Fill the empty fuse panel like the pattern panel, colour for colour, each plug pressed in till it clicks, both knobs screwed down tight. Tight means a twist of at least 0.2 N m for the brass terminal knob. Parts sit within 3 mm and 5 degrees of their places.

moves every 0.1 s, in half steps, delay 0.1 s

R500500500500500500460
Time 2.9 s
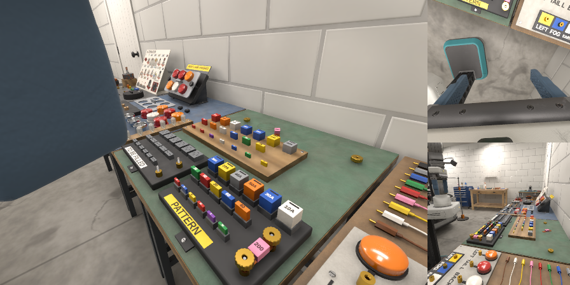C527 R480503264500600500586500449110e397403274

R500502508500504500460
R498506523500508500460
R497514548500516500460
R497520575500526500460
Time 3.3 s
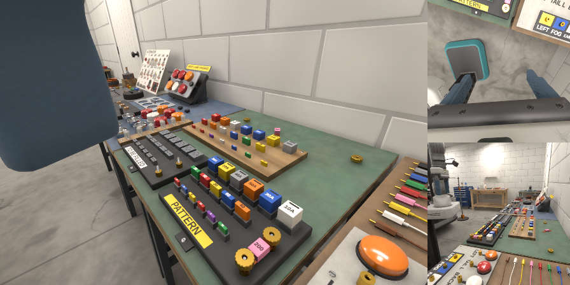C527 R480504267500600500584500446092e397403274

R498526595500534500460
R498528603500536500460
R497528605500538500460
R495528606501538499460
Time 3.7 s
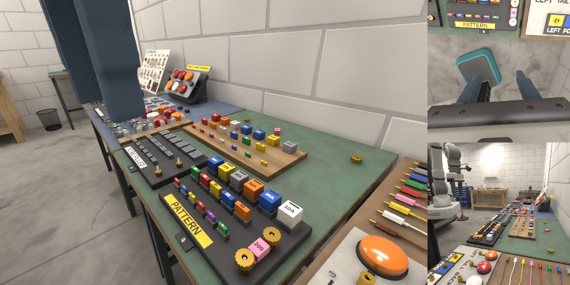C527 R479510288500600499568500427056e399403279

R495530606503538500466
R497530608503538500500
R497528608500538500500
R497528608500538500500
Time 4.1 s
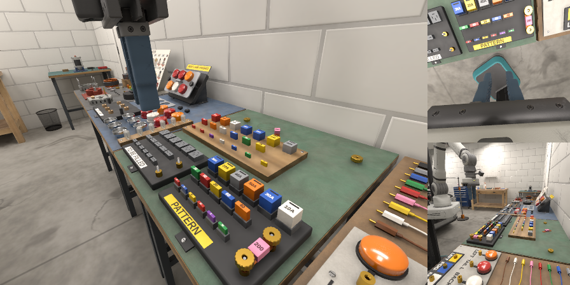C527 R479516311500600500544500410020e404405287

R497530608503538500500
R498530606503538500500
R497528608501540499500
R497528608500540500500
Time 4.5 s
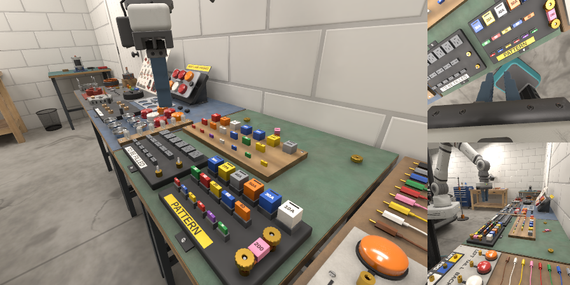C527 R479523334500600500517500401018e410410297

R495528606500538500500
R497530605503538500500
R495530606503538500500
R495528606501538499500
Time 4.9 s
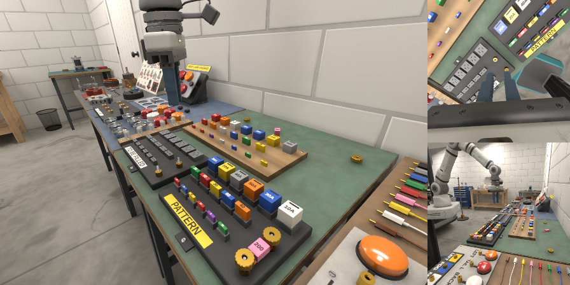C527 R478529357500600500488500401018e416416310

R498528606500538500500
R498530606501538501500
R495530606503538500500
R495528606501538499500
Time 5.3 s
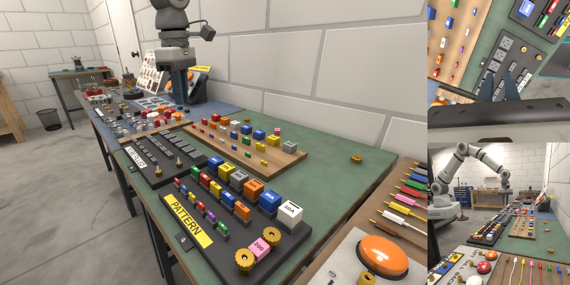C527 R478535380499600499461499408018e420426324

R495528606501538499500
R497532605501538499500
R497538602500538500500
R497544602500536500500
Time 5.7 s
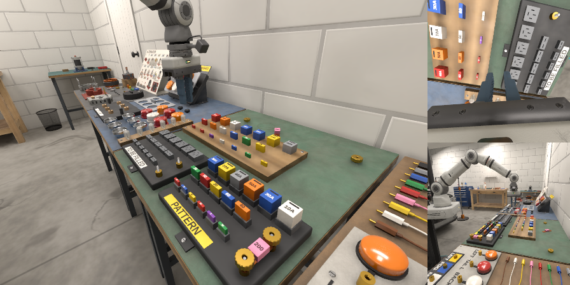C527 R477542403500600499436499423018e422440338

R497554589503532500500
R499564572503526500500
R499560545501516499500
R500548521501508499500
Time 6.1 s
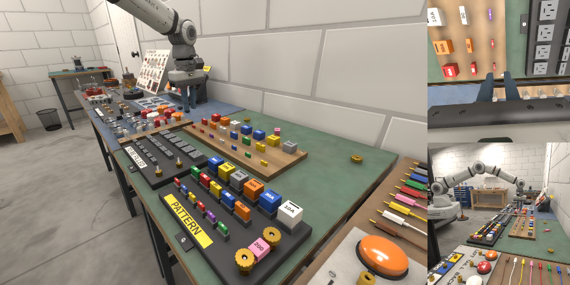C527 R477554421499600499421499439018e425460351

R499526504
hold
R501500499
hold
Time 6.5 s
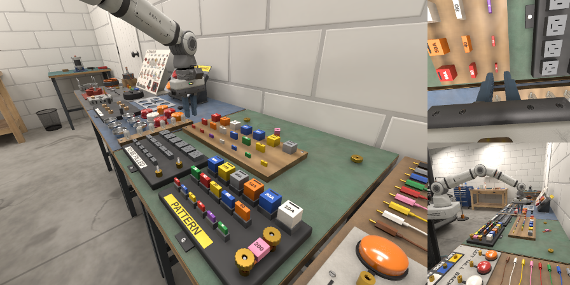C527 R477559422500600500420500440018e425465353

hold
R500504500
R501514501
R503530503
R506544503
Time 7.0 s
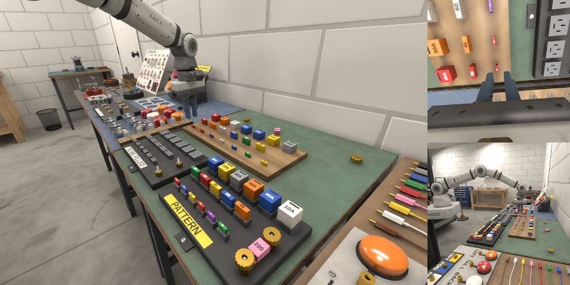C527 R477562423500600500420500440018e426466354

R504544501
R501532501500498500500
R500518500
hold
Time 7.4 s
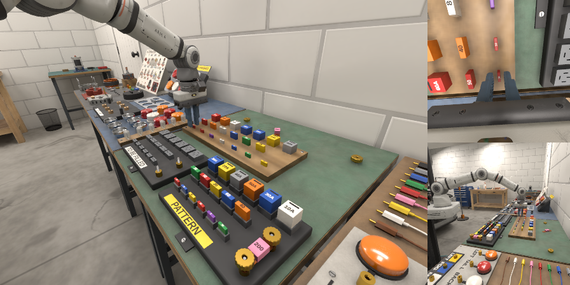C527 R478570423500600500420500440018e427472355

hold
R499500499500500500482
hold
hold
hold
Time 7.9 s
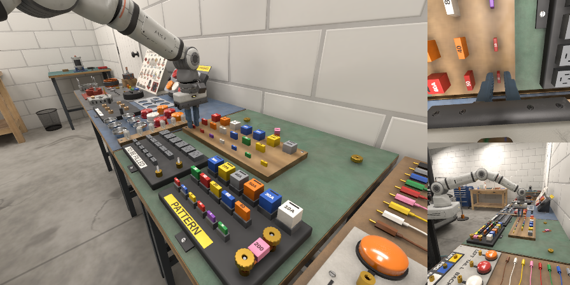C527 R478570423500600500420500440014e427473355

hold
hold
hold
R500490500
R500476500
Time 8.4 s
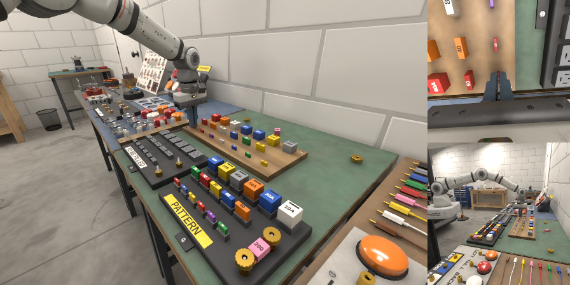C527 R478570423500600500420500440004e427473355

R488462492
R472456480
R449464464
R427482450
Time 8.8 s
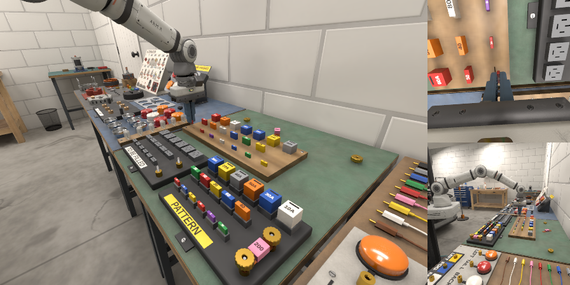C527 R475564421500600500420500440004e425465353

R412494442
R409498439
R408498438
R409500437
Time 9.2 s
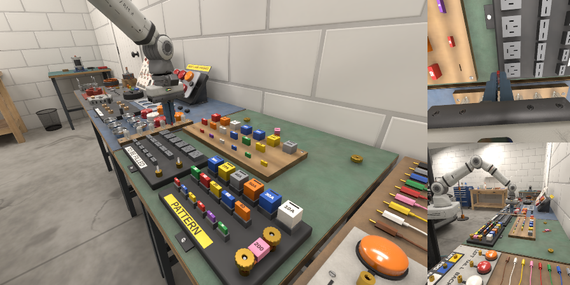C527 R458561410501600500420501440004e416446348

R412500439
R418502445
R436504458
R462510474
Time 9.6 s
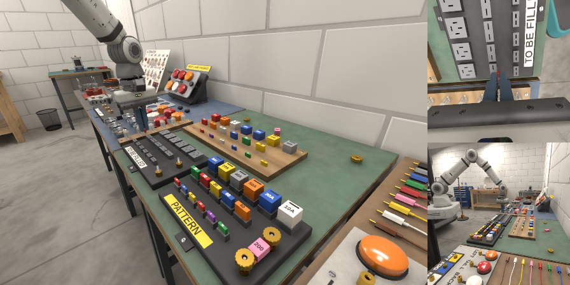C527 R439561398500600500420500440004e407434343

R484510488
hold
hold
hold
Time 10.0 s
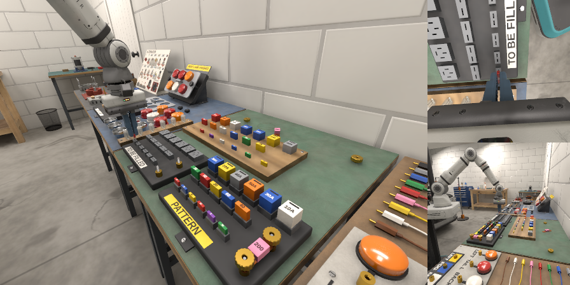C527 R433563394500600500420500440004e405432342

R499502501
R497506503
R497510503
R499512501
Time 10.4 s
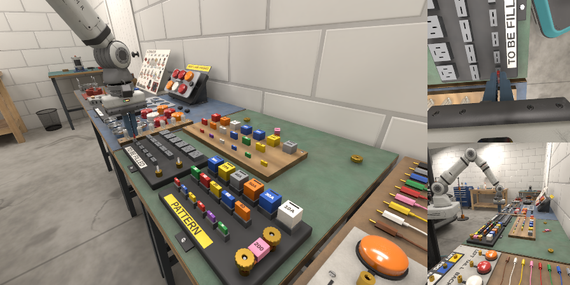C527 R433564394500600500420500440004e405432343

R500510500
R499512499
R499516499
R499520499
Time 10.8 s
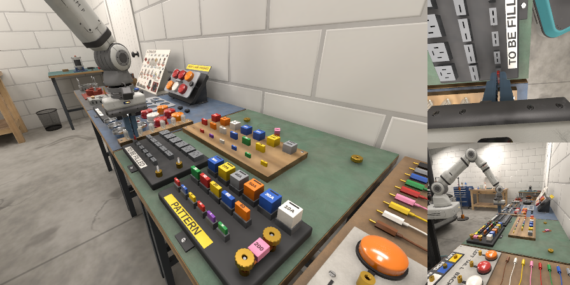C527 R433565395500600500420500440004e405433344

R499524499
R499528499
R499532499
R499536499
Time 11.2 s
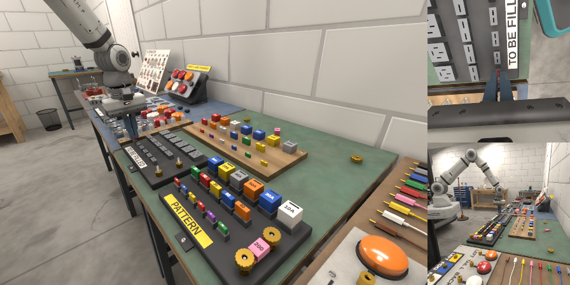C527 R433565395501600500420501440004e405434344

R499540499
R499544499
R502502504500500500500
R501502501499500501500
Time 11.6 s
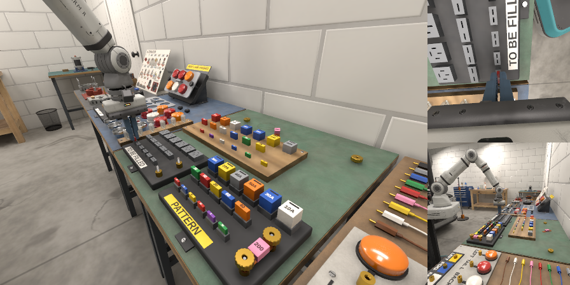C527 R433567395501600501420501440004e405435345

hold
hold
hold
hold
R500500500
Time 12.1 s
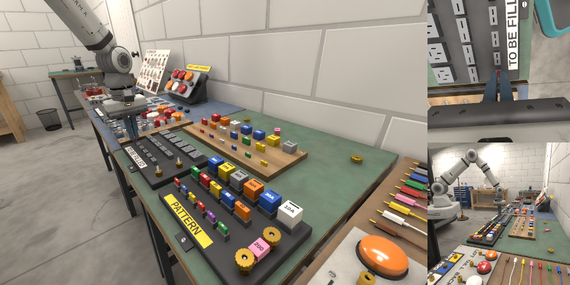C527 R433567395500600500420500440004e405434344

hold
hold
hold
hold
R500500500500500500514
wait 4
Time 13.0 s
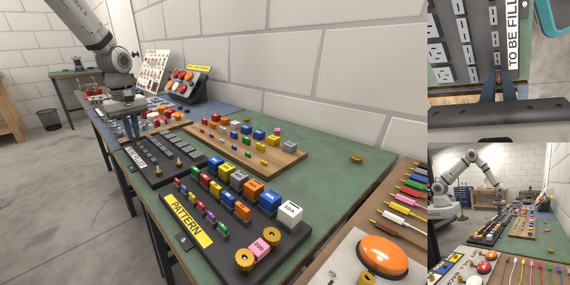C527 R433567395500600500420500440015e405434344

hold
R500494500
R499482499
R510472495
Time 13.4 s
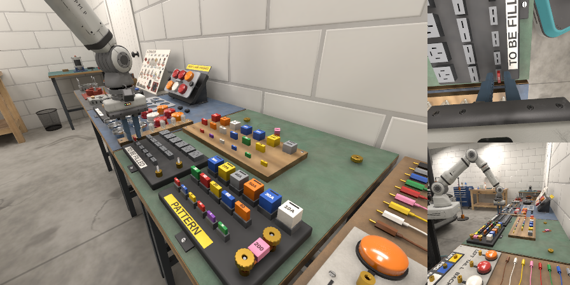C527 R433566395500600500420500440018e405434344

R528472493
R558480490
R584490484
R601498481
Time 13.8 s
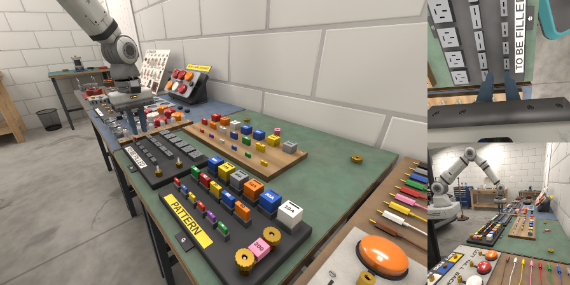C527 R442561393500600500420500440018e407432341

R606500478
R608500479
R608500479
R608500479
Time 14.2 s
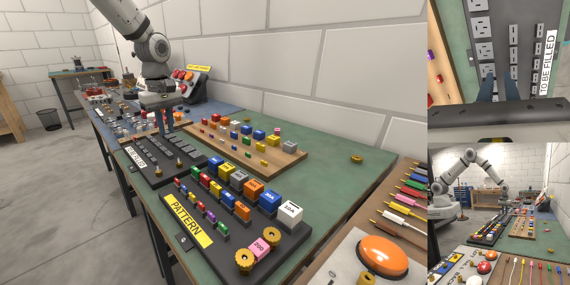C527 R464561388499600500420500440018e419436338

R608500479
R608500479
R608500479
R608500479
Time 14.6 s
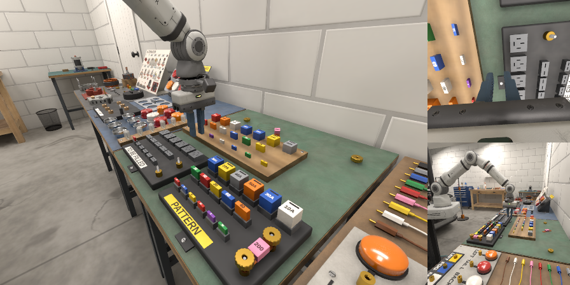C527 R488561383499600500420500440018e431444334

R605502479
R588514483
R563534487
R536544493
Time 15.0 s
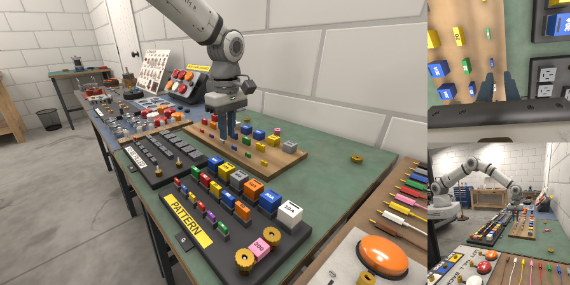C527 R508563379499600500420500440018e442456332

R515540498
R503526500
R499512501
hold
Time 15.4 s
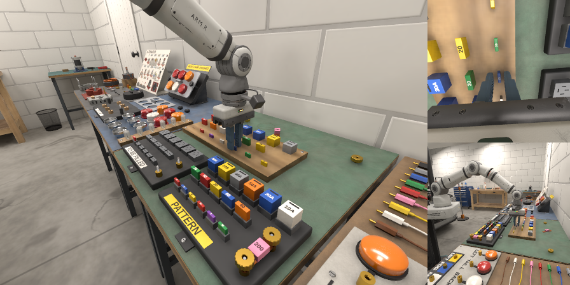C527 R512570378500600500420500440018e446463332

hold
hold
R499500499500500500482
hold
hold
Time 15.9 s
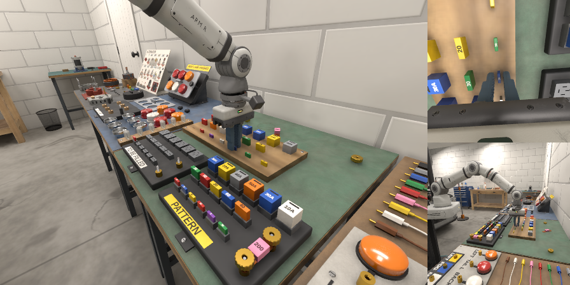C527 R511571378500600500420500440011e446464332

R500498500
hold
hold
R500492500
R500478500
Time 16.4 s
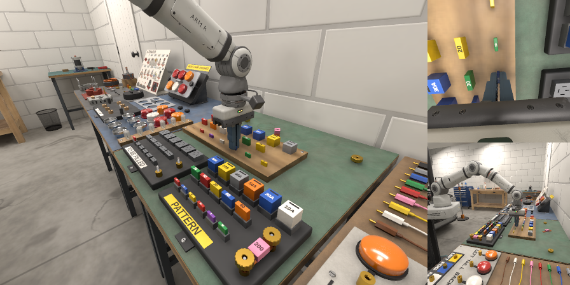C527 R511570378500600500420500440004e446464332

R490460502
R473448503
R446454506
R418474510
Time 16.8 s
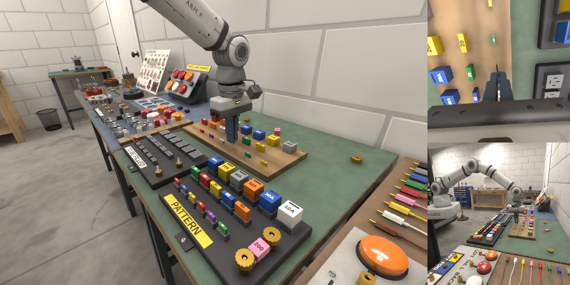C527 R509563378500600500420500440004e443457331

R399490511
R390498511
R389498513
R387500514
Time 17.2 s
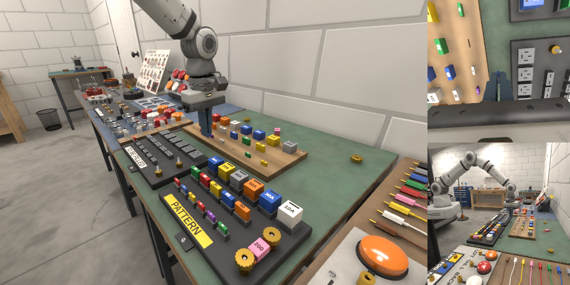C527 R489560381500600500420500440004e433444333

R387500514
R389500513
R389498513
R389498513
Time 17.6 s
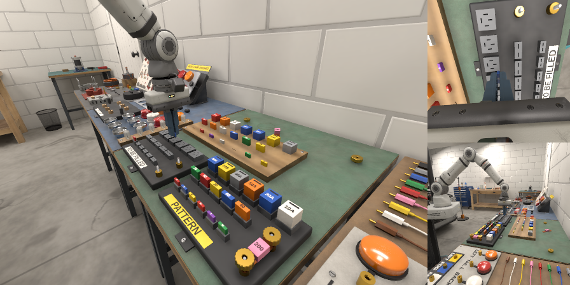C527 R465560384500600500420500440004e420435335

R394502512
R407508510
R434514508
R465520503
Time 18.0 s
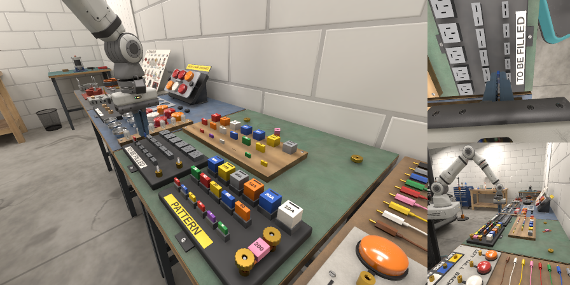C527 R442560388500600500420500440004e409430338

R487518502
R497510500
hold
hold
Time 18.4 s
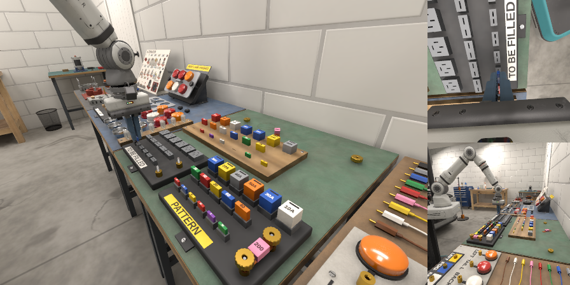C527 R438564388500600500420500440004e408431340

hold
R500502500
R499504501
R499506501
R500510500
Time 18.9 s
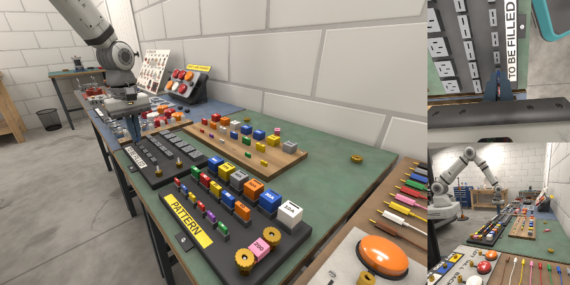C527 R437564388500600500420500440004e408432340

R500512500
R499512499
R499516499
R499520499
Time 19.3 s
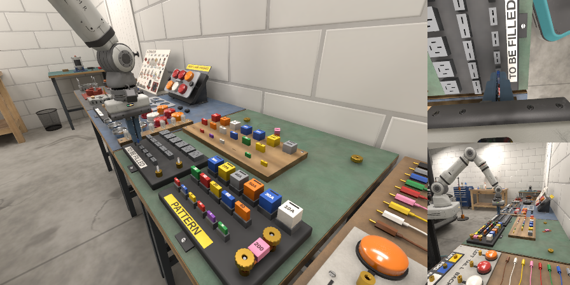C527 R438565388500600500420500440004e408432341

R499524499
R499528499
R499532499
R499536499
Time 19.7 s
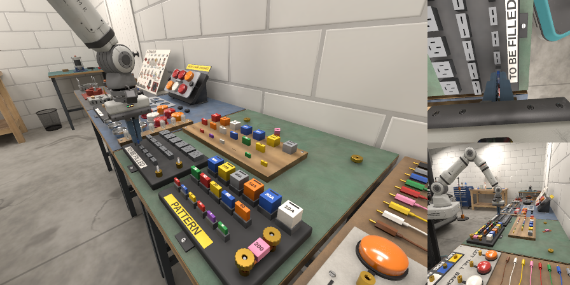C527 R438566388500600501420501440004e408433341

R501502501500500500500
R500502500499500501500
hold
hold
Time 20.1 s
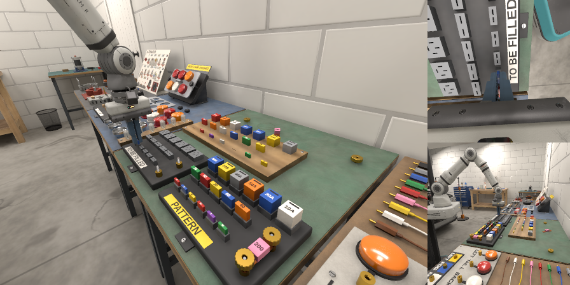C527 R438567388499600500420500440004e408433341

hold
hold
R500502500500500500514
hold
R499502499
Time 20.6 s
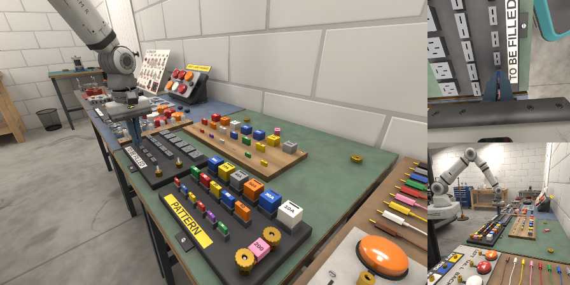C527 R438567388500600500420500440006e408433341

hold
hold
R501492499
R501480499
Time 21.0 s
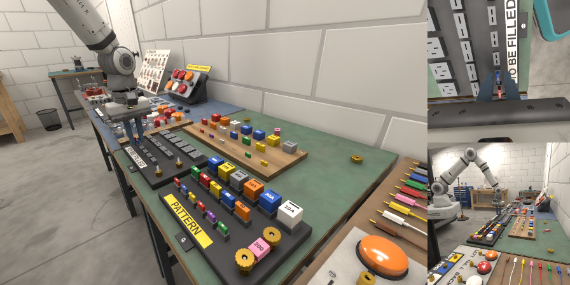C527 R437567388500600500420500440018e408433341

R510472495
R524472492
R550480483
R577488475
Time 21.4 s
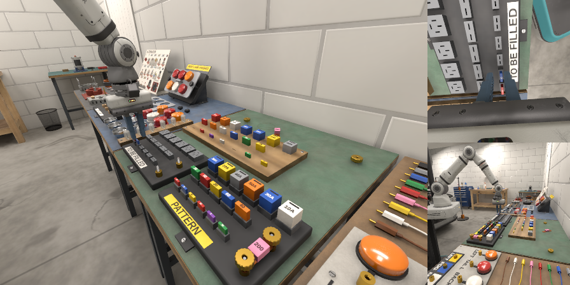C527 R441561387500600500420500440018e408430338

R590496469
R596500465
R597500467
R599500465499500499500
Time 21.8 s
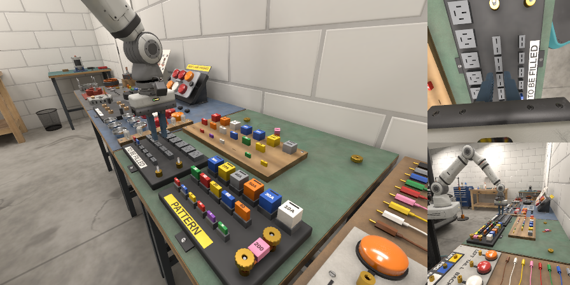C527 R460560380499600500420499440018e418432334

R600500467
R597500467
R597500467
R597500467
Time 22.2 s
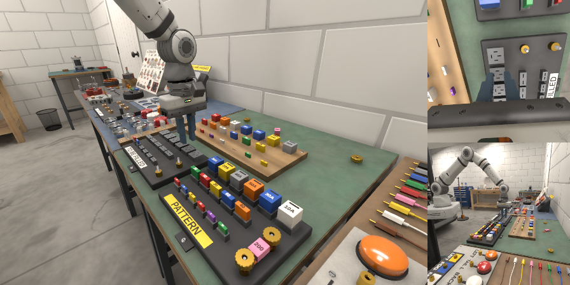C527 R482560372499600500420499440018e429437329

R597500467
R597500467
R599500465
R599500465
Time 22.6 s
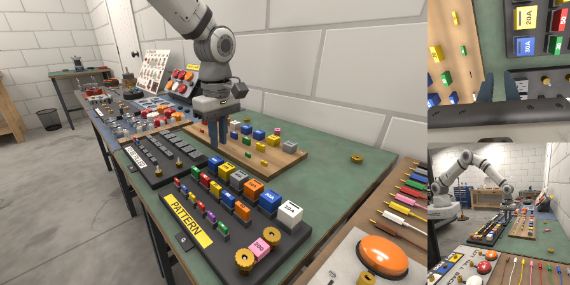C527 R503560365499600500420499440018e439445325

R596502468
R592504470
R575518474
R551536482
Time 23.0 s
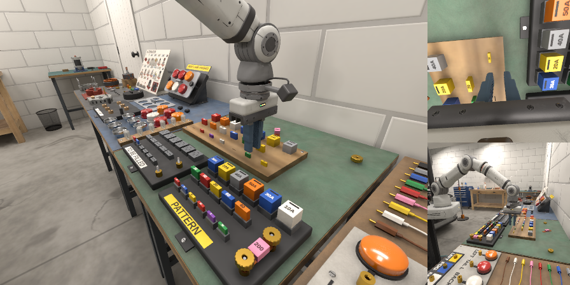C527 R523561357499600500420499440018e450456321

R526544492
R508538497
R500524500
hold
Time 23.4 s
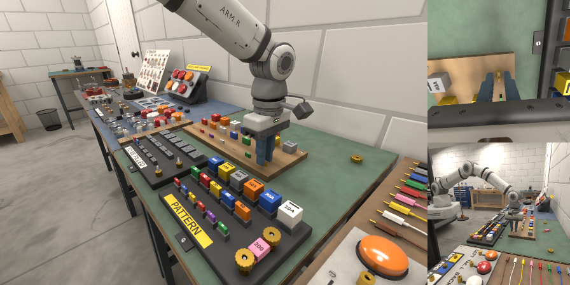C527 R528570355500600500420499440018e455466320

hold
hold
R500500500500500500482
hold
hold
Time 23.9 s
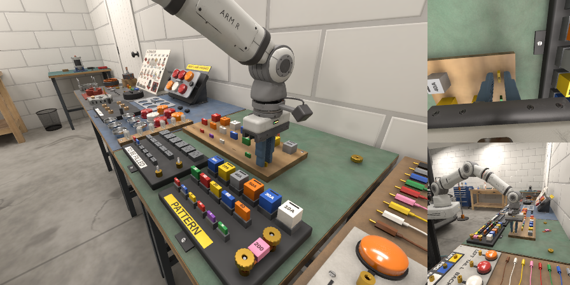C527 R528570356500600500420500440017e455466320

hold
hold
hold
R499496499
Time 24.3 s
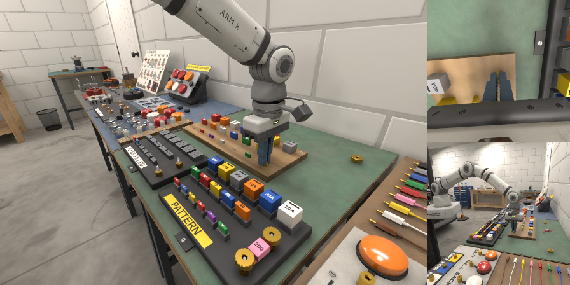C527 R528570356500600500420500440004e455467320

R499484499
R497470500
R486456504
R468450509
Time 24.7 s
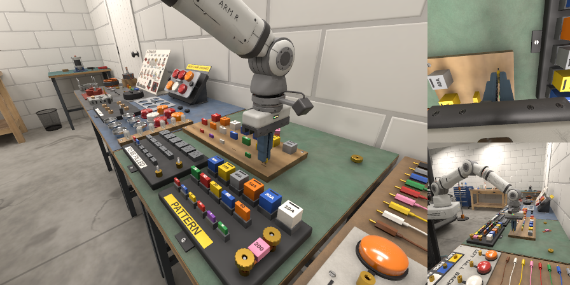C527 R527566356500600500420500440004e454464320

R441462517
R419482524
R407494529
R402498528
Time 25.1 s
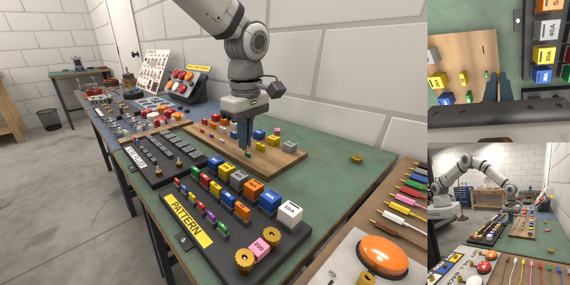C527 R514560360500600500420500440004e447452321

R399498528
R398500529
R398500529
R399500528
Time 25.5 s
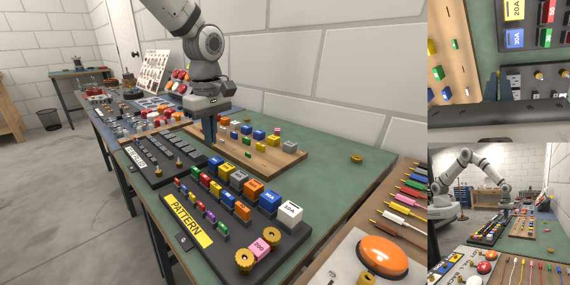C527 R492560367500600499420500440004e436441325

R401498529
R401500529
R400500531
R398500529
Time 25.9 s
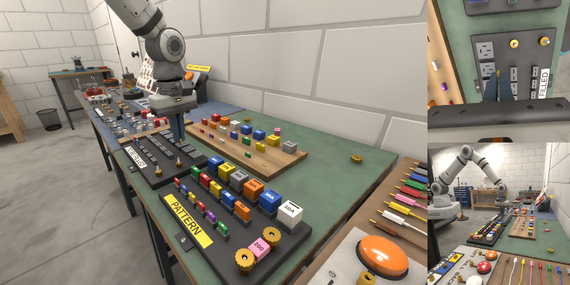C527 R471560373500600499420500440004e425434329

R399498528
R402500528
R415506525
R433512520
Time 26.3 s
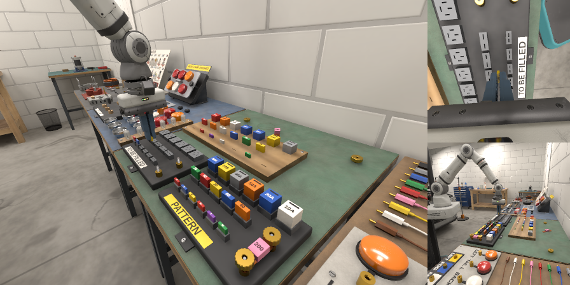C527 R449560380500600499420500440004e414429333

R461518510
R485520502
R497512500
R500504500
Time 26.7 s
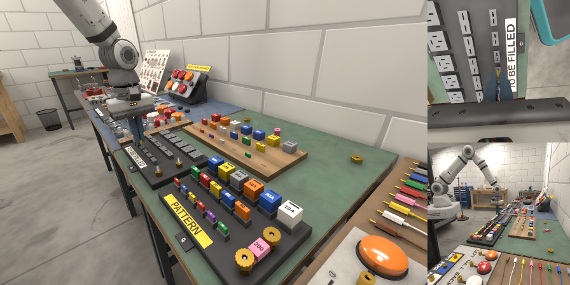C527 R442563382500600499420499440004e410430337

hold
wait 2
R500504500
R500508500
R500510500
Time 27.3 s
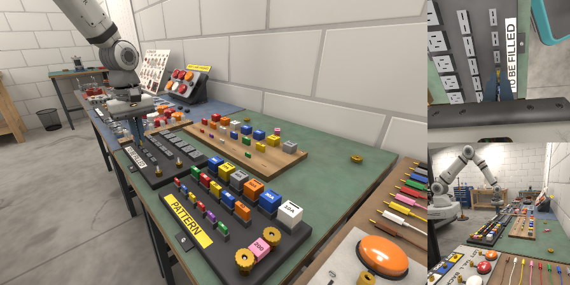C527 R442564382500600499420499440004e411430337

R499510499
R499512499
R499516499
R499520499
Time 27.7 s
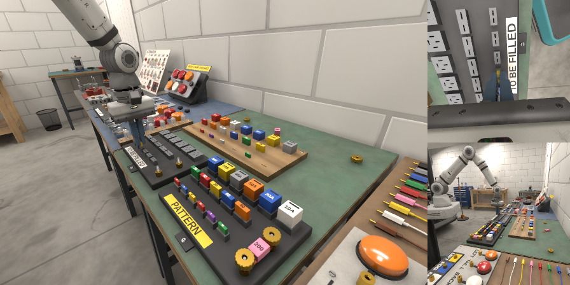C527 R442565382500600500420500440004e411431338

R499522499
R499526499
R499526499
R499530499
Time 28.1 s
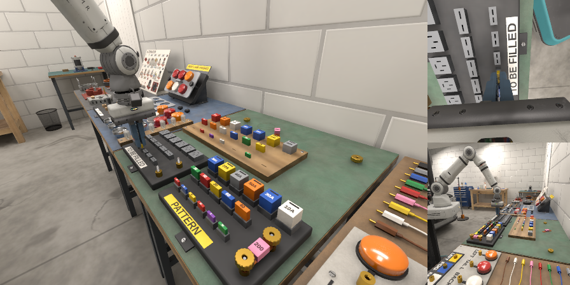C527 R442566382500600500420500440004e411432338

R499534499
R499540499
R502502504500500500500
R501500501499500501500
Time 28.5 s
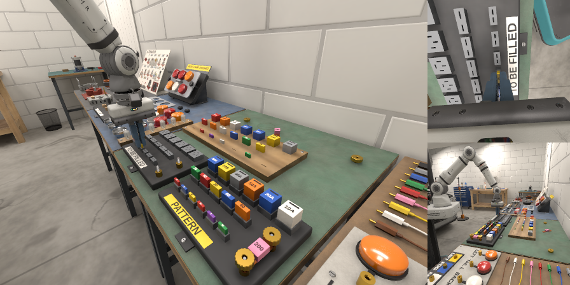C527 R442567382500600500420500440004e412432339

hold
hold
hold
hold
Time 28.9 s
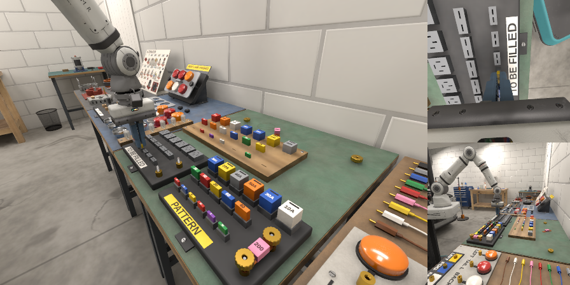C527 R442567382500600499420499440004e411432338

R500500500501500499514
R499500499
R499500499500500500500
hold
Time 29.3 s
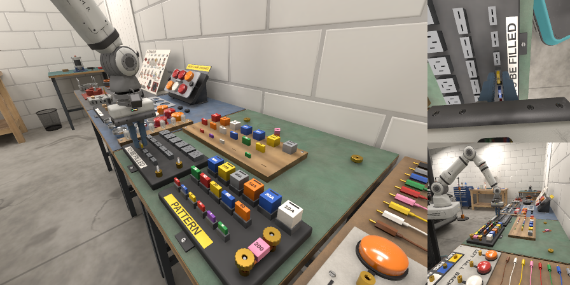C527 R442567382500600500420500440018e411432338

R500498500
R500488500
R501476501
R513472509
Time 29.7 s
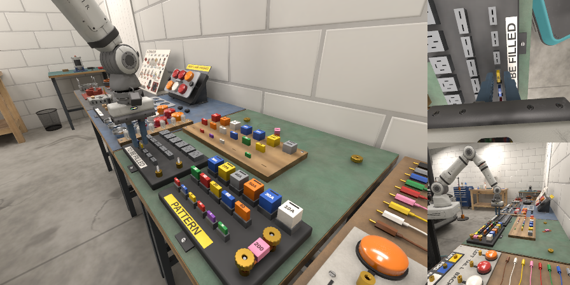C527 R442564382500600500420500440018e411430337

R529474518
R551484536
R572492552
R585498558
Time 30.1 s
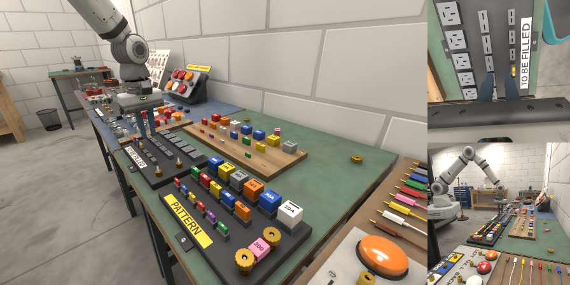C527 R450560388500600500420500440018e412431337

R588500561
R588500561
R587500559
R585502558
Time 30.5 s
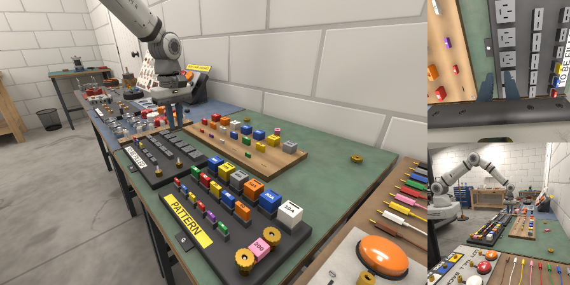C527 R469560400499600499420499440018e421444343

R581506557
R563524544
R541540529
R519542515
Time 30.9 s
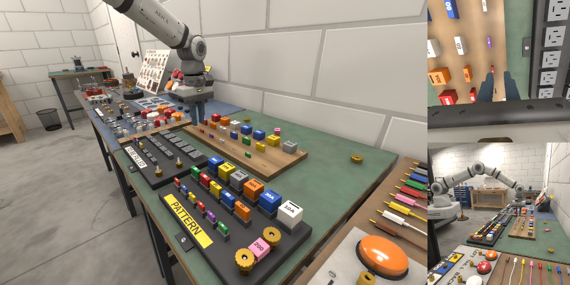C527 R485564411499600499420499440018e430461348

R506534505
R500520500
hold
hold
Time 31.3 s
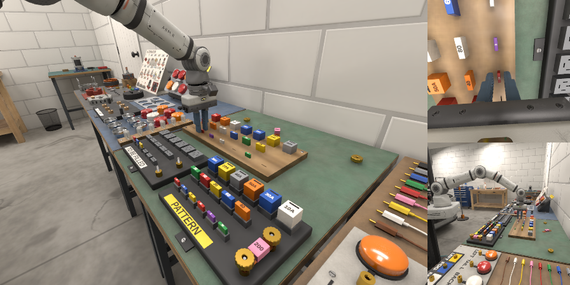C527 R486570412500600500420499440018e432469350

hold
hold
R500500500500500500482
hold
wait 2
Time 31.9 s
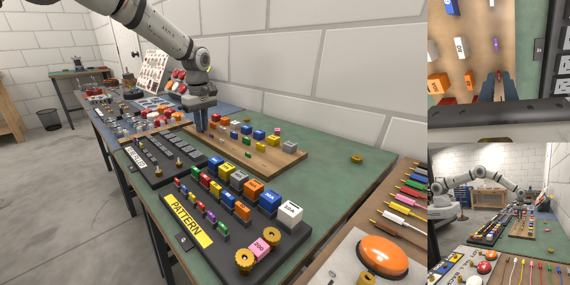C527 R486570412500600500420500440010e432469350

hold
hold
R500498500
R500488500
R499474499
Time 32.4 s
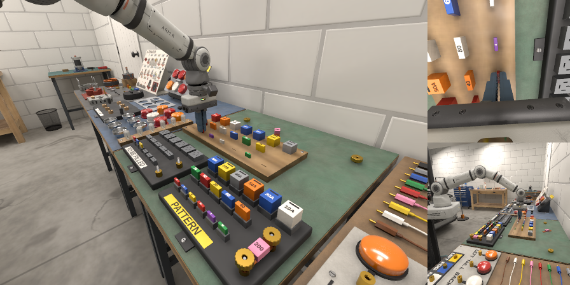C527 R486570412500600500420500440004e432469350

R491458492
R481450483
R463460464
R445478448
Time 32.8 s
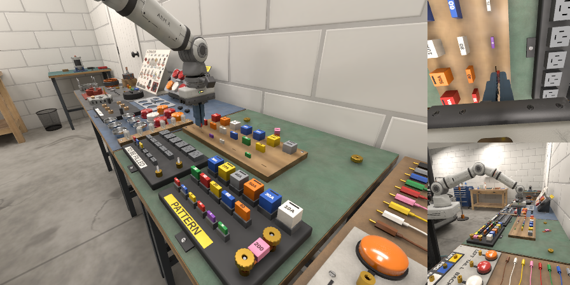C527 R484563410500600500420500440004e430461348

R433490437
R427496431
R426498430
R426500430
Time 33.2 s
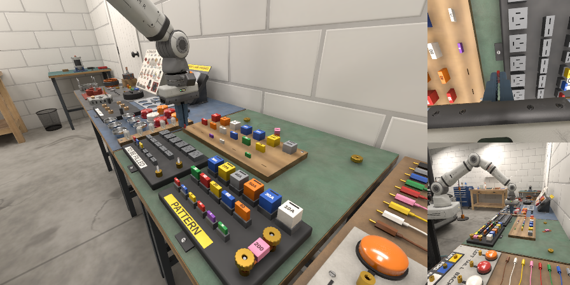C527 R471560398500600500420500440004e423444341

R426500430
R426500430
R436504439
R448512450
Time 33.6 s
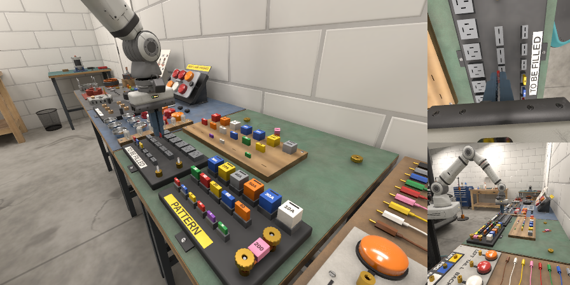C527 R455560383500600500420500440004e415431335

R469518469
R487520488
R497514497
hold
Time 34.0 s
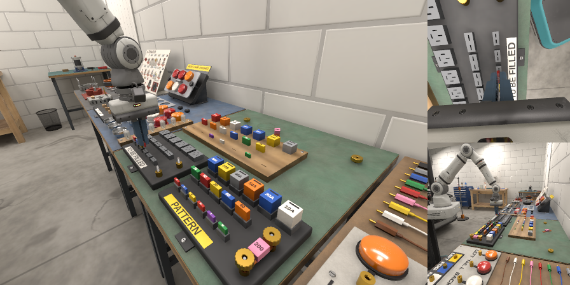C527 R447563376500600500420500440004e413429333

hold
hold
R500500500
R500502500
R500504500
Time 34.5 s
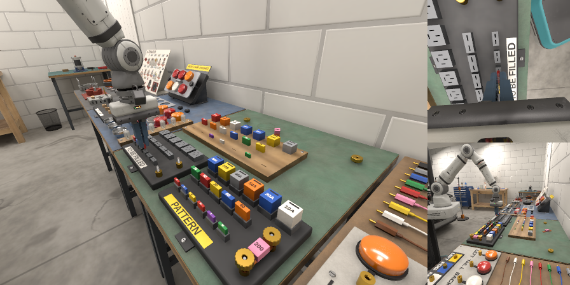C527 R447564376500600500420500440004e413429334

R500506500
R500510500
R500512500
R500514500
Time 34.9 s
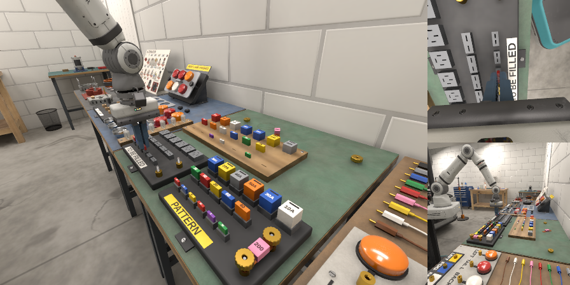C527 R447565376500600500420500440004e414430334

R500516500
R500520500
R500526500
R500528500
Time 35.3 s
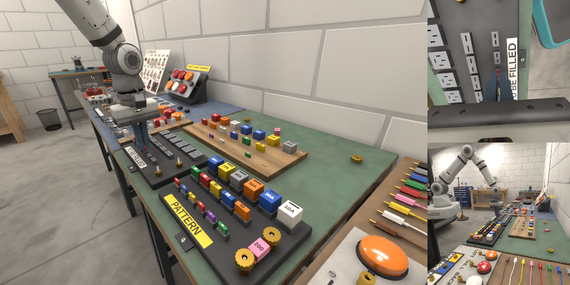C527 R447565376500600500420500440004e414430335

R500532500
R500534500
R501502501
hold
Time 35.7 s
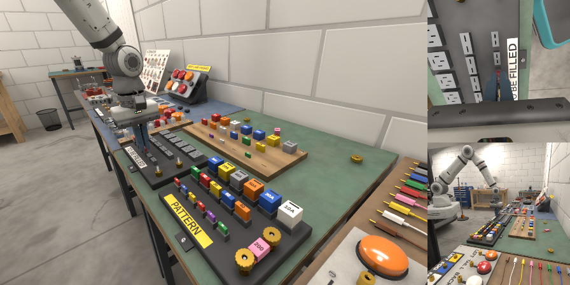C527 R447566376500600500420500440004e414431335

hold
hold
hold
hold
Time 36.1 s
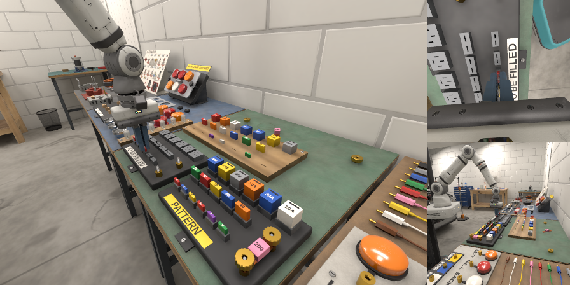C527 R447566376500600499420499440004e414431335

R500500500
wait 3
R500500500500500500514
hold
hold
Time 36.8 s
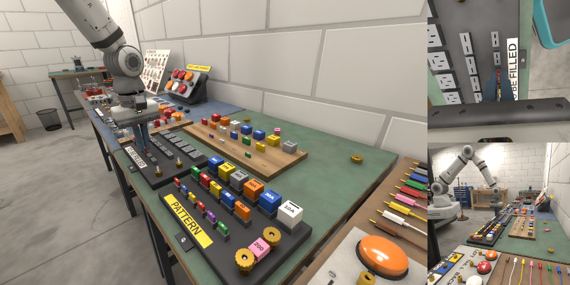C527 R447566376500600500420500440010e414431335

hold
hold
R500492500
R500480500
R512472505
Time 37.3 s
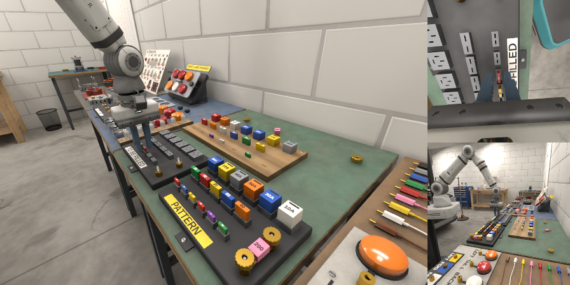C527 R447566376500600500420500440018e414430335

R526472513
R552480529
R576492542
R590500546
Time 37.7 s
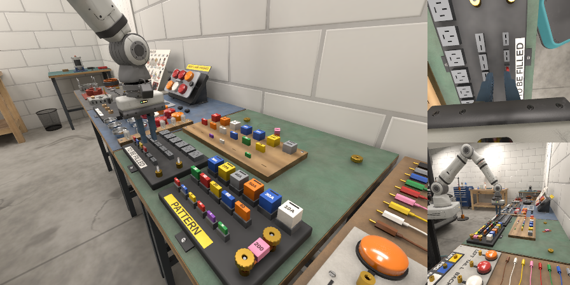C527 R453560379500600500420500440018e415430333

R593500549
R595498550
R595500550
R593502549
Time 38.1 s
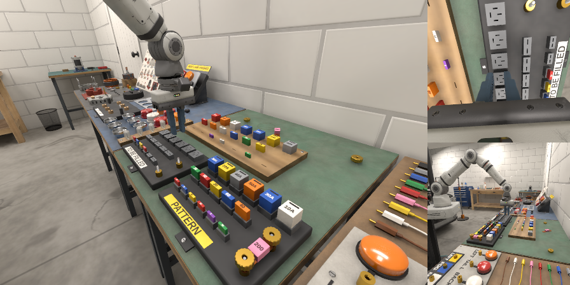C527 R473560389499600499420499440018e425441338

R589506548
R570520539
R548538527
R526542513
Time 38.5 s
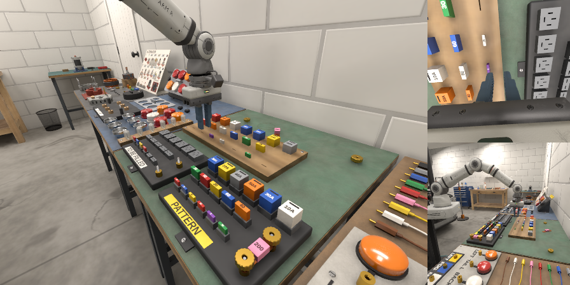C527 R491562399499600499420499440018e434458342

R512538505
R501522501
hold
hold
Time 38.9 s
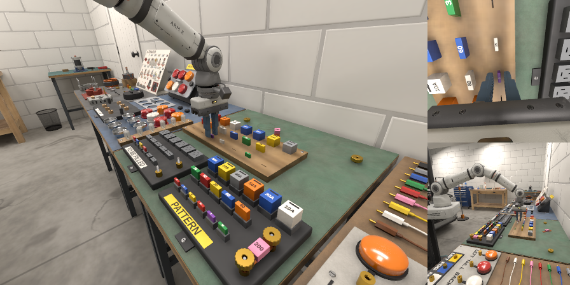C527 R495570401499600499420499440018e437466344

R500500500
R500500500500500500482
hold
hold
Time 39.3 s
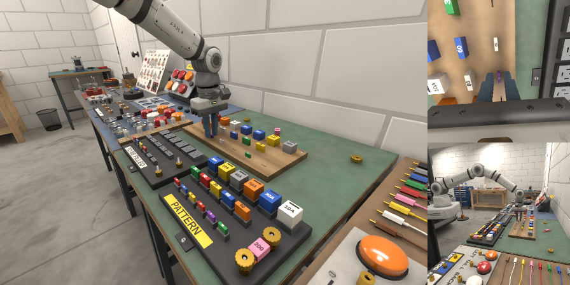C527 R495570401500600500420499440018e437466344

hold
hold
hold
hold
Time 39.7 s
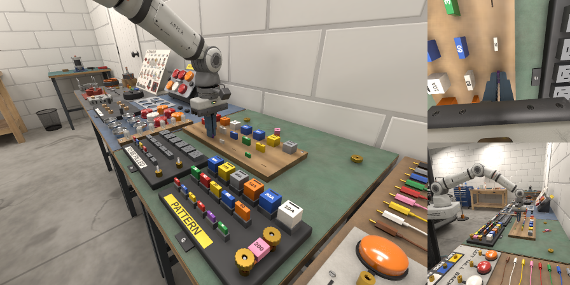C527 R495570401500600500420499440004e437466344

R500490500
R500478500
R493462493
R482452487
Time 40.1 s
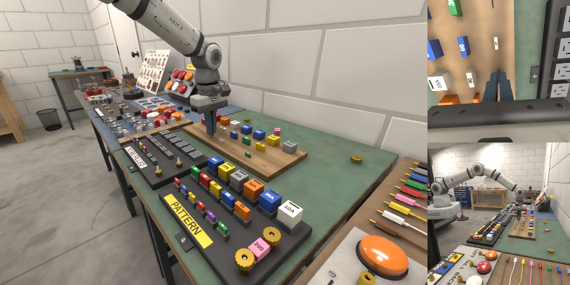C527 R495567400500600500420500440004e436464344

R463456472
R443474459
R429488447
R422496440
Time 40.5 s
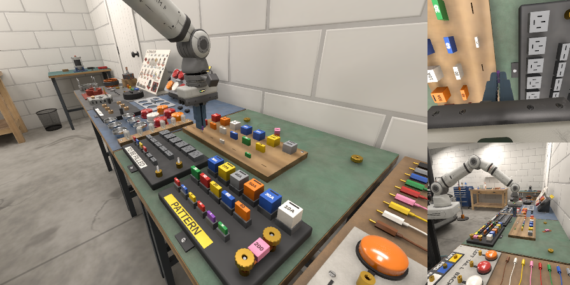C527 R485560394500600500420500440004e431451340

R418498439
R418500439
R419500440
R419500440
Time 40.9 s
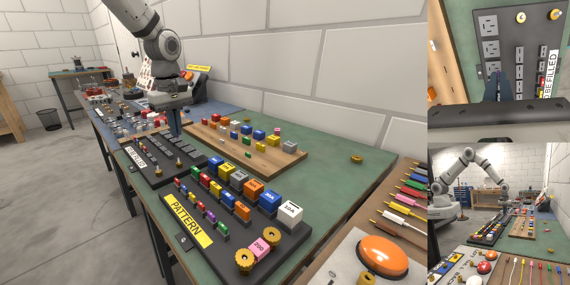C527 R467560381500600500420500440004e423436334

R428504446
R440510453
R460516469
R482520487
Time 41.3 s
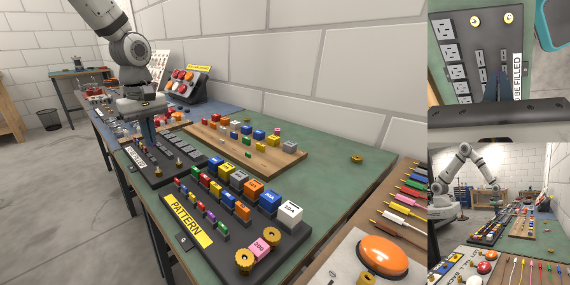C527 R453561371500600500420500440004e416428330

R496516496
hold
R500500500
hold
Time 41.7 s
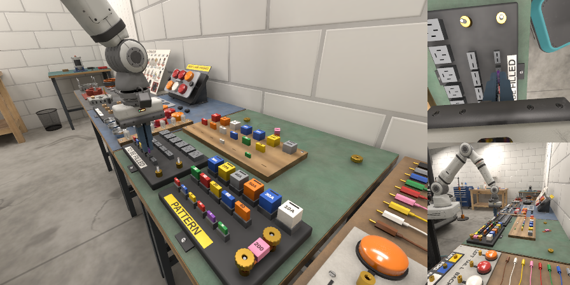C527 R452564370500600499420499440004e416428330

hold
R500502500
R499504501
R499508501
R500510500
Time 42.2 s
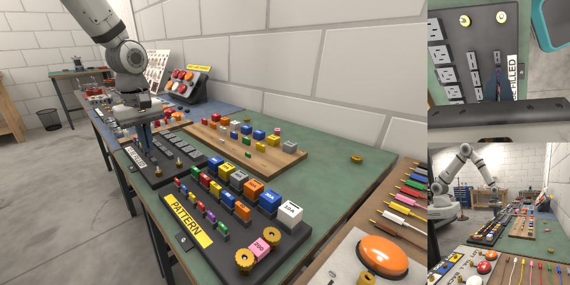C527 R451564370500600500420499440004e416428331

R500512500
R500516500
R500518500
R500524500
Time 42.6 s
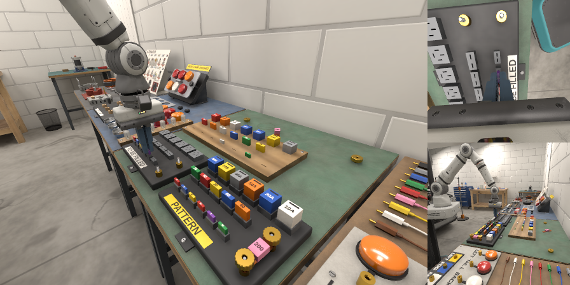C527 R451565370500600500420500440004e417429331

R500526500
R500530500
R500534500
R500536500
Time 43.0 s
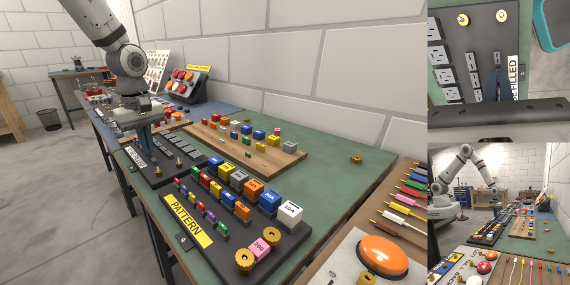C527 R451566370500600500420500440004e417430332

R500538500
R503502503
R501500501
hold
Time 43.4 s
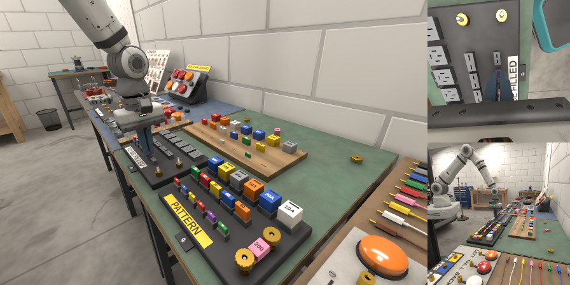C527 R451567370499600499420499440004e417430332

hold
hold
hold
R501500501501500499514
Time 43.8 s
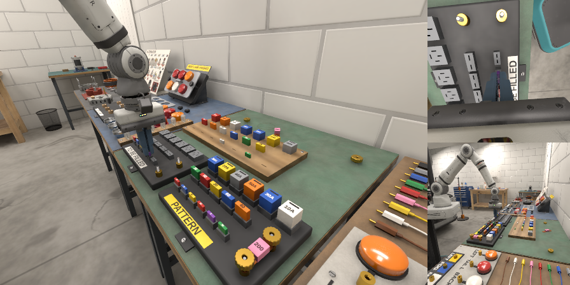C527 R451567370499600499420499440004e417430332

R500500500
hold
hold
hold
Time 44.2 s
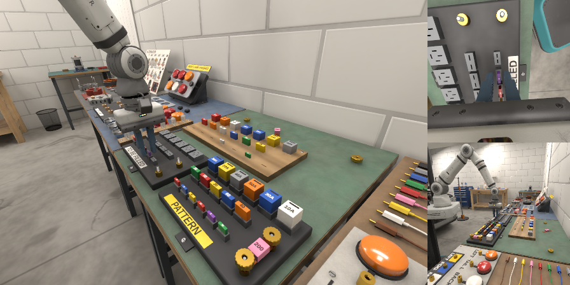C527 R451567370500600500420500440018e417430332

R500492497
R501478499
R513470498
R531472498
R561480498
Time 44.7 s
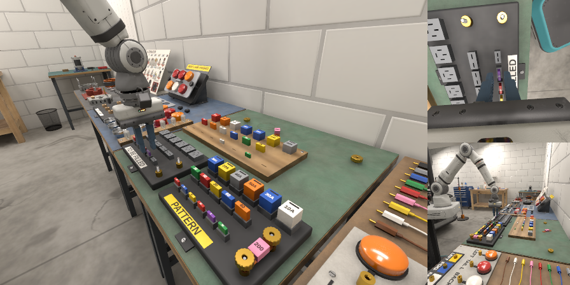C527 R452563370500600500420500440018e416428330

R588490498
R605498498
R610500497
R610500497
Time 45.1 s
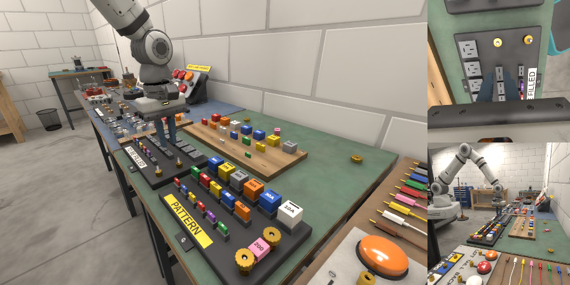C527 R469560369500600500420500440018e424432327

R609500496
R609500496
R610500497
R607502497
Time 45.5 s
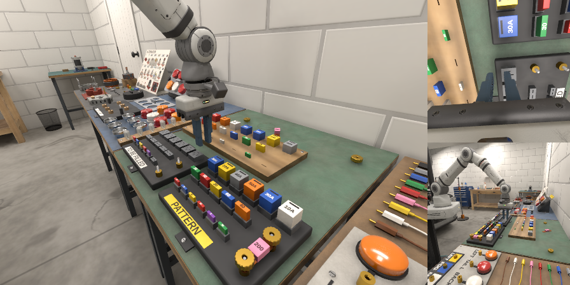C527 R493560368499600500420500440018e436441326

R605504498
R588516498
R562536497
R534544498
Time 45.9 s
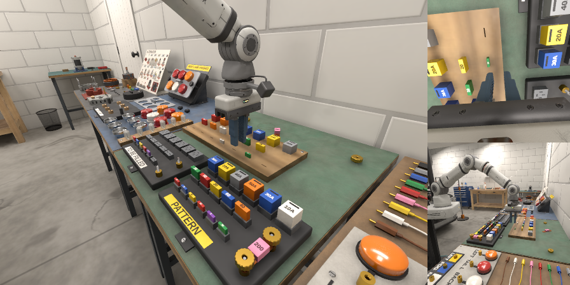C527 R515562367499600500420499440018e447456325

R513540501
R501526501
hold
hold
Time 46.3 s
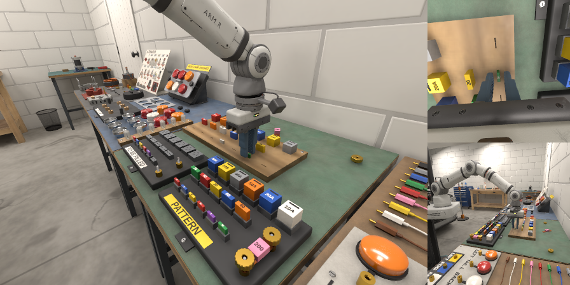C527 R520570367500600500420500440018e450464326

hold
R500500500500500500482
hold
hold
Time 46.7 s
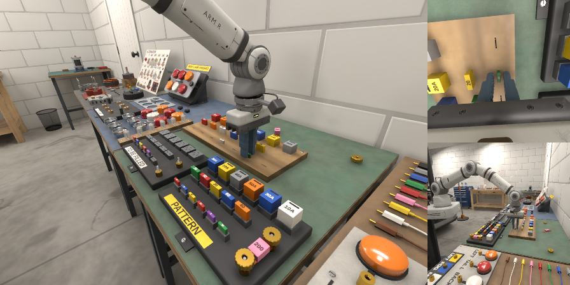C527 R520570367500600500420500440012e450464326

hold
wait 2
R500496500
R500486500
R496472499
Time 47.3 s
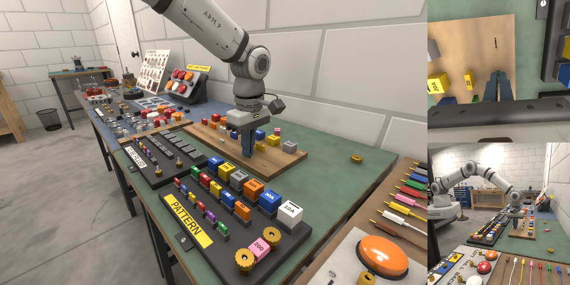C527 R520570367500600500420500440004e450464326

R486456498
R470450497
R445462496
R423480495
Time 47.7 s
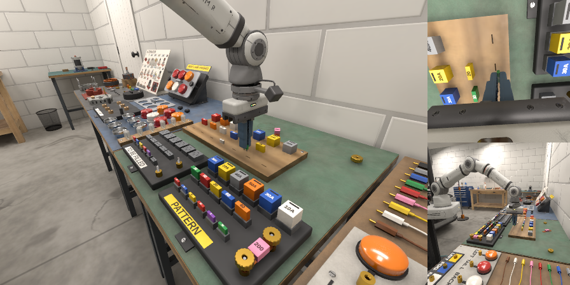C527 R516562367500600500420500440004e447456325

R408492495
R402498492
R399498492
R399498492
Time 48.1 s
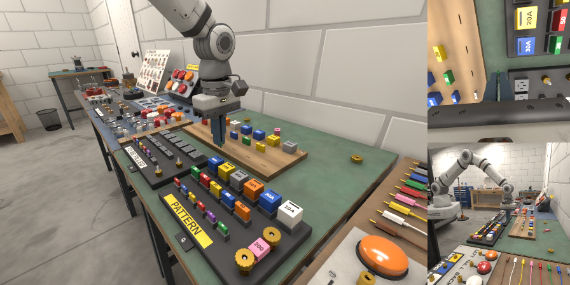C527 R498559366500600500420500440004e437442325

R398500494
R399500492
R399500492
R403500494
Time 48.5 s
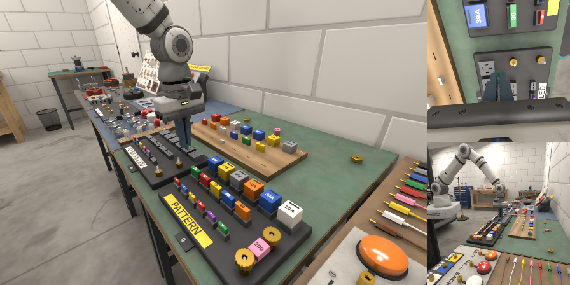C527 R476559365500600500420500440004e427432325

R416506494
R436512496
R464520498
R486520498
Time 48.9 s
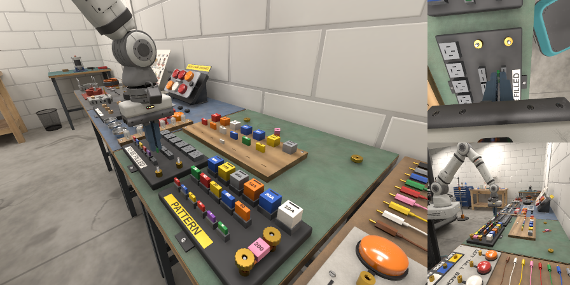C527 R458561364500600500420500440004e419426326

hold
R500504500
R500500500
hold
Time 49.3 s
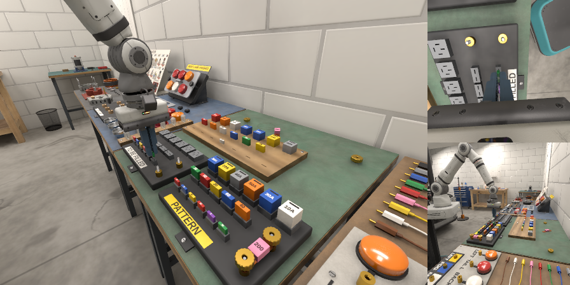C527 R456563364500600500420500440004e419427327

R500500500
R500504500
R500508500
R500510500
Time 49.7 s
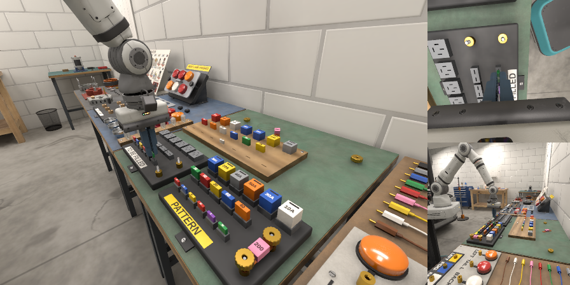C527 R456564364500600500420500440004e419428327

R500510500
R500514500
R500516500
R500520500
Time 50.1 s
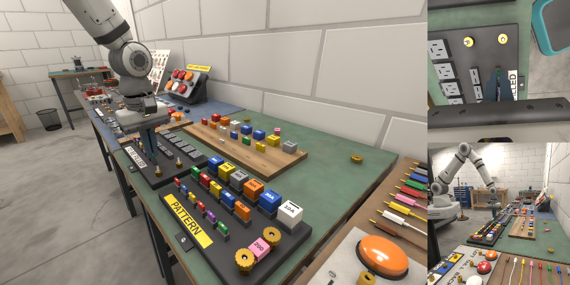C527 R456565364500600500420500440004e420428328

R500524500
R500528500
R500532500
R500534500
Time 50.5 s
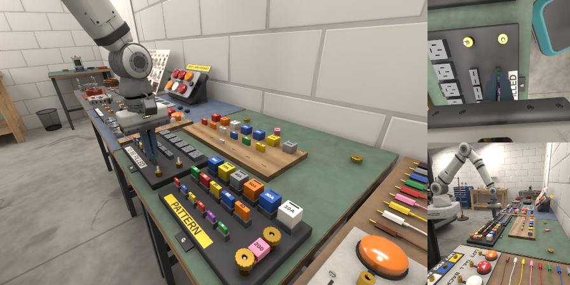C527 R456566364500600500420500440004e420429328

R500536500
R500540500
R503504503
R501502501
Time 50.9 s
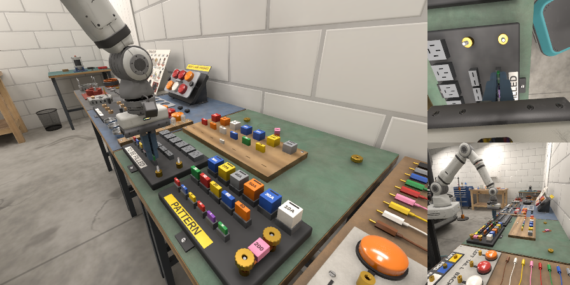C527 R456567364500600500420500440004e421430329

hold
hold
hold
hold
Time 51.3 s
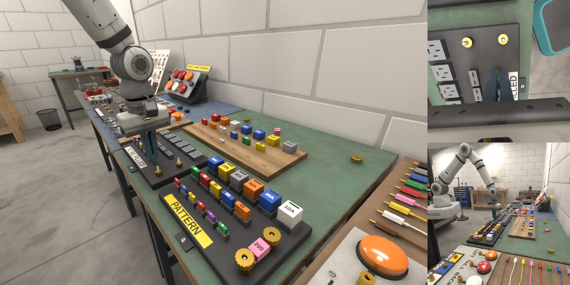C527 R456567364500600500420500440004e420430328

R500500500
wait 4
R500500500500500500514
hold
hold
hold
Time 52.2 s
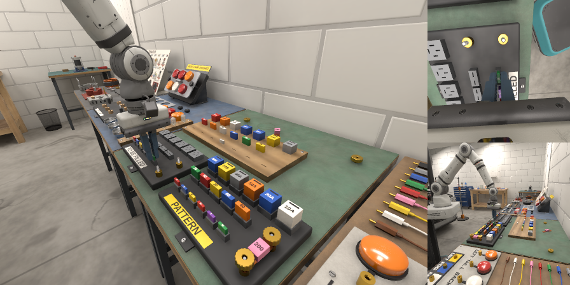C527 R456567364500600500420500440011e420429328

hold
hold
R500494500
R500482500
R509472502
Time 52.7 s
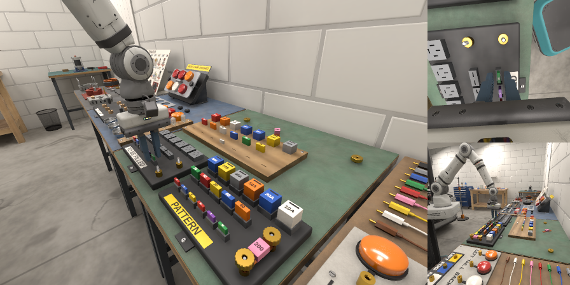C527 R456566364500600500420500440018e420429328

R527470509
R552478517
R579490529
R597498536500500500503
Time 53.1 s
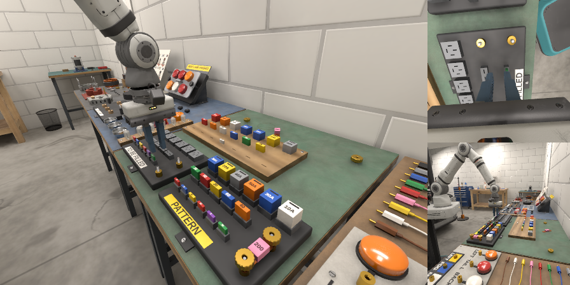C527 R462561365500600500420500440018e421428326

R604500537
R604500537
R605500536
R607500537
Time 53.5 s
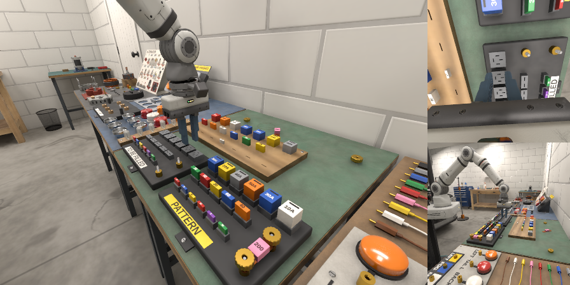C527 R484560373500600500420499440021e431439329

R607500537
R604500537
R602502536
R589512532
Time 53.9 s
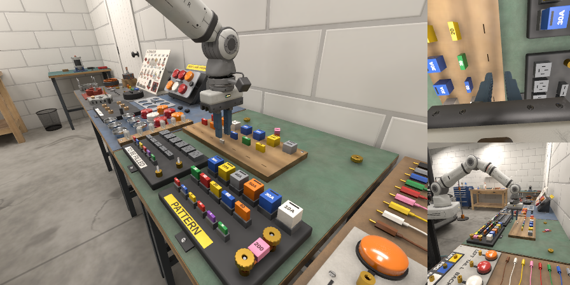C527 R507561380499600500420499440021e442456332

R562530524
R536540514
R516538506
R506528503
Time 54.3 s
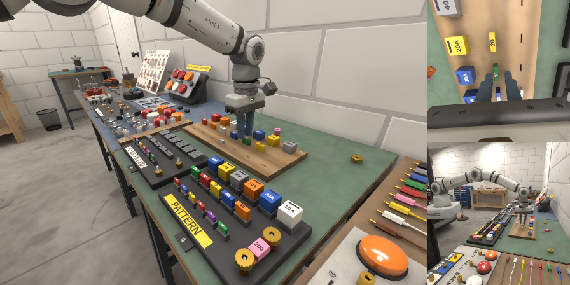C527 R521566385499600500420499440021e449477335

R500514500
hold
hold
hold
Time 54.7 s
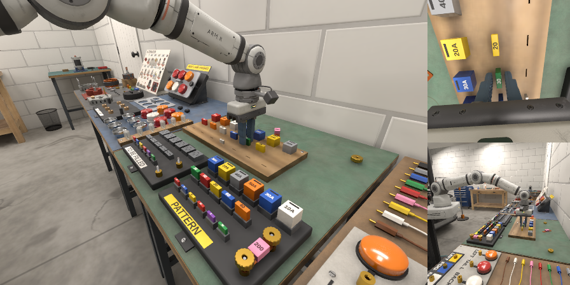C527 R521570385500600500420500440021e450480335

R499498501500500500479
hold
R500500500
hold
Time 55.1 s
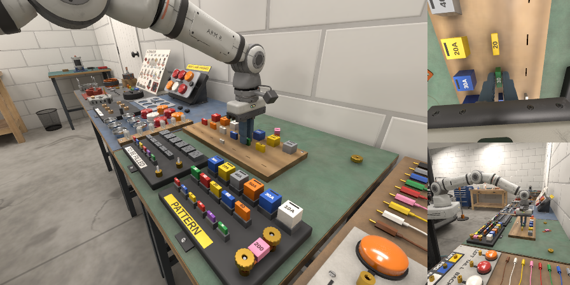C527 R521570386500600500420500440009e450479335

hold
hold
R500494500
R500480500
R494462500
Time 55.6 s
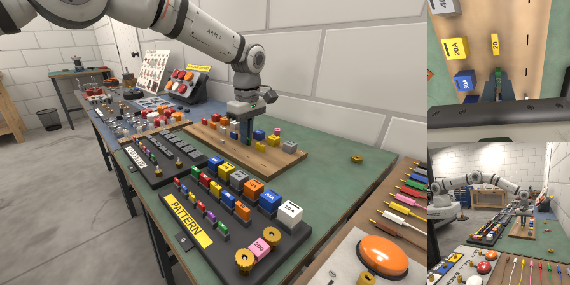C527 R521570386500600500420500440007e450479335

R485446502
R465446506
R437464510
R412482514
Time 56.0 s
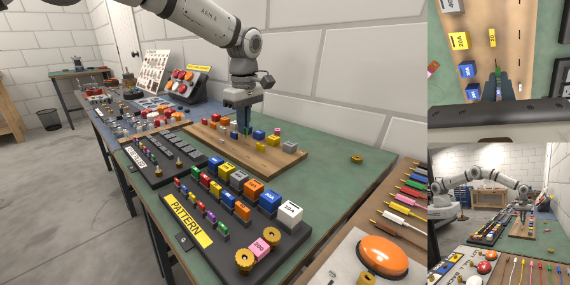C527 R518560386500600500420500440007e447470335

R398492518
R395498518
R395500518
R395500518
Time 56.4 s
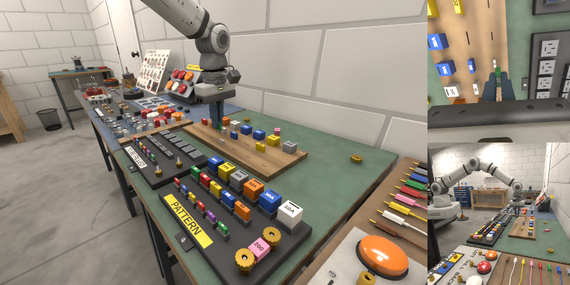C527 R497558390500600500420500440007e436453337

R392498518
R392498518
R395498518
R395500518
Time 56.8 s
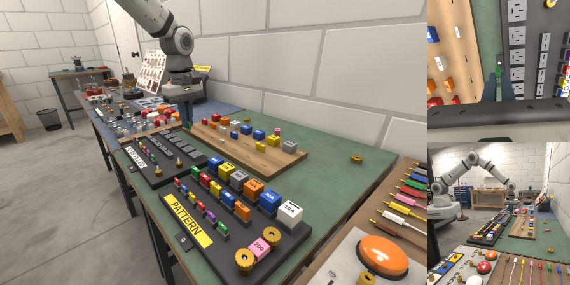C527 R474558395500600500420500440007e424443339

R395500518
R399502516
R412506514
R435514512
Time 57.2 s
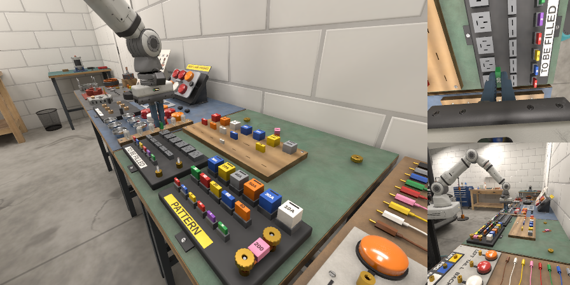C527 R452558399500600500420500440007e413436342

R465520506
R487518502
R499510499
hold
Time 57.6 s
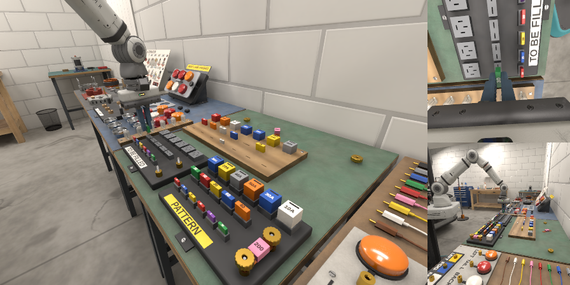C527 R443562401500600500420500440007e409436344

R500500500
hold
R500500500
R501504499
R503508500
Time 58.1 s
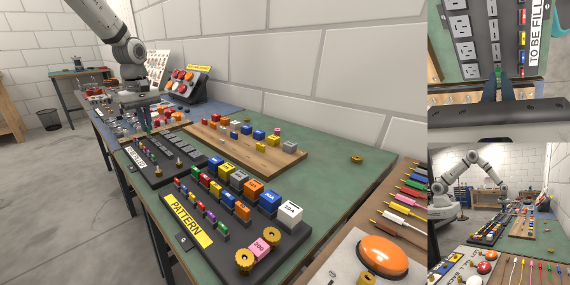C527 R443562401500600500420500440007e409437345

R501510501
R500510500
R500512500
R500514500
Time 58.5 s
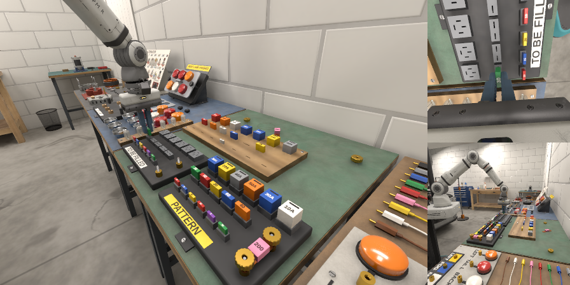C527 R443564401500600500420500440007e410438345

R500514500
R500516500
R500520500
R500522500
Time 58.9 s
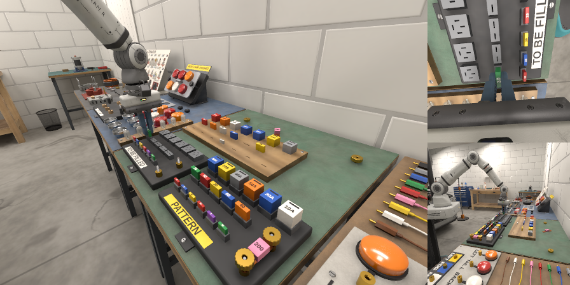C527 R443565401500600500420500440007e410439346

R500522500
R500526500
R500532500
R500536500
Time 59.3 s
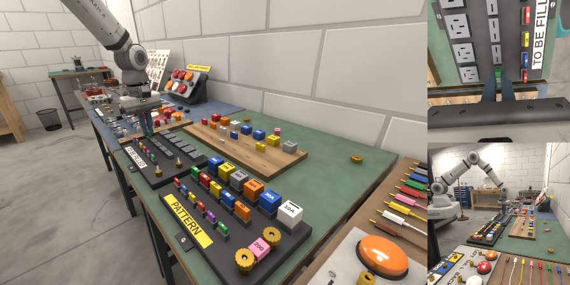C527 R443566401500600500420500440007e410439347

R500542500
R502504504
R501504501
hold
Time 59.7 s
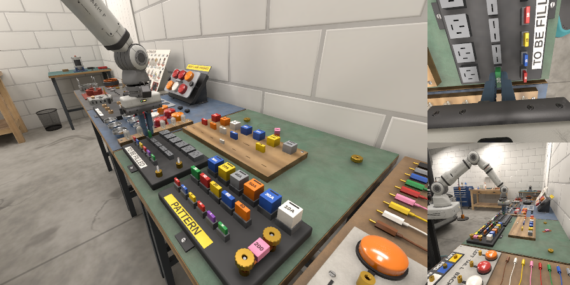C527 R443566401499600499420499440007e410439346

hold
hold
hold
R500500500500500500500
hold
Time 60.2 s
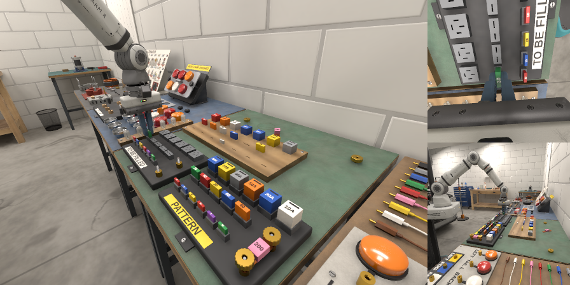C527 R443566401500600500420500440007e410439346

hold
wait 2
R500500500500500500513
hold
hold
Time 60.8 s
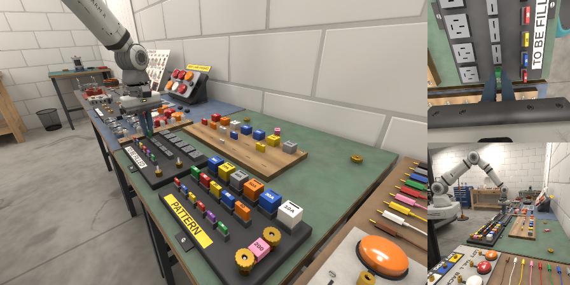C527 R443566401500600500420499440007e410439346

hold
hold
hold
R500494500
R500484500
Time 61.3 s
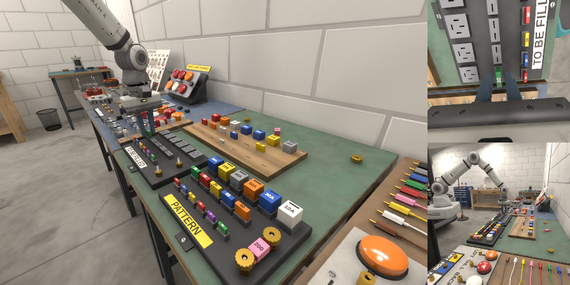C527 R443566401500600500420500440020e410439346

R504472496
R511466494
R531470487
R558482477
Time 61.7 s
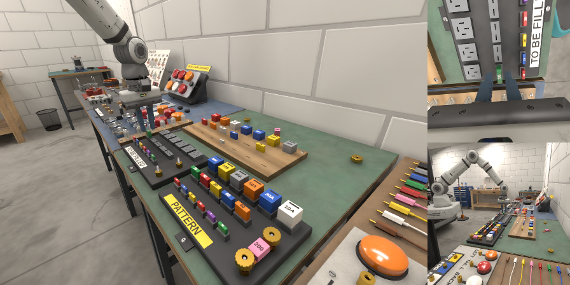C527 R444561400500600500420500440020e410436344

R578492471
R583498468
R568500473
R547500481
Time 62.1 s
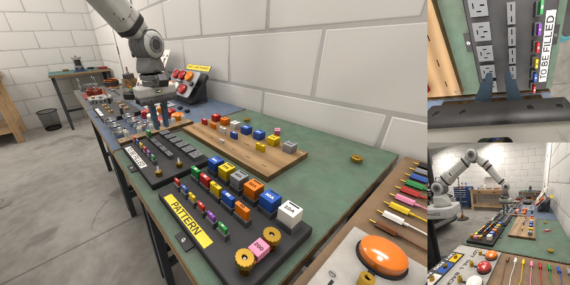C527 R459558394499600500420499440020e417437340

R525500490
R511500497
hold
hold
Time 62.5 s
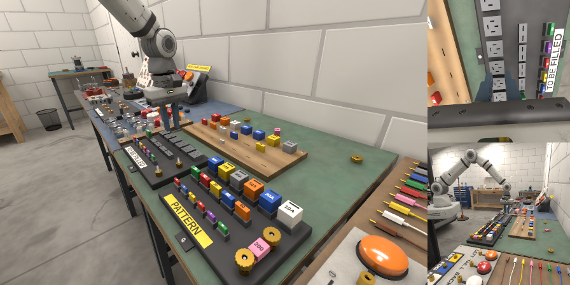C527 R465558392499600500420499440020e420438338

hold
B502500500
B508500500
B516500500
B523500500
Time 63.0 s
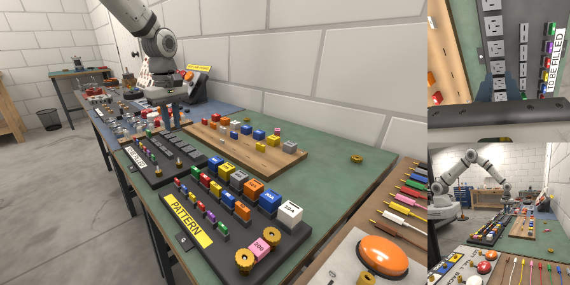C527 R466558392500600500420500440020e421438339

B530500500
B536500501
B540500501
B542500501
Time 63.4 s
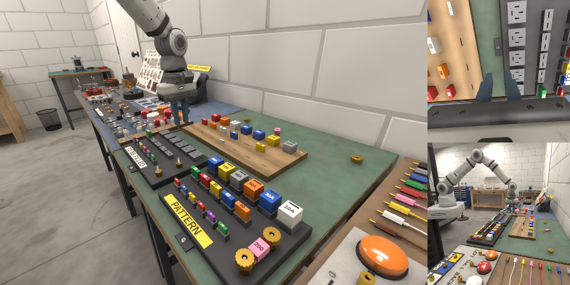C527 R472558403500600500420500440020e427438350

B543500501
B542500501
B539500502
B534500502
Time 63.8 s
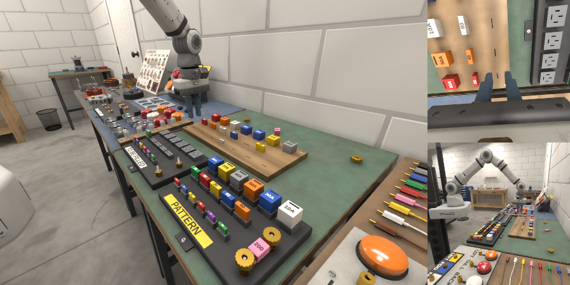C527 R482559419500600500420500440020e436438366

B528500502
B521500502
R499498499 B513500502
hold
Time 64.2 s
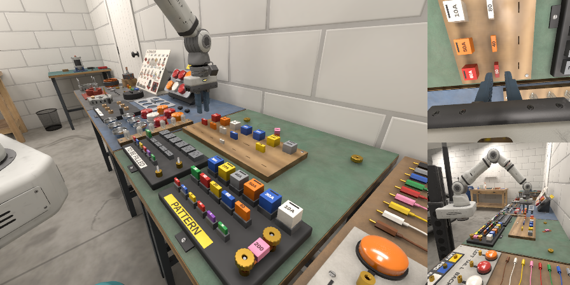C527 R488559430500600500420499440020e443438377

hold
hold
hold
hold
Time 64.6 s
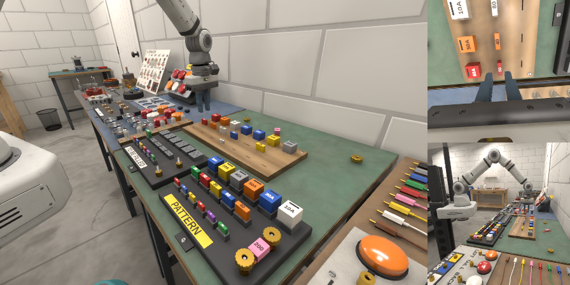C527 R488558431500600500420500440020e443438378

hold
R499510499 B500500500
R500524497
R500540497
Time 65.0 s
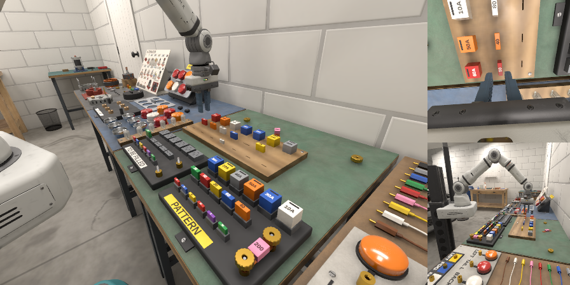C527 R488559431500600500420500440020e443438378

R500550497
R500546497
R501532499
R500514500
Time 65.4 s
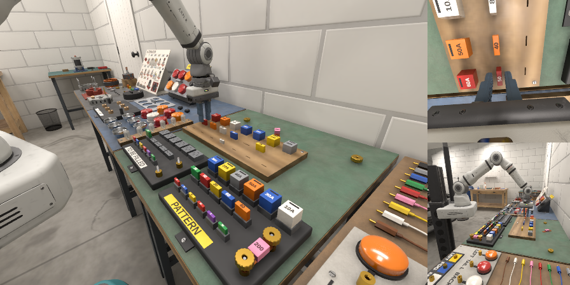C527 R488569430500600500420499440020e446443381

hold
hold
hold
R497496500
R496494502
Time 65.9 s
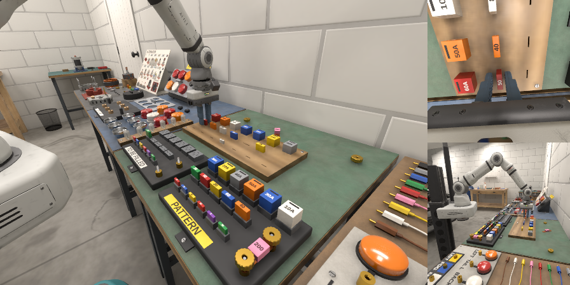C527 R488571430500600500420500440020e446445381

hold
hold
R500498500500500500479
hold
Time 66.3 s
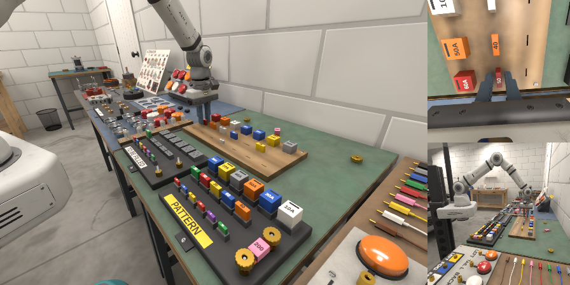C527 R488570431500600500420500440020e446444381

hold
hold
hold
hold
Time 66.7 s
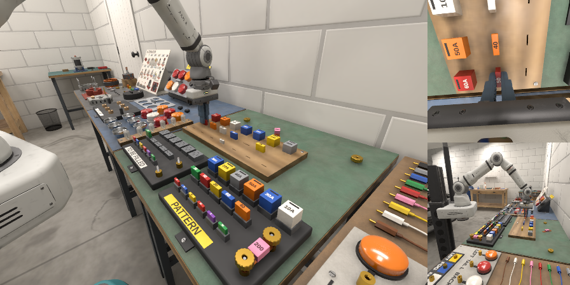C527 R488570431500600500420500440008e446444381

R500498500
R500486500
R499470499
R492448490
R484434482
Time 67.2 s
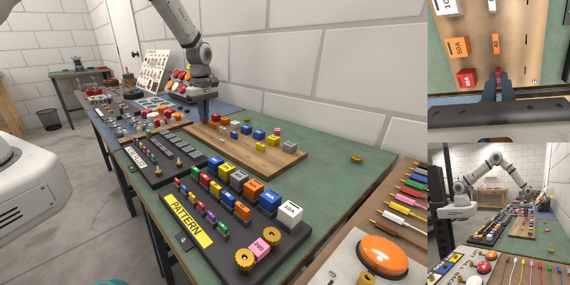C527 R488567431500600500420500440007e445442380

R467446468
R448468450
R434486435
R426496427
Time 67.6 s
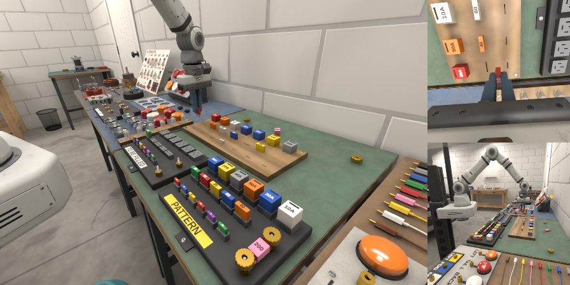C527 R481556424500600500420500440007e439431374

R423500425
R423500425
R421500423
R424502426
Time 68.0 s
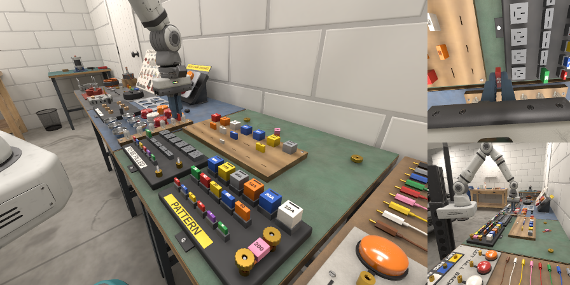C527 R464556409500600500420500440007e431421366

R433510437
R448522450
R470528470
R489530488
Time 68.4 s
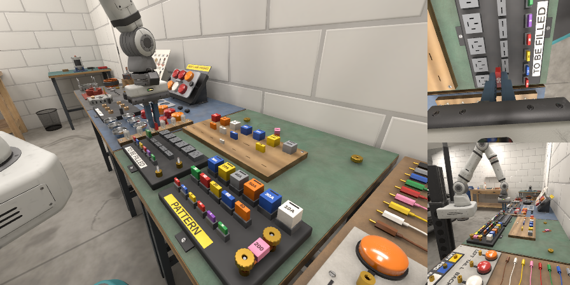C527 R449558395500600500420500440007e425416361

R499518499
R500506500
hold
hold
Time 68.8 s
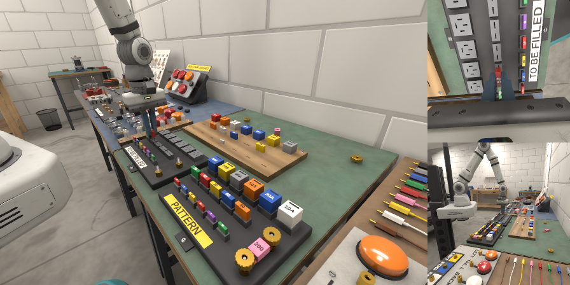C527 R448562393500600500420500440007e426418364

hold
R500502500
R499504499
R499508499
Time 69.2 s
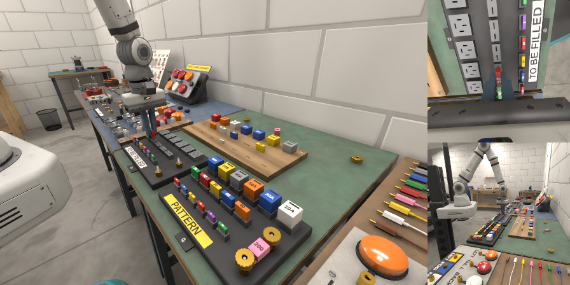C527 R448562393500600500420500440007e426418364

R500510500
R500512497
R499512499
R499516499
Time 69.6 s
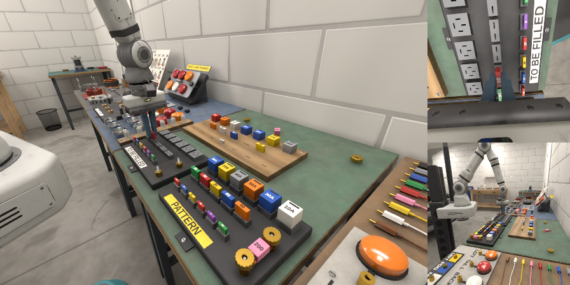C527 R448564393500600500420500440007e427419365

R499516499
R499520499
R499524499
R499526499
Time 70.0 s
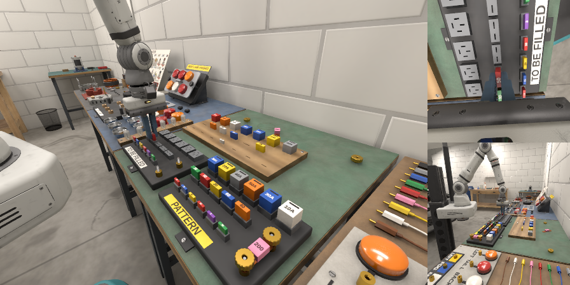C527 R448565393500600500420500440007e428420366

R499524499
R499530499
R499534499
R501502501
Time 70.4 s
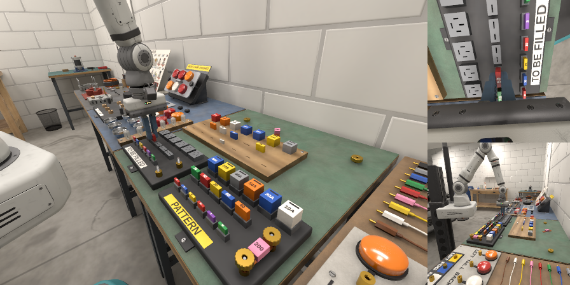C527 R448566393500600500420500440007e428420367

R500502500
hold
hold
hold
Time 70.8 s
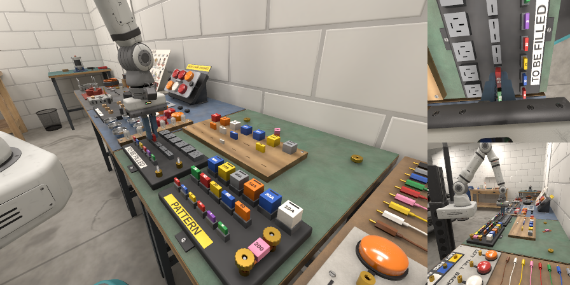C527 R448566393500600500420500440007e428420366

hold
R499502499500500500513
hold
hold
hold
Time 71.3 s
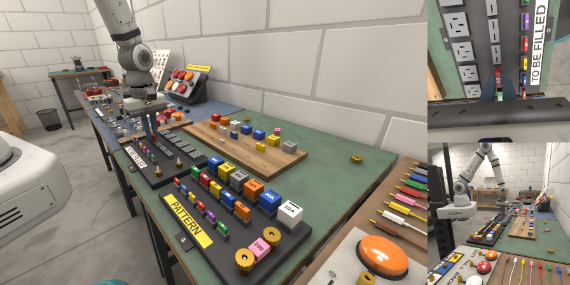C527 R448566393500600500420500440015e428420366

R500494500
R500482500
R504472498
R513468495
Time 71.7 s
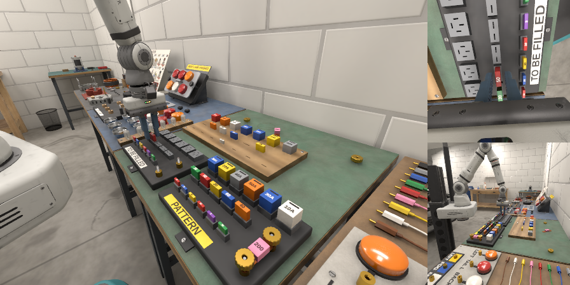C527 R448564393500600500420500440020e427419365

R529470494
R557480487
R584490482
R600498479
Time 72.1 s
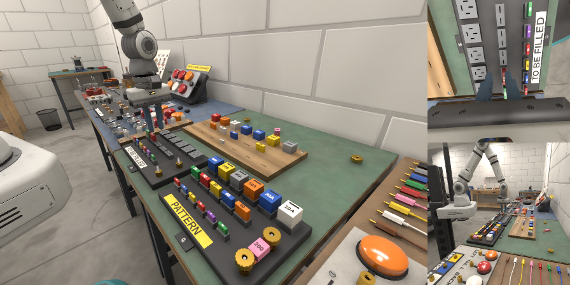C527 R454558392500600500420500440020e428416360

R604500478
R605500476
R605500476
R604500478
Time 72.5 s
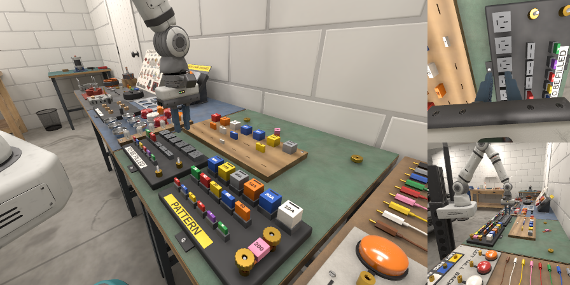C527 R476558387499600500420499440020e439420356

R604500478
R607500478
R607500478
R604500478
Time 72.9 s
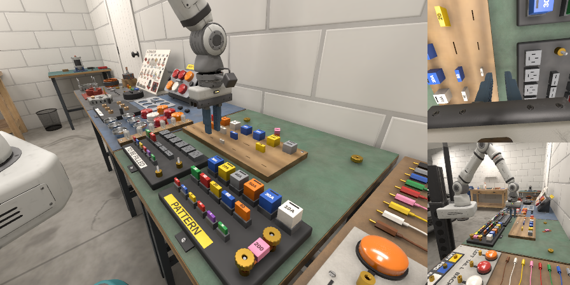C527 R502558381499600500420499440020e453427351

R601500478
R597506480
R583518483
R556540489
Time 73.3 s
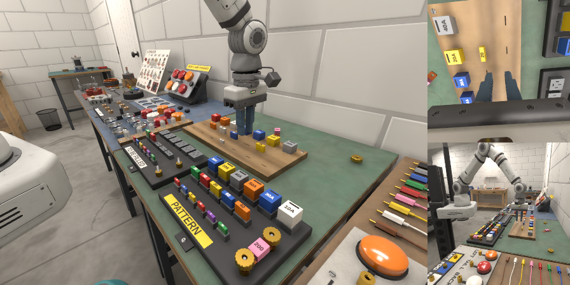C527 R521558376499600500420499440020e462434349

R532552494
R514548496
R503532500
R497514500
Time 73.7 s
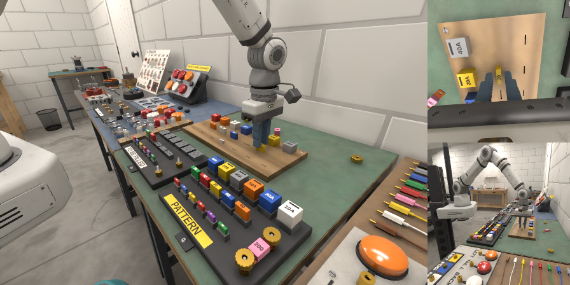C527 R530568374499600500420499440020e469443349

hold
R500500500
hold
R500500500500500500479
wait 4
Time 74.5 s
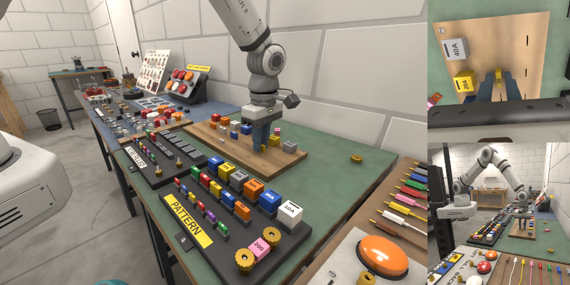C527 R529570374500600500420500440020e470444350

hold
hold
hold
R500496500
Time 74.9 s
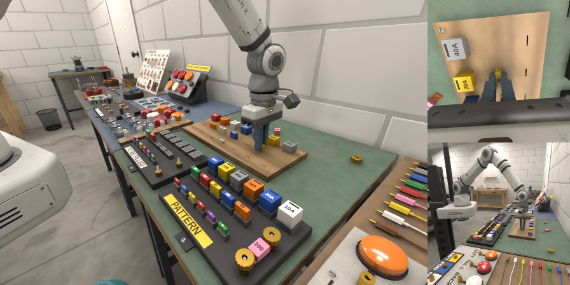C527 R529570374500600500420500440008e470444350

R500482500
R497466500
R489444501
R473436503
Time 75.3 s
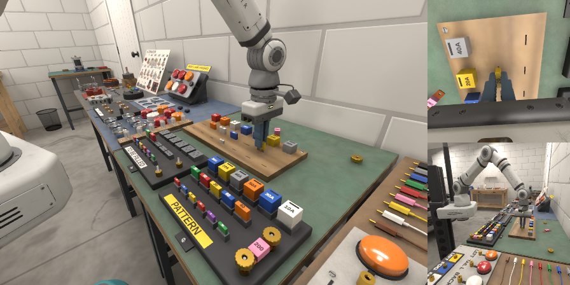C527 R529566374500600500420500440007e468441349

R449450505
R427472509
R409488512
R396496514
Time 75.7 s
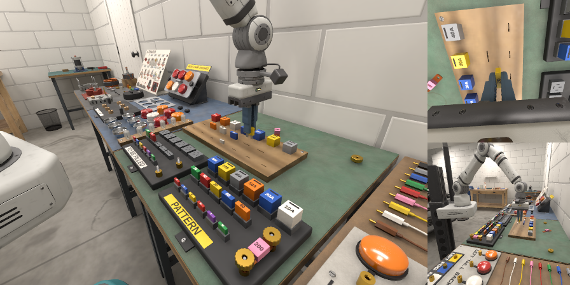C527 R519556376500600500420500440007e459431348

R393500514
R393500514
R393500514
R393500514
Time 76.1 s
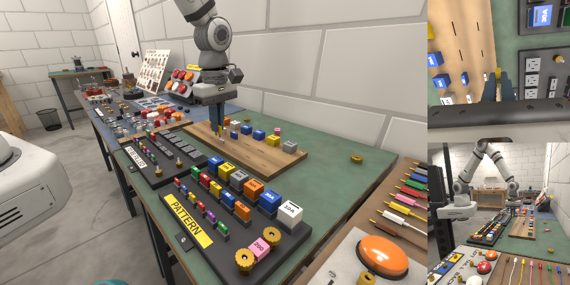C527 R497556379500600500420500440007e448423350

R393500514
R393500514
R393500514
R399502514
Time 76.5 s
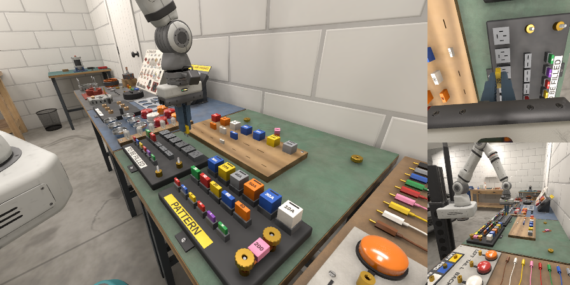C527 R474556383500600500420500440007e436417353

R414512511
R437524507
R466530505
R487528502
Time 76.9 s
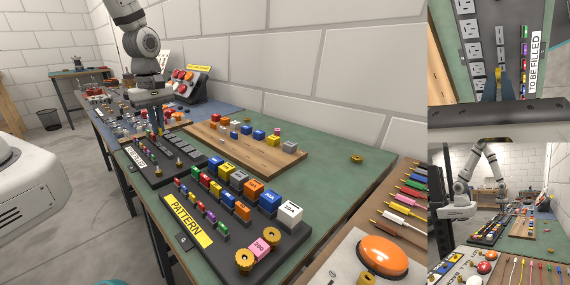C527 R455558386500600500420500440007e429415357

R497516500
hold
hold
hold
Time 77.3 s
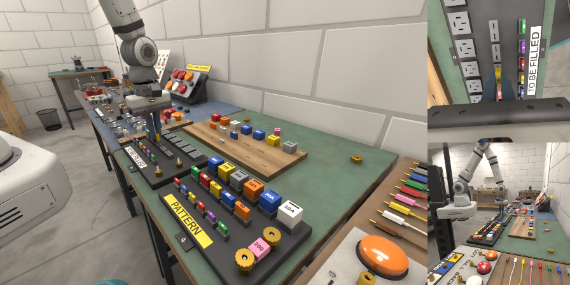C527 R453562386500600500420499440007e430417360

R501502501
R501506501
R501508501
R500510500
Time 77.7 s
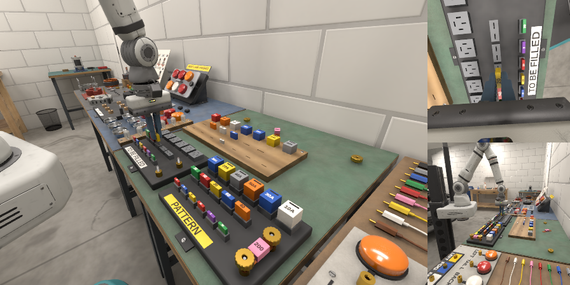C527 R453563386500600500420500440007e430417360

R500510500
R500512500
R500514500
R500514500
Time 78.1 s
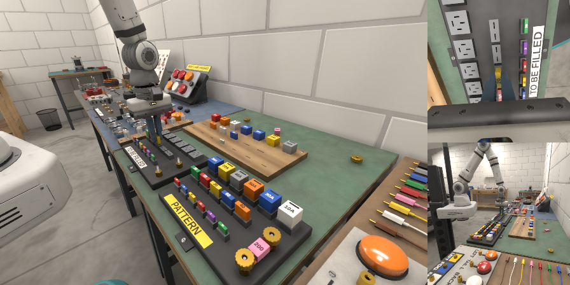C527 R454565386500600500420500440007e432419362

R500516500
R500520500
R500520500
R500524500
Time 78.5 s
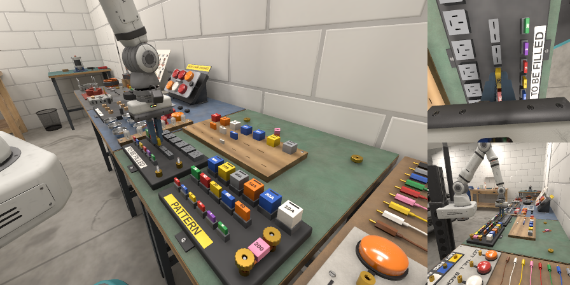C527 R453566386500600500420500440007e433420363

R500530500
R500534500
R501502501
hold
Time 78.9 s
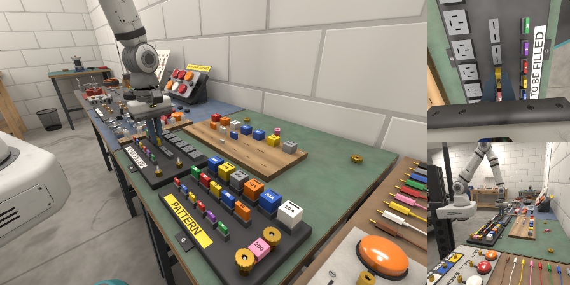C527 R453566386500600500420500440007e433420363

hold
hold
hold
hold
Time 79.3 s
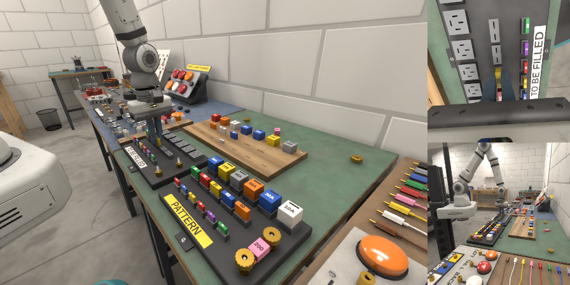C527 R454566386500600499420499440007e432420362

R500500500500500500500
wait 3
R500500500500500500513
hold
hold
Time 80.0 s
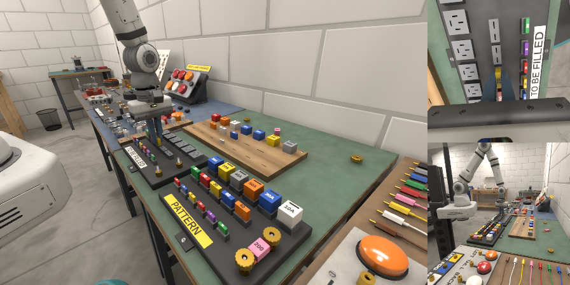C527 R454566386499600499420499440007e432420362

hold
hold
hold
R500498500
R500486500
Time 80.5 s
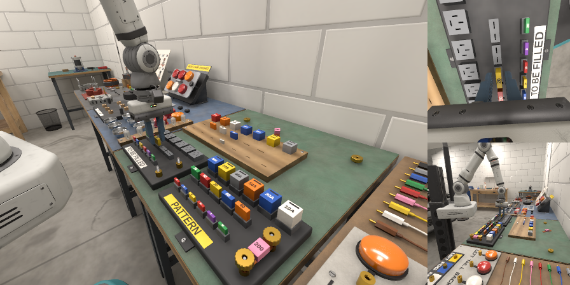C527 R454566386499600499420499440020e432420362

R501474499
R508468500
R524468503
R554478511
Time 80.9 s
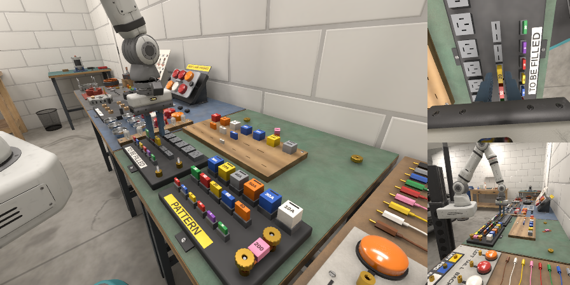C527 R455560386499600499420499440020e430417359

R579488517
R596496519
R603500520
R606500520
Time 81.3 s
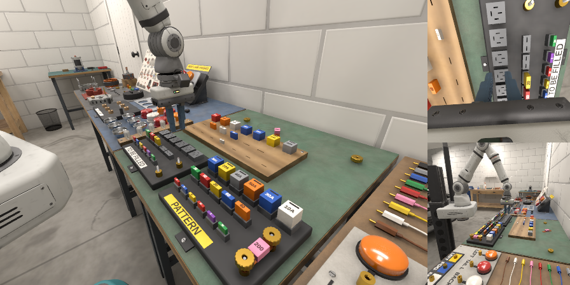C527 R472558389499600499420499440020e436419357

R604500522
R604500522
R603500520
R597506518
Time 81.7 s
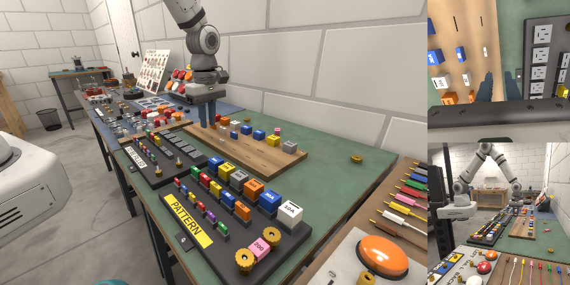C527 R495558394499600499420499440020e447426359

R587514517
R562534513
R536552508
R513550504
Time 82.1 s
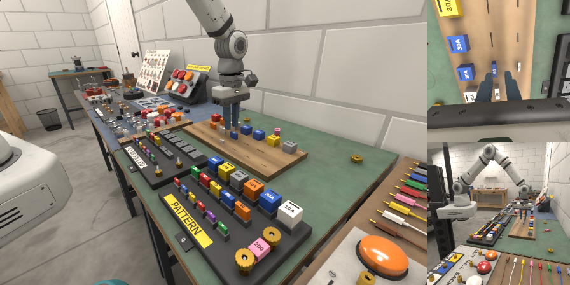C527 R511563396499600499420499440020e457436361

R504536501
R500518500
R499506499501500499500
hold
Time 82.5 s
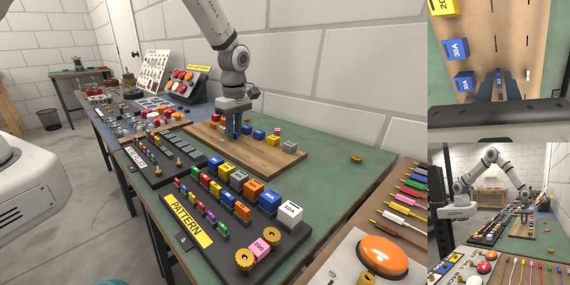C527 R513570397499600499420499440020e461442363

hold
R500500500500500500479
hold
hold
hold
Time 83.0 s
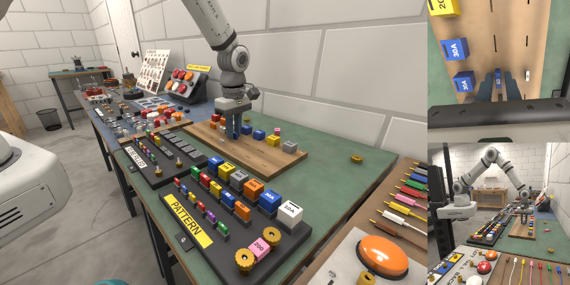C527 R513570397500600500420500440018e461442363

hold
hold
R500496500
R500484500
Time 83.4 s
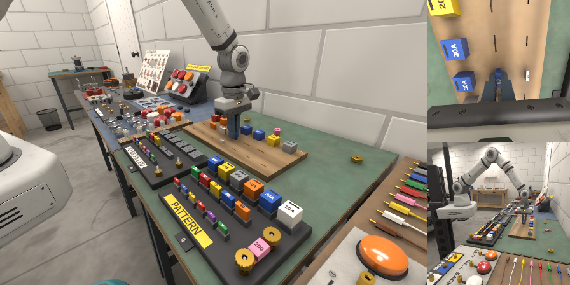C527 R513570397500600500420500440007e461442363

R497468500
R490446496
R478432491
R454444482
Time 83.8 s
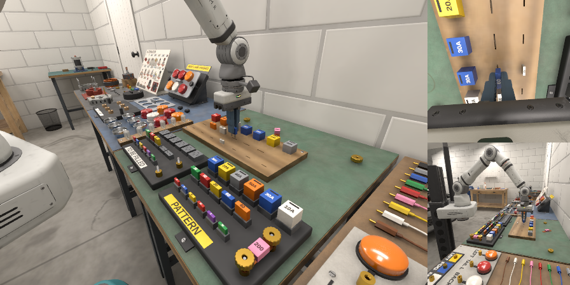C527 R512564397500600500420500440007e458437361

R429468474
R411488468
R400496464
R396500463
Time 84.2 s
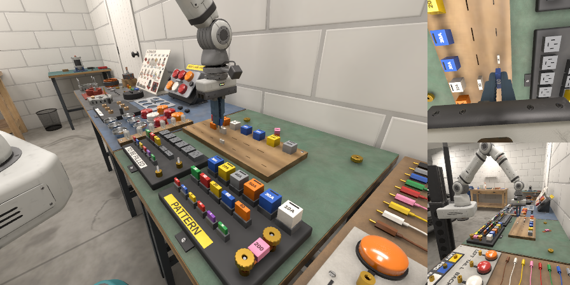C527 R498555392500600500420500440007e448426357

R395500461
R393500463
R398502464
R411510468
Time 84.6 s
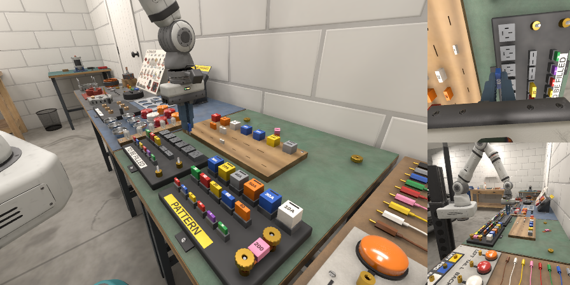C527 R475555384500600500420500440007e437417353

R429520474
R458528484
R483530492
R496520499
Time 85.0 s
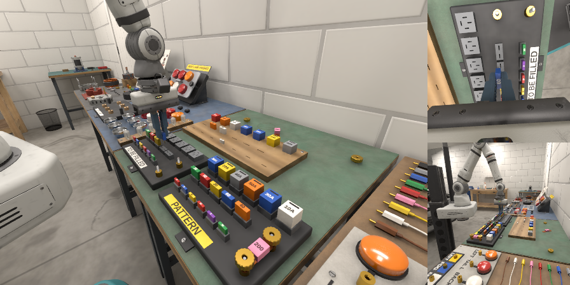C527 R460559379500600500420500440007e432415354

hold
hold
hold
hold
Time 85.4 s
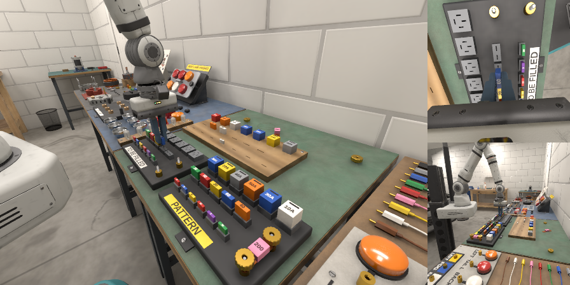C527 R459562379500600500420500440007e434416355

R501502499
R501504499
R500508500
R500510500
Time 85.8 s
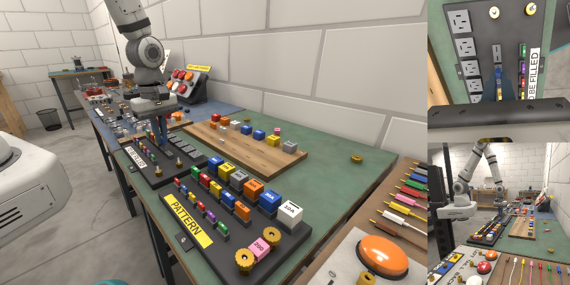C527 R459563378500600500420500440007e434417356

R499512499
R500512500
R500514500
R500516500
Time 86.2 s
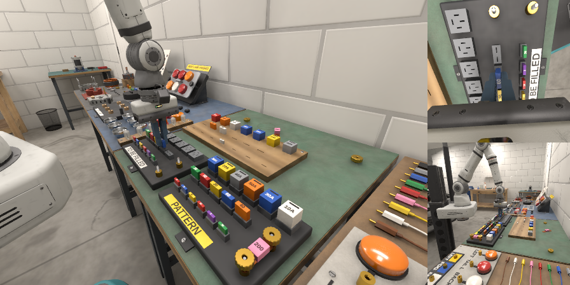C527 R459564378500600500420500440007e435418357

R500516500
R500520500
R500524500
R500526500
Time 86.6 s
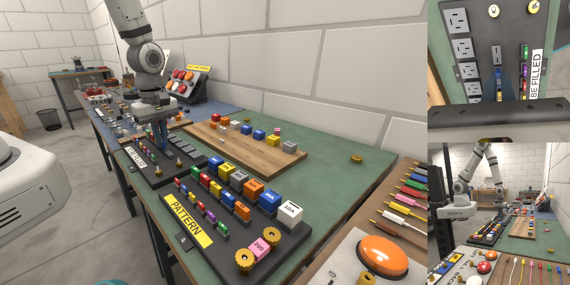C527 R459566378500600500420500440007e436419358

R500524500
R500530500
R500534500
R501502501
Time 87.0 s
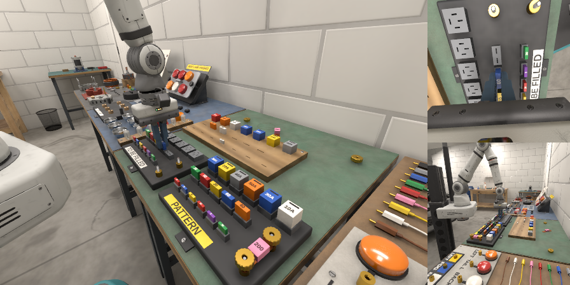C527 R459566378500600500420500440007e437419358

hold
hold
hold
hold
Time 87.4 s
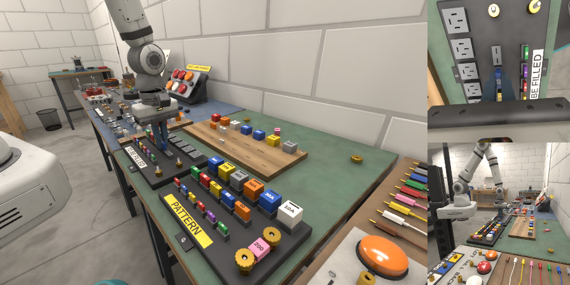C527 R459566378500600500420499440007e437419358

hold
R500500500500500500500
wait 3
R500500500500500500513
hold
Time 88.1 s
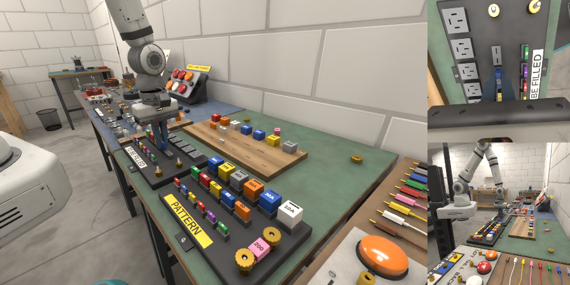C527 R459566378499600500420499440007e437419358

hold
hold
R500498500
R500488500
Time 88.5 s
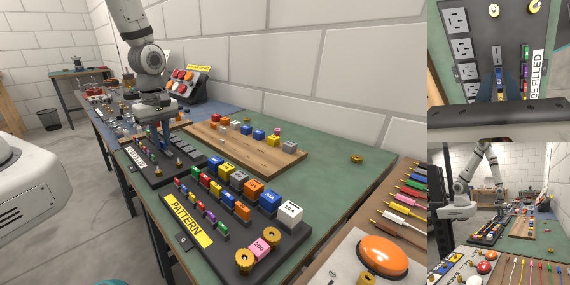C527 R459566378499600500420499440020e437419358

R500476500
R503468506
R513464515
R530474535
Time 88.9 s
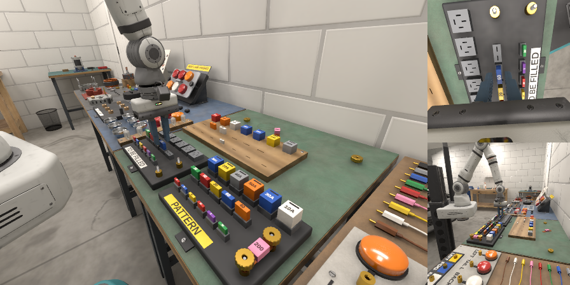C527 R459562379499600500420499440020e434417355

R549486556
R560496571
R566498576
R566500576501498499500
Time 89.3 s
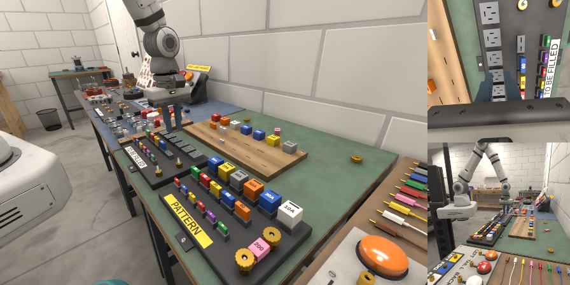C527 R469558390499600499420499440020e435418358

R566500576
R565500577
R563502576
R560508571
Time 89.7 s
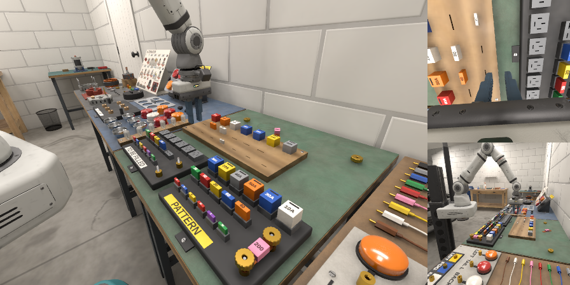C527 R484558406499600500420499440020e442427365

R554516560
R536536541
R520552523
R508548510
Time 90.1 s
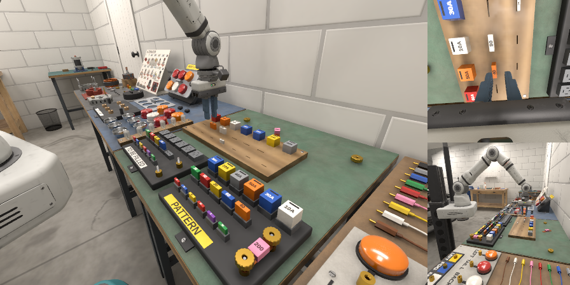C527 R495562418499600500420499440020e448437372

R501534501
R501516499
hold
hold
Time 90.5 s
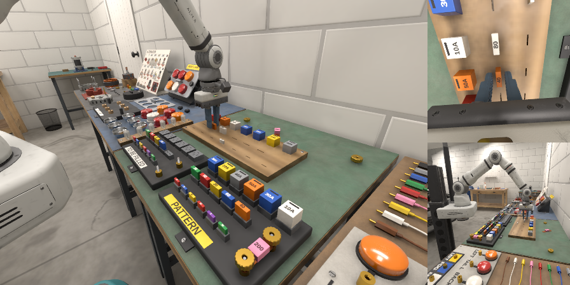C527 R496570420500600500420500440020e451443375

hold
hold
R499500499500502500479
hold
hold
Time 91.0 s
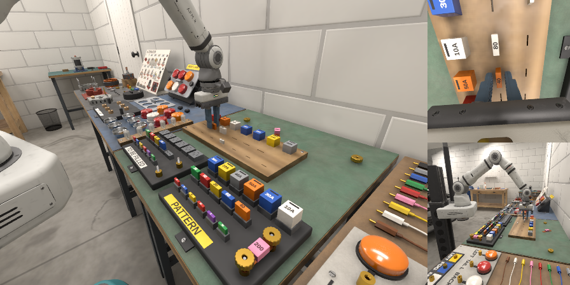C527 R496570419500600500420500440020e451442375

hold
hold
hold
R500496500
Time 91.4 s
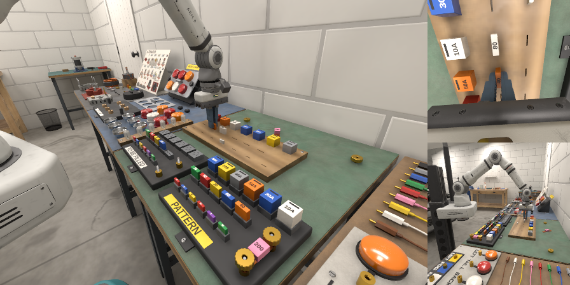C527 R496570419500600500420500440007e451442375

R500484500
R499468499
R492446490
R486432479
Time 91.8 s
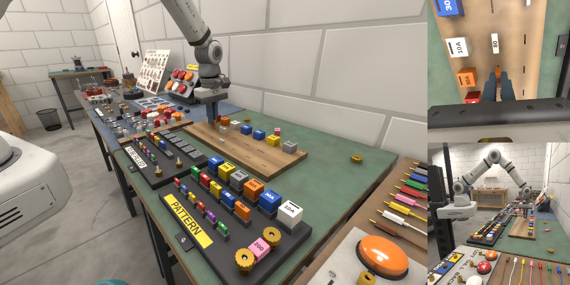C527 R496565419500600500420500440007e450440374

R474446455
R460470434
R448488418
R442496409
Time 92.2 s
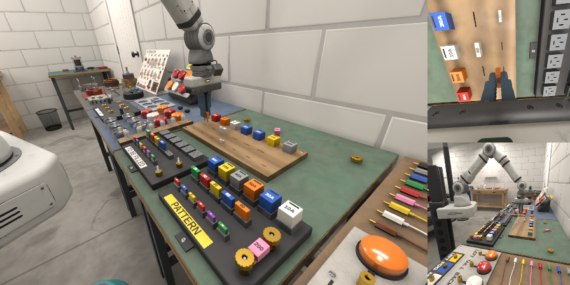C527 R489556409500600500420500440007e444429366

R441500404
R441500404
R439500404
R440500405
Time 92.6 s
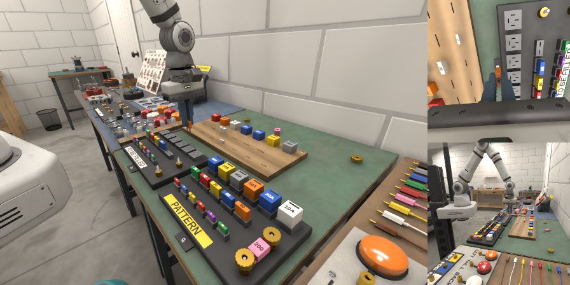C527 R476555388500600500420500440007e438419357

R448510418
R460520434
R477528463
R491530483
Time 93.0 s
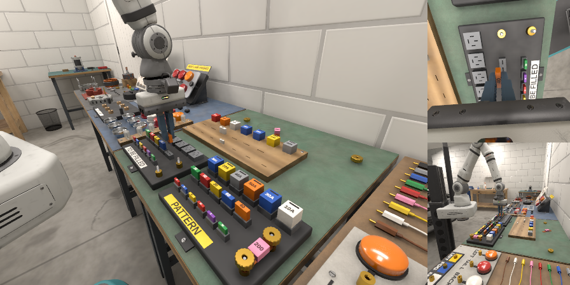C527 R465558372500600500420500440007e435414349

R498520496
hold
R500500500
hold
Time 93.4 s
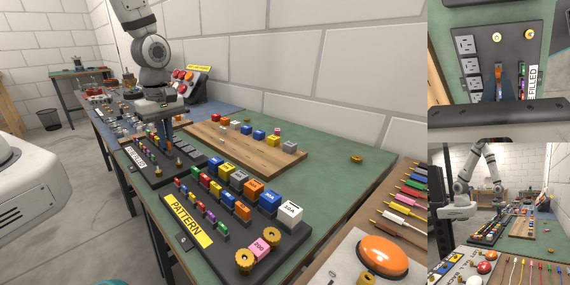C527 R465562371500600500420500440007e437416351

hold
R500502500
R499504499
R500508500
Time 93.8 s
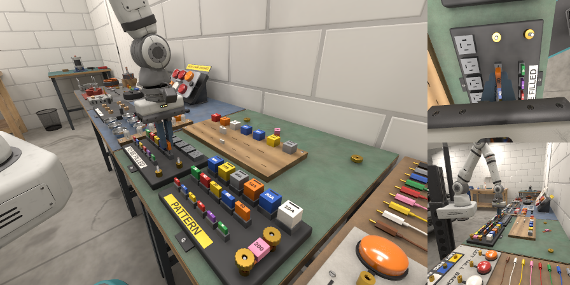C527 R464562371500600500420500440007e437416351

R500510500
R500512500
R500512500
R500514500
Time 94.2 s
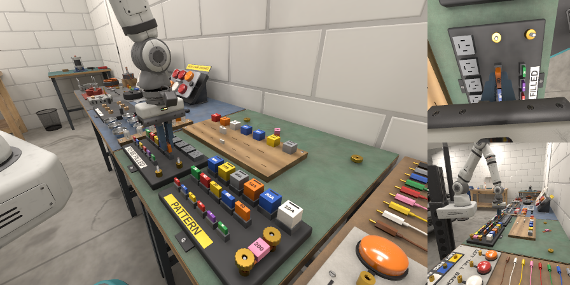C527 R464564371500600500420500440007e439418352

R500514500
R500516500
R500520500
R500522500
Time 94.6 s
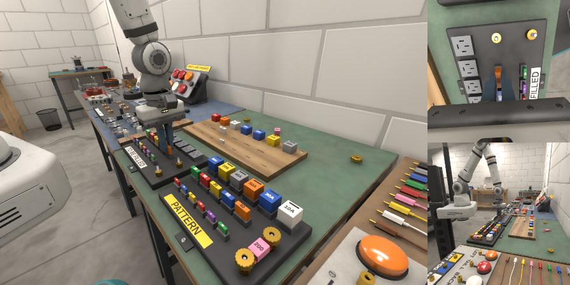C527 R464566371500600500420500440007e440419353

R500522500
R500526500
R500532500
R500536500
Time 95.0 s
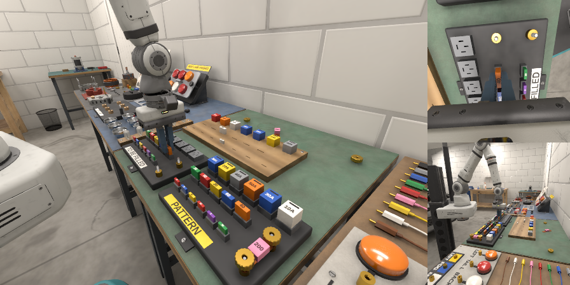C527 R465566371500600500420500440007e441419353

R501502501
hold
hold
hold
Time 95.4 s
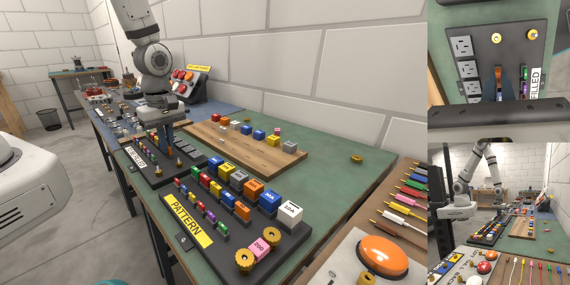C527 R465566371500600500420499440007e440419353

hold
hold
R500500500
hold
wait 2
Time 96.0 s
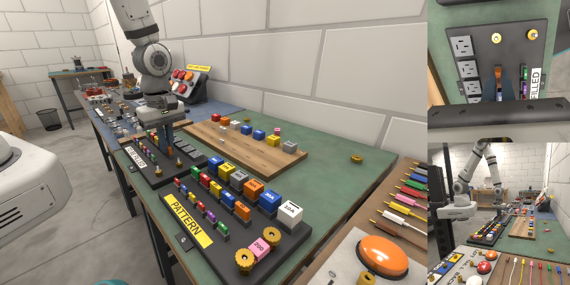C527 R465566371500600500420500440007e440419353

R500500500500500500513
hold
hold
hold
R500496500
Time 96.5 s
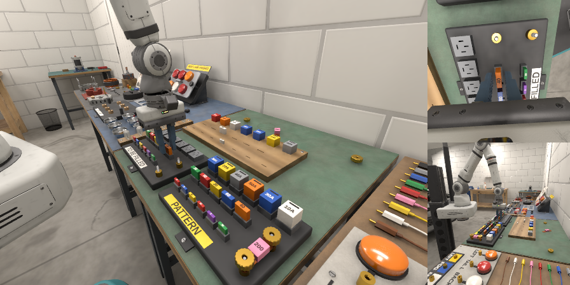C527 R465566371500600500420500440020e440419353

R500484500
R501472501
R509466505
R525468514
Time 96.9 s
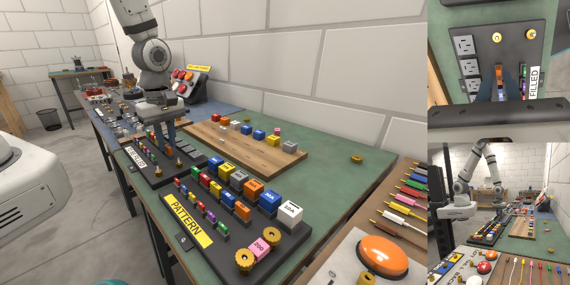C527 R465563371500600500420500440020e438417351

R550480529
R572490543500498500520
R583498551
R589500554500500500500
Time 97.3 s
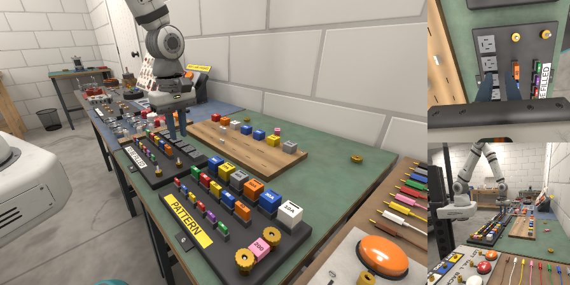C527 R475558377500600500420500440020e439417351

R589500554
R589500554
R589500554
R589500554
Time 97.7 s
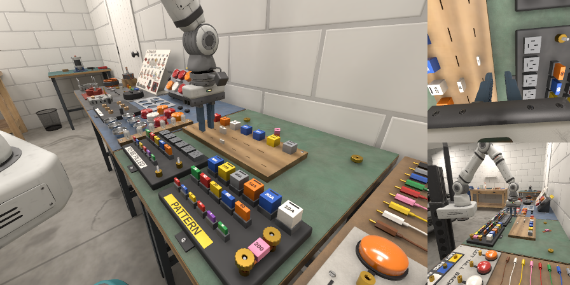C527 R494558388499600500420499440022e448425356

R588500552
R586502551
R582508547
R567520539
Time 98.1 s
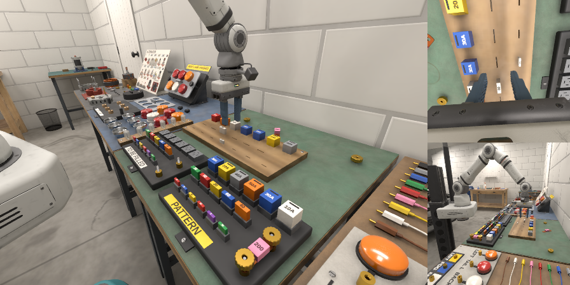C527 R513558399499600500420499440040e457436361

R544540526
R523550513
R509544505
R501530501
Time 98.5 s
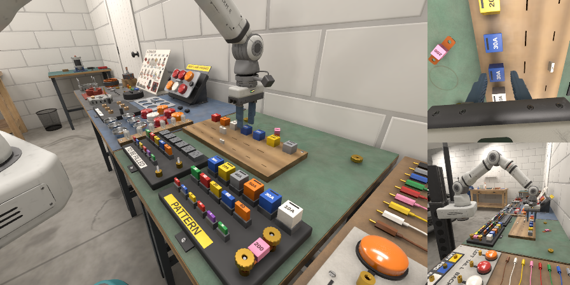C527 R524566405499600500420499440040e464448365

hold
R499504499
hold
hold
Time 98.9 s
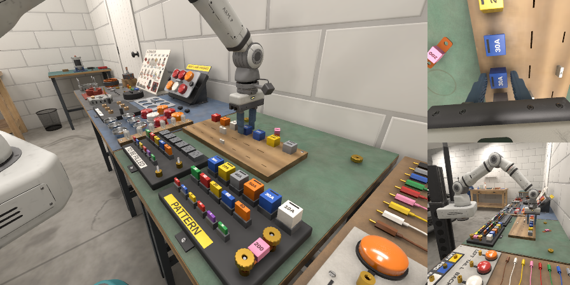C527 R524570405500600500420500440040e465450366

R500500500500500500460
hold
hold
hold
hold
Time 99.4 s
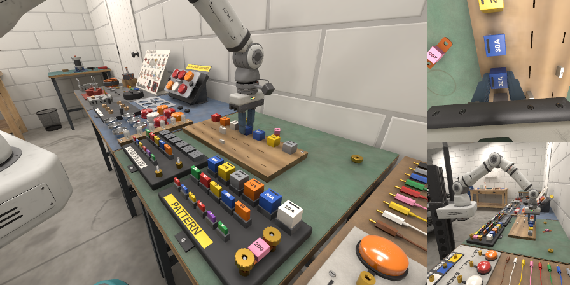C527 R524570405500600500420500440027e465450366

hold
R499492499
R499478499
R496460499
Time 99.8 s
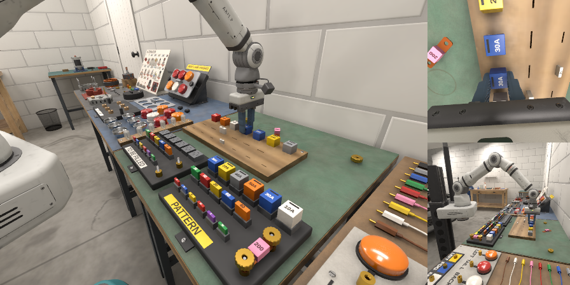C527 R524569405500600500420500440026e465450366

R486440501
R466436502
R438454500
R414476500
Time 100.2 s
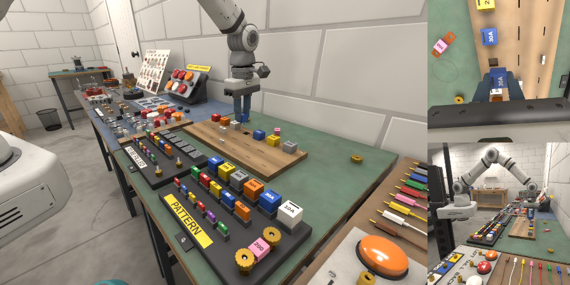C527 R519557406500600500420500440026e460442364

R398492502
R390498503
R387500503
R387500503
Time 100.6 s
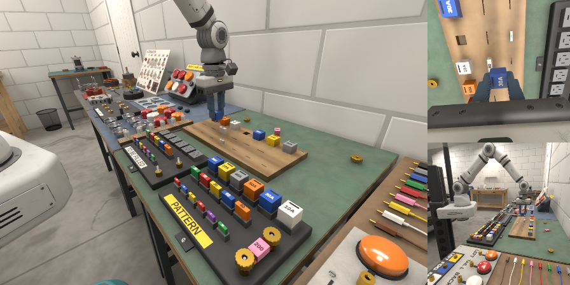C527 R497555406500600500420500440026e449431364

R387500503
R385498501
R387498500
R394504501
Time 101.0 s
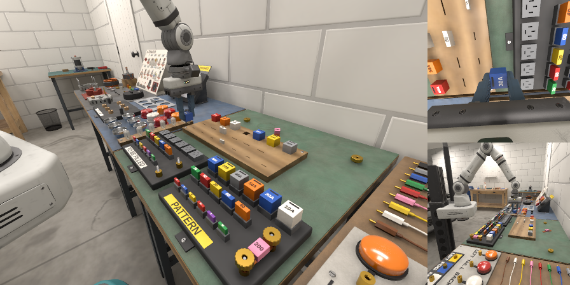C527 R472555407500600500420500440026e436423365

R408514503
R431522502
R463528502
R487528499
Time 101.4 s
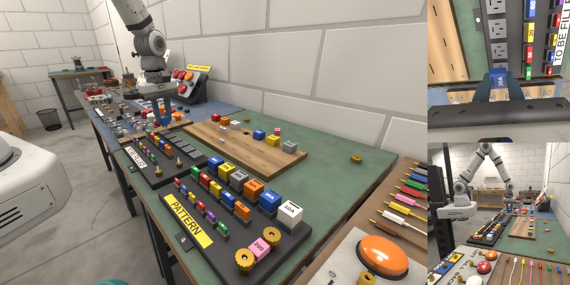C527 R454560408500600500420500440026e427421369

R497516500
hold
R500498500
hold
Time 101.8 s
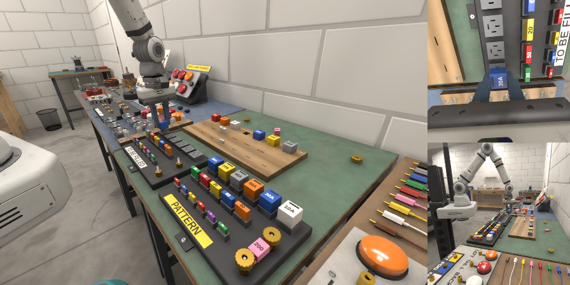C527 R453562408500600500420500440026e428422370

hold
hold
R501502501
R501506501
R501506501
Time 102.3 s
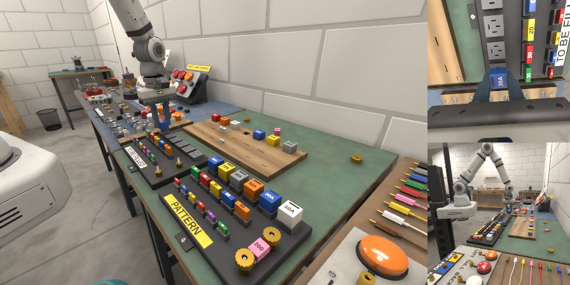C527 R454562408500600500420500440026e428422370

R503504500
R503504497
R503504494
R501504499
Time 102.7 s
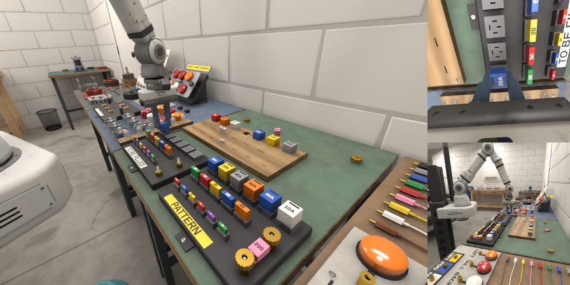C527 R454563408499600500420500440026e429423371

R500506500
R500510500
R500514500
R500516500
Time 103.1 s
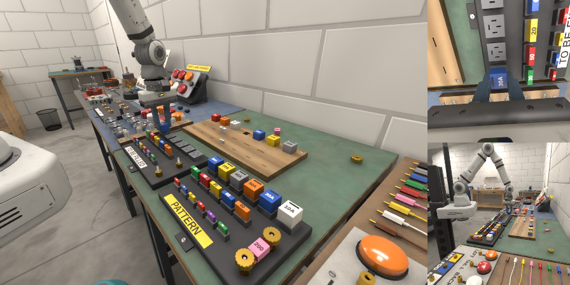C527 R454564408500600500420500440026e429423371

R500520500
R500524500
R500526500
R500530500
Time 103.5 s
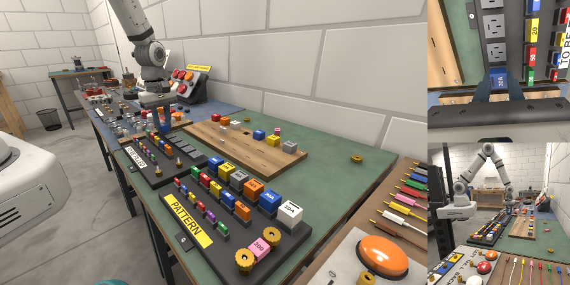C527 R454565408500600500420500440026e429424372

R500530500
R500532500
R500538500
R501502501
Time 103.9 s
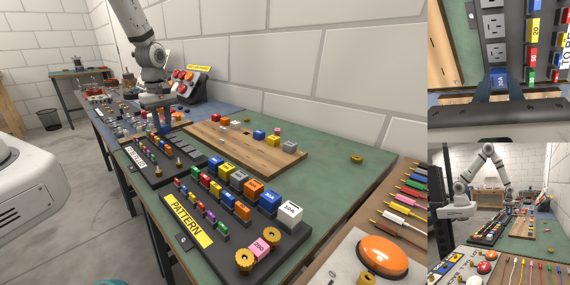C527 R454566408500600500420500440026e430425373

hold
hold
hold
hold
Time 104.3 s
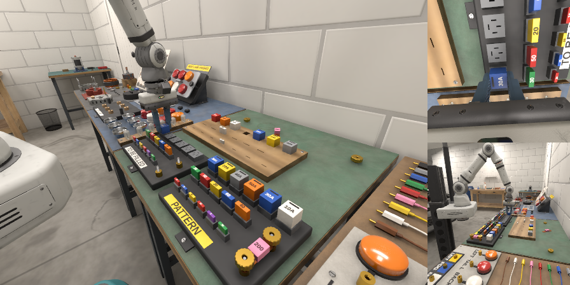C527 R454566408500600500420500440026e429425372

hold
R500500500
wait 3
R500500500500500500514
hold
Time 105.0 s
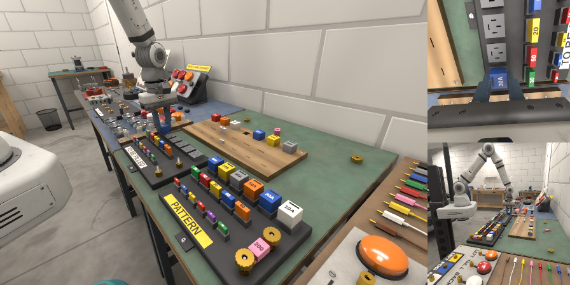C527 R454566408500600500420500440026e429425372

hold
hold
R500498500
R500488500
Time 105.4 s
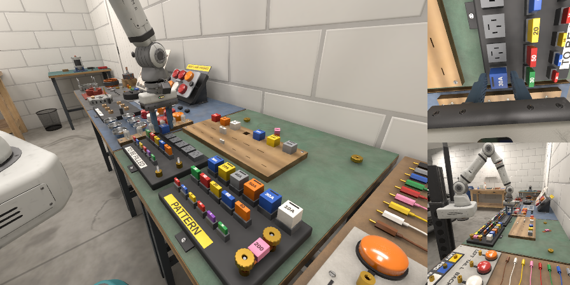C527 R454566408500600500420500440040e429425372

R501476499
R507466495
R518464495
R545474489
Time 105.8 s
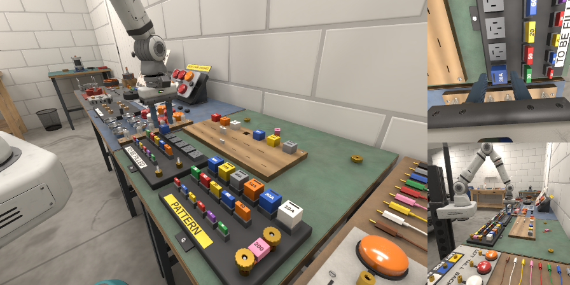C527 R455560408500600500420500440040e428422369

R571486481
R591496474
R598498472
R601500472
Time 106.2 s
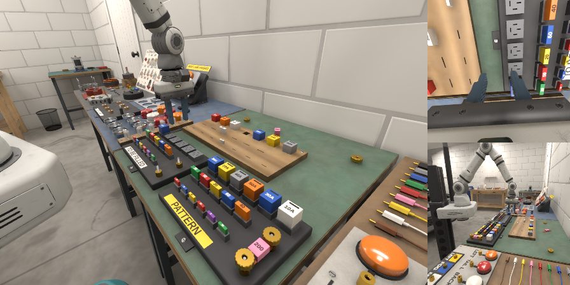C527 R471557403499600500420499440040e434422364

R601500472
R601500472
R599500474
R599500474
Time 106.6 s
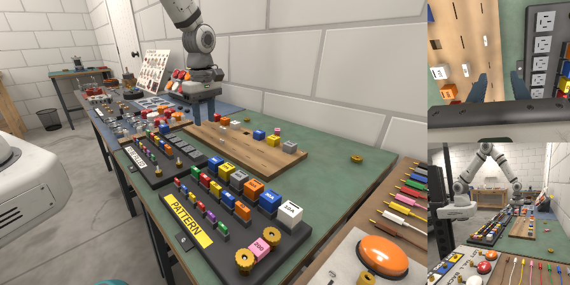C527 R493557397499600500420499440040e445426360

R601500472
R601500472
R601500472
R601500472
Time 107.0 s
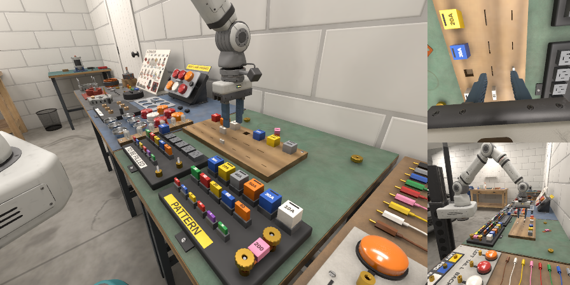C527 R514557391499600500420499440040e456432357

R598500472
R591506474
R580516478
R556538486
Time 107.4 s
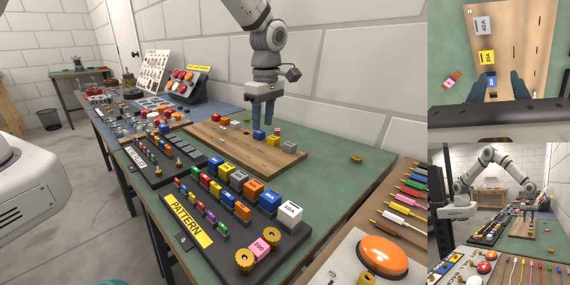C527 R534558385499600500420499440040e467442353

R531554493
R513550498
R503534500
R500516500
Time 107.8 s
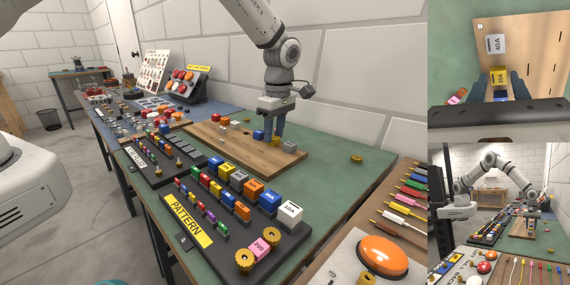C527 R541568383499600500420499440040e473452353

hold
R500500500
hold
R500500500499500499460
hold
R500500500500500500500
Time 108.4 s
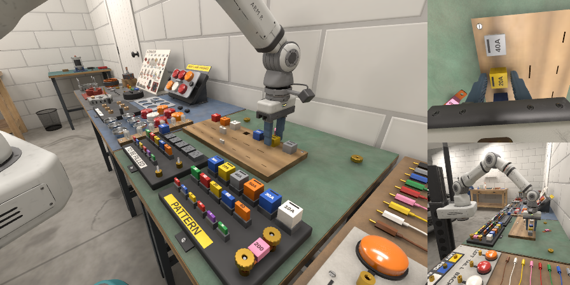C527 R541570383500600500420500440040e474453354

R499500499
hold
hold
R500498500
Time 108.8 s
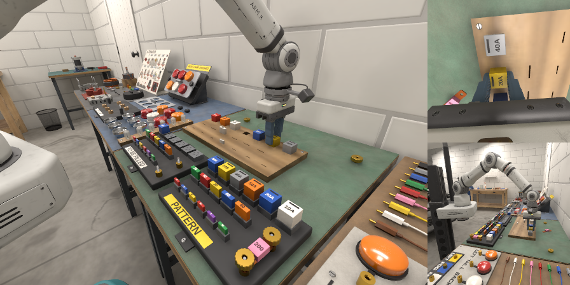C527 R541570383500600500420500440026e474453354

R500486500
R499470501
R492448500
R482434502
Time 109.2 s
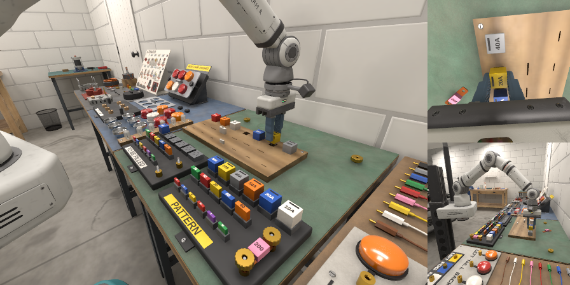C527 R540565383500600500420500440026e473451353

R462442506
R441462511
R420484517
R405494519
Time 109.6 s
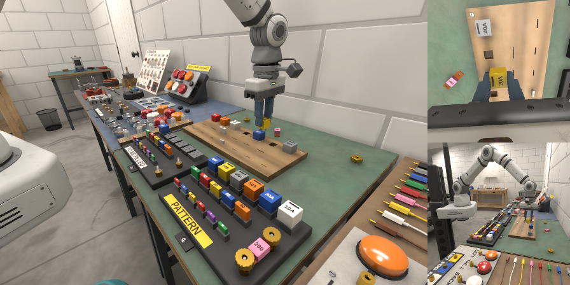C527 R531555385500600500420500440026e466440353

R399498519
R399500519
R399500519
R398500521
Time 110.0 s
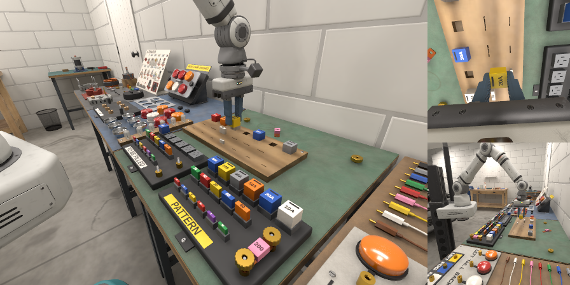C527 R509555390500600499420500440026e455430355

R398498521
R399500519
R399500519
R399500519
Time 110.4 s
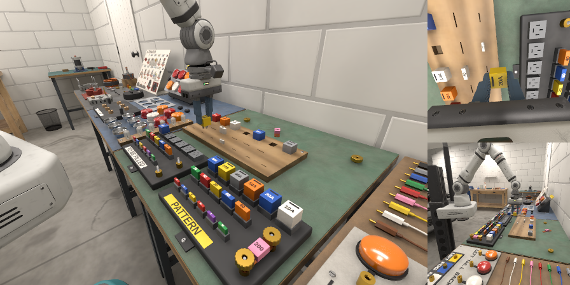C527 R487555394500600499420500440026e444423358

R399500519
R402502519
R420514517
R441528511
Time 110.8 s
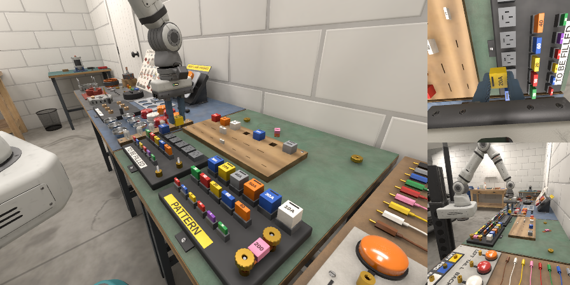C527 R466555399500600499420500440026e433419361

R468532506
R489528501
R499516499
R500506500
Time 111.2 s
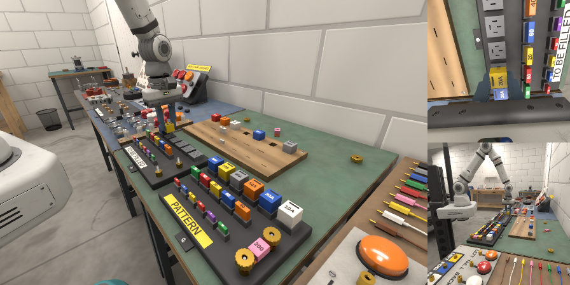C527 R460562400500600499420500440026e431421365

hold
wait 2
R500502500
R497504500
R497504500
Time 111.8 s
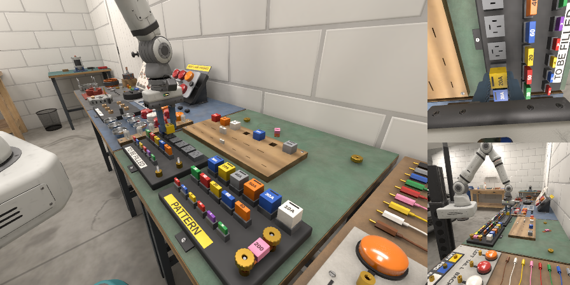C527 R460562400500600499420500440026e432422366

R499504499
R503504497
R503502497
R500504497
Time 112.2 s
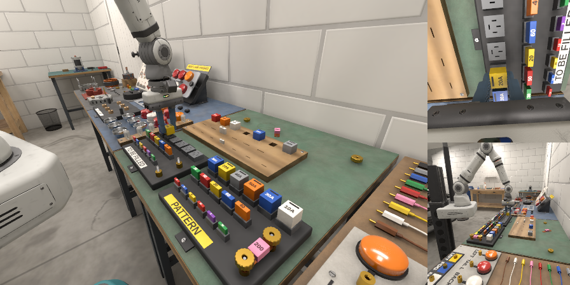C527 R460563400500600500420500440026e432422367

R499508499
R500512500
R500516500
R499520499
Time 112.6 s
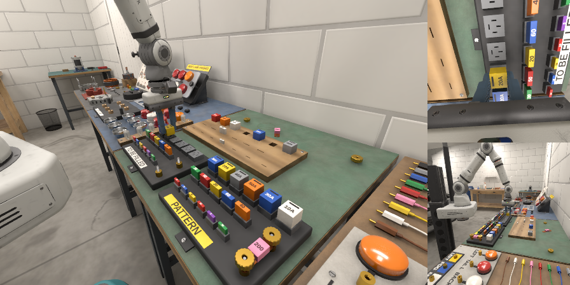C527 R460564400500600500420500440026e433422367

R499522499
R500526500
R500530500
R500534500
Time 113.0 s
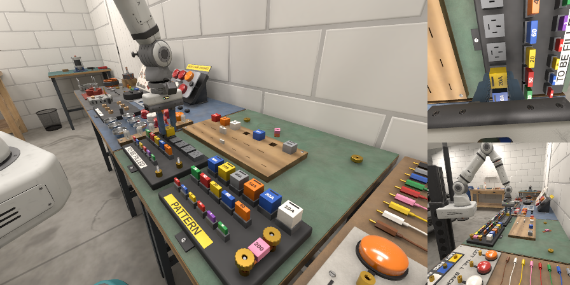C527 R460565400500600500420500440026e433423368

R499538499
R501500501
hold
hold
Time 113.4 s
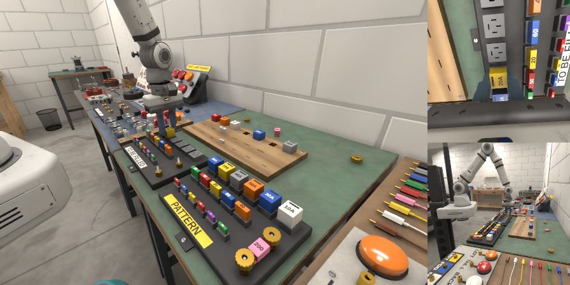C527 R460566400500600499420499440026e433423368

hold
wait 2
R500500500
hold
hold
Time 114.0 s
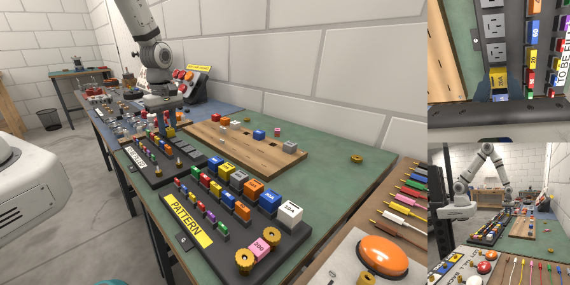C527 R460566400500600499420499440026e433424368

hold
R500500500500500500514
hold
hold
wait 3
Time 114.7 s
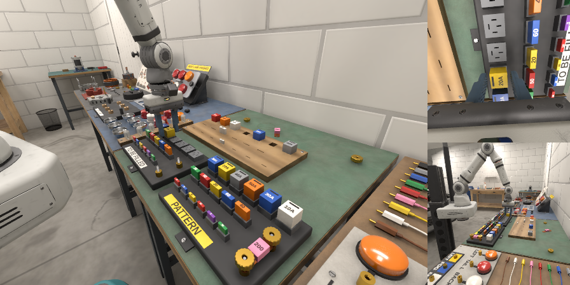C527 R460566400500600499420499440040e433424368

R499496499
R499482499
R500468500
R507464498
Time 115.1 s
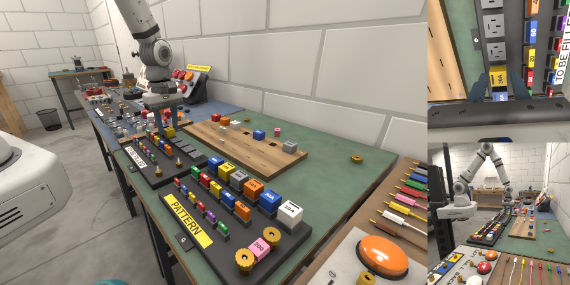C527 R460563400500600499420499440040e433423367

R519468493
R547478486
R574488478
R593496471
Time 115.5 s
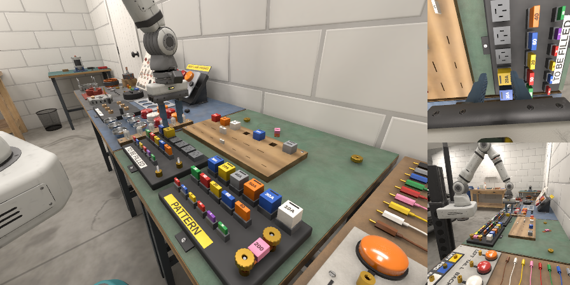C527 R467557398500600500420500440040e432419362

R600500470
R602500468
R603500469
R603500469
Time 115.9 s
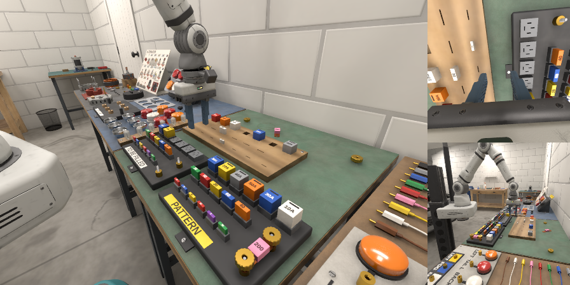C527 R488557391499600500420499440040e443423358

R603500469
R603500469
R603498469
R602500468
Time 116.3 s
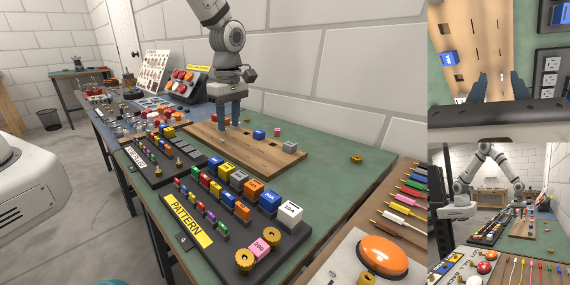C527 R510557384499600500420499440040e454429354

R602500468
R602500471
R602500471
R595506473
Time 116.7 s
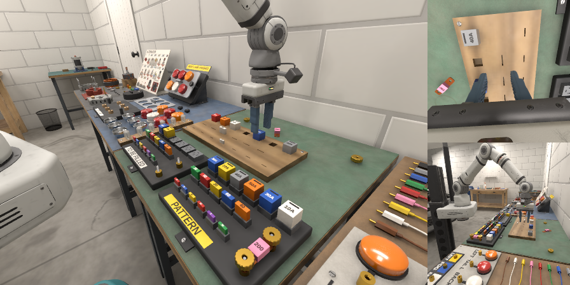C527 R535557376499600500420499440040e468440349

R585516475
R560536481
R533554490
R514552496
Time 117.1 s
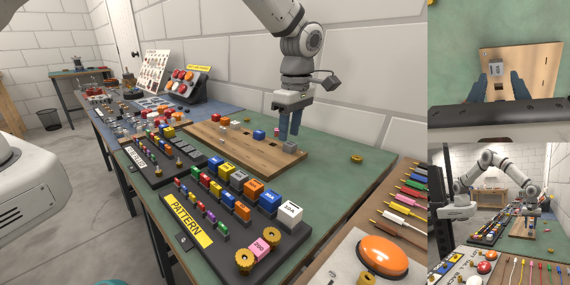C527 R548563372499600500420499440040e475450347

R504536498
R500518500
hold
hold
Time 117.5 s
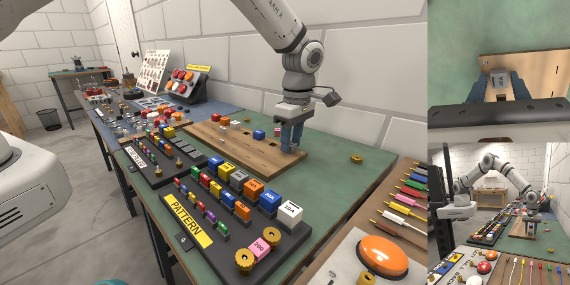C527 R549569372500600500420499440040e478456347

hold
R500498500500500500460
hold
hold
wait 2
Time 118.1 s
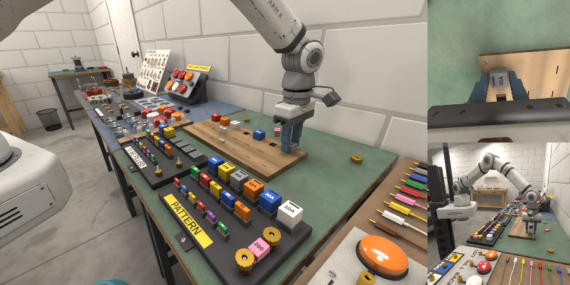C527 R549569372500600500420499440031e478456347

hold
R500498500
R500486500
R497470500
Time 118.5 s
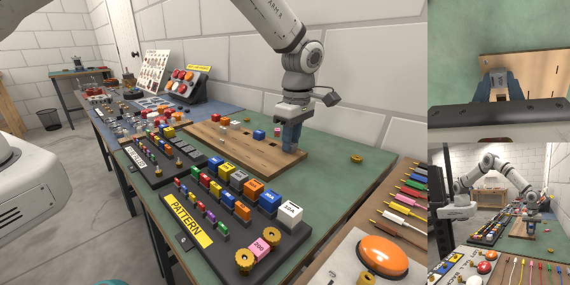C527 R549569372500600500420499440026e478456347

R490448502
R480434504
R458444508
R437464513
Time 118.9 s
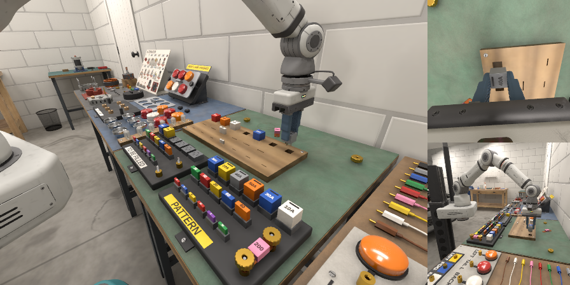C527 R547559372500600500420500440026e474448347

R416484518
R402494522
R396498522
R395500524
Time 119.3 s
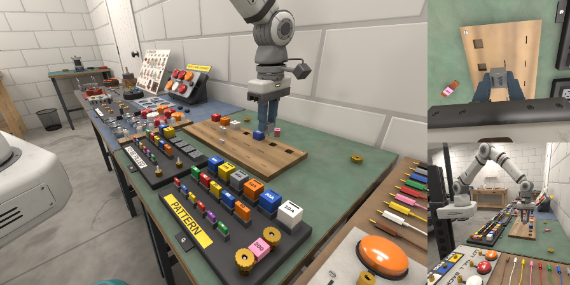C527 R530555376500600499420500440026e464436348

R395500524
R396500522
R396500522
R396500522
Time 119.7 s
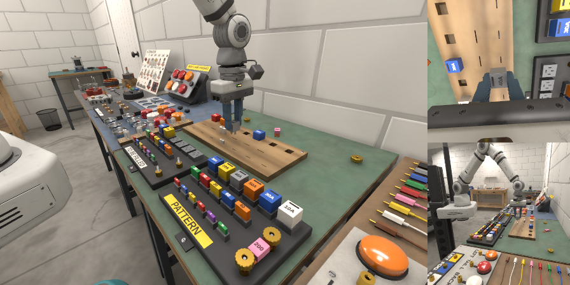C527 R508555382500600499420500440026e453427351

R398498523
R398498524
R396500522
R399504522
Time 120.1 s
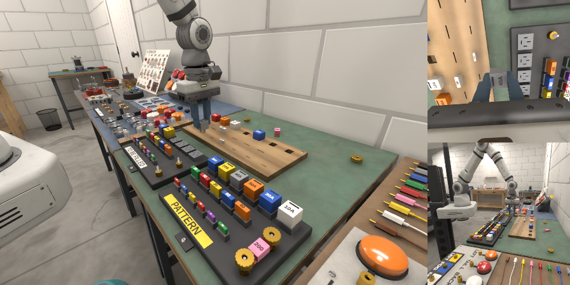C527 R486555387500600499420500440026e442420354

R416514518
R438526514
R466532507
R487530502
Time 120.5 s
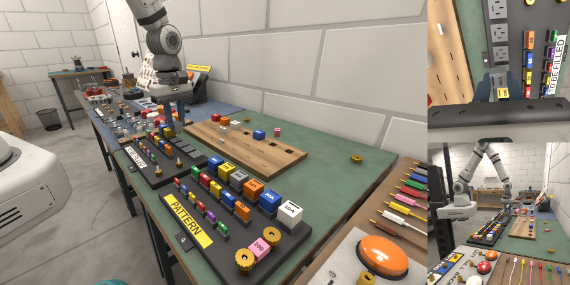C527 R468558391500600499420500440026e434418359

R497518500
hold
hold
hold
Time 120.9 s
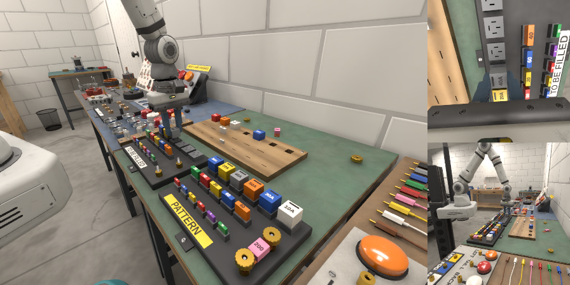C527 R466562392500600499420499440026e436421361

R501500501
hold
R500502500
R499504499
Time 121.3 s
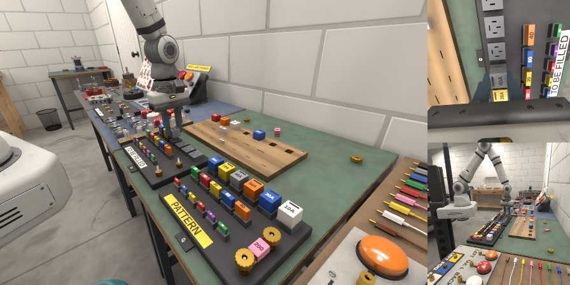C527 R466562392500600499420499440026e436421361

R499506499
R501504499
R504502496
R501506496
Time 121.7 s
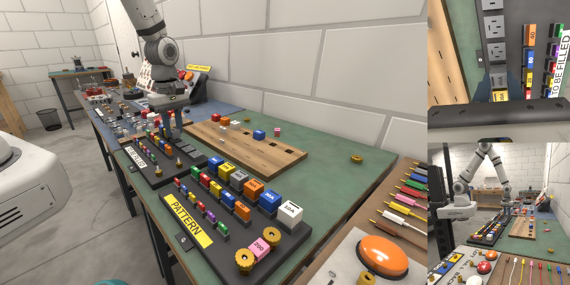C527 R466563392500600500420500440026e436421362

R500510497
R499512499
R499516499
R500518497
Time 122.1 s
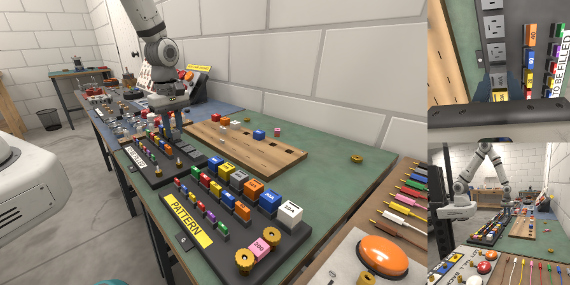C527 R466564392500600500420500440026e437422362

R500522497
R500526497
R500530497
R501534499
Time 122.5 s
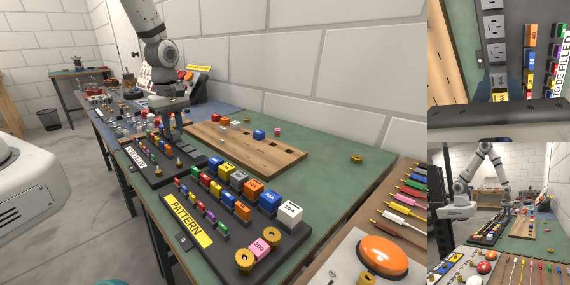C527 R466564392500600500420500440026e437422363

R501534499
R501502501500500500500
R500502500
hold
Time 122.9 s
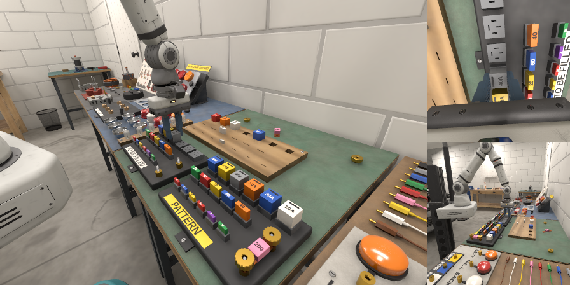C527 R466565392500600500420500440026e437423363

hold
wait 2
R500502500500500500514
hold
R500502497
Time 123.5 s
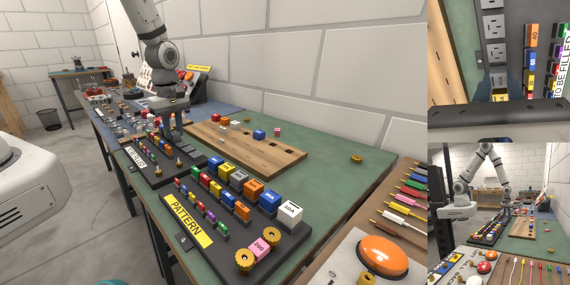C527 R466565392500600500420500440026e437423363

hold
R500498500
R500488500
R500476500
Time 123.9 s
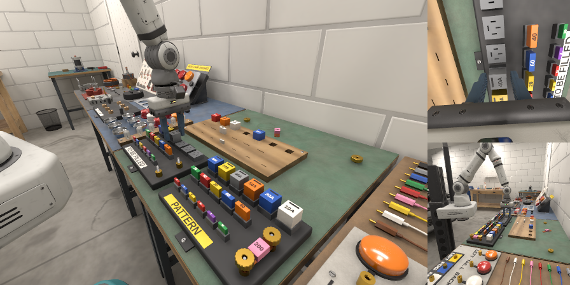C527 R466565392500600500420500440040e437423363

R503468503
R509466508
R530472527
R549484544
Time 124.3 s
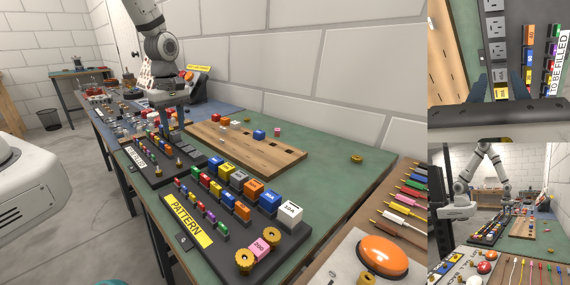C527 R467559393500600500420500440040e435419360

R565494559
R573498566
R576500568
R576500568
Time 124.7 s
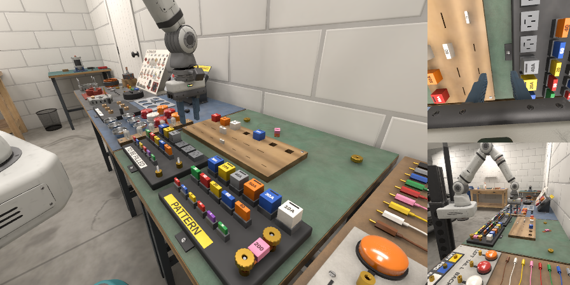C527 R480557404500600500420500440040e439424364

R577500567
R577500567
R571506564
R561516558
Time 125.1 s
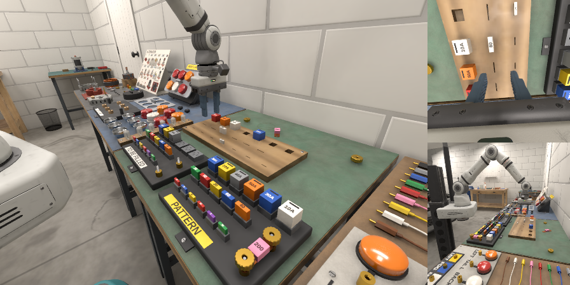C527 R497557418499600500420499440040e448435371

R544534540
R527552524
R512552511
R503538503
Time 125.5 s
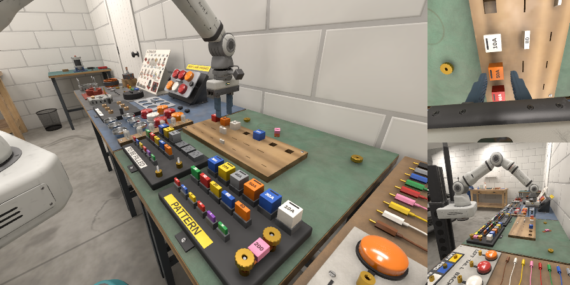C527 R507564427499600500420499440040e454448377

R499520499
R499508499
hold
hold
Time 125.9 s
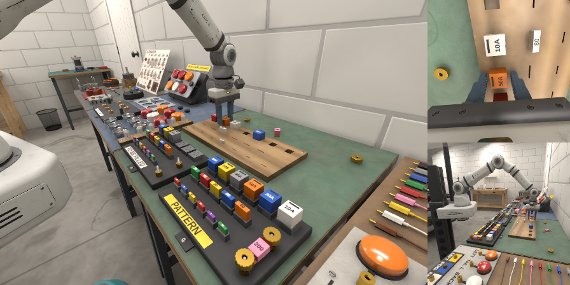C527 R507570428500600500420500440040e456451378

R500498500500500500460
hold
hold
hold
hold
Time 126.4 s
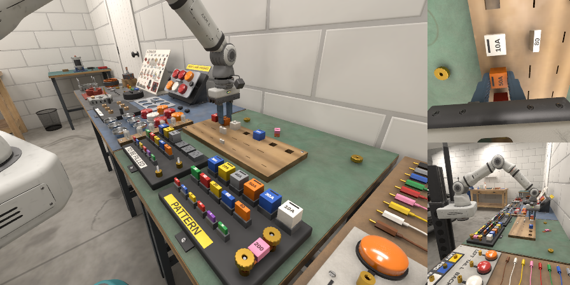C527 R507569428500600500420500440027e456451378

hold
hold
R499488499
R499470499
R494446492
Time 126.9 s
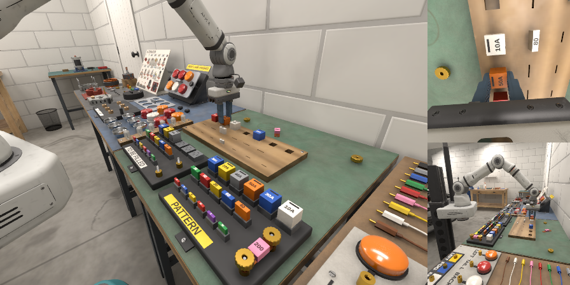C527 R507568428500600500420500440026e455451378

R488430484
R473440465
R456464444
R444484428
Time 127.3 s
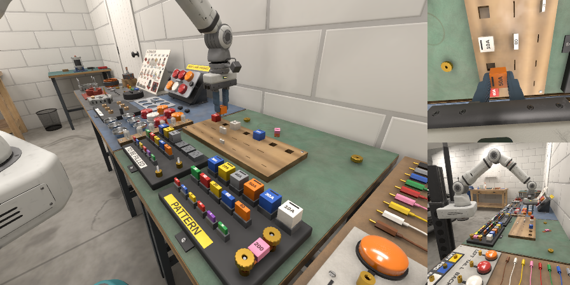C527 R503556422500600500420500440026e451440373

R435494417
R430498410
R430498410
R432500411
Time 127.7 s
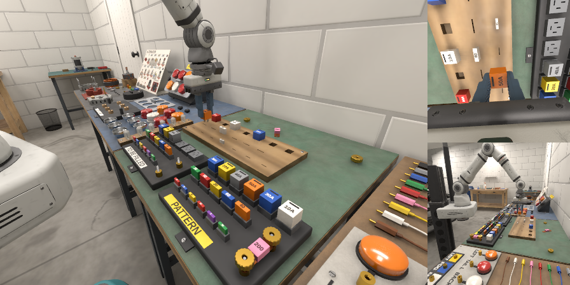C527 R489554405500600500420500440026e444427364

R431502413
R438510422
R452522437
R473532462
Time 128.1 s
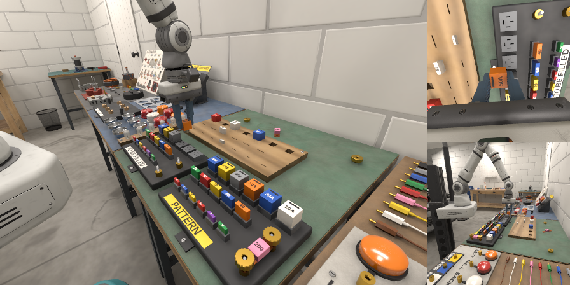C527 R474556387500600500420500440026e437418356

R488534484
R496522496
R500508500
R500500500
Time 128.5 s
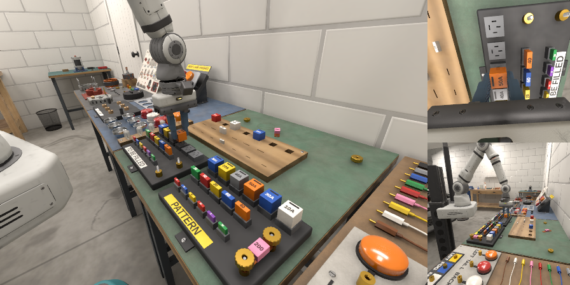C527 R472562384500600500420500440026e439420356

hold
hold
R500502500
R500504500
R500506500
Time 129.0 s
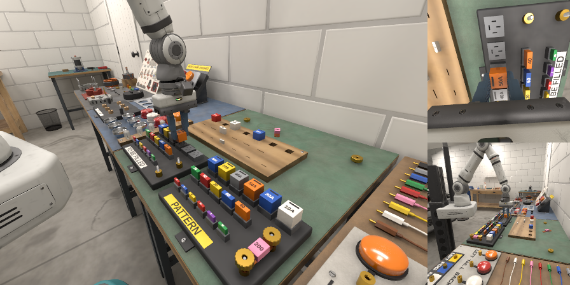C527 R472562384500600500420500440026e439420357

R500506500
R501504499
R503502497
R503504497
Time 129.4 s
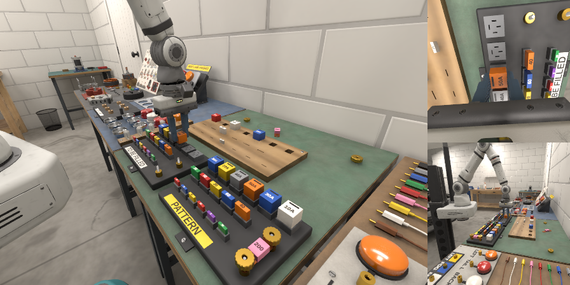C527 R472563384500600500420500440026e440421357

R501508499
R500512500
R500514500
R501516499
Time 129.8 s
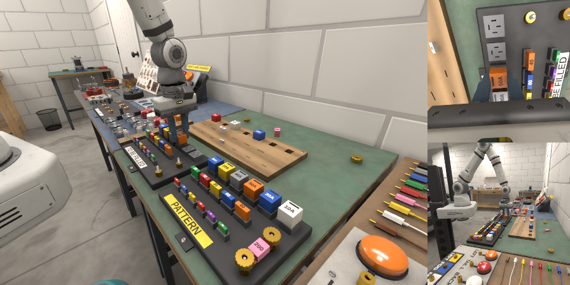C527 R472564384500600500420500440026e441421358

R501520499
R501524499
R501526499
R501528499
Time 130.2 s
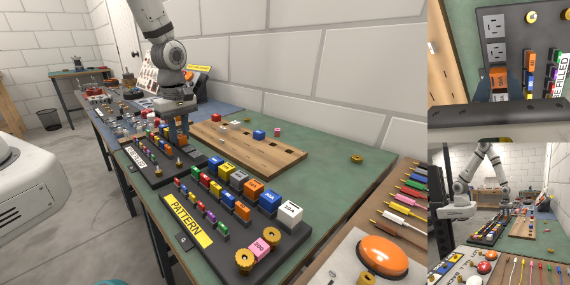C527 R472565384500600500420500440026e441422358

R501528499
R501534499
R501538499
R501502501
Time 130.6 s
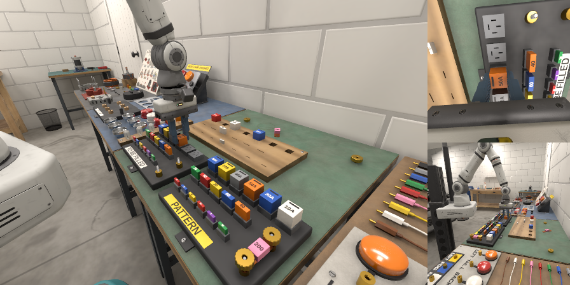C527 R472565384500600500420500440026e442423359

hold
hold
hold
hold
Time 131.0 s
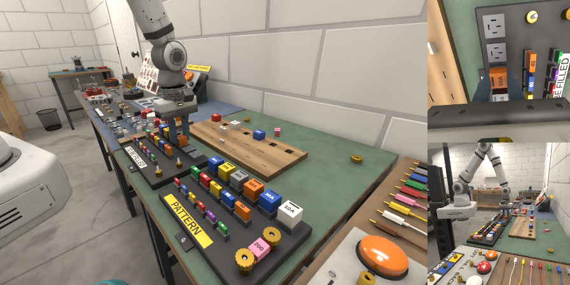C527 R472565384500600500420500440026e441423359

hold
R500500500
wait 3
R500500500500500500514
hold
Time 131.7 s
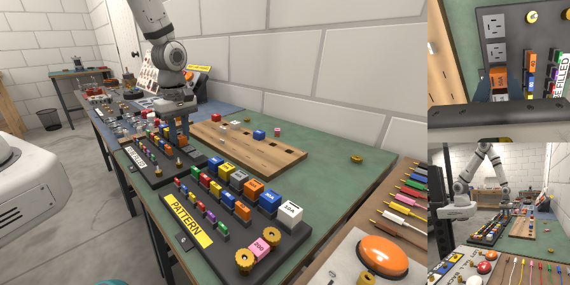C527 R472565384500600500420500440026e441422359

hold
hold
R500494500
R500482500
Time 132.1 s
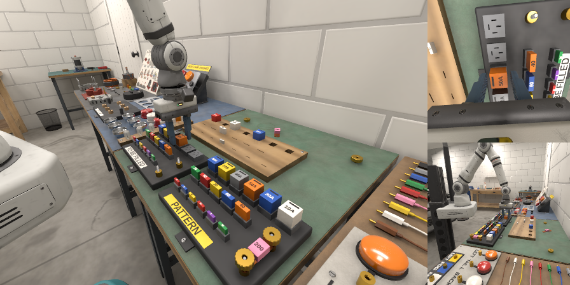C527 R472565384500600500420500440040e441422359

R504472498
R511466499
R531468504
R562478513
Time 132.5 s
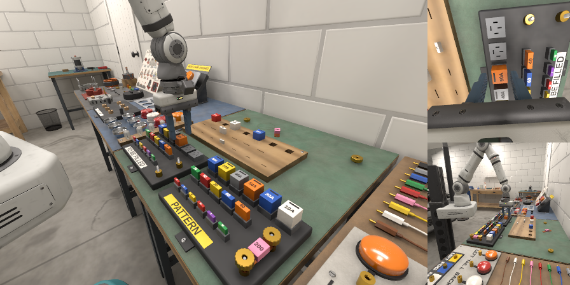C527 R473560384500600500420500440040e439419356

R587490517
R601498519
R607500519
R609500520
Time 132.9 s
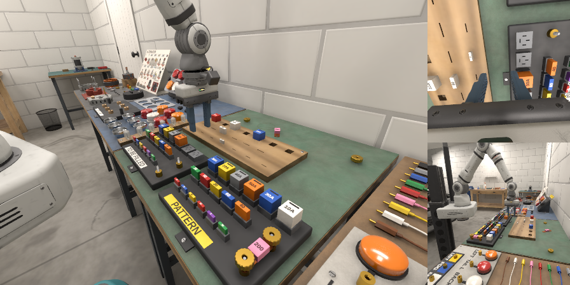C527 R490557387499600500420499440040e445423355

R609500520
R609500520
R604502519
R597508518
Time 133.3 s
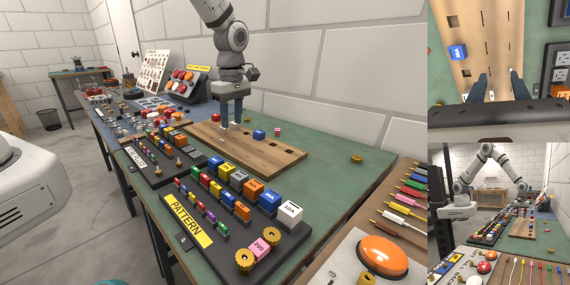C527 R513557391499600500420499440040e457433356

R583520516
R557542511
R530556506
R511550502
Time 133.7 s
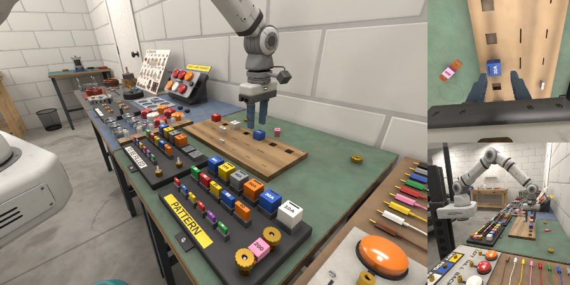C527 R531562394499600500420499440040e467446359

R501532501
R499514499
R499504499
hold
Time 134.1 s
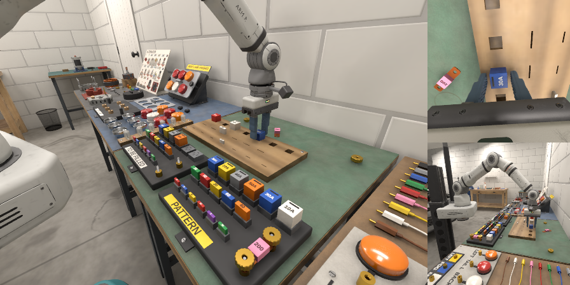C527 R532570394499600500420500440040e470451360

hold
R500498500500500500460
hold
R500500500
hold
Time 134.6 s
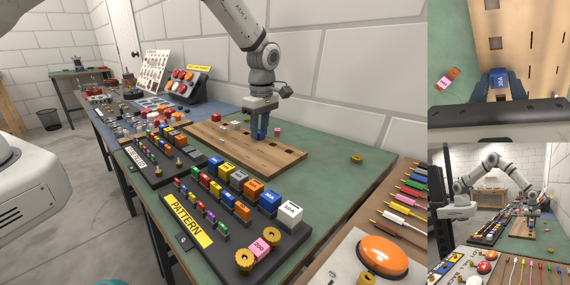C527 R532570394500600500420500440029e470451360

hold
hold
R500496500
R500484500
R497466500
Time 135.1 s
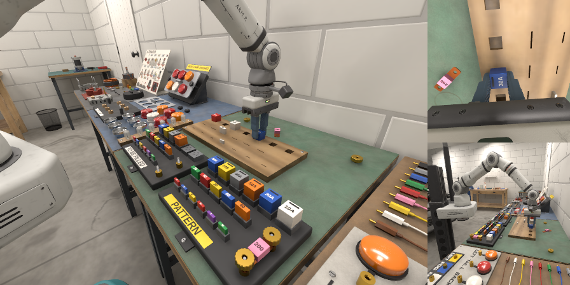C527 R532569394500600500420500440026e470451360

R491444498
R480434493
R461444486
R441466479
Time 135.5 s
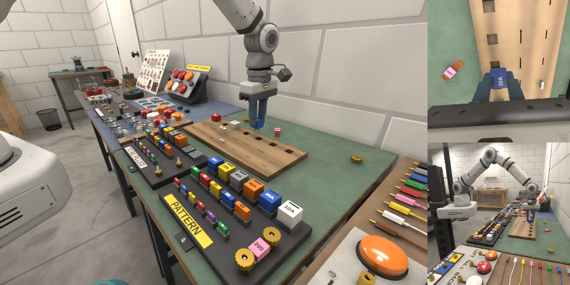C527 R529558393500600500420500440026e465443358

R422486473
R411496468
R406498466
R405498465
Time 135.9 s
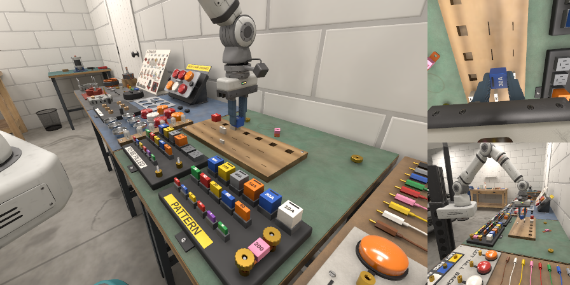C527 R512555387500600500420500440026e456431354

R403500467
R403500467
R406500466
R415506469
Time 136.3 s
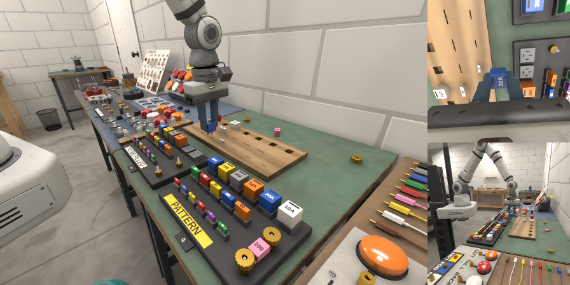C527 R491555381500600500420500440026e446422351

R432520476
R454530485
R477532493
R493526496
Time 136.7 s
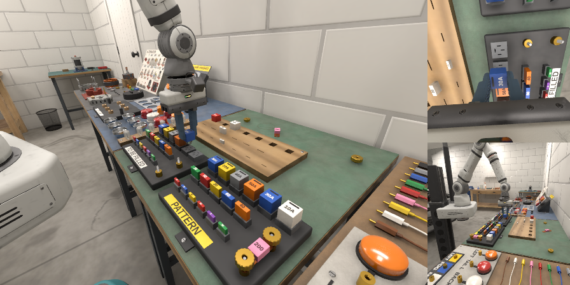C527 R478559376500600500420500440026e441418351

R499514499
hold
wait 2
R500502500
R500504500
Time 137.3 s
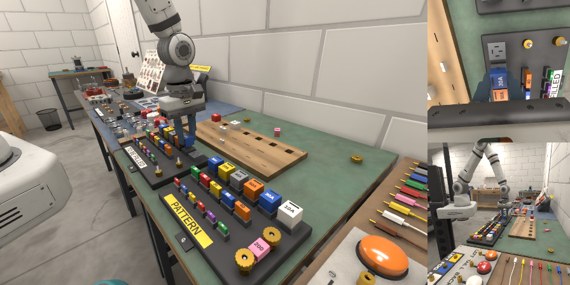C527 R478562376500600500420500440026e443420352

R500506500
R500504500
R500504497
R501502496
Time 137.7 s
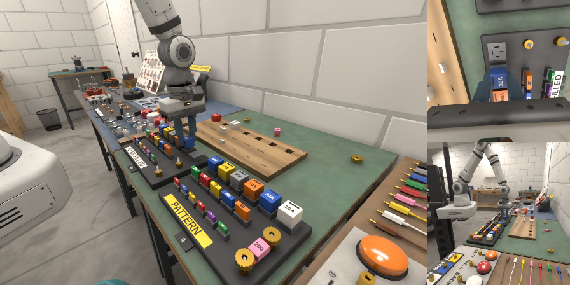C527 R478563376500600500420500440026e444421353

R503504497
R501508499
R500512500
R500514500
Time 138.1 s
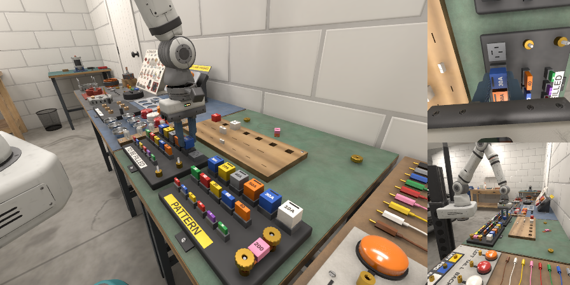C527 R478564376499600500420500440026e444421353

R500516500
R500520500
R500524500
R500526500
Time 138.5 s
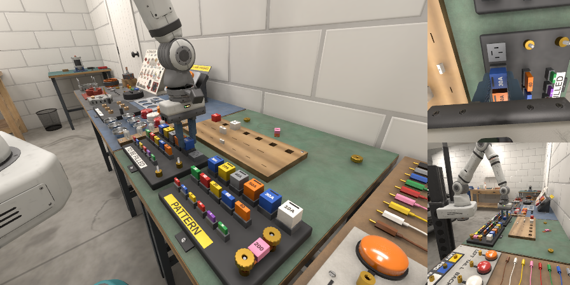C527 R478565376500600500420500440026e445422353

R500528500
R500528500
R500534500
R500538500
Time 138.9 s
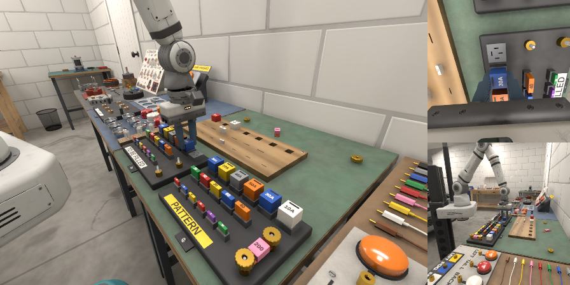C527 R478566376500600500420500440026e446423354

R501502501
hold
hold
hold
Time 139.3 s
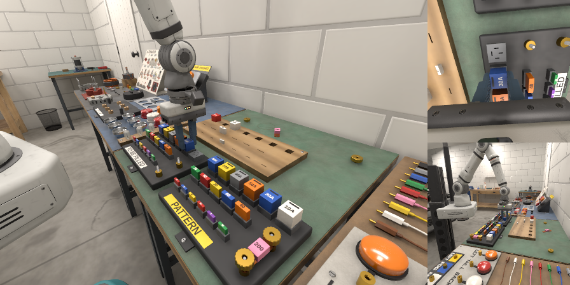C527 R478566376500600500420500440026e445422354

hold
hold
R500500500
hold
hold
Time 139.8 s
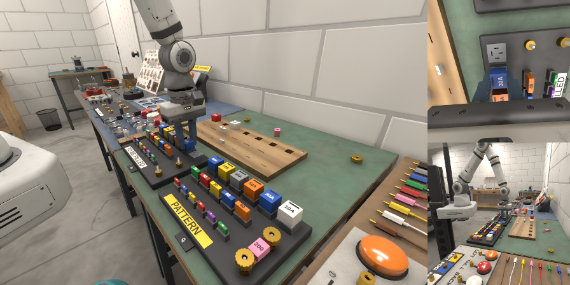C527 R478566376500600500420500440026e445422354

hold
R500500500500500500514
hold
hold
hold
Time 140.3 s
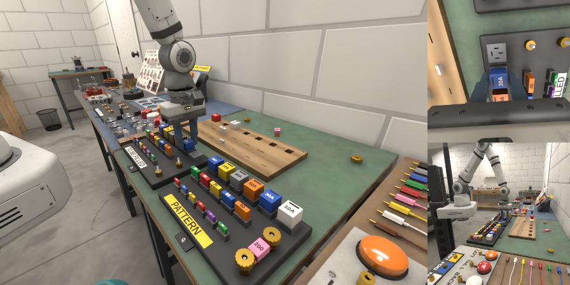C527 R478566376499600500420500440038e445422354

R500496500
R500484500
R501472501
R506466505
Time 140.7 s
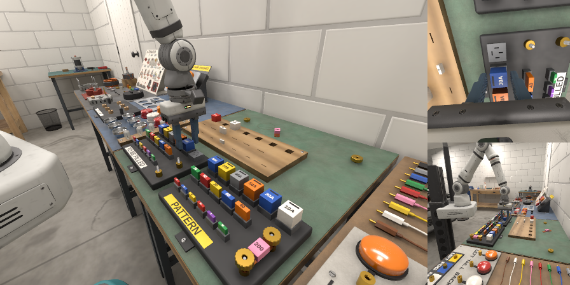C527 R478564376499600500420499440040e444421353

R516468518
R536478541
R554488560
R564496572
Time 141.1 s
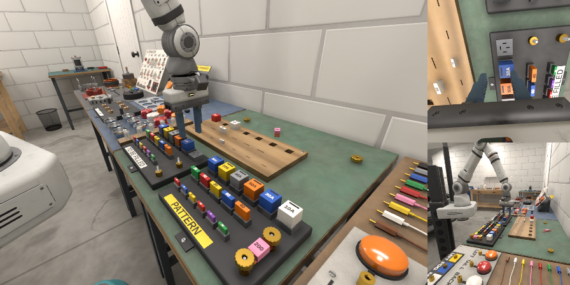C527 R482558380500600500420500440040e442420352

R569498576
R569500576
R569500576
R570500577
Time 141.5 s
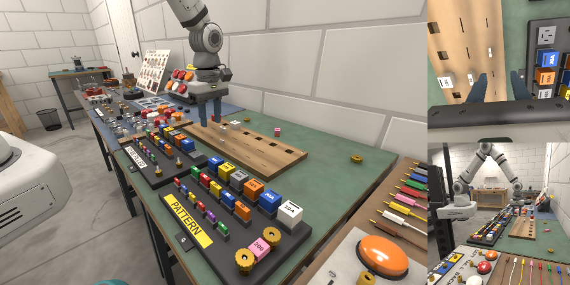C527 R496557396499600500420499440040e448428359

R567504575
R560510568
R548524554
R530544535
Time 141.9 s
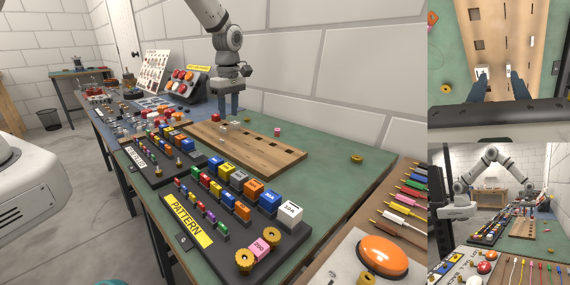C527 R511558412499600500420499440040e455440367

R516554518
R507546507
R501530501
R500514500
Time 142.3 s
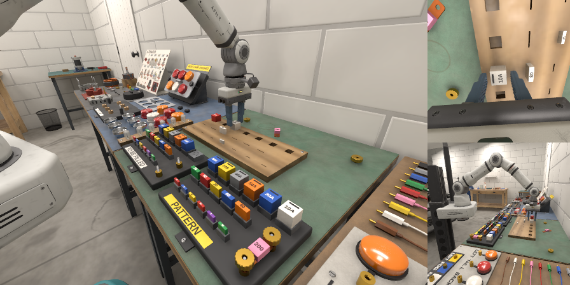C527 R516568417499600500420499440040e460450372

hold
hold
hold
hold
R499498499499500499460
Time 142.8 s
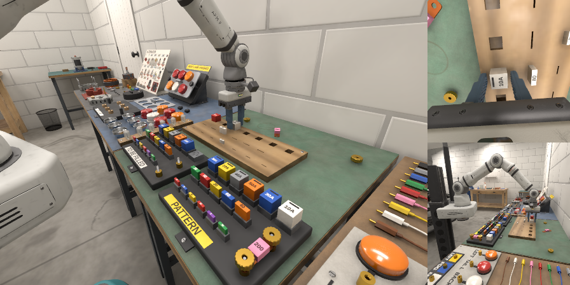C527 R516570417499600500420499440040e461451372

hold
R500500500500500500500
hold
hold
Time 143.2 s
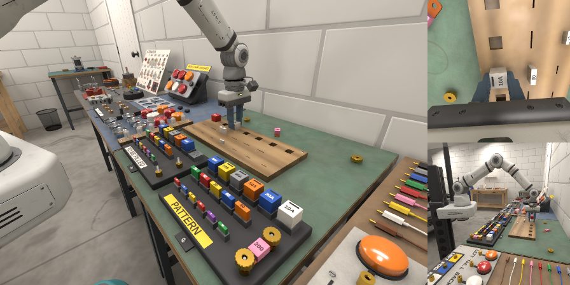C527 R516570417500600500420500440027e460450372

hold
R500496500
R500484500
R497466497
R494444492
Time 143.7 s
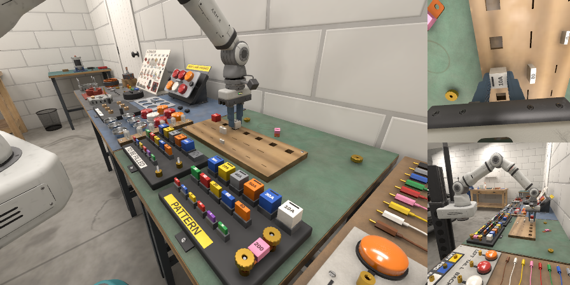C527 R516566416500600499420500440026e459448372

R488434481
R478444464
R466464448
R455484430
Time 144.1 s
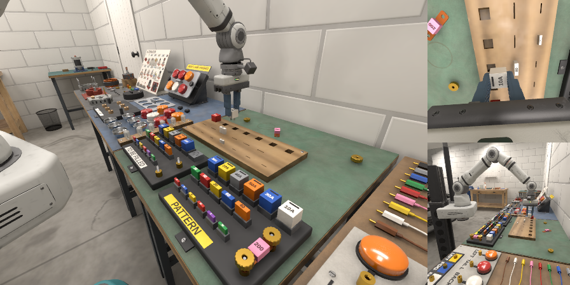C527 R512556411500600500420500440026e456440367

R448496418
R446500413
R446500413
R446500413
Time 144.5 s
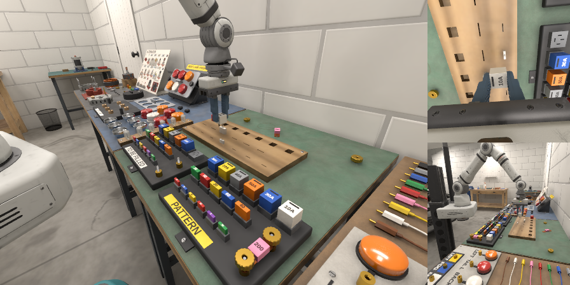C527 R501555394500600500420500440026e450428359

R446500413
R445500415
R449506422
R460518437
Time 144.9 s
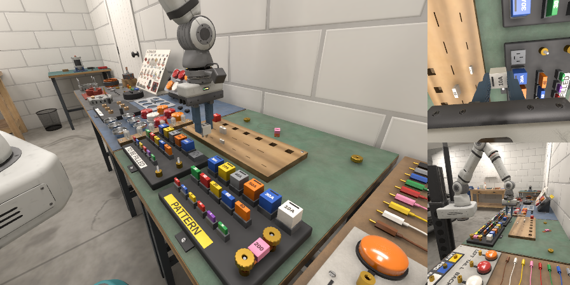C527 R489555376500600500420500440026e444420349

R474530457
R489532479
R497526494
R499514499
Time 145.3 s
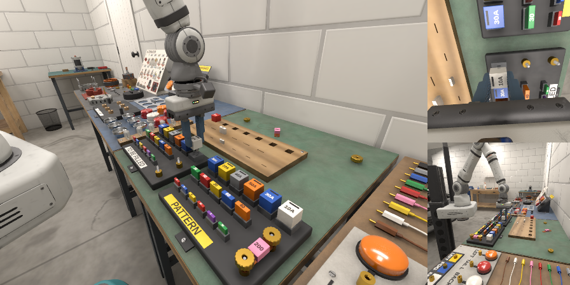C527 R484561368500600500420500440026e445419347

hold
hold
hold
R499500501
R499504501
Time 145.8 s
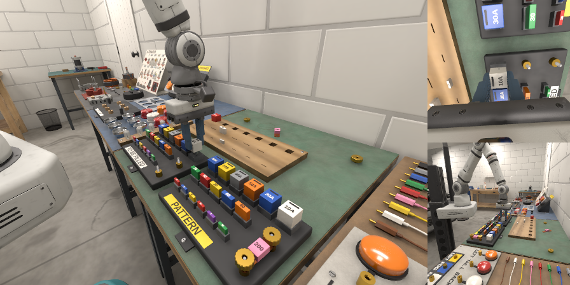C527 R484562368500600499420499440026e446420347

R499506499
R499506499
R501504499
R503502497
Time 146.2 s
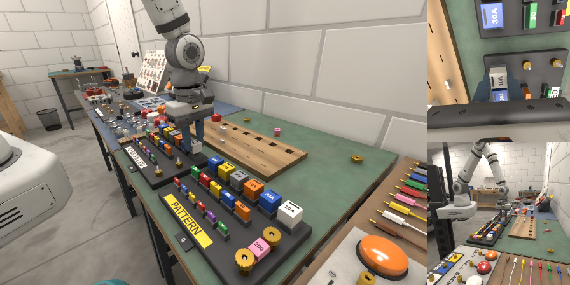C527 R483563368500600499420500440026e447421348

R501504496
R500506497
R500510500
R500514500
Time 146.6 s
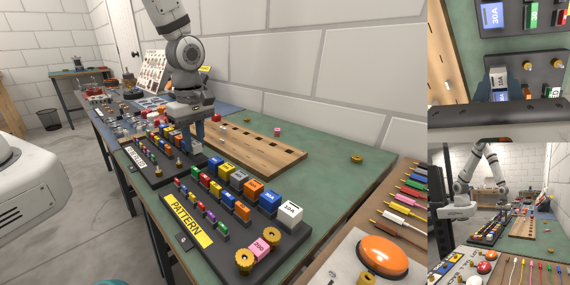C527 R484564368500600500420500440026e448421348

R500516500
R500518500
R500522500
R500526500
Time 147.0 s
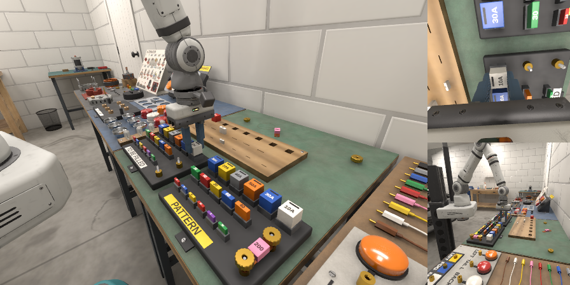C527 R484565368500600500420500440026e448422349

R500530500
R500528500
R500532500
R500538500
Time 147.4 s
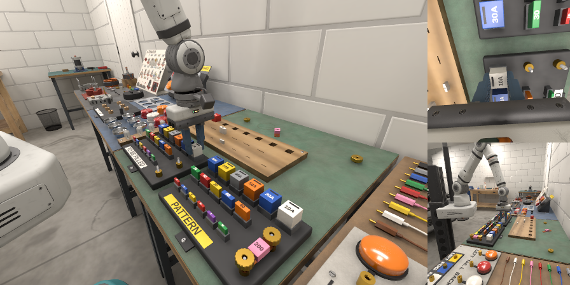C527 R484566368500600500420500440026e449423349

R501502501
hold
hold
hold
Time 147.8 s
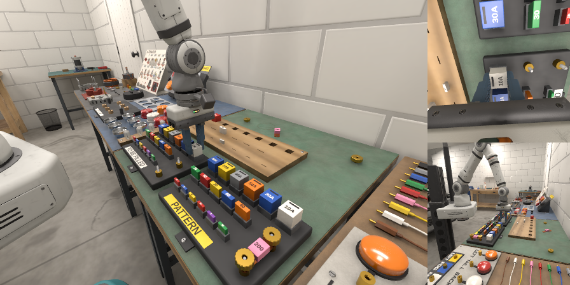C527 R484566368500600499420499440026e449423349

hold
hold
R500500500
hold
hold
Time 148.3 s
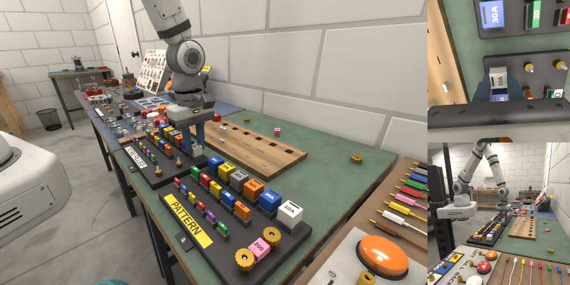C527 R484566368500600499420499440026e449423349

hold
R500500500500500500514
hold
hold
hold
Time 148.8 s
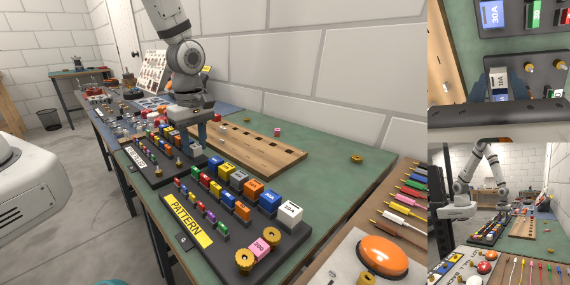C527 R484566368500600499420499440040e449423349

R500498500
R500488500
R501474499
R506466503500494500500
R515466511500484500500
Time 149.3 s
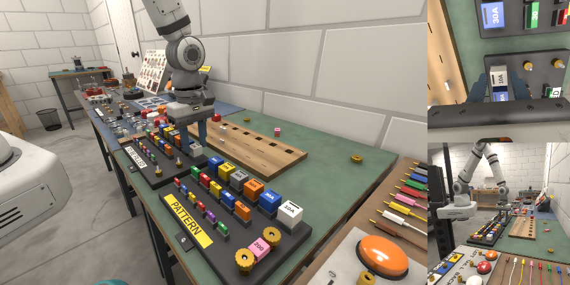C527 R484563368500600499420500440040e447421348

R541474529500462500500
R564486542500440500490
R581496554500428500500
R587500559500422500500
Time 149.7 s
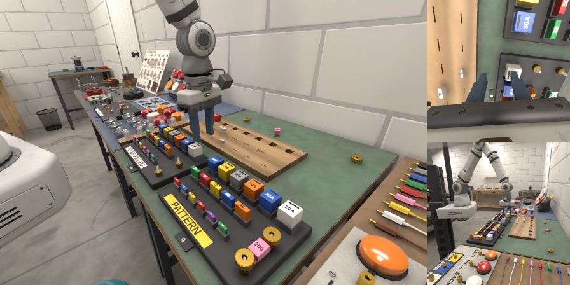C527 R492557373500600499439499421040e447421348

R587500559500418500500
R587500559500418500500
R588500561501418499500
R588500561501418499500
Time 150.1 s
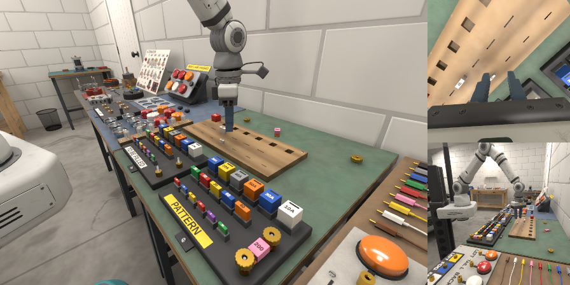C527 R511557386500600499494499400030e456431354

R588500558500418500500
R588500558500418500500
R588500561501418499500
R587500559501418499500
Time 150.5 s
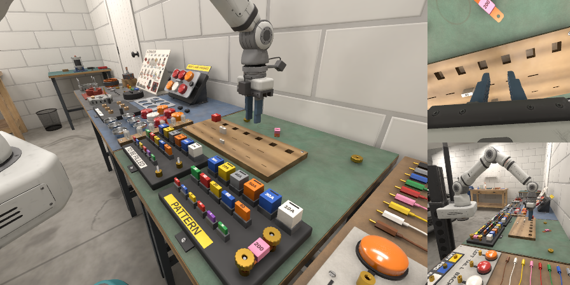C527 R530557398500600499553500415030e465444360

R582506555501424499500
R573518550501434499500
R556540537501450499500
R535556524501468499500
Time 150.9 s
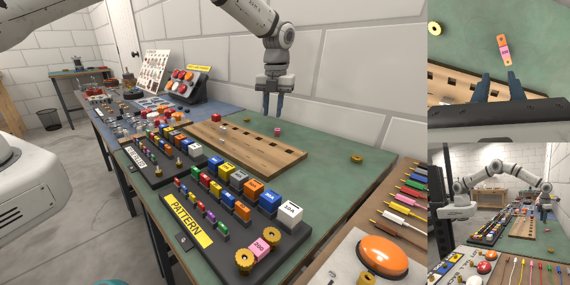C527 R548559410500600500590500456030e473465366

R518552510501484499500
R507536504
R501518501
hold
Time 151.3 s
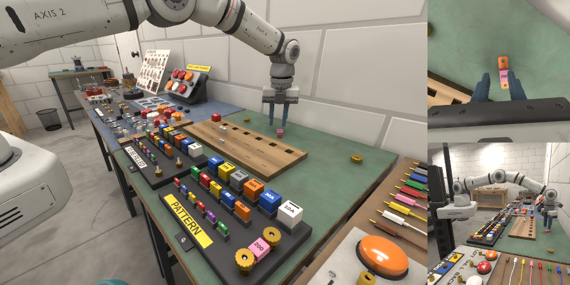C527 R552570413500600500596500471030e477479368

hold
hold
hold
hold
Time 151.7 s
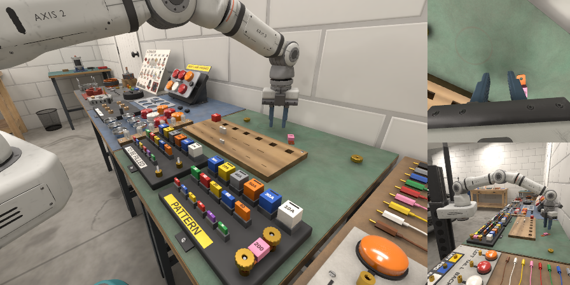C527 R552570413500600501596500470030e477480368

R506498487500498500500
R516498471500496500500
R526498451500496500500
R531500439500494500500
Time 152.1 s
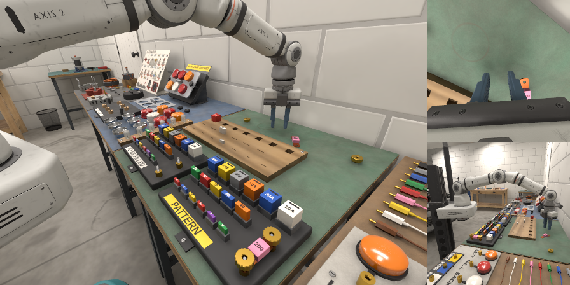C527 R554570410500600500596500472030e478479367

R527500446
R519498464500496500500
R510498482
hold
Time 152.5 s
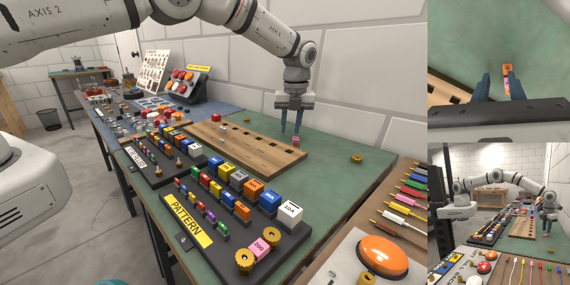C527 R560570399500600501597500475030e481479361

hold
hold
R502502491
R508506483499496499500
R513512477
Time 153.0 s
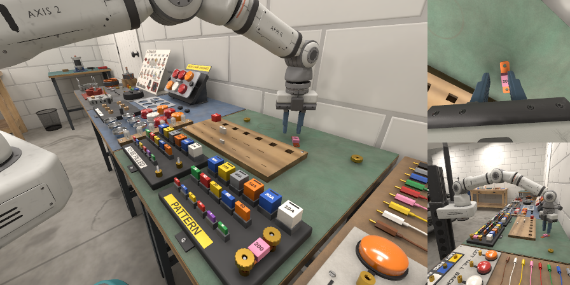C527 R560570398500600500597500476030e481479360

R512518478500496500500
R506520484
R503518494
R500510500
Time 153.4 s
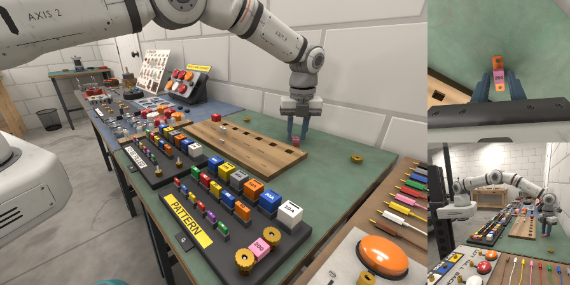C527 R562574394501600500598500478030e483481358

hold
hold
R500498500500500500469
R500500500
hold
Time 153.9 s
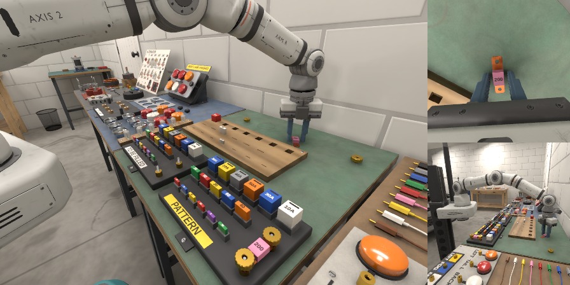C527 R562575394501600500598499478030e483482358

hold
hold
hold
R500496500
R500484500
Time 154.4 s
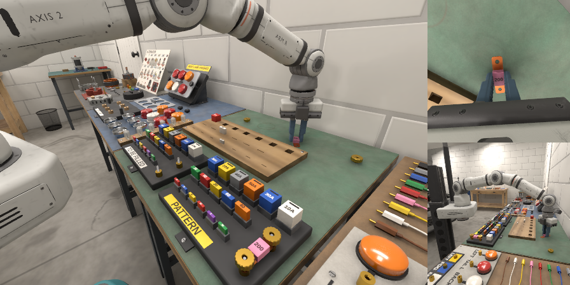C527 R562575394501600500598500478017e483482358

R497468500
R490442496
R483424492500502500500
R467432483500508500500
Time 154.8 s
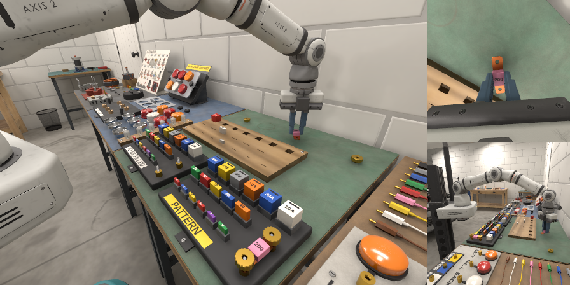C527 R560564393501600500597499478017e481471357

R445456474499512501500
R423478466499516501500
R407492459500520500500
R400498455500522500500
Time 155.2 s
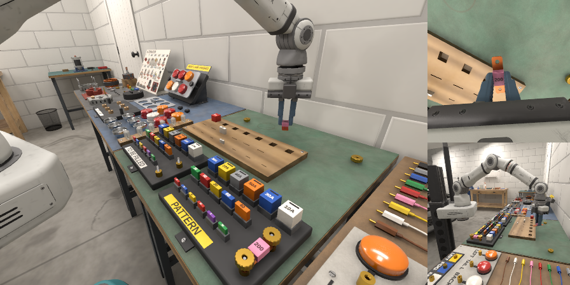C527 R548558388501600500595499468017e475456355

R399500454500522503500
R400502455500522503500
R401500454499522501500
R399500454499522501500
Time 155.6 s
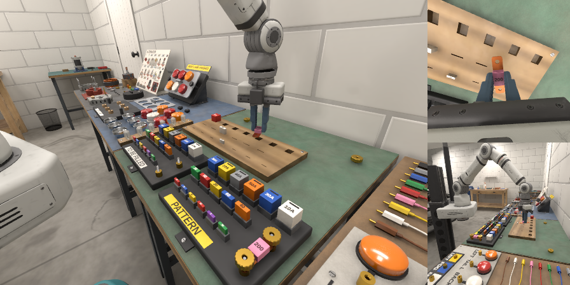C527 R526558379501600500588499453017e465438350

R399500454499522501500
R399500454499522501500
R400500455500520500500
R400500455501520501500
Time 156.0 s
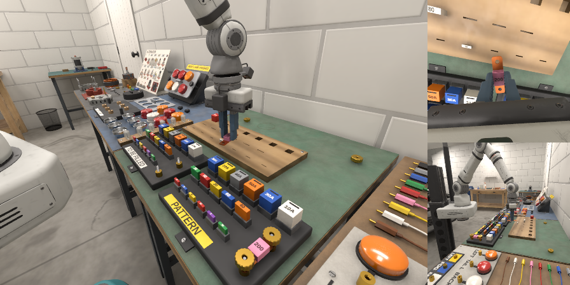C527 R504558369501600500579499439017e454426346

R400500455500522503500
R401500454499522501500
R402500457500522500500
R409504461500520500500
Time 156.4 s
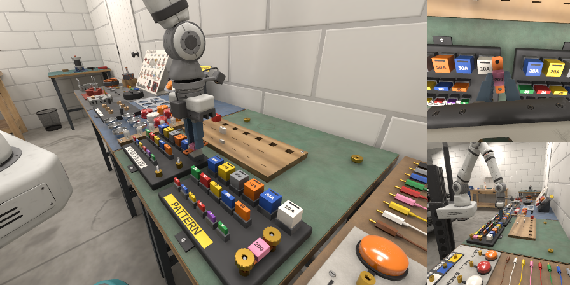C527 R483558360501600500568499427017e445417342

R423508466499516501500
R452516478499510501500
R477522490
R493516496501502501500
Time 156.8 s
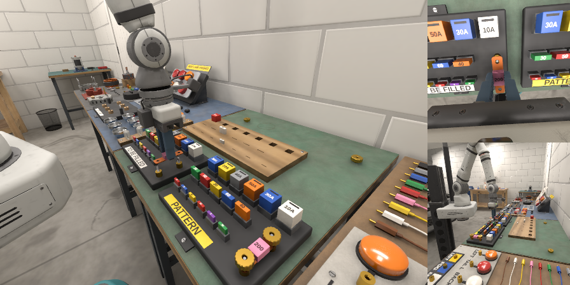C527 R468561354501600499560499420017e440414340

hold
R500500500500500500500
hold
hold
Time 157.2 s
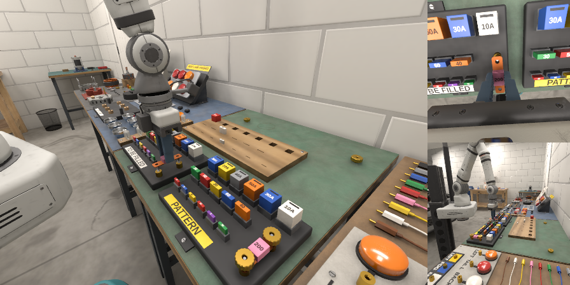C527 R468562354500600500560500420017e441415341

hold
R500500500
R501504501
R501508501
R500510500
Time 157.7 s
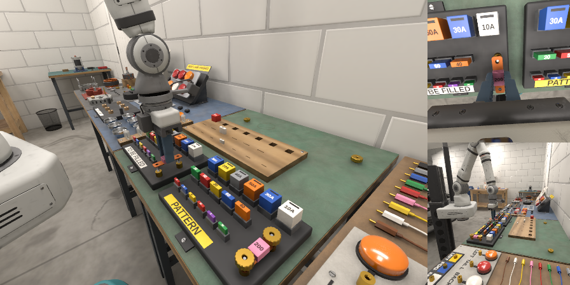C527 R468563354500600500560500420017e442416342

R500510500
R500510500
R500510500
R500510500
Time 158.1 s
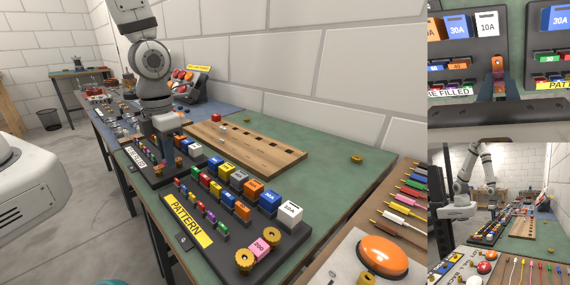C527 R468565354500600500560500420017e444417342

R500510500
R500510500
R500510500
R500500500
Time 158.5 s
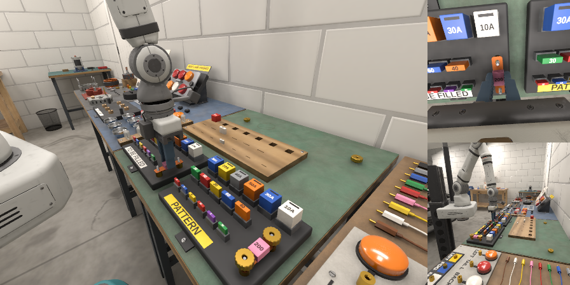C527 R468566354500600500560500420017e445418343

hold
hold
hold
hold
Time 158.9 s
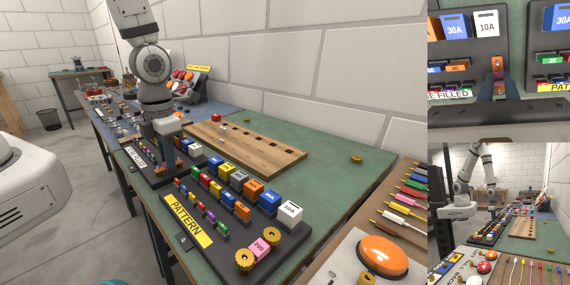C527 R468567354500600500560500420017e445418343

hold
R500500500500500500512
hold
hold
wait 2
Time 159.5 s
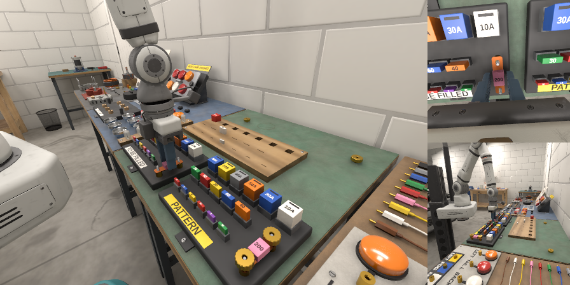C527 R468567354500600500560500420029e445418343

hold
R500492500
R500478500
R507466501
R521458500501502499500
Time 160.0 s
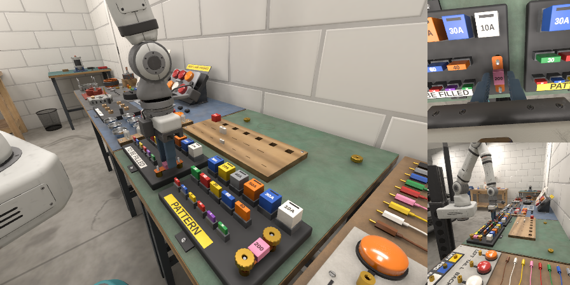C527 R468564354500600500560500420029e443417342

R548464503501504496500
R577478507501508493500
R600492509501510493512
R608498509501510493500
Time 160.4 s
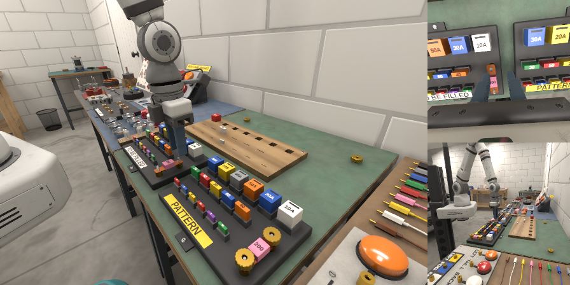C527 R478557355503600501558499418029e441414339

R609498507502510491500
R608500509504510490500
R610500510504512490500
R610500510502512491500
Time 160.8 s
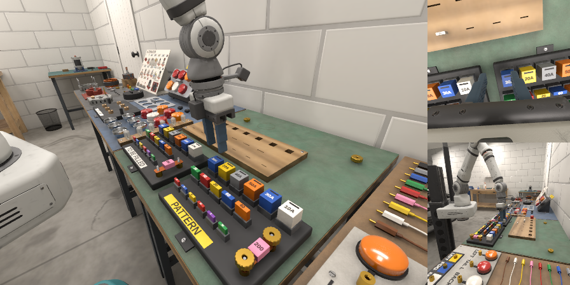C527 R502557356509600502551497414041e450419338

R611498509502510491500
R610498510504510490500
R610500510505510491500
R608500509505510491500
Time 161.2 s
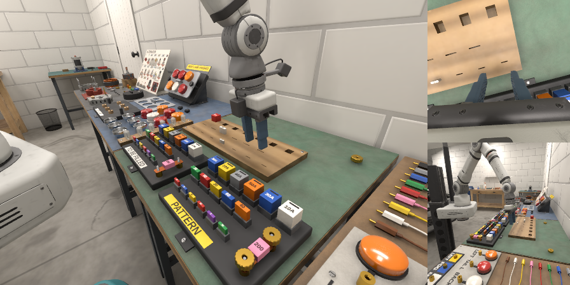C527 R525557358515599503543496410041e459427338

R611498509504510490500
R610498510504510490500
R608500509505510491500
R610500510505510491500
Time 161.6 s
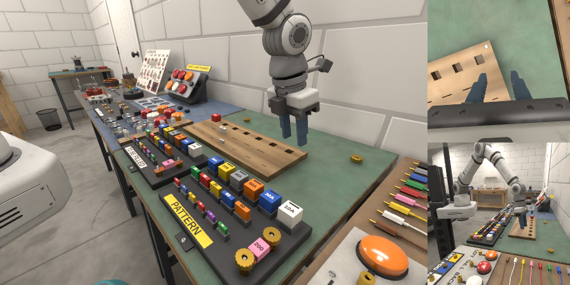C527 R549557359522598504536496407041e469438338

R610498510505510491500
R610498510507510490500
R607502507507510490500
R601508508505510491500
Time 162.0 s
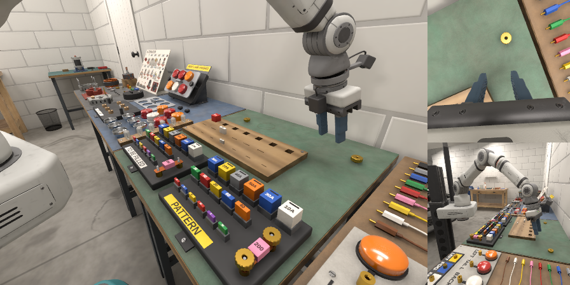C527 R573557361528596507529498404041e479452339

R582526507504508493500
R557548506503506494500
R533556503
R514546502
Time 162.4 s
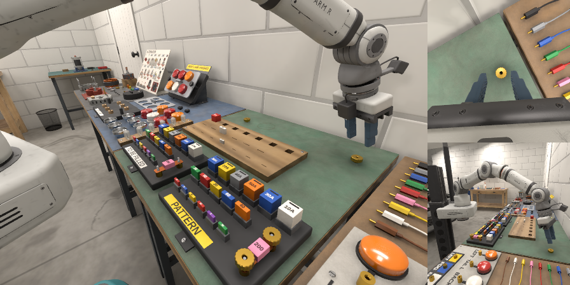C527 R591562362532594507523500403041e487472339

R504528501
hold
R499502499
hold
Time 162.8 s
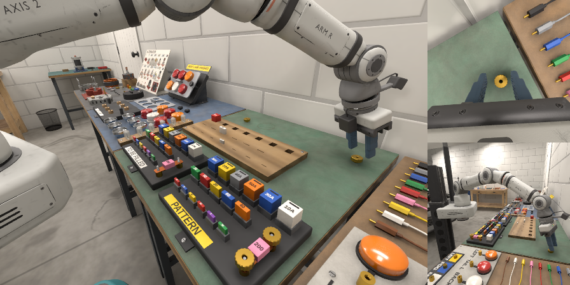C527 R593569362533594507523500403041e489479339

R500500500
R497502497
R490508493
R490514493
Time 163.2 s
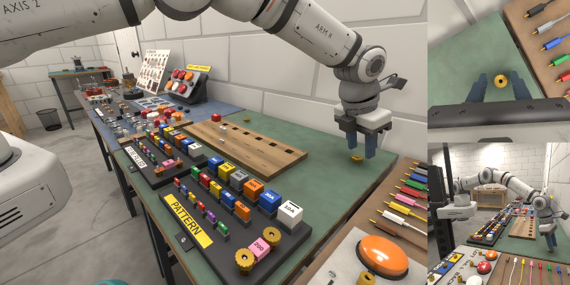C527 R592570362533594507523500403041e489478339

R494518497
R499518499
hold
R500500500500500500460
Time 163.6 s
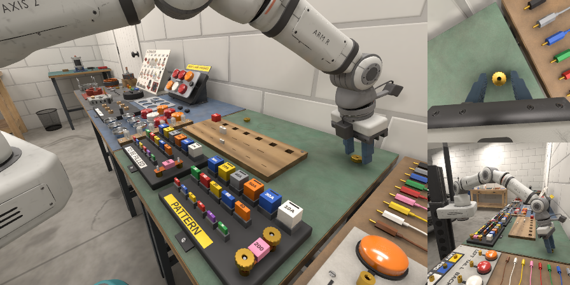C527 R591573361533594507523500403041e489478339

R500498500500500500460
R500500500500500500460
R500500500500500500463
hold
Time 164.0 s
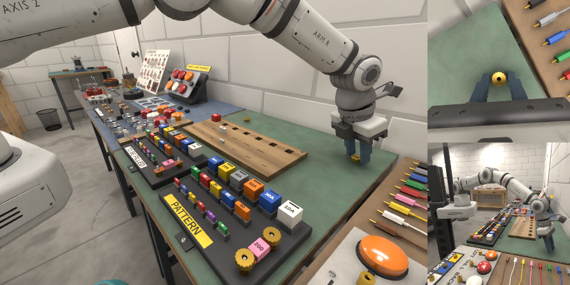C527 R591573361533594507523500403028e489478339

hold
R499492499
R499478499
R496454499501498499500
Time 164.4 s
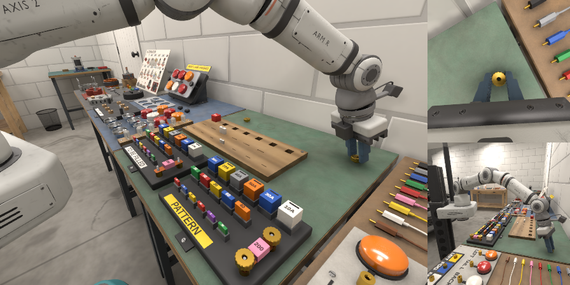C527 R591573361533594507523500403024e489478339

R489430501500492500500
R472424501500480500500
R450442501500466500500
R428468499500450500500
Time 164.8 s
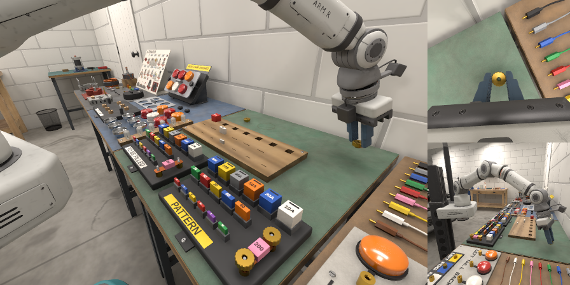C527 R588560361533594510530500405024e486466338

R407486502499434501500
R391496501500424503500
R387500500501420501500
R385500499500418500500
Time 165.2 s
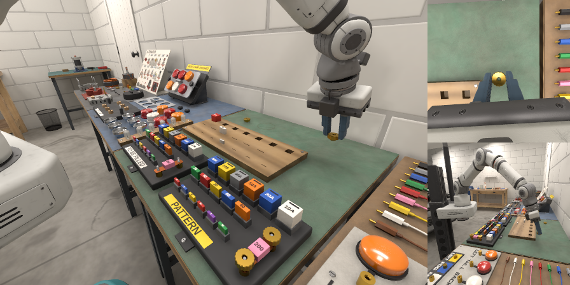C527 R569556362525594523569499427024e478449334

R384500500499418501500
R382500499499418501500
R382502496500420503500
R382500496500420503500
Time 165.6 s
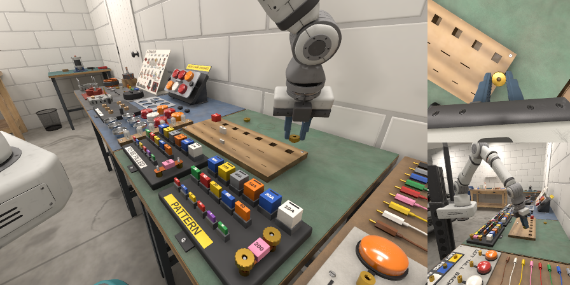C527 R544556362508594533598499479024e471438331

R382500496500418503500
R384500494500418500500
R385500493500418500500
R383500492499418501500
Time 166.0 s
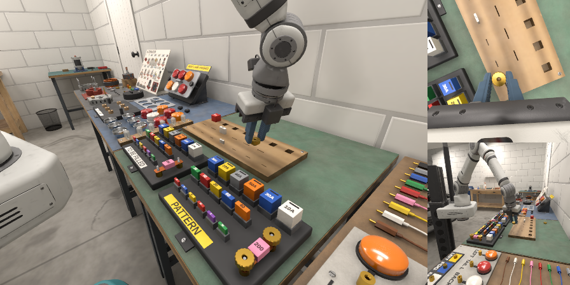C527 R519556362488594532593499538024e465431331

R385500490499418501500
R386500492499418501500
R388500490499420501500
R393504490499424501500
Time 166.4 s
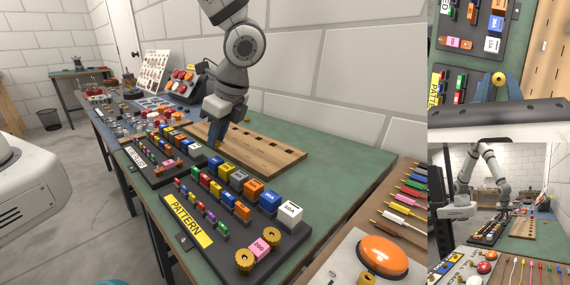C527 R494556360472594519555499584024e458425335

R406508491499432501500
R432514492501450501500
R463520496501472501500
R487518496500488500500
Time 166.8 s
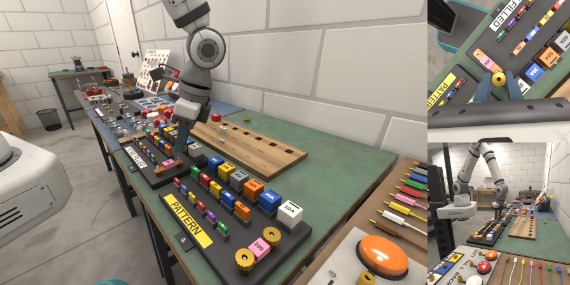C527 R474558359466594503509499600024e452421340

R499510499
hold
hold
hold
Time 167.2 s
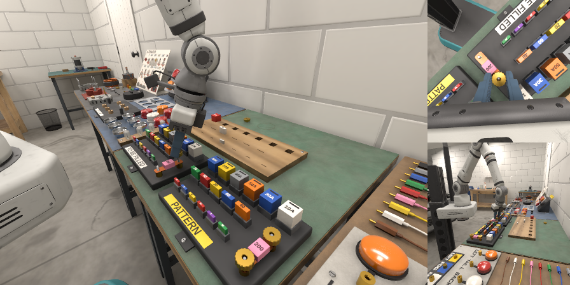C527 R473560358466594502503500600024e452422341

hold
R500500500
R500504500
R500508500
R501510501
R500510500
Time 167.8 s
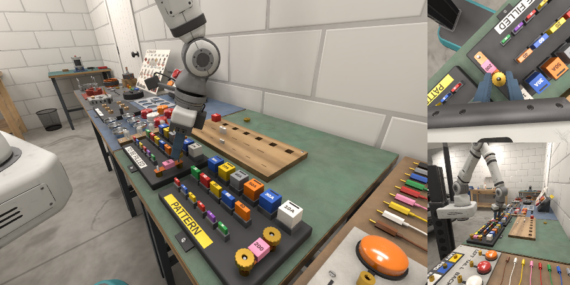C527 R473561358466594502503500600024e453423342

R501512501
R501512501
R500510503
R500500500500500500500
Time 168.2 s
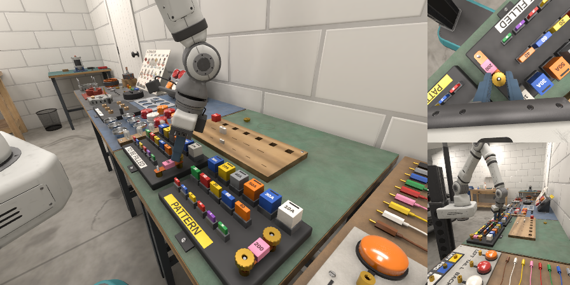C527 R473563358466594501503500600024e455424342

R500500503
hold
hold
hold
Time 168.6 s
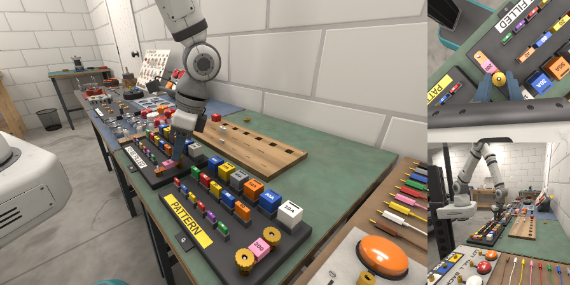C527 R473563358466594501503500600024e455424342

hold
R500500500
hold
hold
hold
R500500500500500500510
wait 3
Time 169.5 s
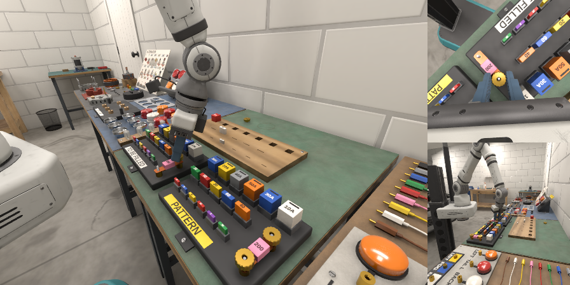C527 R473563358466594501503500600030e455424342

R500500500500498497500
R501500501502490486500
R503500503504482474500
R501498501506478470500
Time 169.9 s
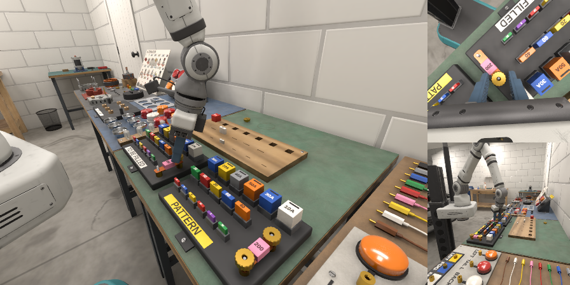C527 R473563358470595501500499600034e453423342

R503498500504478469500
R503500500504478469500
R503500500501480472500
R503498500499488483500
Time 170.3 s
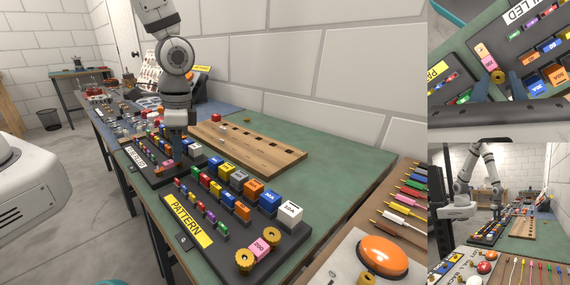C527 R474563358492600501484498599034e446418343

R501498501500496494500
hold
hold
R499500499500500500487
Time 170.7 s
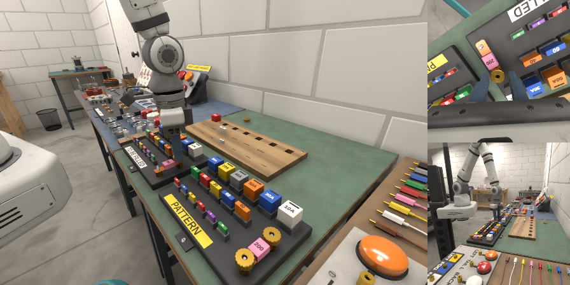C527 R474563358500600500478500598034e444417343

hold
hold
hold
R500500503500510500500
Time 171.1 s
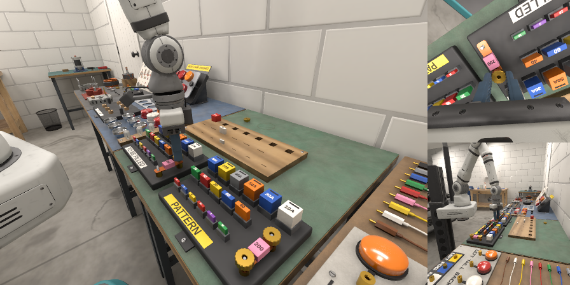C527 R474563358500600500478500598025e444417343

R500500503500550500500
R500500503500590500500
R500500503500608500500
R500500503501612499500
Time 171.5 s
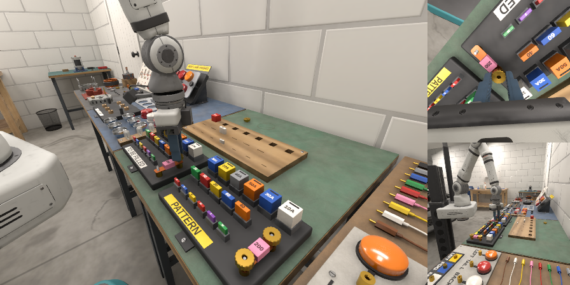C527 R474563358500600500512500599025e444417343

R500500503501612499500
R502500504501612501500
R500500503501612501500
R500500503501612499500
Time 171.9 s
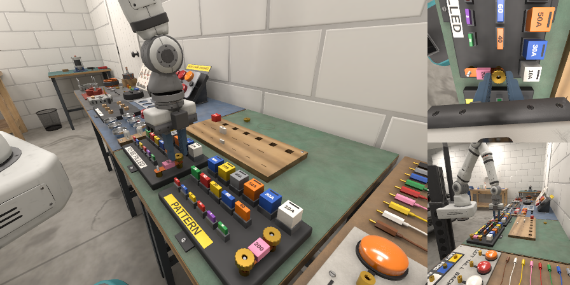C527 R474563358500600500581500559024e444417343

R502500504501612499500
R501500501500612500500
R501500501500612500500
R501500501500612500500
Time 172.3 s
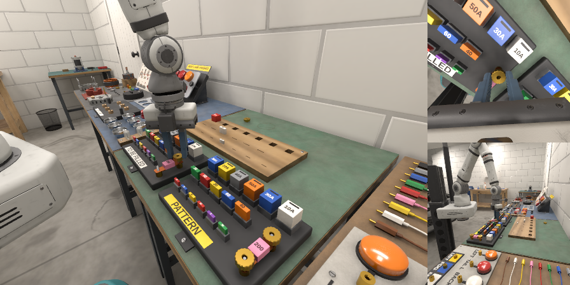C527 R474563358500600500598500481024e444417343

R501500501501612499500
R500500503501612499500
R500500503500612500500
R500500503500612500500
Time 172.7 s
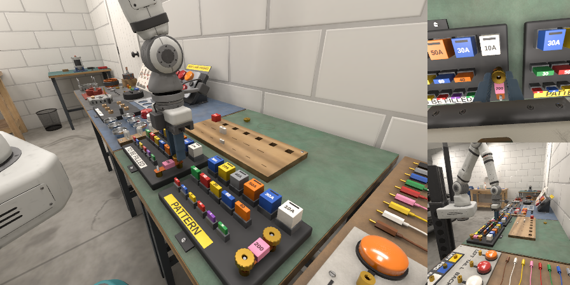C527 R474563358500600500552499414024e444417343

R500500503501610499500
R500500503501610499500
R500498503503610500500
R500498503503612500500
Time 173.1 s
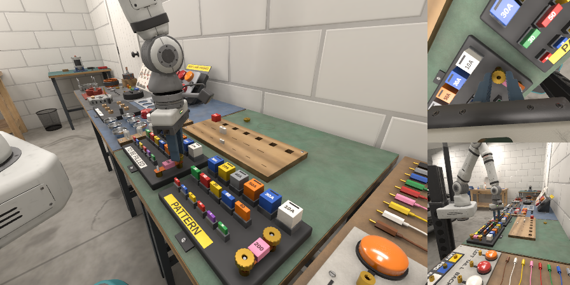C527 R474563358500600499472499404024e444417344

R500498503500612500500
R500498503500610500500
R500498503501610499500
R500498503501612499500
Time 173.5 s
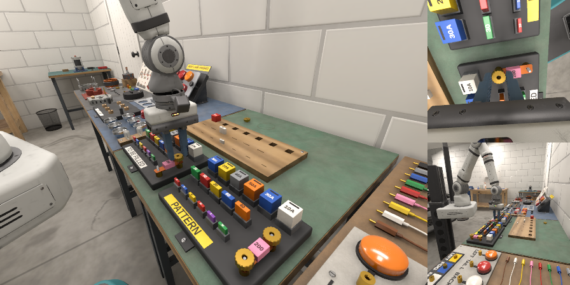C527 R474563358500600499411499455024e444417343

R502498504501612499500
R502498504501610499500
R502498504501610499500
R502498504503600500510
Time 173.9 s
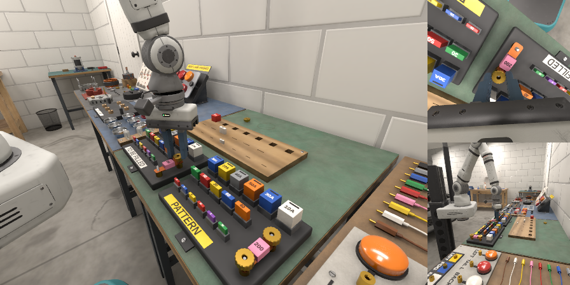C527 R474563358500600499411500545024e444417343

R500500503503562500509
hold
R500500500500502500500
R500500500500490500500
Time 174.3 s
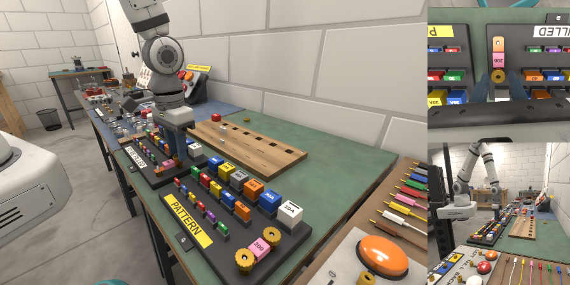C527 R474563358500600500433500575033e444417343

R500500500500450500500
R500500500500410500500
R500500500500392500500
R500500500500388500500
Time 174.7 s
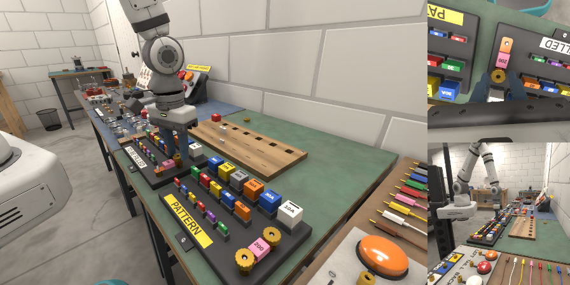C527 R474563358500600500412500547033e444417343

R500500500500388500500
R500500500500388500500
R500500500500390500500
R500500500500390500500
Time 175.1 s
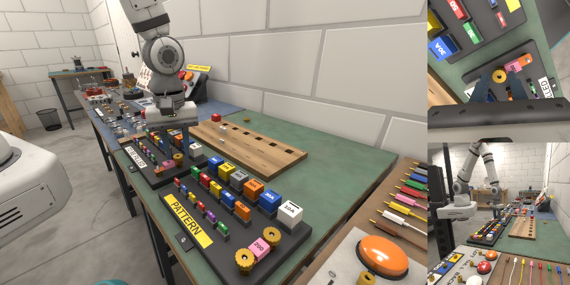C527 R474563358500600500406500467033e444418343

R500500500500388500500
R499500499500388500500
R499498499500390500500
R501498499500390500500
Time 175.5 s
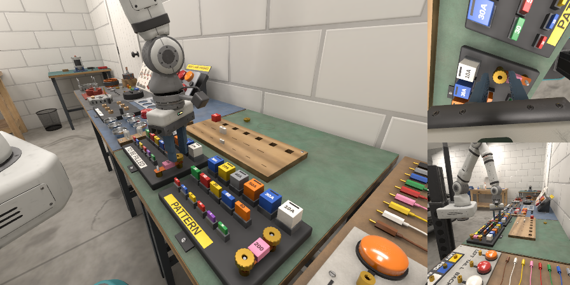C527 R474563358500600500461500408033e444418344

R501500499500388500500
R500500500500388500500
R500500500500390500500
R500500500500390500500
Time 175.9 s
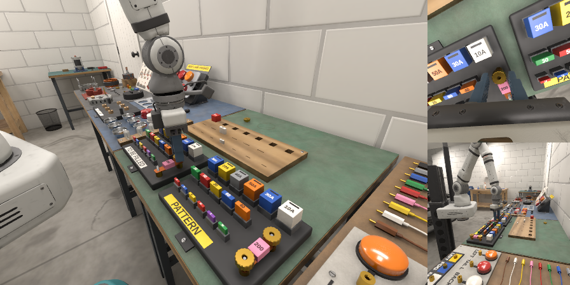C527 R474563358500600500541500409033e444417343

R500500500500388500500
R500500500499388499500
R500500500499388499500
R500498500500390500500
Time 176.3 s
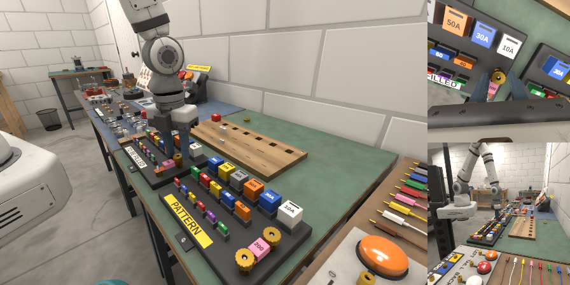C527 R474563358500600500598500478033e444417344

R500498500500390500500
R500500500500388500500
R500500500500388500500
R500500500500390500500
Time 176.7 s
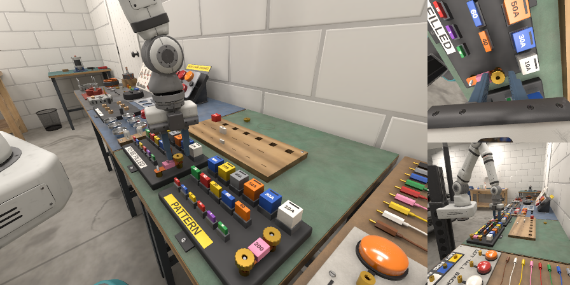C527 R474563358500600500587500549033e444417343

R500500500500390500500
R500500500500388500500
R500500500500388500500
R500500500500400500500
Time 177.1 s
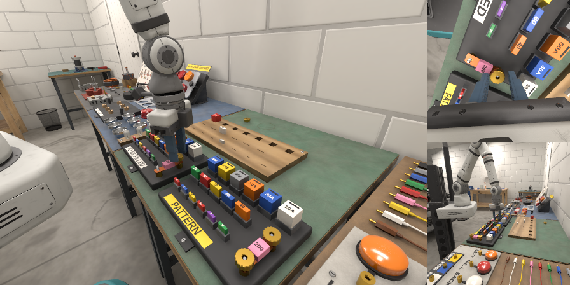C527 R474563358500600500523500597033e444417343

R500500500500440500500
R500500500500478500500
hold
R499498499500502500488
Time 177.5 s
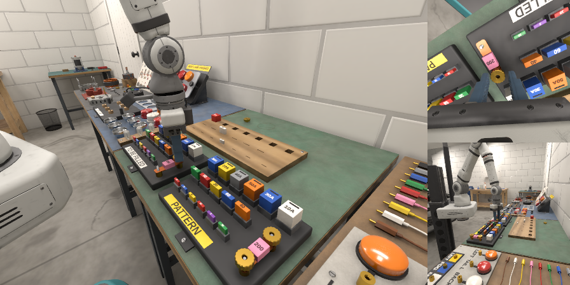C527 R474563358500600500476500597033e444418343

R500498500500502500500
R500500500
hold
hold
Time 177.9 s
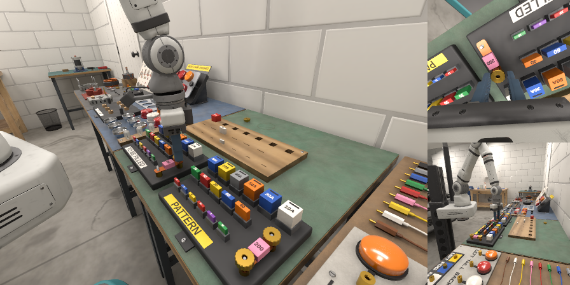C527 R474563358500600500476500597025e444417343

hold
hold
hold
R500500503500546500500
R500500503500592500500
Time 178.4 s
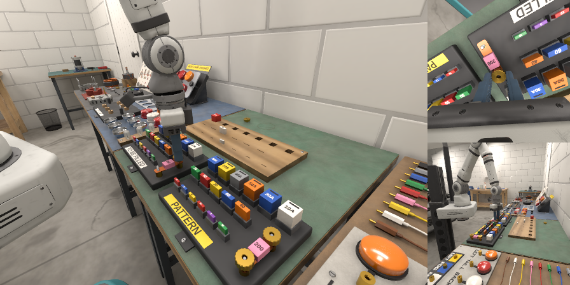C527 R474563358500600500480500598024e444417343

R500500503501610499500
R500500503501612499500
R500500503501612499500
R499500504503612500500
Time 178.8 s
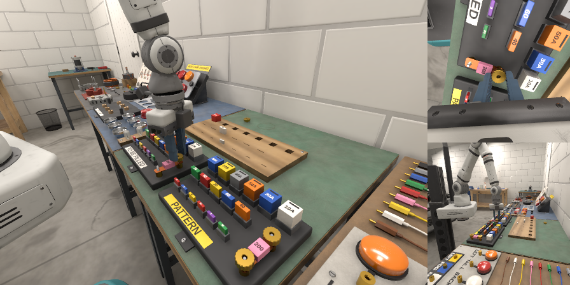C527 R474563358500600500556500583024e444417343

R499500504503612500500
R502500504501612501500
R502500504500614500500
R502500504501614499500
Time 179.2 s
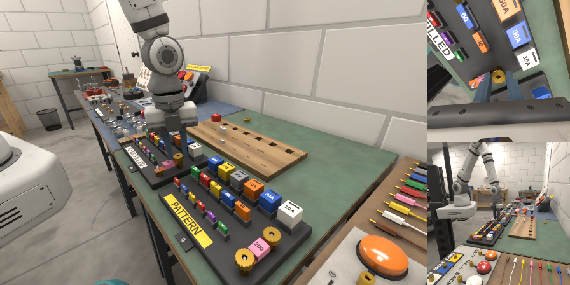C527 R474563358500600500599500515024e444417343

R502500504501612499500
R502500504501612499500
R502500504501612499500
R502500504501612499500
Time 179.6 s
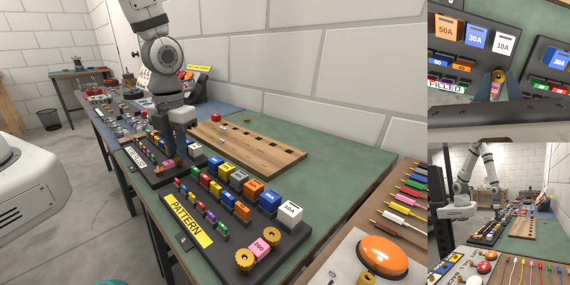C527 R474563358500600499578499437024e444417343

R502500504501614499500
R503500503501614499500
R503500503501612499500
R503500503501612499500
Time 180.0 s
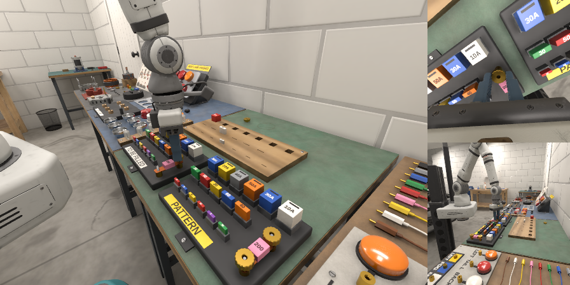C527 R473563358500600499506499400024e444417344

R503500503501612499500
R503500503501612499500
R503498503501614499500
R503498503501614499500
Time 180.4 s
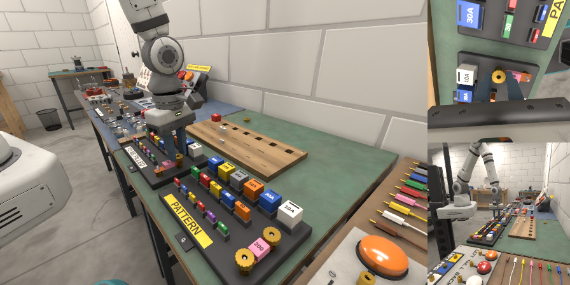C527 R474563358500600499431499428024e444418344

R501498501501612499500
R501498501501612499500
R501498501501612499500
R501498501500612500500
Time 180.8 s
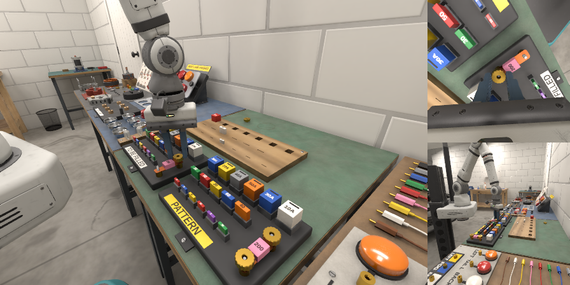C527 R474563358500600500400500503024e444418343

R501498501500612500500
R501498501500604500510
R501500501501566499509
hold
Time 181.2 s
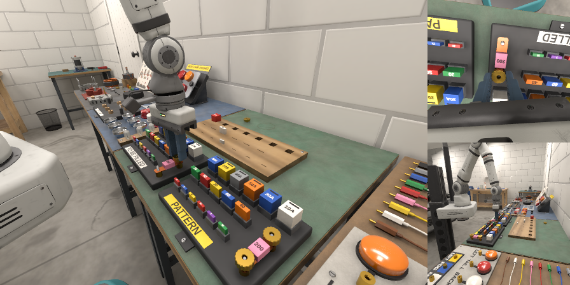C527 R474563358499600500430500571027e445418343

hold
R499500499500492500500
R499500499500454500500
R500500500500412500500
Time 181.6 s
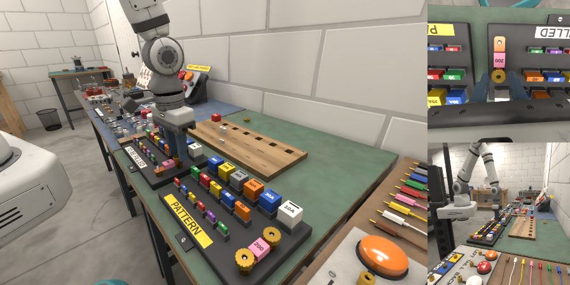C527 R474564358500600500429500570033e444418343

R500500500500392500500
R500500500500390500500
R500500500500390500500
R500500500500388500500
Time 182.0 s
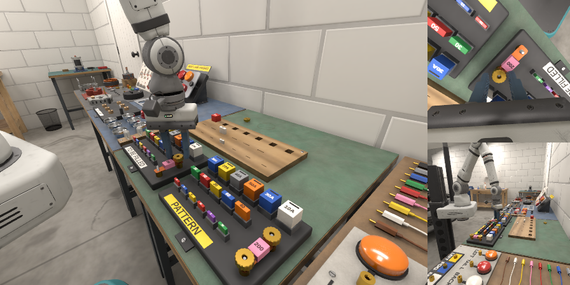C527 R474564358500600500400500499033e444418343

R500500500500388500500
R500500500500388500500
R500500500500390500500
R500498500499390499500
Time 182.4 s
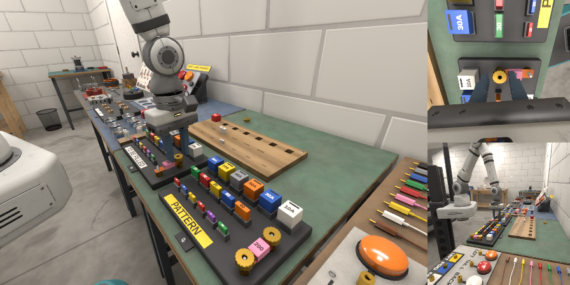C527 R474564358500600500433500425033e445418343

R500498500499388499500
R500500500500388500500
R500500500499390501500
R500500500500390500500
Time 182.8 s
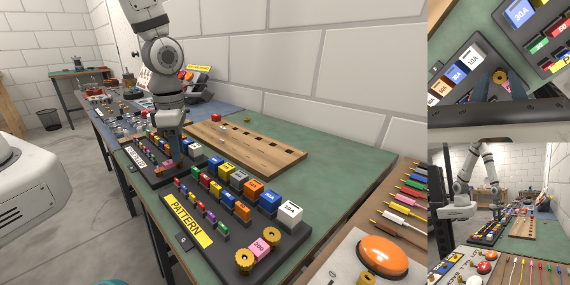C527 R474564358500600500510500400033e444418344

R500500500500388500500
R499500499500388500500
R500500500500390500500
R500500500500390500500
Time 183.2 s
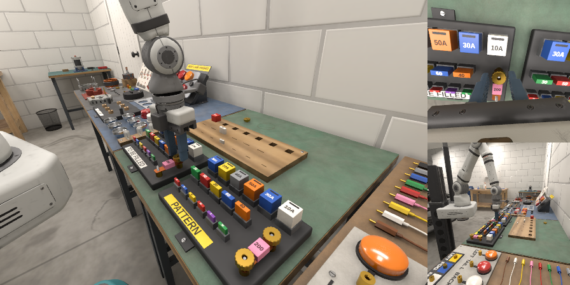C527 R474564358500600500580500440033e444418344

R500500500500388500500
R500500500500388500500
R500498500500390500500
R500498500499390499500
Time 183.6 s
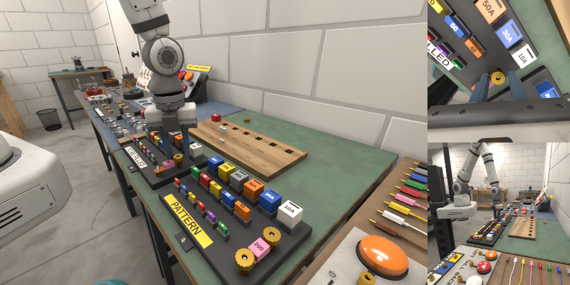C527 R474564358500600500598500518033e445418343

R500500500499388499500
R500500500500388500500
R500500500500388500500
R499500499500390500500
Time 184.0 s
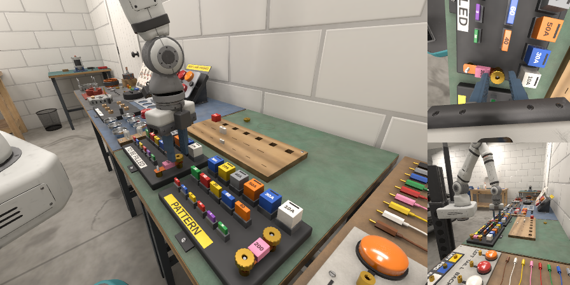C527 R474564358500600500553500585033e444418344

R499500499500390500500
R500500500500396500500
R500500500500434500500
hold
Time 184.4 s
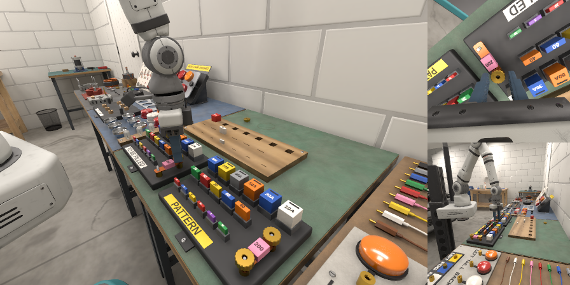C527 R474564358500600500480500598033e444418343

hold
R500498500500500500488
hold
hold
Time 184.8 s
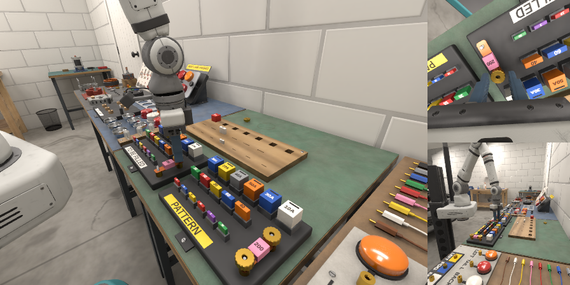C527 R474563358500600500475500597032e444418343

hold
R500500503
hold
hold
R500500503500546500500
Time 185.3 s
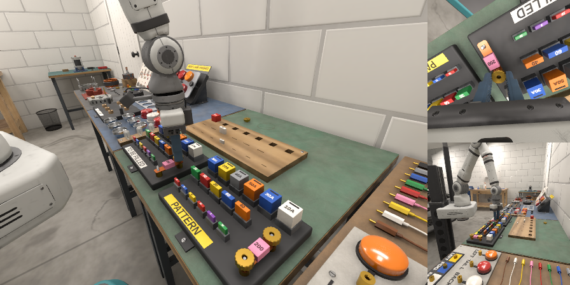C527 R474563358500600500475500597024e444417343

R500500503500592500500
R500500503501610499500
R500500503501612499500
R500500503501614501500
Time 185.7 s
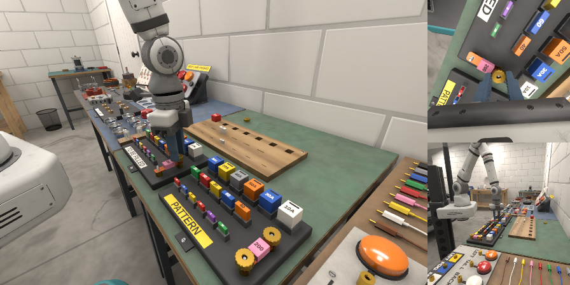C527 R474563358500600500537500593024e444417343

R500500503501614501500
R502500504501612499500
R502500504501612499500
R502500504500614500500
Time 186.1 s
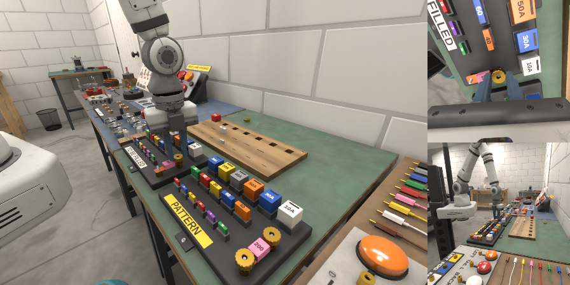C527 R474564358500600500594500535024e444417343

R502500504500614500500
R502500504501612499500
R502500504501612499500
R502500504501614499500
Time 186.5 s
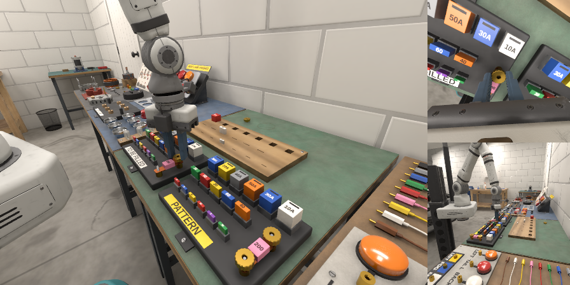C527 R474564358500600499589500455024e444418344

R502500504501614499500
R502500504501612499500
R502500504501612499500
R503500503501612499500
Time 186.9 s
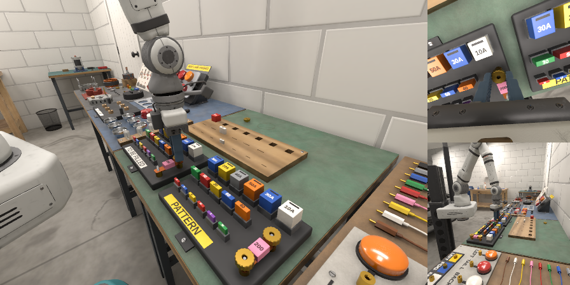C527 R474564358500600499527499404024e444418344

R503500503501614499500
R503500503501614499500
R503500503501612499500
R503500503501612499500
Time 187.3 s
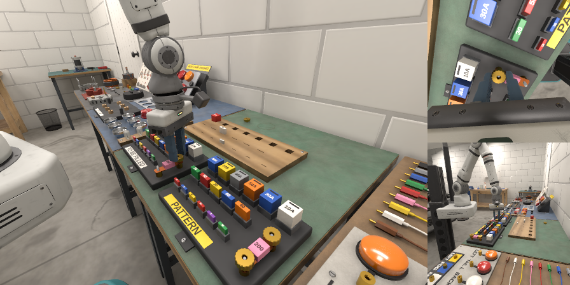C527 R474564358500600499447499415024e444418344

R503498503501614499500
R501498501501614499500
R501498501501612499500
R501498501501612499500
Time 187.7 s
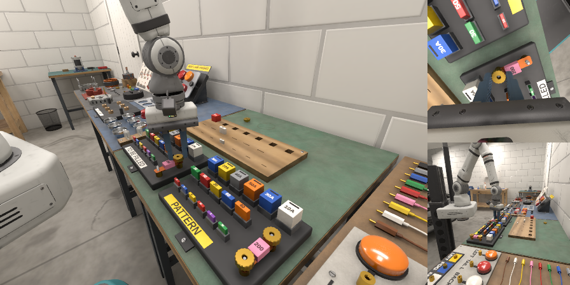C527 R474564358499600500402499482024e445418344

R501498501501612499500
R501498501500612500500
R500498503500604500509
R500498503501566499500
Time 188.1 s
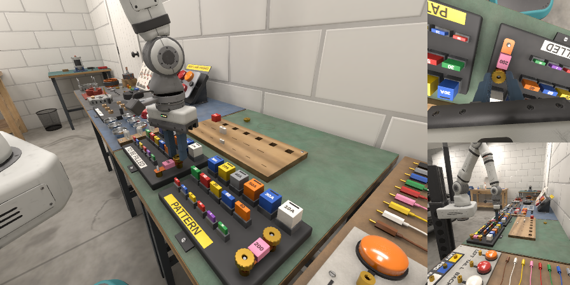C527 R474564358499600500420499560024e445418343

hold
R500500500
R501502499500492500500
R500500500500454500500
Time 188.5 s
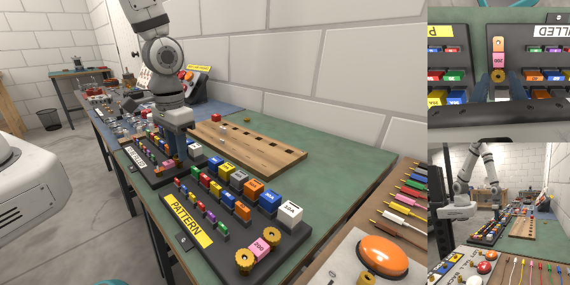C527 R474564358500600501433500574033e444417343

R500500500500412500500
R499500499500392500500
R500500500500390500500
R500500500499390499500
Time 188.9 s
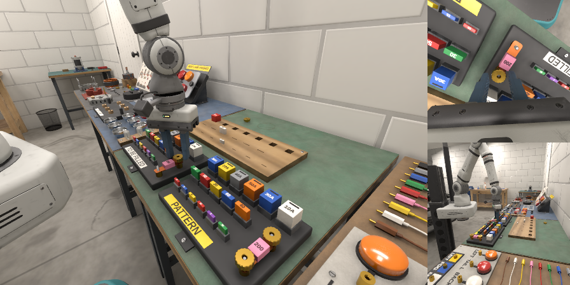C527 R474564358500600500402500520033e445418343

R500500500499388499500
R500500500500388500500
R500498500499388501500
R500498500499390501500
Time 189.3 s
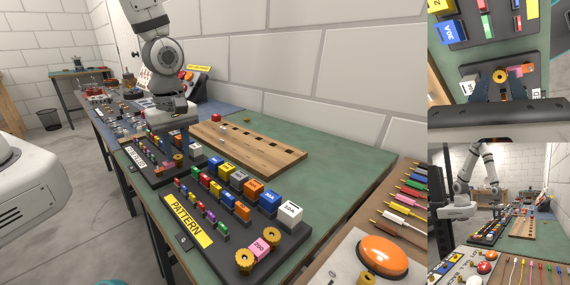C527 R474564358500600500419500441033e445418344

R500500500500390500500
R500500500500390500500
R499500499500388500500
R500500500500388500500
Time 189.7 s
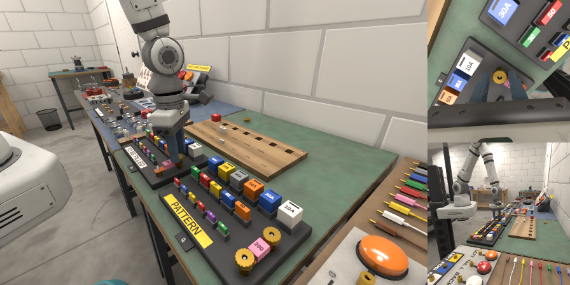C527 R474564358500600500488500401033e444418344

R500500500500388500500
R500500500500390500500
R500500500500390500500
R500500500500388500500
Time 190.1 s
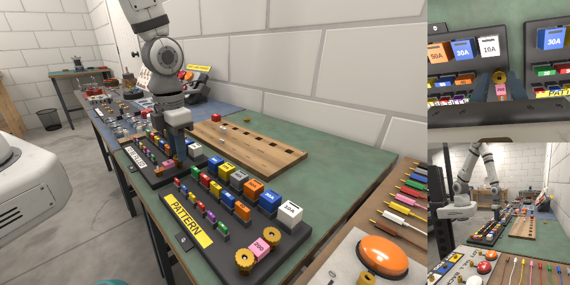C527 R474564358500600500565500424033e444418344

R500500500500388500500
R500498500500390500500
R500498500499390499500
R500500500499388499500
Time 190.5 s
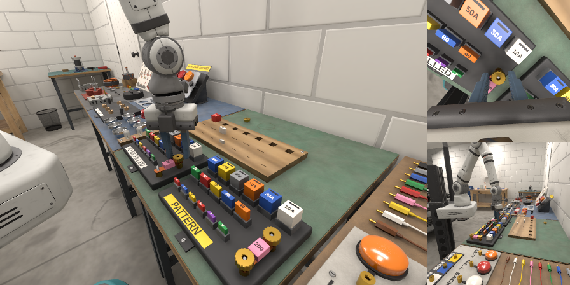C527 R474564358500600500600500507033e444418343

R499500499500388500500
R500500500500390500500
R500500500500390500500
R500500500500388500500
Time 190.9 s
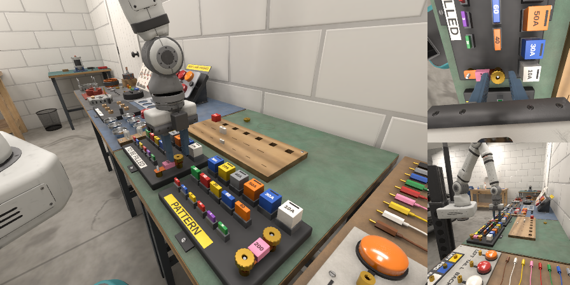C527 R474564358500600500570499571033e444418343

R500500500500388500500
R500500500500388500500
R500500500500396500500
R500500500500436500500
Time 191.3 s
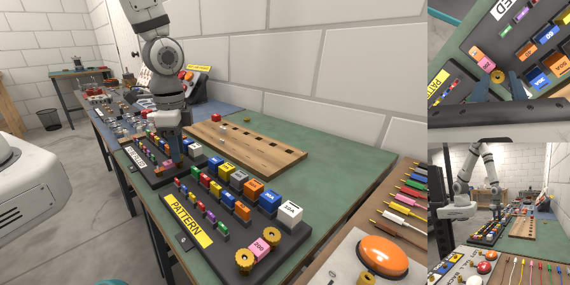C527 R474564358500600500486500599033e445418344

R501498499500476500500
hold
R500500500500500500488
hold
hold
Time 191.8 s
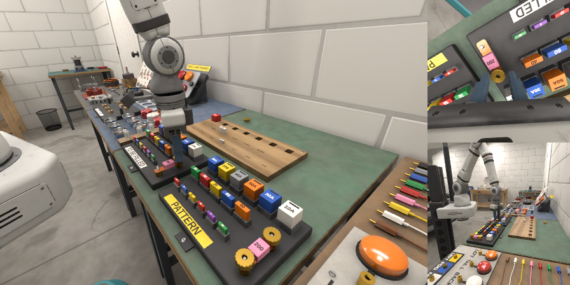C527 R474564358500600500476500597033e445418343

hold
hold
hold
hold
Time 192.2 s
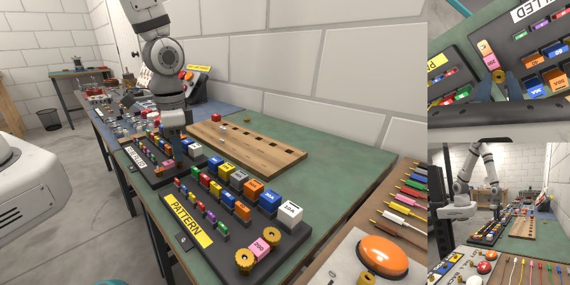C527 R474564358500600500476500597024e445418343

hold
R500498503500548500500
R500498503501594499500
R500498503501610499500
R500498503500612500500
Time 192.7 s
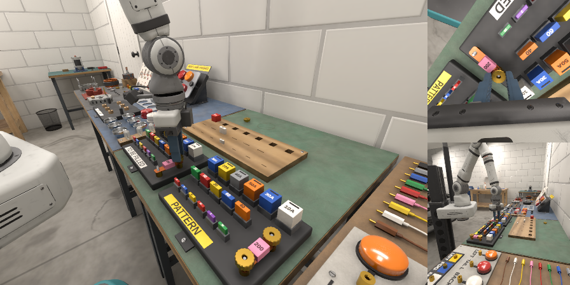C527 R474564358500600500519500598024e445418343

R500498503500614500500
R499498504501614499500
R499498504501612499500
R500498506503612500500
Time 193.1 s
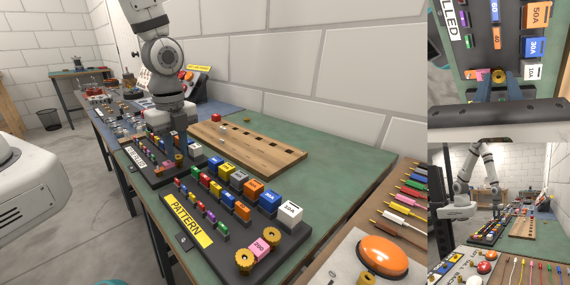C527 R474564358501600499585500553024e444418344

R502498504503614500500
R502498504503614500500
R502498504500614500500
R502498504500612500500
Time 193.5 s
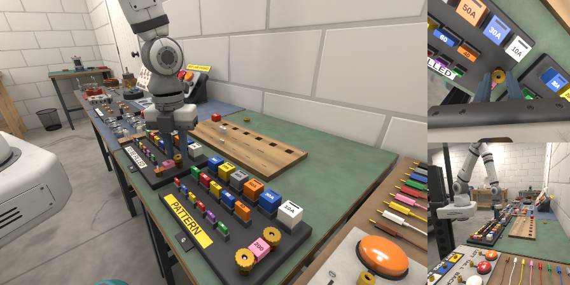C527 R474564358500600500596500473024e445418343

R502498504501612499500
R502498504501614499500
R502498504501614499500
R503498503501614499500
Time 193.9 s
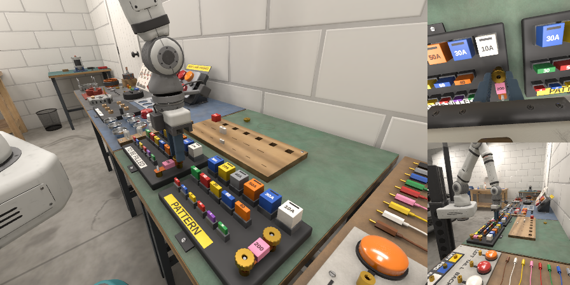C527 R474564358500600499545499411024e445418344

R503498503501612499500
R503498503501612499500
R503498503501614499500
R503498503501614499500
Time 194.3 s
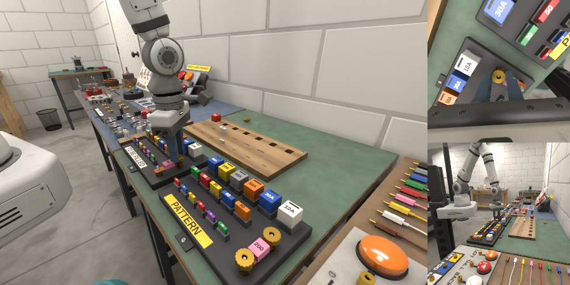C527 R473564358500600500465499406024e445418344

R503498503501614499500
R503498503500614500500
R501498501500612500500
R501498501501612499500
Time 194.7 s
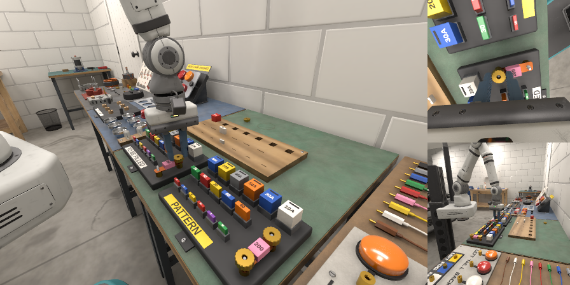C527 R474564358499600500404499473024e445418344

R501498501500614497500
R501498501499612499500
R501498501500612500500
R501498501501604499510
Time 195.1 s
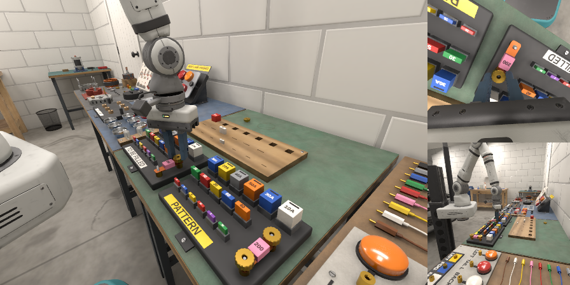C527 R474564358499600499410500544024e445418344

R501498501501566499509
hold
hold
R497500500500492500500
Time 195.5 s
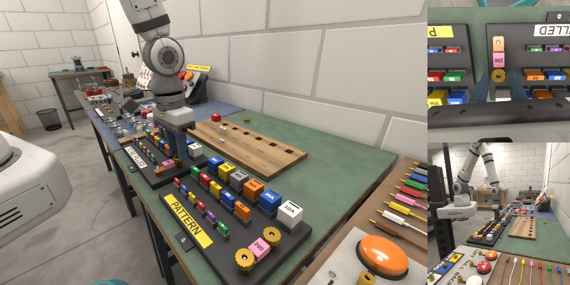C527 R474564358500600500434500575033e445418343

R499500499500458500500
R500500500500422500500
R500500500500404500500
R500500500500400500500
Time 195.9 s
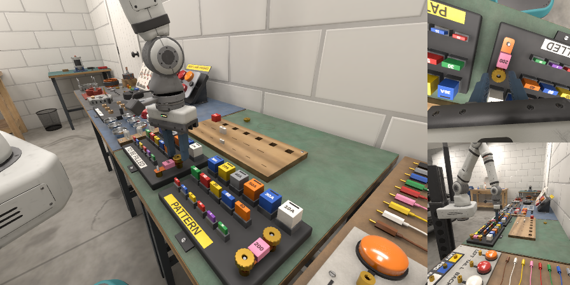C527 R474564358500600500411500545033e445418343

R500500500500400500500
R500498500500400500500
R500498500500400500500
R499500499500400500500
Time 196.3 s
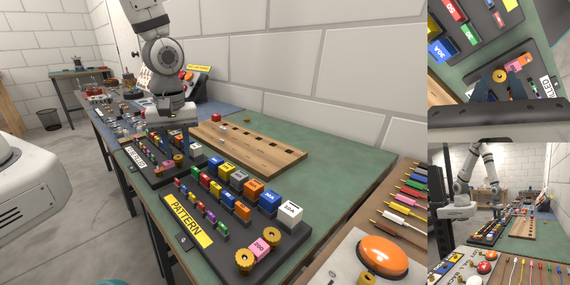C527 R474564358500600500404500472033e444418344

R500500500500400500500
R500500500500400500500
R500500500500400500500
R500500500500400500500
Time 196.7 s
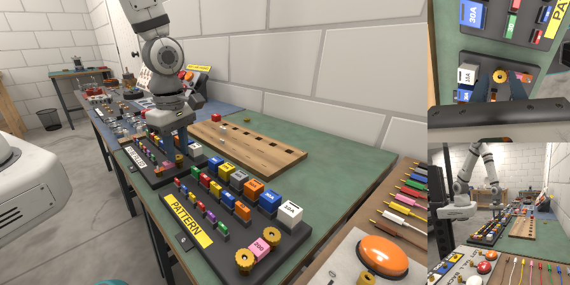C527 R474564358500600500457500410033e444418343

R500500500499400499500
R500500500499400499500
R500500500499400501500
R500498500499400501500
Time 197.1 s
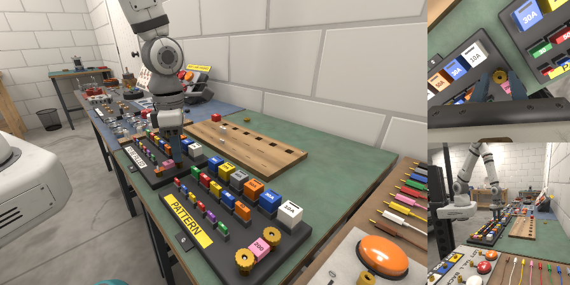C527 R474564358500600500520500402033e444418344

R500498500500400500500
R500500500500406500500
R500500500500440500500
R500500500
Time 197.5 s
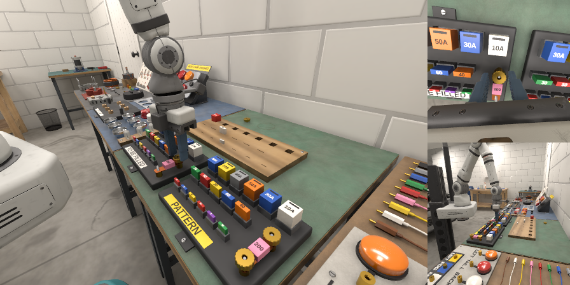C527 R474564358500600500578500438033e444418344

hold
R499500499500500500467
hold
hold
hold
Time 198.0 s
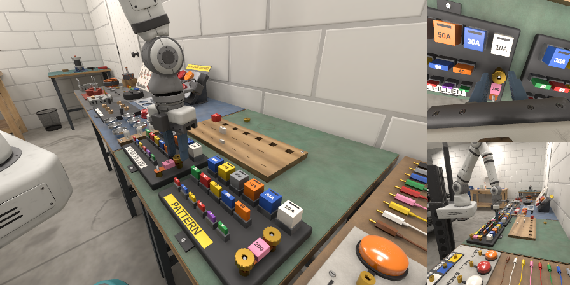C527 R474564358500600500581500441033e444418344

hold
hold
R500500500500506500500
R500500500500538500500
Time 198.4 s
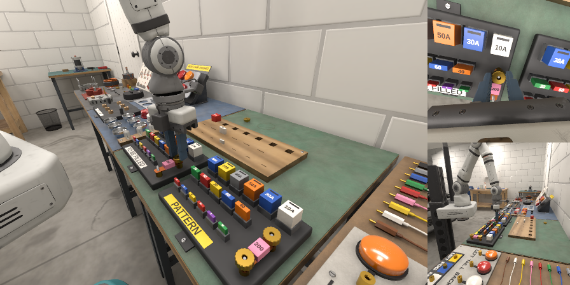C527 R474564358500600500581500441024e444418344

R500500500500572500500
R500500500500586500500
R499500501500590500500
R499500501500590500500
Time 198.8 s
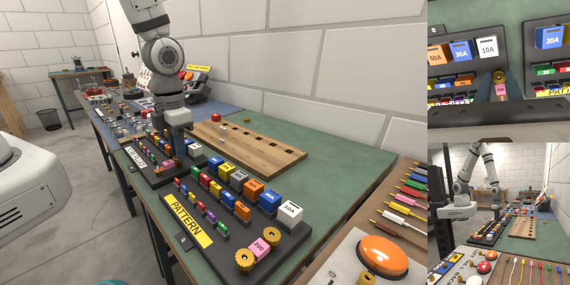C527 R474564358500600500548499412024e444418344

R499500501500590500500
R497500503501590501500
R497500503503590500500
R497500503501590499500
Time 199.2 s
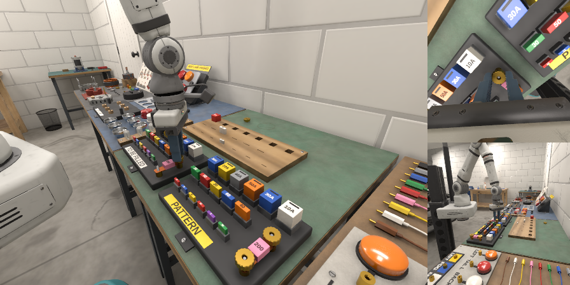C527 R474564358500600499483499401024e445418344

R499500504500590500500
R499500504501590501500
R499500504503590500500
R499498504501592499500
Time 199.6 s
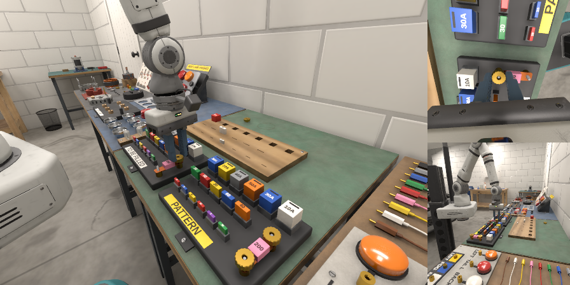C527 R474564358500600499426499433024e445418344

R500498506501592499500
R500498506503592500500
R502498504503588500500
R503500500500566500500
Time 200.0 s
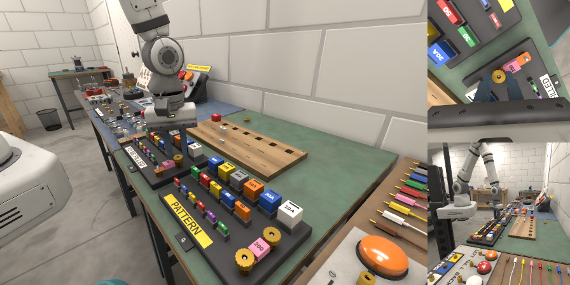C527 R474564358500600500400500494024e445418344

R501500499500542500500
R501500499500534500500
R500500497500532500500
R500500497499532499500
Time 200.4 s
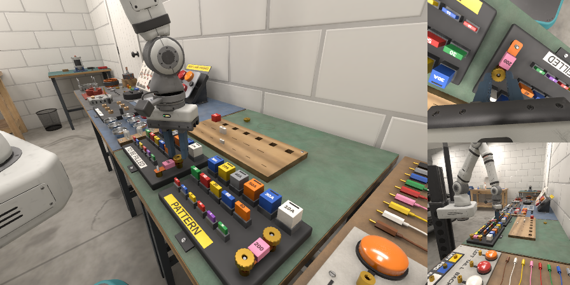C527 R474564359499600501405499531024e445418343

R498500496497534500500
R498500496499554501500
R499500499500570500500
R500500500500550500500
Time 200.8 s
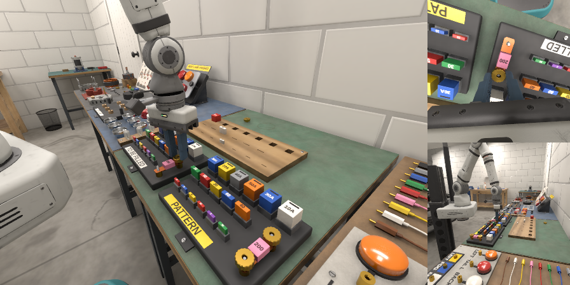C527 R474564358499600500419500559024e445418344

R499500501500522500500
R500500500500496500500
hold
hold
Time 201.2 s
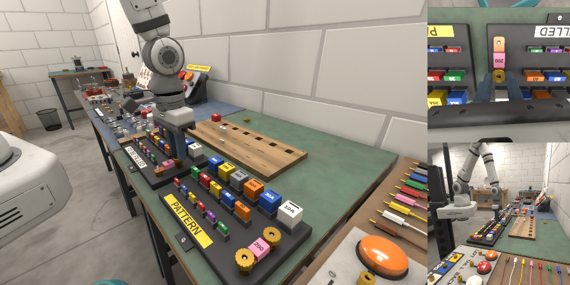C527 R474564358500600500432500573024e445418344

hold
hold
R500500500500506500500
R500500500500512500500
R500500500500514500500
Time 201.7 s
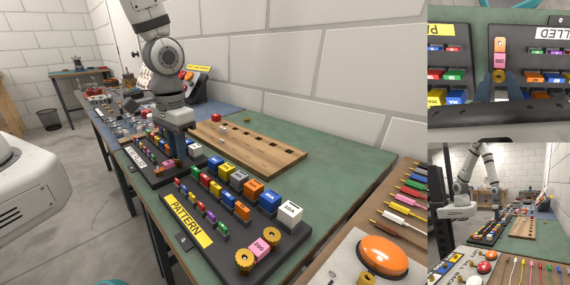C527 R474564358500600500432500573024e445418343

R500500500500496500500
hold
hold
hold
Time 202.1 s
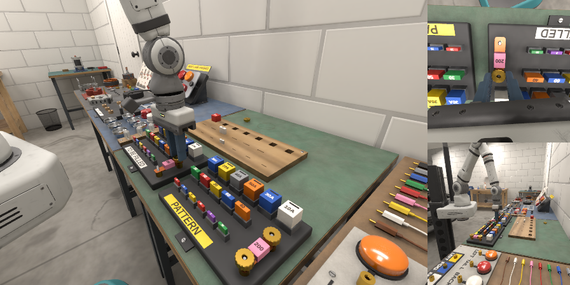C527 R474564358500600500431500572024e445418344

hold
R500500500500502500512
hold
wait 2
R500494500
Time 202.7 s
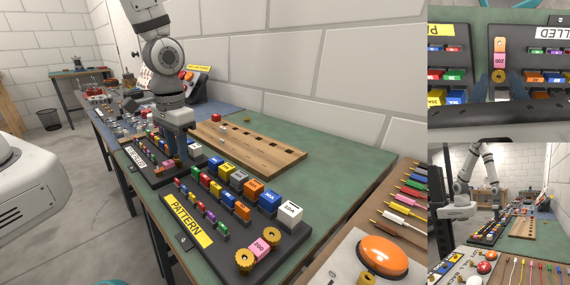C527 R474564358500600500431500573036e445418344

R500482500
R502470504500494500500
R509468517500482500500
R523476537500462500500
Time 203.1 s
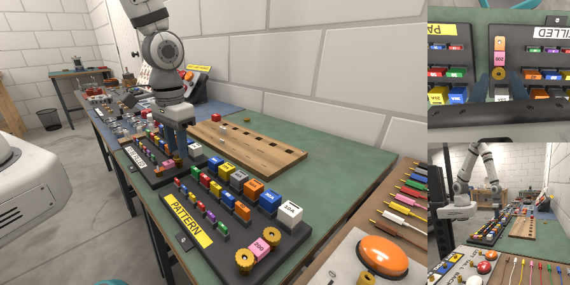C527 R474560358500600500430500572036e442416342

R543488563500436500500
R555496582500414500506
R560498592500406500500
R558498593500404500500
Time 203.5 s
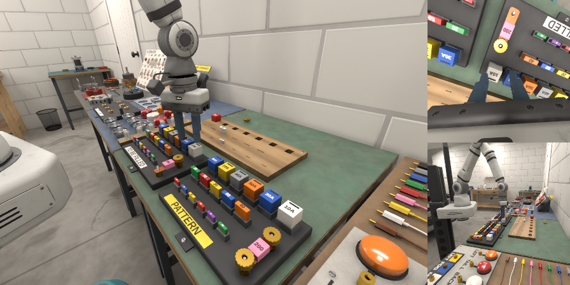C527 R482557371500600499406500535039e442418347

R558500593501402501500
R560500595501400501500
R561500593501402499500
R558500593501402499500
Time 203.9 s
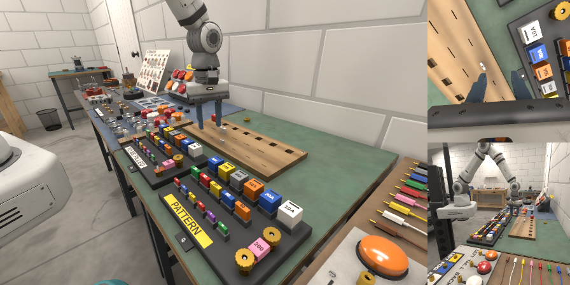C527 R496557391499600499407499464042e448426357

R558500593500402500500
R561500593500402500500
R561500593501402501500
R560500595503402500500
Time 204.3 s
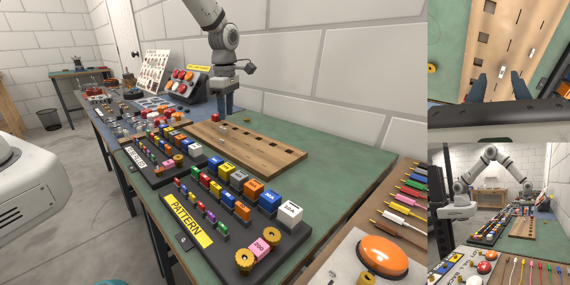C527 R509557411500600499455499411042e454437367

R561500593501402499500
R560500592501404499500
R555506588501408499500
R549520577501420499500
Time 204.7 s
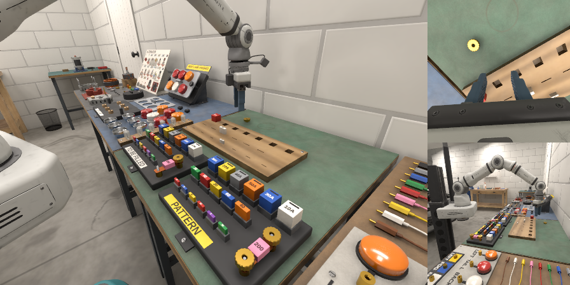C527 R522557431500600499526499403042e460455377

R537544555501442499500
R523556534501464499500
R512550516501482499500
R505532507
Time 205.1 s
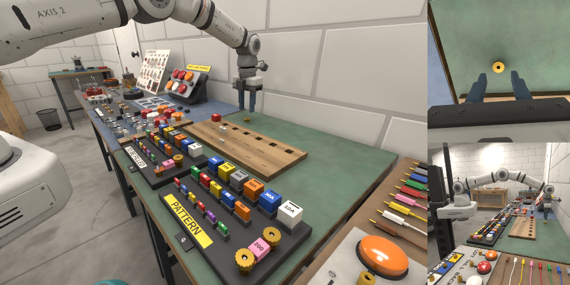C527 R530565443500600500566500425042e465478383

R501514501
R500502500
hold
hold
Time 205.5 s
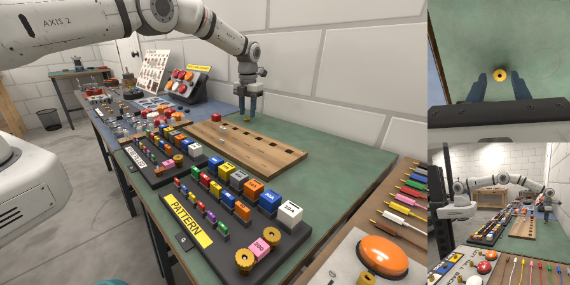C527 R531570444500600500568500426042e465482384

R498506496
R497514492
R498518493
R500516497
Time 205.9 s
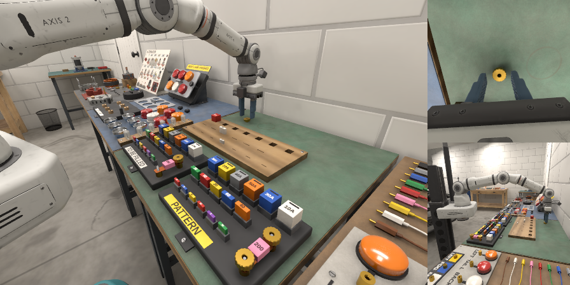C527 R530571443500600500568500426042e465481384

hold
R500504500499500501460
R500500500500500500460
R499500499500500500460
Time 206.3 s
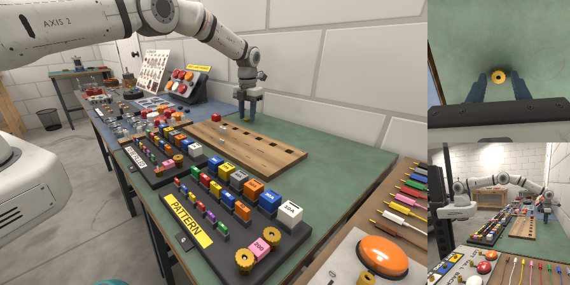C527 R531574442500600500568500426042e465483384

R499498499500500500467
hold
hold
R500496500
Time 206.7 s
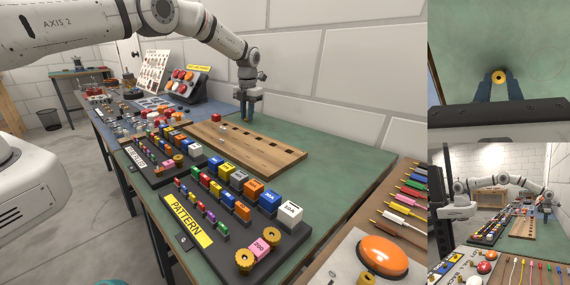C527 R530574442500600500568500426024e465483384

R500484500
R499466499
R495440493500494500500
R489422485500488500500
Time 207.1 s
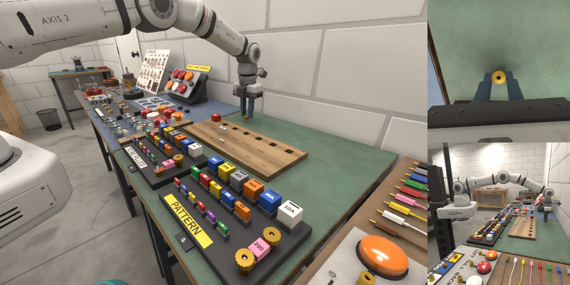C527 R530569442500600500568500427024e465480384

R477430469500476500500
R465454449499462501500
R453478430499446501500
R443492416500436500500
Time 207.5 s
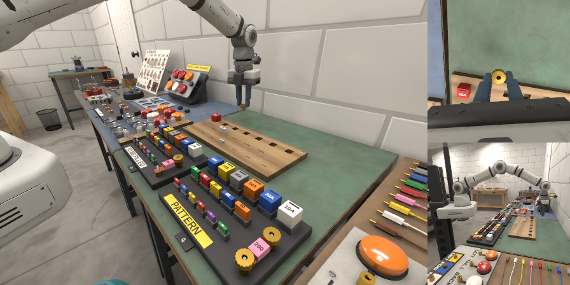C527 R524557434500600500583500444024e461462379

R436498410500430500500
R435500408499428501500
R435500408499428501500
R435500408499428501500
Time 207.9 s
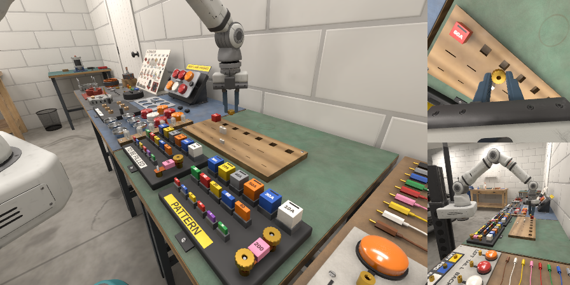C527 R511556415500600500600500493024e455441370

R436500407499428501500
R437500408499428501500
R436500410499428501500
R436500410499428499500
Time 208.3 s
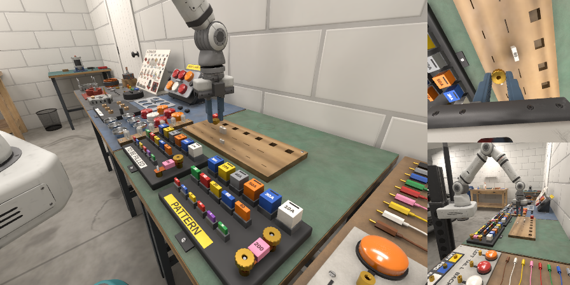C527 R497556396500600500589500545024e449428360

R436498410499428499500
R436498410499428501500
R436500410499428501500
R436500410499428501500
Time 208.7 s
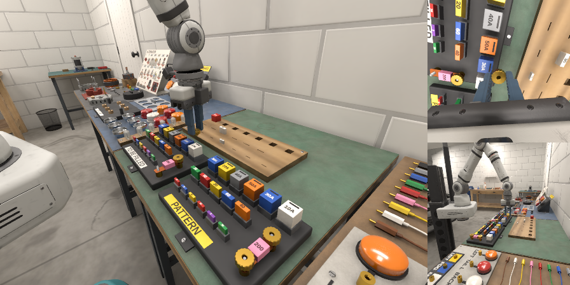C527 R482556377500600500554500584024e442419351

R436500410499428501500
R439500410500430500500
R444504419500434500500
R451510432500444500500
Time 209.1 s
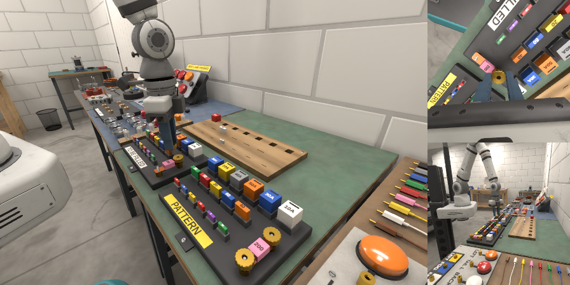C527 R469556358500600501504499600024e437412341

R469518456497464500500
R486522479497482500500
R495516493
hold
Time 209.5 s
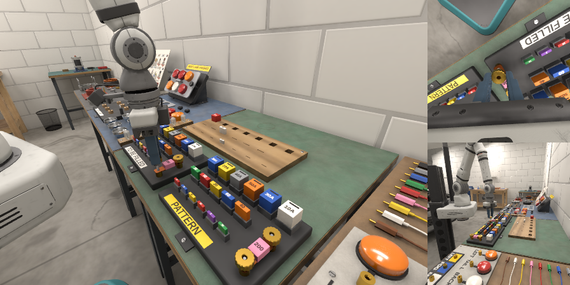C527 R463560350500600500481500598024e437412338

hold
hold
hold
R500502500
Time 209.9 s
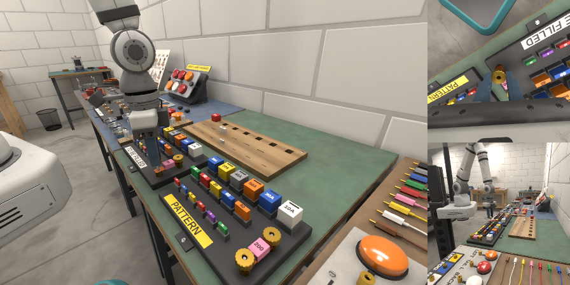C527 R463560349500600500481500598024e438412338

R499506501
R499508501
R500508500
R500508500
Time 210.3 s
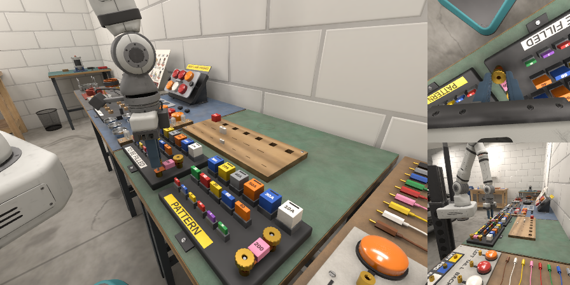C527 R462562350500600500481500598024e439413339

R500510500
R500510500
R500510500
R500500500
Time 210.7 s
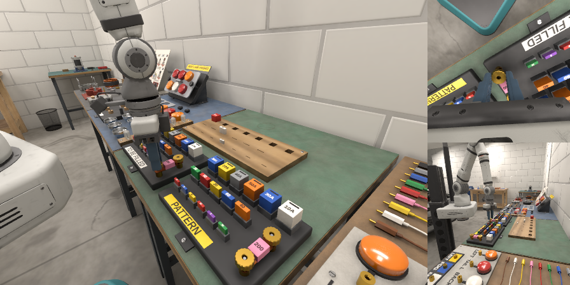C527 R463564350500600500481500598024e441415340

hold
hold
hold
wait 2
R500500500500546500506
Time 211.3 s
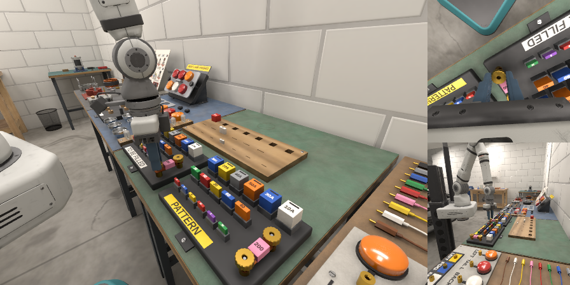C527 R463564350500600500481500598024e441415340

R500500500500590500500
R500500500501608499500
R500500500501610499500
R500500500500610500500
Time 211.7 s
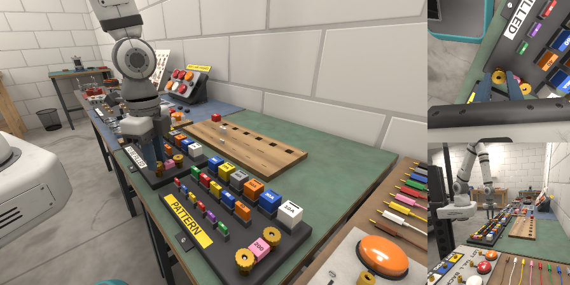C527 R463564349501600500543500590025e441415340

R500500500501610501500
R500498500501610499500
R500498500500610500500
R500498500500610500500
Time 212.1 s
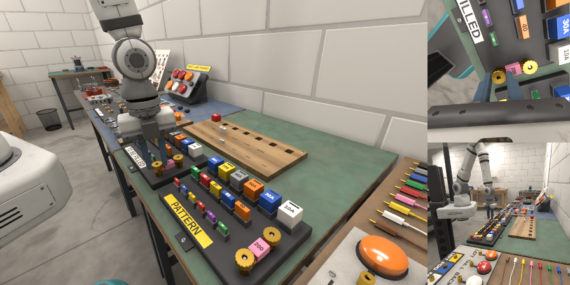C527 R462564349500600500595500531025e441415340

R501498501501612499500
R501498501501610499500
R501498501500610500500
R501498501500610500500
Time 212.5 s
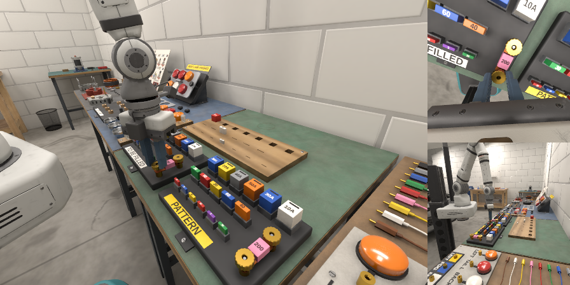C527 R462564349500600500587500451025e441415340

R503498500501610499500
R503498500501612499500
R503498500500612500500
R503498500500610500500
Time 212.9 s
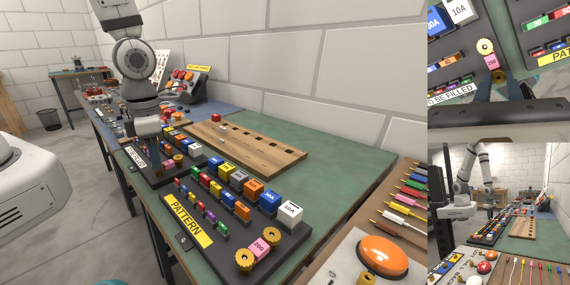C527 R462564350500600500523500403025e441415340

R503498500500610497500
R503498500500610497500
R501498499500610500500
R501498499500610500500
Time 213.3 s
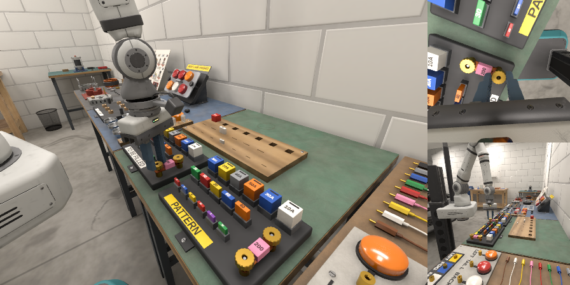C527 R462564350500600500445500416025e441415340

R501498499500610500500
R501498499500610500500
R501498499500612500500
R501498499499612499500
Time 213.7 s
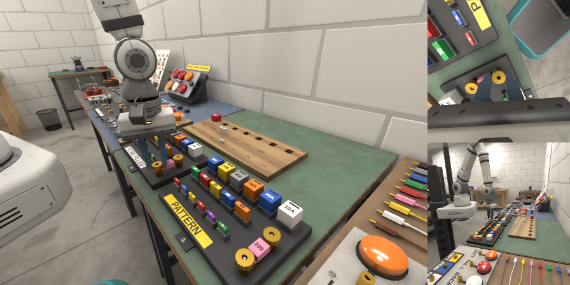C527 R462564350499600500401499483025e441415340

R501498499499610499500
R501498499500610500500
R501498499501604499510
R501498499499564499508
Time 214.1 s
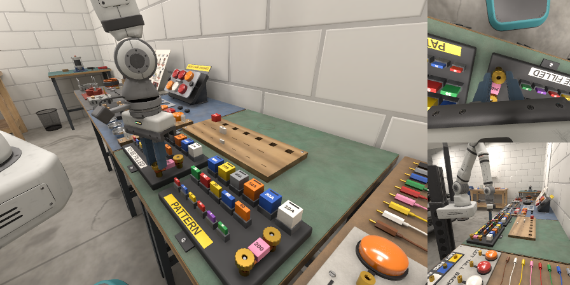C527 R463564350500600500426500567025e442415340

R500498497499524499500
R499498499500504500500
R499498499500492500500
R500500500500454500500
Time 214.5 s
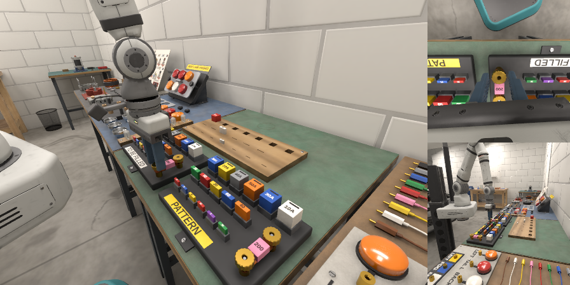C527 R462563349500600500433500575033e441414340

R500500500500412500500
R500500500500392500500
R500500500500388500500
R500500500500390500500
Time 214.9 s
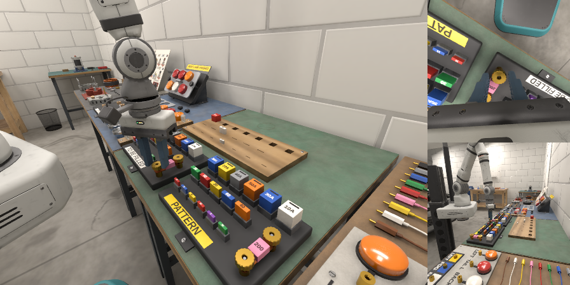C527 R463563349500600500402500520033e441414340

R500500500500390500500
R500500500499388501500
R500500500499388501500
R500498500500390500500
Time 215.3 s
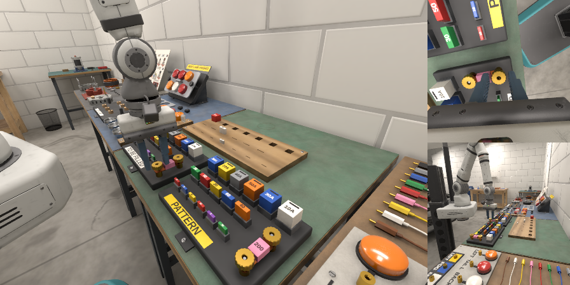C527 R463564349500600499419499441033e441415340

R499498499500390500500
R499500499500388500500
R500500500500388500500
R500500500500390500500
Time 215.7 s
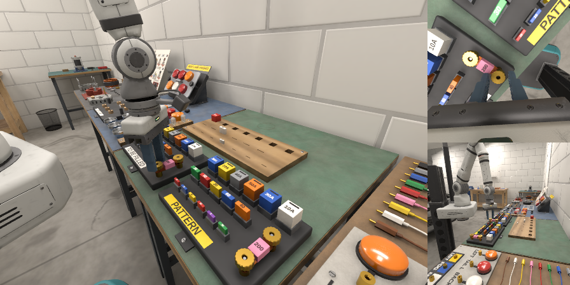C527 R462563349500600500488500401033e441414340

R500500500500390500500
R500500500500388500500
R501500501500388500500
R500500500500388500500
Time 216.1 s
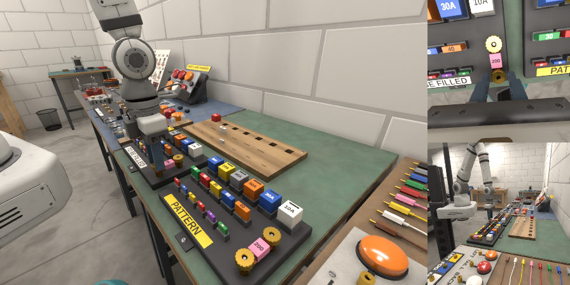C527 R462564349500600500565500424033e441414340

R500500500499390499500
R500498500499390499500
R500498500499388501500
R500500500499388501500
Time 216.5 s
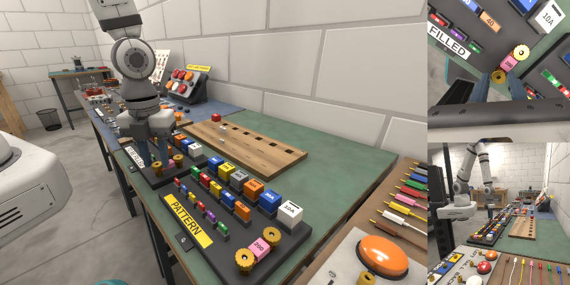C527 R462563350501600500600499496033e441414340

R501500499500390500500
R500500500500390500500
R500500500500388500500
R500500500500388500500
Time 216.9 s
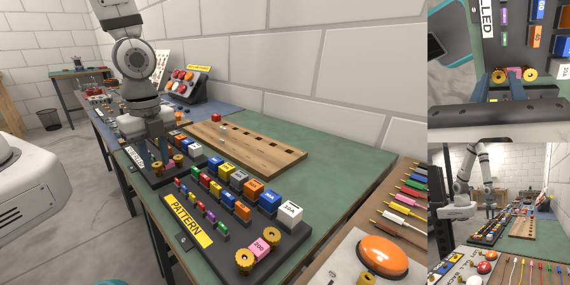C527 R463563349500600500570500571033e441414340

R500500500500390500500
R499498499500390500500
R500500500500396500500
R500500500500434500500
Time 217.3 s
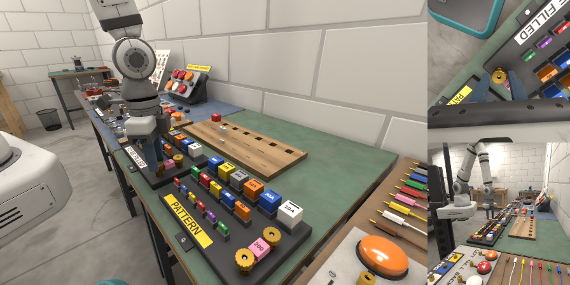C527 R462563349500600500496500600033e441414340

R500500500500476500500
hold
R500500500500500500488
hold
hold
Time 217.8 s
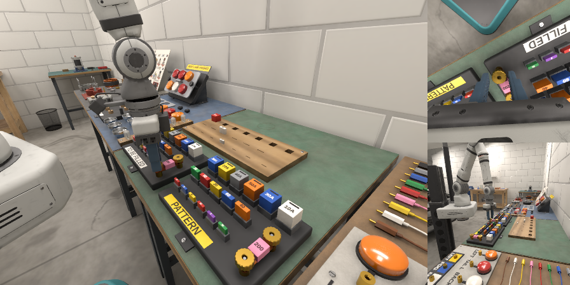C527 R463564349500600500476500597033e441415340

hold
hold
hold
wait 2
R500498497500546500500
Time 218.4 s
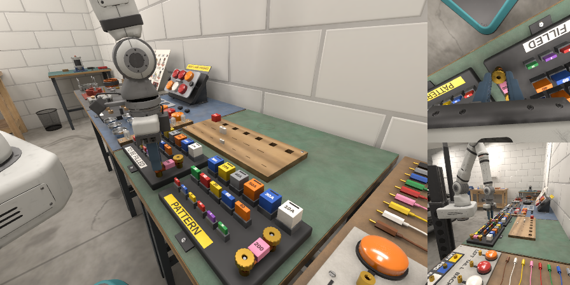C527 R463564350500600500476500597025e441415340

R500498497500594500500
R500498497500612500500
R500498500500612500500
R500498500500612500500
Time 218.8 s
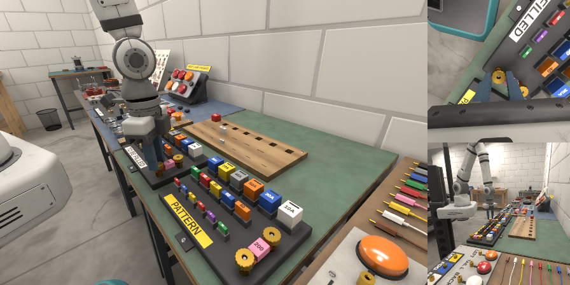C527 R463564350500600500529500596025e441415340

R500498500500612500500
R500498500500612500500
R500498500500612500500
R500498500500612500500
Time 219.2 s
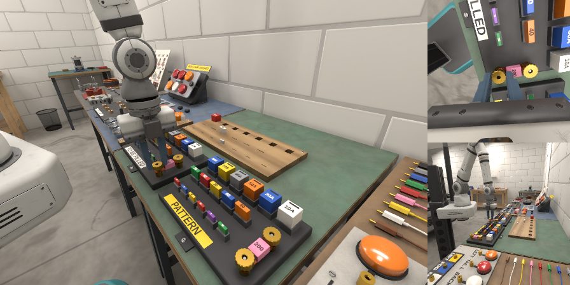C527 R462564349500600500590500543025e441415340

R500498500501612499500
R500498500501612499500
R501498499500612500500
R501498499500612500500
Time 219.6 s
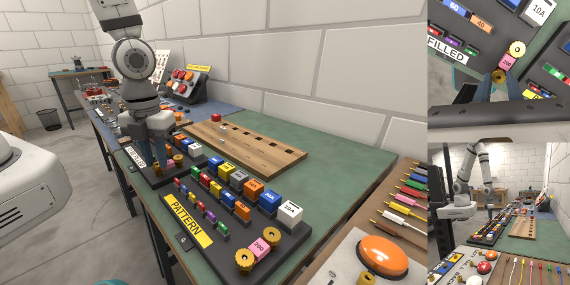C527 R462564349500600500592500462025e441415340

R501498499500612500500
R501498499500612500500
R501498499500612500500
R501498499499612499500
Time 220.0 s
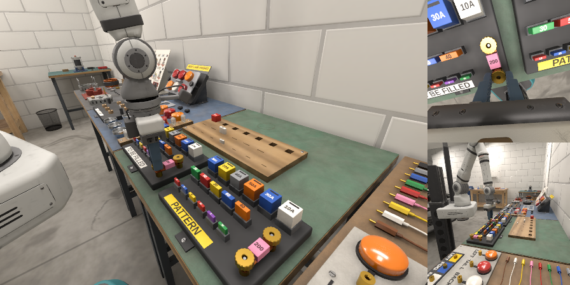C527 R462564349500600500534500406025e441415340

R501498499499612499500
R501498499501612499500
R501498499501614499500
R501498499500612500500
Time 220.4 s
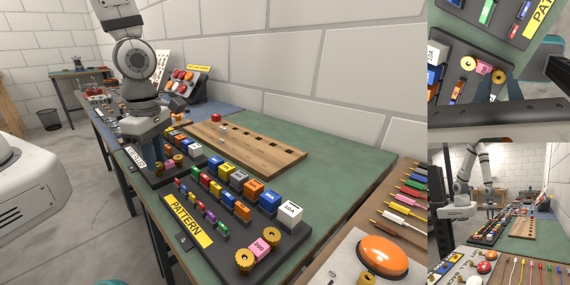C527 R462564350500600500453500412025e441415340

R501498499500612500500
R501498499500612500500
R501498499500612500500
R501498499500612500500
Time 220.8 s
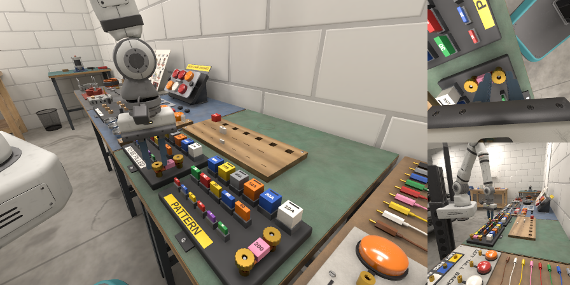C527 R462564350500600500403500476025e441415340

R501498499500612500500
R501498499500612500500
R501498499500604500510
R500498497500566500508
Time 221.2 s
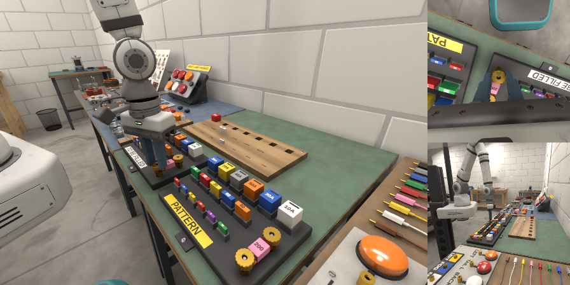C527 R462564350500600500417500555025e441415340

R500500497500524500500
hold
R500500500500492500500
R500500500500454500500
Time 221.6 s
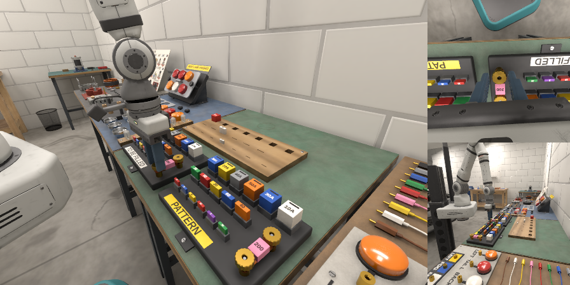C527 R462564349500600500436500577033e441415340

R500498500500414500500
R500500500497394500500
R500500500499388499500
R500500500500388500500
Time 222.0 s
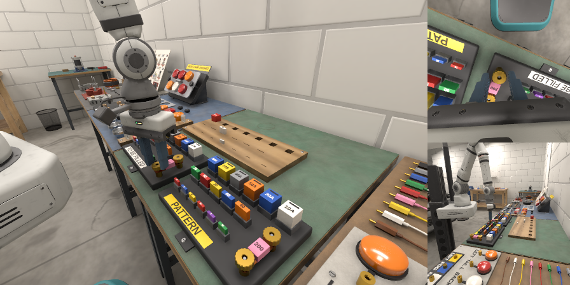C527 R463564349500600500406500534033e441415340

R500498500499390501500
R500500500499390501500
R499500501500388500500
R500500500500388500500
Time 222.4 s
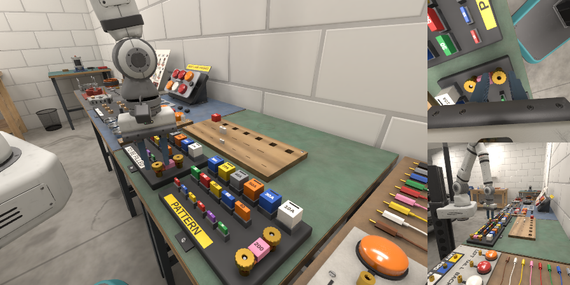C527 R463564349500600499411500454033e441415340

R500498500500390500500
R500500500499390501500
R500500500499388501500
R500500500500388500500
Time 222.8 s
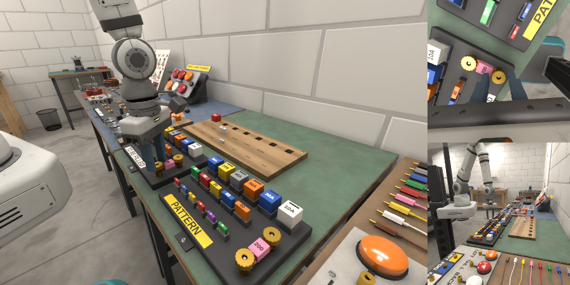C527 R463564349500600499474499403033e441415340

R500500500500390500500
R499500499500390500500
R500500500500388500500
R500498500500388500500
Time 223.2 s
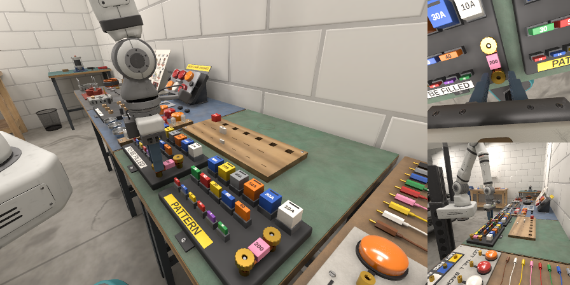C527 R462564349501600500553499415033e441415340

R500498500499390501500
R500500500499390501500
R500500500500388500500
R501500499500388500500
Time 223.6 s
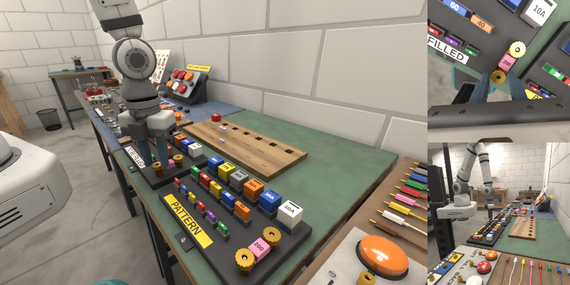C527 R462564349500600500598500482033e441415340

R501500499500388500500
R500500500500390500500
R500500500500390500500
R500500500500388500500
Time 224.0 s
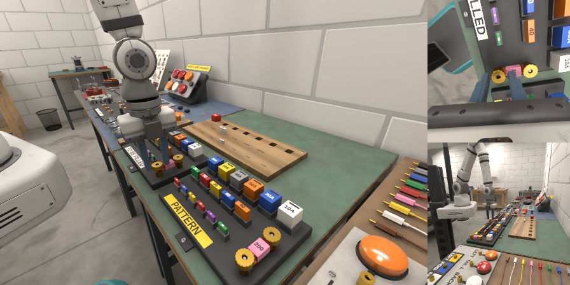C527 R463564349500600500573500568033e441415340

R500500500500388500500
R500498500500390500500
R500498500500396500500
R500500500500434500500
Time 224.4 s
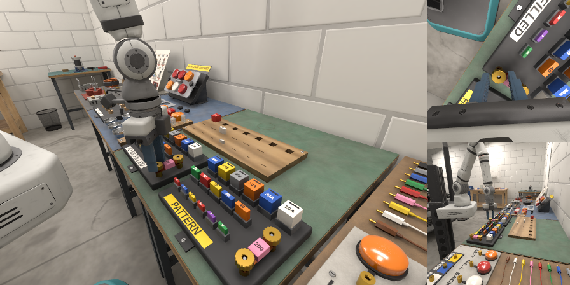C527 R463564349500600500509500600033e441415340

R500500500500476500500
hold
R499500499500500500488
hold
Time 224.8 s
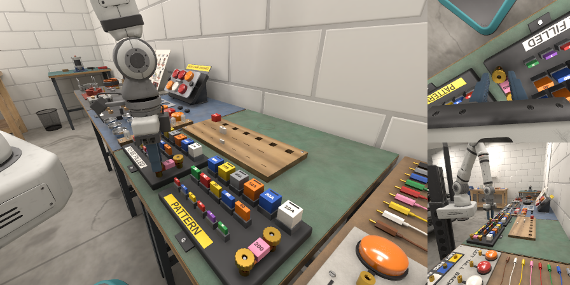C527 R463564349500600500480500598033e441415340

R500500500
hold
hold
hold
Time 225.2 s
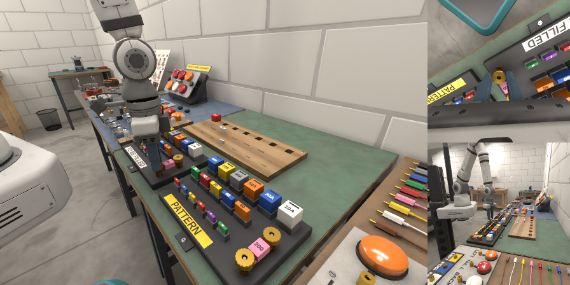C527 R462564350500600500480500598025e441415340

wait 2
R501500499500548500500
R501500499500594500500
R501500499500610500500
R501500499500612500500
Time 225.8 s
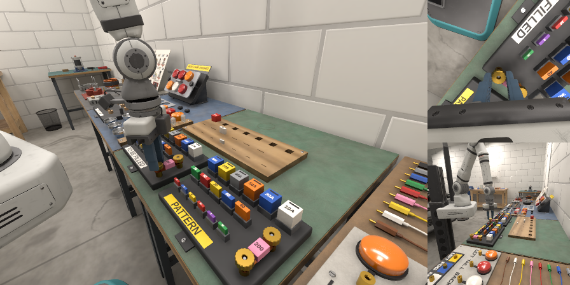C527 R462564350500600500523500597025e441415340

R501498499500612500500
R501498499499612499500
R501498499499614499500
R501498499500614500500
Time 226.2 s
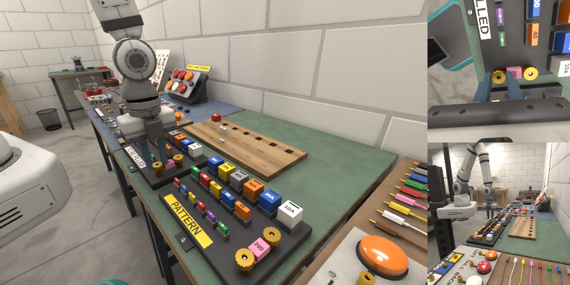C527 R462564350500600500587500549025e441415340

R501498499501612499500
R501498499499610499500
R501498499500610500500
R501498499501612499500
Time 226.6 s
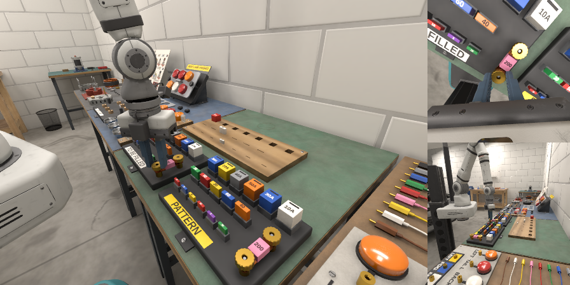C527 R462564349500600500591500460025e441415340

R501498499500612500500
R501498499500612500500
R501498499500612500500
R501498499500612500500
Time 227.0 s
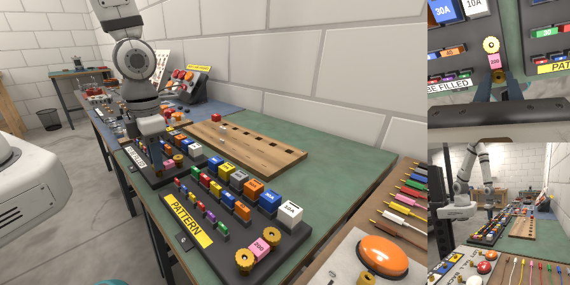C527 R462564349500600500541500409025e441415340

R501498499499612499500
R501498499499612499500
R501498499500612500500
R501498499500612500500
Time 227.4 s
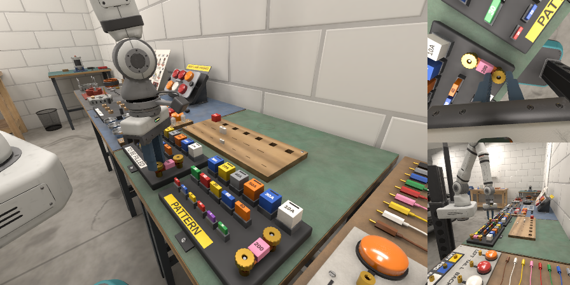C527 R462564350500600500461499408025e441415340

R501498499499612499500
R501498499499612499500
R501498499500612500500
R501498499501610499500
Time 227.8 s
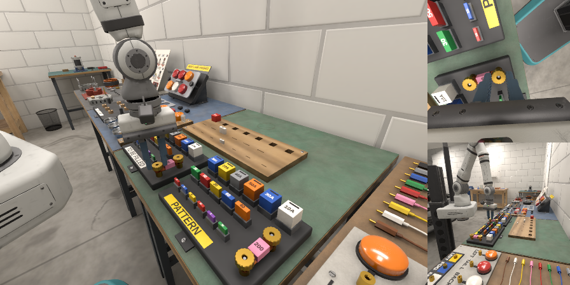C527 R462564350500600500406499467025e442415340

R501498499500610500500
R501498499500612500500
R500498500500612500500
R500498500499604499510
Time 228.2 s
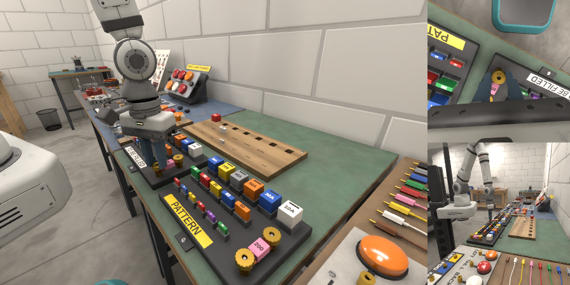C527 R462564349499600500412499547024e442415340

R501498499499566499508
hold
R500498500500504500500
R499500501500492500500
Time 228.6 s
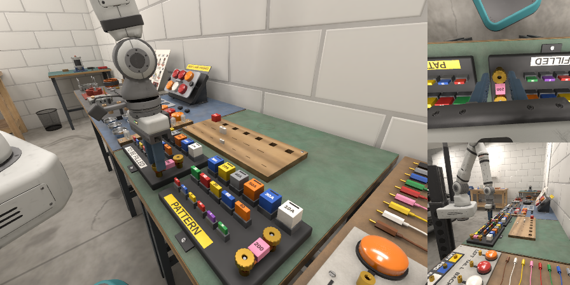C527 R463564349500600500437500577032e441415340

R500500500500454500500
R500500500500414500500
R500500500500394500500
R500500500500388500500
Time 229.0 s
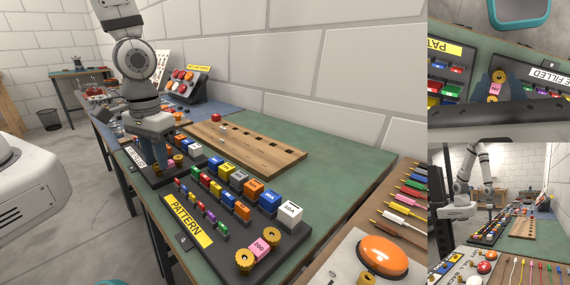C527 R463564349500600500410500544032e441415340

R500500500500388500500
R500500500500390500500
R500500500499390501500
R500500500499388501500
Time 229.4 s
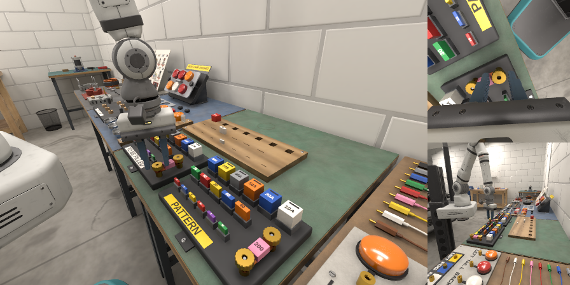C527 R463564349500600500407500464032e441415340

R500500500500388500500
R499500499500390500500
R499498499500390500500
R500498500500388500500
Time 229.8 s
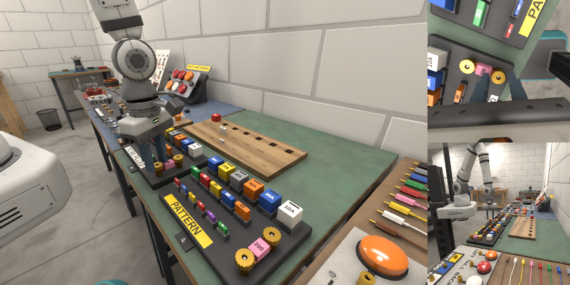C527 R462564349500600500464500407032e441415340

R500500500499388501500
R500500500499390501500
R501500501500390500500
R500500500500388500500
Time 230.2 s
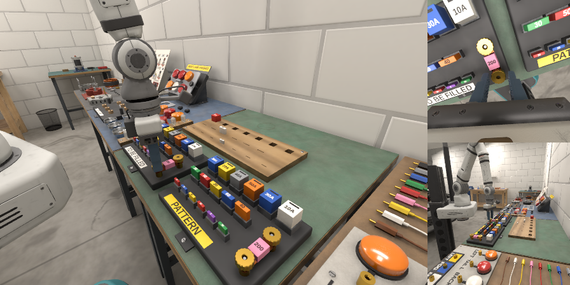C527 R462564349500600499544499410032e441415340

R500500500500388500500
R500500500500388500500
R501500499500390500500
R501498499500390500500
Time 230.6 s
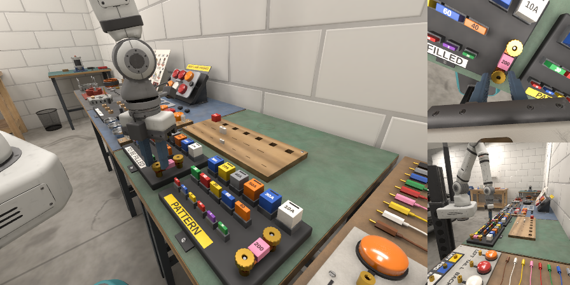C527 R462564349500600500596500472032e441415340

R500498500500388500500
R500500500500388500500
R500500500500390500500
R500500500499390499500
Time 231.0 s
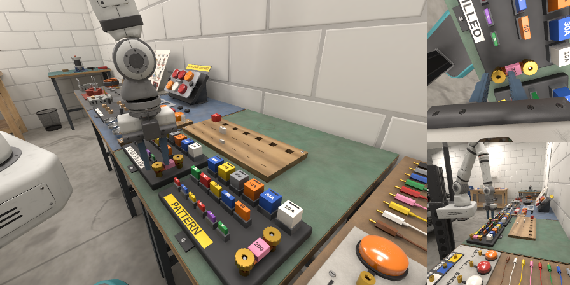C527 R463564349500600500586500552032e441415340

R500500500499388499500
R500500500500388500500
R500500500500390500500
R500500500500396500500
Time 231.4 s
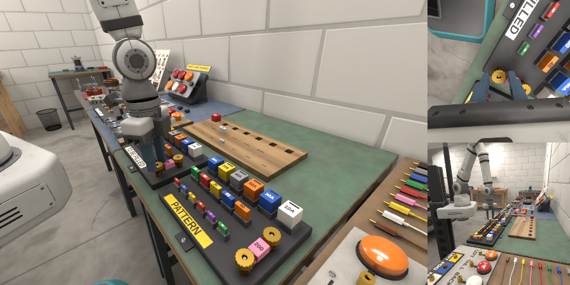C527 R463564349500600500520500598032e441415340

R500498500500434500500
R500498500500476500500
hold
R500500500500500500489
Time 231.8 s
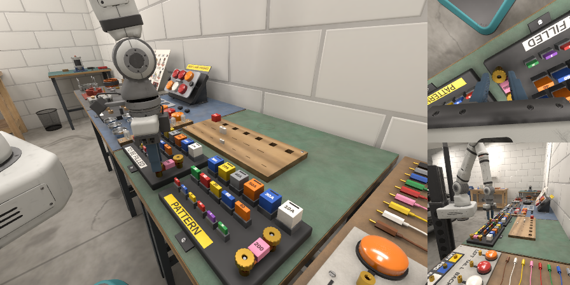C527 R463564349500600500480500598032e441415340

R500500500
hold
hold
hold
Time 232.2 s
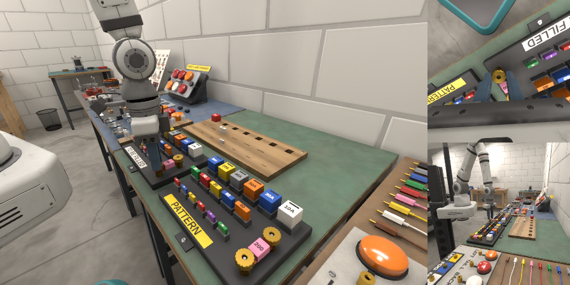C527 R463564350500600500480500598025e441415340

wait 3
R499500499500546500500
R499500499500592500500
R499500499500610500500
R500500500500610500500
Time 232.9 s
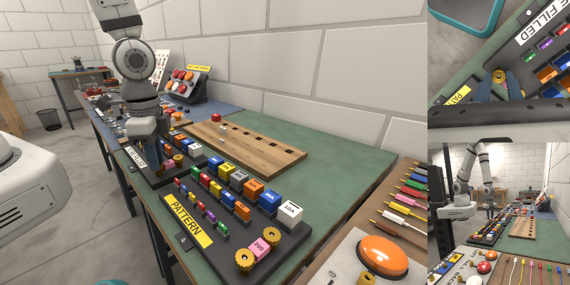C527 R463564350501600500513500599024e441415340

R500500500500612500500
R500500500501612501500
R500500500501610501500
R500500500500610500500
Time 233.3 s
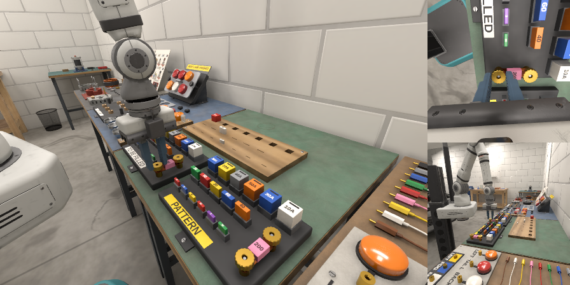C527 R462564349500600500582500557024e441415340

R500500500500612500500
R500500500500612500500
R501500499500612500500
R501500499500610500500
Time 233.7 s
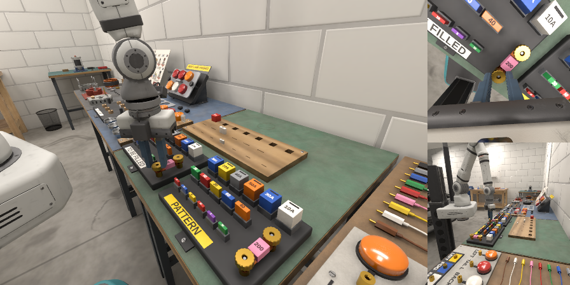C527 R462564349500600500598500479024e441415340

R501500499500610500500
R501500499500612500500
R501500499500612500500
R501500499500612500500
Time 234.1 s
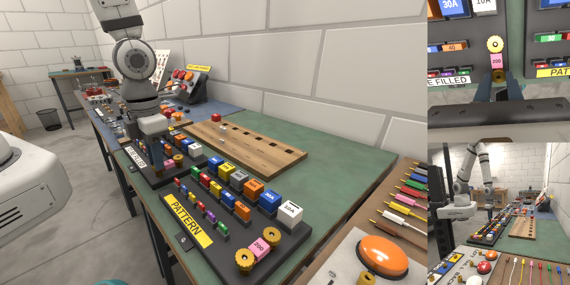C527 R462564349500600500551500414024e441415340

R501500499500612500500
R501500499499610499500
R501500499499610499500
R501498499500612500500
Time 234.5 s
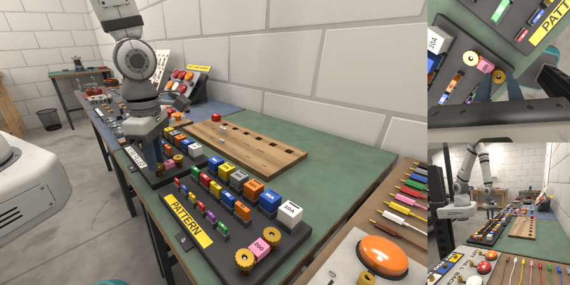C527 R462564350500600499471499404024e441415340

R501498499501612499500
R501498499501612499500
R501498499500610500500
R501498499500610500500
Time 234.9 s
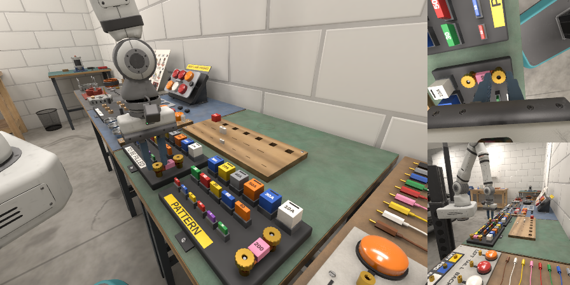C527 R462564350500600500410500457024e442415340

R501498499499612499500
R501498499500612500500
R501498499500612500500
R501498499500604500510
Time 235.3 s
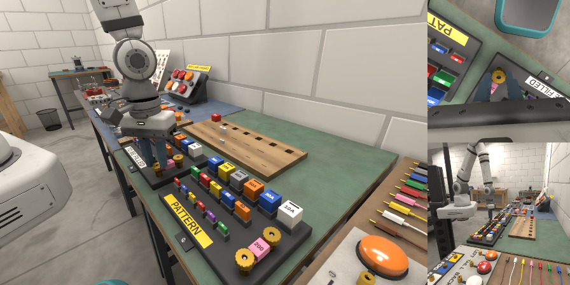C527 R462564350500600500407500537024e442415340

R501498499499566499508
hold
hold
R499500499500492500500
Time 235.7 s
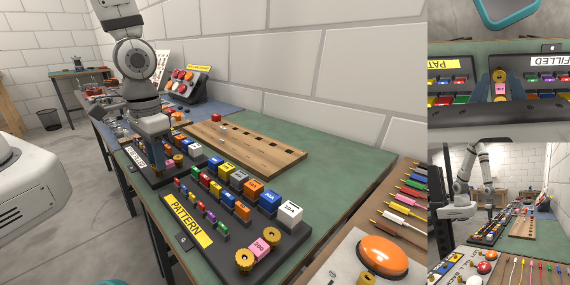C527 R463564349500600500436500577032e441415340

R499500499500458500500
R500500500500422500500
R500500500500404500500
R500500500500400500500
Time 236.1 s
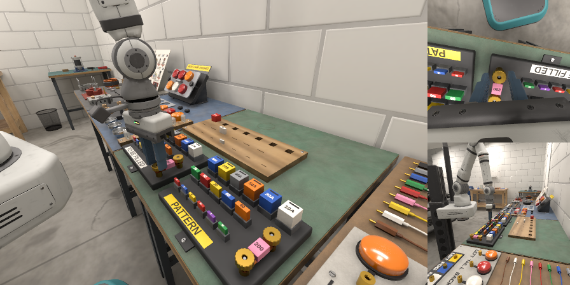C527 R462564349500600500416500555032e441415340

R500500500500400500500
R500500500499400501500
R500500500499400501500
R500500500500400500500
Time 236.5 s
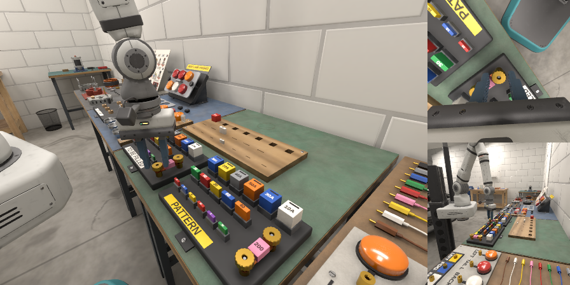C527 R463564349500600500401500483032e441415340

R500500500500400500500
R500498500500400500500
R500498500499400501500
R500500500499400501500
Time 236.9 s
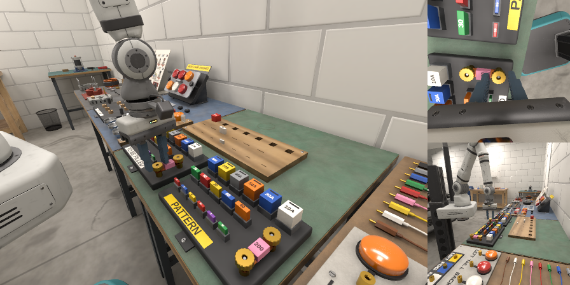C527 R463564349500600500439500421032e441415340

R500500500500398500500
R500500500500400500500
R500500500500400500500
R500500500500400500500
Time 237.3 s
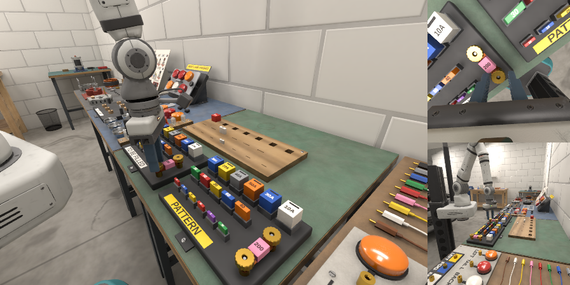C527 R463564349500600499509499400032e441415340

R500500500500400500500
R500500500500406500500
R500500500499440501500
hold
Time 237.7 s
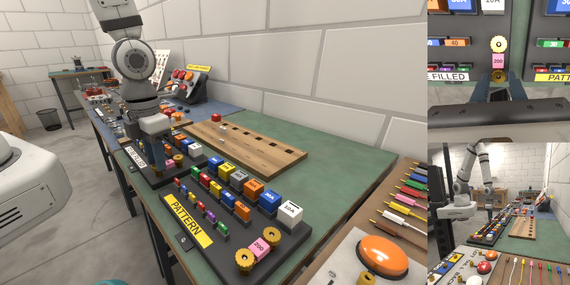C527 R462564349501600500573500432032e441415340

hold
R500498500500500500467
hold
R500500500
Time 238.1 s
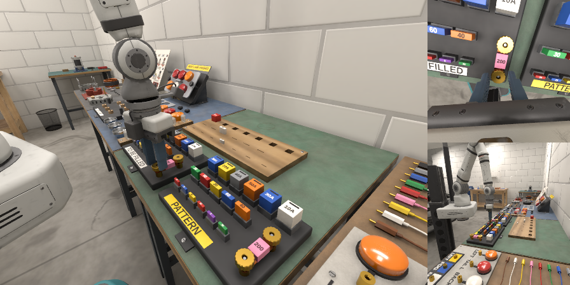C527 R463564349500600499580500439032e441415340

hold
hold
hold
R501500499501506499500
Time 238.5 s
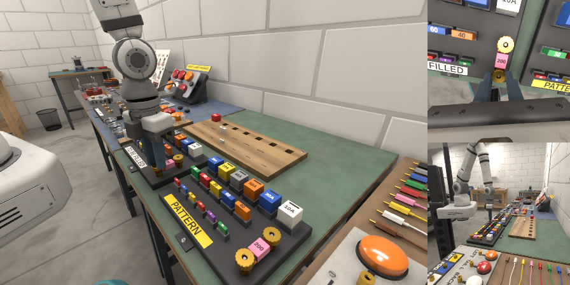C527 R462564349500600499580500439024e441415340

R501500499501538499500
R501500499500572500500
R501500499500588500500
R501500499500592500500
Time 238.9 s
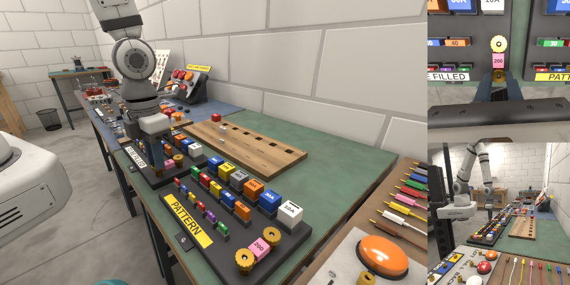C527 R462564349500600500561500421024e441415340

R501500499500592500500
R501500499500590500500
R501500499500590500500
R501500499500592500500
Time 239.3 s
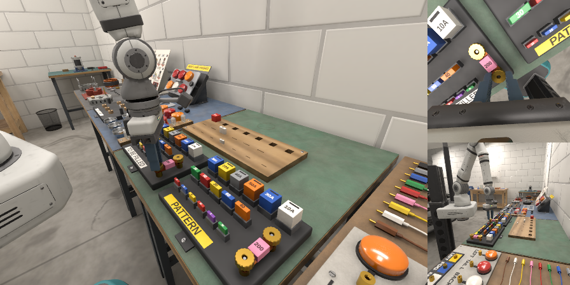C527 R462564350500600500498500400024e441415340

R501500499500592500500
R501500499500592500500
R501500499500592500500
R501500499500592500500
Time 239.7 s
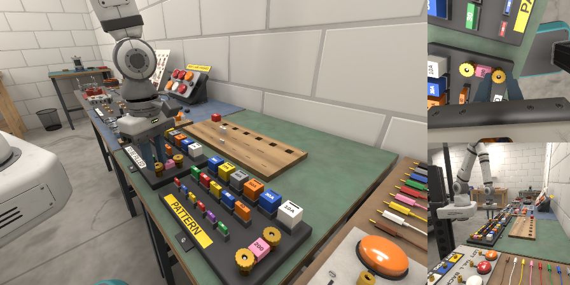C527 R462564350500600500436500423024e441415340

R501500499500592500500
R501500499500592500500
R501500499500592500500
R501500499500592500500
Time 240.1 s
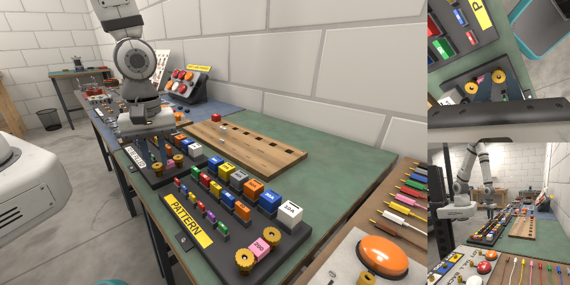C527 R462564350500600500402500479024e441415340

R500500497500592500500
R500500497500590500500
R500500500500496500500
hold
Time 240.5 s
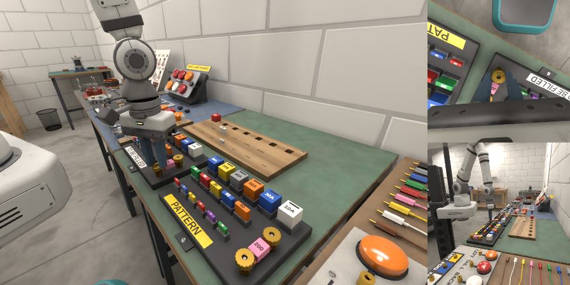C527 R462564349500600500410499543024e442415340

hold
hold
hold
R500500500500504500500
R500500500500510500500
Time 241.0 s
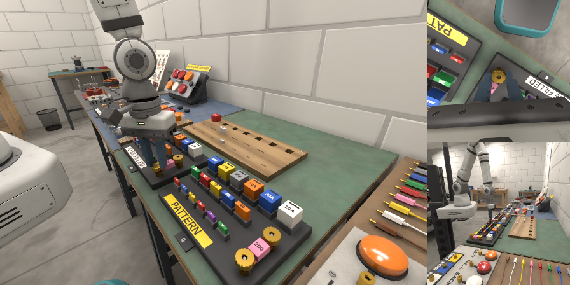C527 R462564350500600500404500528024e442415340

R500500500500514500500
R500500500500516500500
R500500500500514500500
R500500500500510500500
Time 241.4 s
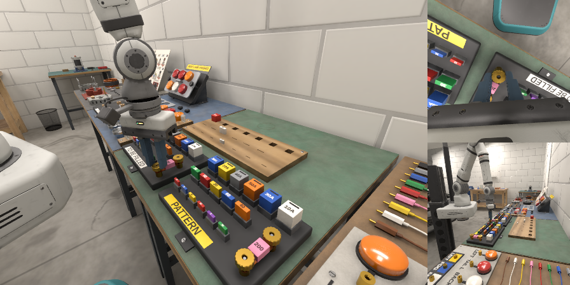C527 R462564350500600500406500535024e441415340

R500500500500508500500
R500500500500510500500
hold
R500500500500508500500
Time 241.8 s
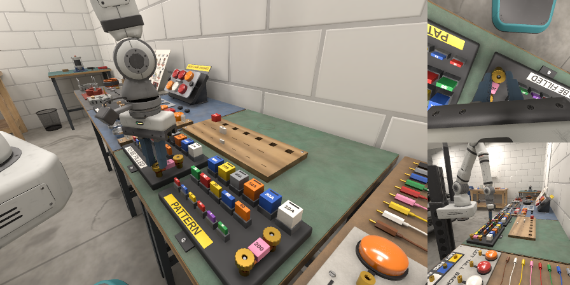C527 R462564350500600500408500539024e441415340

R500500500500508500500
R500500500500510500500
hold
R500500500500508500500
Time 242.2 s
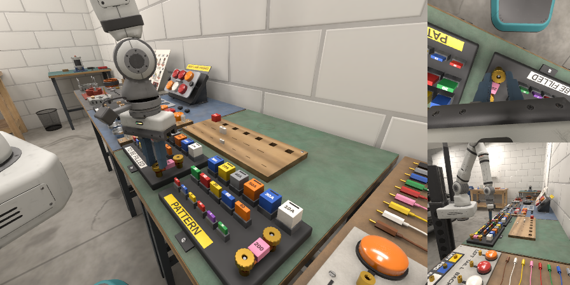C527 R462564350500600500409500542024e441415340

R500500500500510500500
R500500500500510500500
R499500499500512500500
R499500499500516500500
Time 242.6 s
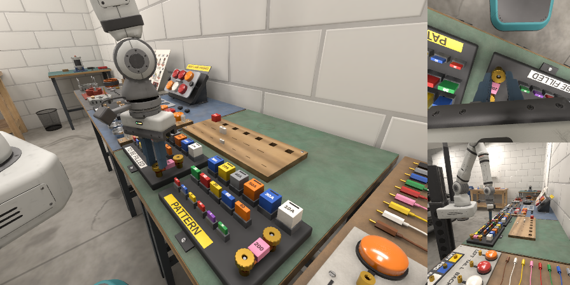C527 R463564350500600500411500545024e441415340

hold
hold
R500500500500500500500
hold
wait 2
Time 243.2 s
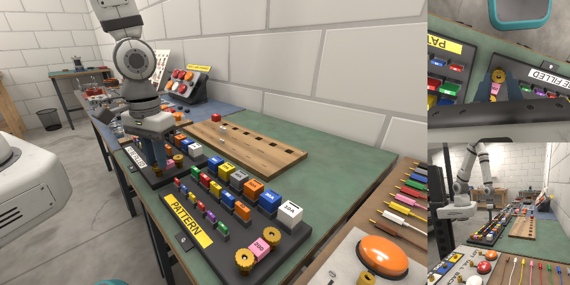C527 R463564350500600500413500549024e441415340

hold
R500500500500500500512
hold
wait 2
R500494500
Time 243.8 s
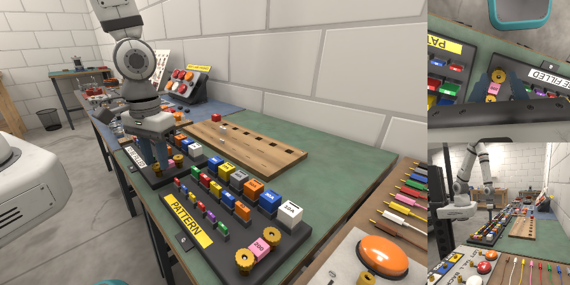C527 R462564350500600500413500549036e441415340

R500480500
R499460499
R499434499
R500414500
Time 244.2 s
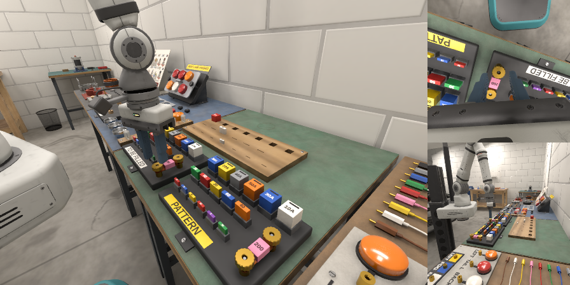C527 R462558350500600500413500549036e437412338

R500406500
R500416500
R500440500
R500466500
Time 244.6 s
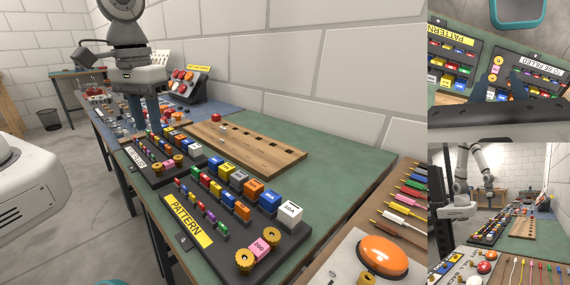C527 R462538350500600501413500549036e415402327

R501486501
hold
hold
hold
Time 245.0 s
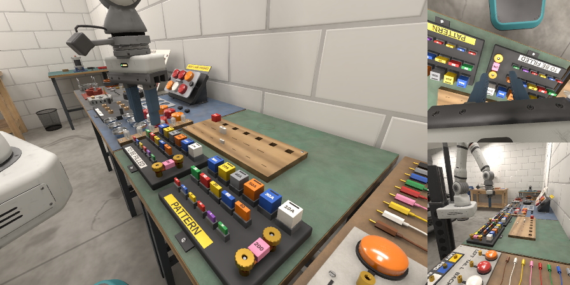C527 R462536350500600500413500549036e413402326

hold
hold
hold
hold
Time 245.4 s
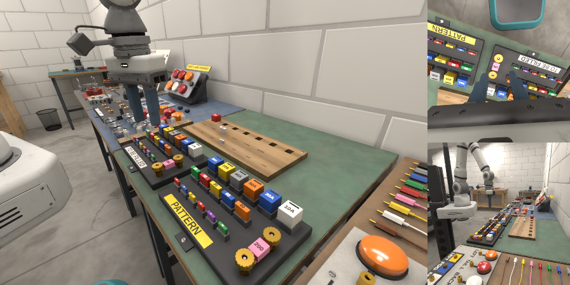C527 R462536350500600500413500549036e414402326

hold
hold
hold
hold
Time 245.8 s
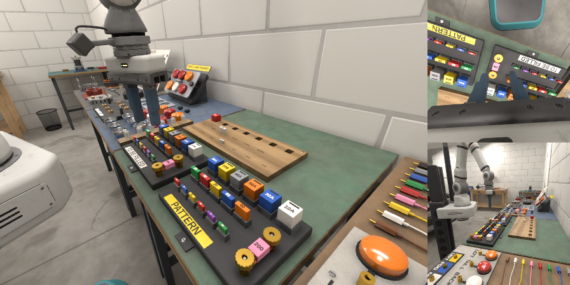C527 R462536350500600500413500549036e414402326

done
